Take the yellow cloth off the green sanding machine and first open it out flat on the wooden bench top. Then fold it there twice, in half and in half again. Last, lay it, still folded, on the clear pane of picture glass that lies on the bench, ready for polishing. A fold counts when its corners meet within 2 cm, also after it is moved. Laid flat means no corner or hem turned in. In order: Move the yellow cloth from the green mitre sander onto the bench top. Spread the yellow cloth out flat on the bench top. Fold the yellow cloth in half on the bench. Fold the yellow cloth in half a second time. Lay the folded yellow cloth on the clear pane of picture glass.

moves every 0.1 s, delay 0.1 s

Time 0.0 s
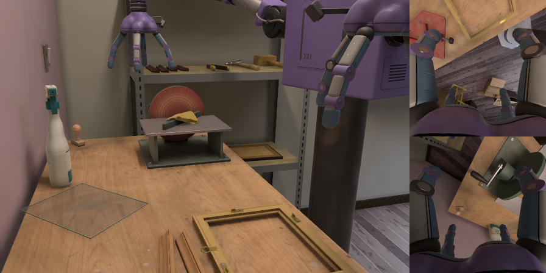C516 R443524586500600500506500400195t500390679i609500679m500609679r391500679 L572524391500600500447500585195t500610679i610500679m500390679r390500679

hold
Ri503500499r497500499
Ri513500494r487500494
Ri523500489r477500489
Ri526500486r474500486
Ri522500486r478500486
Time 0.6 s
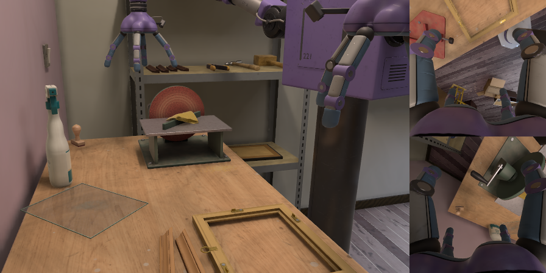C516 R443524586500600500506500400195t500390679i631500669m500609679r369500669 L572524391500600500447500585195t500610679i610500679m500390679r390500679

Ri515500488r485500488
hold
hold
Rt500501500m500499500 L500500499t500499500i499500500m500501500r501500500
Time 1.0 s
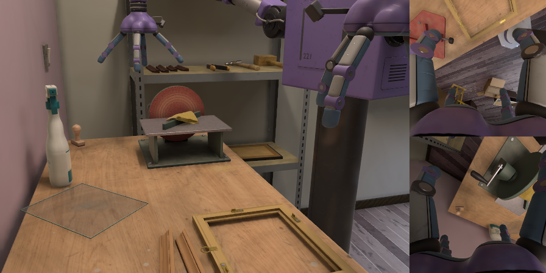C516 R443524586500600500506500400195t500390679i645500658m500609679r355500658 L572524391500600500447500585195t500610679i610500679m500390679r390500679

R501500499500499500500t500512500m500488500 L499502494500498502500t500488500i488500500m500512500r512500500
R502500498 L497503487501497505500i488500500m500512500r512500500
R503500497500498500500t500511500m500489500 L496504484501496506500t500490500i489500500m500511500r511500500
R504500496500497500500t500506499m500490499 L496505483500496506500t500494500i489500500m500511500r511500500
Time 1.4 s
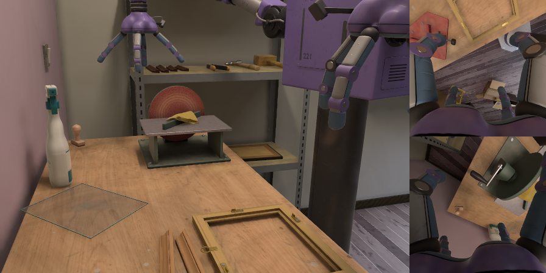C516 R444524585500600500508500400175t500403679i646500657m500597679r354500657 L571525387494600501444496583176t500598679i597500679m500403679r403500679

R505500496500495501500t500505500m500489500 L496505484500496505500t500495500i489500500m500511500r511500500
R507499494500494501500t500505500m500489500 L497506484500495505500t500495500i489500500m500511500r511500500
R509500492500494501500t500507500m500488500 L497507484500495505500t500494500i489500500m500511500r511500500
R510500491500493500500t500508500m500489500 L496507484501495506500t500492500i489500500m500511500r511500500
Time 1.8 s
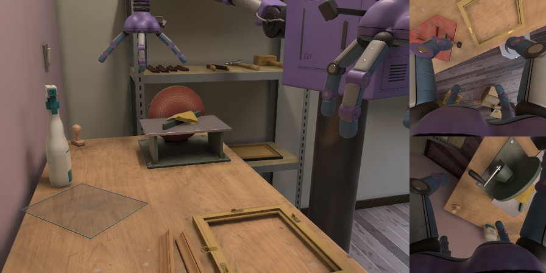C516 R447524583499600500516500401154t500410679i646500657m500584679r354500657 L569527380487599500439492579156t500591679i584500679m500416679r416500679

R511500491499492500500t500508500m500489500 L496508484501495505500t500492500i489500500m500511500r511500500
R512500490499491501500t500508500m500488500 L496509485501495505500t500491500i489500500m500511500r511500500
R511501490499491501500t500508500m500488500 L496510486500495505500t500491500i488500500m500512500r512500500
R512500489500491501500t500508500m500488500 L496510486501495505500t500491500i488500500m500512500r512500500
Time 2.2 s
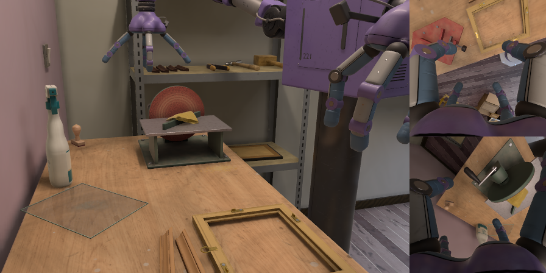C516 R452524579498600499528499404130t500420679i646500657m500570679r354500657 L568531374479598501434485574131t500580679i571500679m500429679r429500679

R512500489500491500500t500508500m500488500 L496511485501494505500t500491500i488500500m500512500r512500500
R512500490500491500500t500508500m500488500 L496512487501494505500t500491500i488500500m500512500r512500500
R512500489499491501500t500511500m500488500 L496513488501494505500t500489500i488500500m500512500r512500500
R512500489499491501500t500512500m500488500 L495513487501494504500t500488500i487500500m500513500r513500500
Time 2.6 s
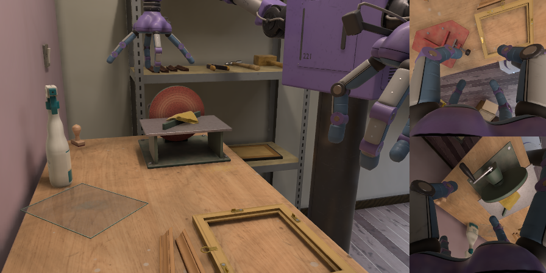C516 R457524574497600498540500408105t500431679i646500657m500556679r354500657 L566536368472596501430479568105t500568679i557500679m500443679r443500679

R511500490499490501500t500512500m500487500 L495513488501494504500t500488500i487500500m500513500r513500500
R511500490500491501500t500512500m500487500 L495514488502494504500t500487500i487500500m500513500r513500500
R513499488500491501500t500512500m500487500 L494516489502494504500t500487500i487500500m500513500r513500500
R512500490499491501500t500512500m500487500 L494515491502494503500t500487500i488500500m500512500r512500500
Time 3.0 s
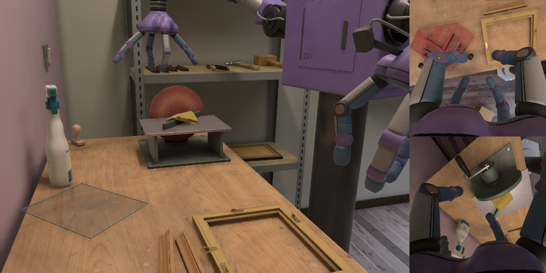C516 R462524570495600498552500415074t500447679i646500657m500541679r354500657 L564542363466594501425473560073t500552679i541500679m500459679r459500679

R512500490499490500500t500512500m500487500 L495509495501496502500t500487500i494500500m500506500r506500500
R512500489499490500500t500512500m500487500 L497504501501500501500t500487499i495500499m500505499r505500499
R512500488500490501500t500513500m500486499 L497502516504510502500t500496499i493500498m500507498r507500498
R511500489499491501500t500513500m500491499 L496502532507519503500t500489495i480500491m500520491r520500491
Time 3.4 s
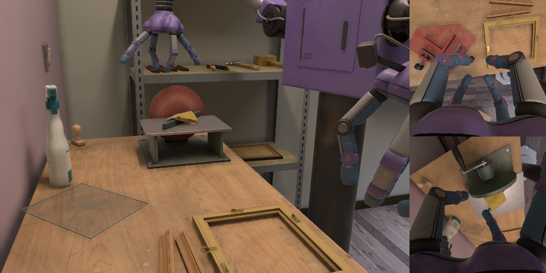C516 R467524566495600496564500423044t500462679i646500657m500525680r354500657 L562544364464593505427469561050t500537679i533500679m500467679r467500679

R511500489499493500500t500513500m500493499 L495501539509523505500t500497500i496500499m500504499r504500499
R511500489498494499500t500513500m500496500 L496499538510523507500t500489497i489500495m500511495r511500495
R511500490498495499500t500510500m500499500 L496495538510523509500t500502503i511500505m500489505r489500505
R512500489498495500500t500507496i498500502m500487494r502500502 L497493537510523510500t500502502
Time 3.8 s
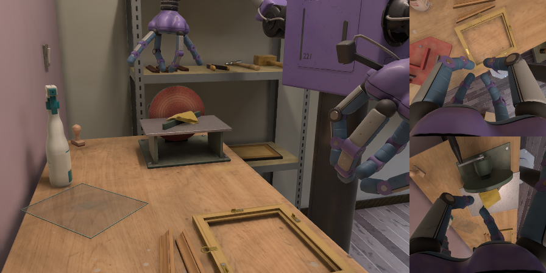C516 R472524561496600494571499430021t500478679i646500657m500519679r354500657 L560544381461587529454454576032t500529677i522500675m500478675r478500675

R511499489498495500500t500504500i501500500m500499500r499500500 L497491535510522511500
R511499489498495499500t500507497i498500502m500490495r502500502 L497489533510520513500
R511500489498495499500t500513494i493500506m500485491r507500506 L496486532509519514500
R511500489498494500500t500501500i499500500m500501500r501500500 L497485530509518515500
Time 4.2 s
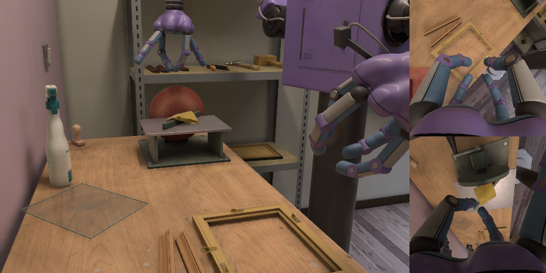C516 R477524557497600492576497435001t500487675i643500660m500508674r357500660 L558539396458575551487439578046t500533679i533500679m500467679r467500679

R511500488498494500500t500495503i503500498m500510505r497500498 L497482528509517517500
R511501489498494499500 L497483525509515517500
R510501490498495499500t500497502 L496496516505510513500
R509501491498495499500 L493511506501504509500
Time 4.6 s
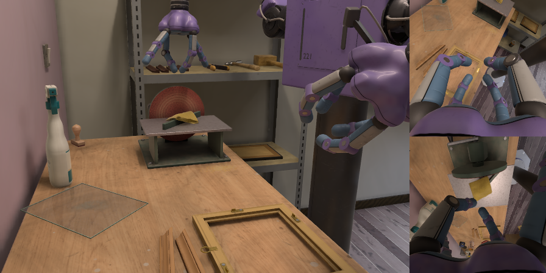C516 R481524552498599490581496442015t500483678i646500657m500517678r354500657 L556533407455559567517432572047t500533679i533500679m500467679r467500679

R509503491498495499500 L491518501499501506500
R510505491498494500500 L489516501499500504500
R510507490498493500500 L487513502498500503500
R509508490498493499500 L487512502498499503500
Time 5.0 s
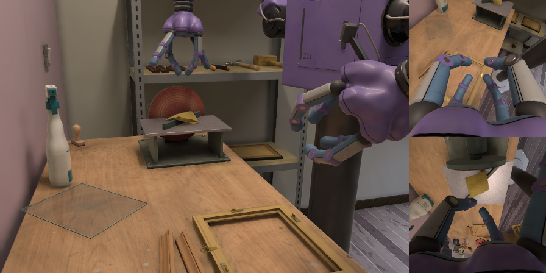C516 R486526548499599487586494450016t500482679i646500657m500518678r354500657 L551539407452557566523435573047t500533679i533500679m500467679r467500679

R508510492499495499500 L485511504
R507512493 L483510505499499502500
R506513494 L481509505499499503500
R504515496 L481508506499499503500
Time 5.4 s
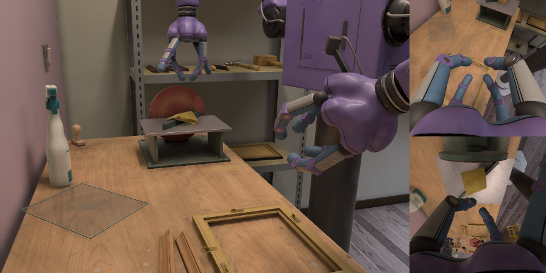C516 R489531545500599487588494454016t500482679i646500657m500518678r354500657 L545544409449556565525437574047t500533679i533500679m500467679r467500679

R503515497499500500500 L479507508499499502500
R502516497 L477506508499498502500
R501515498 L476505509499498503500
R501516500 L476504511499498502500
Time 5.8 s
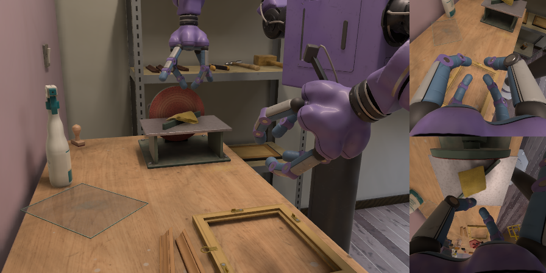C516 R490537544500599486588493454016t500482679i646500657m500518678r354500657 L535546412446555563525439575047t500533679i533500679m500467679r467500679

R500516500 L475502512500498502500
R500516500 L474500512500498502500
R500515500 L473499513500498502500
R500515500 L472497515500498502500
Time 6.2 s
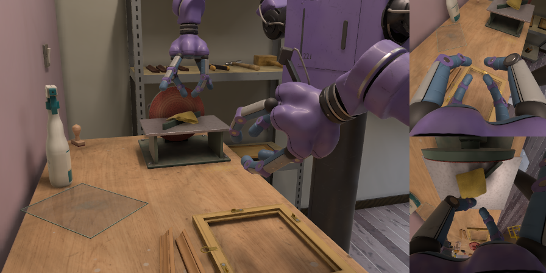C516 R490544544500599486588493454016t500482679i646500657m500518678r354500657 L524546417442554562525440576047t500533679i533500679m500467679r467500679

R500515500 L477497513500498501500
R501514499 L488498507
R501513500 L497499502
R500511500
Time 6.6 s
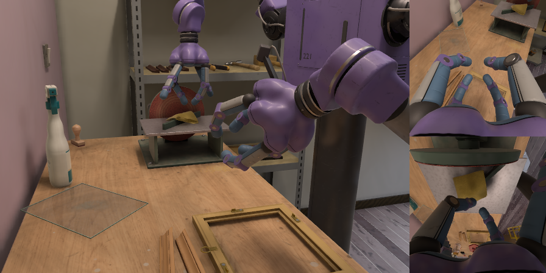C516 R490550544500599486588493454016t500482679i646500657m500518678r354500657 L518546420441553561524440576047t500533679i533500679m500467679r467500679

R500509500
R500507500
R500506500
R500504500
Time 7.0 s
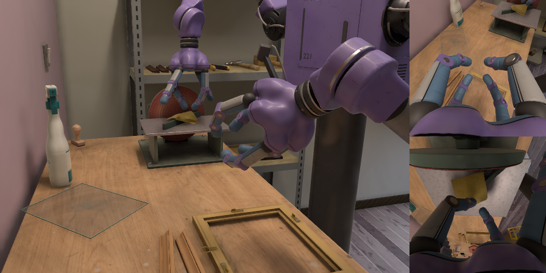C516 R490553544500599486588493454016t500482679i646500657m500518678r354500657 L518545420441553561524440576047t500533679i533500679m500467679r467500679

R500502500
R500501500
hold
hold
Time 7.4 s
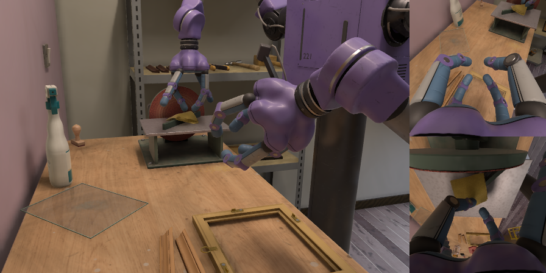C516 R490554544500599486588493454016t500482679i646500657m500518678r354500657 L518545420441553561524440576047t500533679i533500679m500467679r467500679

hold
R500501500
R500503500
R500505500
R500505500
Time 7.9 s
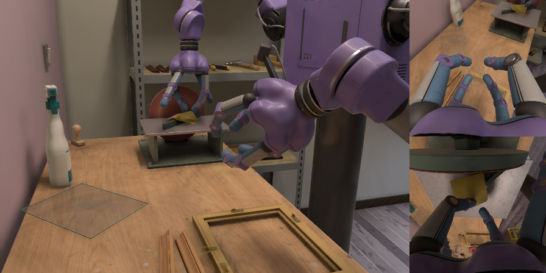C516 R490555544500599486588493454016t500482679i646500657m500518678r354500657 L518545420441553561524440576047t500533679i533500679m500467679r467500679

R500506500
R500506500
R500506500
R500505500
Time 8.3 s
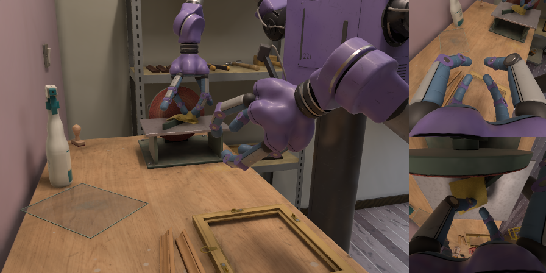C516 R490558544500599486588493454015t500483679i646500657m500518678r354500657 L518545420441553561524440576047t500533679i533500679m500467679r467500679

R500504500
R500500500
hold
Rt500497501
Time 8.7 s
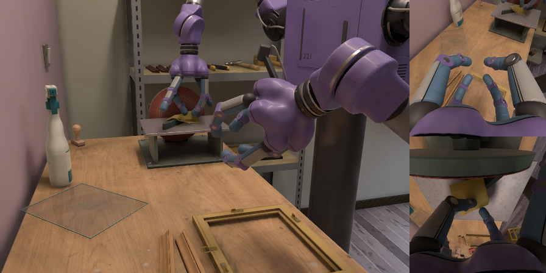C516 R490558544500599486588493454014t500484678i646500657m500518678r354500657 L518545420441553561524440576047t500533679i533500679m500467679r467500679

Rt500498501
hold
Rt500498501
hold
R501500501500499500500
R503500503t500497501
R505500506501497499500
R506500508502496499500t500498501
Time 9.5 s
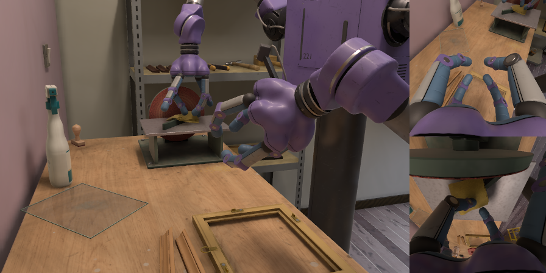C516 R490558545501599486589493455016t500482679i646500657m500518678r354500657 L518545420441553561524440576047t500533679i533500679m500467679r467500679

R506501507502495500500
R508502506502495500500t500500501
R510503504502494500500
R511505502502494501500
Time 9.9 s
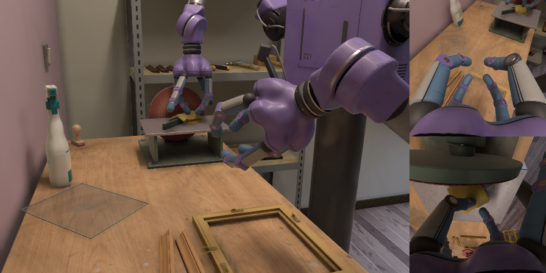C516 R493558548502599489592494461016t500482679i646500657m500518678r354500657 L518545420441553561524440576047t500533679i533500679m500467679r467500679

R509507501501493501500
R508508502501492501500
R507508502501492500500
R507507501501493501500
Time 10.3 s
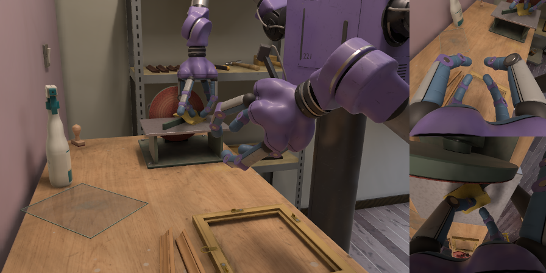C516 R497560549501600491595496470016t500482680i646500657m500518678r354500657 L518545420441553561524440576047t500533679i533500679m500467679r467500679

R506505501501495501500t500500499
R505503501501497500500t500501499
hold
hold
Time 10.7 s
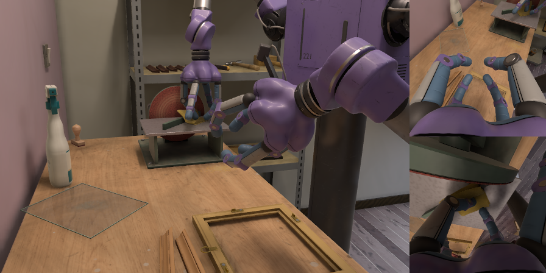C516 R499563549501600493597497477016t500482679i646500657m500518678r354500657 L518545420441553561524440576047t500533679i533500679m500467679r467500679

hold
hold
hold
hold
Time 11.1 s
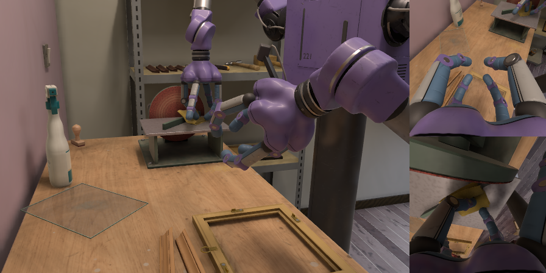C516 R499563549501600493597497478016t500482679i646500657m500518678r354500657 L518545420441553561524440576047t500533679i533500679m500467679r467500679

R500498500500498500500
R500496500500496501500
R500496501500492501500
R500498503500488501500
R499499503500485501500
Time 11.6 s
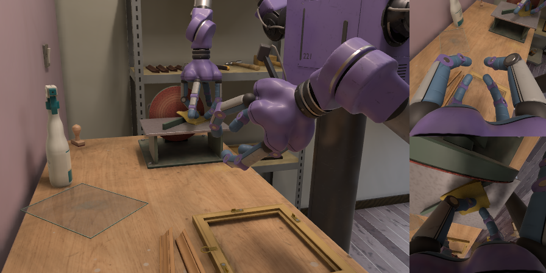C516 R500561550501600493599498486016t500482679i646500657m500518678r354500657 L518545420441553561524440576047t500533679i533500679m500467679r467500679

R499500503501486502500
R499501502501490501500
R499503501
R499503501500499500500
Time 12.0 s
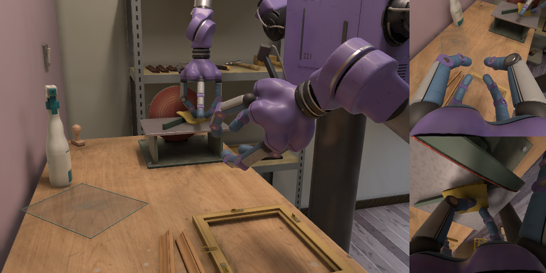C516 R499561551501600494600499503016t500482679i646500657m500518678r354500657 L518546420441553561524440576047t500533679i533500679m500467679r467500679

R500501500
hold
R500500501
hold
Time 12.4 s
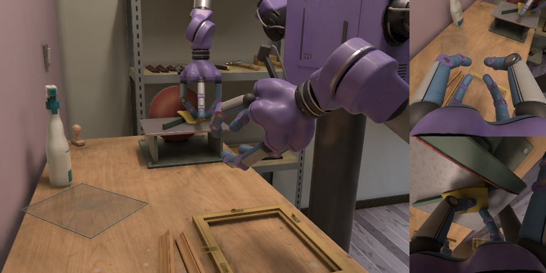C516 R499562551501600494600500503016t500482679i646500657m500518678r354500657 L518545420441553561524440576047t500533679i533500679m500467679r467500679

hold
hold
R500502500
R500503500
R500504500
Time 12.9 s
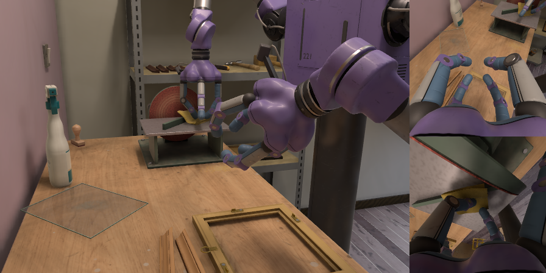C516 R499562551501600494600500503016t500482679i646500657m500518678r354500657 L518545420441553561524440576047t500533679i533500679m500467679r467500679

R500503500
R500500500
Rm500501501
hold
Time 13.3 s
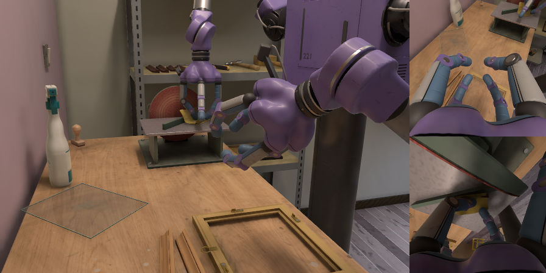C516 R499563551501600494600500503015t500483679i646500657m500517678r354500657 L518545420441553561524440576047t500533679i533500679m500467679r467500679

Rm500501501
hold
hold
Rm500501501
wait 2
R500501500m500502501
Rm500501501
R500502500t500504498i498500502m500495497r502500502
Rt500508496i494500505m500489494r506500505
Rt500510495i493500506m500486493r507500506
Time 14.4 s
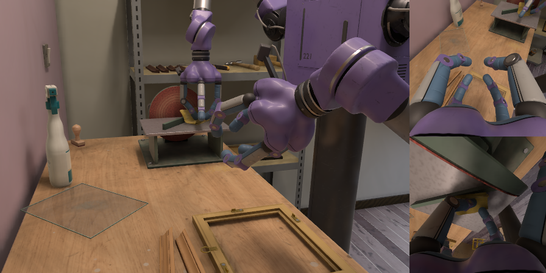C516 R499563551501600494600500503007t500486677i644500659m500512676r356500659 L518545420441553561524440576047t500533679i533500679m500467679r467500679

Rt500507496i492500506m500489494r508500506
Ri492500506m500494497r508500506
Rt500502499i492500506m500498499r508500506
R500501500t500500501i492500505m500499500r508500505
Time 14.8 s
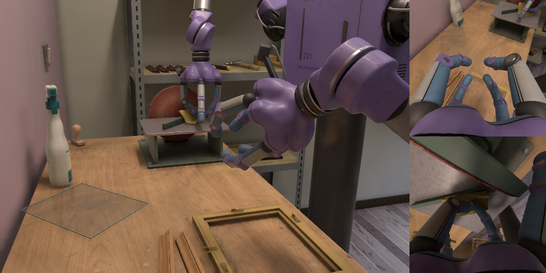C516 R499563551501600494600500503000t500490675i635500667m500506673r365500667 L518545420441553561524440576047t500533679i533500679m500467679r467500679

R500502500t500499501i492500505m500501501r508500505
R500502500t500499501i492500505m500502502r508500505
R499502500t500498501i492500504m500503502r508500504
Rt500497502i497500502m500504502r503500501
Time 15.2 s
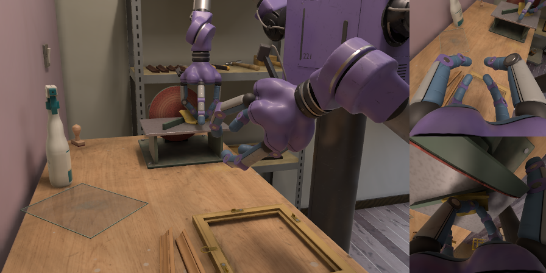C516 R499564551501600494600500503000t500490676i626500672m500508675r375500673 L518545420441553561524440576047t500533679i533500679m500467679r467500679

Rt500498501i503500498m500502501r497500498
R500501500t500501500i502500499m500498499r496500498
Rt500503498i498500501m500494497r501500501
Rt500509495i496500502m500487492
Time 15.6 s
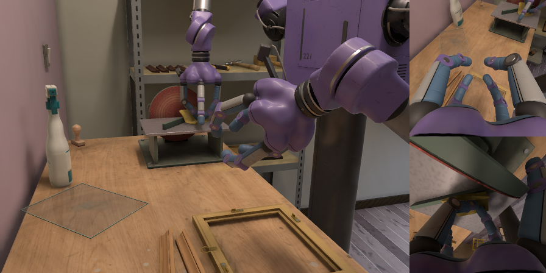C516 R499564551500600494600500503000t500491675i627500672m500507674r374500672 L518545420441553561524440576047t500533679i533500679m500467679r467500679

Rt500511493i494500503m500483489r506500503
R500501500t500506496i492500504m500491494r506500503
R500502500t500503499i492500504m500496498r507500503
Rt500504498m500494496
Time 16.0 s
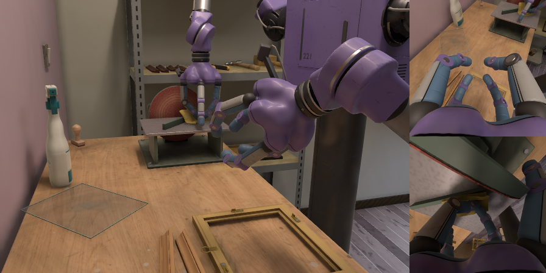C516 R499564551500600494600500503000t500491675i621500674m500506674r381500675 L518545420441553561524440576047t500533679i533500679m500467679r467500679

R500501499t500506497m500491495
Rt500507496m500489493
Rt500510494m500485490
Rt500519486i498500501m500473478r498500499
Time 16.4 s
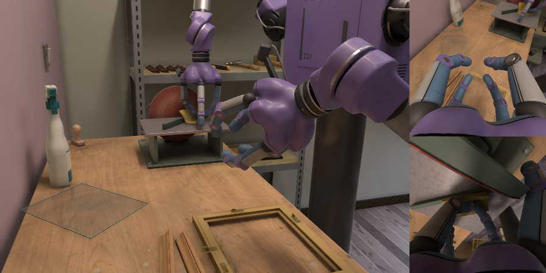C516 R499564551500600494600500503000t500492675i620500675m500506674r383500676 L518545420441553561524440576047t500533679i533500679m500467679r467500679

Rt500524482i497500502m500468472r499500500
Ri496500502m500468472r500500501
hold
Ri494500503r502500501
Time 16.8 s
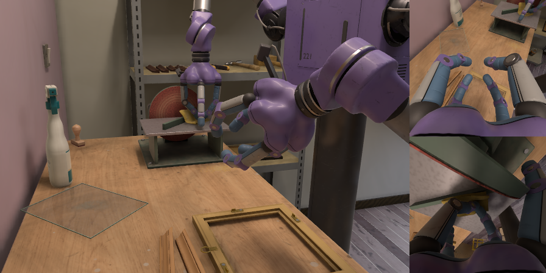C516 R499564551500600494600500503000t500492675i620500674m500505673r383500677 L518545420441553561524440576047t500533679i533500679m500467679r467500679

hold
hold
R500500502
R500500504500500500500
R500499505501502500500
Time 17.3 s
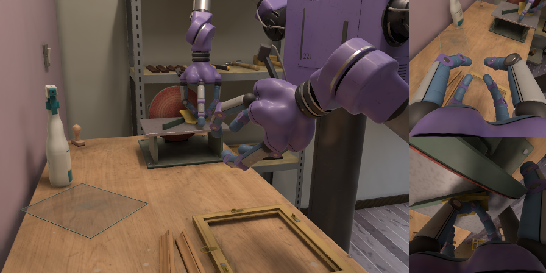C516 R499564552501600494600500503000t500492675i618500676m500505673r384500677 L518545420441553561524440576047t500533679i533500679m500467679r467500679

R500498503501505500500
R500497502501509500500t500519486i497500501m500473478r502500501
R499497502501512500500t500514490i496500502m500480485r504500501
R499494500501513500500t500515490i498500501m500478484r503500501
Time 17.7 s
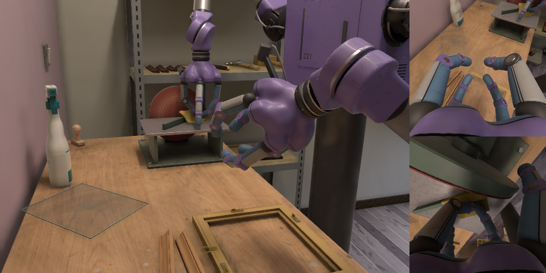C516 R499563553500600495600500492000t500492675i614500677m500505674r386500678 L518545420441553561524440576047t500533679i533500679m500467679r467500679

R499494499501511500500t500498504i532500480m500504505r468500480
hold
R499499500t500500502m500502504
Rt500504500m500498501
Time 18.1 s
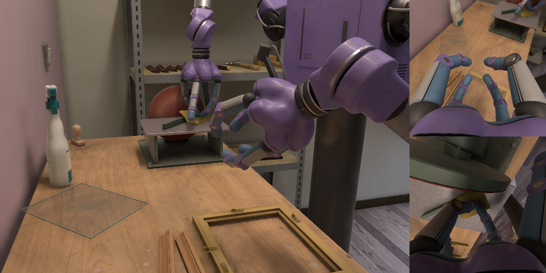C516 R498561553499600496598500482000t500490679i644500660m500509679r357500660 L518546420441553561524440576047t500533679i533500679m500467679r467500679

Rt500512493i500500499m500485490r499500499
Rt500523484i495500504m500468475r503500502
Rt500522485i492500506m500469477r510500508
R501502499501499500500t500514491i492500506m500479486r512500509
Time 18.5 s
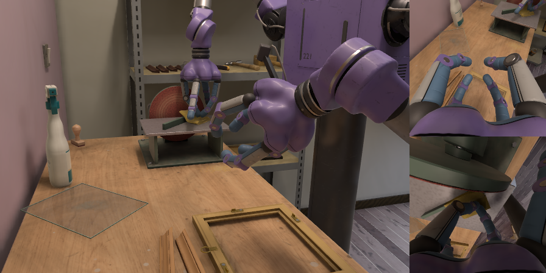C516 R498561553499600496598500482000t500494678i641500662m499507677r363500665 L518545420441553561524440576047t500533679i533500679m500467679r467500679

R501504498t500507495i492500506m501488492r512500509
R500504498501499500500t500501499i492500506m501497498r510500506
R500503500t500500499i492500505m500499499r499500499
R502501499500501499500t500508495i492500505m500487492r494500496
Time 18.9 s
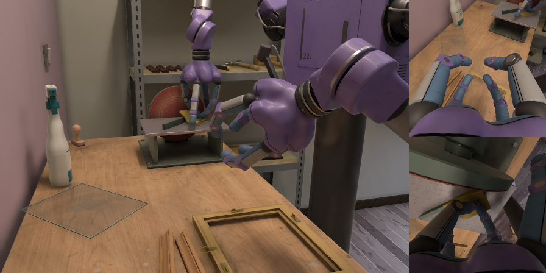C516 R498563553499600497599500483000t500492678i631500669m500508678r376500674 L518545420441553561524440576047t500533679i533500679m500467679r467500679

R504500497499501499500t500521486m500471478r495500496
R504500496498502498500t500530477i494500503m500459463r499500499
R505500496498502498500t500530477i493500504r503500502
R506500495498502498500i492500504r507500504
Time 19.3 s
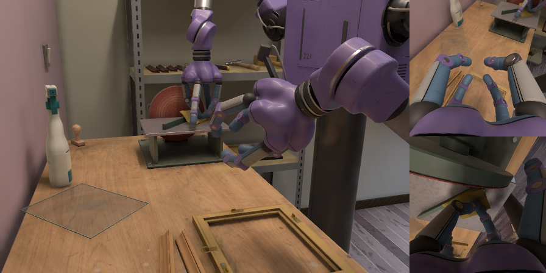C516 R500563551502600495598497481000t500494677i623500673m499506677r372500671 L518545420441553561524440576047t500533679i533500679m500467679r467500679

R506500494498502498500i494500503m501459464
R504500496498502498500i495500502r504500502
R503500497499502498500t500529478r504500502
R502500498499501499500r504500502
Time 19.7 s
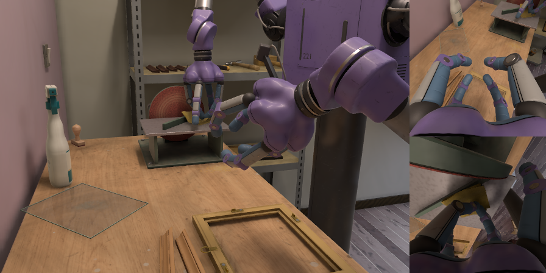C516 R503563549504600493597494478000t500494677i617500676m500506677r378500674 L518546420441553561524440576047t500533679i533500679m500467679r467500679

R500499500
R500497500r503500501
R500494500t500528479m500460466r501500500
R499494501t500516487i510500496m500474479r491500495
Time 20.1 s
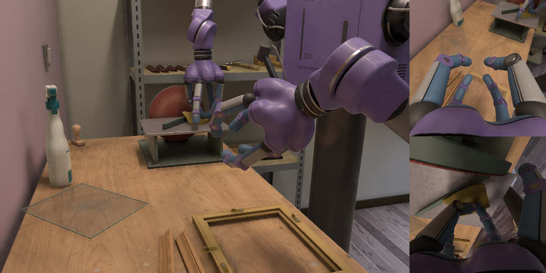C516 R503561549504600493597494478000t500494677i616500676m499506677r382500676 L518546420441553561524440576047t500533679i533500679m500467679r467500679

R497495502500499500500t500497497i521500488m501499495r483500490
R496496501501497501500t500485501i522500486m501515501r483500490
R497498502502497501500t500485502i516500489m501516503r484500489
R498499501501498501500t500489503i512500490m500514504r486500489
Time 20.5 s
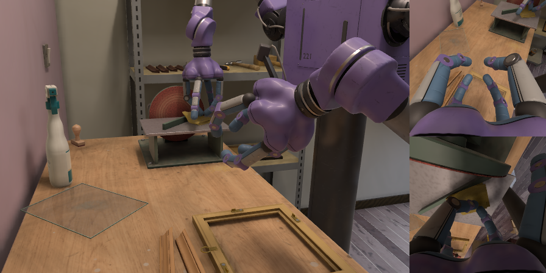C516 R501560550504600494598495481014t500482678i639500663m500516677r364500666 L518545420441553561524440576047t500533679i533500679m500467679r467500679

hold
hold
hold
Rt500501500m500499500
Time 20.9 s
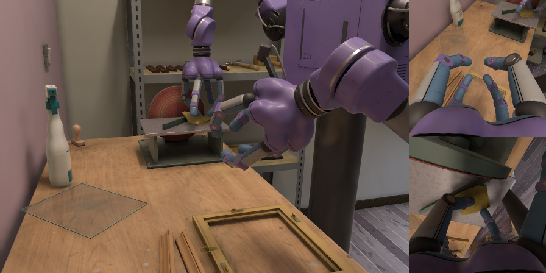C516 R501560550503600494598496481025t500478679i645500658m500522679r355500658 L518546420441553561524440576047t500533679i533500679m500467679r467500679

hold
hold
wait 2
R500502500
R500503500500502500500
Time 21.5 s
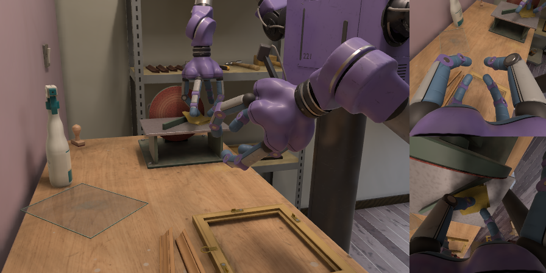C516 R501560550503600494598496481023t500479679i645500657m500521679r354500658 L518545420441553561524440576047t500533679i533500679m500467679r467500679

R500504500501503501500
R499505500
R500505499500501501500
R499505500
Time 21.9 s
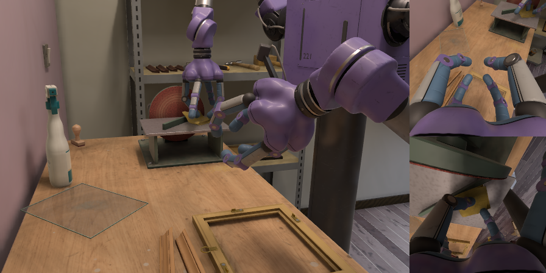C516 R501562550502600495598497479023t500479679i645500657m500521679r354500658 L518546420441553561524440576047t500533679i533500679m500467679r467500679

R500505500
R500505499
hold
R500500500m500501501
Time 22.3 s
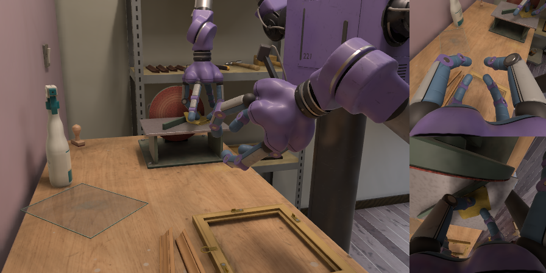C516 R501563550502600494598497478021t500480678i645500657m500520678r354500658 L518545420441553561524440576047t500533679i533500679m500467679r467500679

hold
R500500500t500499501m500502501
hold
hold
Rt500499500
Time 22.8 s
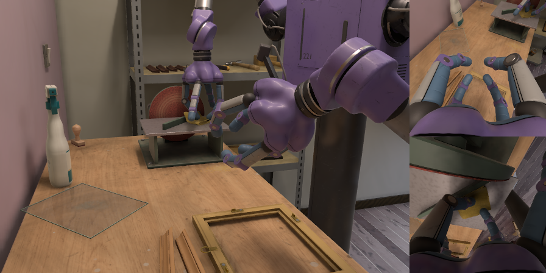C516 R501563550502600494598497478022t500479679i645500657m500521679r354500658 L518545420441553561524440576047t500533679i533500679m500467679r467500679

Rm500502501
R500501501
Rt500502499m500498499
R499501500t500507497i499500502m500491496r504500504
Rt500511495i496500504m500485492r508500506
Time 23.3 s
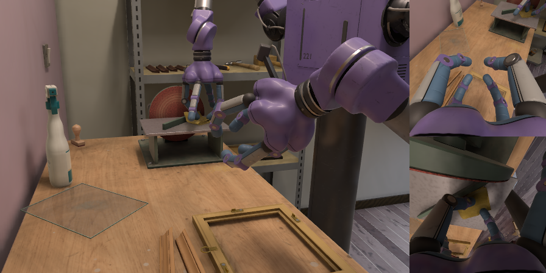C516 R501563550502600494597497478018t500481678i646500657m500518677r354500658 L518545420441553561524440576047t500533679i533500679m500467679r467500679

R499501500t500511494i492500506m500484491
R500501501t500506497i492500506m500491495r508500506
R500502500t500501500i492500506m500499500r508500506
Rt500499501i492500506m500501501r508500505
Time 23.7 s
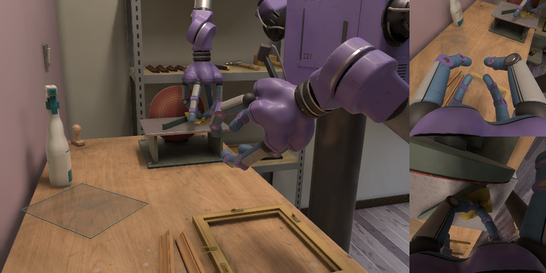C516 R501564550502600494598497478000t500489674i637500664m500508672r365500666 L518545420441553561524440576047t500533679i533500679m500467679r467500679

R500502500t500498501i492500505m500503502r508500505
Rt500497502i492500505m500504503r508500505
R500502500t500497502i492500505m500506503r506500504
Rt500496503i496500503m500505503r503500502
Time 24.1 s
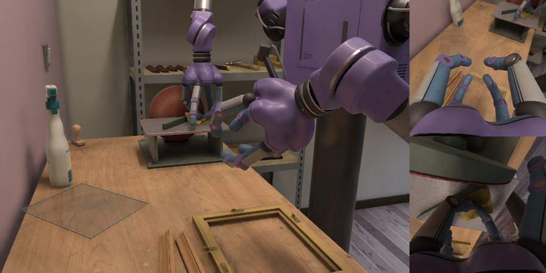C516 R501564550502600494598497478003t500488675i627500671m500511674r374500672 L518545420441553561524440576047t500533679i533500679m500467679r467500679

Ri502500499m500505503r497500498
Rt500498501i506500497m500501501r493500496
Rt500501500i501500500m500496499r499500499
R499502500t500504498i496500502m500492496r503500502
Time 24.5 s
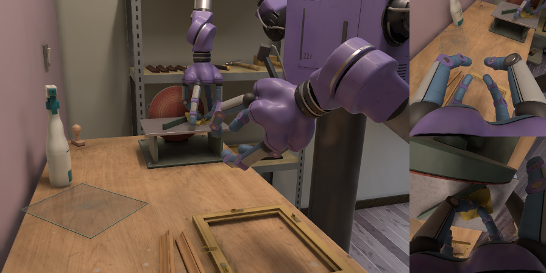C516 R501564550502600494598497478004t500488675i630500670m500512675r371500670 L518545420441553561524440576047t500533679i533500679m500467679r467500679

Rt500508495i495500503m500486491r507500504
R499501501t500513492i496500502m500480486r507500504
R499501501t500514491i494500503m500479485r507500503
Rm500478484r506500503
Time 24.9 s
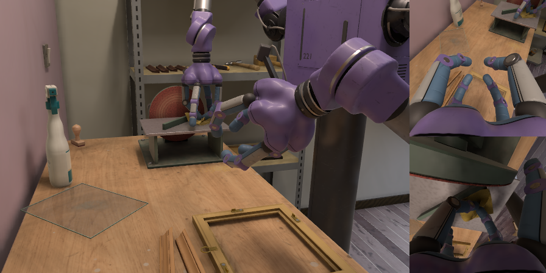C516 R500564550502600494598497478000t500491674i624500673m500507673r379500674 L518545420441553561524440576047t500533679i533500679m500467679r467500679

Rt500514491i494500503m500479485r504500502
R500501500i495500502r503500502
R500502500t500512492m500483488
Rt500511493m500484489
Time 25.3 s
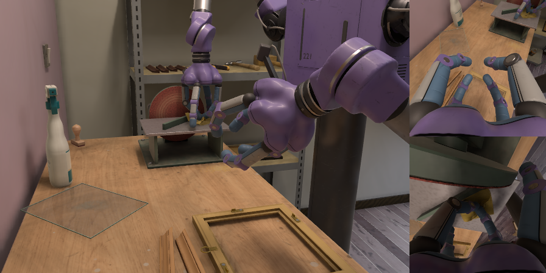C516 R500564550502600494598497478000t500492674i617500676m500505672r383500677 L518545420441553561524440576047t500533679i533500679m500467679r467500679

Ri499500501m500485489r501500500
Rt500516489m500478483
R499502500
R498501500t500520485m500472477
Rt500521484m500471475
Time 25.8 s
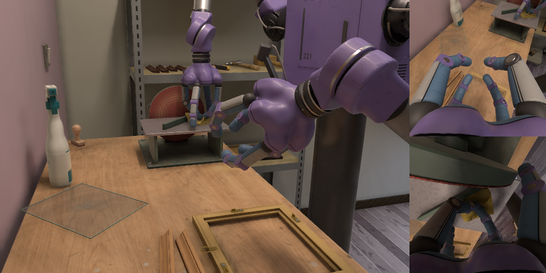C516 R500564550502600494598497478000t500492674i616500677m500505672r385500677 L518545420441553561524440576047t500533679i533500679m500467679r467500679

hold
hold
R499500500
R499499500
R500497500
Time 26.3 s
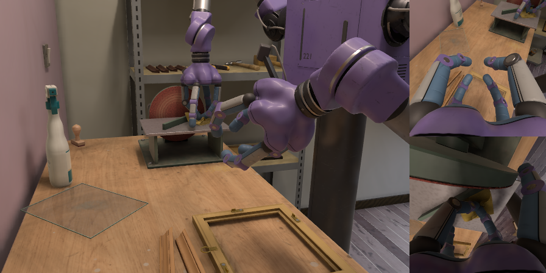C516 R499564550502600494598497478000t500492674i616500677m500505672r384500677 L518545420441553561524440576047t500533679i533500679m500467679r467500679

R500495500
R500494500
R500494500
R500494500
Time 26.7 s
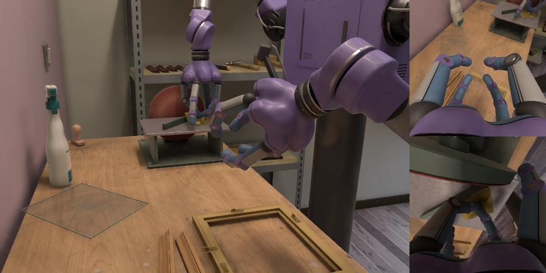C516 R499562550502600494597497478000t500492674i616500677m500505672r384500677 L518545420441553561524440576047t500533679i533500679m500467679r467500679

R500494500t500496505i530500480m500507507r470500481
hold
Rt500498504m500506506
Rt500503501m500500503
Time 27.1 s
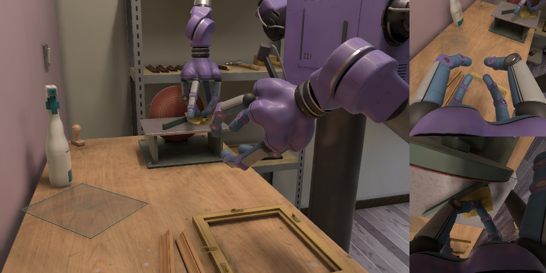C516 R499560550502600494598497478002t500488679i643500660m500510678r357500660 L518545420441553561524440576047t500533679i533500679m500467679r467500679

R500499500t500491500m500510501
R500497500t500489500m500511500
R500496500500501500500r499500499
R501496501501505500500
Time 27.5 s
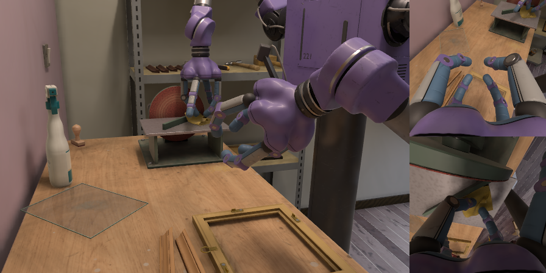C516 R499559550502600494597497478020t500480679i646500658m500519679r355500658 L518545420441553561524440576047t500533679i533500679m500467679r467500679

R502498502502507500500
R502499503
R502500503
R501501502
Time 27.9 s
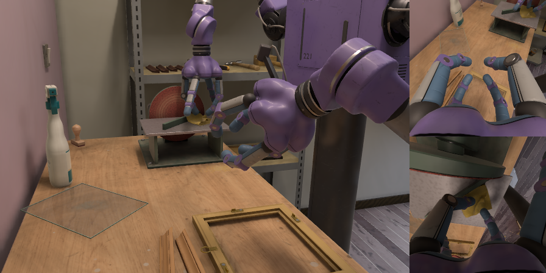C516 R500559551501600496596497472024t500478679i646500658m500522679r354500657 L518545420441553561524440576047t500533679i533500679m500467679r467500679

R500503500
R500504499
R500506501
R500506501
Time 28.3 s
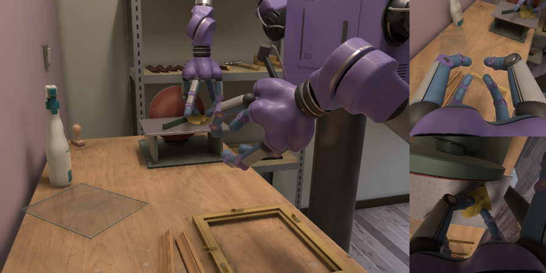C516 R500560551501600496596497472024t500478679i646500658m500522679r354500657 L518545420441553561524440576047t500533679i533500679m500467679r467500679

R500505500
hold
hold
hold
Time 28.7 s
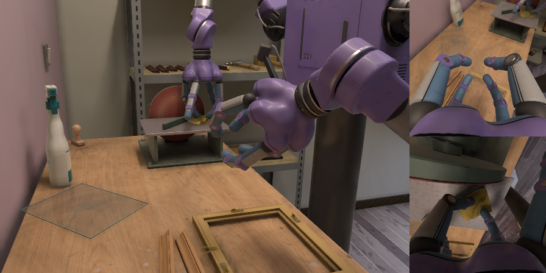C516 R500562551501600496596497472024t500478679i646500658m500522679r354500657 L518545420441553561524440576047t500533679i533500679m500467679r467500679

R500501500
R500503500
R500504500
R500505500
R500504500
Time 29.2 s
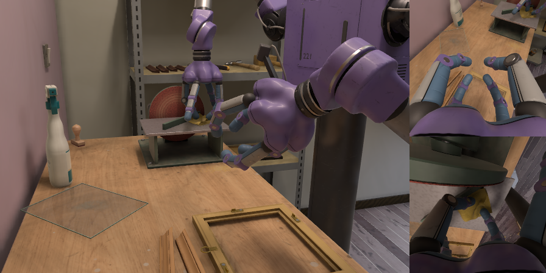C516 R500563551501600496596497472023t500479679i646500658m500522679r354500657 L518545420441553561524440576047t500533679i533500679m500467679r467500679

R500500500t500499500
Rt500498500
Rm500501500
R500500500
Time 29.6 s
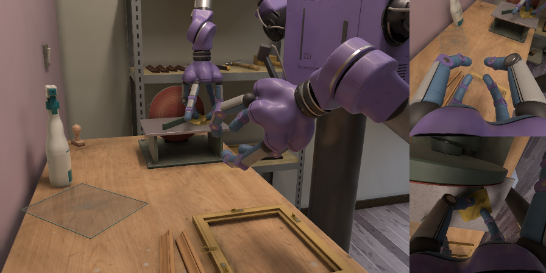C516 R500563551501600496596498472023t500479678i646500658m500521679r354500657 L518545420441553561524440576047t500533679i533500679m500467679r467500679

Rt500498501
Rm500501501
Rt500499501
R500501500
Rm500499500
R499501500t500506497i498500502m500491495r503500502
R498501500t500512494i494500505m500482490r507500506
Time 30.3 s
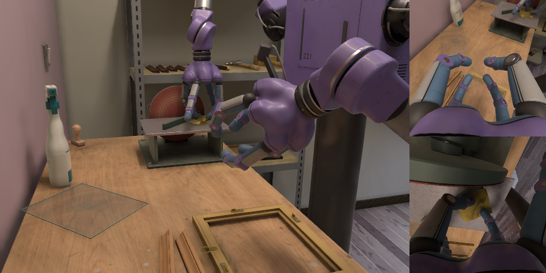C516 R500563551501600496596498472024t500478679i646500658m500521679r354500658 L518545420441553561524440576047t500533679i533500679m500467679r467500679

R498501501t500518490i492500506m500475484r508500506
R498501501i492500506m500480487r508500506
Rt500508495i492500506m500488493r508500506
R498501500i492500505r508500505
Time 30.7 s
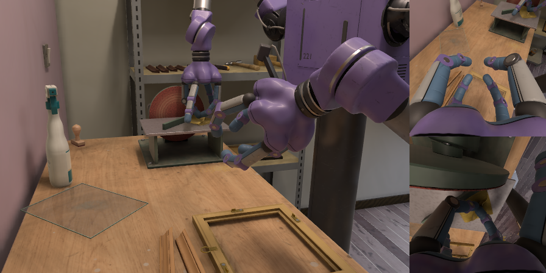C516 R499563552501600496596497472000t500490673i636500665m500504669r364500665 L518545420441553561524440576047t500533679i533500679m500467679r467500679

Ri492500505r508500505
R498501501t500509495i492500505m500489494r508500505
Rt500511494i492500504m500489493r508500505
Rt500511495i493500504m500489494r508500504
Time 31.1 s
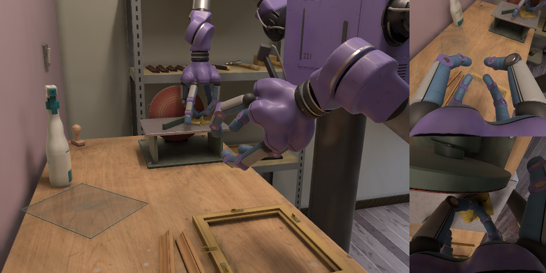C516 R499564552501600496596497472000t500489674i628500670m500503670r373500671 L518545420441553561524440576047t500533679i533500679m500467679r467500679

Rt500510495i493500504m500490495r508500504
Rt500508496m500492496r507500504
Rt500507496i495500503m500494497r505500503
Rt500505498i495500503m500497499r504500502
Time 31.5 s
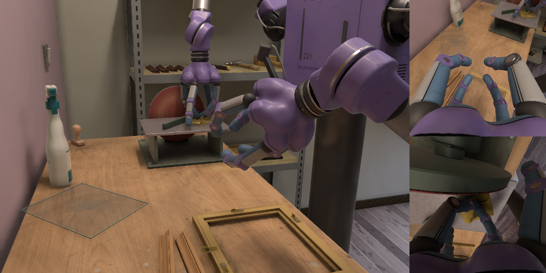C516 R499564552501600496596497472000t500489676i620500675m500504672r382500676 L518545420441553561524440576047t500533679i533500679m500467679r467500679

Rt500504498m500499500
Rt500502499m500500501
Rt500501499m500502501
Rt500499500i501500499m500503502r498500499
Rt500499501i505500498m500504503r495500498
Rt500503499i509500495m500498500r490500495
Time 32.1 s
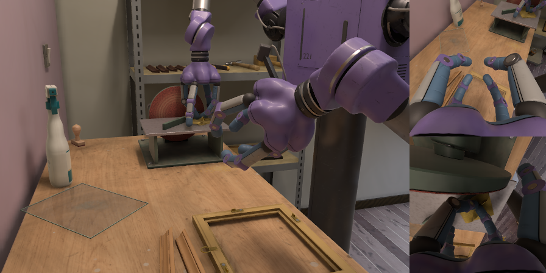C516 R499564552501600496596497472000t500488676i617500676m500507675r383500676 L518545420441553561524440576047t500533679i533500679m500467679r467500679

Rt500509495i508500496m500488493
Rt500515490i502500499m500479485r497500499
Rt500514491i497500502r503500502
Ri494500503r506500503
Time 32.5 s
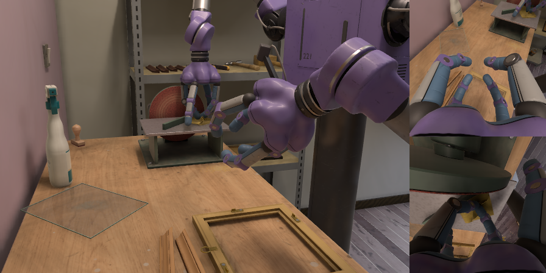C516 R499564552501600496596497472000t500491675i623500674m500505674r377500674 L518545420441553561524440576047t500533679i533500679m500467679r467500679

R500499500
R500497500i496500502r504500502
R500496500i497500501r503500501
R500495500
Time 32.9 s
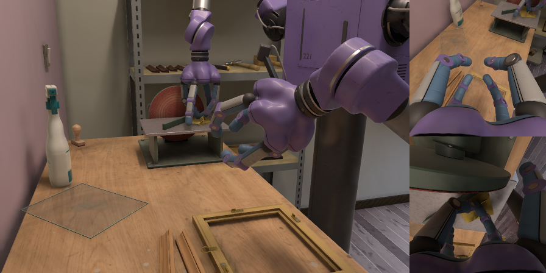C516 R499563552501600496596498472000t500491675i617500676m500505674r382500676 L518545420441553561524440576047t500533679i533500679m500467679r467500679

R500495500r502500501
R500494500t500497503i523500487m500505505r477500487
R500496500t500499503i530500481m500504505r470500481
R500498500t500500503m500503504
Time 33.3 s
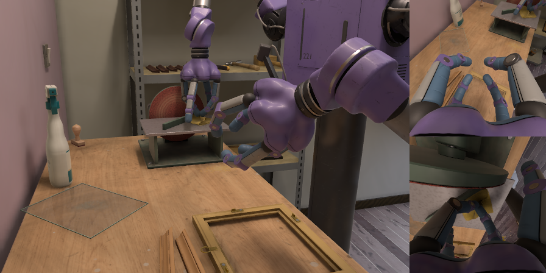C516 R499560552501600496596497472000t500489678i635500667m500508677r365500667 L518545420441553561524440576047t500533679i533500679m500467679r467500679

Rt500503501m500498502
Rt500504500m500495502
Rt500505500m500494501
Rt500507500m500493499
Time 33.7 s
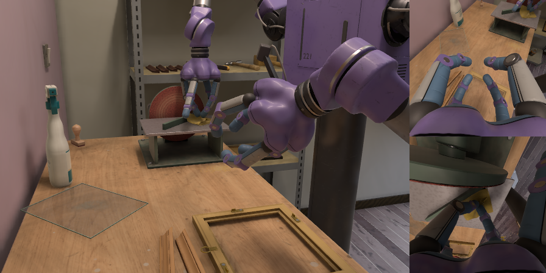C516 R499560552501600496596497472000t500491680i645500659m500507682r354500658 L518545420441553561524440576047t500533679i533500679m500467679r467500679

Rt500508500
Rt500512493i499500500m500483491r501500501
Rt500519486i496500503m500470482r505500504
Rt500524482i492500506m500461475r509500508
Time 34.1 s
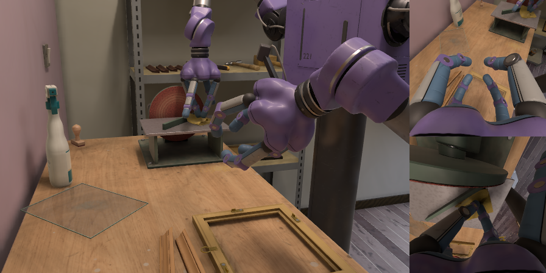C516 R499560552501600496596497472000t500493681i641500662m500507682r356500659 L518545420441553561524440576047t500533679i533500679m500467679r467500679

Rt500523483i493500505m500462475
Rt500524484i495500504r508500506
Rt500524484i498500501r508500506
Rr508500506
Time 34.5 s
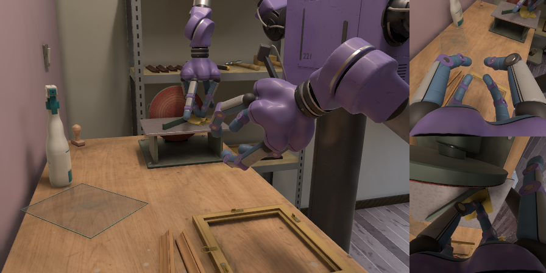C516 R499560552501600496596497472000t500492680i629500671m500505682r365500667 L518545420441553561524440576047t500533679i533500679m500467679r467500679

Ri500499500r508500505
Rr503500502
hold
Ri503500498r502500501
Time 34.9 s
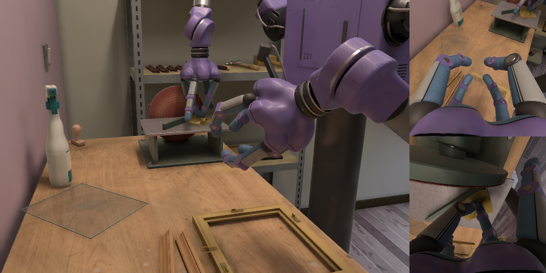C516 R499560552501600496596497472000t500492680i627500672m500505682r373500672 L518545420441553561524440576047t500533679i533500679m500467679r467500679

Rr502500501
Rr502500501
Rr503500501
Rr503500502
Rr504500502
Rr504500502
Rr502500501
Rr502500501
Rr502500501
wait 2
Rr501500500
Rr501500500
Rt500523485i503500498m500465477
R500498500t500514490i505500496m500477486r492500495
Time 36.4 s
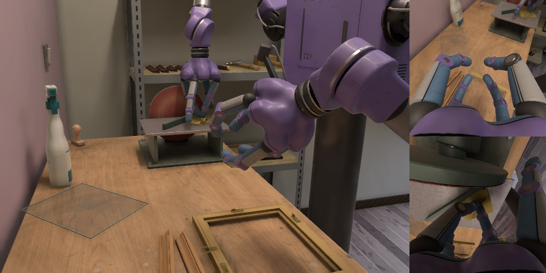C516 R499560552501600496596497472000t500492680i627500672m500505682r382500676 L518545420441553561524440576047t500533679i533500679m500467679r467500679

R500496500t500495498i508500494m500501495r483500490
R501496499500500501500t500486500i516500488m500513498r479500486
R503497499500500502500t500485501i515500488m500518498r484500489
R503498499t500491500m500516500r488500491
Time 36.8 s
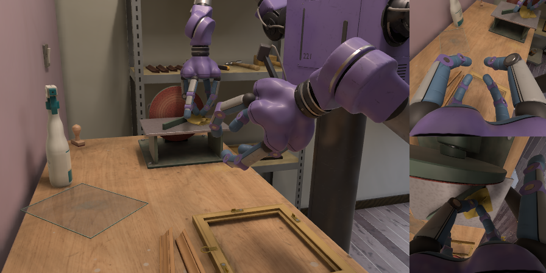C516 R499559552500600496596499472013t500480680i637500665m500513678r362500664 L518546420441553561524440576047t500533679i533500679m500467679r467500679

R502500499500499501500i505500496
Rr495500496
R500502499i504500497
R500504500i505500496
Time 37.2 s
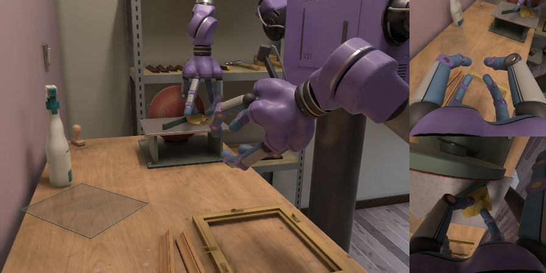C516 R500559551499600496596500472024t500478679i641500662m500522679r355500658 L518545420441553561524440576047t500533679i533500679m500467679r467500679

R500507500i505500496r499500499
R500507499
R500507500
R500506500
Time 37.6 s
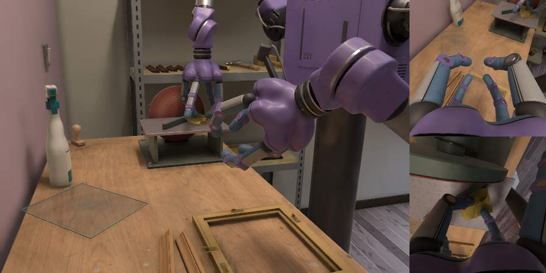C516 R500562551499600496596500472024t500478679i646500658m500522679r354500657 L518545420441553561524440576047t500533679i533500679m500467679r467500679

R500505500
hold
hold
hold
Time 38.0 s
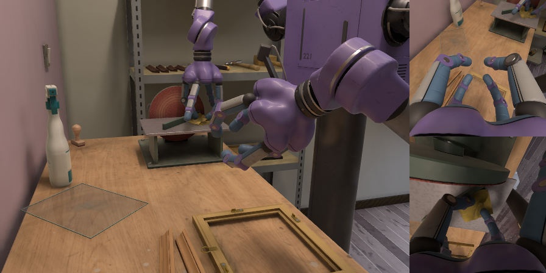C516 R500563551499600496596500472024t500478679i646500658m500522678r354500657 L518545420441553561524440576047t500533679i533500679m500467679r467500679

hold
R500501500m500501501
R500502500
hold
R500502500
Rt500499500
Rt500501500m500499500
R499502500t500506497i497500503m500492496r503500503
R498502501500500501500t500512494i493500506m500483491r507500506
R498502501t500518490i493500506m500474484r508500506
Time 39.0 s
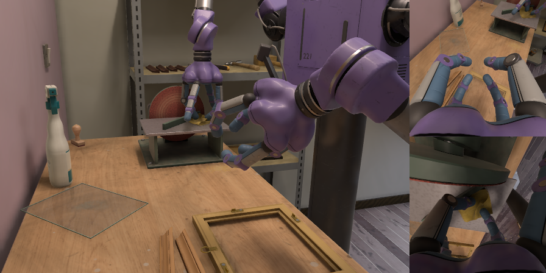C516 R499563551499600496596500472015t500482677i645500659m500517676r355500659 L518545420441553561524440576047t500533679i533500679m500467679r467500679

R499502501t500517489i492500506m500475483r508500506
R498501500501500501500t500514491i492500506m500480486r508500506
R498501501i492500506r508500505
R498502500i492500505r508500505
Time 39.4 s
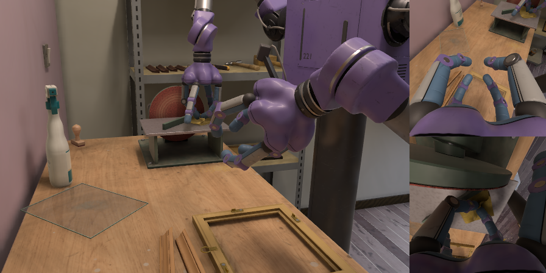C516 R499564552498600496596501472000t500489673i635500666m500508672r365500666 L518545420441553561524440576047t500533679i533500679m500467679r467500679

R498503501t500514491i492500505m500480485r508500505
R499503500500500501500i492500505m500479485r508500505
Ri492500505r508500505
R500502500r509500504
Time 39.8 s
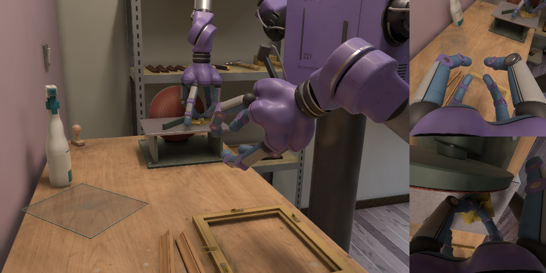C516 R498565552497600496596502472000t500489674i626500673m500508672r375500672 L518545420441553561524440576047t500533679i533500679m500467679r467500679

Rr508500504
Rt500514491
hold
hold
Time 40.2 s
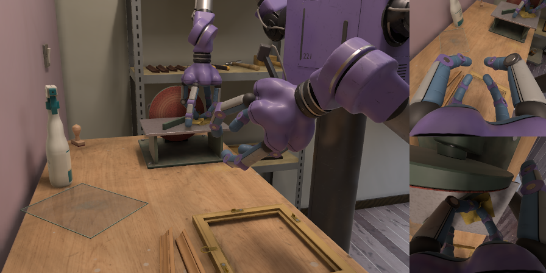C516 R498565552496600496596502472000t500489674i621500675m500508672r384500677 L518545420441553561524440576047t500533679i533500679m500467679r467500679

R499501500
R499499500
R500496500
R500493500
R500489500500501499500t500515490
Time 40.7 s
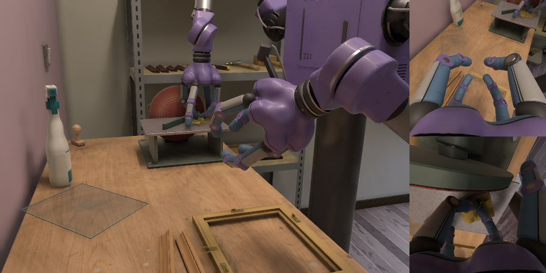C516 R498563552497600496596502472000t500489674i621500675m500508672r384500677 L518545420441553561524440576047t500533679i533500679m500467679r467500679

R499485500
R498481499499501499500
R498478497
R497478497498501499500
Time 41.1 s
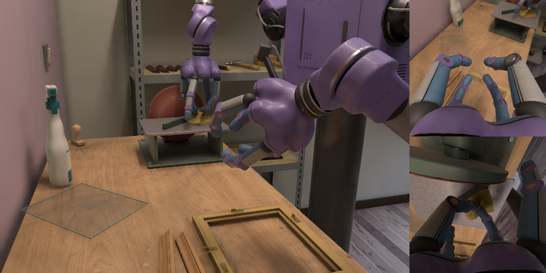C516 R498557551498600495596501471000t500489674i621500675m500508672r384500677 L518545420441553561524440576047t500533679i533500679m500467679r467500679

R497480497499502499500
R498486499498502499500
R500491498
R500496499
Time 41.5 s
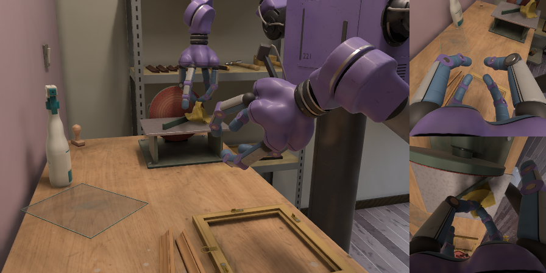C516 R497549550498600493595499469000t500489674i621500675m500508672r384500677 L518546420441553561524440576047t500533679i533500679m500467679r467500679

R500498500
hold
R500500500
hold
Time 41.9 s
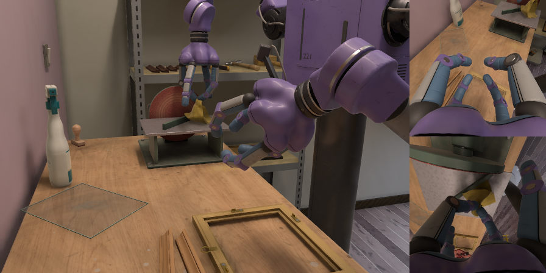C516 R497548550499600493595499469000t500489674i621500675m500508672r384500677 L518545420441553561524440576047t500533679i533500679m500467679r467500679

R497497497498502500500
R494491491496505498500
R488485484492508497500
R481481476489508498500
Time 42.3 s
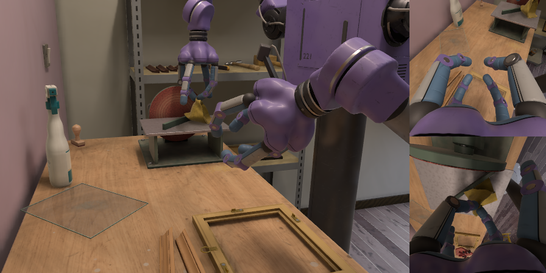C516 R495546548500599490593496464000t500489674i621500675m500508672r384500677 L518545420441553561524440576047t500533679i533500679m500467679r467500679

R474479472486508498500
R468477469484507499500
R464476466482507500500
R462476466480507501500
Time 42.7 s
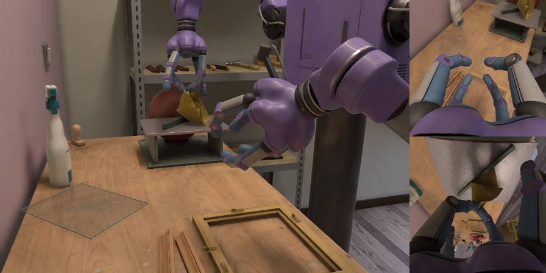C516 R484537535500595470589486456000t500489674i621500675m500508672r384500677 L518546420441553561524440576047t500533679i533500679m500467679r467500679

R460476465478507502500
R459477466477507502500
R461479469477508503500
R465482472478509505500
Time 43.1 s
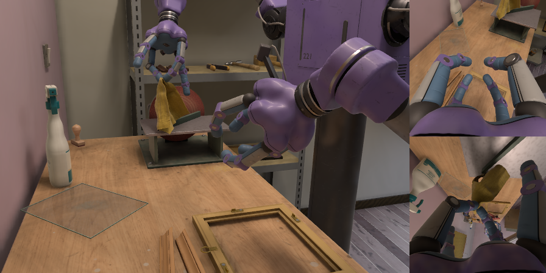C516 R468526520494582443584473453000t500489674i621500675m500508673r384500677 L518545420441553561524440576047t500533679i533500679m500467679r467500679

R470485478480509505500
R477489486484509505500
R483493490487509505500
R487494491488509504500
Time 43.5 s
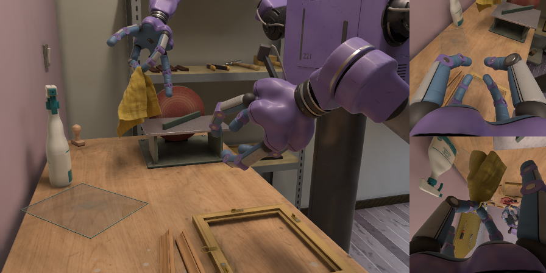C516 R456520511481565426580466451000t500489674i621500675m500508673r384500677 L518546420441553561524440576047t500533679i533500679m500467679r467500679

R490497495491508503500
R493499498495506503500
R497498499496505503500
R498497498495505502500
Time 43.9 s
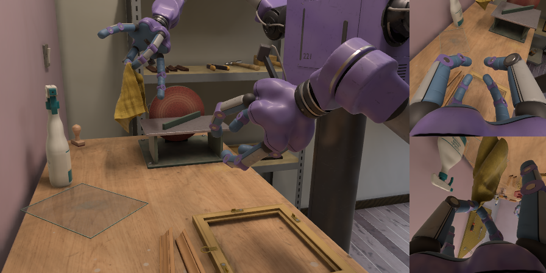C516 R452518509471555422576464447000t500489674i621500675m501508673r384500677 L518545420441553561524440576047t500533679i533500679m500467679r467500679

R498497499496505502500
R498499501497505502500
R498500502498505502500
R498499502497505502500
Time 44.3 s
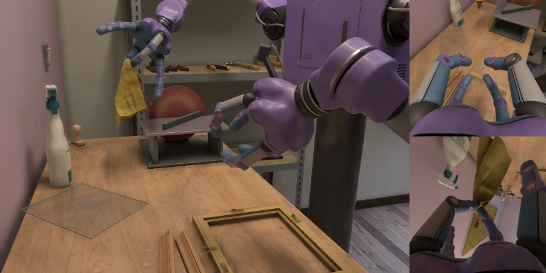C516 R451517508464550421573463443000t500489674i621500675m501508673r384500677 L518546420441553561524440576047t500533679i533500679m500467679r467500679

R498497504495507502500
R499496505494510501500
R500497508494512501500
R502497510494514500500
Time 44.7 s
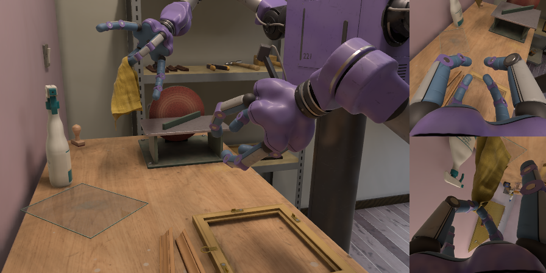C516 R450516510454544423567460437000t500489674i621500675m501508672r384500677 L518545420441553561524440576047t500533679i533500679m500467679r467500679

R503497513493516498500
R503499513493516496500
R503501512493514495500
R503502510491513494500
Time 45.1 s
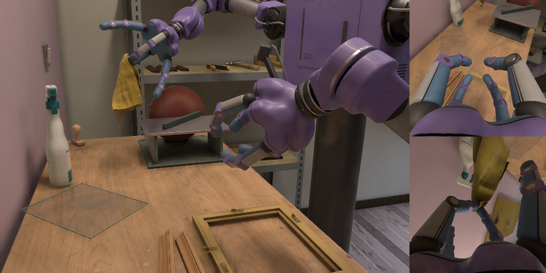C516 R450515516439539431551452429000t500489674i621500675m501508672r384500677 L518545420441553561524440576047t500533679i533500679m500467679r467500679

R502504509488513493500
R500506505487511491500
R499507500486508490500
R500508497485505490500
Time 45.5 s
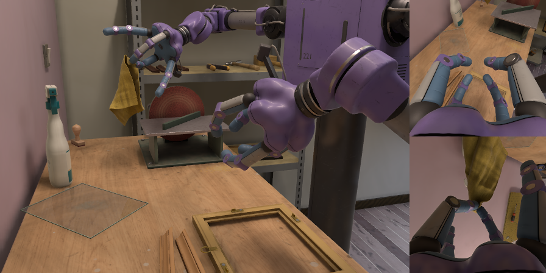C516 R450517518433535435532435431000t500489674i621500675m501508672r384500677 L518546420441553561524440576047t500533679i533500679m500467679r467500679

R502509494485504490500
R504508492486502490500
R506507490487501490500
R507507489490500491500
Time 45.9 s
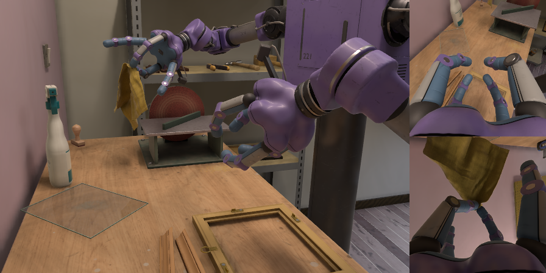C516 R451520516435531431518418446000t500489674i621500675m502508672r384500677 L518545420441553561524440576047t500533679i533500679m500467679r467500679

R508507488491499491500
R508507487493499492500
R508506486494498493500
R509506484494497493500
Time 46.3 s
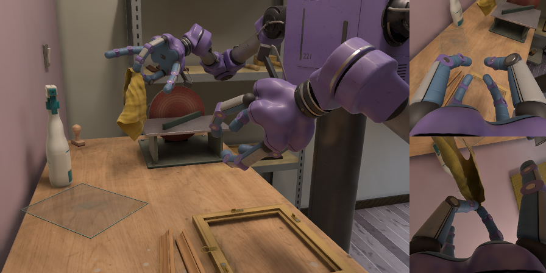C516 R455523511439531427508411456000t500489674i621500675m502508672r384500677 L518545420441553561524440576047t500533679i533500679m500467679r467500679

R509506483495497493500
R509506481496496493500
R509507479496495493500
R509507478497495493500
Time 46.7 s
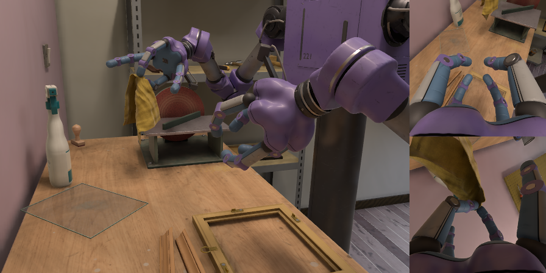C516 R459526503446531422501407462000t500489674i621500675m502508672r384500677 L518546420441553561524440576047t500533679i533500679m500467679r467500679

R509508476498495494500
R509507474499494494500
R510508472499493493500
R510508470500493494500
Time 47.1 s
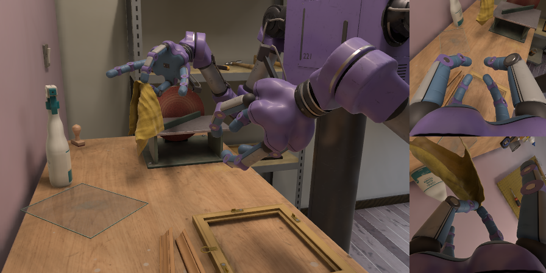C516 R463529494454533417496406465000t500489674i621500675m502508672r384500677 L518546420441553561524440576047t500533679i533500679m500467679r467500679

R510509468501493494500
R510508469501493494500
R509508472501493495500
R508508475502494495500
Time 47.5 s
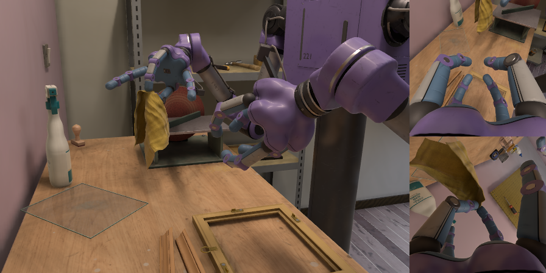C516 R468533479467537413491407464000t500489674i621500675m502508672r384500677 L518546420441553561524440576047t500533679i533500679m500467679r467500679

R506506479502495496500
R505504484502497497500
R502502492
hold
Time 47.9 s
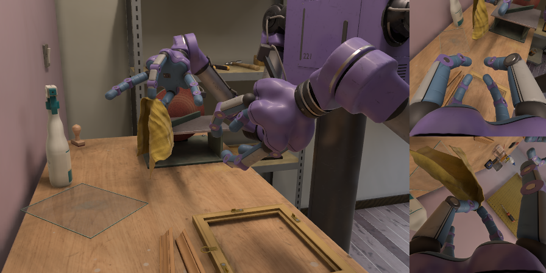C516 R471535471475541412489409461000t500489674i621500675m502508672r384500677 L518545420441553561524440576047t500533679i533500679m500467679r467500679

hold
R500500501500499500500
hold
hold
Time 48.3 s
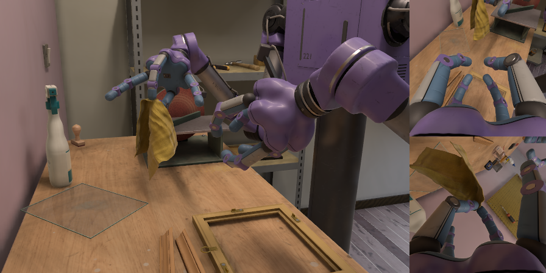C516 R471535471475541412489409461000t500489674i621500675m502508672r384500677 L518545420441553561524440576047t500533679i533500679m500467679r467500679

hold
hold
hold
hold
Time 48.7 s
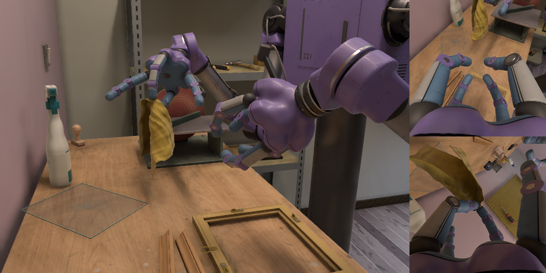C516 R471535471475541412489409461000t500489674i621500675m502508672r384500677 L518545420441553561524440576047t500533679i533500679m500467679r467500679

hold
hold
hold
hold
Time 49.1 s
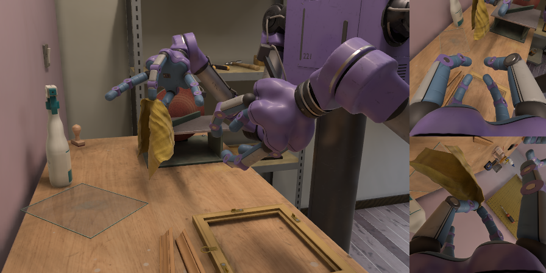C516 R471535471475541412489409461000t500489674i621500675m502508672r384500677 L518545420441553561524440576047t500533679i533500679m500467679r467500679

hold
hold
hold
hold
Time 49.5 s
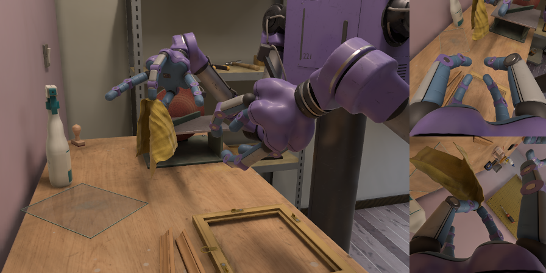C516 R471535471475541412489409461000t500489674i621500675m502508672r384500677 L518545420441553561524440576047t500533679i533500679m500467679r467500679

hold
hold
hold
hold
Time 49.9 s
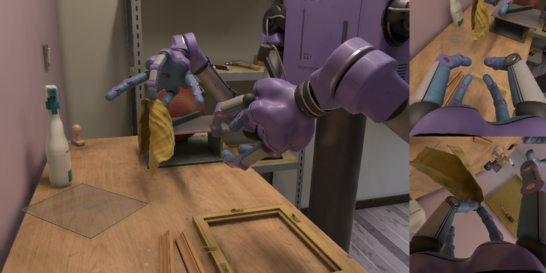C516 R471535471475541412489409461000t500489674i621500675m502508672r384500677 L518545420441553561524440576047t500533679i533500679m500467679r467500679

hold
hold
hold
hold
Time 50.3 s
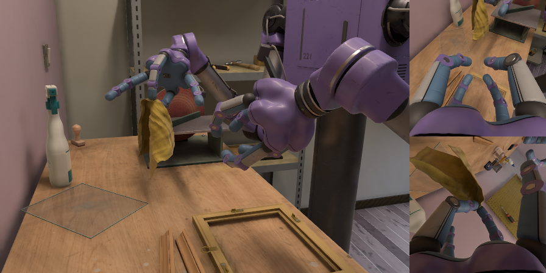C516 R471535471475541412489409461000t500489674i621500675m502508672r384500677 L518545420441553561524440576047t500533679i533500679m500467679r467500679

hold
hold
hold
hold
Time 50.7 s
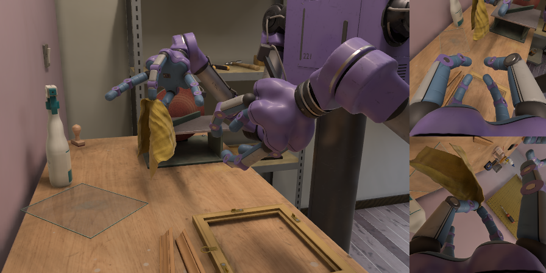C516 R471535471475541412489409461000t500489674i621500675m502508672r384500677 L518545420441553561524440576047t500533679i533500679m500467679r467500679

hold
hold
hold
hold
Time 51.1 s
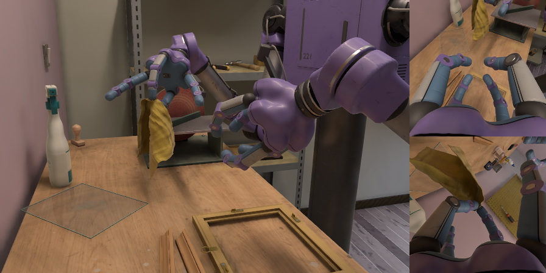C516 R471535471475541412489409461000t500489674i621500675m502508672r384500677 L518545420441553561524440576047t500533679i533500679m500467679r467500679

hold
hold
hold
hold
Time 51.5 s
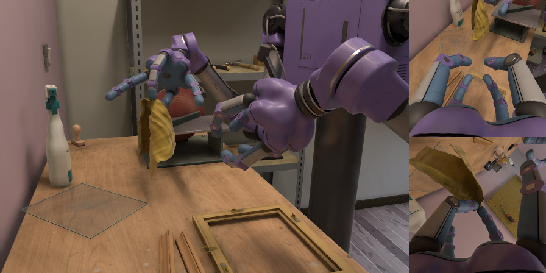C516 R471535471475541412489409461000t500489674i621500675m502508672r384500677 L518545420441553561524440576047t500533679i533500679m500467679r467500679

hold
hold
hold
hold
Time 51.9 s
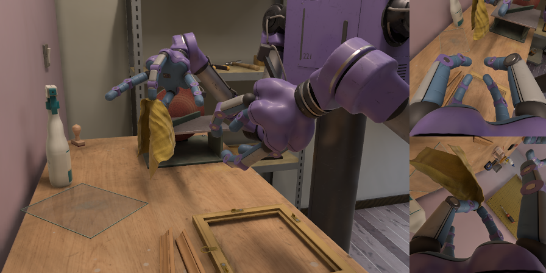C516 R471535471475541412489409461000t500489674i621500675m502508672r384500677 L518545420441553561524440576047t500533679i533500679m500467679r467500679

hold
hold
hold
hold
R500500499499503494500 L500501501
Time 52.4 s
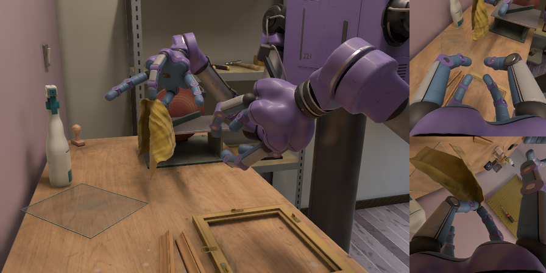C516 R471535471475541412489409461000t500489674i621500675m502508672r384500677 L518545420441553561524440576047t500533679i533500679m500467679r467500679

R501500499497505488500 L499503502501500501500
R501500498494508481500 L498506504502499502500
R501499498493510476500 L497509506503498503500
R501499497492511474500 L496510508504498504500
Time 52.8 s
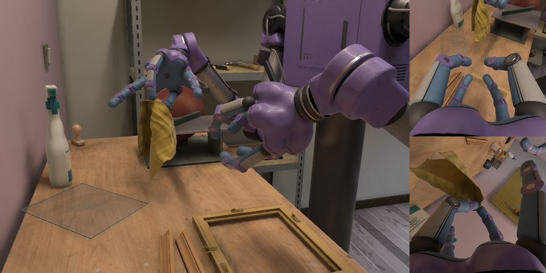C516 R472535471476541412463413469000t500489674i621500675m502508672r384500677 L517548422439550561525439575047t500533679i533500679m500467679r467500679

R502499497492511473500 L496511508504499504500
R502499497492511473500 L496511509504499504500
R501498497492511473500 L496512509504498504500
R501499498492511473500 L496512509504498504500
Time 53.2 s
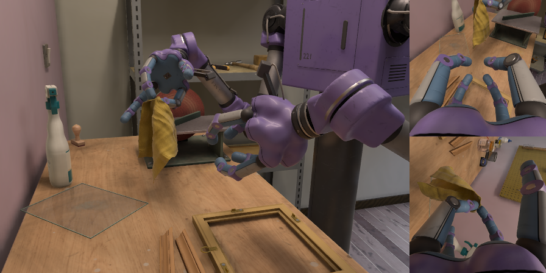C516 R472535469478541411428432487000t500489674i621500675m502508672r384500677 L515552425435543563527436572047t500533679i533500679m500467679r467500679

R501499498492511473500 L496512508503498503500
R502499498492511473500 L496511508503498504500
R502499497492511473500 L496511509504499504500
R502500498492511473500 L496511508504499504500
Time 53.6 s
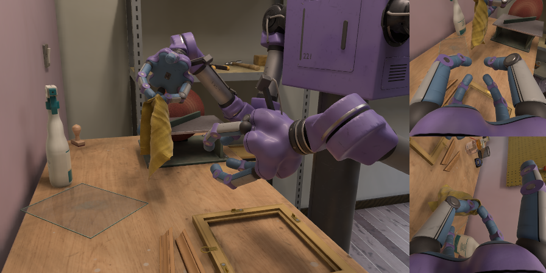C516 R473534469479539410406466506000t500489674i621500675m503507672r384500677 L513556429431536563529434569047t500533679i533500679m500467679r467500679

R501500498492511474500 L496510507503499503500
R501499498493509479500 L498507506502499502500
R501499498495506485500 L499504503501499501500
R500500499498503492500 L500502501
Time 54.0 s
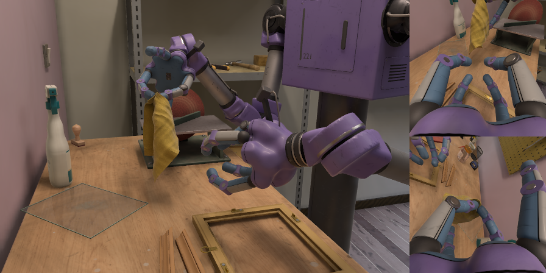C516 R474534468480538410402497521000t500489674i621500675m503507672r384500677 L512560431429532563530433568047t500533679i533500679m500467679r467500679

hold
hold
hold
hold
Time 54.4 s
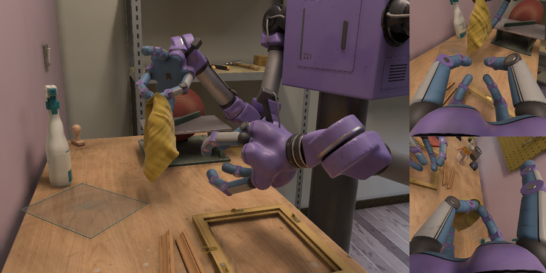C516 R474534468480538410402500521000t500489674i621500675m503507672r384500677 L512560431429532563530433568047t500533679i533500679m500467679r467500679

hold
hold
hold
hold
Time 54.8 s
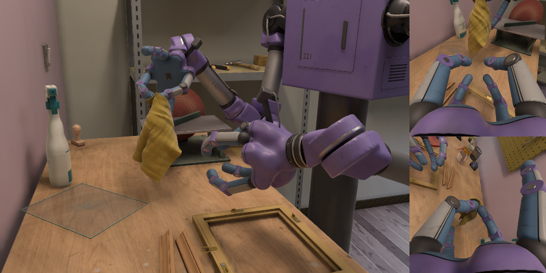C516 R474534468480538410402499521000t500489674i621500675m503507672r384500677 L512560431429532563530433568047t500533679i533500679m500467679r467500679

hold
hold
hold
hold
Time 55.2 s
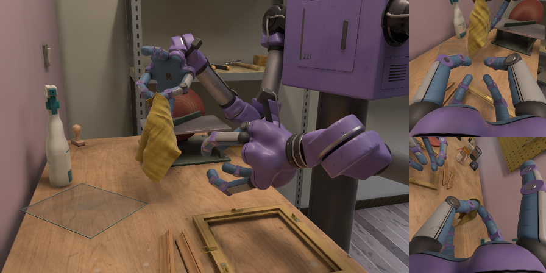C516 R474534468480538410402499521000t500489674i621500675m503507672r384500677 L512560431429532563530433568047t500533679i533500679m500467679r467500679

hold
hold
hold
hold
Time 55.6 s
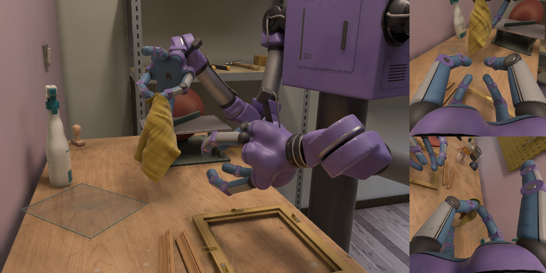C516 R474534468480538410402499521000t500489674i621500675m503507672r384500677 L512560431429532563530433568047t500533679i533500679m500467679r467500679

hold
hold
hold
hold
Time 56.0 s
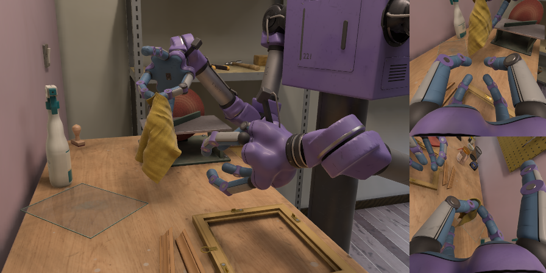C516 R474534468480538410402499521000t500489674i621500675m503507672r384500677 L512560431429532563530433568047t500533679i533500679m500467679r467500679

hold
hold
hold
hold
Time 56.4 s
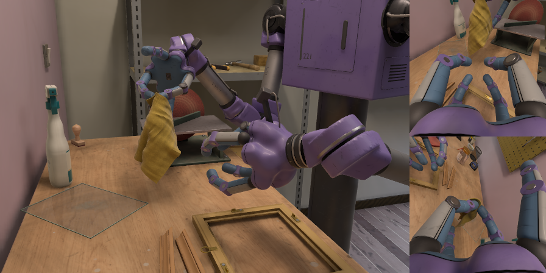C516 R474534468480538410402499521000t500489674i621500675m503507672r384500677 L512560431429532563530433568047t500533679i533500679m500467679r467500679

hold
hold
hold
hold
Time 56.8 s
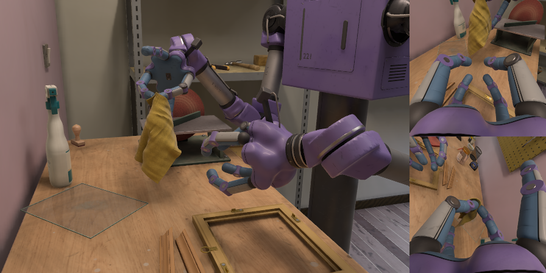C516 R474534468480538410402499521000t500489674i621500675m503507672r384500677 L512560431429532563530433568047t500533679i533500679m500467679r467500679

hold
hold
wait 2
R501500500500498506500
R503500500501495513500
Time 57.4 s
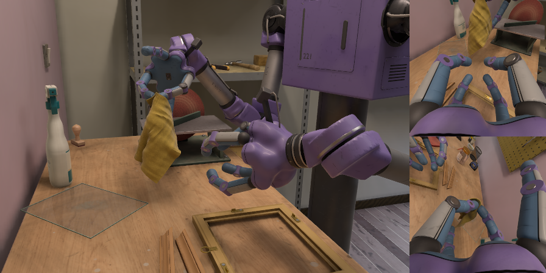C516 R474534468480538410402499521000t500489674i621500675m503507672r384500677 L512560431429532563530433568047t500533679i533500679m500467679r467500679

R504501501502492522500
R504501501502490528500
R504500502502489530500
R505500502503489530500
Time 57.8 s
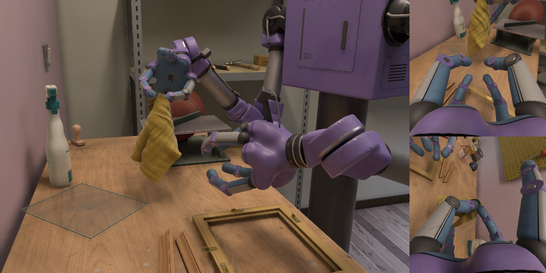C516 R475534468479533408406466509000t500489674i621500675m503507672r384500677 L512560431429532563530433568047t500533679i533500679m500467679r467500679

R505501501503489530500
R505501501503489530500
R504501501502489531500
R504500501502489531500
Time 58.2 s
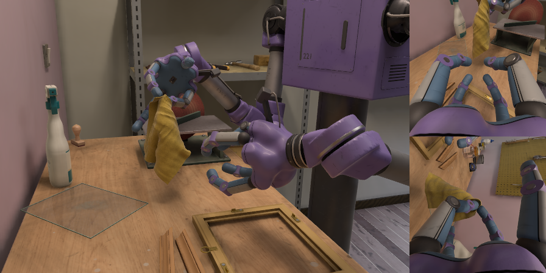C516 R477534468481528406426433495000t500489674i621500675m503507672r384500677 L512560431429532563530433568047t500533679i533500679m500467679r467500679

R504501501503489530500
R504501502503489530500
R505500501503489531500
R505500501503489531500
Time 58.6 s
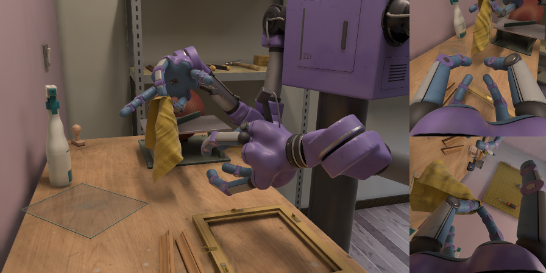C516 R479534469486523404469406483000t500489674i621500675m502507672r384500677 L512560431429532563530433568047t500533679i533500679m500467679r467500679

R504500501502489530500
R503501502502489530500
R504500501503489531500
R505500501503489530500
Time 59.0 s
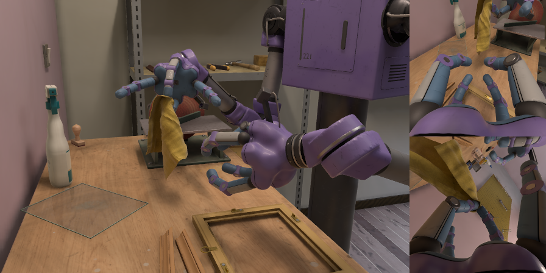C516 R481534469492520402516404479000t500489674i621500675m502507672r384500677 L512560431429532563530433568047t500533679i533500679m500467679r467500679

R504500501502491525500
R502500501502493518500
R501500500501496510500
hold
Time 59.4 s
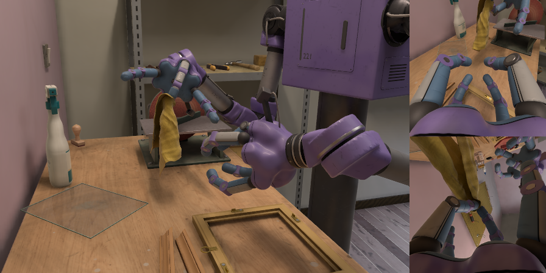C516 R483534470497521402549415480000t500489674i621500675m502507672r384500677 L512560431429532563530433568047t500533679i533500679m500467679r467500679

hold
hold
hold
hold
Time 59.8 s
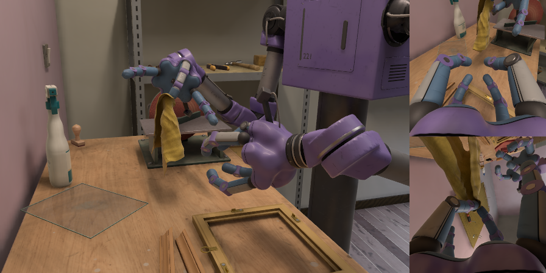C516 R483534470497521402550415481000t500489674i621500675m502507672r384500677 L512560431429532563530433568047t500533679i533500679m500467679r467500679

hold
hold
hold
hold
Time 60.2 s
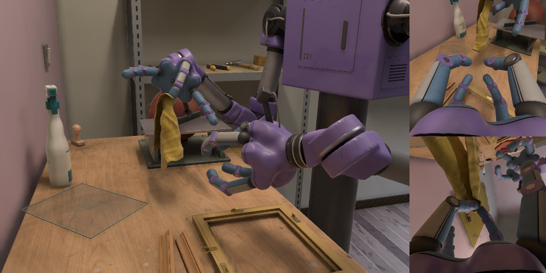C516 R483534470497521402549415481000t500489674i621500675m502507672r384500677 L512560431429532563530433568047t500533679i533500679m500467679r467500679

hold
hold
hold
hold
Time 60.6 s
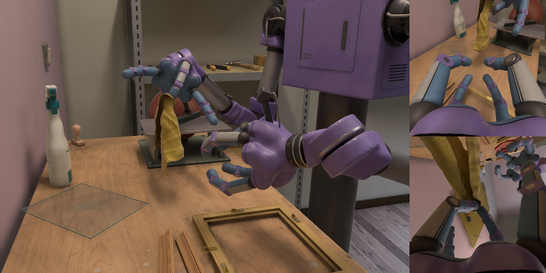C516 R483534470497521402549415481000t500489674i621500675m502507672r384500677 L512560431429532563530433568047t500533679i533500679m500467679r467500679

hold
hold
hold
hold
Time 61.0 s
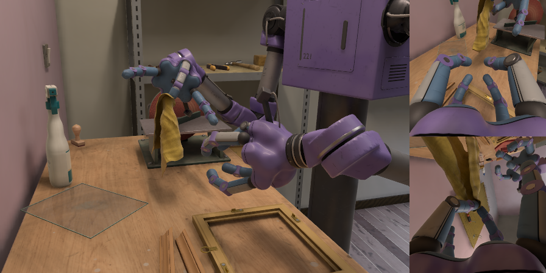C516 R483534470497521402549415481000t500489674i621500675m502507672r384500677 L512560431429532563530433568047t500533679i533500679m500467679r467500679

hold
hold
hold
hold
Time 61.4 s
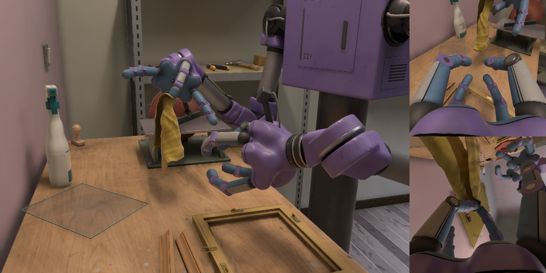C516 R483534470497521402549415481000t500489674i621500675m502507672r384500677 L512560431429532563530433568047t500533679i533500679m500467679r467500679

hold
hold
hold
hold
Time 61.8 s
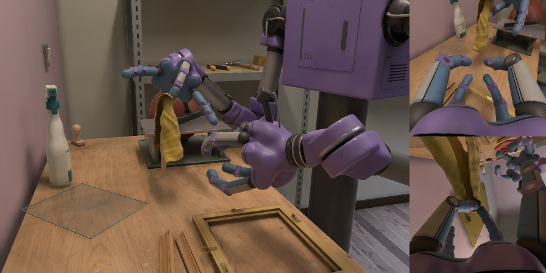C516 R483534470497521402549415481000t500489674i621500675m502507672r384500677 L512560431429532563530433568047t500533679i533500679m500467679r467500679

hold
hold
hold
R502499500500499500500 L500500500501501501500
R504499501500498500500 L500499501501502501500
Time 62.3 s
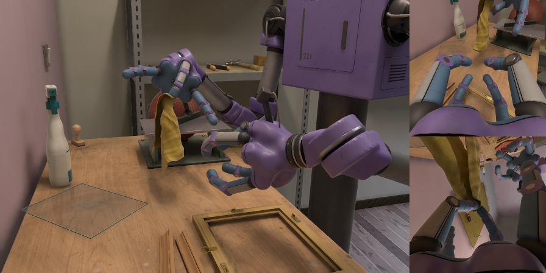C516 R483534470497521402549415481000t500489674i621500675m502507672r384500677 L512560431429531564531433567047t500533679i533500679m500467679r467500679

R508498503500496501500 L499499501501504500500
R511498504500494500500 L500498502501506500500
R516496505500492500500 L500497502501508501500
R519495506500491500500 L500496502502510501500
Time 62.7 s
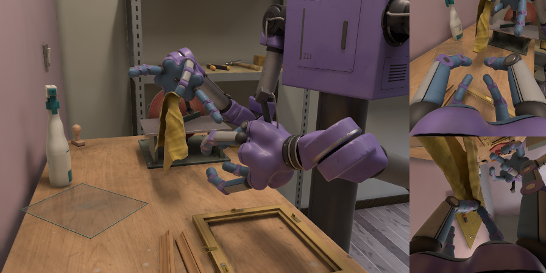C516 R488533471505521402551415485000t500489674i621500675m502507672r384500677 L512559432434529569537432563047t500533679i533500679m500467679r467500679

R522495507500489500500 L499496503502512501500
R524495508500487500500 L499496504502513502500
R526494508500487500500 L500495504502513502500
R526493508500487500500 L500494504503513501500
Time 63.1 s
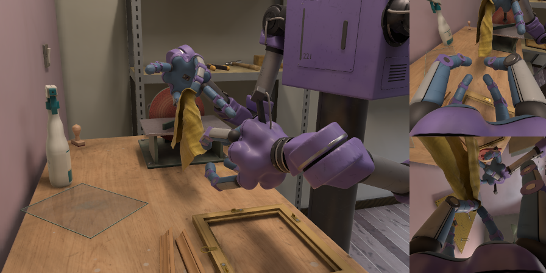C516 R498531475520521404553415493000t500489674i621500675m502507672r384500677 L512557434447525581549431554047t500533679i533500679m500467679r467500679

R524494507500487500500 L499495503502512501500
R520495506500488500500 L499496503502511501500
R517496505500491500500 L500497502501509501500
R514496504500493500500 L500498502501507501500
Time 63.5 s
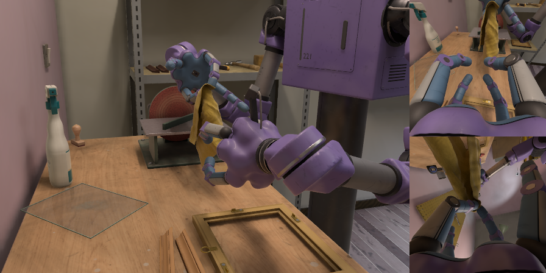C516 R508528478535521408554416501000t500489674i621500675m502507672r384500677 L513555435460522589558431543047t500533679i533500679m500467679r467500679

R510497503500494500500 L500498502501505500500
R506498502500496500500 L500499501500503500500
L500499500500502500500
hold
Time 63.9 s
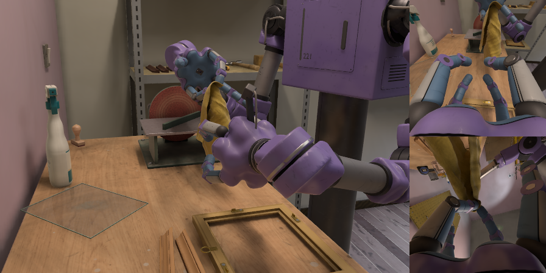C516 R511528479540521411553416504000t500489674i621500675m502507672r384500677 L513554436465521591560431540047t500533679i533500679m500467679r467500679

hold
hold
hold
hold
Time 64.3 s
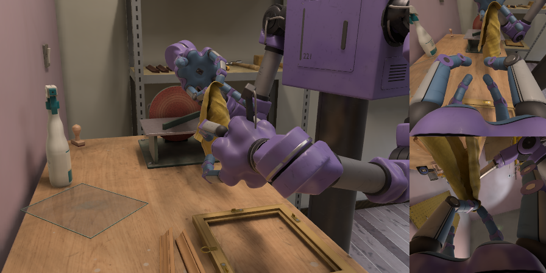C516 R511528479540521411553416504000t500489674i621500675m502507672r384500677 L513554436465521591560431539047t500533679i533500679m500467679r467500679

hold
hold
hold
hold
hold
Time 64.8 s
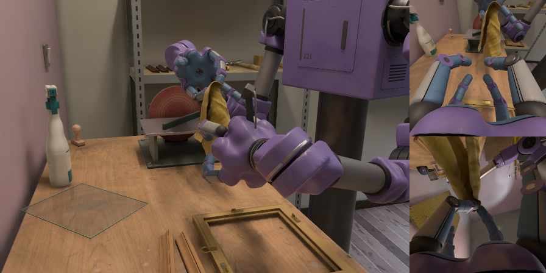C516 R511528479540521411553416504000t500489674i621500675m502507672r384500677 L513554436465521591560431539047t500533679i533500679m500467679r467500679

hold
L499501503
L498501507500500501500
L497502513500500502500
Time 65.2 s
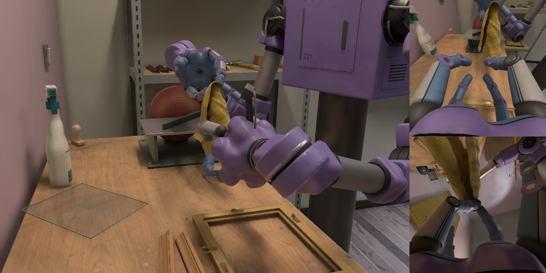C516 R511528479540521411553416504000t500489674i621500675m502507672r384500677 L512555437465521591561431539047t500533679i533500679m500467679r467500679

L496503519500500503500
L495505526500501503500
L494505532500501504500
L492506535500501505500
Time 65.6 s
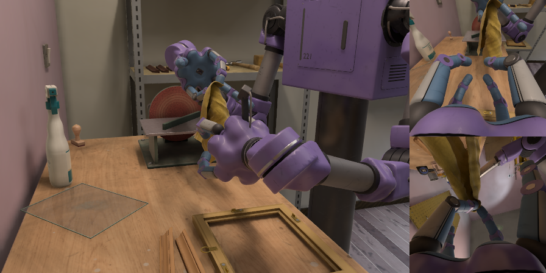C516 R511528479540521411553416504000t500489674i621500675m502507672r384500677 L510556448465519591564434539047t500533679i533500679m500467679r467500679

L491505536500501505500
L489504535
L487502532500500501500
L487501526
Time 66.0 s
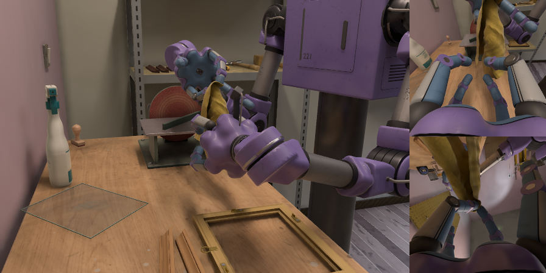C516 R511528479540521411553416504000t500489674i621500675m502507672r384500677 L505558462464518592567437538047t500533679i533500679m500467679r467500679

L488500520
L492500514
L495500509
L498500504
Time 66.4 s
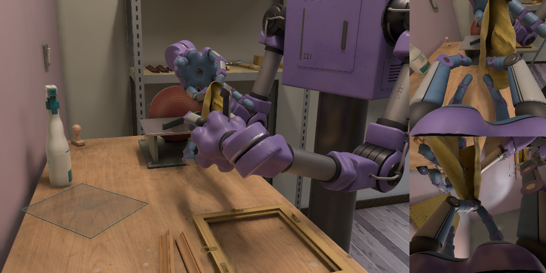C516 R511528479540521411553416504000t500489674i621500675m502507672r384500677 L501558469464518592568437538047t500533679i533500679m500467679r467500679

hold
hold
hold
hold
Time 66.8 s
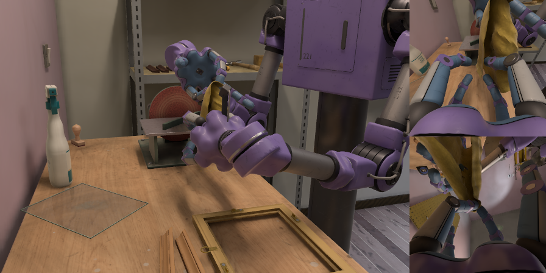C516 R511528479540521411553416504000t500489674i621500675m502507672r384500677 L501558469464518592568437538047t500533679i533500679m500467679r467500679

hold
hold
hold
hold
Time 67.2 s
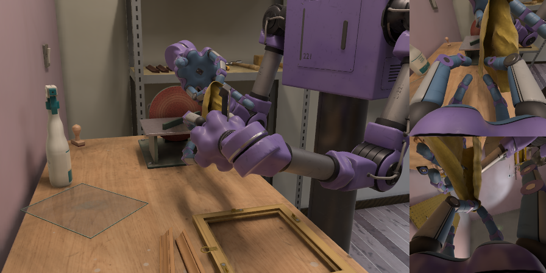C516 R511528479540521411553416504000t500489674i621500675m502507672r384500677 L501558469464518592567437538047t500533679i533500679m500467679r467500679

hold
hold
hold
hold
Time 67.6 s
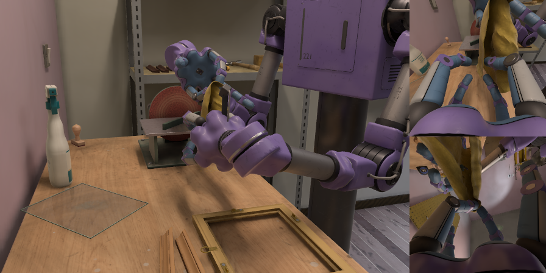C516 R511528479540521411553416504000t500489674i621500675m502507672r384500677 L501558469464518592567437538047t500533679i533500679m500467679r467500679

hold
hold
hold
hold
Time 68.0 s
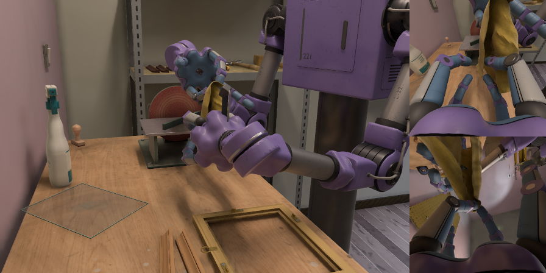C516 R511528479540521411553416504000t500489674i621500675m502507672r384500677 L501558469464518592567437538047t500533679i533500679m500467679r467500679

hold
hold
hold
hold
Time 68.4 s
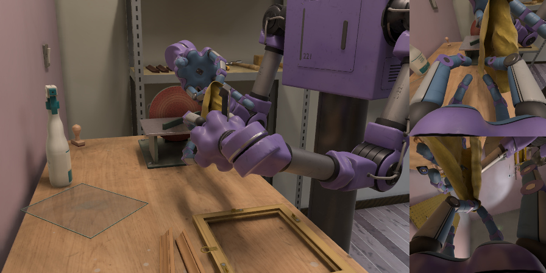C516 R511528479540521411553416504000t500489674i621500675m502507672r384500677 L501558469464518592567437538047t500533679i533500679m500467679r467500679

hold
hold
hold
hold
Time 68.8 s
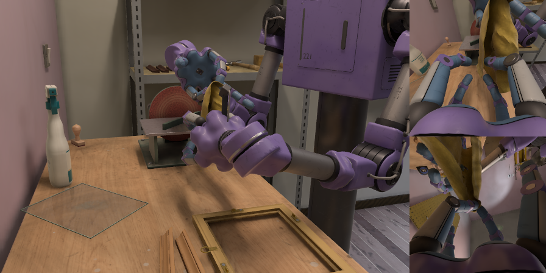C516 R511528479540521411553416504000t500489674i621500675m502507672r384500677 L501558469464518592567437538047t500533679i533500679m500467679r467500679

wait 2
Lt500495500i495500500m500505500r505500500
hold
Lt500494500i494500500m500506500r506500500
Lt500494500i494500500m500506500r506500500
Lt500495500i494500500m500506500r506500500
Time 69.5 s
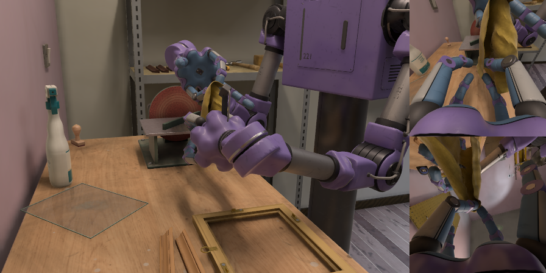C516 R511528479540521411553416504000t500489674i621500675m502507672r384500677 L501558469464518592567437538036t500527679i528500679m500472679r472500679

Lt500494500i494500500m500506500r506500500
Lt500494499i494500499m500506499r506500499
Lt500494499i494500499m500506499r506500499
Lt500495500i494500500m500506500r506500500
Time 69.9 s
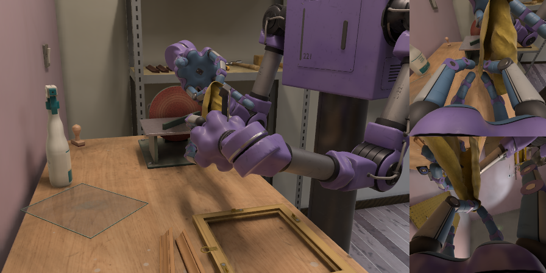C516 R511528479540521411553416504000t500489674i621500675m502507672r384500677 L501558469464518592567437538019t500519678i520500679m500480679r480500679

Lt500496500i495500500m500505500r505500500
Lt500496500i495500500m500505500r505500500
Lt500495500i494500499m500506499r506500499
Li494500500m500506500r506500500
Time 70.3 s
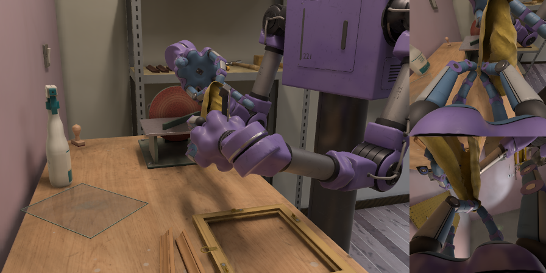C516 R511528479540521411553416504000t500489674i621500675m502507672r384500677 L501558469464518592567437538010t500515679i515500679m500485679r485500679

Lt500495500i494500500m500506500r506500500
Lt500494499i493501499m500507499r506500499
Lt500493499i490501500m499509500r509499500
Lt500492498i496501497m499510499r510499499
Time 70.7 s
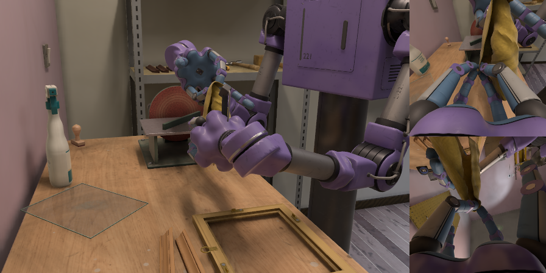C516 R511528479540521411553416504000t500489674i621500675m502507672r384500677 L501558469464518592567437538005t500512681i513499683m501488682r488501682

Lt500490499m499511498r511499498
Lt500489495i483501493m499515493r515499493
Lt500478485i461502481m499536479r536499479
Lt500467474i445502464m499552461r553499461
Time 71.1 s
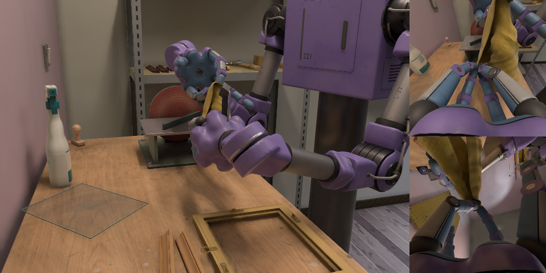C516 R511528479540521411553416504000t500489674i621500675m502507672r384500677 L501558469464518592568437538000t500510682i513498684m501490684r489501684

Lt500463471i440502453m499557454r559499453
Li440501452
hold
hold
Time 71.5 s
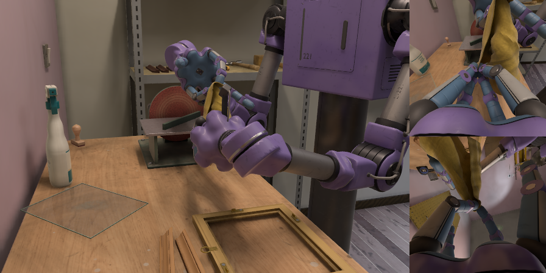C516 R511528479540521411553416504000t500489674i621500675m502507672r384500677 L501558469464518592567437538000t500510681i511499684m501491683r491501683

hold
hold
hold
hold
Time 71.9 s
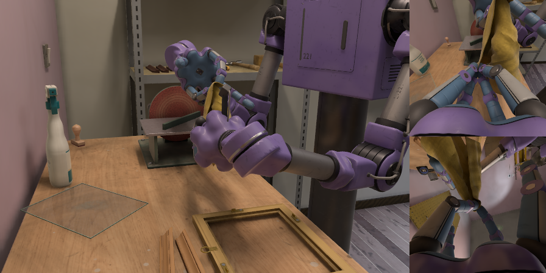C516 R511528479540521411553416504000t500489674i621500675m502507672r384500677 L501558469464518592567437538000t500510681i511499684m501491683r491501683

hold
hold
hold
hold
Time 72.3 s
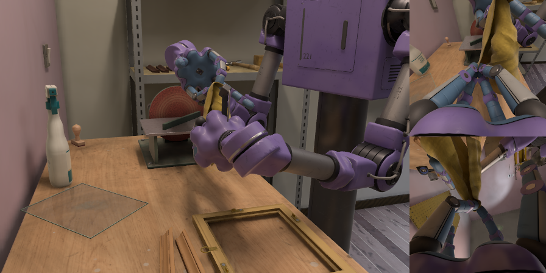C516 R511528479540521411553416504000t500489674i621500675m502507672r384500677 L501558469464518592567437538000t500510681i511499684m501491683r491501683

hold
hold
hold
hold
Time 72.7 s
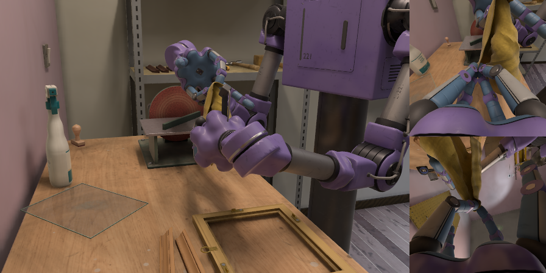C516 R511528479540521411553416504000t500489674i621500675m502507672r384500677 L501558469464518592567437538000t500510681i511499684m501491683r491501683

hold
hold
hold
hold
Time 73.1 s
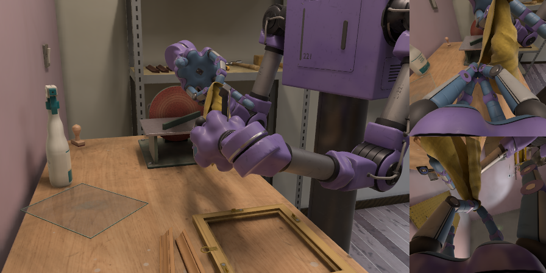C516 R511528479540521411553416504000t500489674i621500675m502507672r384500677 L501558469464518592567437538000t500510681i511499684m501491683r491501683

hold
hold
hold
hold
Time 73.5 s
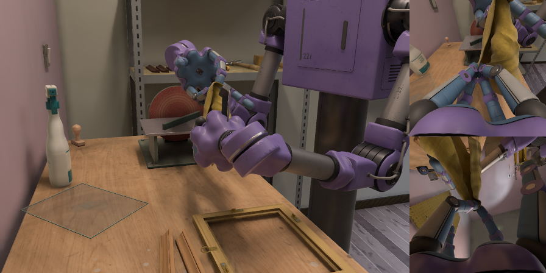C516 R511528479540521411553416504000t500489674i621500675m502507672r384500677 L501558469464518592567437538000t500510681i511499684m501491683r491501683

hold
hold
hold
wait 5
R502501501502500499500 L502500497498499499500
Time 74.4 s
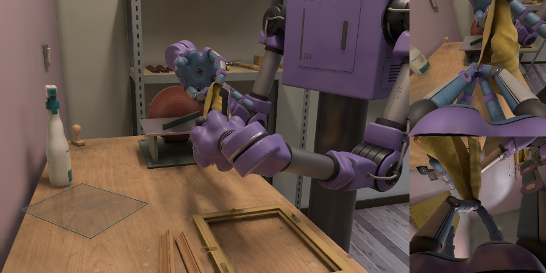C516 R511528479540521411553416504000t500489674i621500675m502507672r384500677 L501558469464518592567437538000t500510681i511499684m501491683r491501683

R503502501503501498500 L505499493496498497500
R504502502503501497500 L507498490495497496500
R504502503504501497500 L508497489494497495500
R505503503505501496500 L509497488493497495500
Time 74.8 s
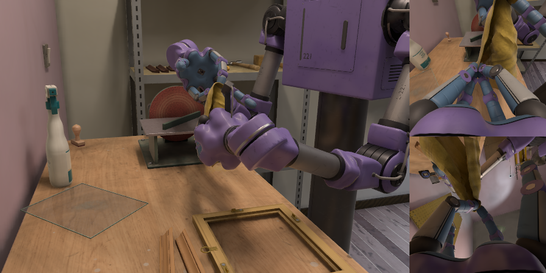C516 R512529480539524411550413499000t500489674i621500675m502507672r384500677 L504558465462526589562436545000t500510681i511499684m501491683r491501683

R505503502505501496500 L510496487493497494500
R506504503505501496500 L512495486492497494500
R506505503506502495500 L512494487492497493500
R507506504506502495500 L514493487492496493500
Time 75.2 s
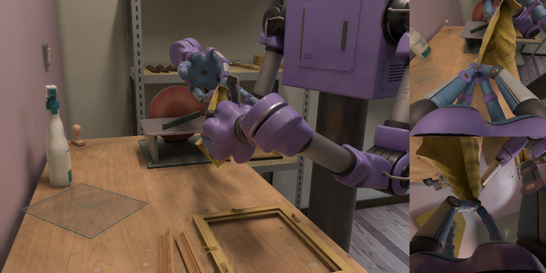C516 R514531481539528412544411491000t500489674i621500675m502507672r384500677 L509556460461539584554437555000t500510681i511499684m501491683r491501683

R507507504506502495500 L515493487492496493500
R507509504506502496500 L517493488493496494500
R507509504506502496500 L517493490495496494500
R507510504506502496500 L519493491496496495500
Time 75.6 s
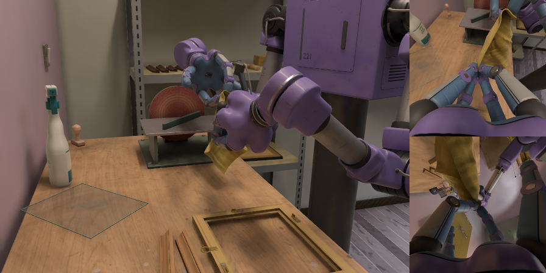C516 R517534483538533414538409482000t500489674i621500675m502507672r384500677 L515553454460550577545438564000t500510681i511499684m501491683r491501683

R507511504506502496500 L519493492496497495500
R508512503506502496500 L519493493496497495500
R508512503506502496500 L519492495496496495500
R507512504506502496500 L519491497496496495500
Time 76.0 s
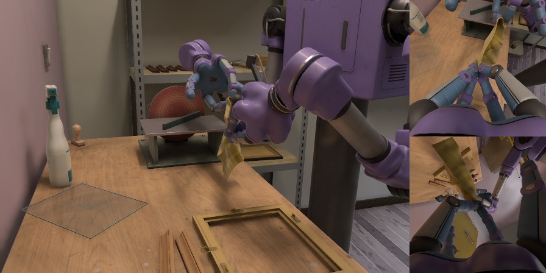C516 R520539484537538415532409473000t500489674i621500675m502507672r384500677 L523551452460558571537439570000t500510681i511499684m501491683r491501683

R506512504506502496500 L518492498496496495500
R506513504505502496500 L516495500497496495500
R507514503505502496500 L516499502499496495500
R508514503505502496500 L516500504499496495500
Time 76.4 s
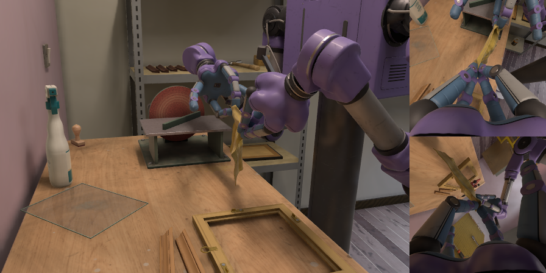C516 R523545486537542417525410465000t500489674i621500675m502507672r384500677 L531549452460563566528440575000t500510681i511499684m501491683r491501683

R507512503504502496500 L514500504499496495500
R505511503504502496500 L512499504499496496500
R504510503504502497500 L510499503499497497500
L507499501
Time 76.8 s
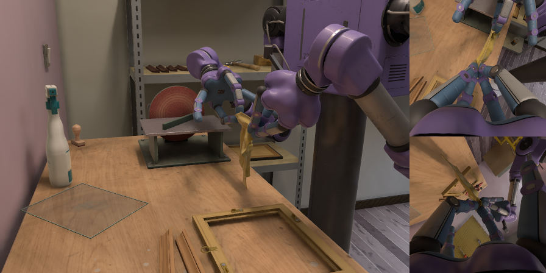C516 R525549487537545419520411460000t500489674i621500675m502507672r384500677 L535549453460566563520439577000t500510681i511499684m501491683r491501683

R501502501 L503499501500500499500
L500500500
hold
hold
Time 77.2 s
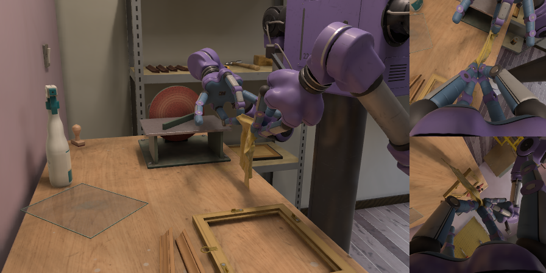C516 R526550487537546419519411459000t500489674i621500675m502507672r384500677 L537548453461567563519439577000t500510681i511499684m501491683r491501683

hold
hold
hold
hold
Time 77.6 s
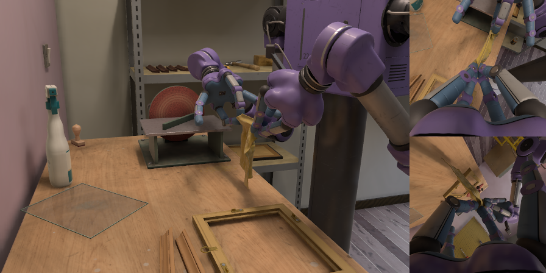C516 R526550487537546419519411459000t500489674i621500675m502507672r384500677 L537548453461567563519439577000t500510681i511499684m501491683r491501683

hold
hold
hold
hold
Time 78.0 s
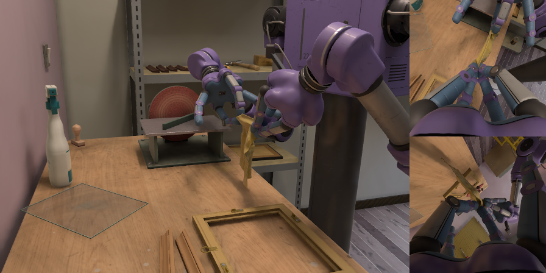C516 R526550487537546419519411459000t500489674i621500675m502507672r384500677 L537548453461567563519439577000t500510681i511499684m501491683r491501683

R499501500 L499501500
R497504499501502500500 L496504498501501502500
R495508498502503500500 L492508496502502503500
R493510496502503501500 L489512494502503504500
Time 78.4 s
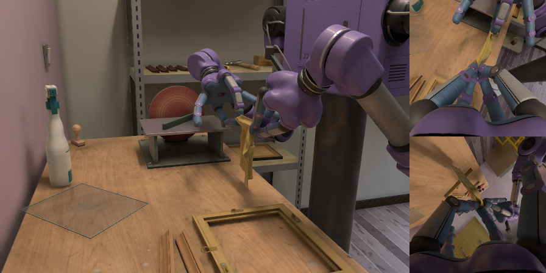C516 R525552487535547419518412457000t500489674i621500675m502507672r384500677 L535550453460565564522439576000t500510681i511499684m501491683r491501683

R490512496502503501500 L487513494502503505500
R489513496502504500500 L486514494501503505500
R488514496503506499500 L484515494501503504500
R486515496504507499500 L481515494501502503500
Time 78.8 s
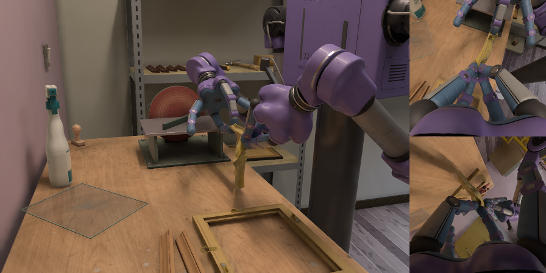C516 R520557485530549419516413453000t500489674i621500675m502507672r384500677 L529556450459561568530439573000t500510681i511499684m501491683r491501683

R485515495504508498500 L481516493501501503500
R484515495504508498500 L480516494501501504500
R483516495504508498500 L479517495500501504500
R481517496504509499500 L478517494500501503500
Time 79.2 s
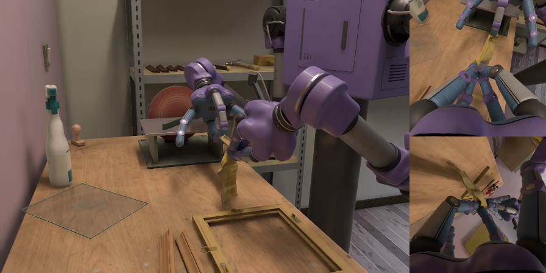C516 R513564483523553419508416447000t500489674i621500675m502507672r384500677 L521563448458558570535439572000t500510681i511499684m501491683r491501683

R481517496504509499500 L477517494500501503500
R481517496504508499500 L476517495500501503500
R481517496505508499500 L476517495500501503500
R481517497505509499500 L476516496
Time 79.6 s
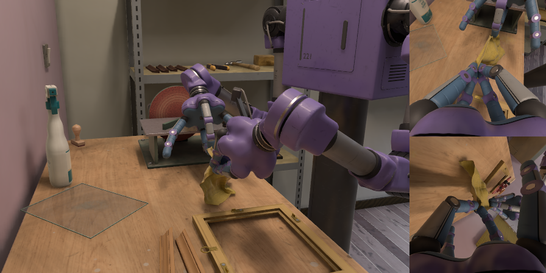C516 R506571481516557420501419442000t500489674i621500675m502507672r384500677 L512569446457556571538440571000t500510681i511499684m501491683r491501683

R481517497505509499500 L477517496499500503500
R481516498505509499500 L476516497499500503500
R481516498505509499500 L477515497499500503500
R481515499505508500500 L477514498
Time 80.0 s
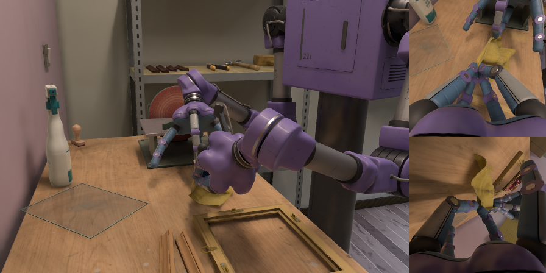C516 R497579479506563423491423436000t500489674i621500675m502507672r384500677 L501576444456555571542442570000t500510681i511499684m501491683r491501683

R482514500505507501500 L478513499500498500500
R482512500504507502500 L478512500
R483512500504507501500 L480510500500498499500
R485510501504507501500 L481509501501498499500
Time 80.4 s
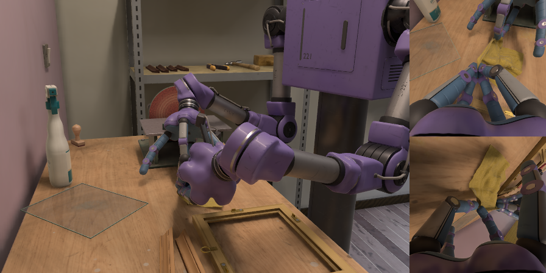C516 R489584479498568427486427433000t500489674i621500675m502507672r384500677 L492582444455555571540441571000t500510681i511499684m501491683r491501683

R486509501504507501500 L482508500
R486510500503506501500 L484509500
R488510499503504500500 L486507500500498500500
L491506499
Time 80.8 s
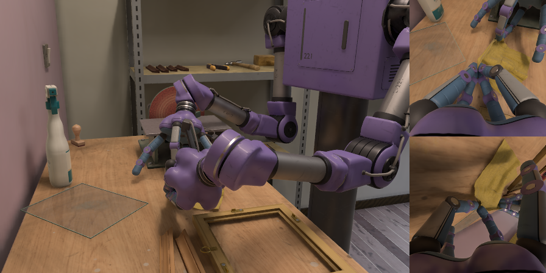C516 R484587480490571430482430431000t500489674i621500675m502507672r384500677 L485584445454554571539441571000t500510681i511499684m501491683r491501683

R500500499499499500500 L502500498500501500500
R500500499
L502499498
R499502500500500499500
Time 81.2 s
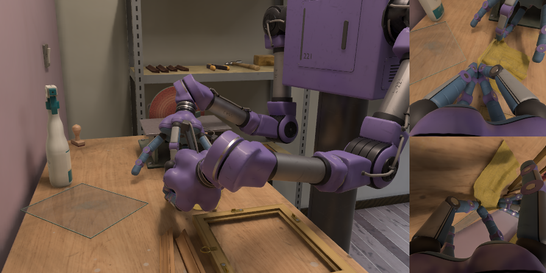C516 R484586479491570430483429431000t500489674i621500675m502507672r384500677 L486584444455554571539441570000t500510681i511499684m501491683r491501683

hold
R499501500500500500500
R498500500t500512492i502500498m498482488r497500499 Lt500468476i447501459m499551460r551499460
R499499500t500501498i512500493m498497497r486500492 Lt500488488i472501481m499526481r526499481
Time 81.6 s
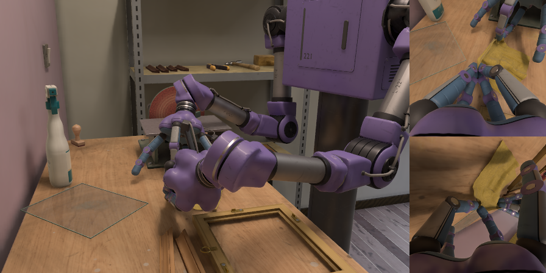C516 R484586479491570429482429432000t500489674i621500675m502507672r384500677 L486584444455554571539441570000t500510681i511499684m501491683r491501683

R498498500t500488503i520500487m498514504r483500491 L498501499t500511498i505501493m499491497r492499495
R498498500500501500500t500483505i520500486m498520507r479500487 L497500500501500501500t500520499i521500497m499477498r478498498
R497498500500502500500t500484505i513500490m498521507r482500487 L496500500t500522500i523500495m499473496r476497496
R496497500499503500500t500492502i506500495m499512504 L494501500i520500498m500477497r478498497
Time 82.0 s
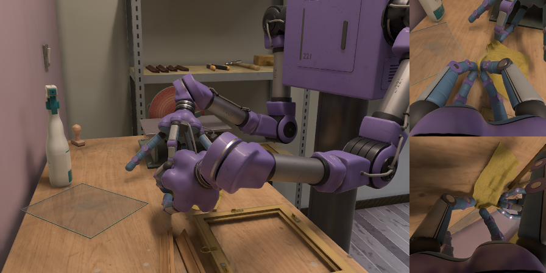C516 R483585479490570430481429432031t500474678i642500661m501524678r361500664 L485584444455553571540440570032t500528679i525500679m500476680r476500680

R494496500499504500500t500498500i504500496m499504501r493500494 L492501500t500504500i507500499m500492499r492500499
R493497500499504500500 L491500501501499500500m500500501r499500501
R493496500499505501500r498500498 L491500501t500498500i498500501
R492497500499505501500i505500496 L491500501501500501500
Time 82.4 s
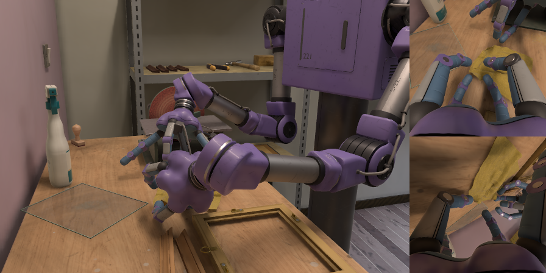C516 R480583479485569429478428434037t500472678i642500661m500528679r354500658 L481585444454553572539440569044t500532679i532500678m500468679r468500679

R494497500499504500500i503500497 L492498500
R495497500499503500500i504500496 L493498500
R497498501i501500499 L495498500
R498499500500501500500
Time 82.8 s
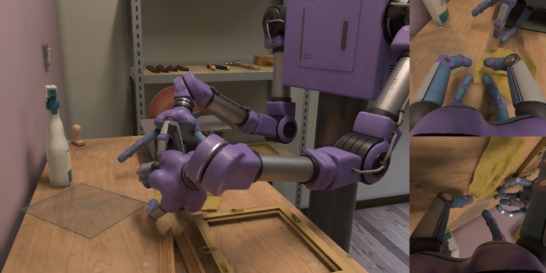C516 R478582479482569429475427436037t500472678i646500658m500528679r354500657 L478584444454552572540440569043t500531679i531500679m500469679r468500679

R499500500
hold
hold
R501498500 L501497499i501500500m500499500
R501495500501499499500 L501493498
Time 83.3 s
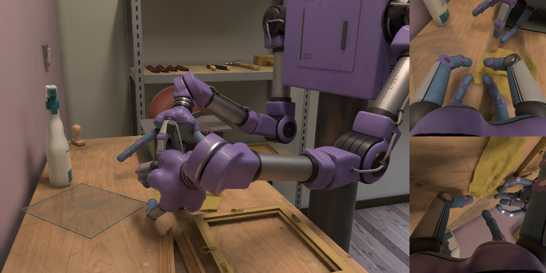C516 R478582479482569430474428436037t500472678i646500658m500528679r354500657 L478584444454552572540440569043t500531679i531500679m500469679r469500679

R502492500499499499500 L502487497
R503488500497499499500 L503481496501500500500
R505484501496498500500 L507475493502499501500
R506481501496497501500 L510471491503497502500
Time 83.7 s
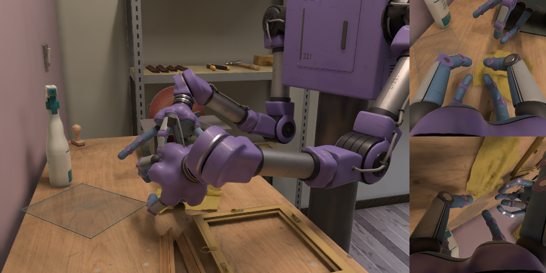C516 R479578479484567428474426437037t500472678i646500658m500528679r354500657 L480577443454551572540439569044t500531679i532500679m500468679r469500679

R507478501497497501500 L514468490505494504500
R508473502496497501500 L517467490508493505500
R508470503495496500500 L517470489508493505500
R508469505494496499500 L513472491508493505500
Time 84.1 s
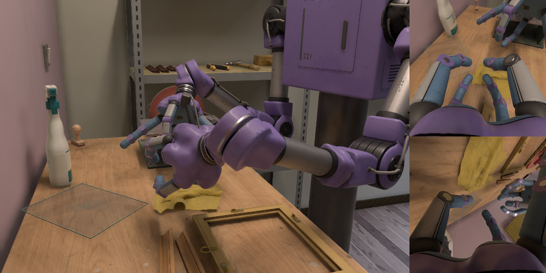C516 R482568480486563423478423441037t500472678i646500658m500528679r354500657 L485564438445543572538436567044t500531679i532500679m500468679r469500679

R508469507494496498500 L500470495512491505500
R509469508494496498500 L488466499517489505500
R508469509494496498500 L481461499521488505500
R507469509494497497500 L481458498523488505500
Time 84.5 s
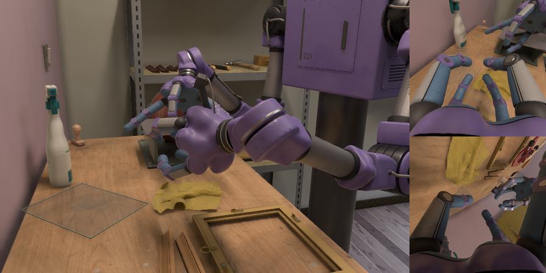C516 R486555483492557418479419446037t500472678i646500658m500528679r354500657 L484550437433526569533427560044t500531679i532500679m500468679r469500679

R506471509494500493500 L484456495525489504500
R505472509495503490500 L486454492527489504500
R505472510496504488500 L488453488530490504500
R505472510496504487500 L490453485532491504500
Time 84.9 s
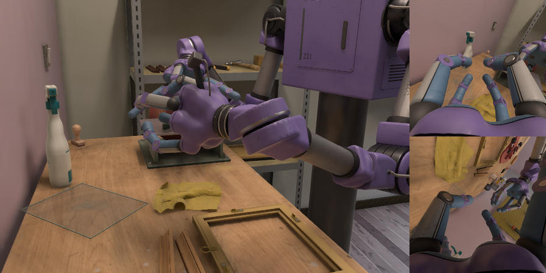C516 R489542487496551414469418452037t500472678i646500658m500528679r354500657 L477530434422498563531412535044t500531679i532500679m500468679r469500679

R504475510496504488500 L493454482533492503500
R504475509495504489500 L497456479534494503500
R503478508496504490500 L499459475535495503500
R502482507497503492500 L500462473535496503500
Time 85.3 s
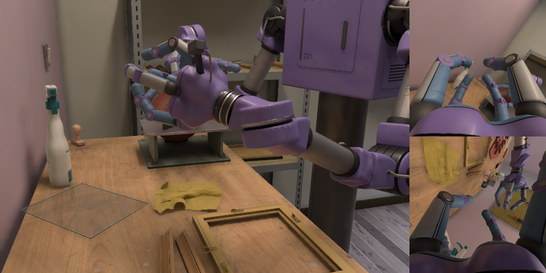C516 R491531491499547412452422459037t500472678i646500658m500528679r354500657 L475510425418469548533406495044t500531679i532500679m500468679r469500679

R503485505497502494500 L502468473532497503500
R502488504497501495500 L503474475529499503500
R501491503498501496500 L502482480523499502500
R500494502499501498500 L501489486516499501500
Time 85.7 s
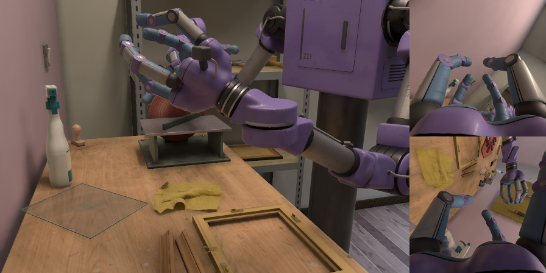C516 R491525493501544410444426463037t500472678i646500658m500528679r354500657 L476496414419449528537418457044t500531679i532500679m500468679r469500679

L501495493509500501500
L500499497
hold
hold
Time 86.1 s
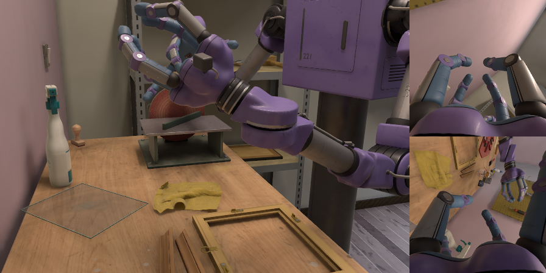C516 R491524494500544410443426464037t500472678i646500658m500528679r354500657 L477494411419446522537423448044t500531679i532500679m500468679r469500679

hold
Rt500496502i498500502m500504502r502500502
Rt500477507i490500508m500523506r510500508
Rt500448508i477500516m500552507r523500516
Rt500436502i469500518m500569500r531500518
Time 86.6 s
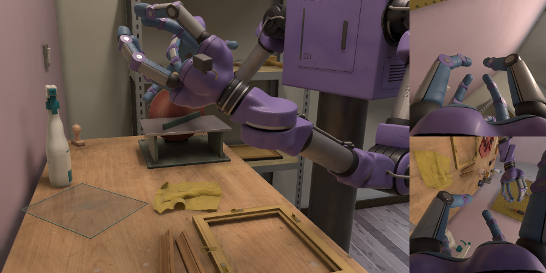C516 R491524494500544410443426464063t500458684i640500662m500541683r360500662 L477494411419445522538423448044t500531679i532500679m500468679r469500679

Rt500446494i474500513m500560494r527500514
Rt500465491r516500507
hold
hold
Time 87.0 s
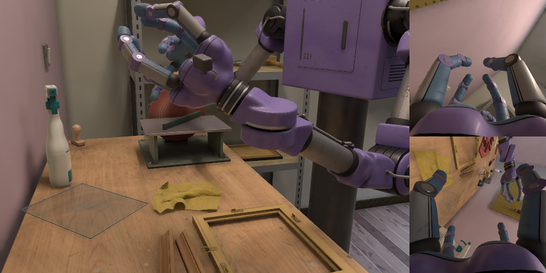C516 R491524494500544410443426464195t500392680i611500678m500607680r389500678 L477494411419445522538423448044t500531679i532500679m500468679r469500679

hold
Rt500501500
Rt500515500i487500500m500488499r513500500 L499498496503500500500t500489500i488500500m500512500r512500500
L499495489509500501500
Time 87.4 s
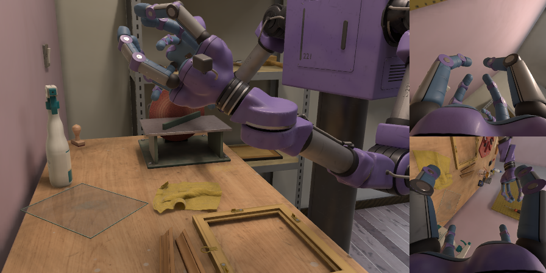C516 R491524494500544410443426464195t500390678i610500678m500609680r390500679 L477494411419445522538423448043t500531679i532500679m500468679r469500679

Rt500511500i488500500m500490499r512500500 L498491480517501501500t500488500i488500500m500513500r513500500
Rt500506500i488500500m500490499r511500500 L498490470525501502500t500496498i493500497m500507497r507500497
Rt500505500i488500500m500488500r512500500 L498490462532502502500t500487493i480500489m500520489r520500489
Rt500505500i488500500m500488500r512500500 L497494457537503503500t500496498i493500497m500507497r507500497
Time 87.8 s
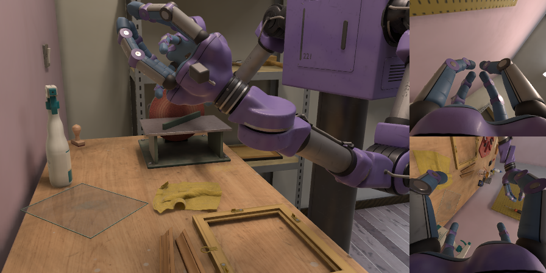C516 R491524494500544410443426464168t500406679i592500679m500593679r408500679 L476490401421439507538442428016t500518678i518500678m500482678r483500678

Rt500506500i488500500m500487500r512500500 L497499455540503503500t500489495i485500492m500515492r515500492
Rt500507500i488500500m500488500r512500500 L496505455541503503500t500490494i485500491m500516490r516500490
Rt500508500i488500500m500488500r512500500 L495512456541504504500t500504503i506500504m500495504r494500504
Rt500509500i488500500m500488500r512500500 L494518459542505504500t500504502i504499502m500496502r497500502
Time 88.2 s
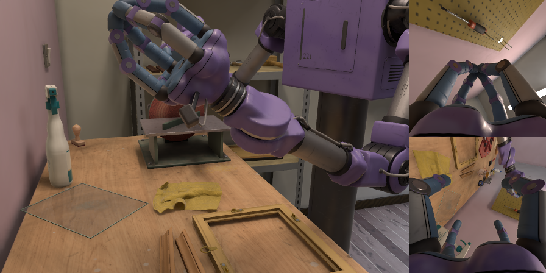C516 R491524494500544410443426464145t500413679i577500679m500578679r423500679 L475490381424440478534491407003t500512675i510501674m500489674r490500674

Rt500510500i488500500m500488500r512500500 L493525463542505503500i504500502r497500502
Rt500510500i488500500m500488500r512500500 L493528467542505503500i500499500m500501500r500499500
Rt500510500i488500500m500488500r512500500 L491534471542505504500t500494497i492500496m500509496r508500495
Rt500511500i488500500m500488500r512500500 L489538477542505503500t500489494i485500491m500516491r515500491
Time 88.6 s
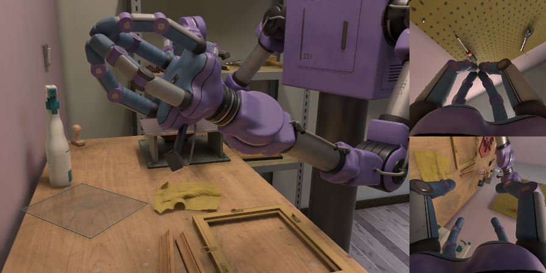C516 R491524494500544410443426464118t500426679i563500679m500564679r437500679 L473501365424455453525547415010t500516677i514500676m500486677r487500677

Rt500512500i488500500m500488500r512500500 L488541484542505503500t500491495i487500492m500514492
Rt500512500i488500500m500488500r512500500 L487543490541506503500t500496498i493499496m500508495r508499496
Rt500512500i488500500m500488500r512500500 L487546496541505502500t500503502i502500502m500498501r498500501
Rt500512500i488500500m500488500r512500500 L487547503540505501500i503500502m500497501r497500501
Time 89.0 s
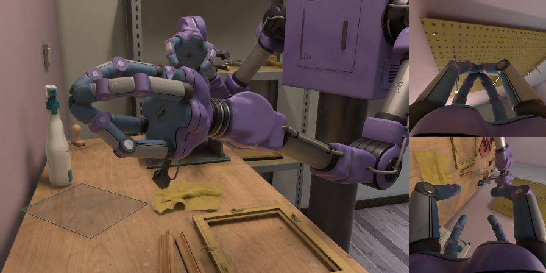C516 R491524494500544410443426464090t500440679i549500679m500549679r451500679 L468520358421483441515588455004t500513676i511501675m500489675r490501675

Rt500512500i488500500m500488500r512500500 L486546510540505501500t500504502i506500503m501494503r493500503
Rt500512500i489500500m500489500r511500500 L486545516539506500500t500502502
Rt500512500i495500500m500495500r506500500 L487543522539506499500i504500502m500496502
Rt500512500i496500500m500496500r504500500 L488542528538505498500i501499501m499499501r499499501
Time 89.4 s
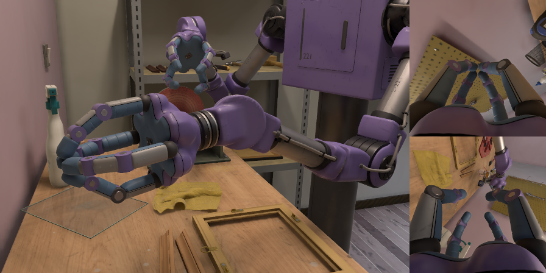C516 R491524494500544410443426464061t500456679i536500679m500536679r464500679 L462540363417514446511599509014t500517679i516501678m501484678r484501678

Rt500502499i495500498m500495498r506500498 L489539533537505497500
Rt500508496i483500493m500483493r517500493 L491536538537506496500
Rt500503499i496500498m500496498r505500498 L493531542536506495500
Rt500512497i489500495m500489495r511500495 L495528546535506494500
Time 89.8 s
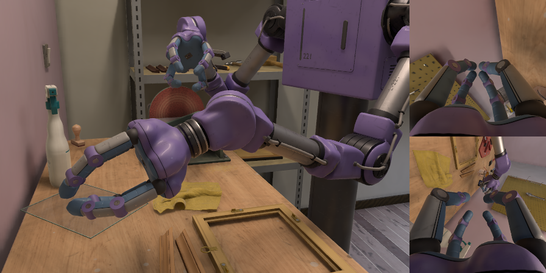C516 R491524494500544410443426464041t500465677i525500675m500526675r475500676 L457557378415540467516580558014t500517679i517500679m500483679r483500679

Rt500516494i483500491m500483491r517500491 L498524549533507493500
Rt500497501i505500502m500504502r494500502 L501520550532507492500
Rt500493504i514500506m500514506r485500506 L503516551531508491500
Rm500517508r482500508 L505512552530508490500
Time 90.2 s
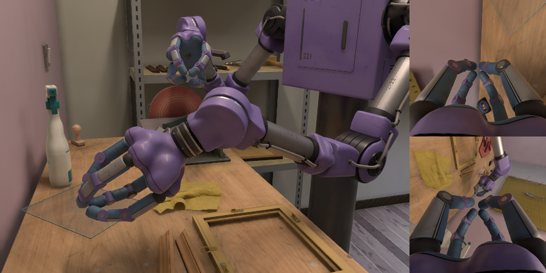C516 R491524494500544410443426464027t500473675i519500673m500519673r481500673 L456568400417556498527543586014t500517679i517500679m500483679r483500679

Ri509500504 L509508551528509489500
L512504550526509488500
L514501548524510488500
L516498546522510488500
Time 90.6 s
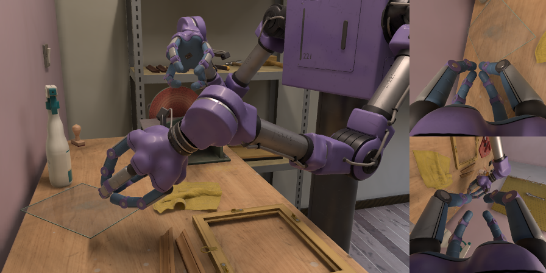C516 R491524494500544410443426464045t500467679i533500679m500532678r468500679 L460571423428562530540502592014t500517679i517500679m500483679r483500679

L518496543521511488500
L520494540519511487500
L521493536517511487500
L521492532515511488500
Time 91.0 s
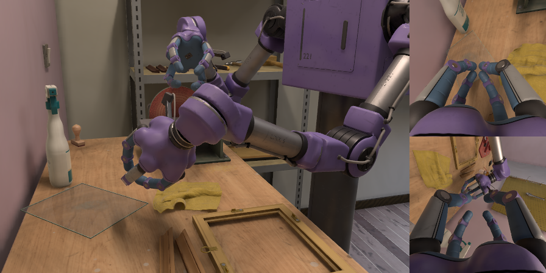C516 R491524494500544410443426464045t500467679i533500679m500532678r468500679 L469569442445560557550469581014t500517679i517500679m500483679r483500679

L521492529513512489500
L521491526511512490500
L520491523509511490500
L519492519508511491500
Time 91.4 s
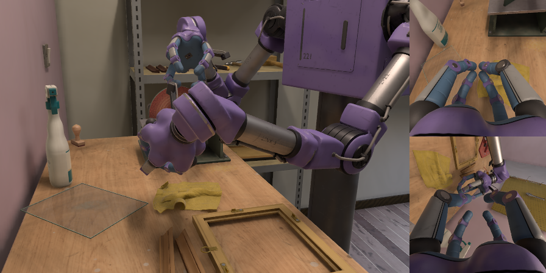C516 R491524494500544410443426464045t500467679i533500679m500532678r468500679 L478565455463556575555448566014t500517679i517500679m500483679r483500679

L515498515505510493500
L508508511501509497500
L504515510499509500500
L502518510498509501500
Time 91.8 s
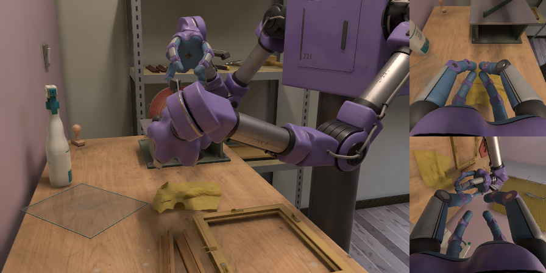C516 R491524494500544410443426464045t500467679i533500679m500532678r468500679 L484566461478554581559441555014t500517679i517500679m500483679r483500679

L502518510498508502500
L502517509498507502500
L502516508498506501500
L502514507498506501500
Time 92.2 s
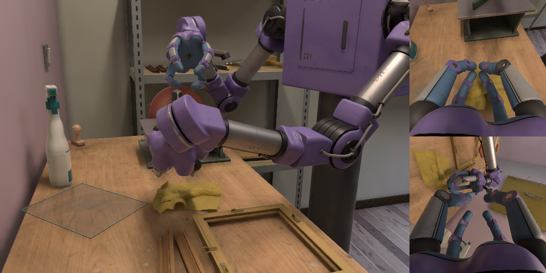C516 R491524494500544410443426464045t500467679i533500679m500532678r468500679 L485573465485555582566444550014t500517679i517500679m500483679r483500679

L502512506499506501500
L501510505499505501500
L501508505498503500500
L500506504497502499500
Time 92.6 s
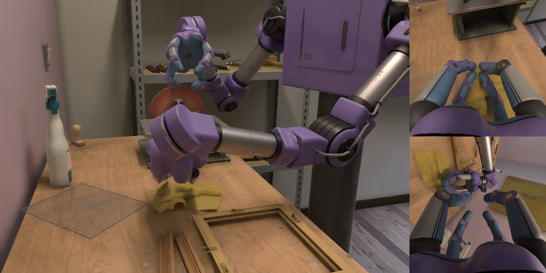C516 R491524494500544410443426464045t500467679i533500679m500532678r468500679 L485578468491557582571446545014t500517679i517500679m500483679r483500679

L500505503497502497500
L499503502496502496500
L499501502497501496500
L500500501
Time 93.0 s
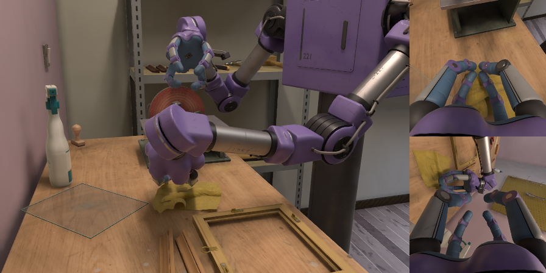C516 R491524494500544410443426464045t500467679i533500679m500532678r468500679 L486580469496561579570445546014t500517679i517500679m500483679r483500679

hold
hold
hold
L500503500499500500500
L500507500498499500500
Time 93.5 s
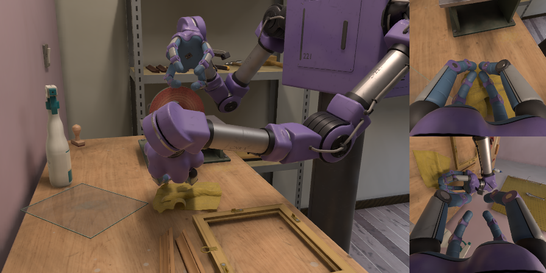C516 R491524494500544410443426464045t500467679i533500679m500532678r468500679 L486580469497561579569444546014t500517679i517500679m500483679r483500679

L499513502497497500500
L497517503496497500500
L493515506497498500500
L488511508497500500500
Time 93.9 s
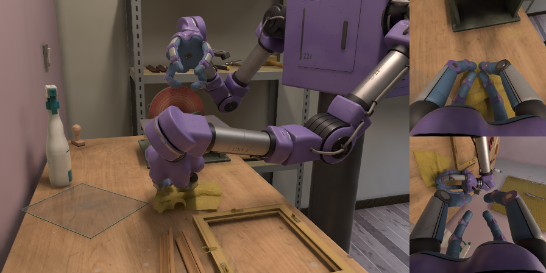C516 R491524494500544410443426464045t500467679i533500679m500532678r468500679 L485586470494565576567446551014t500517679i517500679m500483679r483500679

L484507510497502500500
L482504510498504500500
L482502511499505500500
L483501510499505500500
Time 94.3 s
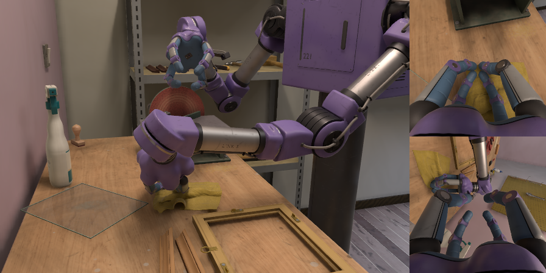C516 R491524494500544410443426464045t500467679i533500679m500532678r468500679 L478589474498567575569447549014t500517679i517500679m500483679r483500679

L487501508499504501500
L492501505500503501500
L496500502
hold
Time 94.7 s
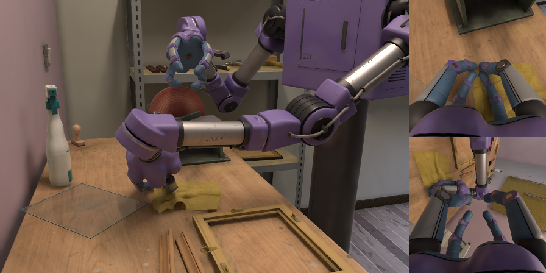C516 R491524494500544410443426464045t500467679i533500679m500532678r468500679 L473589476502567574572447545014t500517679i517500679m500483679r483500679

hold
hold
L501500500
L503500500
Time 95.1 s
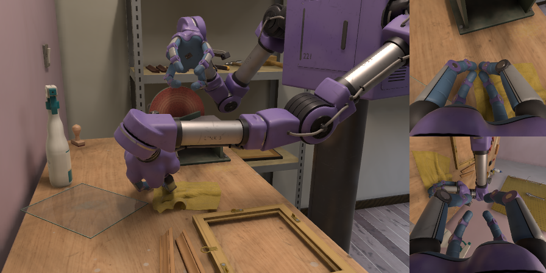C516 R491524494500544410443426464045t500467679i533500679m500532678r468500679 L473589476502567574572447546014t500517679i517500679m500483679r483500679

L505501500
L505501500500499500500
L505501500
L504502500
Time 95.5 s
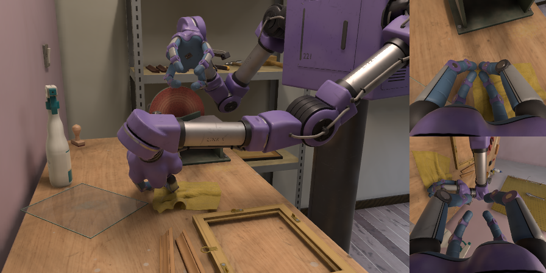C516 R491524494500544410443426464045t500467679i533500679m500532678r468500679 L475590476501567574571448546014t500517679i517500679m500483679r483500679

L502504499
L501505499
L500500500
Lr498499501
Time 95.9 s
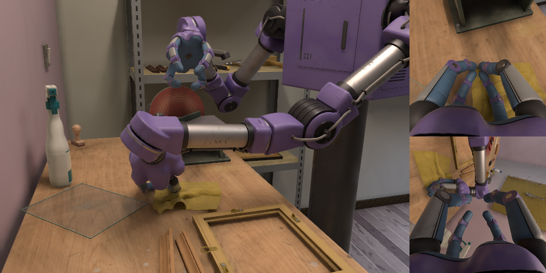C516 R491524494500544410443426464045t500467679i533500679m500532678r468500679 L476590476501567574571448546013t500517679i517500679m501485678r485501678

Lm499498501
hold
Lm500499500
Lr498500501
hold
L499501502
L497502505501502500500
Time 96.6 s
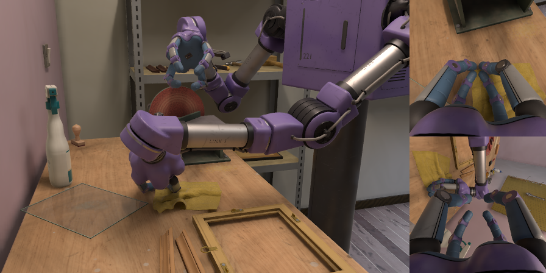C516 R491524494500544410443426464045t500467679i533500679m500532678r468500679 L476590476501567574571447546014t500517679i517500679m500483679r484500679

L494502508501503500500r498499501
L491502509502504500500
L491502510502504500500r497498501
L492502509501504500500m499498501
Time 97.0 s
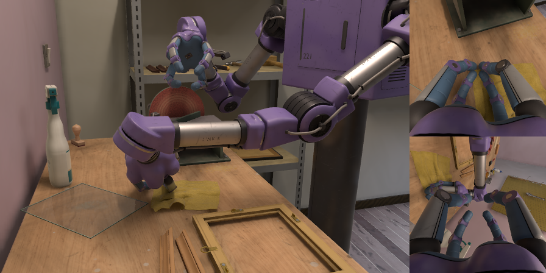C516 R491524494500544410443426464045t500467679i533500679m500532678r468500679 L473590479505565576573446541013t500517679i517500679m500484678r484501678

L495501506501503500500m499498502r497497502
L498501503m499497502r496497502
Lr496497502
hold
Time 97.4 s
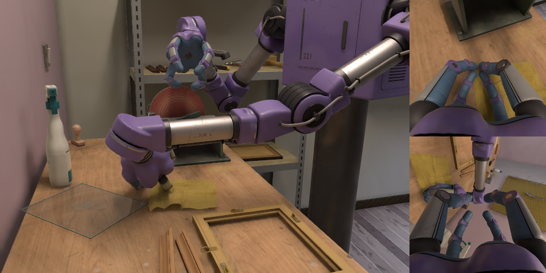C516 R491524494500544410443426464045t500467679i533500679m500532678r468500679 L471590481507564576575446538013t500517679i517500679m500485678r484501678

Lm499497502r496496502
L500501500t500507500i507500500m500489502r489496502
L500497500t500508500i508500501m500486502r486496502
L501492499501500499500i507500500m500485501r485496501
L504485496m499488501r487497502
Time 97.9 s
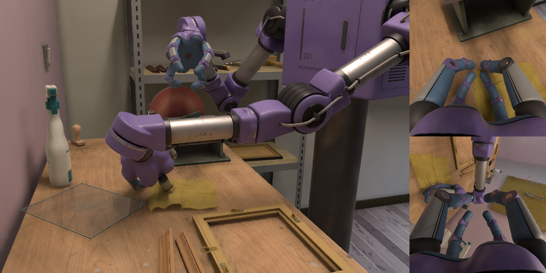C516 R491524494500544410443426464045t500467679i533500679m500532678r468500679 L471589482508564577575445538030t500524679i523500679m500475679r475498679

L508480492501499500500
L514484488500494500500m500502500r502502500
L519491484500490499500m500506499r506503499
L523494481499488498500r507503499
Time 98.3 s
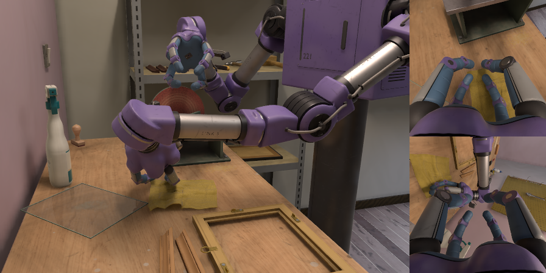C516 R491524494500544410443426464045t500467679i533500679m500532678r468500679 L476582477502564577571445544034t500525679i524500679m500471680r471499680

L527494477498486498500m500504499
L532495473497485499500
L534495470497485499500r501500500
L534496471497485499500
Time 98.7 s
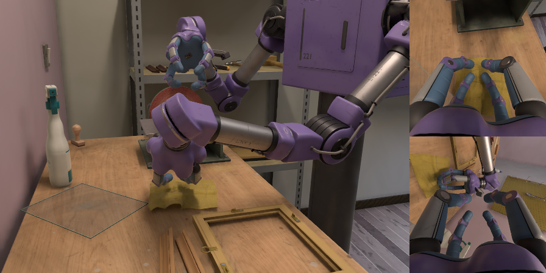C516 R491524494500544410443426464045t500467679i533500679m500532678r468500679 L488580466486567573559447561030t500525679i524500679m500475679r475500679

L532502473495486498500
L530509476493487498500
L523516481492491497500
L516520487492495497500
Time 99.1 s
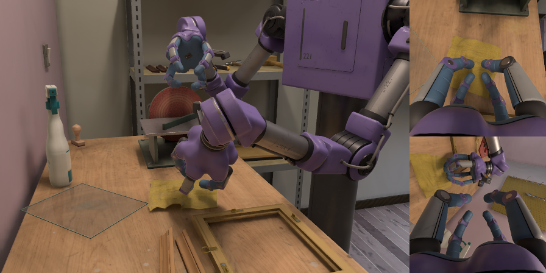C516 R491524494500544410443426464045t500467679i533500679m500532678r468500679 L500583456475574562546452575030t500525679i524500679m500475679r475500679

L509517491494498498500
L505511495496499499500
L502505498497500499500
hold
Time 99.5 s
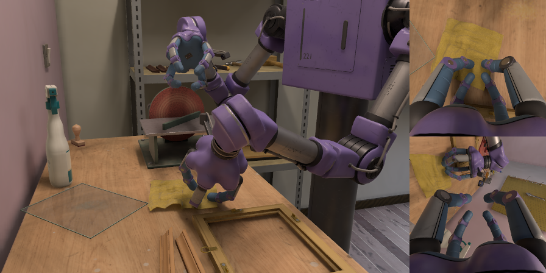C516 R491524494500544410443426464045t500467679i533500679m500532678r468500679 L503588453475579556543457579030t500525679i524500679m500475679r475500679

hold
hold
hold
L500502500
L500504500
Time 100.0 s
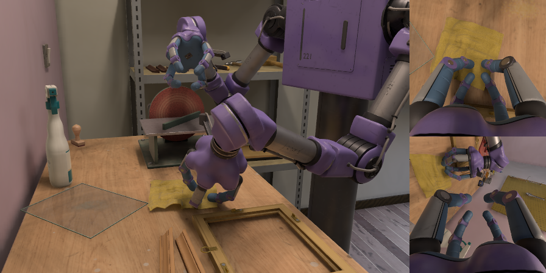C516 R491524494500544410443426464045t500467679i533500679m500532678r468500679 L503588454476579556543457579030t500525679i524500679m500475679r475500679

L501505500
L500505500
L500505500
L500500500
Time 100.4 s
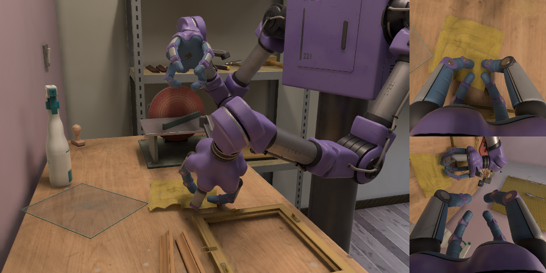C516 R491524494500544410443426464045t500467679i533500679m500532678r468500679 L503590453476579556543457579028t500525679i524500679m500477678r477501678

Lm500498502r498498501
Lr497498501
Lm500499501
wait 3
L504501502501497500500r498499501
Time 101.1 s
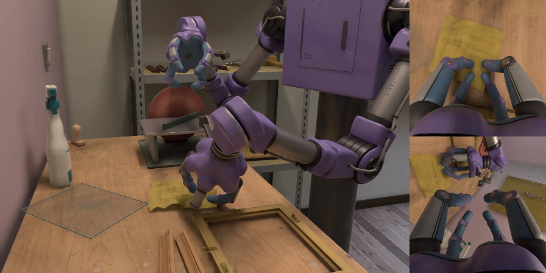C516 R491524494500544410443426464045t500467679i533500679m500532678r468500679 L503589454476579556543457579029t500525679i524500679m500476679r476500678

L509501504502494501500m499498500
L514501507503492502500r497500501
L517502509503491502500r497500501
L518502511504489502500
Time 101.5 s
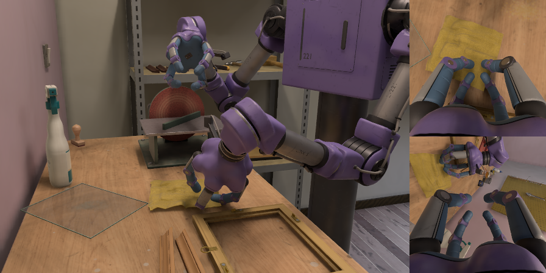C516 R491524494500544410443426464045t500467679i533500679m500532678r468500679 L507589456469577556537455582030t500525679i524500679m500475678r477500678

L519502512504488502500r496499502
L520502512504488502500
L521502512503488502500m498498501r495499502
L520502511503489502500
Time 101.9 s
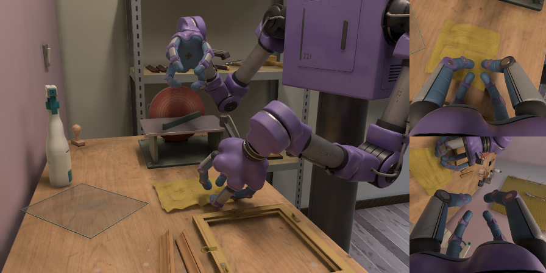C516 R491524494500544410443426464045t500467679i533500679m500532678r468500679 L514589460458573553524453585030t500525679i524500679m501476678r477500678

L518502511503489502500
L516502509503490501500r494499503
L514502508503492501500m497498502
L509502505502495501500r494499503
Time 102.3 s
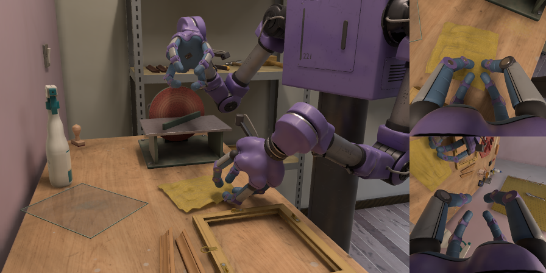C516 R491524494500544410443426464045t500467679i533500679m500532678r468500679 L521589464448570549512450586030t500525679i524500679m501476678r477500678

L504502503
Lr494499502
Lm497497501r493499502
hold
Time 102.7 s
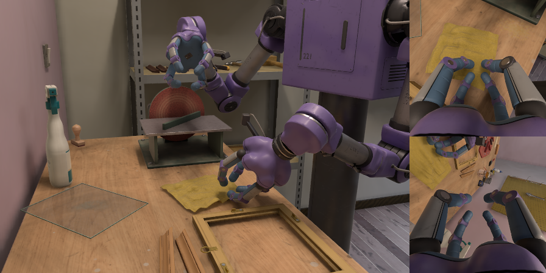C516 R491524494500544410443426464045t500467679i533500679m500532678r468500679 L522589465446569548510449586029t500525679i524500679m500476679r476501678

R498499500
R493498501501501500500 L500501500r494498503
R486496503502502500500 L500500500
R479492505503504500500 L500499500m498497501
R473487507504506499500 L500497500
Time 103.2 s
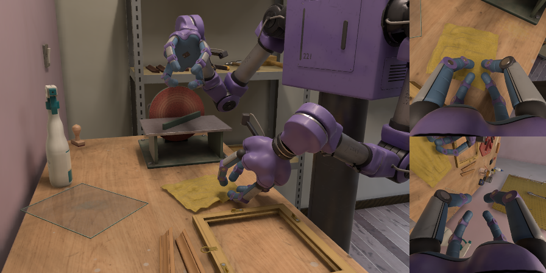C516 R487523494499546411442427464045t500467679i533500679m500532678r468500679 L522589465446569548510449585030t500525679i524500679m499475679r474500679

R466482509505508499500 L500495500
R461477510505509499500 L500493500m501500500
R460472512504510499500 L500491500m502501499r502500499
R460468513503511499500 L500490500m502502499r504501498
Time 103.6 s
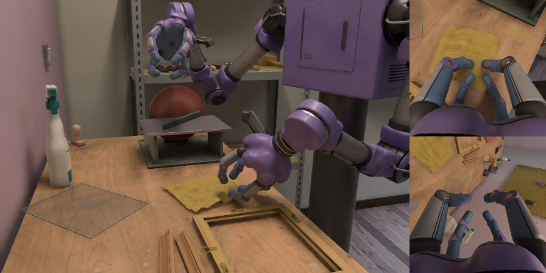C516 R472515498490552415437431465045t500467679i533500679m500532678r468500679 L522586465446569548510449585032t500525679i524500679m498474680r470499681

R460464515502512499500 L499489499r505501498
R461461515501512499500 L498489499501502501500
R463458516499511498500 L498491498502504502500
R466455515498511497500 L498493497503506502500
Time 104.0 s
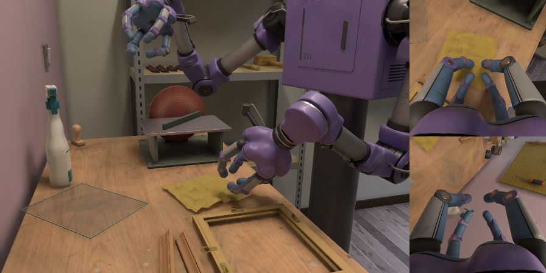C516 R455499504478554419431433474045t500467679i533500679m500532678r468500679 L522582465446569549512449585030t500525679i524500679m500475679r475500679

R468452515496511497500 L498494497504507502500
R471450511495510496500 L498495497504507503500
R474450509494509495500 L498496497504507503500
R479452503493507494500 L498498497503507503500
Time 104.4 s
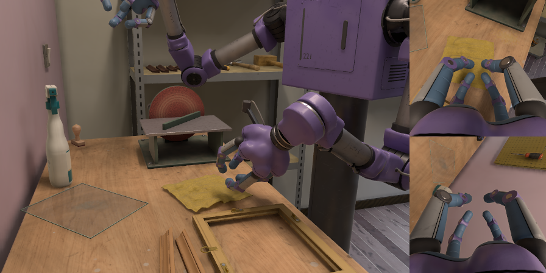C516 R443482510470552420424436486045t500467679i533500679m500532678r468500679 L521580464449565556521446581030t500525679i524500679m500475679r475500679

R484456498492505493500 L498499498503507503500
R489459493492503493500 L498501500502507501500
R494464487492501492500 L498503501500508500500
R497469482493499492500 L498505502499508500500
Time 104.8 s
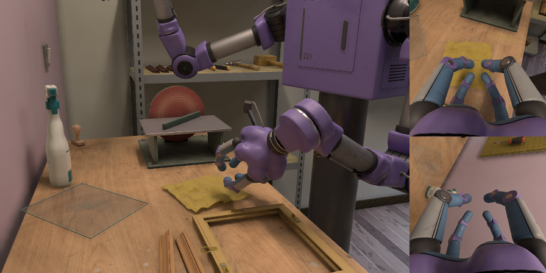C516 R436460509471547417417445499045t500467679i533500679m500532678r468500679 L521579464454561564532444576030t500525679i524500679m500475679r475500679

R499476478494498491500 L498507502499507499500
R501484474495497490500 L498507502498506499500
R502494470496496489500 L499507503498505499500
R503502467498495488500 L499506503499504499500
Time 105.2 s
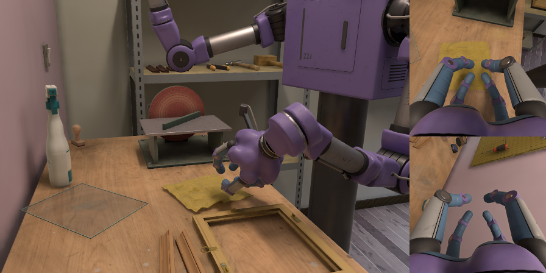C516 R436452499481544412409458499045t500467679i533500679m500532678r468500679 L520582465461563567539445574030t500525679i524500679m500475679r475500679

R504511463500495486500 L499504501500503499500
R505518461501494485500 L499503501499503499500
R507525459502494484500 L500503501
R508531458503494483500 L500502501500501500500
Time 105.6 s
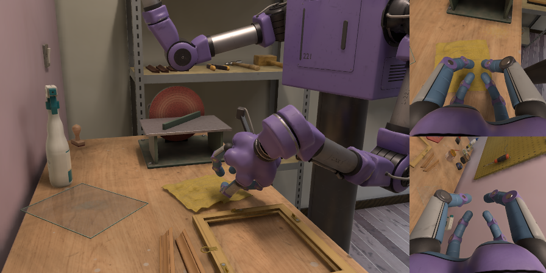C516 R439457483497546411403477491045t500467679i533500679m500532678r468500679 L520584466465564568541445573030t500525679i524500679m500475679r475500679

R510538457505494482500
R512544460506494482500
R512549465508495482500
R511552470509496483500
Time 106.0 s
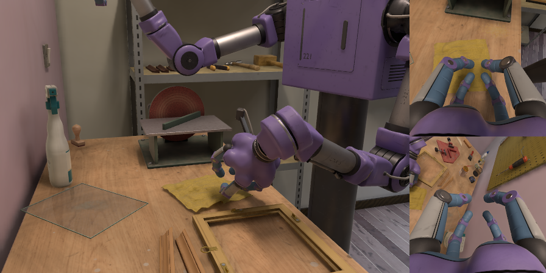C516 R444474466518551416402504482045t500467679i533500679m500532678r468500679 L520584466465564568542445572030t500525679i524500679m500475679r475500679

R510554474509497484500
R511555478509498484500
R512555483509498485500
R513556486509498486500
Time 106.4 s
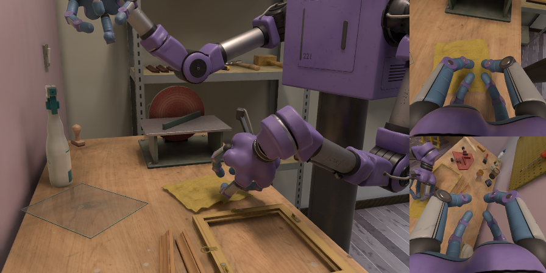C516 R450497456534556424407530480045t500467679i533500679m500532678r468500679 L520584466465564568542445572030t500525679i524500679m500475679r475500679

R513557488509498486500
R514554490509498487500
R514547493508498489500
R512538495507499491500
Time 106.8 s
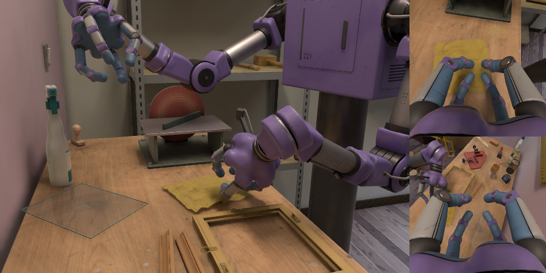C516 R456520452547557433415550482045t500467679i533500679m500532678r468500679 L520584466465564568542445572030t500525679i524500679m500475679r475500679

R509527497505499494500
R506517498503499496500
R503507499
R500502500501500500500
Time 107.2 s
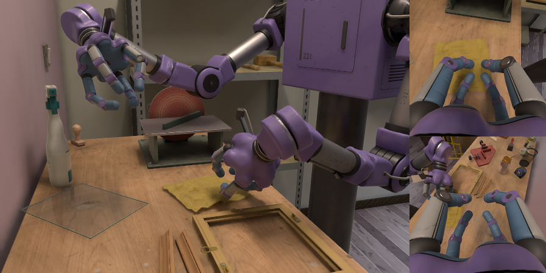C516 R460530451553557437420558485045t500467679i533500679m500532678r468500679 L520584466465564569542445572030t500525679i524500679m500475679r475500679

hold
hold
L500502500499502500500
L500503500499504500500
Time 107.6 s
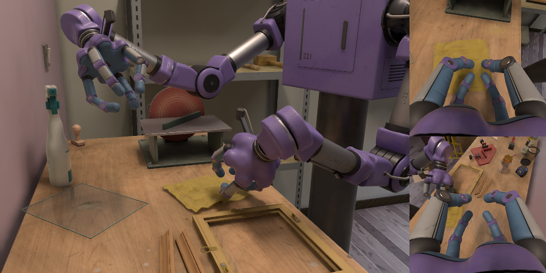C516 R460530451553557438420558485045t500467679i533500679m500532678r468500679 L520584466465564569542445572030t500525679i524500679m500475679r475500679

L500505500499506499500
L499507500498507499500
L499506500498507499500
L499504501498505499500
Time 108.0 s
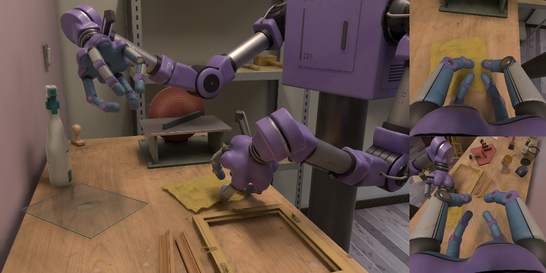C516 R460530451553558438420558485045t500467679i533500679m500532678r468500679 L520587466472566570548446570030t500525679i524500679m500475679r475500679

hold
L500501500
hold
hold
hold
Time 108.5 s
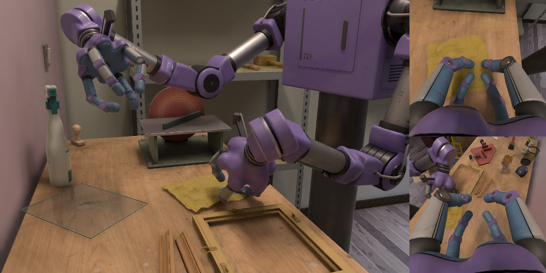C516 R460530451553558438420558485045t500467679i533500679m500532678r468500679 L520588466475567570549447569030t500525679i524500679m500475679r475500679

L500501500
L500502500
L500504500
L500505500
L500505500
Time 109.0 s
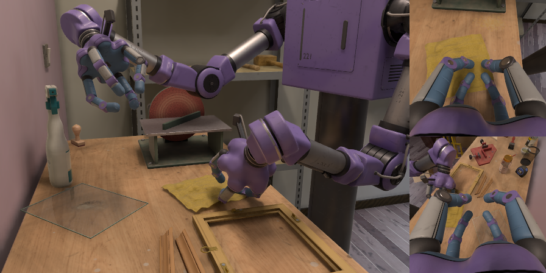C516 R460530451553558438420558485045t500467679i533500679m500532678r468500679 L520589466475567570549447569030t500525679i524500679m500476679r476500679

L500505500
L500499500
Lm498497501r497498501
hold
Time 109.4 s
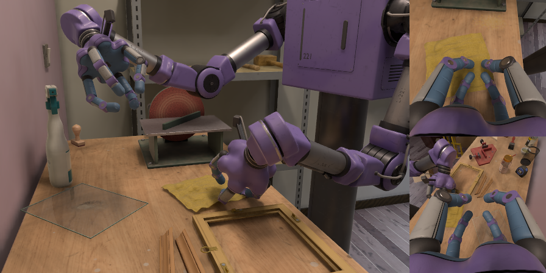C516 R460530451553558438420558485045t500467679i533500679m500532678r468500679 L520589466475567570549447569029t500525679i524500679m500476678r476500679

Lr499500500
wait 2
L503501502500499501500m500500501
L507501504501497501500
L512502506501494501500
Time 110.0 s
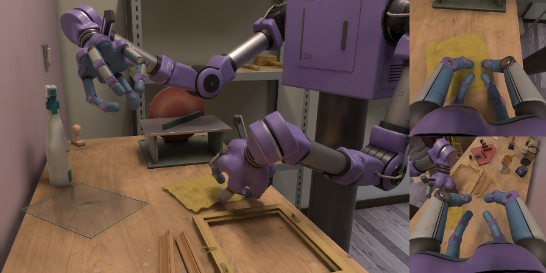C516 R460530451553558438420558485045t500467679i533500679m500532678r468500679 L521589466473567569549447569030t500525679i524500679m500476679r476500678

L514502508501493501500m499499500
L517502510501492500500
L518502510501490500500r498499501
L519502511501490500500r497499502
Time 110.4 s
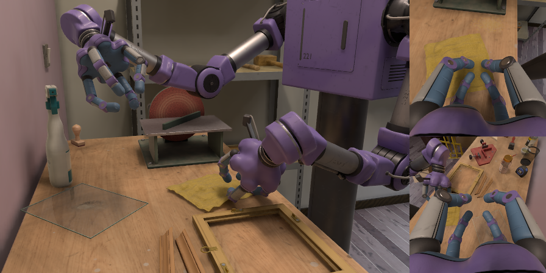C516 R460530451553557438420558485045t500467679i533500679m500532678r468500679 L526589469466566567542447574029t500525679i524500679m501476678r477501678

L520502511501490500500m498498501
L520501512501490501500r496499502
L520501511501489501500m497498501r495498502
L519502511501490500500m497498501
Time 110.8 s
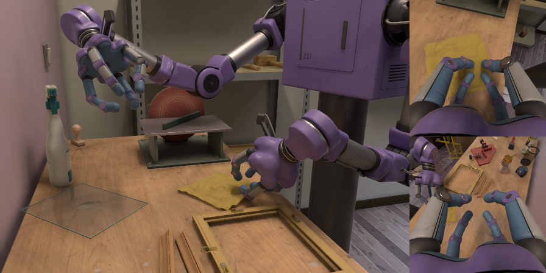C516 R460530451553557438420558485045t500467679i533500679m500532678r468500679 L534589474455565561531447579029t500525679i524500679m501476679r477501678

L517502510501491500500m497498501
L516502509501492500500r495499502
L514502508501492500500r494499502
L510502506501495500500m497497501
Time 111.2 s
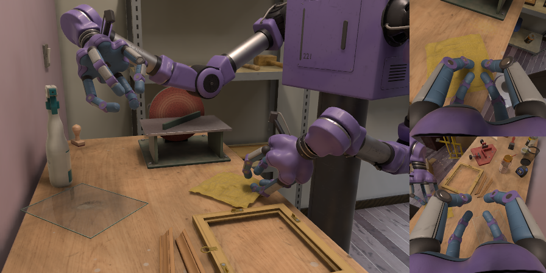C516 R460530451553557438420558485045t500467679i533500679m500532678r468500679 L540589477448565556521446582029t500525679i524500679m501476679r477500679

Lr494498502
L502502501
hold
hold
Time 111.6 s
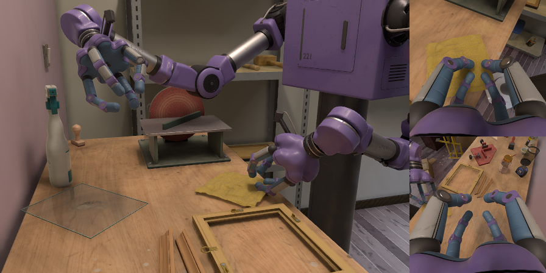C516 R460530451553558438420558485045t500467679i533500679m500532678r468500679 L542589479446564554519446582030t500525679i524500679m500475679r476500679

L501499500501499501500m497498500
L501495499502499502500t500506499i506500500m497491500r488498501
L502488498505499503500t500514500i514500501m497481500r478499501
L504483497506499505500i514500500m501485500r479500499
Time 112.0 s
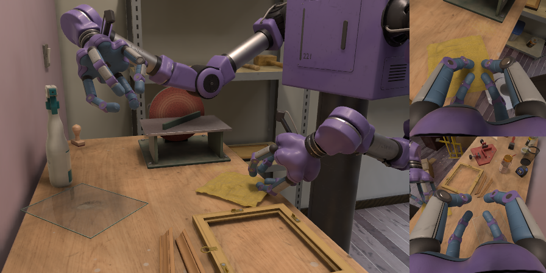C516 R460530451553558438420558485045t500467679i533500679m500532678r468500679 L542587478444562555519445581037t500528679i527500678m498471679r469499680

L510484496502499510500m502493500r492501499
L514489497498498514500i504500500r502501499
L516492497496498516500r506501500
L517494497496498517500m501501500
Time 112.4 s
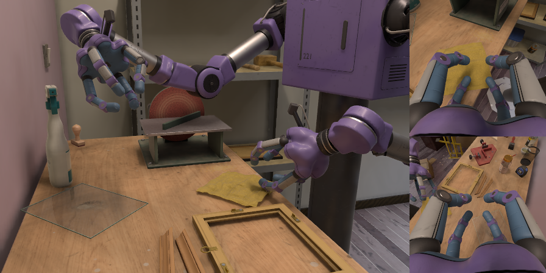C516 R460530451553557438420558485045t500467679i533500679m500532678r468500679 L546582477437554555524446581059t500539679i538500679m499460679r457499679

L518496497495498517500
L519497498495497516500
L519499498494496516500
L519505499490495516500
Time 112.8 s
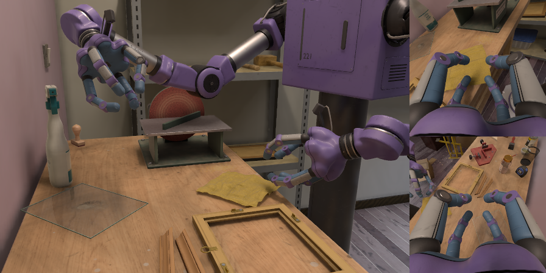C516 R460530451553557438420558485045t500467679i533500679m500532678r468500679 L553579476423541550534460585058t500539679i539500679m500461679r461500679

L520510500485493515500
L519513502484492513500
L518515502484491510500
L513514502486492508500
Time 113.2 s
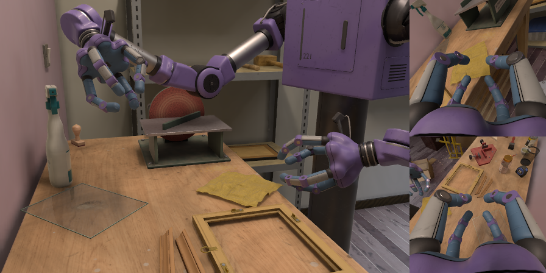C516 R460530451553557438420558485045t500467679i533500679m500532678r468500679 L561583476412533534531485594058t500539679i539500679m500461679r461500679

L509510502489495506500
L505506501494498503500
L502503500
hold
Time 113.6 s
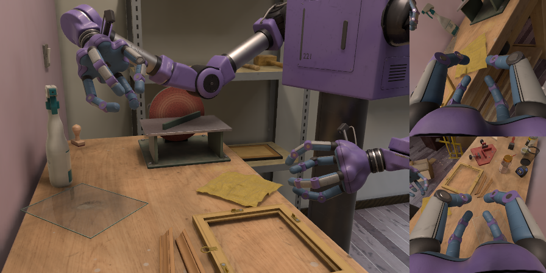C516 R460530451553557438420558485045t500467679i533500679m500532678r468500679 L564586476408531524525499597058t500539679i539500679m500461679r461500679

hold
hold
L500503501t500494500i495500500m500505500r505500500
L499506501
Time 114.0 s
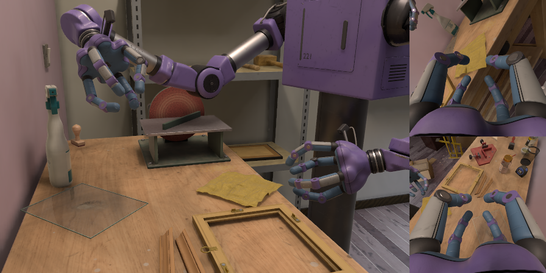C516 R460530451553558438420558485045t500467679i533500679m500532678r468500679 L564587476408531524525499597058t500539679i539500679m500461679r461500679

L497510502i495500500m500505500r505500500
L494513503t500497498i495500498m500505498r505500498
L489511504t500500499i498500500m500502500r502500500
L485506505t500501500
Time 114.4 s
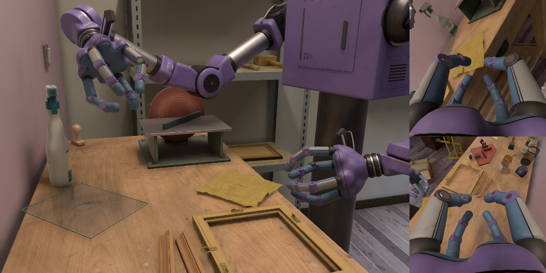C516 R460530451553558438420558485045t500467679i533500679m500532678r468500679 L563590477408531524525499597046t500532679i533500679m500466679r466500679

L484503506t500501501
L484501506
L488499504
L492499502
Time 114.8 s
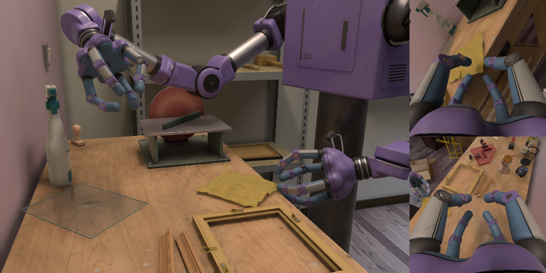C516 R460530451553558438420558485045t500467679i533500679m500532678r468500679 L555592479408531524525500597046t500533679i533500679m500467679r467500679

L496500501
hold
L500500500
hold
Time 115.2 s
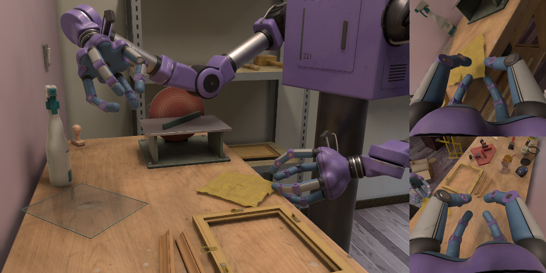C516 R460530451553558438420558485045t500467679i533500679m500532678r468500679 L554592480408531524525499597046t500533679i533500679m500467679r467500679

hold
L500499500t500495500i495500500m500505500r505500500
L500498500
L500497500t500495500i495500500m500505500r505500500
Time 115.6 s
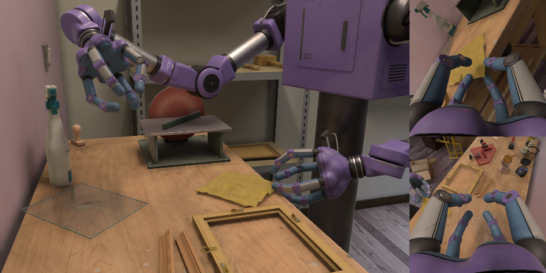C516 R460530451553558438420558485045t500467679i533500679m500532678r468500679 L554592480408531524525499597040t500529679i530500679m500470679r470500679

L500497499t500495500i495500500m500505500r505500500
Lt500495500i495500500m500505500r505500500
L500499499t500495500i494500500m500505500r506500500
Lt500495500i494500500m500506500r506500500
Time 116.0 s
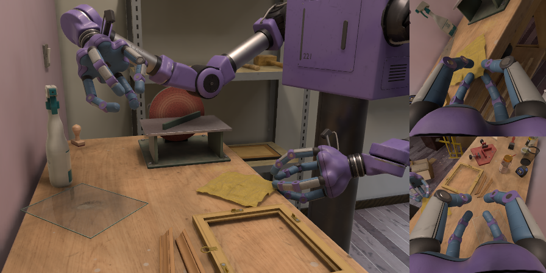C516 R460530451553558438420558485045t500467679i533500679m500532678r468500679 L554591479408531524525499597028t500523679i524500679m500476679r476500679

Lt500495500i494500500m500506500r506500500
Lt500495500i494500500m500506500r506500500
L499500500t500495500i494500499m500506499r506500499
L498500500t500495500i494500499m500506499r506500499
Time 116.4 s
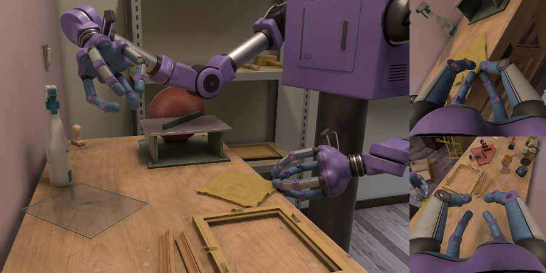C516 R460530451553558438420558485045t500467679i533500679m500532678r468500679 L554591479408531524525499597015t500517679i517500679m500482679r483500679

L497500499t500495500i494500500m500506500r506500500
Lt500495500i495500500m500505500r505500500
L499500499t500495500i495500500m500505500r505500500
L498500500t500493499i494500499m500507499r501500499
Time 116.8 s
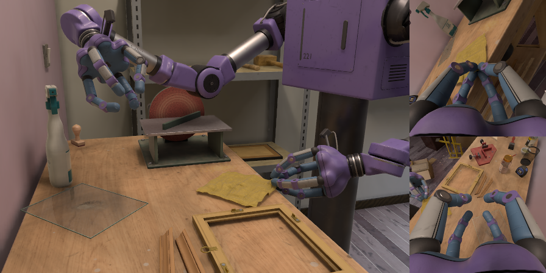C516 R460530451553558438420558485045t500467679i533500679m500532678r468500679 L553591479408531524525499597007t500514680i512500680m500487680r487500680

Lt500497499i493500500m500507499
Lt500498498i491500501m500509500
Li490500499m500510499
Lt500490495i485500493m500517493r509500495
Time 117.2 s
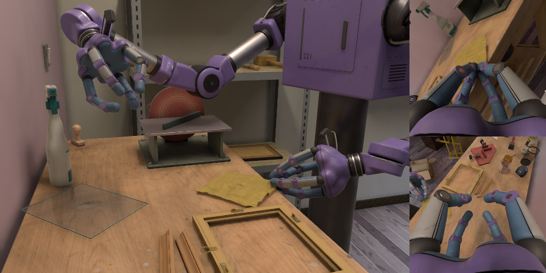C516 R460530451553558438420558485045t500467679i533500679m500532678r468500679 L553590479408531524525499597006t500514681i510501683m500489684r486501679

L499501500t500478487i469499477m500531477r526499483
Lt500467478i455499460m501545460r540499469
Lt500465474i452499454m501548453r544499463
Li452500456m500549455
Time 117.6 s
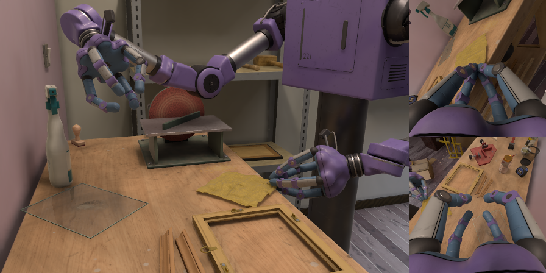C516 R460530451553558438420558485045t500467679i533500679m500532678r468500679 L553591479408531524525499597000t500509679i508500681m500490681r488500678

Lt500473480i459500465m500543464r536500472
Lt500478486i466500474m500535474r529500480
L500499500500500501500t500484490i474500482m500527481r521500487
L499496499
L498492499501501502500t500484490
L497487498502502504500
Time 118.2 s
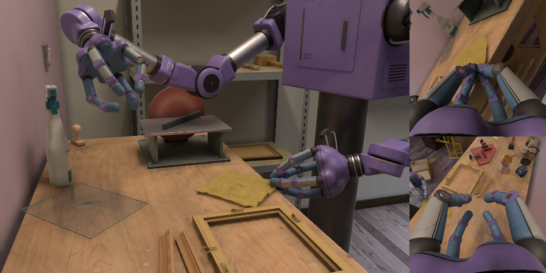C516 R460530451553558438420558485045t500467679i533500679m500532678r468500679 L553590479408530524525500597002t500510679i508499681m500489681r488499678

L496483497502502505500m500528482
L495478496502502505500
L493473496502503506500
L491468494502504506500
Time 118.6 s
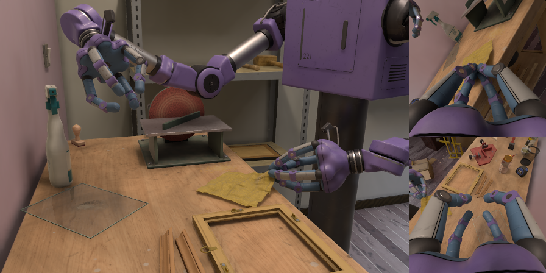C516 R460530451553558438420558485045t500467679i533500679m500532678r468500679 L551581478407523528529499596002t500510679i508499681m500489681r488499678

L489466493502506504500
L487465492501508502500
L486465491500509501500t500481488i469501478m500533477r526501483
L486465490500509501500t500478485i465501474m500537473r530501479
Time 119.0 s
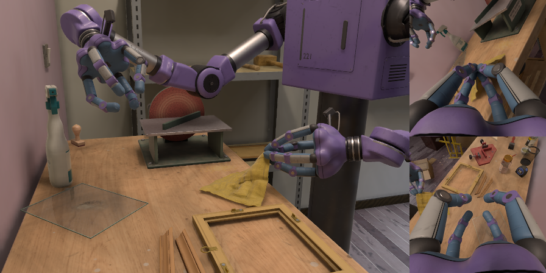C516 R460530451553558438420558485045t500467679i533500679m500532678r468500679 L546567475409518538538498592002t500510679i508499681m500488682r488499678

L485466490499509500500t500475483i461501469m500541468r534501475
L484466489499509500500t500472480i457501464m500544463r538501470
L482467488499509500500t500470477i454501459m500548458r541501466
L481468487499508500500t500469476i453501457m500549456r542501464
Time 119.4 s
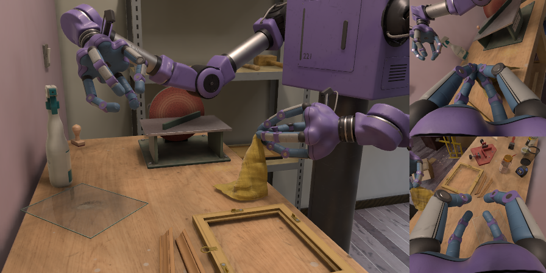C516 R460530451553558438420558485045t500467679i533500679m500532678r468500679 L540553471415519550551499586001t500509678i508499681m500489681r488499678

L480469486499508499500
L479471485498508499500
L477472484498508499500
L476474484498508498500
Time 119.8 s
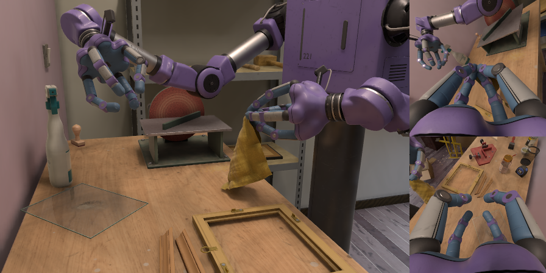C516 R460530451553558438420558485045t500467679i533500679m500532678r468500679 L532540465422522559561500580000t500509678i508499681m500489681r488499678

L474477482497508498500t500474481i458501465m500543464r537501471
L472480481497508497500t500479486i465501474m500536473r530501479
L471484480496507497500t500484491i473501482m500529481r522501486
L470488479495506497500t500482488i470501478m500532477r526501483
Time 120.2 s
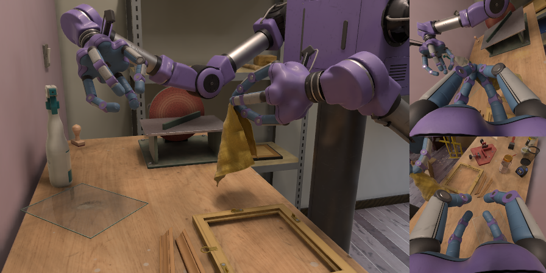C516 R460530451553558438420558485045t500467679i533500679m500532678r468500679 L521531457431527567570500572001t500509678i508499681m500489681r488499678

L469492478495506497500t500482489i471501479m500531478r525501484
L469494478496505496500t500481488i469501478m500533477r526502483
L471495479496505496500t500478486i465501474m500537473r530502479
L475496481496504497500t500475483i461501469m500541468r534502475
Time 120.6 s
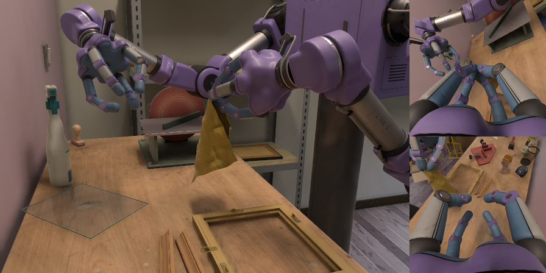C516 R460530451553558438420558485045t500467679i533500679m500532678r468500679 L509528448438534571576500565001t500509679i508499681m500488681r488498678

L478497484496503498500t500473481i457501465m500545464r537502471
L482498488497502498500t500470478i454501460m500548459r541502467
L487498491498502498500t500469476i452501457m500549456r542502464
L491498494t500471478i455501461m500547460r540502467
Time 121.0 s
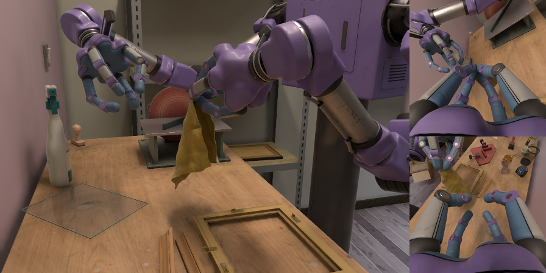C516 R460530451553558438420558485045t500467679i533500679m500532678r468500679 L501527442443539572579501562000t500508678i508499681m500489681r488498678

L495499496499500500500t500476484i462501470m500540469r533502476
Lt500482488i469502478m500533477r526502483
L500500500499500500500t500485491i474502483m500528482r521502487
Lt500485491
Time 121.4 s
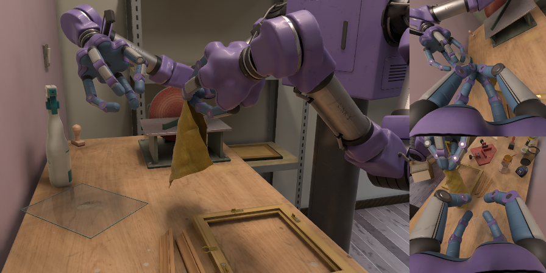C516 R460530451553558438420558485045t500467679i533500679m500532678r468500679 L499527440444540573579501561001t500509678i509499681m500488681r488498678

hold
hold
hold
hold
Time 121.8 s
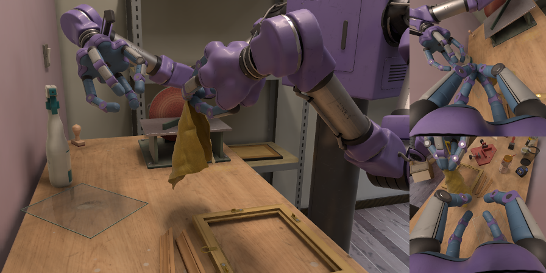C516 R460530451553558438420558485045t500467679i533500679m500532678r468500679 L499527440444541572579501561001t500509679i509499681m500488682r488498678

hold
hold
hold
hold
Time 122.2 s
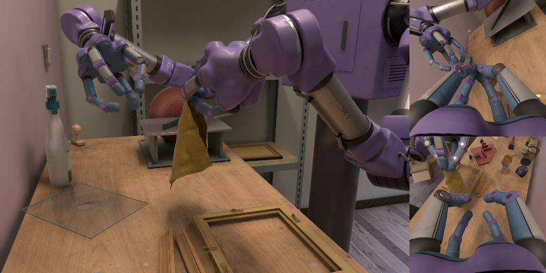C516 R460530451553558438420558485045t500467679i533500679m500532678r468500679 L499527440444541572579501561001t500509679i509499681m500488682r488498678

hold
hold
hold
hold
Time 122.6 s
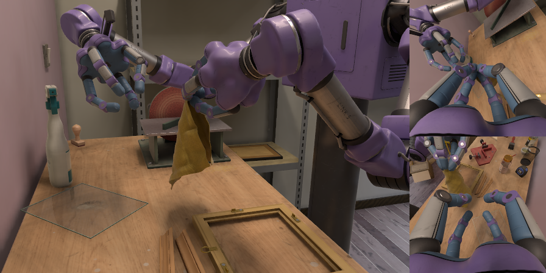C516 R460530451553558438420558485045t500467679i533500679m500532678r468500679 L499527440444541572579501561001t500509679i509499681m500488682r488498678

hold
hold
hold
hold
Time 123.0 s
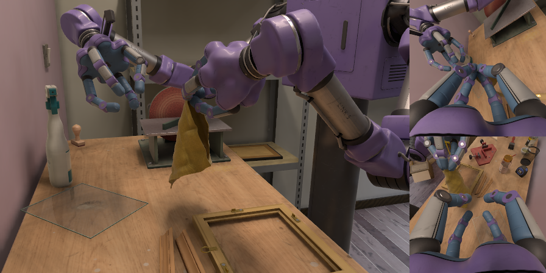C516 R460530451553558438420558485045t500467679i533500679m500532678r468500679 L499527440444541572579501561001t500509679i509499681m500488682r488498678

hold
hold
hold
hold
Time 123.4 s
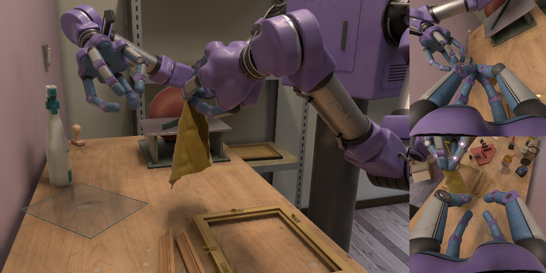C516 R460530451553558438420558485045t500467679i533500679m500532678r468500679 L499527440444541572579501561001t500509679i509499681m500488682r488498678

hold
hold
hold
hold
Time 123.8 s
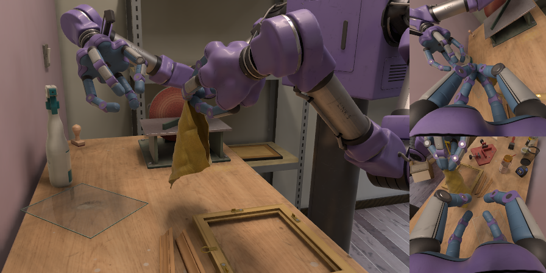C516 R460530451553558438420558485045t500467679i533500679m500532678r468500679 L499527440444541572579501561001t500509679i509499681m500488682r488498678

hold
hold
hold
hold
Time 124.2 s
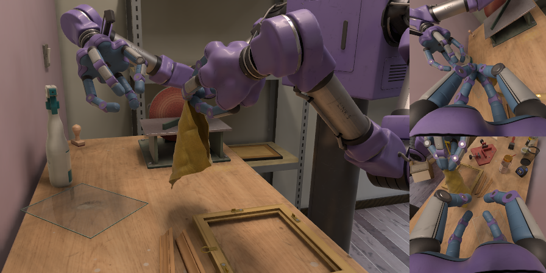C516 R460530451553558438420558485045t500467679i533500679m500532678r468500679 L499527440444541572579501561001t500509679i509499681m500488682r488498678

hold
hold
hold
hold
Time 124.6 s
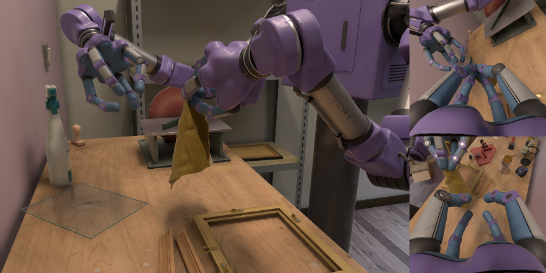C516 R460530451553558438420558485045t500467679i533500679m500532678r468500679 L499527440444541572579501561001t500509679i509499681m500488682r488498678

hold
hold
hold
hold
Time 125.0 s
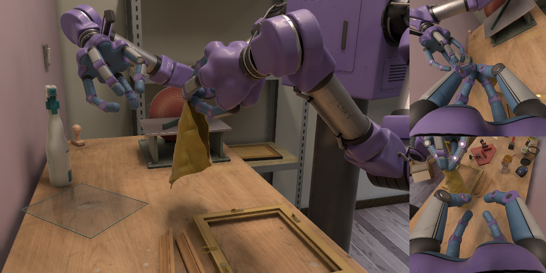C516 R460530451553558438420558485045t500467679i533500679m500532678r468500679 L499527440444541572579501561001t500509679i509499681m500488682r488498678

hold
hold
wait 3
R500501500 L497499497495502504500
R499503501501501501500 L494499495490505508500
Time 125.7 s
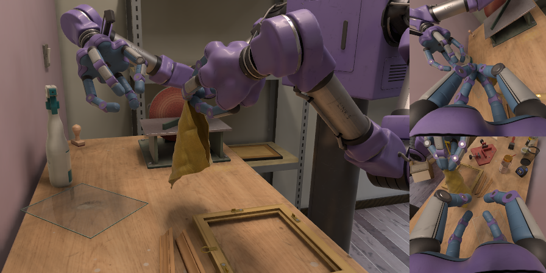C516 R460530451553558438420558485045t500467679i533500679m500532678r468500679 L499527440444541572580502561001t500509679i509499681m500488682r488498678

R498505502 L492499494488507511500
R497507502502501501500 L491499494486508512500t500481488i469501478m500533477r526502483
R496509503503502502500 L491498493485509513500t500478485i465501474m500537473r530502479
R495512504503503502500 L490499493484510513500t500475483i461501469m500541468r534502475
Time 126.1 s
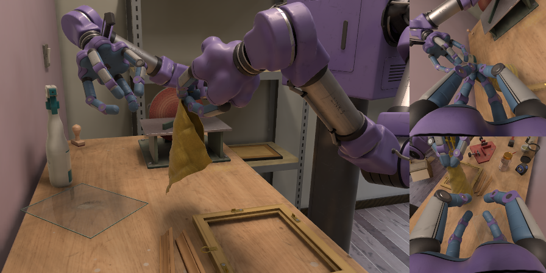C516 R459533451551560438419557488045t500467679i533500679m500532678r468500679 L496526437445545570583525549001t500509679i509499681m500488681r488498678

R494514505504503503500 L489499493482511514500t500473480i457501464m500544463r537502470
R494515505504503503500 L488498492481511515500t500470477i454501459m500548458r540502466
R494515504504503503500 L488497492481513515500t500469476i452501457m500549456r542502464
R494516505504503503500 L487498491480514515500m500549457
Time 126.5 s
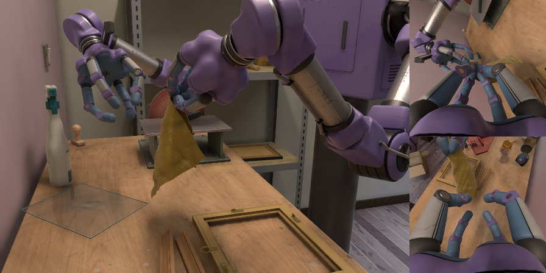C516 R456539453546565439416554494045t500467679i533500679m500532678r468500679 L491526434446552566582552525000t500508678i508499681m500489681r489498678

R493516505504503503500 L486498492480515516500
R494515505504503503500 L486498491479516516500
R494513504504503503500 L486498491478518517500
R495512504504503503500 L484499491478519517500
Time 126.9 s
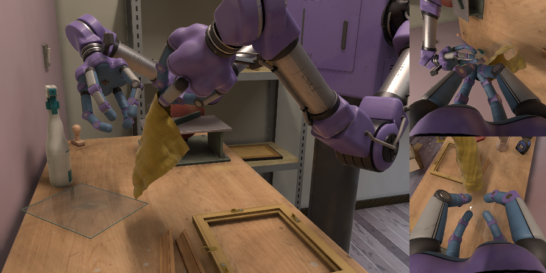C516 R453545455540570441414550501045t500467679i533500679m500532678r468500679 L486525430449559562569571489000t500508678i508499681m501489681r489498678

R496511503503502502500 L484498491478520517500
R497509502503502501500 L483497491478521517500
R497506502502501501500 L482498490477522517500
R499504502501501501500 L482498489477523516500
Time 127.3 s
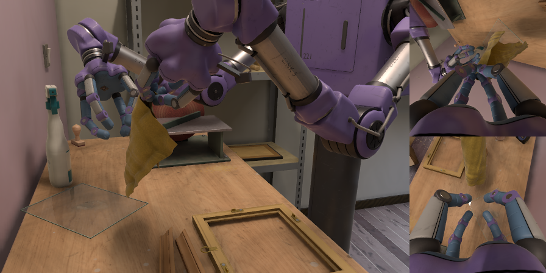C516 R451550457537574443412548506045t500467679i533500679m500532678r468500679 L479525426452566557541575448000t500508678i509499681m501489681r489498678

R499502501 L482498490477524516500
L483498490478525516500
L484499491479525515500
L485498492479526514500
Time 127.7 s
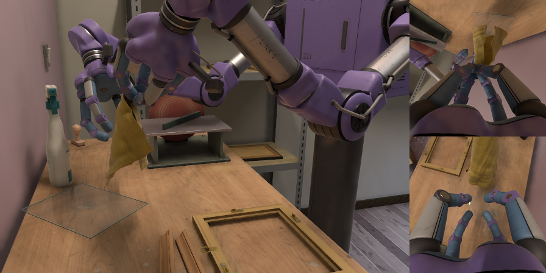C516 R451550457536574444412547507045t500467679i533500679m500532678r468500679 L472524421456574551501557418000t500508678i509499681m502489681r489497677

L487499494479526513500
L488499495479526512500
L489499495481526511500
L490498495482526510500
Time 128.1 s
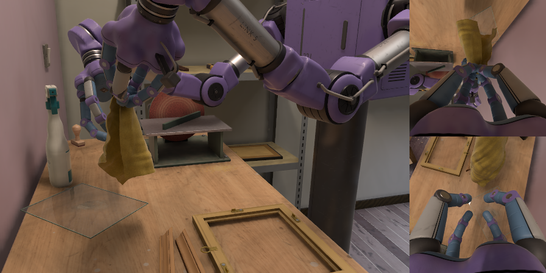C516 R451550457536574444412547507045t500467679i533500679m500532678r468500679 L466524418461581544460528413000t500507678i509499681m502489681r490498677

L491499496482526509500
L492499498483526509500
L492499498484525508500
L493500498485524506500
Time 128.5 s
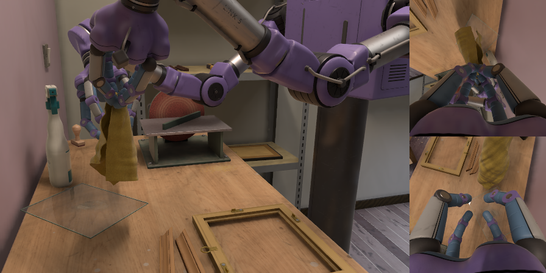C516 R451550457536574444412547507045t500467679i533500679m500532678r468500679 L463524416467587538427502431000t500507678i509499681m501489681r490498677

L494499498486524505500
L494499498488523504500
L495499499489521504500
L496499500489520504500
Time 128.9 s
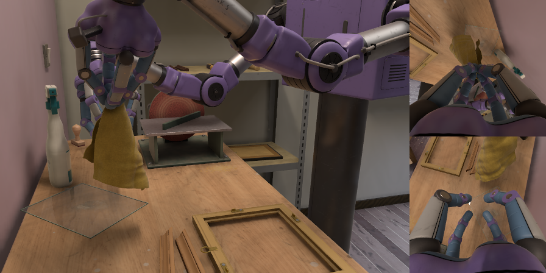C516 R451550457536574444412547507045t500467679i533500679m500532678r468500679 L460524415473591531409487461000t500507678i509499681m501489681r490498677

L497499500490518503500
L497500500492515502500
L498500500495509501500t500475482i457501465m499543465r535502472
L499500501498504500500t500480487i465501474m499536474r528502480
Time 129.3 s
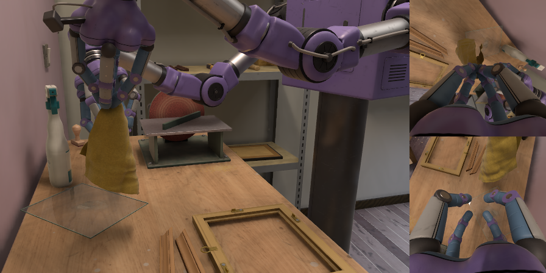C516 R451550457536574444412547507045t500467679i533500679m500532678r468500679 L459524415477594525403480486000t500507678i509499681m501489681r490498677

Lt500486491i472501481m499528481r520502487
L500500500i473501482m499528482
Lt500486491
hold
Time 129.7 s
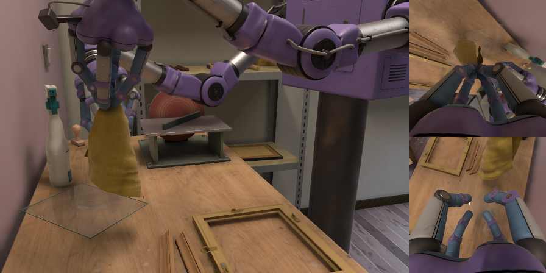C516 R451550457536574444412547507045t500467679i533500679m500532678r468500679 L459524415478594525403480488000t500508678i510500681m501489681r490498677

hold
hold
hold
hold
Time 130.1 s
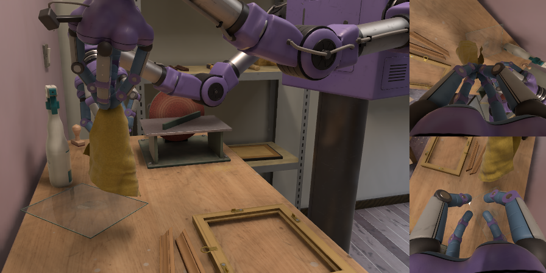C516 R451550457536574444412547507045t500467679i533500679m500532678r468500679 L459524415477594525403480488000t500508678i510500681m502489681r490498677

hold
hold
hold
hold
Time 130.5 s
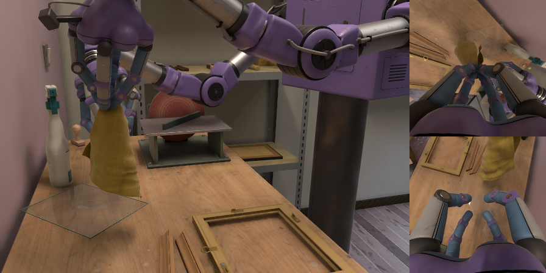C516 R451550457536574444412547507045t500467679i533500679m500532678r468500679 L459524415477594525403480488000t500508678i510500681m502489681r490498677

hold
hold
hold
hold
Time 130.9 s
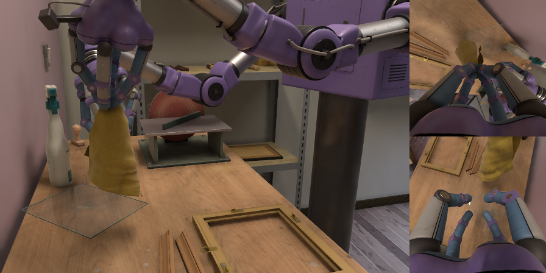C516 R451550457536574444412547507045t500467679i533500679m500532678r468500679 L459524415477594525403480488000t500508678i510500681m502489681r490498677

hold
hold
hold
hold
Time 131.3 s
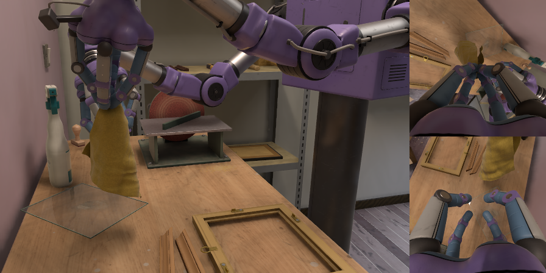C516 R451550457536574444412547507045t500467679i533500679m500532678r468500679 L459524415477594525403480488000t500508678i510500681m502489681r490498677

hold
hold
hold
hold
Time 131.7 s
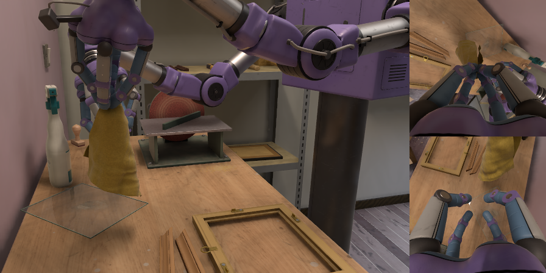C516 R451550457536574444412547507045t500467679i533500679m500532678r468500679 L459524415477594525403480488000t500508678i510500681m502489681r490498677

hold
hold
hold
hold
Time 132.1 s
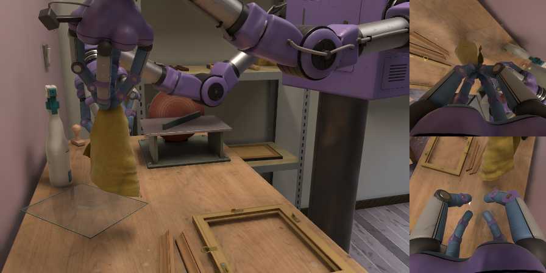C516 R451550457536574444412547507045t500467679i533500679m500532678r468500679 L459524415477594525403480488000t500508678i510500681m502489681r490498677

hold
hold
L500500499498500500500
L501499498495501499500
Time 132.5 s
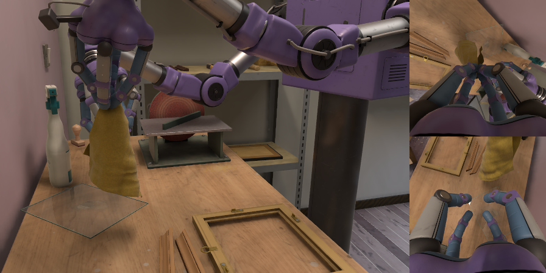C516 R451550457536574444412547507045t500467679i533500679m500532678r468500679 L459524414477594524403480488000t500508678i510500681m502489681r490498677

L503499497491502497500
L504499496488503496500
L504499495486504496500
L504500495485504496500
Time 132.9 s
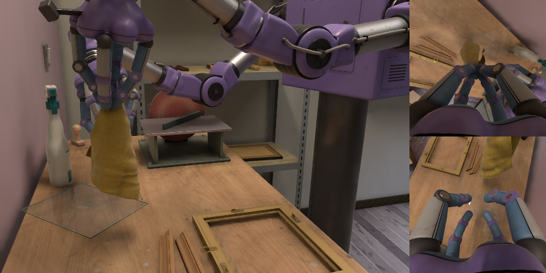C516 R451550457536574444412547507045t500467679i533500679m500532678r468500679 L461523412483598510402483495000t500508678i510500681m501489681r490498677

L505500495485503496500
L505499496485503495500t500484490i470500480m499530480r522501486
L504499495485504495500i471500481m499529481r521501487
L504500495485504496500i470500480m499530480r522501486
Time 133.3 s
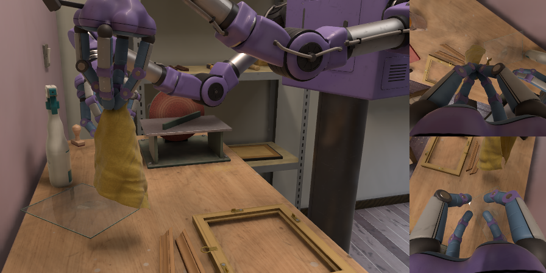C516 R451550457536574444412547507045t500467679i533500679m500532678r468500679 L463523410489599490401490503000t500508678i510500681m501489681r490498678

L504501495485503496500i471500481m499529481r521502487
L505500496485503496500i470500480m498530480r522502486
L504500496485504495500t500481488i466500476m498534476r526502482
L504500495486503495500t500478485i462500471m498538471r530501478
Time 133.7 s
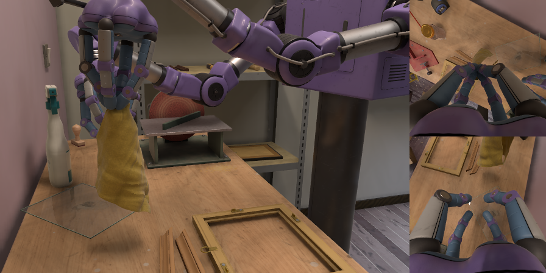C516 R451550457536574444412547507045t500467679i533500679m500532678r468500679 L465523407494595470400497510000t500508678i510500681m501489681r490499678

L503500496489502497500t500481488i466500476m499534476r526501482
L503500498493502498500i467500477m499533477r525501483
Lt500486491i473500482m499528482r519501487
hold
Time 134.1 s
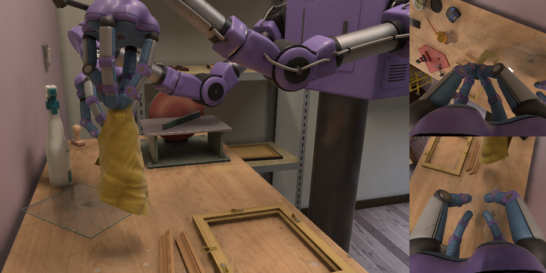C516 R451550457536574444412547507045t500467679i533500679m500532678r468500679 L466523405497591460401502512000t500508678i510500681m501489681r490499678

L500501499499500500500
hold
L500500500t500485491
hold
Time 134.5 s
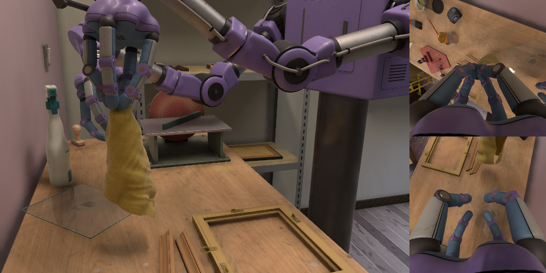C516 R451550457536574444412547507045t500467679i533500679m500532678r468500679 L466523405497591459401502512000t500508678i510500681m501489681r490499678

hold
hold
hold
hold
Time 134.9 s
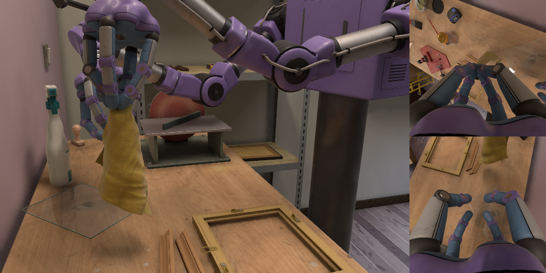C516 R451550457536574444412547507045t500467679i533500679m500532678r468500679 L466523405497591459401502512000t500508678i510500681m501489681r490499678

hold
hold
hold
hold
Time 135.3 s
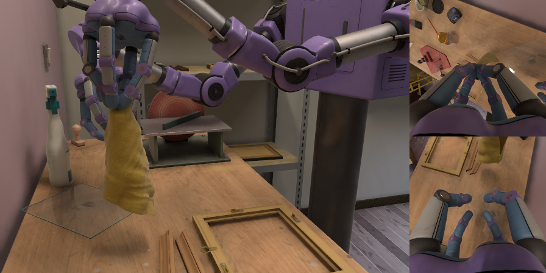C516 R451550457536574444412547507045t500467679i533500679m500532678r468500679 L466523405497591459401502512000t500508678i510500681m501489681r490499678

hold
hold
hold
hold
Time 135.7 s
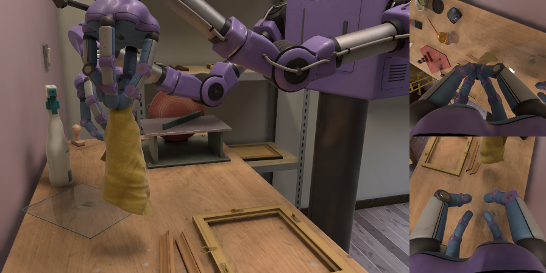C516 R451550457536574444412547507045t500467679i533500679m500532678r468500679 L466523405497591459401502512000t500508678i510500681m501489681r490499678

hold
hold
hold
hold
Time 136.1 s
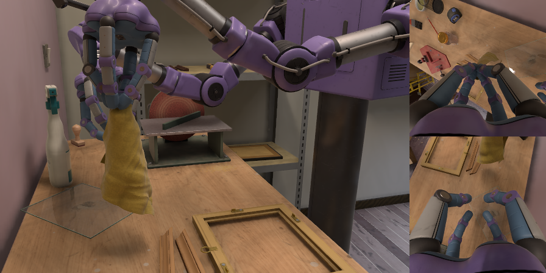C516 R451550457536574444412547507045t500467679i533500679m500532678r468500679 L466523405497591459401502512000t500508678i510500681m501489681r490499678

hold
hold
hold
hold
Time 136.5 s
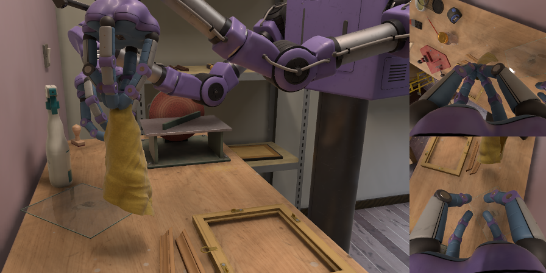C516 R451550457536574444412547507045t500467679i533500679m500532678r468500679 L466523405497591459401502512000t500508678i510500681m501489681r490499678

hold
hold
hold
hold
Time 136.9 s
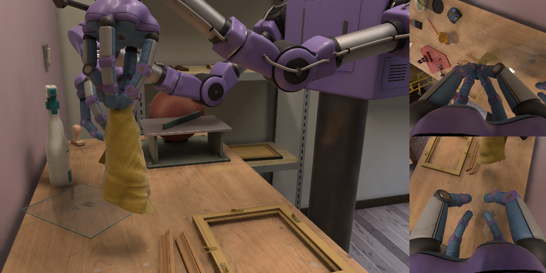C516 R451550457536574444412547507045t500467679i533500679m500532678r468500679 L466523405497591459401502512000t500508678i510500681m501489681r490499678

hold
hold
hold
hold
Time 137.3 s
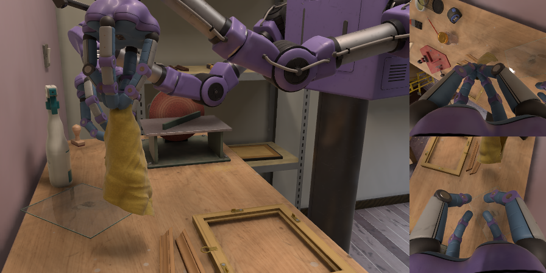C516 R451550457536574444412547507045t500467679i533500679m500532678r468500679 L466523405497591459401502512000t500508678i510500681m501489681r490499678

hold
hold
hold
hold
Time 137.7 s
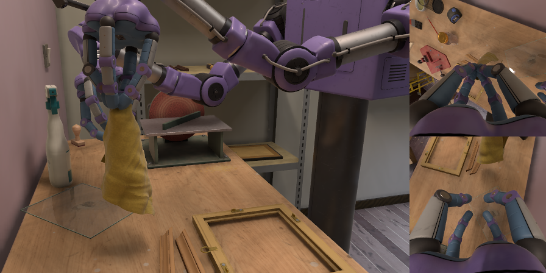C516 R451550457536574444412547507045t500467679i533500679m500532678r468500679 L466523405497591459401502512000t500508678i510500681m501489681r490499678

hold
hold
hold
hold
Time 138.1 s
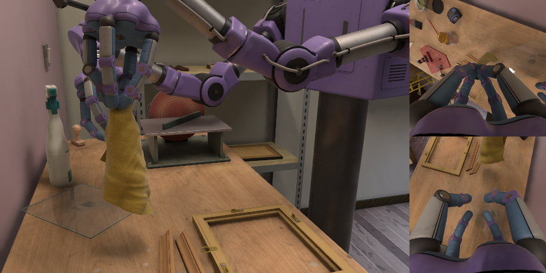C516 R451550457536574444412547507045t500467679i533500679m500532678r468500679 L466523405497591459401502512000t500508678i510500681m501489681r490499678

hold
hold
hold
hold
hold
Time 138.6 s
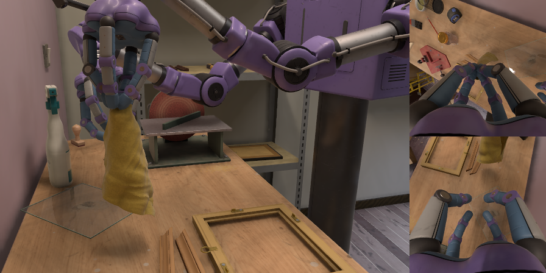C516 R451550457536574444412547507045t500467679i533500679m500532678r468500679 L466523405497591459401502512000t500508678i510500681m501489681r490499678

hold
hold
hold
hold
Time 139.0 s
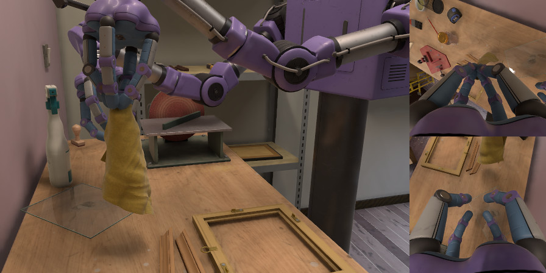C516 R451550457536574444412547507045t500467679i533500679m500532678r468500679 L466523405497591459401502512000t500508678i510500681m501489681r490499678

hold
hold
R501500497499500500500 L502501500501501500500
R503501492498500499500 L505502500501503501500
R505501485497499498500 L507503499501504501500
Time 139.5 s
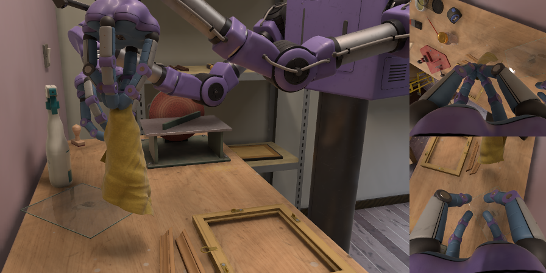C516 R451550456536574443412547506045t500467679i533500679m500532678r468500679 L467523405496591460401502513000t500508678i510500681m501489681r490499678

R507501480496499497500 L508504499501504501500
R508501477494499497500 L508504499501505501500
R509502475494499496500 L509504499501505501500
R508502475494500496500 L509504499501505501500
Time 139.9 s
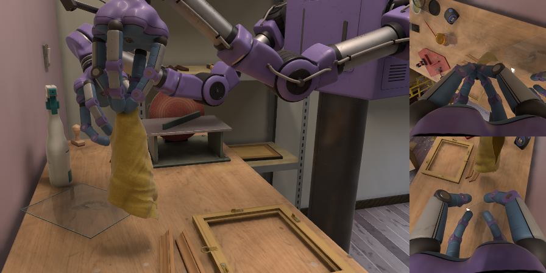C516 R455551448540568439414552501045t500467679i533500679m500532678r468500679 L470525405491592461402499520000t500508678i510500681m501489681r490499678

R508502475494500497500 L509504498501505501500
R508501475493499497500 L509503499501505501500
R508501475494499496500 L509504499502504501500
R508502476494500496500 L508504499502505501500
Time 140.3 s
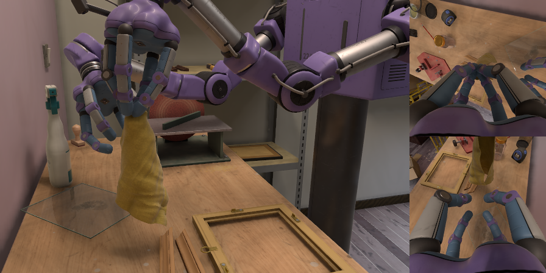C516 R458551437545560434417556496045t500467679i533500679m500532678r468500679 L474526405487592463404497527000t500508678i510500681m502489681r490499678

R508502477494500497500 L508504499501505501500
R506501483496500498500 L507503499501504501500
R503500489497500499500 L505503499501503500500
L503502499
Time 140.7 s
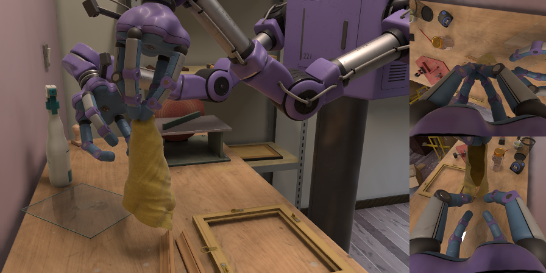C516 R461552428548554431420560491045t500467679i533500679m500532678r468500679 L477528405483592466406495533000t500508678i510500681m502489681r490499677

hold
hold
hold
hold
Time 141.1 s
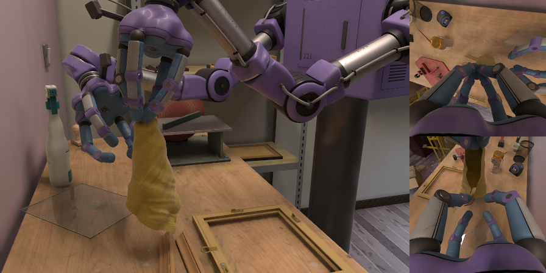C516 R462552428548553430420560491045t500467679i533500679m500532678r468500679 L477528404483593466406495534000t500508678i510500681m502489681r490499677

hold
hold
hold
hold
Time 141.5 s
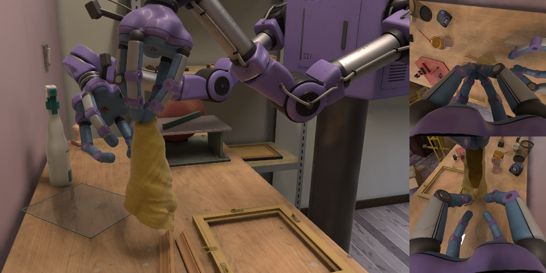C516 R462552428548553430420559491045t500467679i533500679m500532678r468500679 L477528404483593466406495534000t500508678i510500681m502489681r490499677

hold
hold
hold
hold
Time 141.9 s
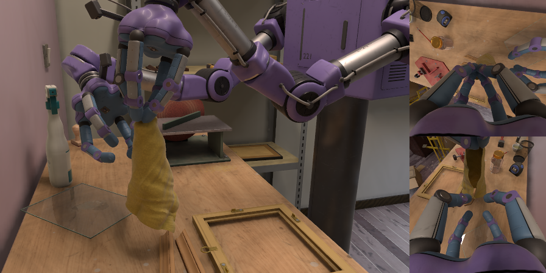C516 R462552428548553430420559491045t500467679i533500679m500532678r468500679 L477528404483593466406495534000t500508678i510500681m502489681r490499677

hold
hold
hold
hold
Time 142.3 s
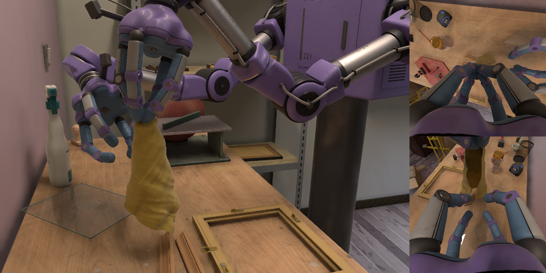C516 R462552428548553430420559491045t500467679i533500679m500532678r468500679 L477528404483593466406495534000t500508678i510500681m502489681r490499677

hold
hold
hold
hold
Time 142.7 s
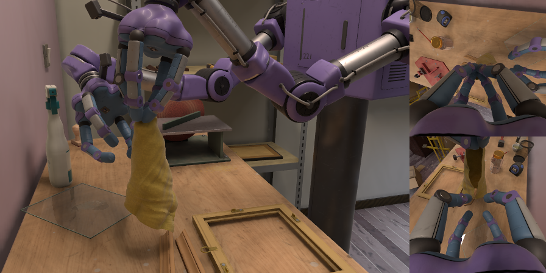C516 R462552428548553430420559491045t500467679i533500679m500532678r468500679 L477528404483593466406495534000t500508678i510500681m502489681r490499677

hold
hold
hold
hold
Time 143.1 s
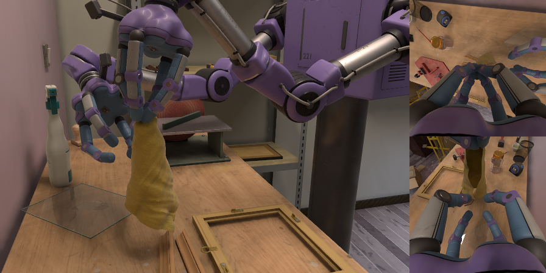C516 R462551428548553430420559491045t500467679i533500679m500532678r468500679 L477528404483593466406495534000t500508678i510500681m502489681r490499677

hold
hold
hold
hold
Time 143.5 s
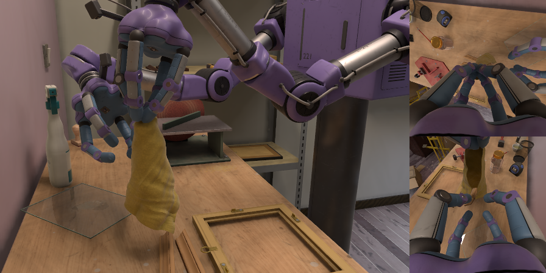C516 R462551428548553430420559491045t500467679i533500679m500532678r468500679 L477528404483593466406495534000t500508678i510500681m502489681r490499677

hold
hold
hold
hold
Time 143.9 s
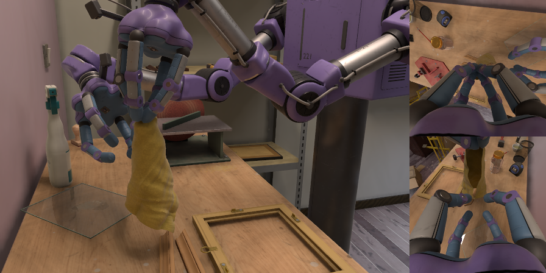C516 R462552428548553430420559491045t500467679i533500679m500532678r468500679 L477528404483593466406495534000t500508678i510500681m502489681r490499677

hold
hold
R502502497499500499500t500501499i497500499m500499499r502500499
R505505494498499498500t500506498i491500496m500492497r508500497
R508507492497499498500t500502499i495500498m500496499r504500499
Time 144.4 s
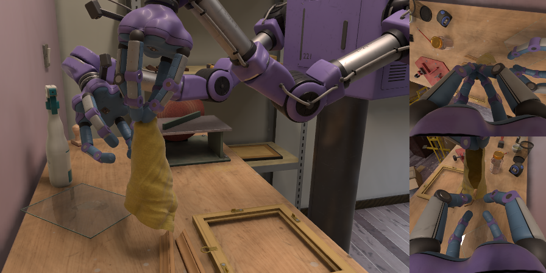C516 R463552426549552430421560490042t500469678i530500678m500530677r470500678 L477528404483593466406495534000t500508678i510500681m502489681r490499677

R509508490496499497500t500507498i490500496m500490496r510500496
R510509490496498497500t500497501i504500502m500504502r496500502
R510509490496498497500t500502499i498500499m500497499r503500499
R510508490496498497500t500496502i507500503m500506503r494500503
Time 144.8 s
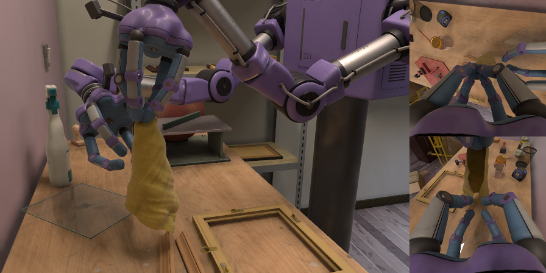C516 R467556422553546428424563484036t500471677i527500677m500527677r473500677 L477528404483593466406495534000t500508678i510500681m502489681r490499677

R510509490496499497500r496500502
R508508491496499498500 L500500500
R507506493497499498500
R504503496
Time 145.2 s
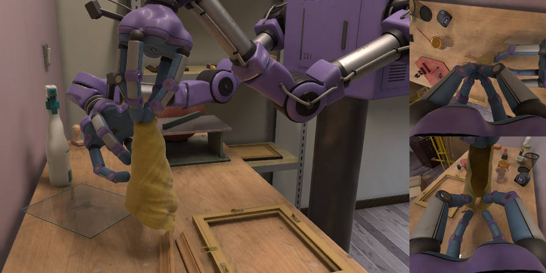C516 R471559419556540427427565479041t500469679i531500678m500530678r470500679 L477528404483593466406495534000t500508678i510500681m502489681r490499677

hold
hold
hold
Rt500505500i496500500m500496500r505500500
hold
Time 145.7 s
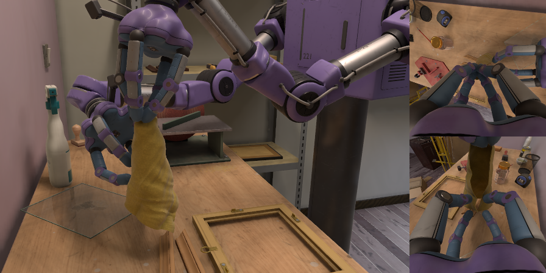C516 R471559418556539427427565479042t500469679i531500679m500530678r470500679 L477528404483593466406495534000t500508678i510500681m502489681r490499677

Ri496500500m500496500r505500500
Rt500505500i495500500m500496500r505500500
Rm500496500r505500500
Rt500504500i495500500m500495500r505500500
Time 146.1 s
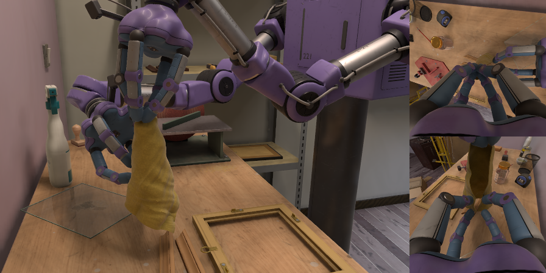C516 R471559418556539427427565479030t500476679i526500679m500525679r476500679 L477528404483593466406495534000t500508678i510500681m502489681r490499677

Rt500505500i495500500m500495500r506500500
Ri495500500m500495500r506500500
Rt500505500i495500500m500495500r506500500
Rt500505500i495500500m500495500r506500499
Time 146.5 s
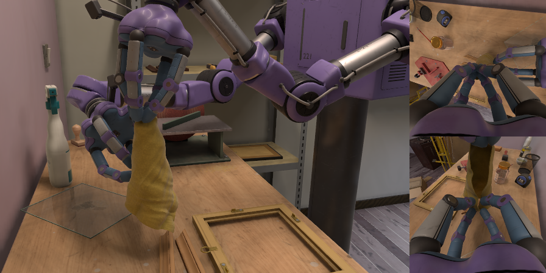C516 R471559418556539427427565479019t500481679i520500679m500520679r482500679 L477528404483593466406495534000t500508678i510500681m502489681r490499677

Rt500505500i495500500m500495500r506500499
Rt500505500i494500500m500495500r506500500
Rt500505500i494500500m500494500r505500500
Rt500505500i494500500m500494500r506500500
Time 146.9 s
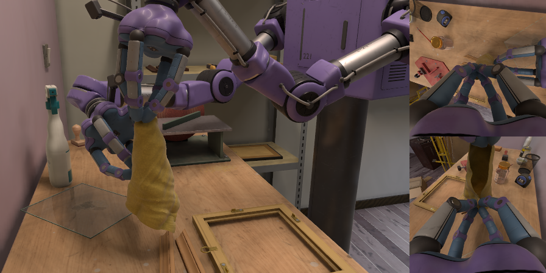C516 R471559418556539427427565479008t500487679i515500680m500515679r488500680 L477528404483593466406495534000t500508678i510500681m502489681r490499677

Rt500506499i493500499m500493499r508500501
Rt500507499i491500499m500492499r508500501
Rt500504498i496500498m501490500r509500498
Rm501488498
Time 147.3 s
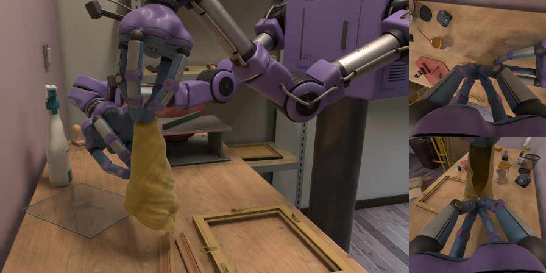C516 R471559418556539427427565479006t500488682i514500682m499514683r491500683 L477528404483593466406495534000t500508678i510500681m502489681r490499677

Rt500511494i485500492m501484491r513500493
Rt500520489i471499483m499472479r527499484
Rt500529482i460500472m498461468r539500473
Rt500531480i457499468m497458466r543499469
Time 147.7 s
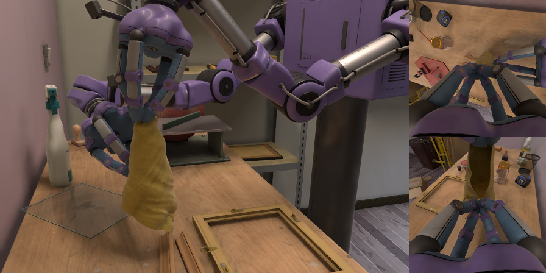C516 R471559418556539427427565479003t500489681i512501681m503511682r494501682 L477528404483593466406495534000t500508678i510500681m502489681r490499677

Rt500530480
R501501499
hold
R501501499
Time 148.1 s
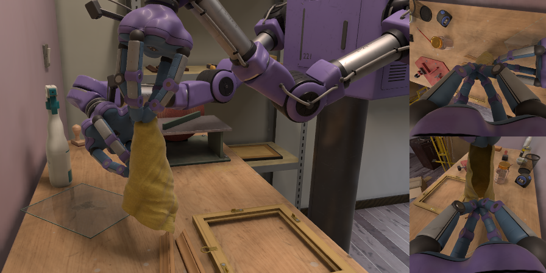C516 R471559418556539427427565479002t500490681i512501681m503511682r494501682 L477528404483593466406495534000t500508678i510500681m502489681r490499677

hold
R501501499
hold
hold
hold
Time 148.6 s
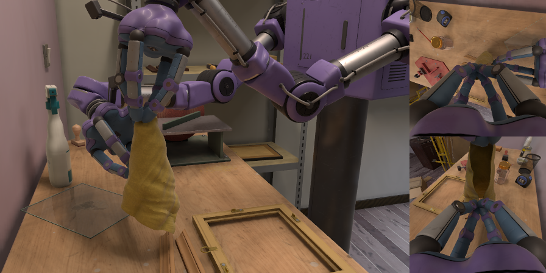C516 R472559418556539427427565479002t500490681i512501681m503511682r494501682 L477528404483593466406495534000t500508678i510500681m502489681r490499677

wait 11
L501500500501498503500
R500500500500500501500 L503500499502496505500
L504501498503494507500
R501499499501500501500 L504501498503493507500
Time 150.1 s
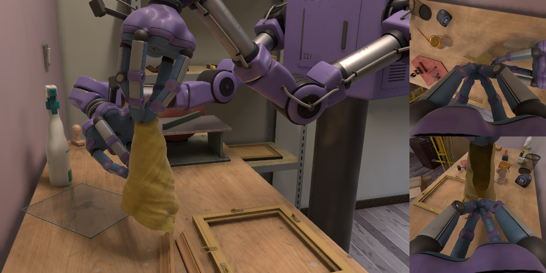C516 R472559418555540427426564479002t500490681i512501681m503511682r494501682 L478528404479592467405488529000t500508678i510500681m502489681r490499677

R500499500501499502500 L504501499503493508500
L504501499504492508500
R500499501500499502500 L505501498505491509500
R501499500500499503500 L506501497506490509500
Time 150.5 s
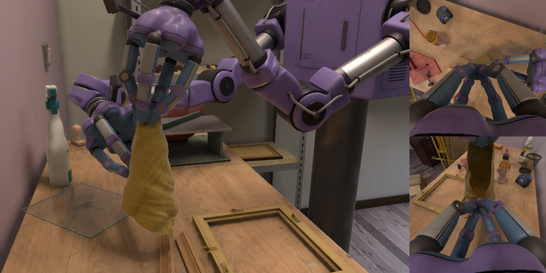C516 R472559418555542428425563479002t500490681i512501681m503511682r494501682 L480528404471591469405475517000t500508678i510500681m501489681r490499677

R501498500500499503500 L508501497507489509500
R501498501501499503500 L507501498509488510500
R500499502501499503500 L508502498510487510500
R501498501500499504500 L509502497511486510500
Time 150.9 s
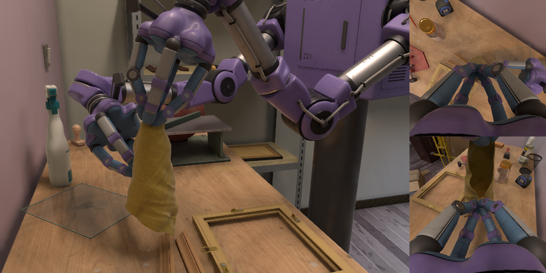C516 R472558418554545429423559478002t500490681i512501681m503511682r494501682 L483529403463589474408461497000t500509678i510500681m501489681r490499677

R501498501500498504500 L509502498512486510500
R501498501500498504500 L510502499513485511500
R501498501499498504500 L511502499515484510500
R502498501499498505500 L512503499517483510500
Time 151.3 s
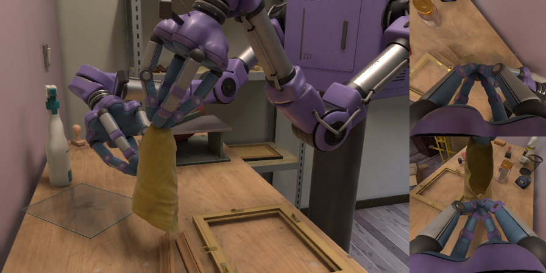C516 R472558419553547430420554476002t500490681i512501681m503511682r494501682 L487530403454587481419450469000t500509678i510499681m501489681r490499677

R502497501500497505500 L513503499518482509500t500484490i470501480m499530480r522501486
R502496502500496506500 L515503501520482509500t500480487i466501475m499534475r526501482
R502496503499495507500 L516503502522481508500t500477485i462500471m499539471r530501478
R503496504498495507500 L518505503523481508500t500475482i458500466m499542466r533501474
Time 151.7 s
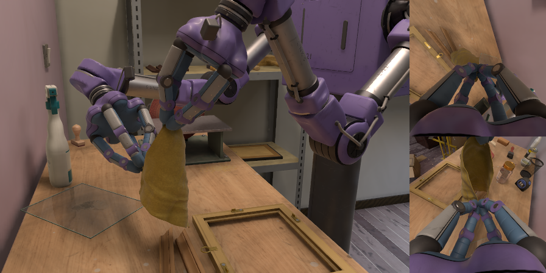C516 R473557420552551432417548472002t500490681i512501681m503511682r494501682 L491530403447584490436452440000t500508678i510500681m501489681r490499677

R503495505498494508500 L519506505525480507500t500472479i454500461m499546461r537501469
R504495505498493509500 L520506507527480505500t500469476i451500456m498549456r540501465
R504495505497492509500 L520506509529479503500m498549457
R504495505497492509500 L520507511530479502500
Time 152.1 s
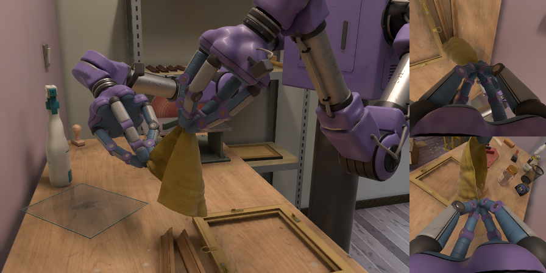C516 R475555422552555435415535461002t500490681i512501681m503511682r495502682 L500533407439579504466479409000t500508678i509500681m502489681r490499677

R504494506497492509500 L520508513531478500500
R505494505497491509500 L520508514531478498500
R505495506497491508500 L518508516532478496500
R505496506498492508500 L516508517532477493500
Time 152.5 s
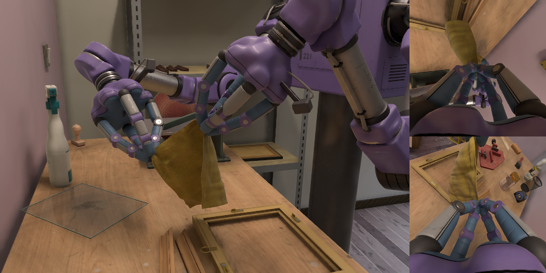C516 R476553424552558438416523451002t500490681i512501681m503511682r495502682 L507535413436575516493516401000t500508678i509500681m502489681r490499677

R505497505498492508500 L514508517532477491500
R504496505498492507500 L512508518531477489500
R504496505497492506500 L511508519531477488500
R504496505497493506500 L510508520530476487500
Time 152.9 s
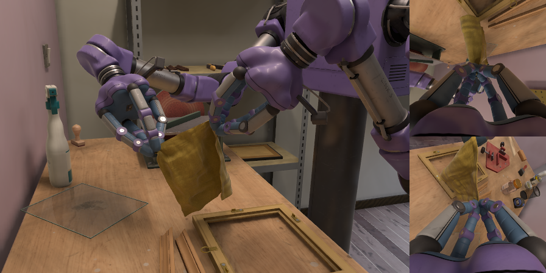C516 R478551427553562442421511440002t500490680i512501681m503511682r495502682 L513539422437572530533559427000t500508678i509500681m502489681r490499677

R504497505498493506500 L509508520530476485500
R505497505498493506500 L508508520529477484500
R504498505498493506500 L506508520528477484500t500470477
R504498505498493506500 L505507520527477483500
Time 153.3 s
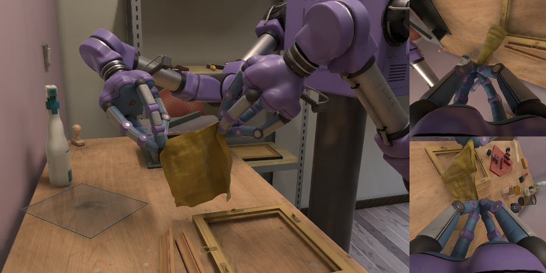C516 R480550429553565445427502432002t500490680i512501681m503511682r495502682 L517542431440571538566570472000t500508678i510500681m503489681r490499677

R504498505498493505500 L504507520526477482500
R504497505498493504500 L503507520524478482500
R504497505498494504500 L502507519523478482500
R504497504498494504500 L501507518522479482500
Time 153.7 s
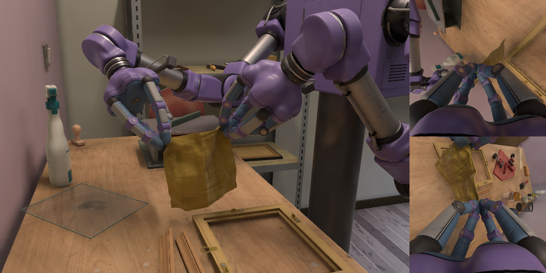C516 R482549432553567448433495426002t500490680i512501681m503511682r495502682 L518545440444570545582553520000t500508678i510500681m502489681r491499677

R504499504498494504500 L500506517520480483500
R503498504498494504500 L500506516519481484500
R503498503498495503500 L499505514517482484500
R503499503498496503500 L499505512515484486500
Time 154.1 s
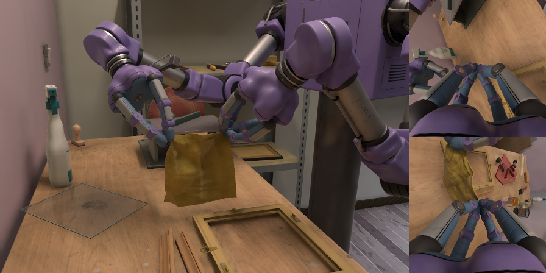C516 R483548433553568450439489421002t500490680i512501681m503511682r495502682 L518548446446569549581527552000t500508678i510500681m503489681r491499677

R502500502499497502500 L499503508509490491500
hold
Lt500472479i453500460m497546461r537502470
Lt500477484i460500469m497540469r531502477
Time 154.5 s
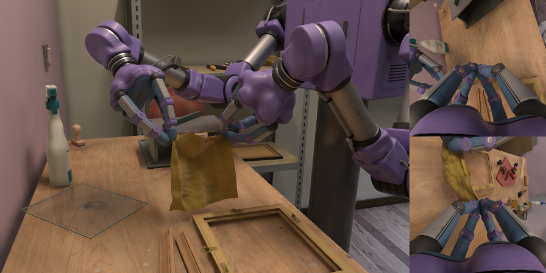C516 R483548434554568451442487419002t500490680i512501681m503511682r495502682 L518548449448569550576512563000t500508678i510500681m503489681r491498677

Lt500482488i467500477m497532477r523502484
Lt500486491i473500482m497527482r519502488
hold
Li472500482
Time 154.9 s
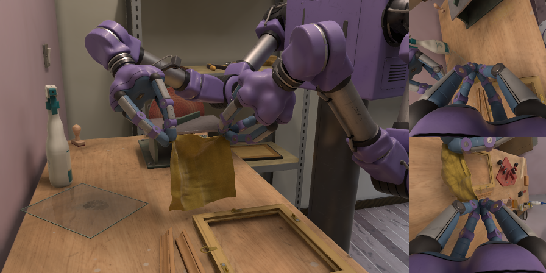C516 R483548434554568451442487419002t500490680i512501681m503511682r495502682 L518548449448569550577512563000t500508678i510500682m503489681r490499677

hold
hold
hold
hold
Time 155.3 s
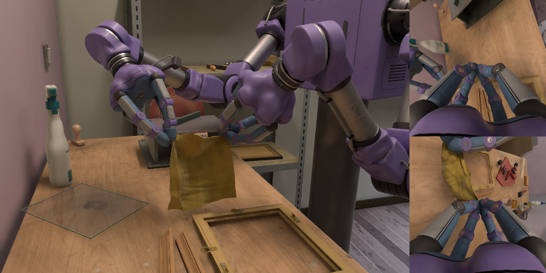C516 R483548434554568451442487419002t500490680i512501681m503511682r495502682 L518548449448569550577512563000t500508678i510500682m503489681r490499677

hold
hold
hold
hold
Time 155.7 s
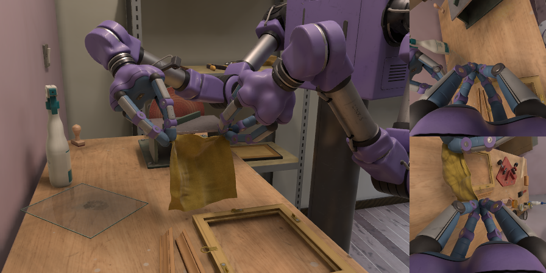C516 R483548434554568451442487419002t500490680i512501681m503511682r495502682 L518548449448569550577512563000t500508678i510500682m503489681r490499677

R499503501 L499503501
R499506503 L499506503501501500500
R498508504501500500500 L498509505501502500500
R498509505 L498510505501502500500
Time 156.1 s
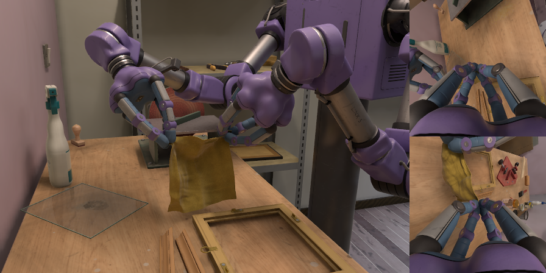C516 R483550435554569451442487419002t500490680i512501681m503511682r495502682 L518550449448569551577512563000t500508678i510500682m503489681r490499677

R497511506502500500500 L497511506501502500500
R496512507 L497512507502503500500
R495512508502499501500 L496512508502503500500
R494512509 L495512509502503500500
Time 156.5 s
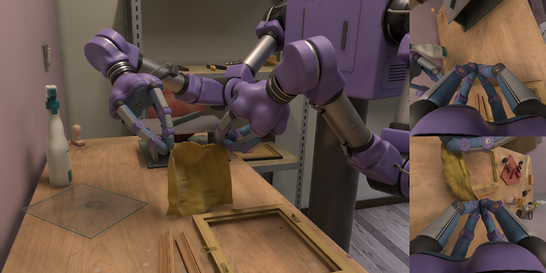C516 R481555438553570453443489419002t500490680i512501681m503511682r495502682 L516556453450567555580510559000t500508678i510500682m503489681r490499677

R494512510501499501500 L494512511502503500500
R493512511502499501500 L494513512503503501500
R493512512502499501500 L494513512503503500500
R493512513502499501500 L493513512503503500500
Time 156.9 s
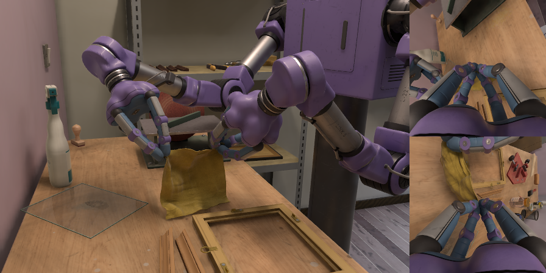C516 R479560442553572455444490418002t500490680i512501681m503511682r495502682 L514561457453565559582508556000t500508678i510500682m503489681r490499677

R493513513502499501500 L492513512503503500500
R493512512502499501500 L493513511503503500500
R494512511502499501500 L493513511503503500500
R493513511503499501500 L493513511504503500500
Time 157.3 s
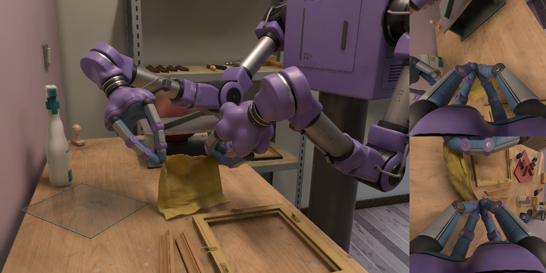C516 R476565447553574458445491417002t500490680i512501681m503511682r495502682 L511566462456562565585506553000t500508678i510500682m503489681r490499677

R494513511 L494512511504503500500
R494511510502500501500 L494512509503503499500
R495510510502500501500 L494512509503502499500
R495510508502499501500 L494511509503502500500
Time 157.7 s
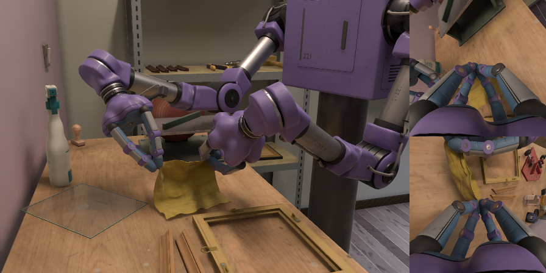C516 R473570452552576460446493416002t500490680i512501681m503511682r495502682 L508571467459559570587503549000t500508678i510500682m503489681r490499677

R496510507502499501500 L496510508503502500500
R496508507502500501500 L496508507502502499500
R496507506502500501500 L496507505502501499500
R497506505502500501500 L497506504502501500500
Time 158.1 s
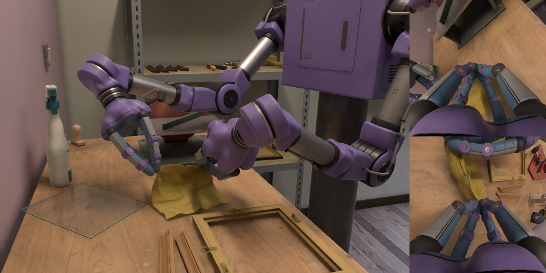C516 R471574455551577463446495416002t500490680i512501681m503511682r495502682 L506575470461557573588500547000t500508678i510500682m503489681r490499677

R498504503 L498504503
hold
R500500500 L500500500
hold
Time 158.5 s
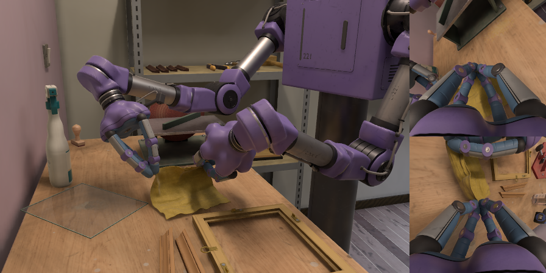C516 R471575456551578463446496416002t500490680i512501681m503511682r495502682 L506576471461556574589500546000t500508678i510500682m503489681r490499677

hold
hold
R501500497502499500500 L501500498499500499500
R503501494503498500500 L502501495499499498500
R504502491505497500500 L503501493498499497500
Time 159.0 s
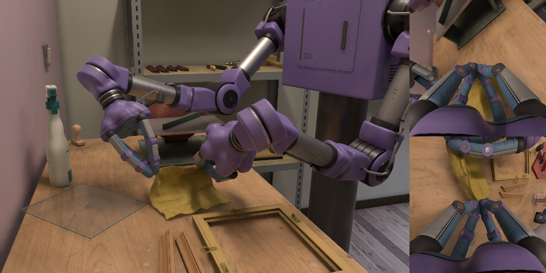C516 R471575455551578465447497415002t500490680i512501681m503511682r495502682 L506576470462557573589500546000t500508678i510500682m503489681r490499677

R504502490506497501500 L504502492498498496500
R504503488508497501500 L504502491497497495500
R505503487508497501500 L505503490497496493500
R506504486508498502500 L505504490497495492500
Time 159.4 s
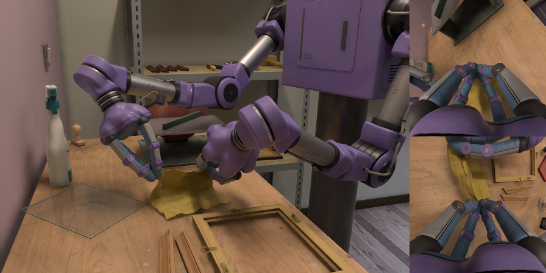C516 R473576451552582475451505413002t500490680i512501681m503511682r495502682 L508577466463561570587496550000t500508678i510500682m503489681r490499677

R507505486508500502500 L505505490498493492500
R507506486508501502500i458499468 L506506490498491490500
R506506486508502502500 L505507490498488488500
R506507487508503502500 L505507490498486487500
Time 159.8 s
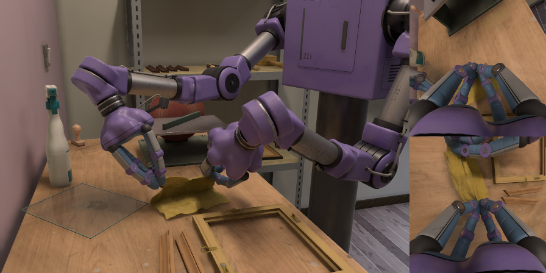C516 R476579445551585485451514414002t500490680i512501681m503512682r495502682 L510579462464568564579486560000t500508678i510500682m503489681r490499677

R506508487507504502500 L505508491499486487500t500484490i470500480m497530480r521501487
R505509488506505502500 L504508492499487489500t500481487i465500475m498534475r525501482
R505509490505505502500 L504509493499488490500t500478485i461500471m498538471r529501479
R505510491505505502500 L504510494499489491500i462500472m497537473r528501480
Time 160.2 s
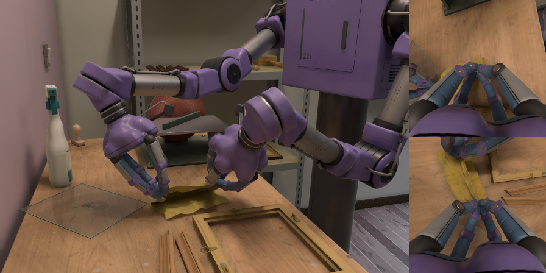C516 R478582441548587491446521419001t500490680i512501681m503512682r495502682 L512583458465575556562474574000t500508678i510500681m503489681r491499677

R505511492504504501500 L504510495499490492500t500484490i470500480m497529480r521501487
R503510494503504500500 L503510496499492494500t500486491i472500482m497527482r519501488
R503510495502505500500 L503510497499493495500
R502509496502505500500 L502510498499494495500
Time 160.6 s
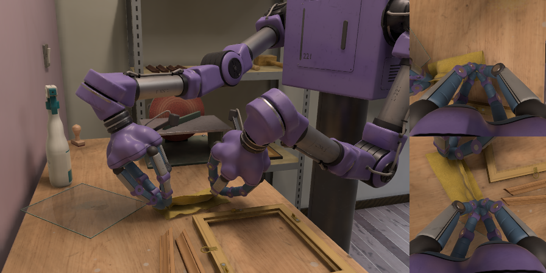C516 R480586438547588493442525423002t500490680i512501681m503512682r495502682 L514587456466579551550470581000t500508678i510500682m502489681r490499677

R501509497502504500500 L501509499500494496500t500485491
R500507498 L501507499500495497500
R500506498501502500500 L501506499500497498500t500484490i470500480m498530480r521501487
R500503499 L500504500500498499500t500480487i465500475m497534475r525501482
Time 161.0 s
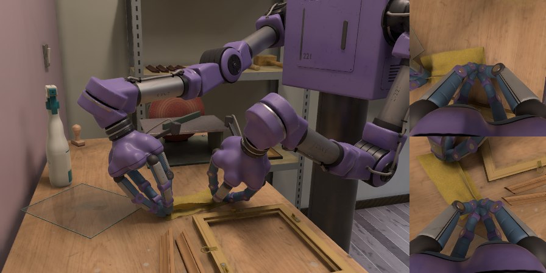C516 R481590437547588493438527427002t500490680i512501681m503511682r495502682 L514590455466581548541467585000t500509678i510500682m503489681r490499677

Lt500477485i461499471m497538472r529501479
Lt500474482i457499466m497542467r532501475
Lt500472479i453499461m497545462r536501470
Lt500469476i450499456m497548457r539501466
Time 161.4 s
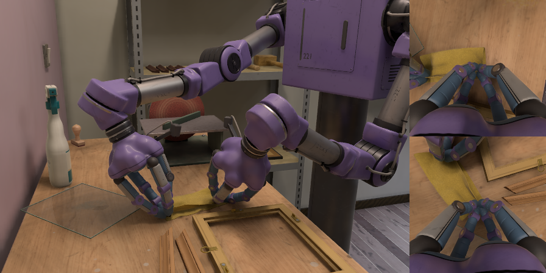C516 R481590437546588493437528428002t500490680i512501681m503511682r495502682 L514591455466581547539467586000t500509678i510501682m503489681r491499677

hold
hold
hold
hold
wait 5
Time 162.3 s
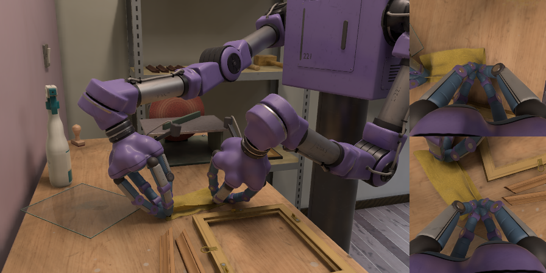C516 R481590437546588493437528428002t500490680i512501681m503511682r495502682 L514591455466581547539467586000t500508678i510501681m504490680r491498676

Lm496548458
hold
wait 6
Lr538502467
hold
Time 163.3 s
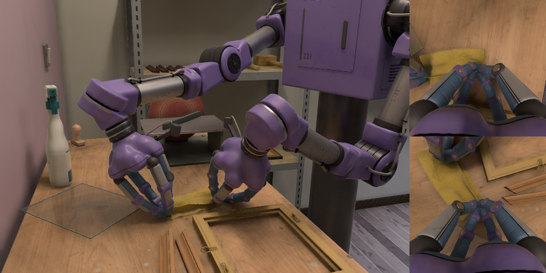C516 R481590437546588493437528428001t500490680i512501681m503511682r495502682 L514591455466581547539467586000t500508678i510501682m504490680r492498676

hold
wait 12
R500499500 L500499500
R500498500t500528481m497459468r542498470 L500498500t500470477i451498456m495547459r537502468
R500497499499500500500t500520486i469499478m497469477r527498483 L500496500t500479484i462498469m496535471r527503479
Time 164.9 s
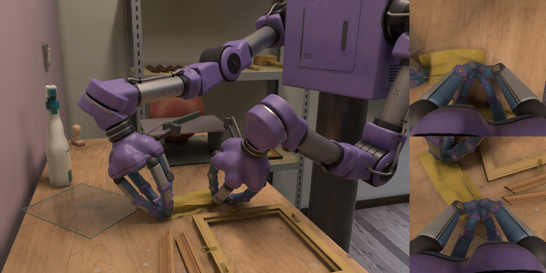C516 R481590437546588493437528428001t500490680i512501681m503511682r495502682 L514591455466581547539467586000t500508678i511502682m506490680r493497676

R500496499t500501495i491499490m497491490r505498492 L501495499t500498495i489498489m496510490r505503495
R501496499499501499500t500487501i507499497m497508497r491498497 L501496499t500511500i508498497m496491498r489503502
R501497499t500489499i509500498m497509498r485498498 L501497499t500513501i510497497m496488499r486503504
R501498499499502499500t500490500i510500500r480500499 L501498499t500512503i508497500m495488501r485502505
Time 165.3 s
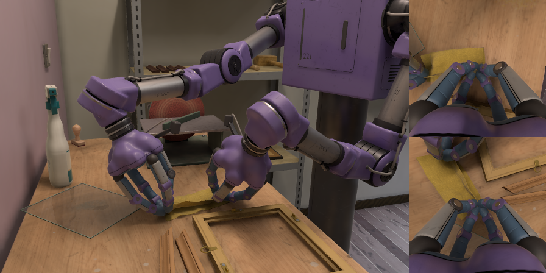C516 R481589436547588492436527428011t500483680i514500678m502514678r491500679 L514589455466581547539467586008t500514677i514502678m504487677r488499675

R500498498499502499500t500498499i506500501r489500500 L502498499t500505502i505499501m496493502r492500503
R501499497498503498500i501500501r496500500 L503498498t500500501m498498501r498500501
R501499496498503498500t500502500r501500500 L504498497t500499500m499501500r501500500
R502500494497504498500 L505497496
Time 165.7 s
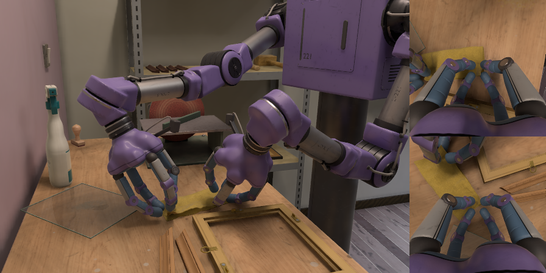C516 R481588435548587488434527430023t500478679i522500679m500521679r478500679 L515588454466581547539467586024t500521679i520500679m500478679r478500679

R502499492497504498500r501500500 L506495496
R503499492496505498500 L506492495
R503497492496505498500 L505489495t500504500i504500500m500497500r497500500
R503494494497506497500 L501487495502497499500
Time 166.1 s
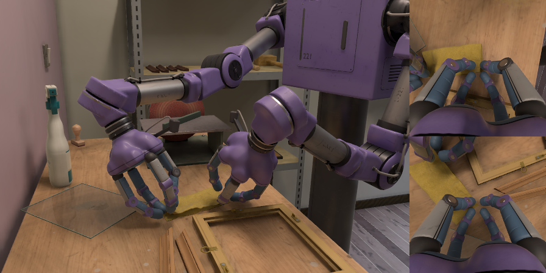C516 R482587432550585481431526433022t500479679i521500679m500521679r479500679 L518586452466581547539467586023t500521679i520500679m500479679r479500679

R501488497498508497500 L498487496503493499500t500503500i504500500r497500500
R499481499497510496500 L496486496504491499500
R498475500496513495500 L496486496504491499500
R493466502497515494500 L496488496503493499500
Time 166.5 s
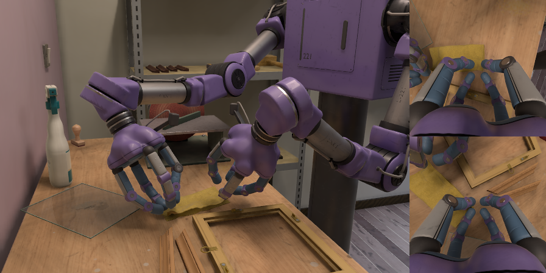C516 R483581430551581471424527441022t500479679i521500679m500521679r479500679 L517580450462580547530463588029t500525679i524500679m500476679r476500679

R489460505498516493500 L498491497503494499500
R484456507498515494500 L499495499
R481457508499514495500
R479456510499513496500
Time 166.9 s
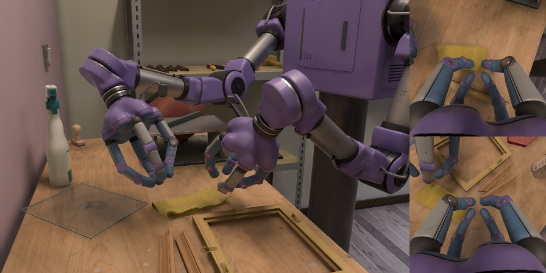C516 R478564431549576458415531458022t500479679i521500679m500521679r479500679 L516577449460579547524459588029t500525679i525500679m500476679r476500679

R478456511499512496500
R477458513499511496500
R476459515500510497500
R475460517500509497500
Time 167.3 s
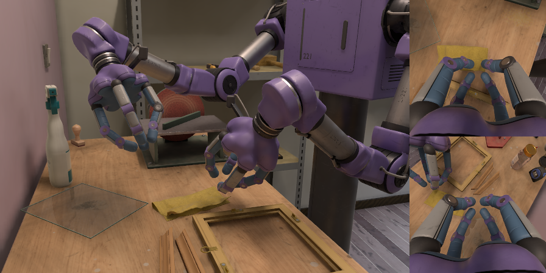C516 R469548435545574449411535472022t500479679i521500679m500521679r479500679 L516577449460579547524459588029t500525679i525500679m500476679r476500679

R475461518500508498500
R474462520500507498500
R474463520500507498500
R474464520500507498500
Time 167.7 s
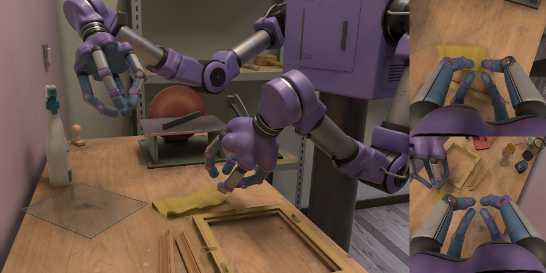C516 R457529444540572444409538484022t500479679i521500679m500521679r479500679 L516577449460579547524459588029t500525679i525500679m500476679r476500679

R476465519499506498500
R479469516499505498500
R482476513500505499500
R488483509500504499500
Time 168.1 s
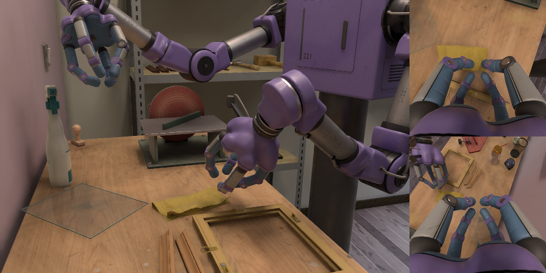C516 R447516451537571440409541492022t500479679i521500679m500521679r479500679 L516577449460579547524459588029t500525679i525500679m500476679r476500679

R493489506
R497495503500501500500
hold
hold
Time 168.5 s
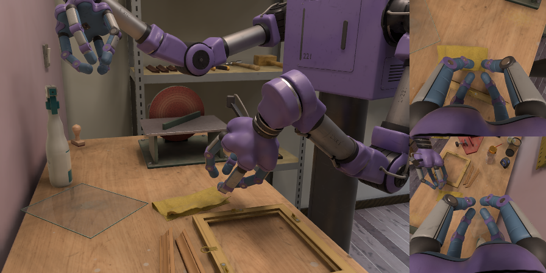C516 R444512453536571439409541495022t500479679i521500679m500521679r479500679 L516577449460579547524459588029t500525679i525500679m500476679r476500679

hold
L495501499
L488501498499499499500
L478502496499498498500
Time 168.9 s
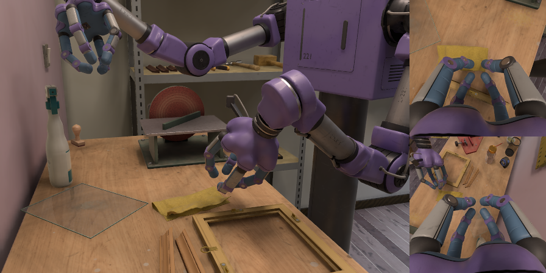C516 R444512453536571439409541495022t500479679i521500679m500521679r479500679 L515577449460579547524459588029t500525679i525500679m500476679r476500679

R499500500 L471503494499498498500
L467504493499498498500
L465504493498497498500
L464504493498497498500
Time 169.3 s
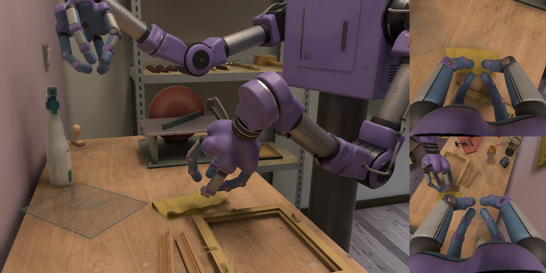C516 R444512453536571439409541495022t500479679i521500679m500521679r479500679 L503579446462581545520459589029t500525679i525500679m500476679r476500679

L464504493498497497500
L465506492498497497500
L468509492498497498500
L479513493
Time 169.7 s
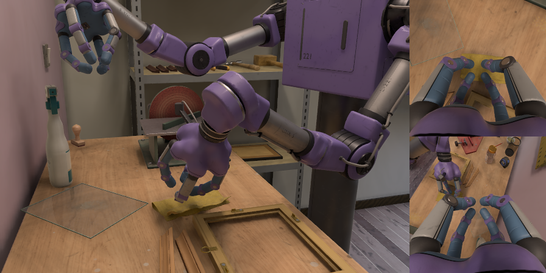C516 R444512453535571439409541495022t500479679i521500679m500521679r479500679 L488581443464583542515460591029t500525679i525500679m500476679r476500679

L490516494
L499515494
L503511494
L504508494
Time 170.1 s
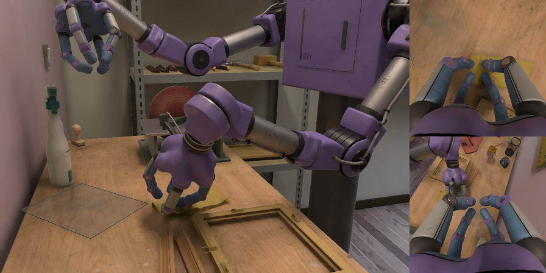C516 R444512453536571439409541495022t500479679i521500679m500521679r479500679 L484587440464584541514461591029t500525679i525500679m500476679r476500679

L503506495
L503505496
L502504497
hold
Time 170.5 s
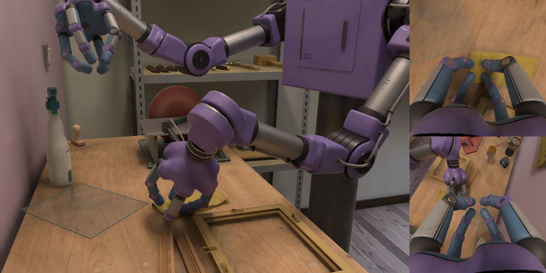C516 R444512453536571439409541495022t500479679i521500679m500521679r479500679 L486589438464584541514461591028t500525679i525500679m501477678r476501679

L501501499m499498501
L501496499r498498501
L502491500m499496502
L508484503m499497501
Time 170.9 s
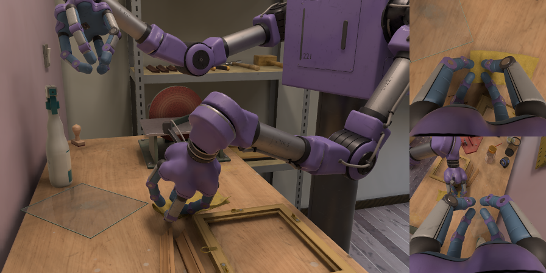C516 R444512453536571439409541495022t500479679i521500679m500521679r479500679 L486589438464584541514461591028t500525679i525500679m500477678r476501679

L516480508501501500500m500499500
L525485514501502501500m500501500
L531494518502503501500
L534499520503503501500m500501500
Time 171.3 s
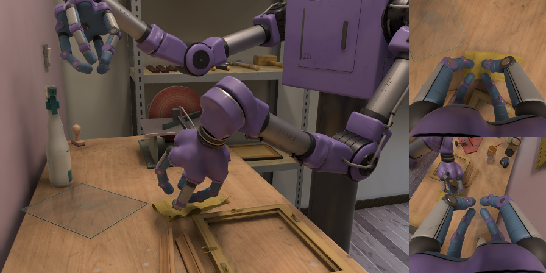C516 R444512453536571439409541495022t500479679i521500679m500521679r479500679 L494582442463583542515461591031t500525679i525500679m500475679r475500679

L534500520503503501500
L534502519503504501500
L532504518
L524510512501502500500
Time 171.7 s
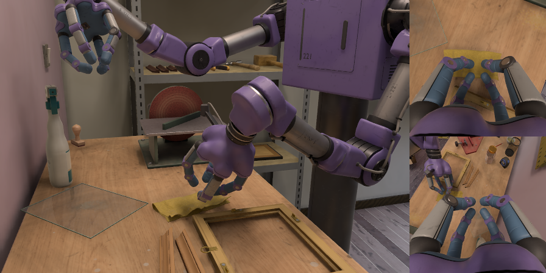C516 R444512453536571439409541495022t500479679i521500679m500521679r479500679 L508582450463581546520459589030t500525679i525500679m500475679r475500679

L514515507500501499500
L508516503499501498500
L505514501
L503510500
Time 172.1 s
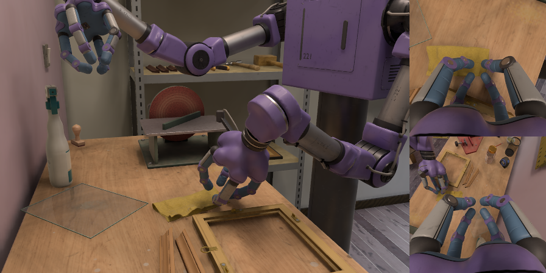C516 R444512453536571439409541495022t500479679i521500679m500521679r479500679 L514588453464581546521459589030t500525679i525500679m500475679r475500679

L501507499
L501504500
hold
L500498500501501501500m499498501
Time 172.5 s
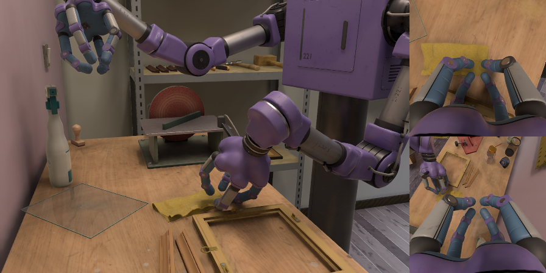C516 R444512453536571439409541495022t500479679i521500679m500521679r479500679 L514590453464582546521459589028t500525679i525500679m501477678r477501678

L499493500503501502500m498497501r497499501
L498487501504501502500r497499501
L495482501505502503500m500499500r499500500
L489483502505502504500
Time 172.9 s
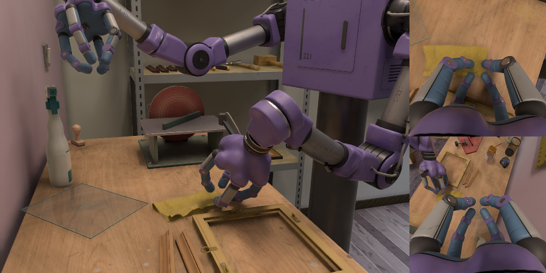C516 R444512453536571439409541495022t500479679i521500679m500521679r479500679 L514586453463579549523456587030t500525679i525500679m500475679r475500679

L485486502505503504500r501500500
L487490503504502502500
L490493502503501502500
L495497501
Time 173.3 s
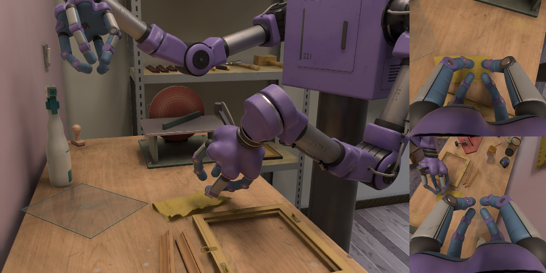C516 R444512453536571439409541495022t500479679i521500679m500521679r479500679 L508580454462574555528452583030t500525679i525500679m500475679r475500679

L498499500
L500500500500500500500
L500500500
hold
L498500500t500495500i495500500m500505500r505500500
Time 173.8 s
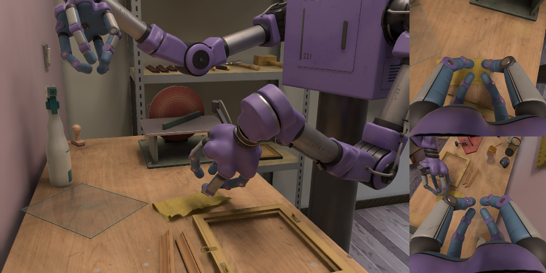C516 R444512453536571439409541495022t500479679i521500679m500521679r479500679 L507580455461573556529452583030t500525679i525500679m500475679r475500679

L495501501
L488502502502500501500t500495500i495500500m500505500r506500500
L481504504503500502500t500495500i495500500m500506500r506500500
L477505505503499503500t500499499i498500499m500502499r502500499
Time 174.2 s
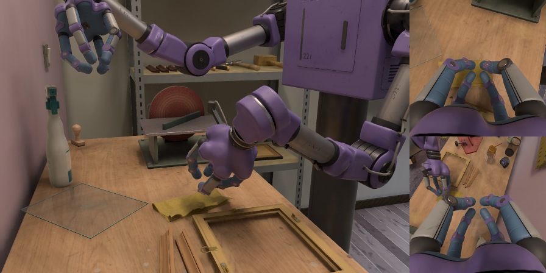C516 R444512453536571439409541495022t500479679i521500679m500521679r479500679 L503581455460571558529450582019t500519679i519500679m500480679r481500679

L475506506504499503500t500493496i489500494m500511494r511500494
L477510504503499503500t500499499i499500499m500501499r502500499
L482515503502499502500t500494498i491500496m500509496r510500496
L489516503t500488494i484500491m500517491r517500490
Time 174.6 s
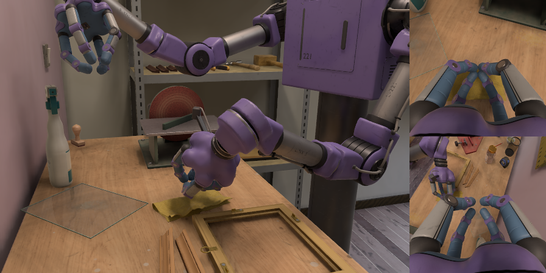C516 R444512453536571439409541495022t500479679i521500679m500521679r479500679 L493585457458567561530447579009t500515677i514500676m500486676r487500677

L495513501t500482489i475500483m500526483r526500482
L499509500t500487492i482500488m500519487r519500487
Lt500494497i491500495m500510494r511500494
Lt500501500i500501500m500501499r501500499
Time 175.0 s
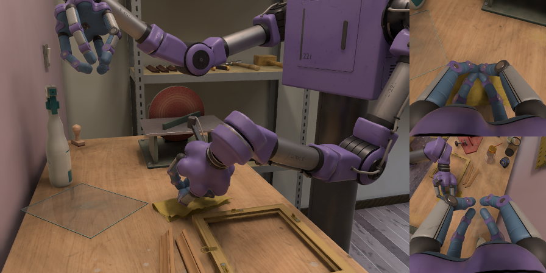C516 R444512453536571439409541495022t500479679i521500679m500521679r479500679 L492589458457567561530447579002t500511676i510500674m500490675r491500675

Lt500503501i504501502m501497501r497501501
Lt500505502i508501504m501493503r494501503
Lt500501501i502500501m501498501r499501501
L500502500t500497499i497500499m500503499r503500499
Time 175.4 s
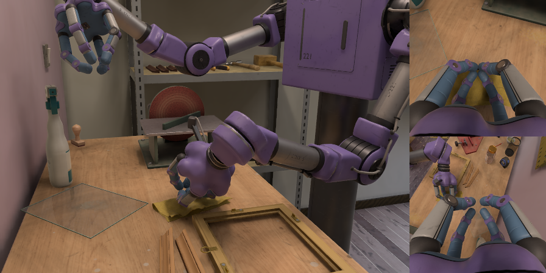C516 R444512453536571439409541495022t500479679i521500679m500521679r479500679 L492589458457567560530448580012t500516678i516501678m501485677r486501678

L500504500t500491495i488499493m500512493r512499493
L500506500t500489494i484499491m499516491r516499490
L500506500t500492495i488499493m499512493r513499492
L500506500t500493496i490499494m499510494r511500493
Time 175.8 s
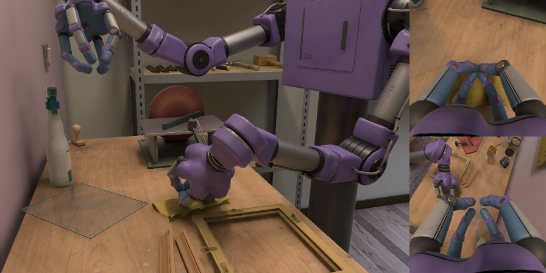C516 R444512453536571439409541495022t500479679i521500679m500521679r479500679 L492591458457567560530448580003t500512676i511501675m501489675r490500675

L500505500t500494497m499509495r510500494
L500504500i491499495
L500500500t500494497i492499495m499508496r509499495
hold
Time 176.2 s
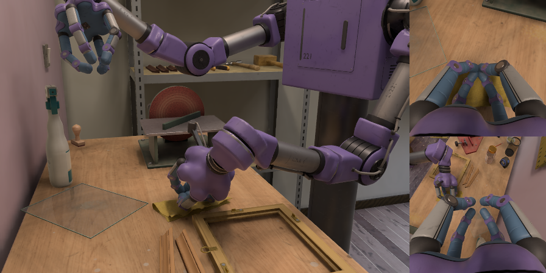C516 R444512453536571439409541495022t500479679i521500679m500521679r479500679 L492591457457567560530448580003t500512676i511501675m501490675r490501676

Li491499495r510499495
Lm499509495
Lr510500494
hold
L502501501501500500500t500504502i505499503m499494504r493500503
L506501502501501500500m499493504r492500503
L510501503t500503502m498493505r491499504
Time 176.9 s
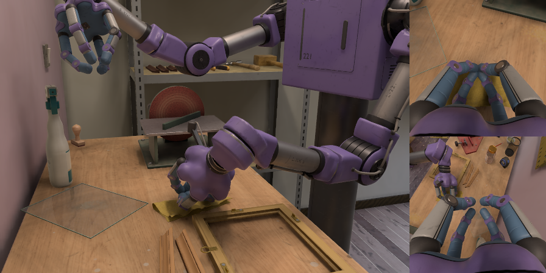C516 R444512453536571439409541495022t500479679i521500679m500521679r479500679 L492591458457567561530447579006t500514678i513501677m501488677r489500677

L513502504500502500500m498493504r492499504
L513503505r491499504
L513503505501502499500m498493503r491500504
L510503504501502499500m497492503r490500505
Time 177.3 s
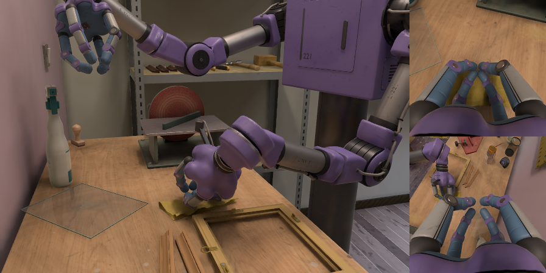C516 R444512453536571439409541495022t500479679i521500679m500521679r479500679 L496591459458567561532448579009t500516679i516500678m501487678r488500677

L505502502
Lm497491503r489500505
L501503500r489500505
Lm498491504
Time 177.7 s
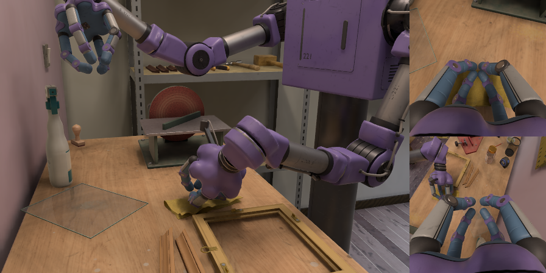C516 R444512453536571439409541495022t500479679i521500679m500521679r479500679 L499590460459566563533447578010t500516679i516500678m500486678r487499678

L502503500r488501505
L506503502499501499500r488501506
L511502504499502499500m498491504
L517502506499502499500m498491504r488500505
L521503507500503499500
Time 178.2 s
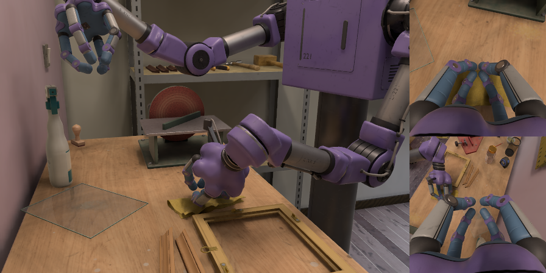C516 R444512453536571439409541495022t500479679i521500679m500521679r479500679 L503590462460567563535448578012t500516679i516500678m500484679r484500679

L523503508500503499500
L524503509500504499500
L526502509500504500500
L527502509500504499500r490499504
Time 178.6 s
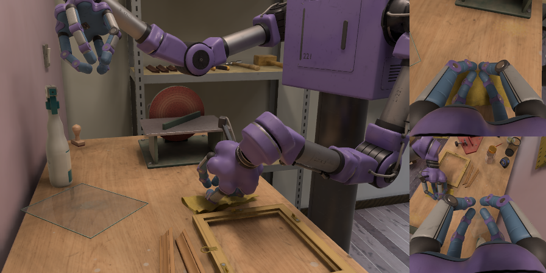C516 R444512453536571439409541495022t500479679i521500679m500521679r479500679 L512590465463567564538448576014t500516679i516500678m500483680r483500679

L528503509500504499500m498494503r491499504
L527503509500504499500r492499504
L527503509500504499500m498495503
L526502509501504499500m498496502r493499503
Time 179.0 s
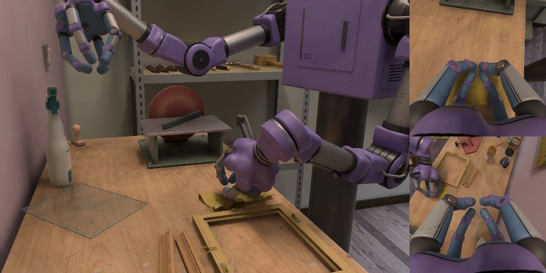C516 R444512453536571439409541495022t500479679i521500679m500521679r479500679 L523590469466568566542448575014t500516679i516500678m500482680r483500680

L524502509501504499500
L522502508m498497501
L520502507500503499500r494500503
L517502506m498498501
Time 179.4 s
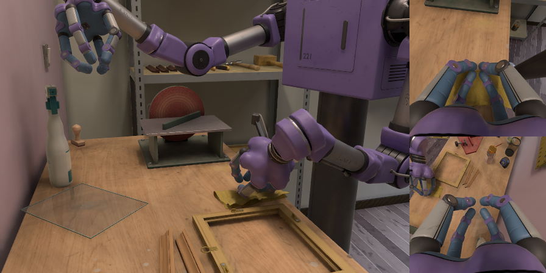C516 R444512453536571439409541495022t500479679i521500679m500521679r479500679 L533590473469567567544448573014t500516679i516500678m500482680r482500680

L510502503500502500500m498498501r495499502
hold
L501502500m499498500r496499501
Lm499499500
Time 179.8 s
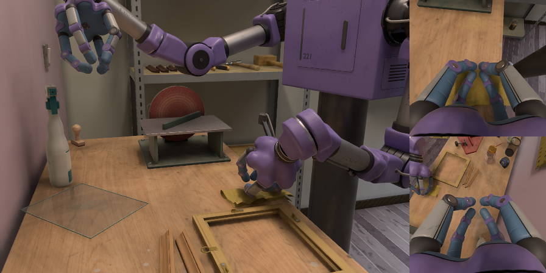C516 R444512453536571439409541495022t500479679i521500679m500521679r479500679 L535590473470567568546448572013t500516679i516500678m500483679r483501679

hold
Lr496498502
L501500500r497498502
L501497500501499500500m499500500
L501493499503498501500r497499501
L501489499504497503500m500501500
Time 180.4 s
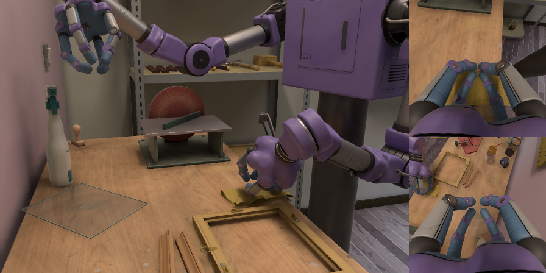C516 R444512453536571439409541495022t500479679i521500679m500521679r479500679 L536588473469566569545447572014t500516679i516500678m499483679r481499681

L504485498505496504500t500512500i512500501m501490500r490501499
L508481498506495504500t500516499i516500500m501485499r488501498
L512483498507492504500t500514500
L515490499507487504500i508500500
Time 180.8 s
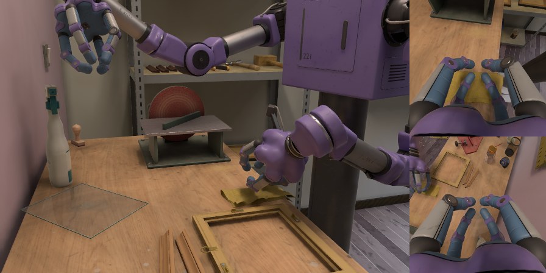C516 R444512453536571439409541495022t500479679i521500679m500521679r479500679 L538581473460559570542444571039t500530678i528500678m500471678r471500679

L516495500506484505500
L516498500505483505500
L518500500504484504500
L519501500504484504500
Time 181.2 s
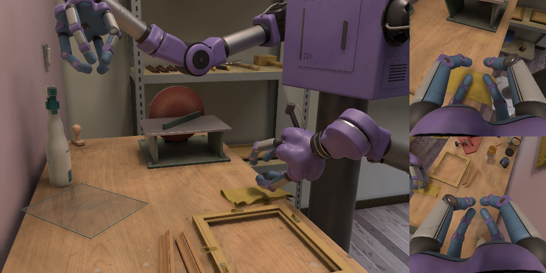C516 R444512453536571439409541495022t500479679i521500679m500521679r479500679 L544580472442551563529441575044t500532679i531500679m500468678r468500679

L520501501504484504500
L520501501505484504500
L519502501505484504500
L520503501504483504500
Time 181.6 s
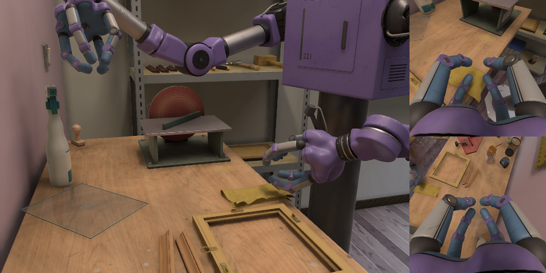C516 R444512453536571439409541495022t500479679i521500679m500521679r479500679 L552580472427544551515437576045t500532679i531500679m500468678r468500679

L522504501503483504500
L524506502503483504500
L523509502503483504500
L521512503503483503500
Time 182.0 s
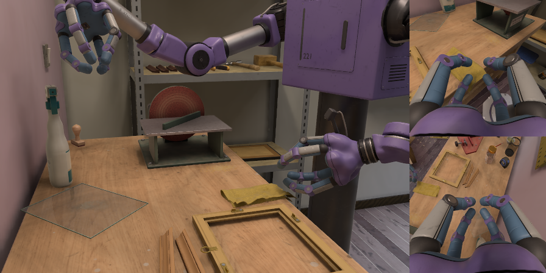C516 R444512453536571439409541495022t500479679i521500679m500521679r479500679 L561582473414538534501434575045t500532679i532500679m500468678r468500679

L518515502501484502500
L513520501500487500500
L507521501500491499500
L502519500500494499500
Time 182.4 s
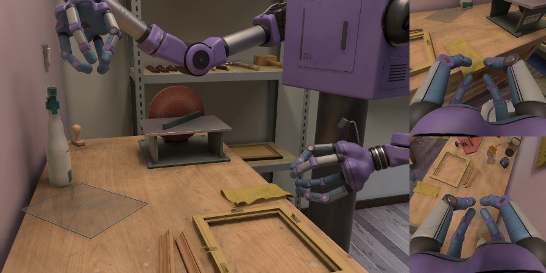C516 R444512453536571439409541495022t500479679i521500679m500521679r479500679 L566589473409537517487433573045t500532679i531500679m500468678r468500679

L500515500499497498500
L500511500499498498500
L500506500499499498500
hold
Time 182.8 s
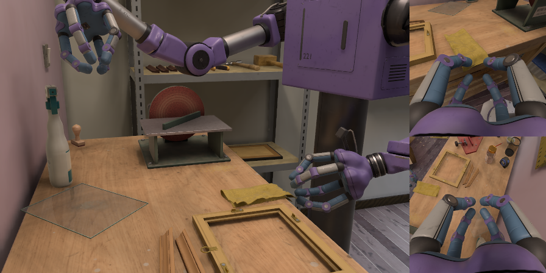C516 R444512453536571439409541495022t500479679i521500679m500521679r479500679 L566594473409539513482435574045t500532679i531500679m500468678r468500679

hold
L499503503496502502500t500502500i503500500m500498500r498500500
L498507506492505504500t500505500i505500500m500495500r495500500
L498509508488507504500
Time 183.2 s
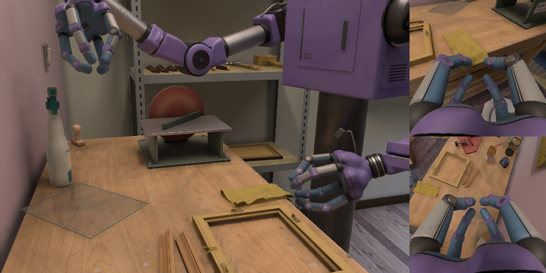C516 R444512453536571439409541495022t500479679i521500679m500521679r479500679 L565595474408538513486439578048t500534679i534500679m500466678r467500679

L498509507486507504500t500505500i505500500m500495500r495500500
L496509506486507505500
L494508505487507505500
L492506503489506504500
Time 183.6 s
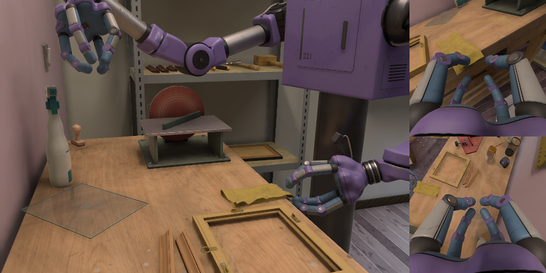C516 R444512453536571439409541495022t500479679i521500679m500521679r479500679 L564599476407534515498455589058t500539679i538500679m500462678r462500679

L492505503492504503500r499500500
L492503501495503502500
L493501500t500499500r501500500
L495498499t500496498i495500498m500505498r506500498
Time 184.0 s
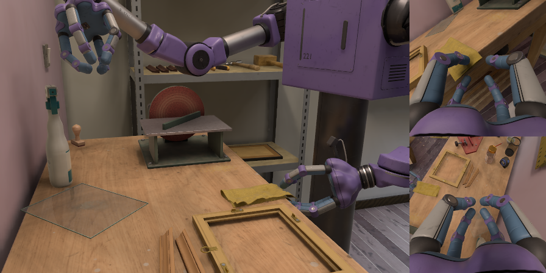C516 R444512453536571439409541495022t500479679i521500679m500521679r479500679 L561600477407533516503463593058t500539679i538500679m500461678r461500679

L497496499t500496500i496500500m500504500r504500500
L498496498t500493498i490500497m500509497r509500497
L498496498t500498501i498500501m500501501r502500501
L499495498i501500500r500500501
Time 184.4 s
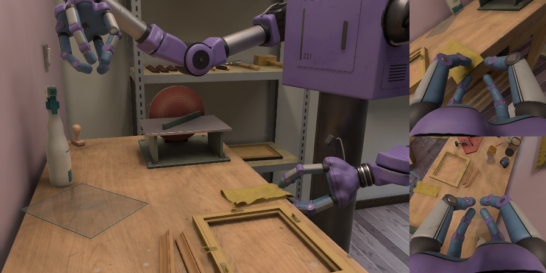C516 R444512453536571439409541495022t500479679i521500679m500521679r479500679 L559599476407533517503463593045t500533678i531500677m500468677r469500677

L500494498t500494498i492500497m500509497r509500497
L500494498t500496500i498500501m500502501r503500501
L499494498t500496501m500502501r503500501
L499494498t500499502i501500503m500500503r500500503
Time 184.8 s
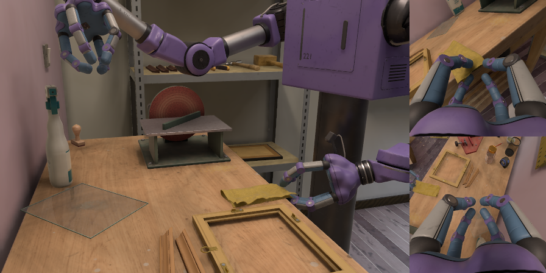C516 R444512453536571439409541495022t500479679i521500679m500521679r479500679 L559596476407533517503463593040t500529678i530500678m500470678r472500678

L499494498t500498501i497500501m500503501r502500501
Lt500495498i493500497m500507497r508500497
Lt500489495i485500493m500514493r515500493
Lt500499500i499500500m500501500r499500500
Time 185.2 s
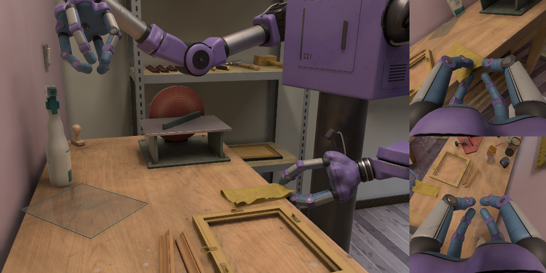C516 R444512453536571439409541495022t500479679i521500679m500521679r479500679 L559595475407533517503463593027t500523677i523500676m500477676r479500676

Lt500503502
hold
Lm500497502
Lt500501500
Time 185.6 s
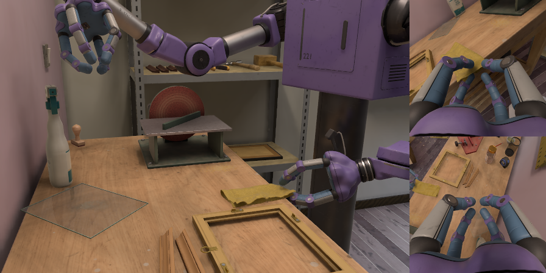C516 R444512453536571439409541495022t500479679i521500679m500521679r479500679 L559595475407533517503463593033t500526679i526500678m500474679r474500679

L501500500t500512500i512500501m500488501r488500501
L503502501t500513500i513500501m500488500r488500500
L504503502t500510500
L504504502i505500500m500495500
L504505503
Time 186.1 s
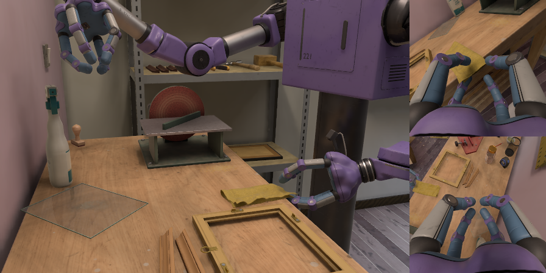C516 R444512453536571439409541495022t500479679i521500679m500521679r479500679 L560595476407533517503463593056t500538679i538500679m500463679r463500679

L505506503
L504506503
L504506502
L503505503
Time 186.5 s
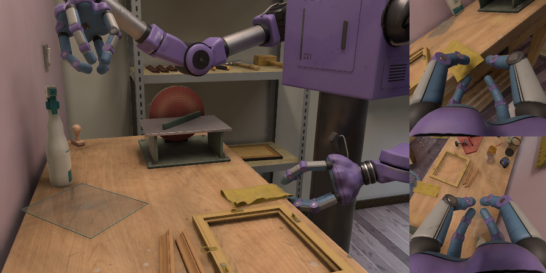C516 R444512453536571439409541495022t500479679i521500679m500521679r479500679 L562597477407533517503463593057t500539679i538500679m500462679r462500679

L502504503
L501503502
L500503501
L500503501
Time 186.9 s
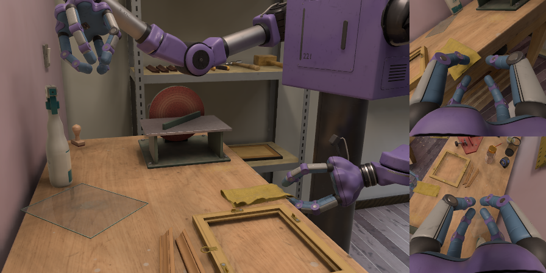C516 R444512453536571439409541495022t500479679i521500679m500521679r479500679 L563599478407533517503463593057t500539679i539500679m500462679r462500679

L499502500
hold
hold
hold
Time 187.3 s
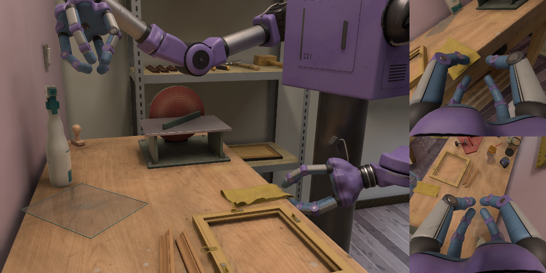C516 R444512453536571439409541495022t500479679i521500679m500521679r479500679 L562600478407533517503463593057t500539679i539500679m500462679r462500679

L497500499
L494499498
L492499498
L492498499
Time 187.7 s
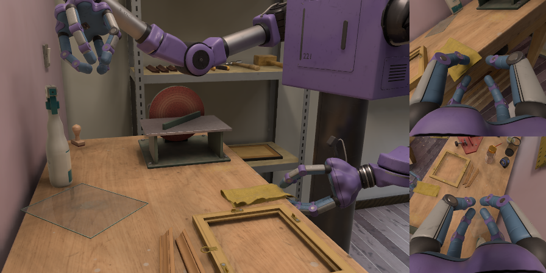C516 R444512453536571439409541495022t500479679i521500679m500521679r479500679 L560600477407533517503463593057t500539679i539500679m500462679r462500679

L494497499
L497495499
L499494500
L500492501
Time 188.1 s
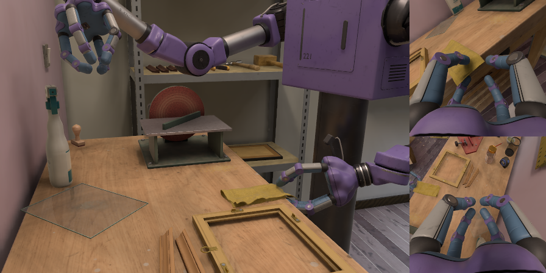C516 R444512453536571439409541495022t500479679i521500679m500521679r479500679 L559598477407533517503463593057t500539679i539500679m500462679r462500679

L499490501
L500489501
L499490501
L499490501
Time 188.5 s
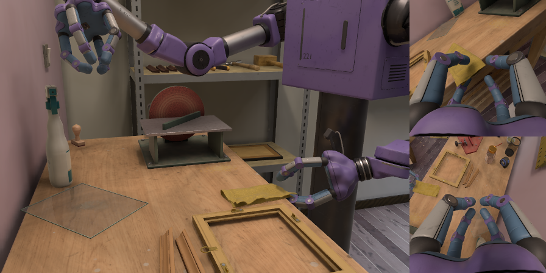C516 R444512453536571439409541495022t500479679i521500679m500521679r479500679 L559594477407533516503463593057t500539679i539500679m500462679r462500679

L498490501
L498491501
L497493500
L498495500
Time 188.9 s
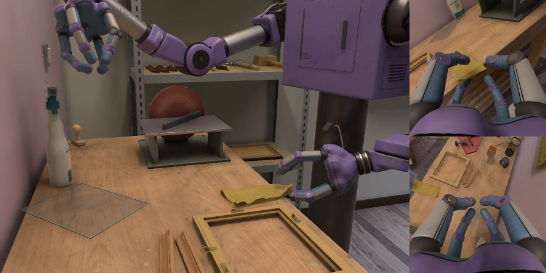C516 R444512453536571439409541495022t500479679i521500679m500521679r479500679 L558590477407533516503463593057t500539679i539500679m500462679r462500679

L498497500
hold
hold
hold
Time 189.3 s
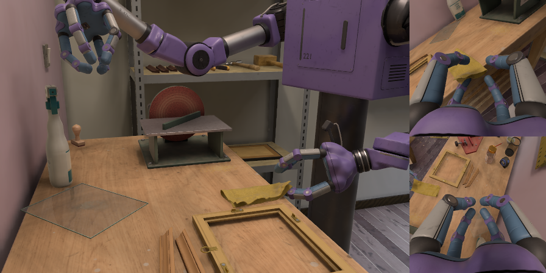C516 R444512453536571439409541495022t500479679i521500679m500521679r479500679 L557589478407533516503463593057t500539679i539500679m500462679r462500679

L500502499496501501500t500497499i496500499m500504499r503500499
L500504499491503502500t500492497i489500496m500511496r510500496
L499505498490504502500t500497499i496500499m500504499r504500499
L499505498491503502500t500490496i486500494m500514494r514500494
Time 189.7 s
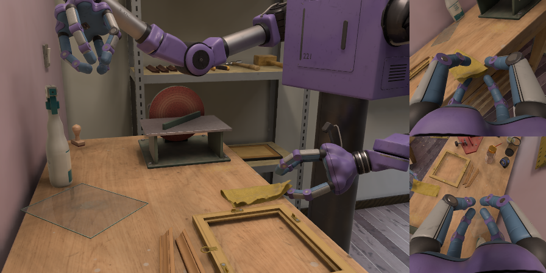C516 R444512453536571439409541495022t500479679i521500679m500521679r479500679 L557591477407533517507472596045t500533677i532500677m500469677r468500676

L498503497492503502500t500500502i500500502m500500502r499500503
L498502497493502501500t500500502i500500503r499500503
L498501497496501501500t500501503i503500504m500497504r497500504
L499501497t500497501i498500501m500502501r503500501
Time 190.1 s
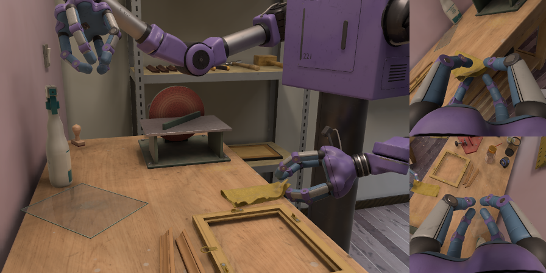C516 R444512453536571439409541495022t500479679i521500679m500521679r479500679 L556592476407533516510482598042t500532679i530500679m500470678r468500679

L499500497502500499500t500495500i495500500m500503501r505500500
L498500497504499499500t500495500i495500500m500504501r505500500
L497499497506498499500t500495500i495500500m499504501r505500500
L498499497508497498500t500495500i495500500m499505500r505500500
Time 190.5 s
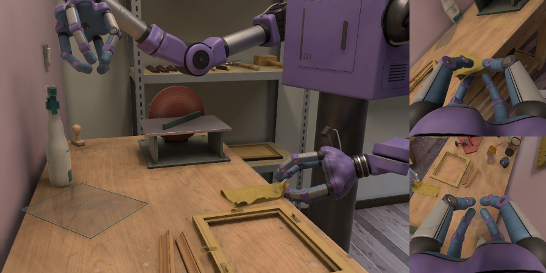C516 R444512453536571439409541495022t500479679i521500679m500521679r479500679 L556592475407533517509477597031t500526679i525500679m501475679r474500679

L498499497511496498500t500495500i495500500m499505500r505500500
L498499497513495498500t500495500i494500500m499506500r506500500
L498499496514495497500t500495500i494500500m499505500r506500500
L499499496515495497500t500496498i493500497m499506497r507500497
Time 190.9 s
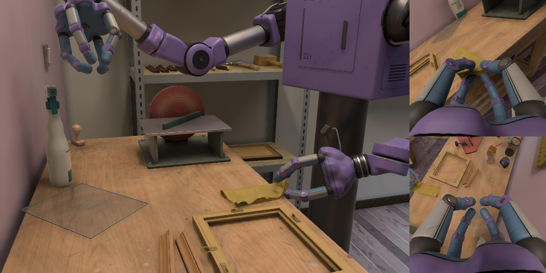C516 R444512453536571439409541495022t500479679i521500679m500521679r479500679 L555591473407533517502460591019t500520679i519500679m501482679r480500679

L499499497514495497500t500486492i480500488m499520488r520500488
L499499497513495497500t500477485i467500477m500533477r533500477
L499499498510496498500t500473481i462499469m501538469r538500470
L499499498508497499500i465497471m502535471r536501471
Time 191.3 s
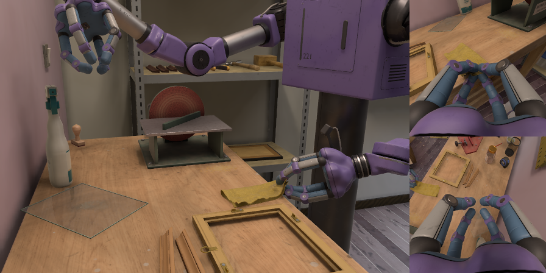C516 R444512453536571439409541495022t500479679i521500679m500521679r479500679 L555591472407533517494443582003t500513675i510503674m498490674r488499675

hold
L500499500
hold
hold
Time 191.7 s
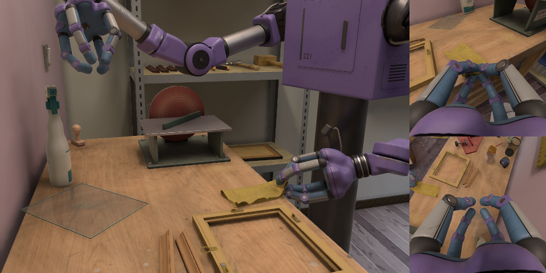C516 R444512453536571439409541495022t500479679i521500679m500521679r479500679 L554590472407533516493440580003t500512675i510503674m498490674r488499675

hold
L499499499502501499500
L498497499505501499500
L497494497508503499500
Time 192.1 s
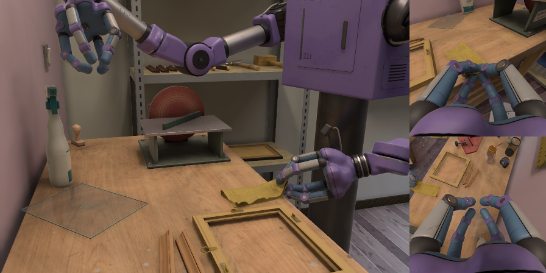C516 R444512453536571439409541495022t500479679i521500679m500521679r479500679 L554590472407533518493438578003t500512675i510503674m498490674r488499675

L496492497511504498500
L495490496513505497500
L493489496515505497500
L492488495515504496500
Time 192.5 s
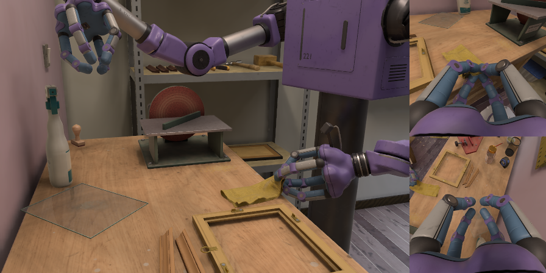C516 R444512453536571439409541495022t500479679i521500679m500521679r479500679 L552586471410531530496425566003t500512675i510503674m498490674r488499675

L491488494514503494500
L489487495512502490500
L486486495510500487500
L484486494508499485500
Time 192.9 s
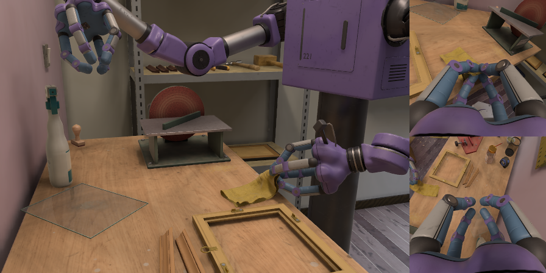C516 R444512453536571439409541495022t500479679i521500679m500521679r479500679 L548581469416537539487415551003t500512675i510503674m498490674r488499675

L483488493507499484500
L482491492506497484500
L480495492505494484500
L480500493504494485500
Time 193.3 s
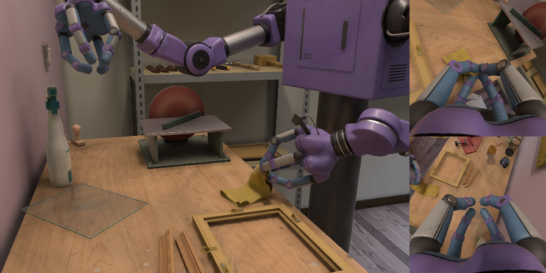C516 R444512453536571439409541495022t500479679i521500679m500521679r479500679 L541578465423551539466416542003t500512675i510503674m498490674r488499675

L480504492504495486500m502534472
L482507493503497488500
L485508495502498491500
L490507496501499494500
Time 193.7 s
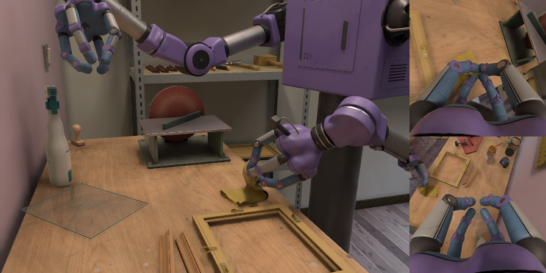C516 R444512453536571439409541495022t500479679i521500679m500521679r479500679 L533580462431561538450421536002t500512675i510503674m498490674r488499675

L494506497500499496500
L497503499
hold
L500500500
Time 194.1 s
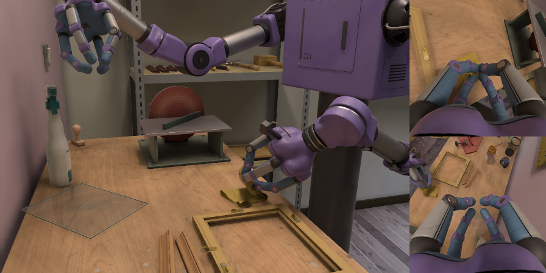C516 R444512453536571439409541495022t500479679i521500679m500521679r479500679 L532582462432563538447423535002t500512675i510503674m498490674r488499675

hold
hold
L498502500500499498500
L496504499500498496500
L493506499500496495500
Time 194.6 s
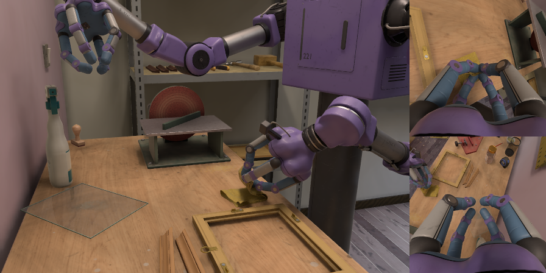C516 R444512453536571439409541495022t500479679i521500679m500521679r479500679 L531582461433564537446424535002t500512675i510503674m498490674r488499675

L492508499500495494500
L493508500500496495500
L495506500500498496500
L498504499500499498500
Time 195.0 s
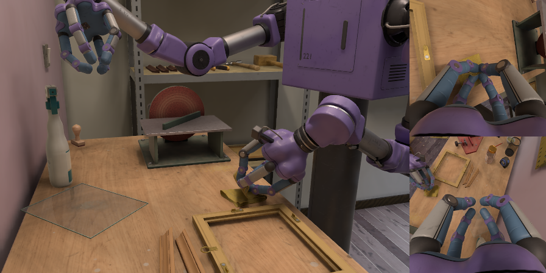C516 R444512453536571439409541495022t500479679i521500679m500521679r479500679 L528586461436569534439427531002t500512675i510503674m498490674r488499675

hold
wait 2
Lt500479485i469497476m502531476r532501475
L499499500t500492494i486497490m502514490r515501489
L499499500501500500500t500508502i507497502m502492502r494501501
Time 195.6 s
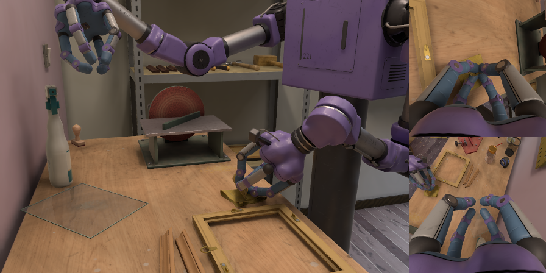C516 R444512453536571439409541495022t500479679i521500679m500521679r479500679 L528586461436570533438428531003t500512675i510503674m498490674r488499675

L498499499t500513504i516497505m502484505r486501504
L497500498t500514504i517497505m502482505r485500504
L496500498t500508502m501487504r489500503
L494501498501501501500t500502500i504500501m500496501r496500501
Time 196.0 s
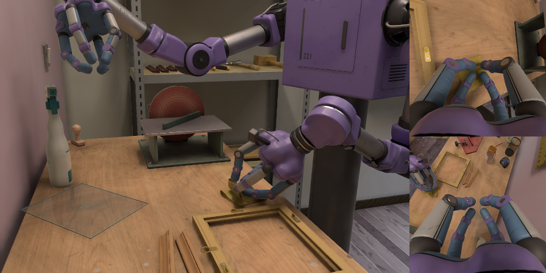C516 R444512453536571439409541495022t500479679i521500679m500521679r479500679 L527586460436569534438428530027t500524679i522500678m500478678r477500678

L492501497
L488501496r501500500
L485501495m501498501
L484501494500500501500
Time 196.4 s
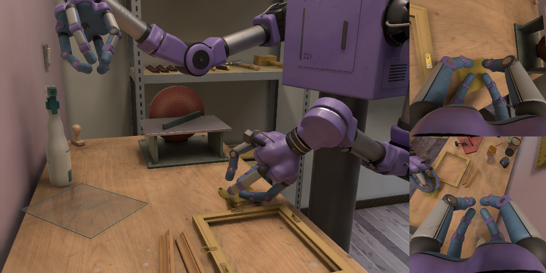C516 R444512453536571439409541495022t500479679i521500679m500521679r479500679 L523586459436569535438427530032t500526679i527500679m499475678r474500679

L484500494500501502500m501497501
L484497495
L484495496500500502500i499500500
L486492497500500503500m501497501
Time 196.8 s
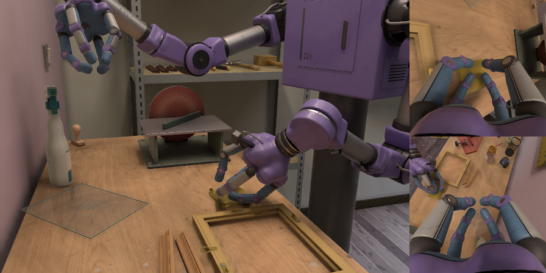C516 R444512453536571439409541495022t500479679i521500679m500521679r479500679 L516585456436568536440426531033t500526679i527500679m500474679r474500679

L489489497m501499501
L492486497500501503500m500501500
L494484499500501504500
L496484500500501504500
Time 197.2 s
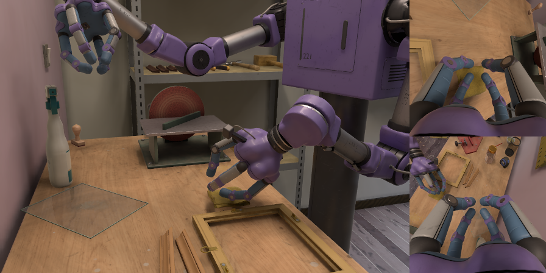C516 R444512453536571439409541495022t500479679i521500679m500521679r479500679 L512580455433565536443424531034t500526679i526500679m501473679r474500679

L497485500500501503500
L498489500500501502500
L498492500500500502500
L499496500
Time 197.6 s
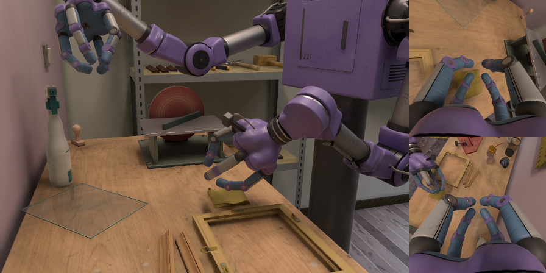C516 R444512453536571439409541495022t500479679i521500679m500521679r479500679 L511575455431562537446422532033t500526679i526500679m500473679r474500679

hold
hold
L500500500499502501500t500489500i494500500m500511500r510500500
L501501500498504501500
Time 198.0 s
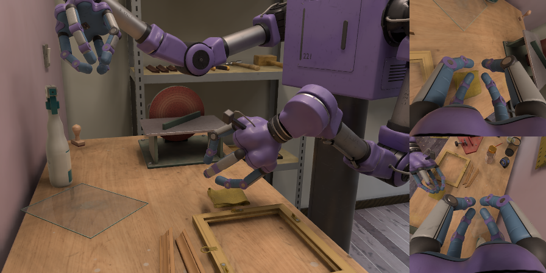C516 R444512453536571439409541495022t500479679i521500679m500521679r479500679 L511574455431562537447421532033t500526679i526500679m500474679r474500679

L501502501497508502500t500495500i494500500m500506500r506500500
L501503502495511503500t500497500i493500499m500504499r504500499
L502504502493513503500t500496498i494500497m500506497r505500497
L502504502493514504500t500498500i496500500m500502500r502500500
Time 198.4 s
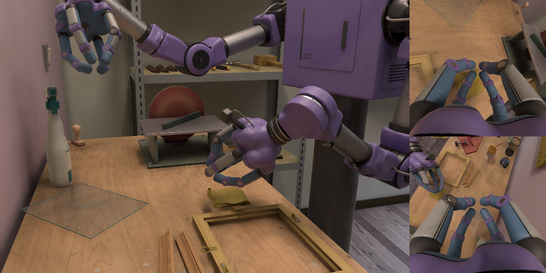C516 R444512453536571439409541495022t500479679i521500679m500521679r479500679 L511575456434562542454422543014t500517679i518500679m500483679r483500679

L502503502493515504500i499500500
L502504502492515504500
L502504502492515504500
L502503502492515504500
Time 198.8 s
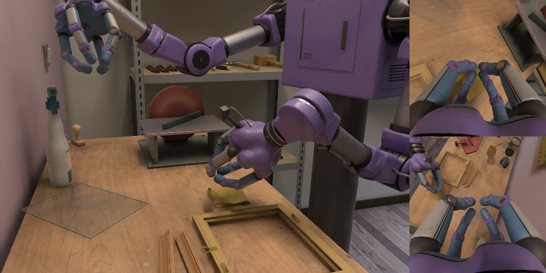C516 R444512453536571439409541495022t500479679i521500679m500521679r479500679 L512577457440564548470426560012t500516679i516500679m500484679r484500679

L502503501492515504500
L502503502493515504500
L502504502493515503500
L502504502492515503500
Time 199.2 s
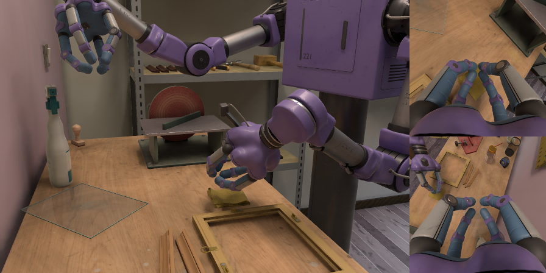C516 R444512453536571439409541495022t500479679i521500679m500521679r479500679 L513578458447566553489432573012t500516679i516500679m500484679r484500679

L501503502492515504500
L501503502492515504500
L501503502492515504500
L501503502492515504500
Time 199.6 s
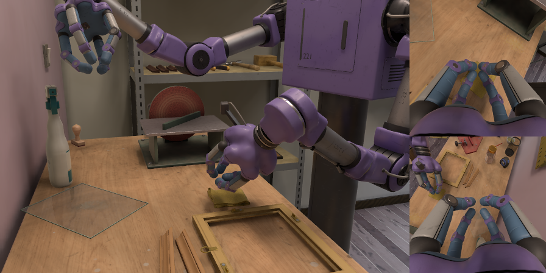C516 R444512453536571439409541495022t500479679i521500679m500521679r479500679 L514580459455570556509441580012t500516679i516500679m500484679r484500679

L501503501492515504500
L501505501493515503500
L503510503495511502500
L505515504497505501500
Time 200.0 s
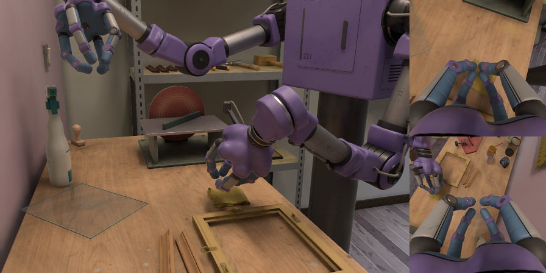C516 R444512453536571439409541495022t500479679i521500679m500521679r479500679 L515582460463574557529451582012t500516679i516500679m500484679r484500679

L505515503
L503511501500500500500
L501507500
hold
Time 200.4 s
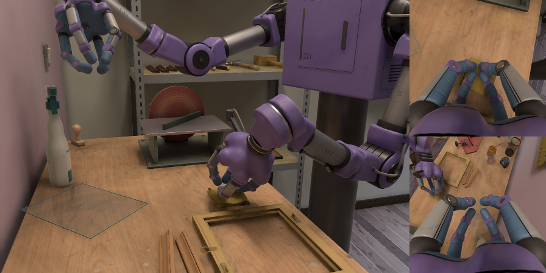C516 R444512453536571439409541495022t500479679i521500679m500521679r479500679 L517587461465574557532452582012t500516679i516500679m500484679r484500679

hold
hold
L500501500
L500503500
L500504500
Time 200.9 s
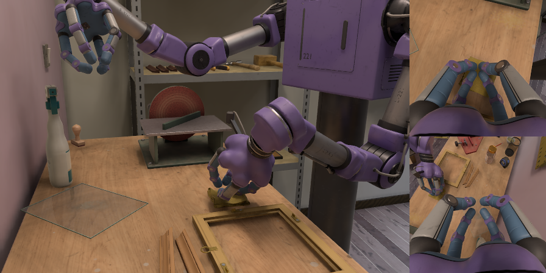C516 R444512453536571439409541495022t500479679i521500679m500521679r479500679 L517588461464574557531452582012t500516679i516500679m500484679r484500679

L501505500
L500505500
L500505500
L500505500
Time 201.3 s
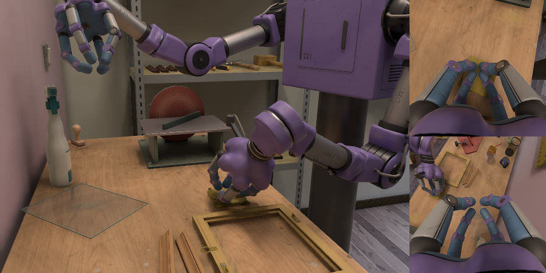C516 R444512453536571439409541495022t500479679i521500679m500521679r479500679 L517590461464574557531452582012t500516679i516500679m501484679r484500679

L500499500m499499500
Lr498498501
Lm498498500
hold
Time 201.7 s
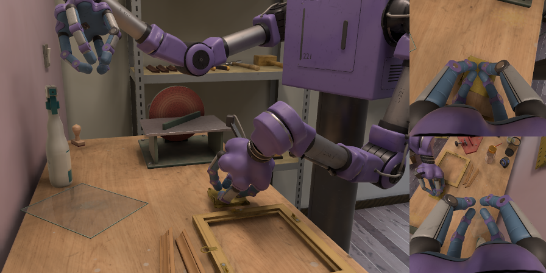C516 R444512453536571439409541495022t500479679i521500679m500521679r479500679 L517590461464574557531452582011t500516679i516500679m500485679r485500679

Lm500499500
hold
L503500501
L507501502
L512502504
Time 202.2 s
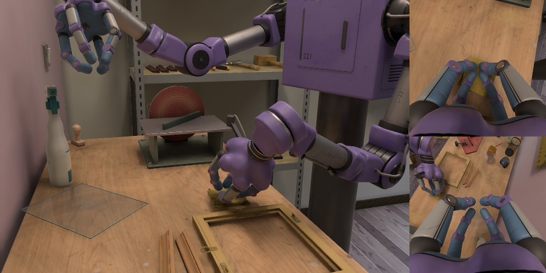C516 R444512453536571439409541495022t500479679i521500679m500521679r479500679 L518590461464574557531452582012t500516679i516500679m500484678r485500679

L515502505
L517502505r498500501
L519502506500501500500m499500501
L520502507r497500501
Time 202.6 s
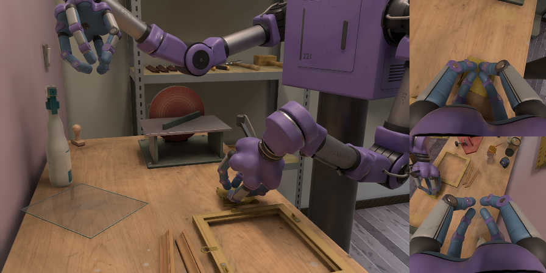C516 R444512453536571439409541495022t500479679i521500679m500521679r479500679 L525590463464574557532453582011t500516679i516500679m501485678r486500678

L521502507
L522502507m498499501r496499502
L522501507m498498501
L522502507m497498501r495499502
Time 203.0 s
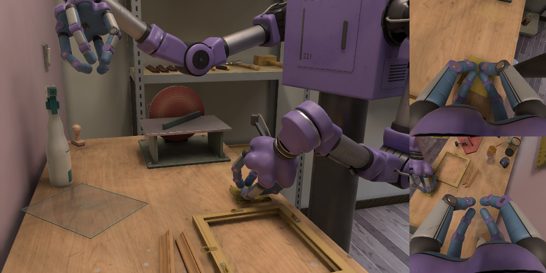C516 R444512453536571439409541495022t500479679i521500679m500521679r479500679 L532590466464574557532453582010t500516679i516500679m501486678r486501678

L521502507m497497501r495499502
L520502506
L519502506
L517502506r495499503
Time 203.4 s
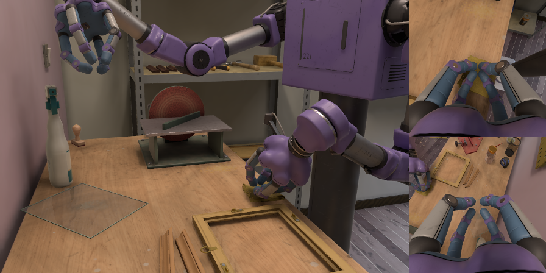C516 R444512453536571439409541495022t500479679i521500679m500521679r479500679 L542590469464574557532453582011t500516679i516500679m500486678r486500678

L515502505m497497501r494499503
L511502503m497496501
L506502502m497496502
Lr494498503
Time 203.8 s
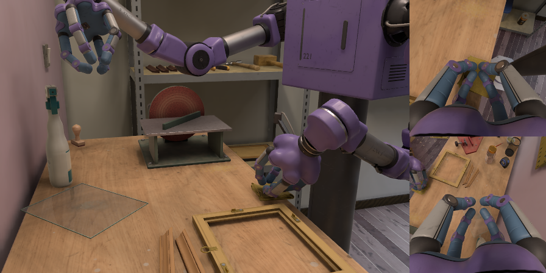C516 R444512453536571439409541495022t500479679i521500679m500521679r479500679 L546590471464574557532453582011t500516679i516500679m500485678r485500678

hold
hold
L500503500500501500500
L501502501501504500500
L502502503502507500500r494498503
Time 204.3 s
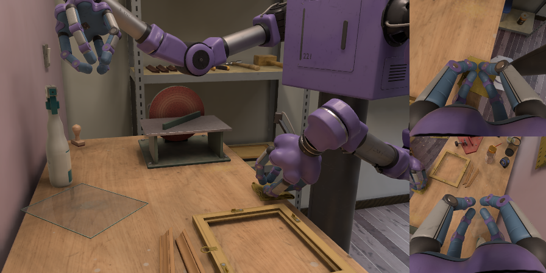C516 R444512453536571439409541495022t500479679i521500679m500521679r479500679 L546590471465574557533453582011t500516679i516500679m500485679r485500678

L501502504503510501500
L501502505503511501500r494499503
L501502504503510501500r494499503
L501502503502508501500m499497502
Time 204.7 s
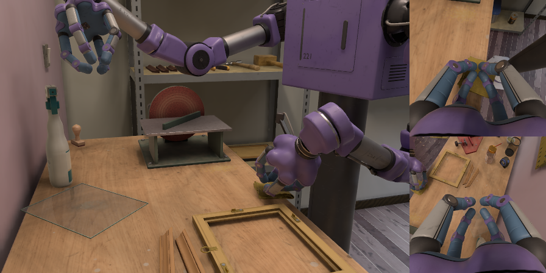C516 R444512453536571439409541495022t500479679i521500679m500521679r479500679 L547590473473571565546450574012t500516679i516500679m499484679r484500679

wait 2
Lm499497501
Lr494500502
hold
L500500501m500497501
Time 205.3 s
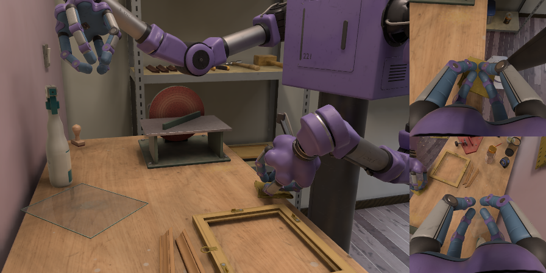C516 R444512453536571439409541495022t500479679i521500679m500521679r479500679 L548590473475570566549450571012t500516679i516500679m499484679r484500679

L500497501
L499494500
L499491500m500499500r497499502
Lm500502499r502500500
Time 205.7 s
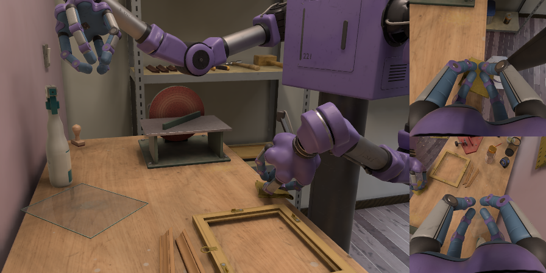C516 R444512453536571439409541495022t500479679i521500679m500521679r479500679 L547587473475570566549450572014t500516679i516500679m499482680r479500681

L500497500r505500498
hold
hold
Lm501501500
hold
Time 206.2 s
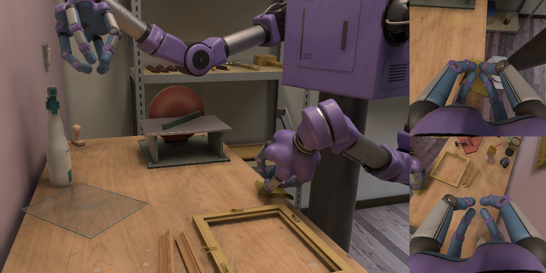C516 R444512453536571439409541495022t500479679i521500679m500521679r479500679 L547587473475570567549450571012t500516679i516500679m500484679r484500679

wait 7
L501496500501499500500
L502492500503497501500t500506500i506500501m500494500r495500500
L505490500504494502500t500518500i518500501m500482500r483500500
L507490500504491503500t500522500i522500500m500478500r478500500
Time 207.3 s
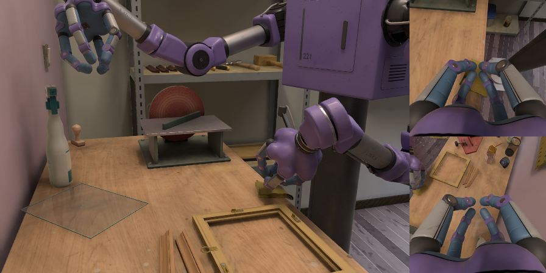C516 R444512453536571439409541495022t500479679i521500679m500521679r479500679 L548584473471568568546448572024t500522679i521500679m500479679r479500679

L509492500505490504500
L509494499505489506500
L509496499505488506500
L510496500505488506500
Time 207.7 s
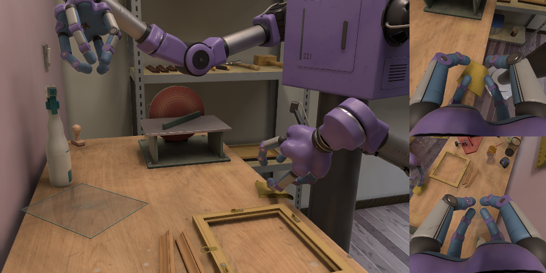C516 R444512453536571439409541495022t500479679i521500679m500521679r479500679 L552581473457561566538446575057t500539679i538500679m500462679r462500679

L511497500505488506500
L511497499504489506500
L510497500504489505500
L510498501505489505500
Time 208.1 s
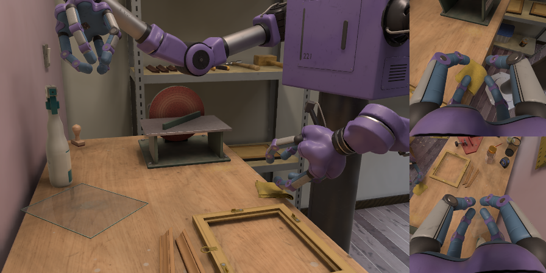C516 R444512453536571439409541495022t500479679i521500679m500521679r479500679 L555579473443554561530444577057t500539679i538500679m500462679r461500679

L510500502505488505500
L511502502504488506500
L512503503503487507500
L513505504502486508500
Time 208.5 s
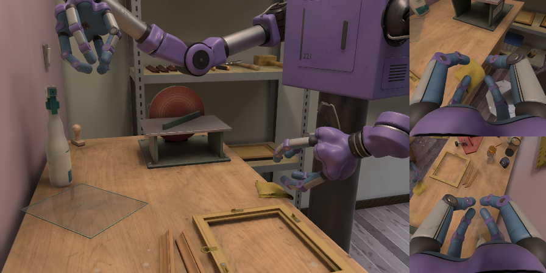C516 R444512453536571439409541495022t500479679i521500679m500521679r479500679 L559579474429546553522442579057t500539679i539500679m500462679r461500679

L514508506502485508500
L513510506501485508500
L511510505501486506500
L508509504501488505500
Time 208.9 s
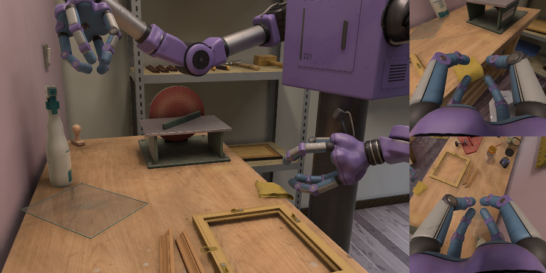C516 R444512453536571439409541495022t500479679i521500679m500521679r479500679 L564582475415537537511443581057t500539679i539500679m500462679r461500679

L506510504500490504500
L504515503499492502500
L502518503498494501500
L501521503498495501500
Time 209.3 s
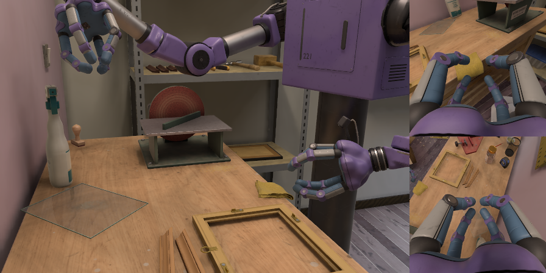C516 R444512453536571439409541495022t500479679i521500679m500521679r479500679 L565588476409533525503444583057t500539679i539500679m500462679r461500679

L500524503497495502500
L499522502497495501500
L499517501498496500500
L500510501499498500500
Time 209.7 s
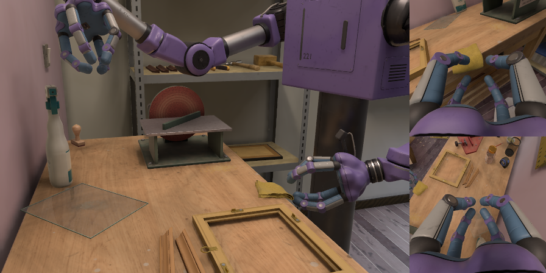C516 R444512453536571439409541495022t500479679i521500679m500521679r479500679 L565597477407532517498448585057t500539679i539500679m500462679r461500679

hold
L500501500
hold
hold
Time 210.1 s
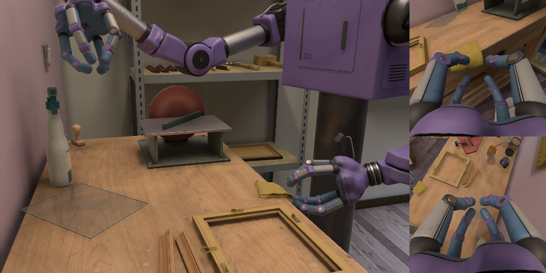C516 R444512453536571439409541495022t500479679i521500679m500521679r479500679 L565598477407532517497448585057t500539679i539500679m500462679r461500679

L496500501
L492501502
L488502503499500500500
L487502502
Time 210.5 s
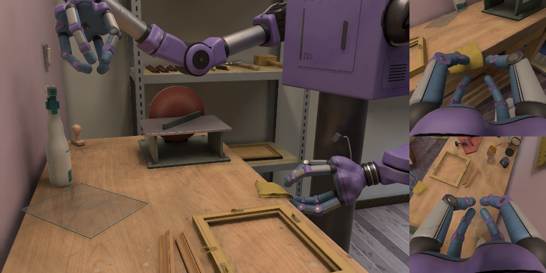C516 R444512453536571439409541495022t500479679i521500679m500521679r479500679 L562598478407532516497449586057t500539679i539500679m500462679r461500679

L488500502498501500500
L490498501498501500500
L494496501497501501500
L496495501496502501500
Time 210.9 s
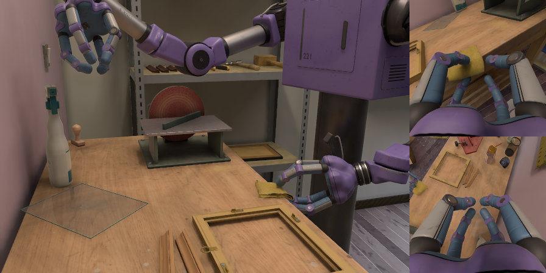C516 R444512453536571439409541495022t500479679i521500679m500521679r479500679 L558598478407532516498452587057t500539679i539500679m500462679r461500679

L499494502494503501500
L500492501492503501500
L501492501491503502500
L501493501491503502500
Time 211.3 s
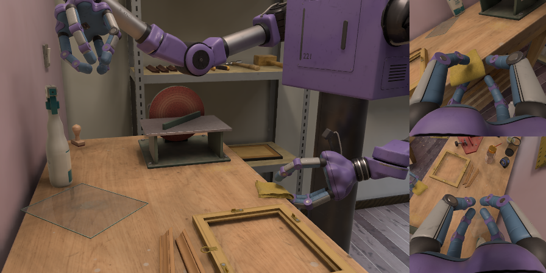C516 R444512453536571439409541495022t500479679i521500679m500521679r479500679 L558595479407533516503461592057t500539679i539500679m500462679r461500679

L500493501492503502500
L500494501493502501500
L500497500
L500499500499501500500
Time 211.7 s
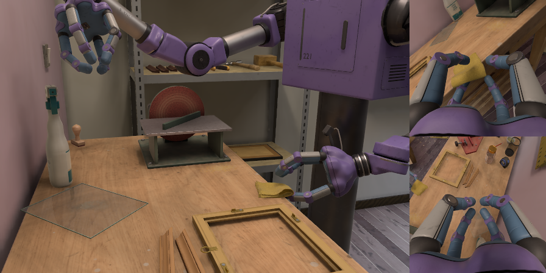C516 R444512453536571439409541495022t500479679i521500679m500521679r479500679 L558592479407533516506470595057t500539679i539500679m500462679r461500679

hold
hold
hold
L500501499496501501500t500497499i497500499m500503499r504500499
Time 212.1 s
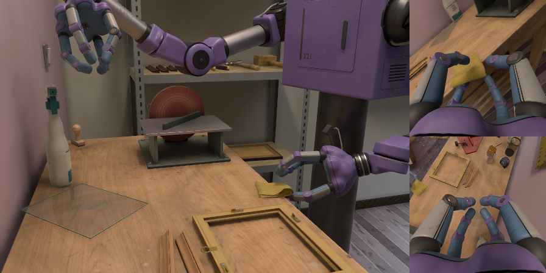C516 R444512453536571439409541495022t500479679i521500679m500521679r479500679 L558592479407533517507470595057t500539679i539500679m500462679r461500679

L500502498493502502500t500492497i489500496m500511496r511500496
L500502497493502502500t500495500i496500500m500505500r505500500
L500502497495502501500t500497501i498500501r503500501
L500501497t500499502i500500502m500500502r501500502
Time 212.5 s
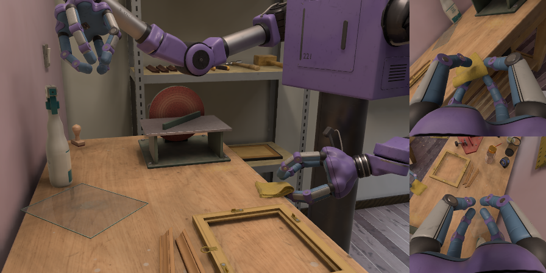C516 R444512453536571439409541495022t500479679i521500679m500521679r479500679 L558593478407532517510479597046t500533678i533500678m500468678r467500678

L499500497t500496501i497500501m500503501r504500501
L499500497t500495500i496500500m500504500r505500500
L499500496502499499500t500494500i495500500m500505500r506500500
L499499496504498499500i495500500m500505500
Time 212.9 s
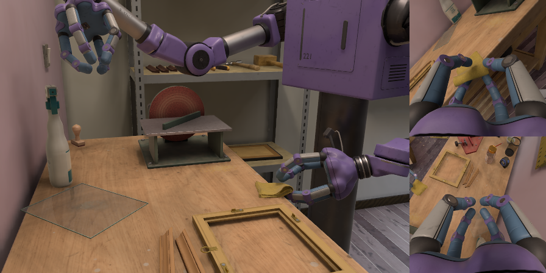C516 R444512453536571439409541495022t500479679i521500679m500521679r479500679 L558593477407533517510479597037t500528679i530500679m500471679r472500679

L498498496506498499500t500494500i495500500m500505500r506500500
L498498497508497499500i495500500m500505500
L499498496510496498500t500495500i495500500m500505500r506500500
L499499497511496498500i495500500m500504500
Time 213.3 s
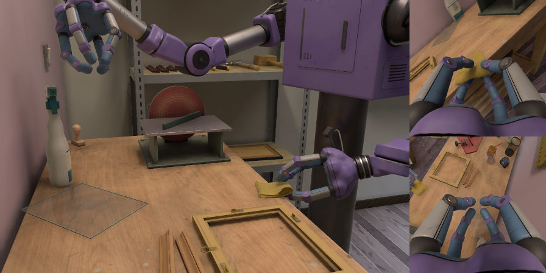C516 R444512453536571439409541495022t500479679i521500679m500521679r479500679 L557592475407533516505468594025t500522679i524500679m500477679r478500679

L499499497511496498500t500494497i492500496m500508496r509500496
L499499498509497498500t500482490i475500486m500525486r525500485
L499498498507497499500t500472482i463500473m500537473r538500472
L499499499505498499500t500474481i465499472m500535472r536501470
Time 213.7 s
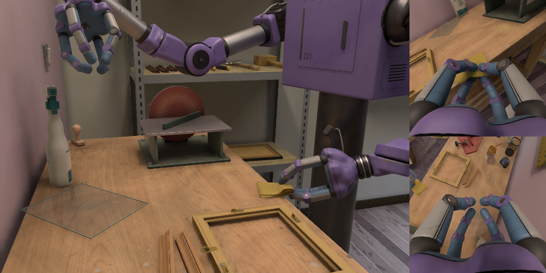C516 R444512453536571439409541495022t500479679i521500679m500521679r479500679 L557592474407532516500455589004t500513675i511503673m498489674r488497675

L500499500503499499500t500476483i469497475m502532474r535503472
hold
hold
hold
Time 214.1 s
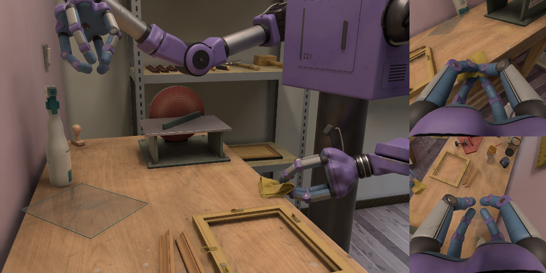C516 R444512453536571439409541495022t500479679i521500679m500521679r479500679 L557592474407533516499453588004t500512675i511503673m498489674r488497674

hold
L499497500502500500500
L498493499504501499500
L496486498506501498500
L493480498508502498500
L488476498510503496500
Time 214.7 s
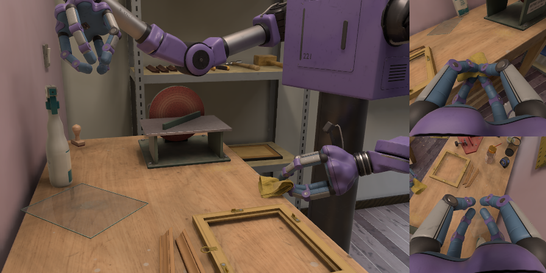C516 R444512453536571439409541495022t500479679i521500679m500521679r479500679 L556587474408533520499447585004t500512675i511503673m498489674r488497674

L482473497511504495500
L474472495511505494500
L467474495511507493500
L462479493510507493500
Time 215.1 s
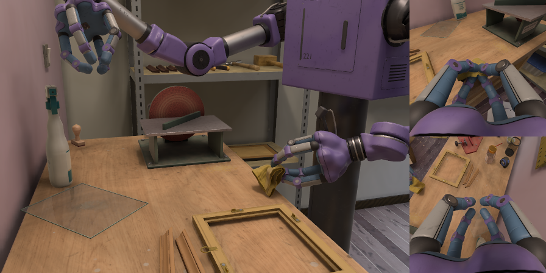C516 R444512453536571439409541495022t500479679i521500679m500521679r479500679 L547577472412536531500434575004t500512675i511503673m498489674r488497674

L459486493508506494500
L457493493506505496500
L456497494505505497500
L456499494504505498500
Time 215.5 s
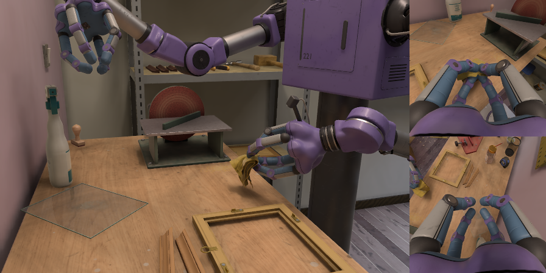C516 R444512453535571439409541495022t500479679i521500679m500521679r479500679 L530572470418538542501426568004t500512675i511503673m498489674r488497674

L456499494503505498500
L457499493503505498500
L457499493504505498500
L457500494503505498500
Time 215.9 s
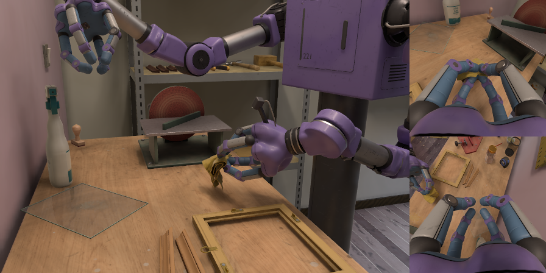C516 R444512453535571439409541495022t500479679i521500679m500521679r479500679 L512571467422538550504423563004t500512675i511503673m498489674r488497674

L456500494503505498500
L456499493502504498500
L457500493502504499500
L457500493501504499500
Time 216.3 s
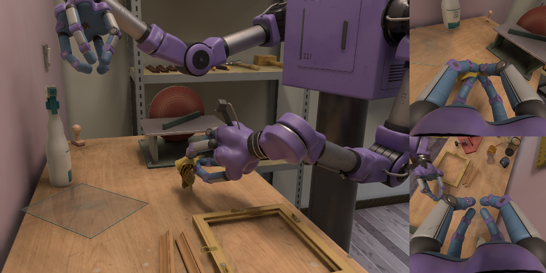C516 R444512453535571439409541495022t500479679i521500679m500521679r479500679 L494571464427537558506420559004t500512675i511503673m498489674r488497674

L457500493500504499500
L457500492499504499500
L458501491498503499500
L458502489496502500500
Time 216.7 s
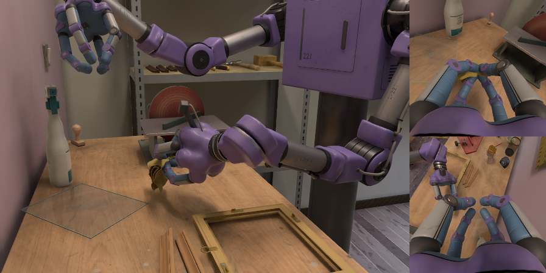C516 R444512453535571439409541495022t500479679i521500679m500521679r479500679 L476571461432538563509419558004t500512675i511503673m498489674r488497674

L458503488495502501500
L458503488494502501500
L458503489493502500500
L458502489492502500500
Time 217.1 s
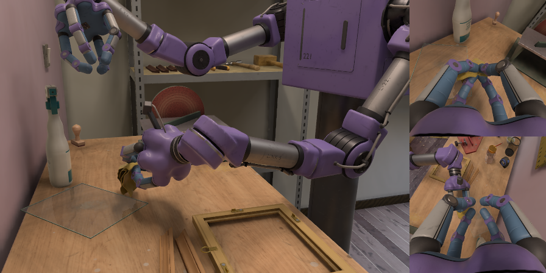C516 R444512453535571439409541495022t500479679i521500679m500521679r479500679 L458572456435542564513423563004t500512675i511503673m498489674r488497674

L458502488491502501500
L461502488491501501500
L465503490491501500500
L471502492492501500500
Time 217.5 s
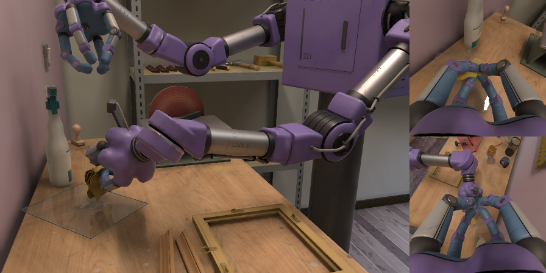C516 R444512453535571439409541495022t500479679i521500679m500521679r479500679 L441573451438548562516431570004t500512675i511503673m498489674r488497674

L477502493493501501500
L484502495494500501500
L490502497496499500500
L495501498497499500500
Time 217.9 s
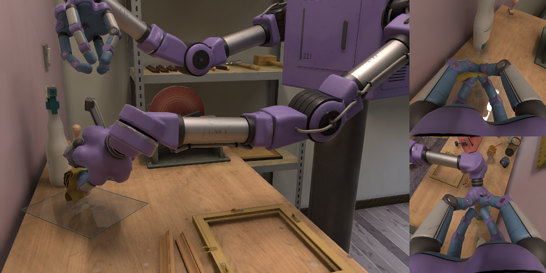C516 R444512453536571439409541495022t500479679i521500679m500521679r479500679 L433574449439553559517437576004t500512675i511503673m498489674r488497674

hold
hold
hold
hold
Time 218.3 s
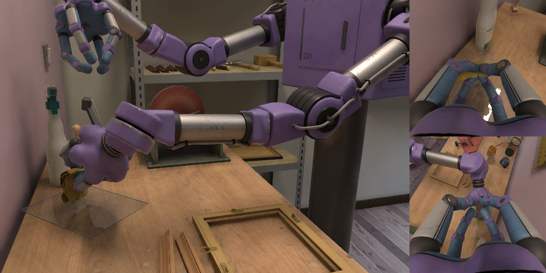C516 R444512453536571439409541495022t500479679i521500679m500521679r479500679 L432574449439555557517438577004t500512675i511503673m498489674r488497674

hold
L501503499
L503505499
L507509497
L510511496
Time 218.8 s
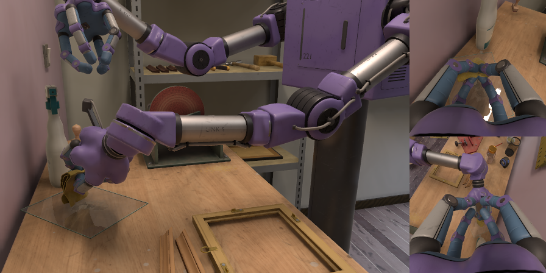C516 R444512453536571439409541495022t500479679i521500679m500521679r479500679 L433575448439555557517438577004t500512675i511503673m498489674r488497674

L514512494
L516511493500500499500
L517510492499500499500
L517510492499500499500
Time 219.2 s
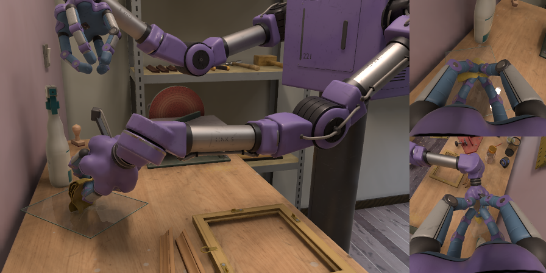C516 R444512453536571439409541495022t500479679i521500679m500521679r479500679 L438579446439555557517438577004t500512675i511503673m498489674r488497674

L517512493499500498500
L515512493498501498500
L513513494497501497500
L510513494498500497500
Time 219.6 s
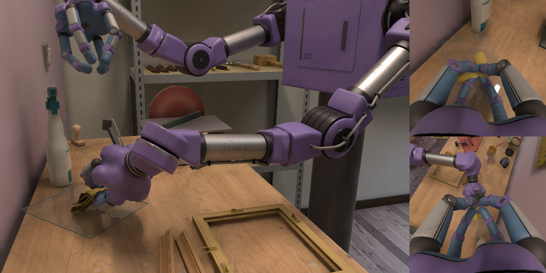C516 R444512453536571439409541495022t500479679i521500679m500521679r479500679 L446585443440558556515440579004t500512675i511503673m498489674r488497674

L507511496498500497500
L504507497
hold
hold
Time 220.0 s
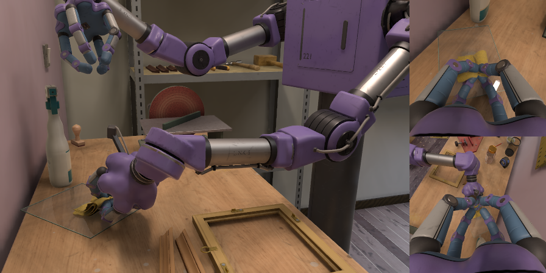C516 R444512453536571439409541495022t500479679i521500679m500521679r479500679 L448589441442561554513442580004t500512675i511503673m498489674r488497674

hold
L502499501
L505497501
L509495502500500501500
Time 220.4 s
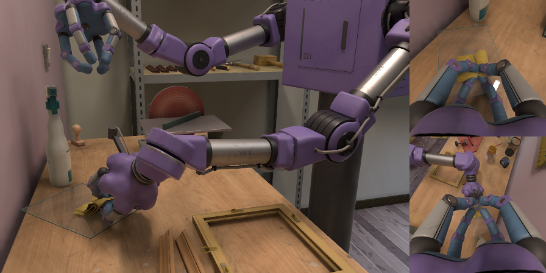C516 R444512453536571439409541495022t500479679i521500679m500521679r479500679 L449588441442561554513442580004t500512675i511503673m498489674r488497674

L513495502501500501500
L515496502
L516498503
L516499503
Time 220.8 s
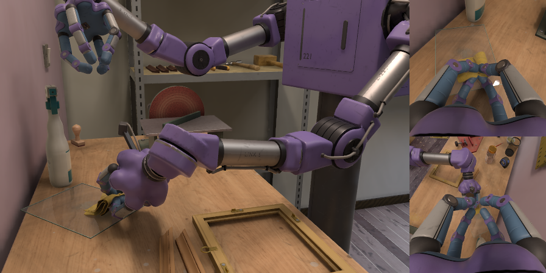C516 R444512453536571439409541495022t500479679i521500679m500521679r479500679 L455586443441560554514441580004t500512675i511503673m498489674r488497674

L516500503
L516500503
L515499503
L512499502
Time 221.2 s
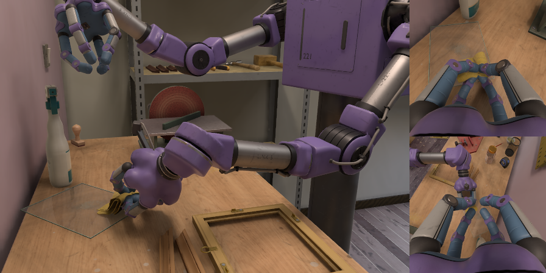C516 R444512453536571439409541495022t500479679i521500679m500521679r479500679 L461586444441560554514441580004t500512675i511503673m498489674r488497674

L508500501
hold
L501500500
hold
hold
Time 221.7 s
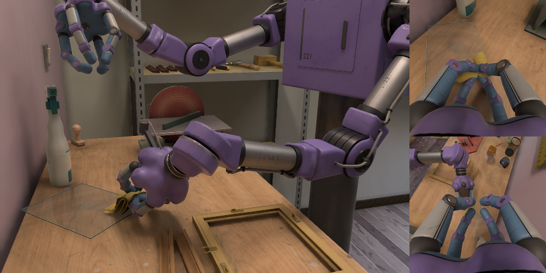C516 R444512453536571439409541495022t500479679i521500679m500521679r479500679 L464586444442560555514441580004t500512675i511503673m498489674r488497674

L498500498500499500500
L495500495500497500500
L490500491500494500500
L486500487499491500500
L483500484499489499500
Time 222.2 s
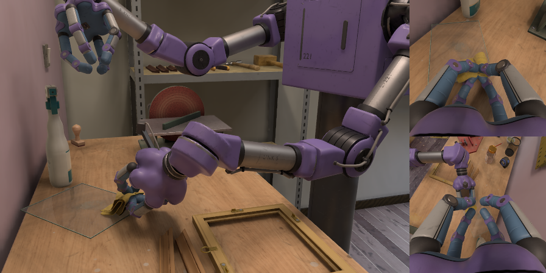C516 R444512453536571439409541495022t500479679i521500679m500521679r479500679 L461586441439560551509441580004t500512675i511503673m498489674r488497674

L481500482499488499500
L480500482499487500500
L479500482499486500500
L480499482499484499500
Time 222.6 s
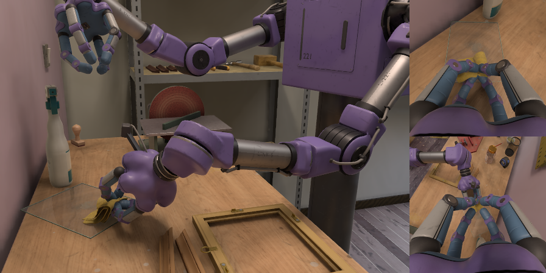C516 R444512453536571439409541495022t500479679i521500679m500521679r479500679 L453586433432561539495442581004t500512675i511503673m498489674r488497674

L480499482499482499500
L480500483499481499500
L480501483499481499500
L481500485499482499500
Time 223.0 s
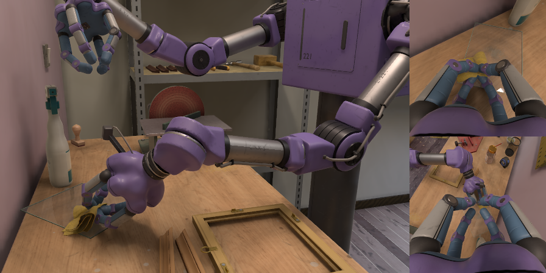C516 R444512453536571439409541495022t500479679i521500679m500521679r479500679 L444586425425563522474442577004t500512675i511503673m498489674r488497674

L484499487499484499500
L488499490499488499500
L492500494499492500500
hold
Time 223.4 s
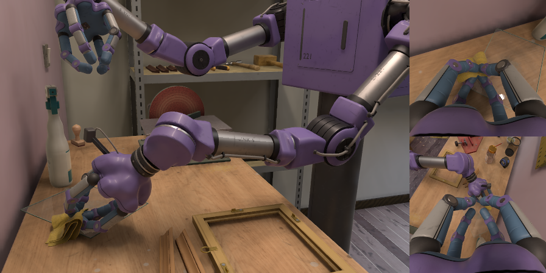C516 R444512453536571439409541495022t500479679i521500679m500521679r479500679 L438586419423564506458443571004t500512675i511503673m498489674r488497674

L499500499500498500500
L500500499
hold
hold
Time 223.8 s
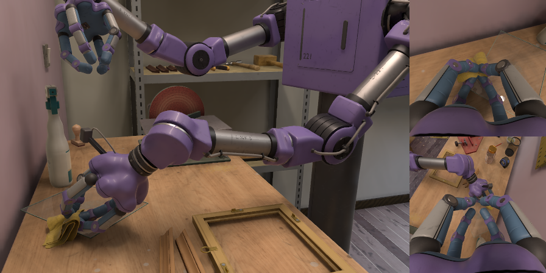C516 R444512453536571439409541495022t500479679i521500679m500521679r479500679 L438586419423564504456443570004t500512675i511503673m498489674r488497674

hold
L502500502500501500500
L504500505500502500500
L506500508500503500500
L507500509500503500500
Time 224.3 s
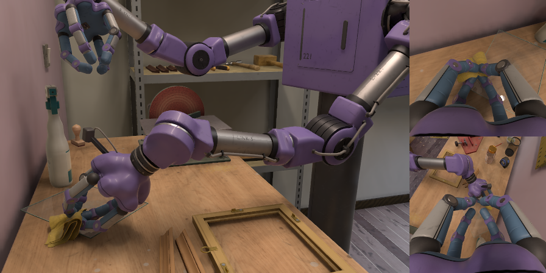C516 R444512453536571439409541495022t500479679i521500679m500521679r479500679 L439586421423564506458443571004t500512675i511503673m498489674r488497674

L507501510500503500500
L507500510500503500500
L507500511500505500500
L508500511500507500500
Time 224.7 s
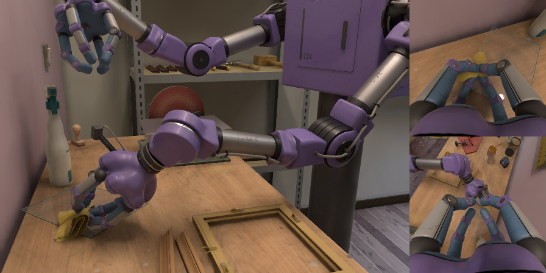C516 R444512453536571439409541495022t500479679i521500679m500521679r479500679 L442586425424564510462444573004t500512675i511503673m498489674r488497674

L507500510500508500500
L507500510500509500500
L507500510500509500500
L508500509501509500500
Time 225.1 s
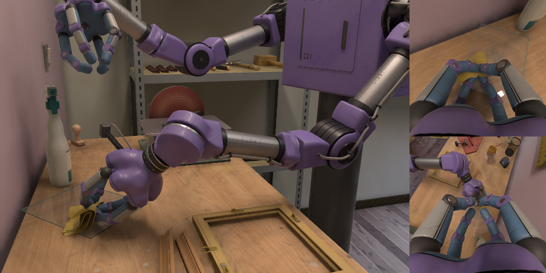C516 R444512453536571439409541495022t500479679i521500679m500521679r479500679 L445586430425564518471444578004t500512675i511503673m498489674r488497674

L508500509501508499500
L507500509500508499500
L505500509500507500500
L504501506500505500500
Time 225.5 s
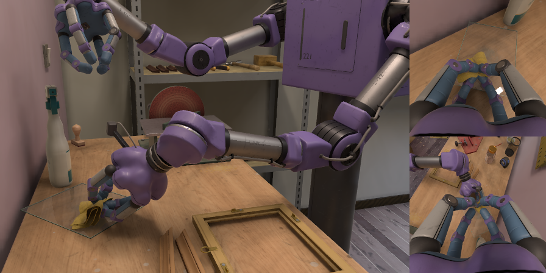C516 R444512453536571439409541495022t500479679i521500679m500521679r479500679 L448586434428564526479444580004t500512675i511503673m498489674r488497674

hold
L501500501500502500500
hold
hold
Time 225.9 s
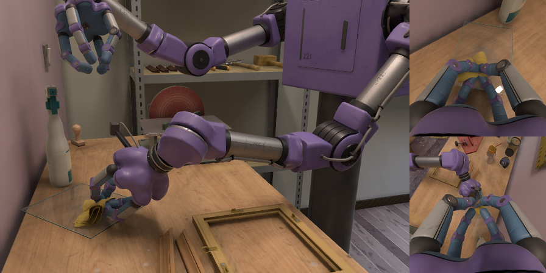C516 R444512453536571439409541495022t500479679i521500679m500521679r479500679 L449586435429564529482444581004t500512675i511503673m498489674r488497674

hold
L499498500
L497496500500502500500
L495493500500504500500
L493490500500506499500
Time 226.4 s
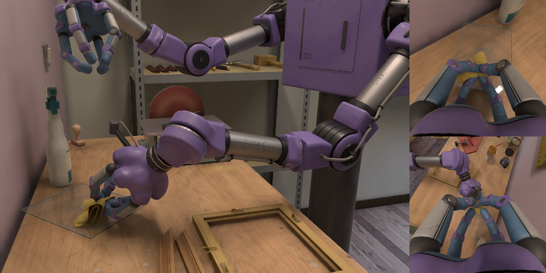C516 R444512453536571439409541495022t500479679i521500679m500521679r479500679 L448585435429564530484444581004t500512675i511503673m498489674r488497674

L492488500500507500500
L493488499500507500500
L495491499500505500500
L496493500500503500500
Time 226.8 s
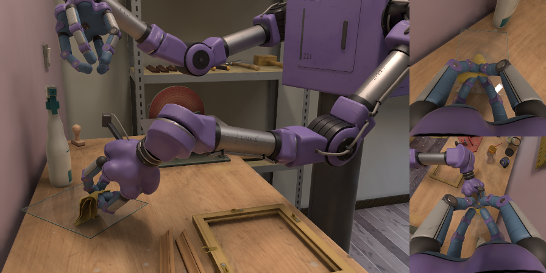C516 R444512453536571439409541495022t500479679i521500679m500521679r479500679 L445581435433564537491444582004t500512675i511503673m498489674r488497674

L498498500500502500500
hold
hold
hold
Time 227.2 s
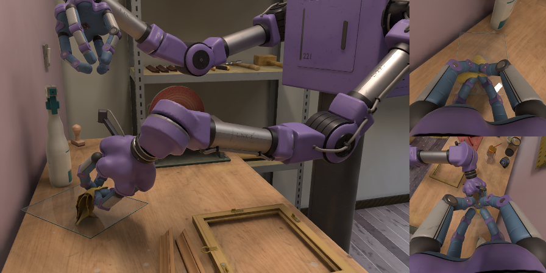C516 R444512453536571439409541495022t500479679i521500679m500521679r479500679 L445580435434564538493444582004t500512675i511503673m498489674r488497674

hold
L500497499500499500500
L499494498500498500500
L497489496501496501500
L496486494501494501500
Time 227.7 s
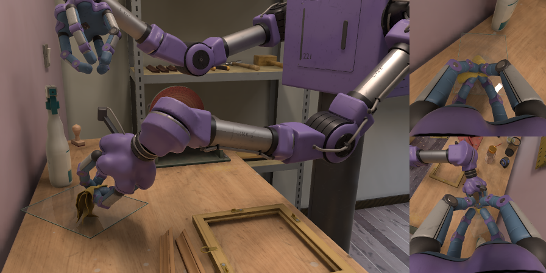C516 R444512453536571439409541495022t500479679i521500679m500521679r479500679 L444577434432564537491443582004t500512675i511503673m498489674r488497674

L494487490500492501500
L492489487500489501500
L491493484500486501500
L490496482500484501500
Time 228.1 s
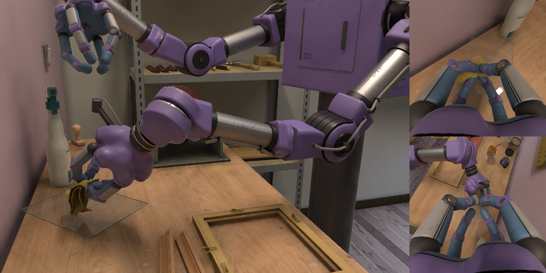C516 R444512453536571439409541495022t500479679i521500679m500521679r479500679 L441573428427563526479443579004t500512675i511503673m498489674r488497674

L490499481500484501500
L489500481500484501500
L490500482500485501500
L491499485500487501500
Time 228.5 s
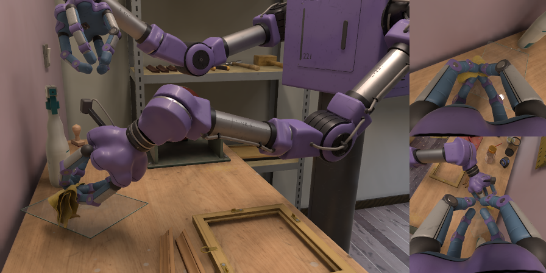C516 R444512453536571439409541495022t500479679i521500679m500521679r479500679 L436572420422562510463442573004t500512675i511503673m498489674r488497674

L493499489499490500500
L496500493499493500500
L498500496
hold
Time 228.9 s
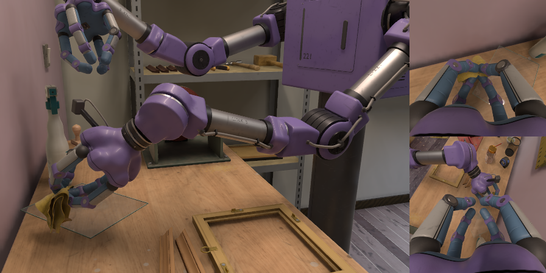C516 R444512453536571439409541495022t500479679i521500679m500521679r479500679 L435572416421562502456442569004t500512675i511503673m498489674r488497674

hold
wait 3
L499503501
L499507501
L499510501500501500500
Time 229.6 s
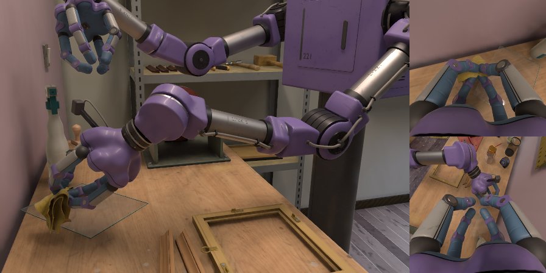C516 R444512453536571439409541495022t500479679i521500679m500521679r479500679 L434573416421561501456442569004t500512675i511503673m498489674r488497674

L499512501
L498513502500501500500
L498514502500501500500
L499514502500501500500
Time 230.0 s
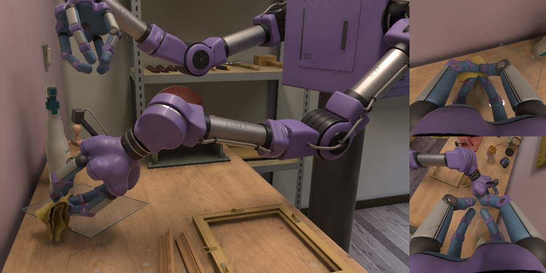C516 R444512453536571439409541495022t500479679i521500679m500521679r479500679 L433578417421561502457442569004t500512675i511503673m498489674r488497674

L500513502500501500500
L502512504500502500500
L504510506500503500500
L507506508500503500500
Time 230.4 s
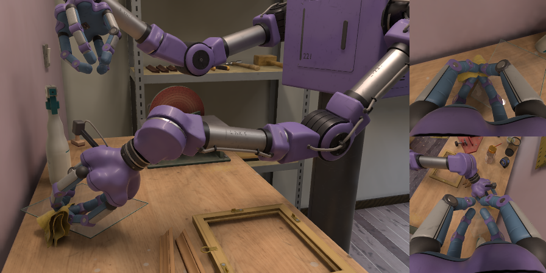C516 R444512453536571439409541495022t500479679i521500679m500521679r479500679 L434583418421561504459442570004t500512675i511503673m498489674r488497674

L508502509500503500500
L509500511500503500500
L509500510500503500500
L507500508500503500500
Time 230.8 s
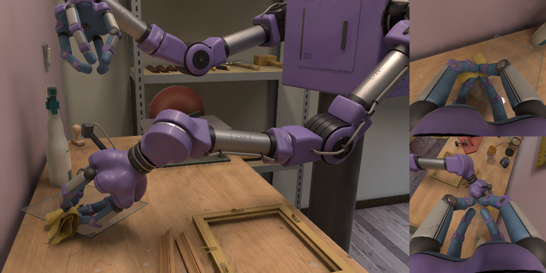C516 R444512453536571439409541495022t500479679i521500679m500521679r479500679 L437584422421561508462442572004t500512675i511503673m498489674r488497674

L505501506
L502500504
L501500502
hold
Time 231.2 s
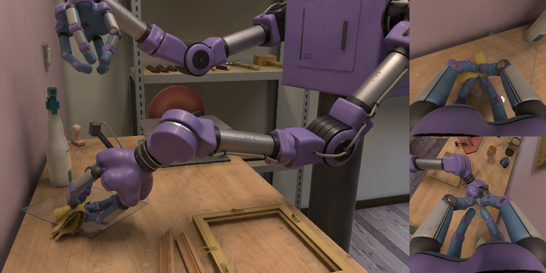C516 R444512453536571439409541495022t500479679i521500679m500521679r479500679 L439584425421561509463442573004t500512675i511503673m498489674r488497674

hold
L502500501501501500500
L503501503501502500500
L505502504500503500500
L505502506500504500500
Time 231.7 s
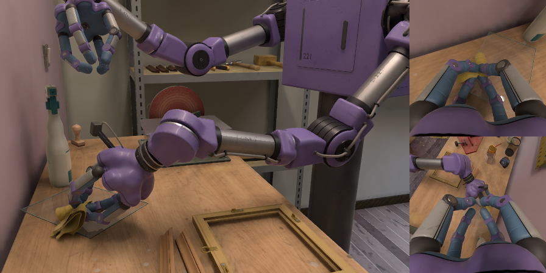C516 R444512453536571439409541495022t500479679i521500679m500521679r479500679 L440584425422561511465442573004t500512675i511503673m498489674r488497674

L506502506500504500500
L506502506500504500500
L505501505500503500500
L504501503500502500500
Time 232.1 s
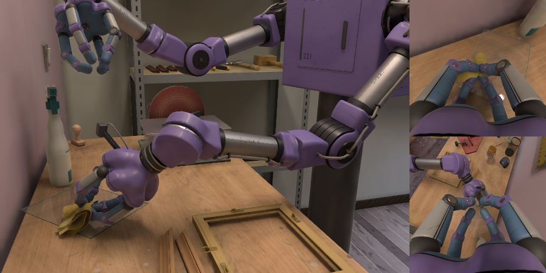C516 R444512453536571439409541495022t500479679i521500679m500521679r479500679 L442585428422561515469442575004t500512675i511503673m498489674r488497674

L502501502
L501500501500501500500
hold
hold
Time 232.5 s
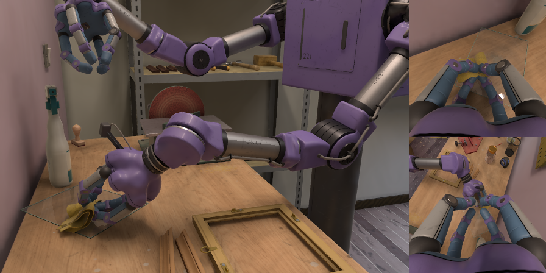C516 R444512453536571439409541495022t500479679i521500679m500521679r479500679 L443585429423561517470442576004t500512675i511503673m498489674r488497674

hold
L501502501500501500500
L502503502500502500500
L504503504500503499500
L504503504500503500500
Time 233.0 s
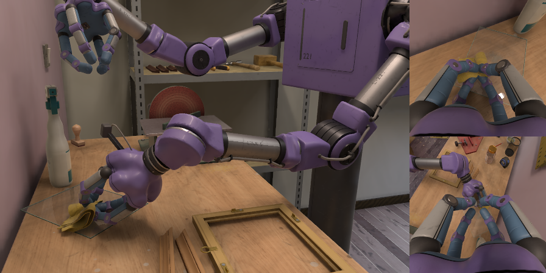C516 R444512453536571439409541495022t500479679i521500679m500521679r479500679 L444586430423561518472442577004t500512675i511503673m498489674r488497674

L504503504500503500500
L504504504500504500500
L504503504
L503503504500503500500
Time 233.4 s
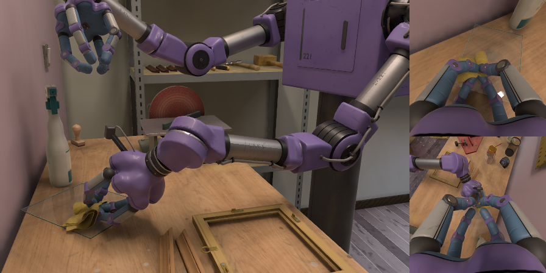C516 R444512453536571439409541495022t500479679i521500679m500521679r479500679 L446588432424561522476442578004t500512675i511503673m498489674r488497674

L502501502
hold
L500500500
hold
hold
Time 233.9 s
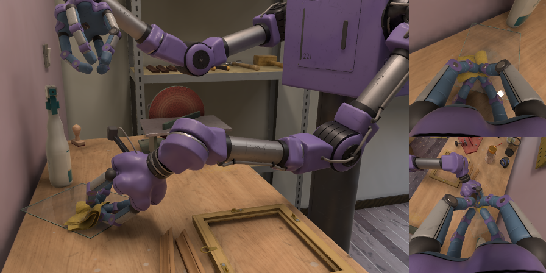C516 R444512453536571439409541495022t500479679i521500679m500521679r479500679 L446588432424561523477442578004t500512675i511503673m498489674r488497674

L501500502500502500500
L503501505500503500500
L504501507500505500500
L504501509500507500500
L503502510500509499500
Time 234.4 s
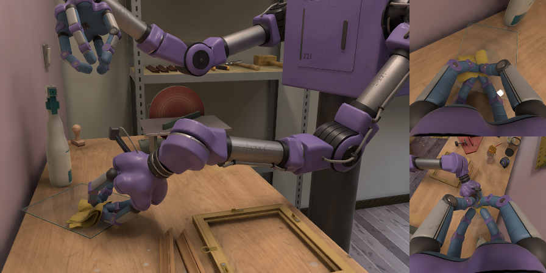C516 R444512453536571439409541495022t500479679i521500679m500521679r479500679 L447588435426561527481442579004t500512675i511503673m498489674r488497674

L501502511500511499500
L499501510500513499500
L497501510500514499500
L496500508500512499500
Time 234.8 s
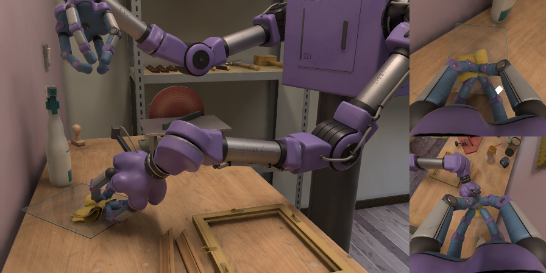C516 R444512453536571439409541495022t500479679i521500679m500521679r479500679 L448589440432562539494443582004t500512675i511503673m498489674r488497674

L497500507500509499500
hold
L499500501500502500500
L500501500
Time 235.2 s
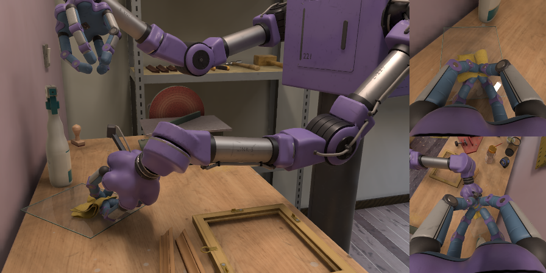C516 R444512453536571439409541495022t500479679i521500679m500521679r479500679 L447589442437563546502443582004t500512675i511503673m498489674r488497674

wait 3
Lt500479485i472497478m502529477r531503475
L500499500t500494494i489497491m502513490r514503489
Lt500512502i512497503m502489502r490503501
L500498500t500520504i522497506m502479505r479503504
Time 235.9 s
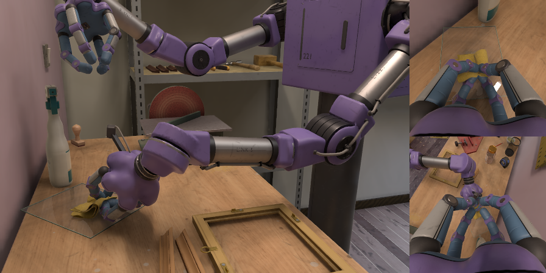C516 R444512453536571439409541495022t500479679i521500679m500521679r479500679 L447589442437563546503443582006t500513675i511504673m498488673r488498674

Lt500521504i524496507m501476506r477502505
L500498500499501501500t500512502i516498504m500484504r484500504
L500501500498501500500t500503500i505499501m499488503r495500501
L500502501498501498500t500499500m499491503r498499501
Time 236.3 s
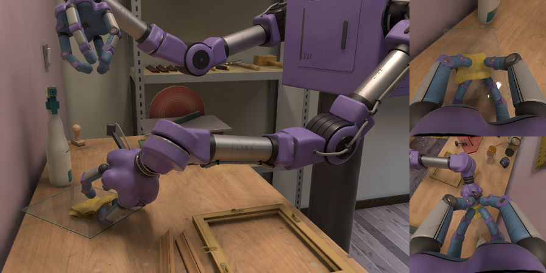C516 R444512453536571439409541495022t500479679i521500679m500521679r479500679 L447588442437563546504444583045t500534679i534500679m501470677r468501678

L500501501498500497500m498492503
L500501500498500497500m498492502
L501501499498500497500m498493502r498499501
L501501499498500496500m497494502r499499501
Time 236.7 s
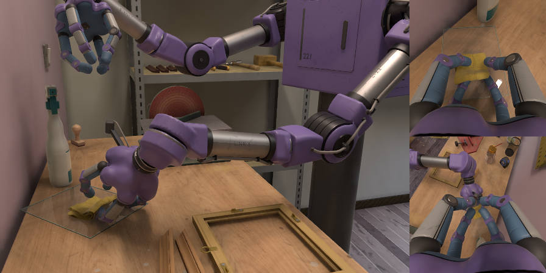C516 R444512453536571439409541495022t500479679i521500679m500521679r479500679 L447587442439566544502446584047t500533679i533500679m501466678r467500679

L502501498497500496500
L504501498497500496500m497495502r501500500
L505501496498500496500m497496502
L507501495498500496500
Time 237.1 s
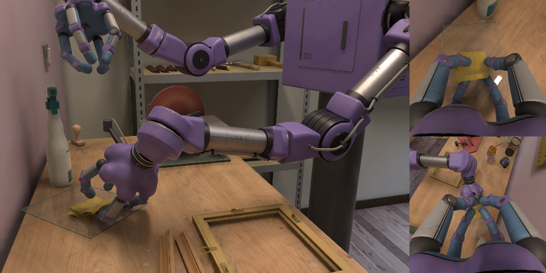C516 R444512453536571439409541495022t500479679i521500679m500521679r479500679 L448587441443571541499449586048t500533679i533500679m501465679r466500679

L509500493m496497502
L510500493
Lm497498501
L502502499m498499501
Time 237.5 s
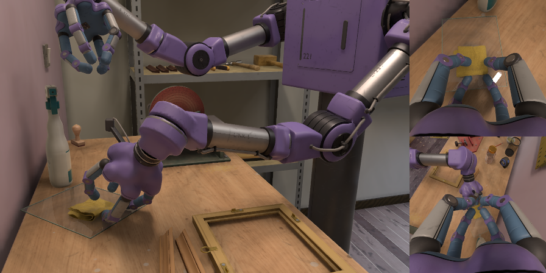C516 R444512453536571439409541495022t500479679i521500679m500521679r479500679 L451587439445573540498451587049t500533679i533500679m499465680r467500679

hold
Lm498499500
Lm499499500
L500500500t500512500i511500500m499486499r488500499
L499496501t500524500i523500500m499470499r476500500
L498493501t500533500i534500500m499454497r466500500
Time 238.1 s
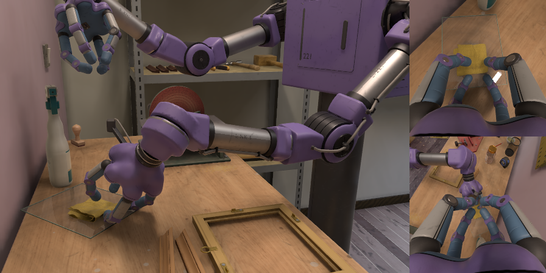C516 R444512453536571439409541495022t500479679i521500679m500521679r479500679 L452587439445573540498451587058t500539679i538500679m499462678r462500679

L498492501t500536500i538500500m499442494r462500500
L499493501t500528500i530500500m499444492r468500499
L499496501501499500500m498453492r474500499
L498498501m496465493r481500498
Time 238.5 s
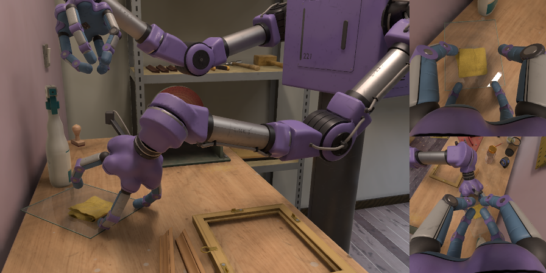C516 R444512453536571439409541495022t500479679i521500679m500521679r479500679 L451582439444573540498451587147t500580679i579500679m503414674r422500679

L498499501501499500500m495475495r488500498
L497500501m494484498r495500499
L495500502502499501500m494493501r505500501
L494500502503499501500m494499503r508500502
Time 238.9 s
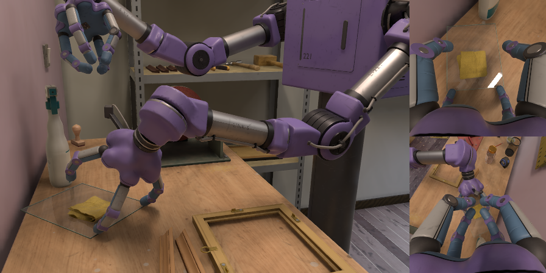C516 R444512453536571439409541495022t500479679i521500679m500521679r479500679 L449580440443573538497452587170t500583679i583500679m501394672r408500677

L493501503503499501500m496505504r508500501
L492501505m496510505
L491501506503499501500m497513505
L491500505m497514504
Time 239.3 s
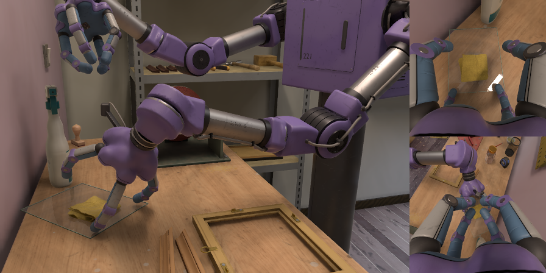C516 R444512453536571439409541495022t500479679i521500679m500521679r479500679 L446579441442572538496451587164t500584679i583500679m498400676r416500679

L491500505502499502500m499513503
L491498505502499502500m500512502
L491498505m503507500
L490497504501498501500m503503499
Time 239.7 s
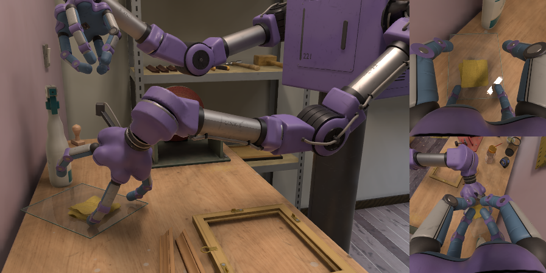C516 R444512453536571439409541495022t500479679i521500679m500521679r479500679 L443579443440570539496448586149t500584679i583500679m497415680r416500679

L489498504501498502500m503500499
L490498504
L490498504500499501500
L490497505500498501500
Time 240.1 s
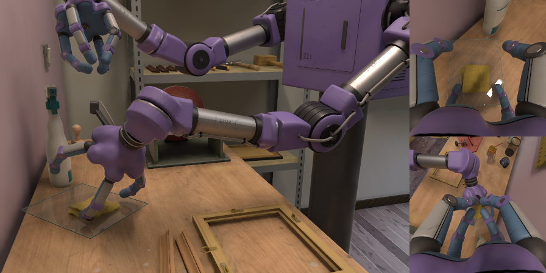C516 R444512453536571439409541495022t500479679i521500679m500521679r479500679 L438578445438568539495448585148t500584679i583500679m500416679r416500679

L490498505501498502500
L491498504
L491498504500499501500
L491498504500498501500
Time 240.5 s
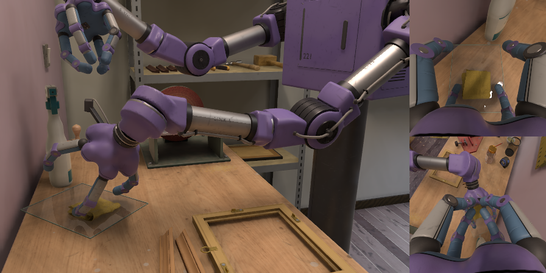C516 R444512453536571439409541495022t500479679i521500679m500521679r479500679 L434577446436567538494447584148t500584679i583500679m500416679r416500679

L492498504
L493498503501499501500
L493498503501499502500
L493499503
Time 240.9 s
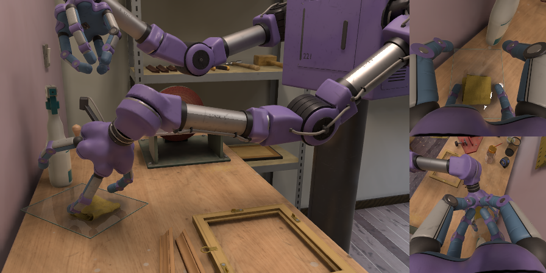C516 R444512453536571439409541495022t500479679i521500679m500521679r479500679 L431576448434566537494446584148t500584679i583500679m500416679r416500679

L494500503500499501500
L495500502
L496501502
L497500501500499501500
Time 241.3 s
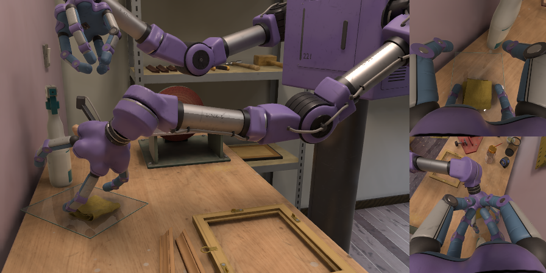C516 R444512453536571439409541495022t500479679i521500679m500521679r479500679 L428576449433565537493446584148t500584679i583500679m500416679r416500679

L498501501
hold
L499502500
L500502500
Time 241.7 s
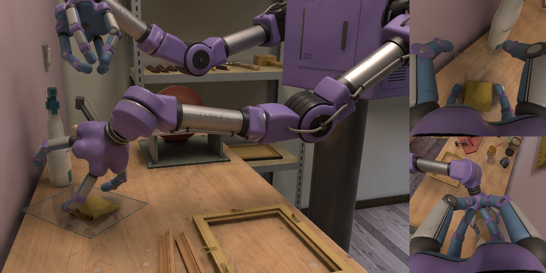C516 R444512453536571439409541495022t500479679i521500679m500521679r479500679 L427576449432564536493446584148t500584679i583500679m500416679r416500679

hold
L500500500
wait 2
L500503500
L500505500
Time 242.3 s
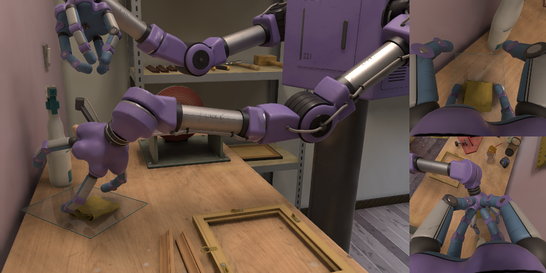C516 R444512453536571439409541495022t500479679i521500679m500521679r479500679 L427577449432564536493446584148t500584679i583500679m500416679r416500679

L500507500501500500500
L500507500
L500507499
L500506500r501500501
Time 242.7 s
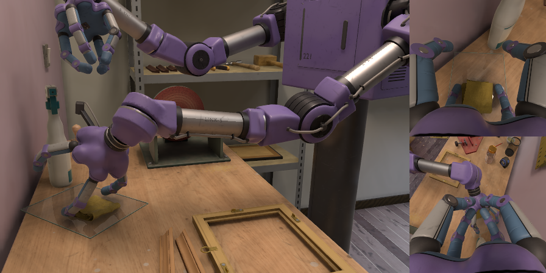C516 R444512453536571439409541495022t500479679i521500679m500521679r479500679 L427579449432564537493445583148t500584679i583500679m500416679r416500679

L500503499t500494500i492500500m500508500r509500501
L500503499t500486500i481500500m499518500r520500500
L500503498501499499500t500476498i466500496m499534497r535500496
L500501497t500473496i463500493m500537494r538500493
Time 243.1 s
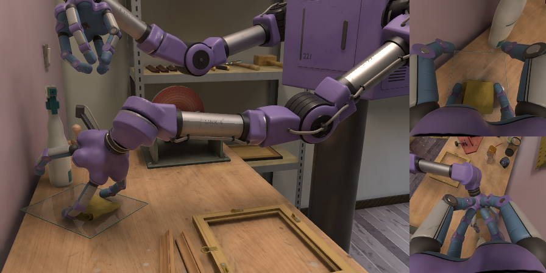C516 R444512453536571439409541495022t500479679i521500679m500521679r479500679 L427581449433564537493445583134t500578679i575500679m500424679r425500679

L500501497t500506500i511500500m500490500r488500500
L500501497501500500500t500509502i517500503m500484503r483500503
L500501497t500515502i524500503m500477503r476500503
L500500496501500499500
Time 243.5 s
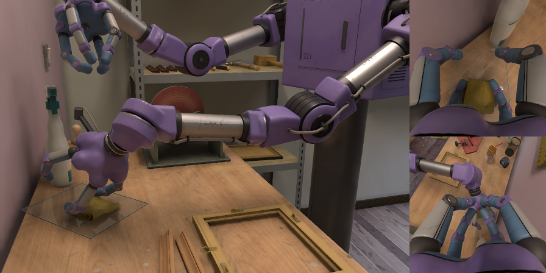C516 R444512453536571439409541495022t500479679i521500679m500521679r479500679 L427582447433564537492444582117t500570679i567500679m500433679r433500679

Lr495500500
L500500499m500497500
hold
hold
hold
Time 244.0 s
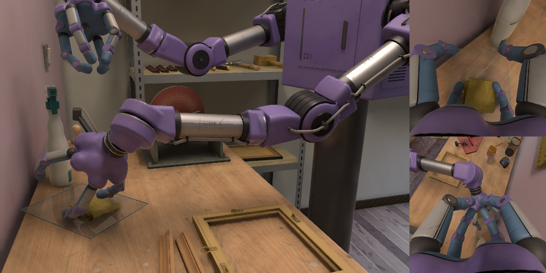C516 R444512453536571439409541495022t500479679i521500679m500521679r479500679 L427581447433564537491444582125t500573679i573500679m501428679r427500679

L499499500502500499500t500501500i501500500m499496499r498500500
L498498501503500499500t500504500i504500500m499493499r495500500
L499498502m499493499
L500498503t500505500i506500500m499491500r495500500
L500499503499500501500m499491500
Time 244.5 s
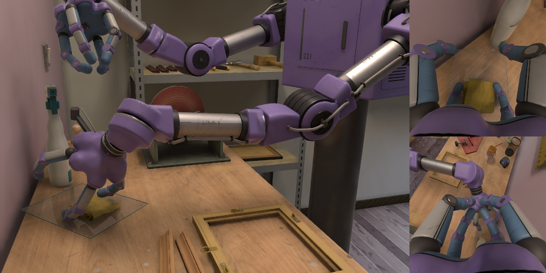C516 R444512453536571439409541495022t500479679i521500679m500521679r479500679 L427581447434564539491442581133t500577679i576500679m501424678r423500679

L501500504498500501500t500505500i505500500m498490500r495500500
L501501504498501501500m498491500
L501502504498501501500m498491500
L501502503498500501500
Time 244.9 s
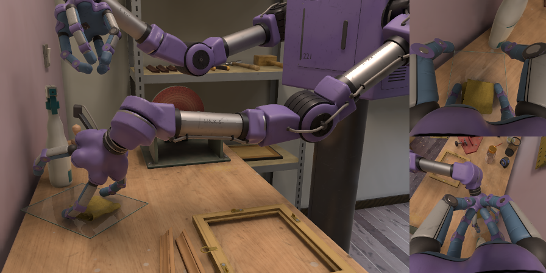C516 R444512453536571439409541495022t500479679i521500679m500521679r479500679 L427580449433564537492444582144t500582679i581500679m500418679r419500679

Lm498493500
hold
hold
Lm497495500
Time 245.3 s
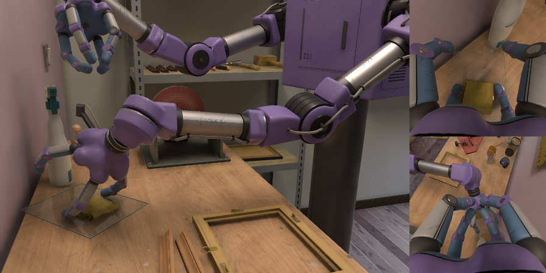C516 R444512453536571439409541495022t500479679i521500679m500521679r479500679 L427580449432564536493446584145t500582679i581500679m501417679r418500679

L500503500
L500504500m497496500
L500505500500500500500
L500506501
L500500500
hold
Lm497495499
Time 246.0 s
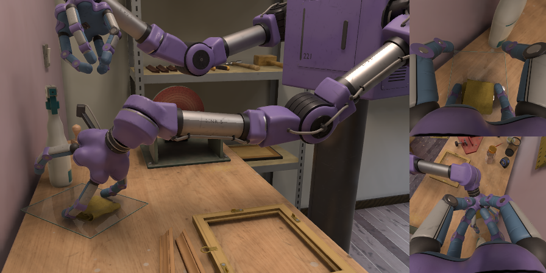C516 R444512453536571439409541495022t500479679i521500679m500521679r479500679 L427580449432565535493446584145t500582679i582500679m500417679r418500679

hold
Lm498497499
hold
L500501501i499500500m499499500
Lt500496500i494500500m500506501r506500500
L500501500500500500500t500491500i486500500m500514501r513500500
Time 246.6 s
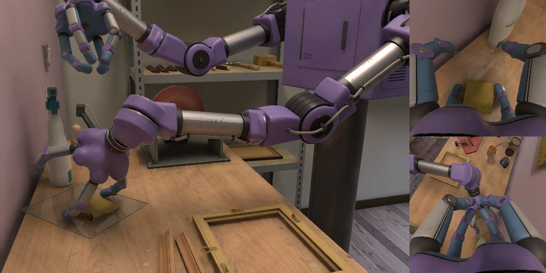C516 R444512453536571439409541495022t500479679i521500679m500521679r479500679 L427580449432564536493446584146t500582679i581500679m500417678r418500679

L500501498t500482499i474500498m500527499r526500498
L500501497t500478498i469500496m500532496r531500496
L500501497t500503500i507500500m500495500r494500500
L500501498t500506501i513500502m500489501r488500502
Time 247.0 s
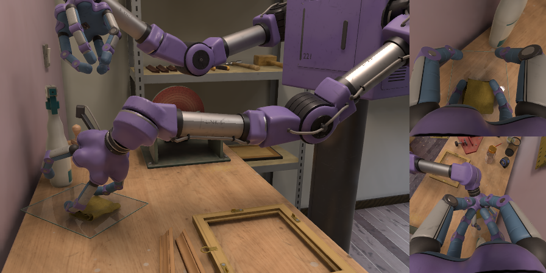C516 R444512453536571439409541495022t500479679i521500679m500521679r479500679 L427581448432564536493446584097t500561678i553500676m500445677r446500677

L500501498t500510501i518500502m500483502r482500502
L500502498t500501500i505500500m500496500r496500500
L500502497499499500500
L500501497t500496500i497500500m500503500r503500500
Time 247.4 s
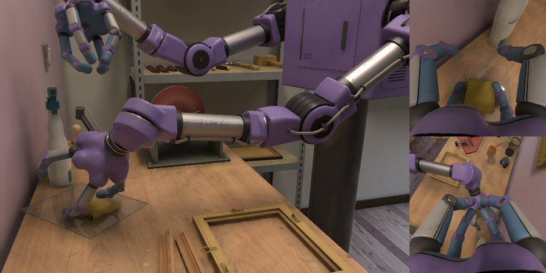C516 R444512453536571439409541495022t500479679i521500679m500521679r479500679 L427582447432564535493446584122t500571679i571500679m500429679r430501679

L500501498t500494499i491500499m500508499r508499499
L500502498t500497500i497500500m500502500r502499500
hold
L500500499
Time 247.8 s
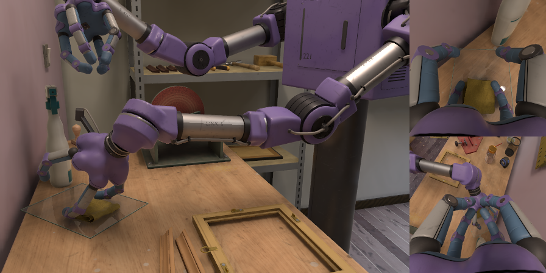C516 R444512453536571439409541495022t500479679i521500679m500521679r479500679 L427582447432565535492447584115t500567679i567500679m500433679r434500679

Lm500499500
Lr498500500
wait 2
L500501500501500500500r498499500
L500502499t500498500i497500500m500503500r503499500
L500502498501500500500t500492499i489500499m500511499r511500499
L500502497t500497500i496500500m500505500r504500500
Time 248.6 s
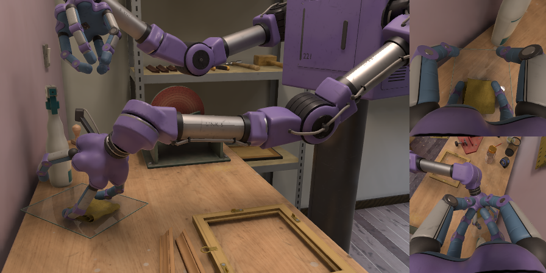C516 R444512453536571439409541495022t500479679i521500679m500521679r479500679 L427582446432564535492446584113t500567679i566500679m500434679r434500679

L500501497501499500500t500486498i481500497m500519497r519500497
L500500498t500500501i502500500m500498500r498500500
L500500499i504500501r496500501
Lt500506501
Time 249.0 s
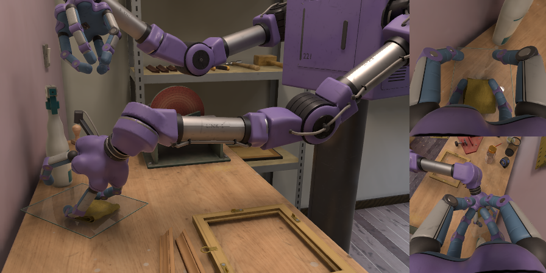C516 R444512453536571439409541495022t500479679i521500679m500521679r479500679 L427583445432564536491445583095t500558679i556500678m500444678r444500678

hold
hold
Lr497499500
L500500500500500499500t500499500i499500500r500499500
L500495500500500498500m500501500r499499500
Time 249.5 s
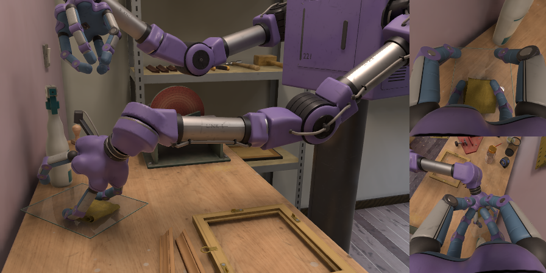C516 R444512453536571439409541495022t500479679i521500679m500521679r479500679 L427583445432564536491445583105t500562679i562500679m500438678r439501679

L501489499500500497500r500499500
L505486497501500493500
L510488496503500489500
L515492495505501486500
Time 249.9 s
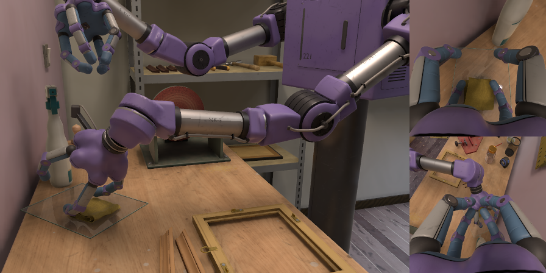C516 R444512453536571439409541495022t500479679i521500679m500521679r479500679 L429579444437568536487444582104t500562679i562500679m500438678r439500679

L518495495506501484500
L518499494506501484500
L516503495505501486500
L511509497502501491500
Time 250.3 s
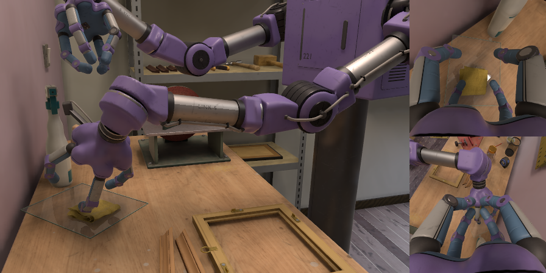C516 R444512453536571439409541495022t500479679i521500679m500521679r479500679 L437578443452577543475442577104t500562679i561500679m500438678r439500679

L506512499500501496500
L503509500
hold
L502500499
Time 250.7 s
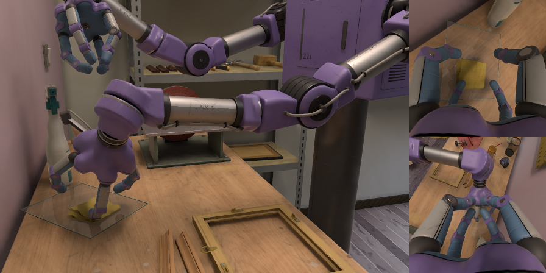C516 R444512453536571439409541495022t500479679i521500679m500521679r479500679 L439581442457579544473442577104t500562679i561500679m500438678r439500679

L502500498
L503501497
L503500498
L503500498
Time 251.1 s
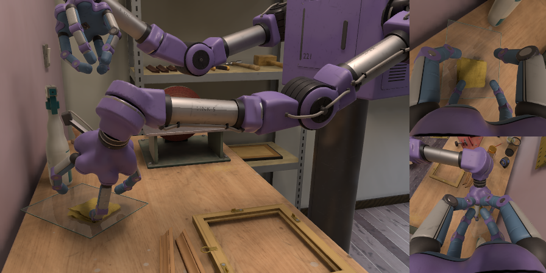C516 R444512453536571439409541495022t500479679i521500679m500521679r479500679 L440581441457579544473442577104t500562679i561500679m500439678r439500679

L503500498
hold
hold
hold
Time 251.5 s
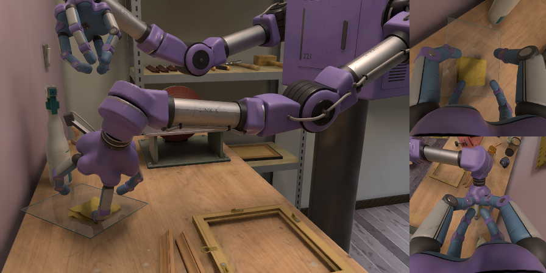C516 R444512453536571439409541495022t500479679i521500679m500521679r479500679 L441581441457579544473442577104t500562679i561500679m500439678r439500679

L500499499
L501498498
L502496498
L502494498
L502491498
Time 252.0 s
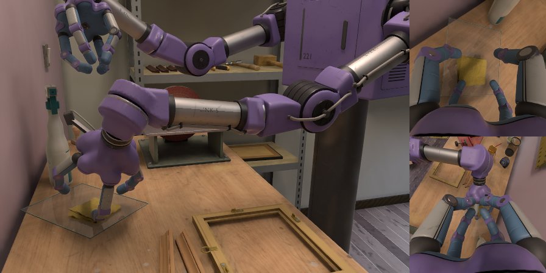C516 R444512453536571439409541495022t500479679i521500679m500521679r479500679 L442580440457579544473442577104t500562679i561500679m500439678r439500679

L502488498
L501488498
L501490499
hold
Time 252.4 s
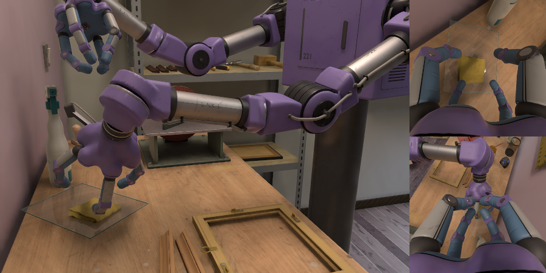C516 R444512453536571439409541495022t500479679i521500679m500521679r479500679 L442576439457579544473442577104t500562679i561500679m500439678r439500679

hold
hold
hold
Rt500494500i506500500m500506500r495500500 L504495497t500506500i506500500m500494500r494500500
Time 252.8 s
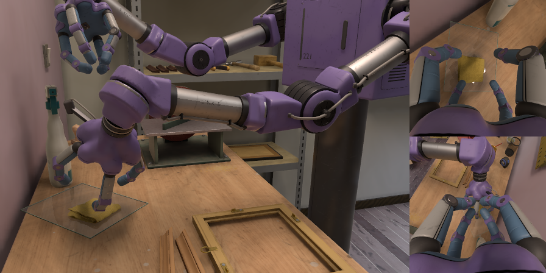C516 R444512453536571439409541495022t500479679i521500679m500521679r479500679 L443575439457579544473442577104t500562679i561500679m500439678r439500679

Rt500485500i515500500m500515500r485500500 L509490494499499501500t500516500i516500500m500484500r484500500
Rr486500500 L516483488499499502500
L522478485499499503500
L525473482498498504500m500496500
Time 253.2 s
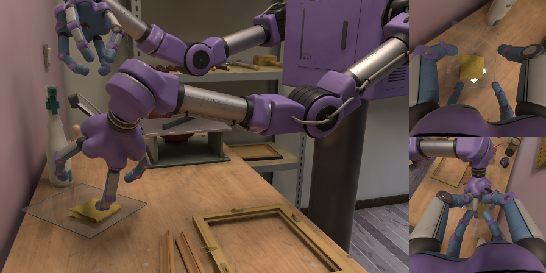C516 R444512453536571439409541495048t500466679i533500679m500533679r467500679 L447569436455579542473443578132t500576679i575500679m500425679r425500679

L527472482498498504500
L527472481498498503500
L526472481499499503500
L525473482499499503500
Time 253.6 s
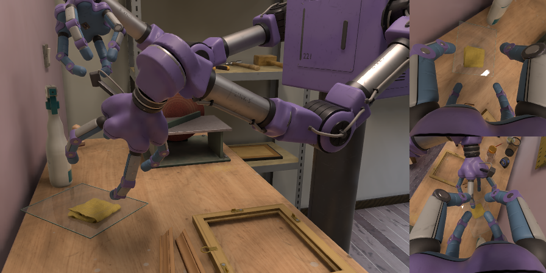C516 R444512453536571439409541495052t500465679i536500679m500536679r464500679 L458558428449577538473444579135t500577679i577500679m500423679r423500679

L524474483499499503500
L519480486499499502500
L513486490499499501500
L506493496
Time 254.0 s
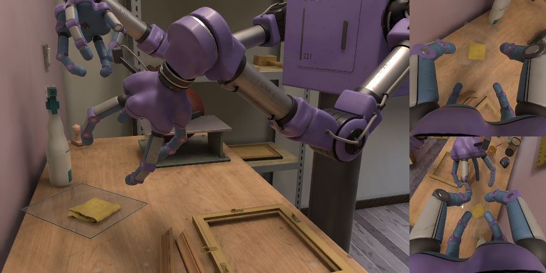C516 R444512453536571439409541495052t500465679i536500679m500536679r464500679 L467548422445576535474445579135t500577679i577500679m500423679r423500679

hold
hold
hold
hold
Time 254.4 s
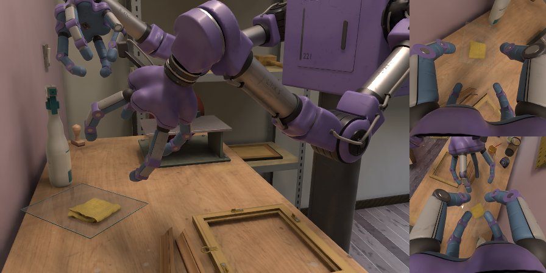C516 R444512453536571439409541495052t500465679i536500679m500536679r464500679 L468547421445576535474445579135t500577679i577500679m500423679r423500679

hold
hold
hold
hold
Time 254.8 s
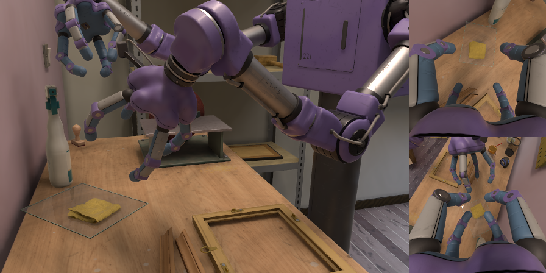C516 R444512453536571439409541495052t500465679i536500679m500536679r464500679 L468547421445576535474445579135t500577679i577500679m500423679r423500679

hold
hold
hold
hold
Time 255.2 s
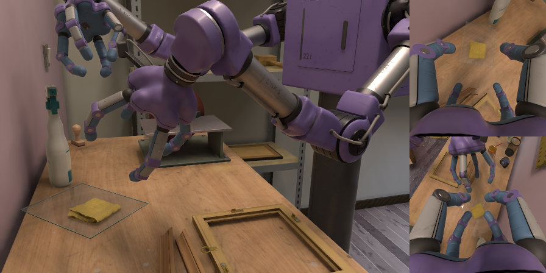C516 R444512453536571439409541495052t500465679i536500679m500536679r464500679 L468547421445576535474445579135t500577679i577500679m500423679r423500679

done
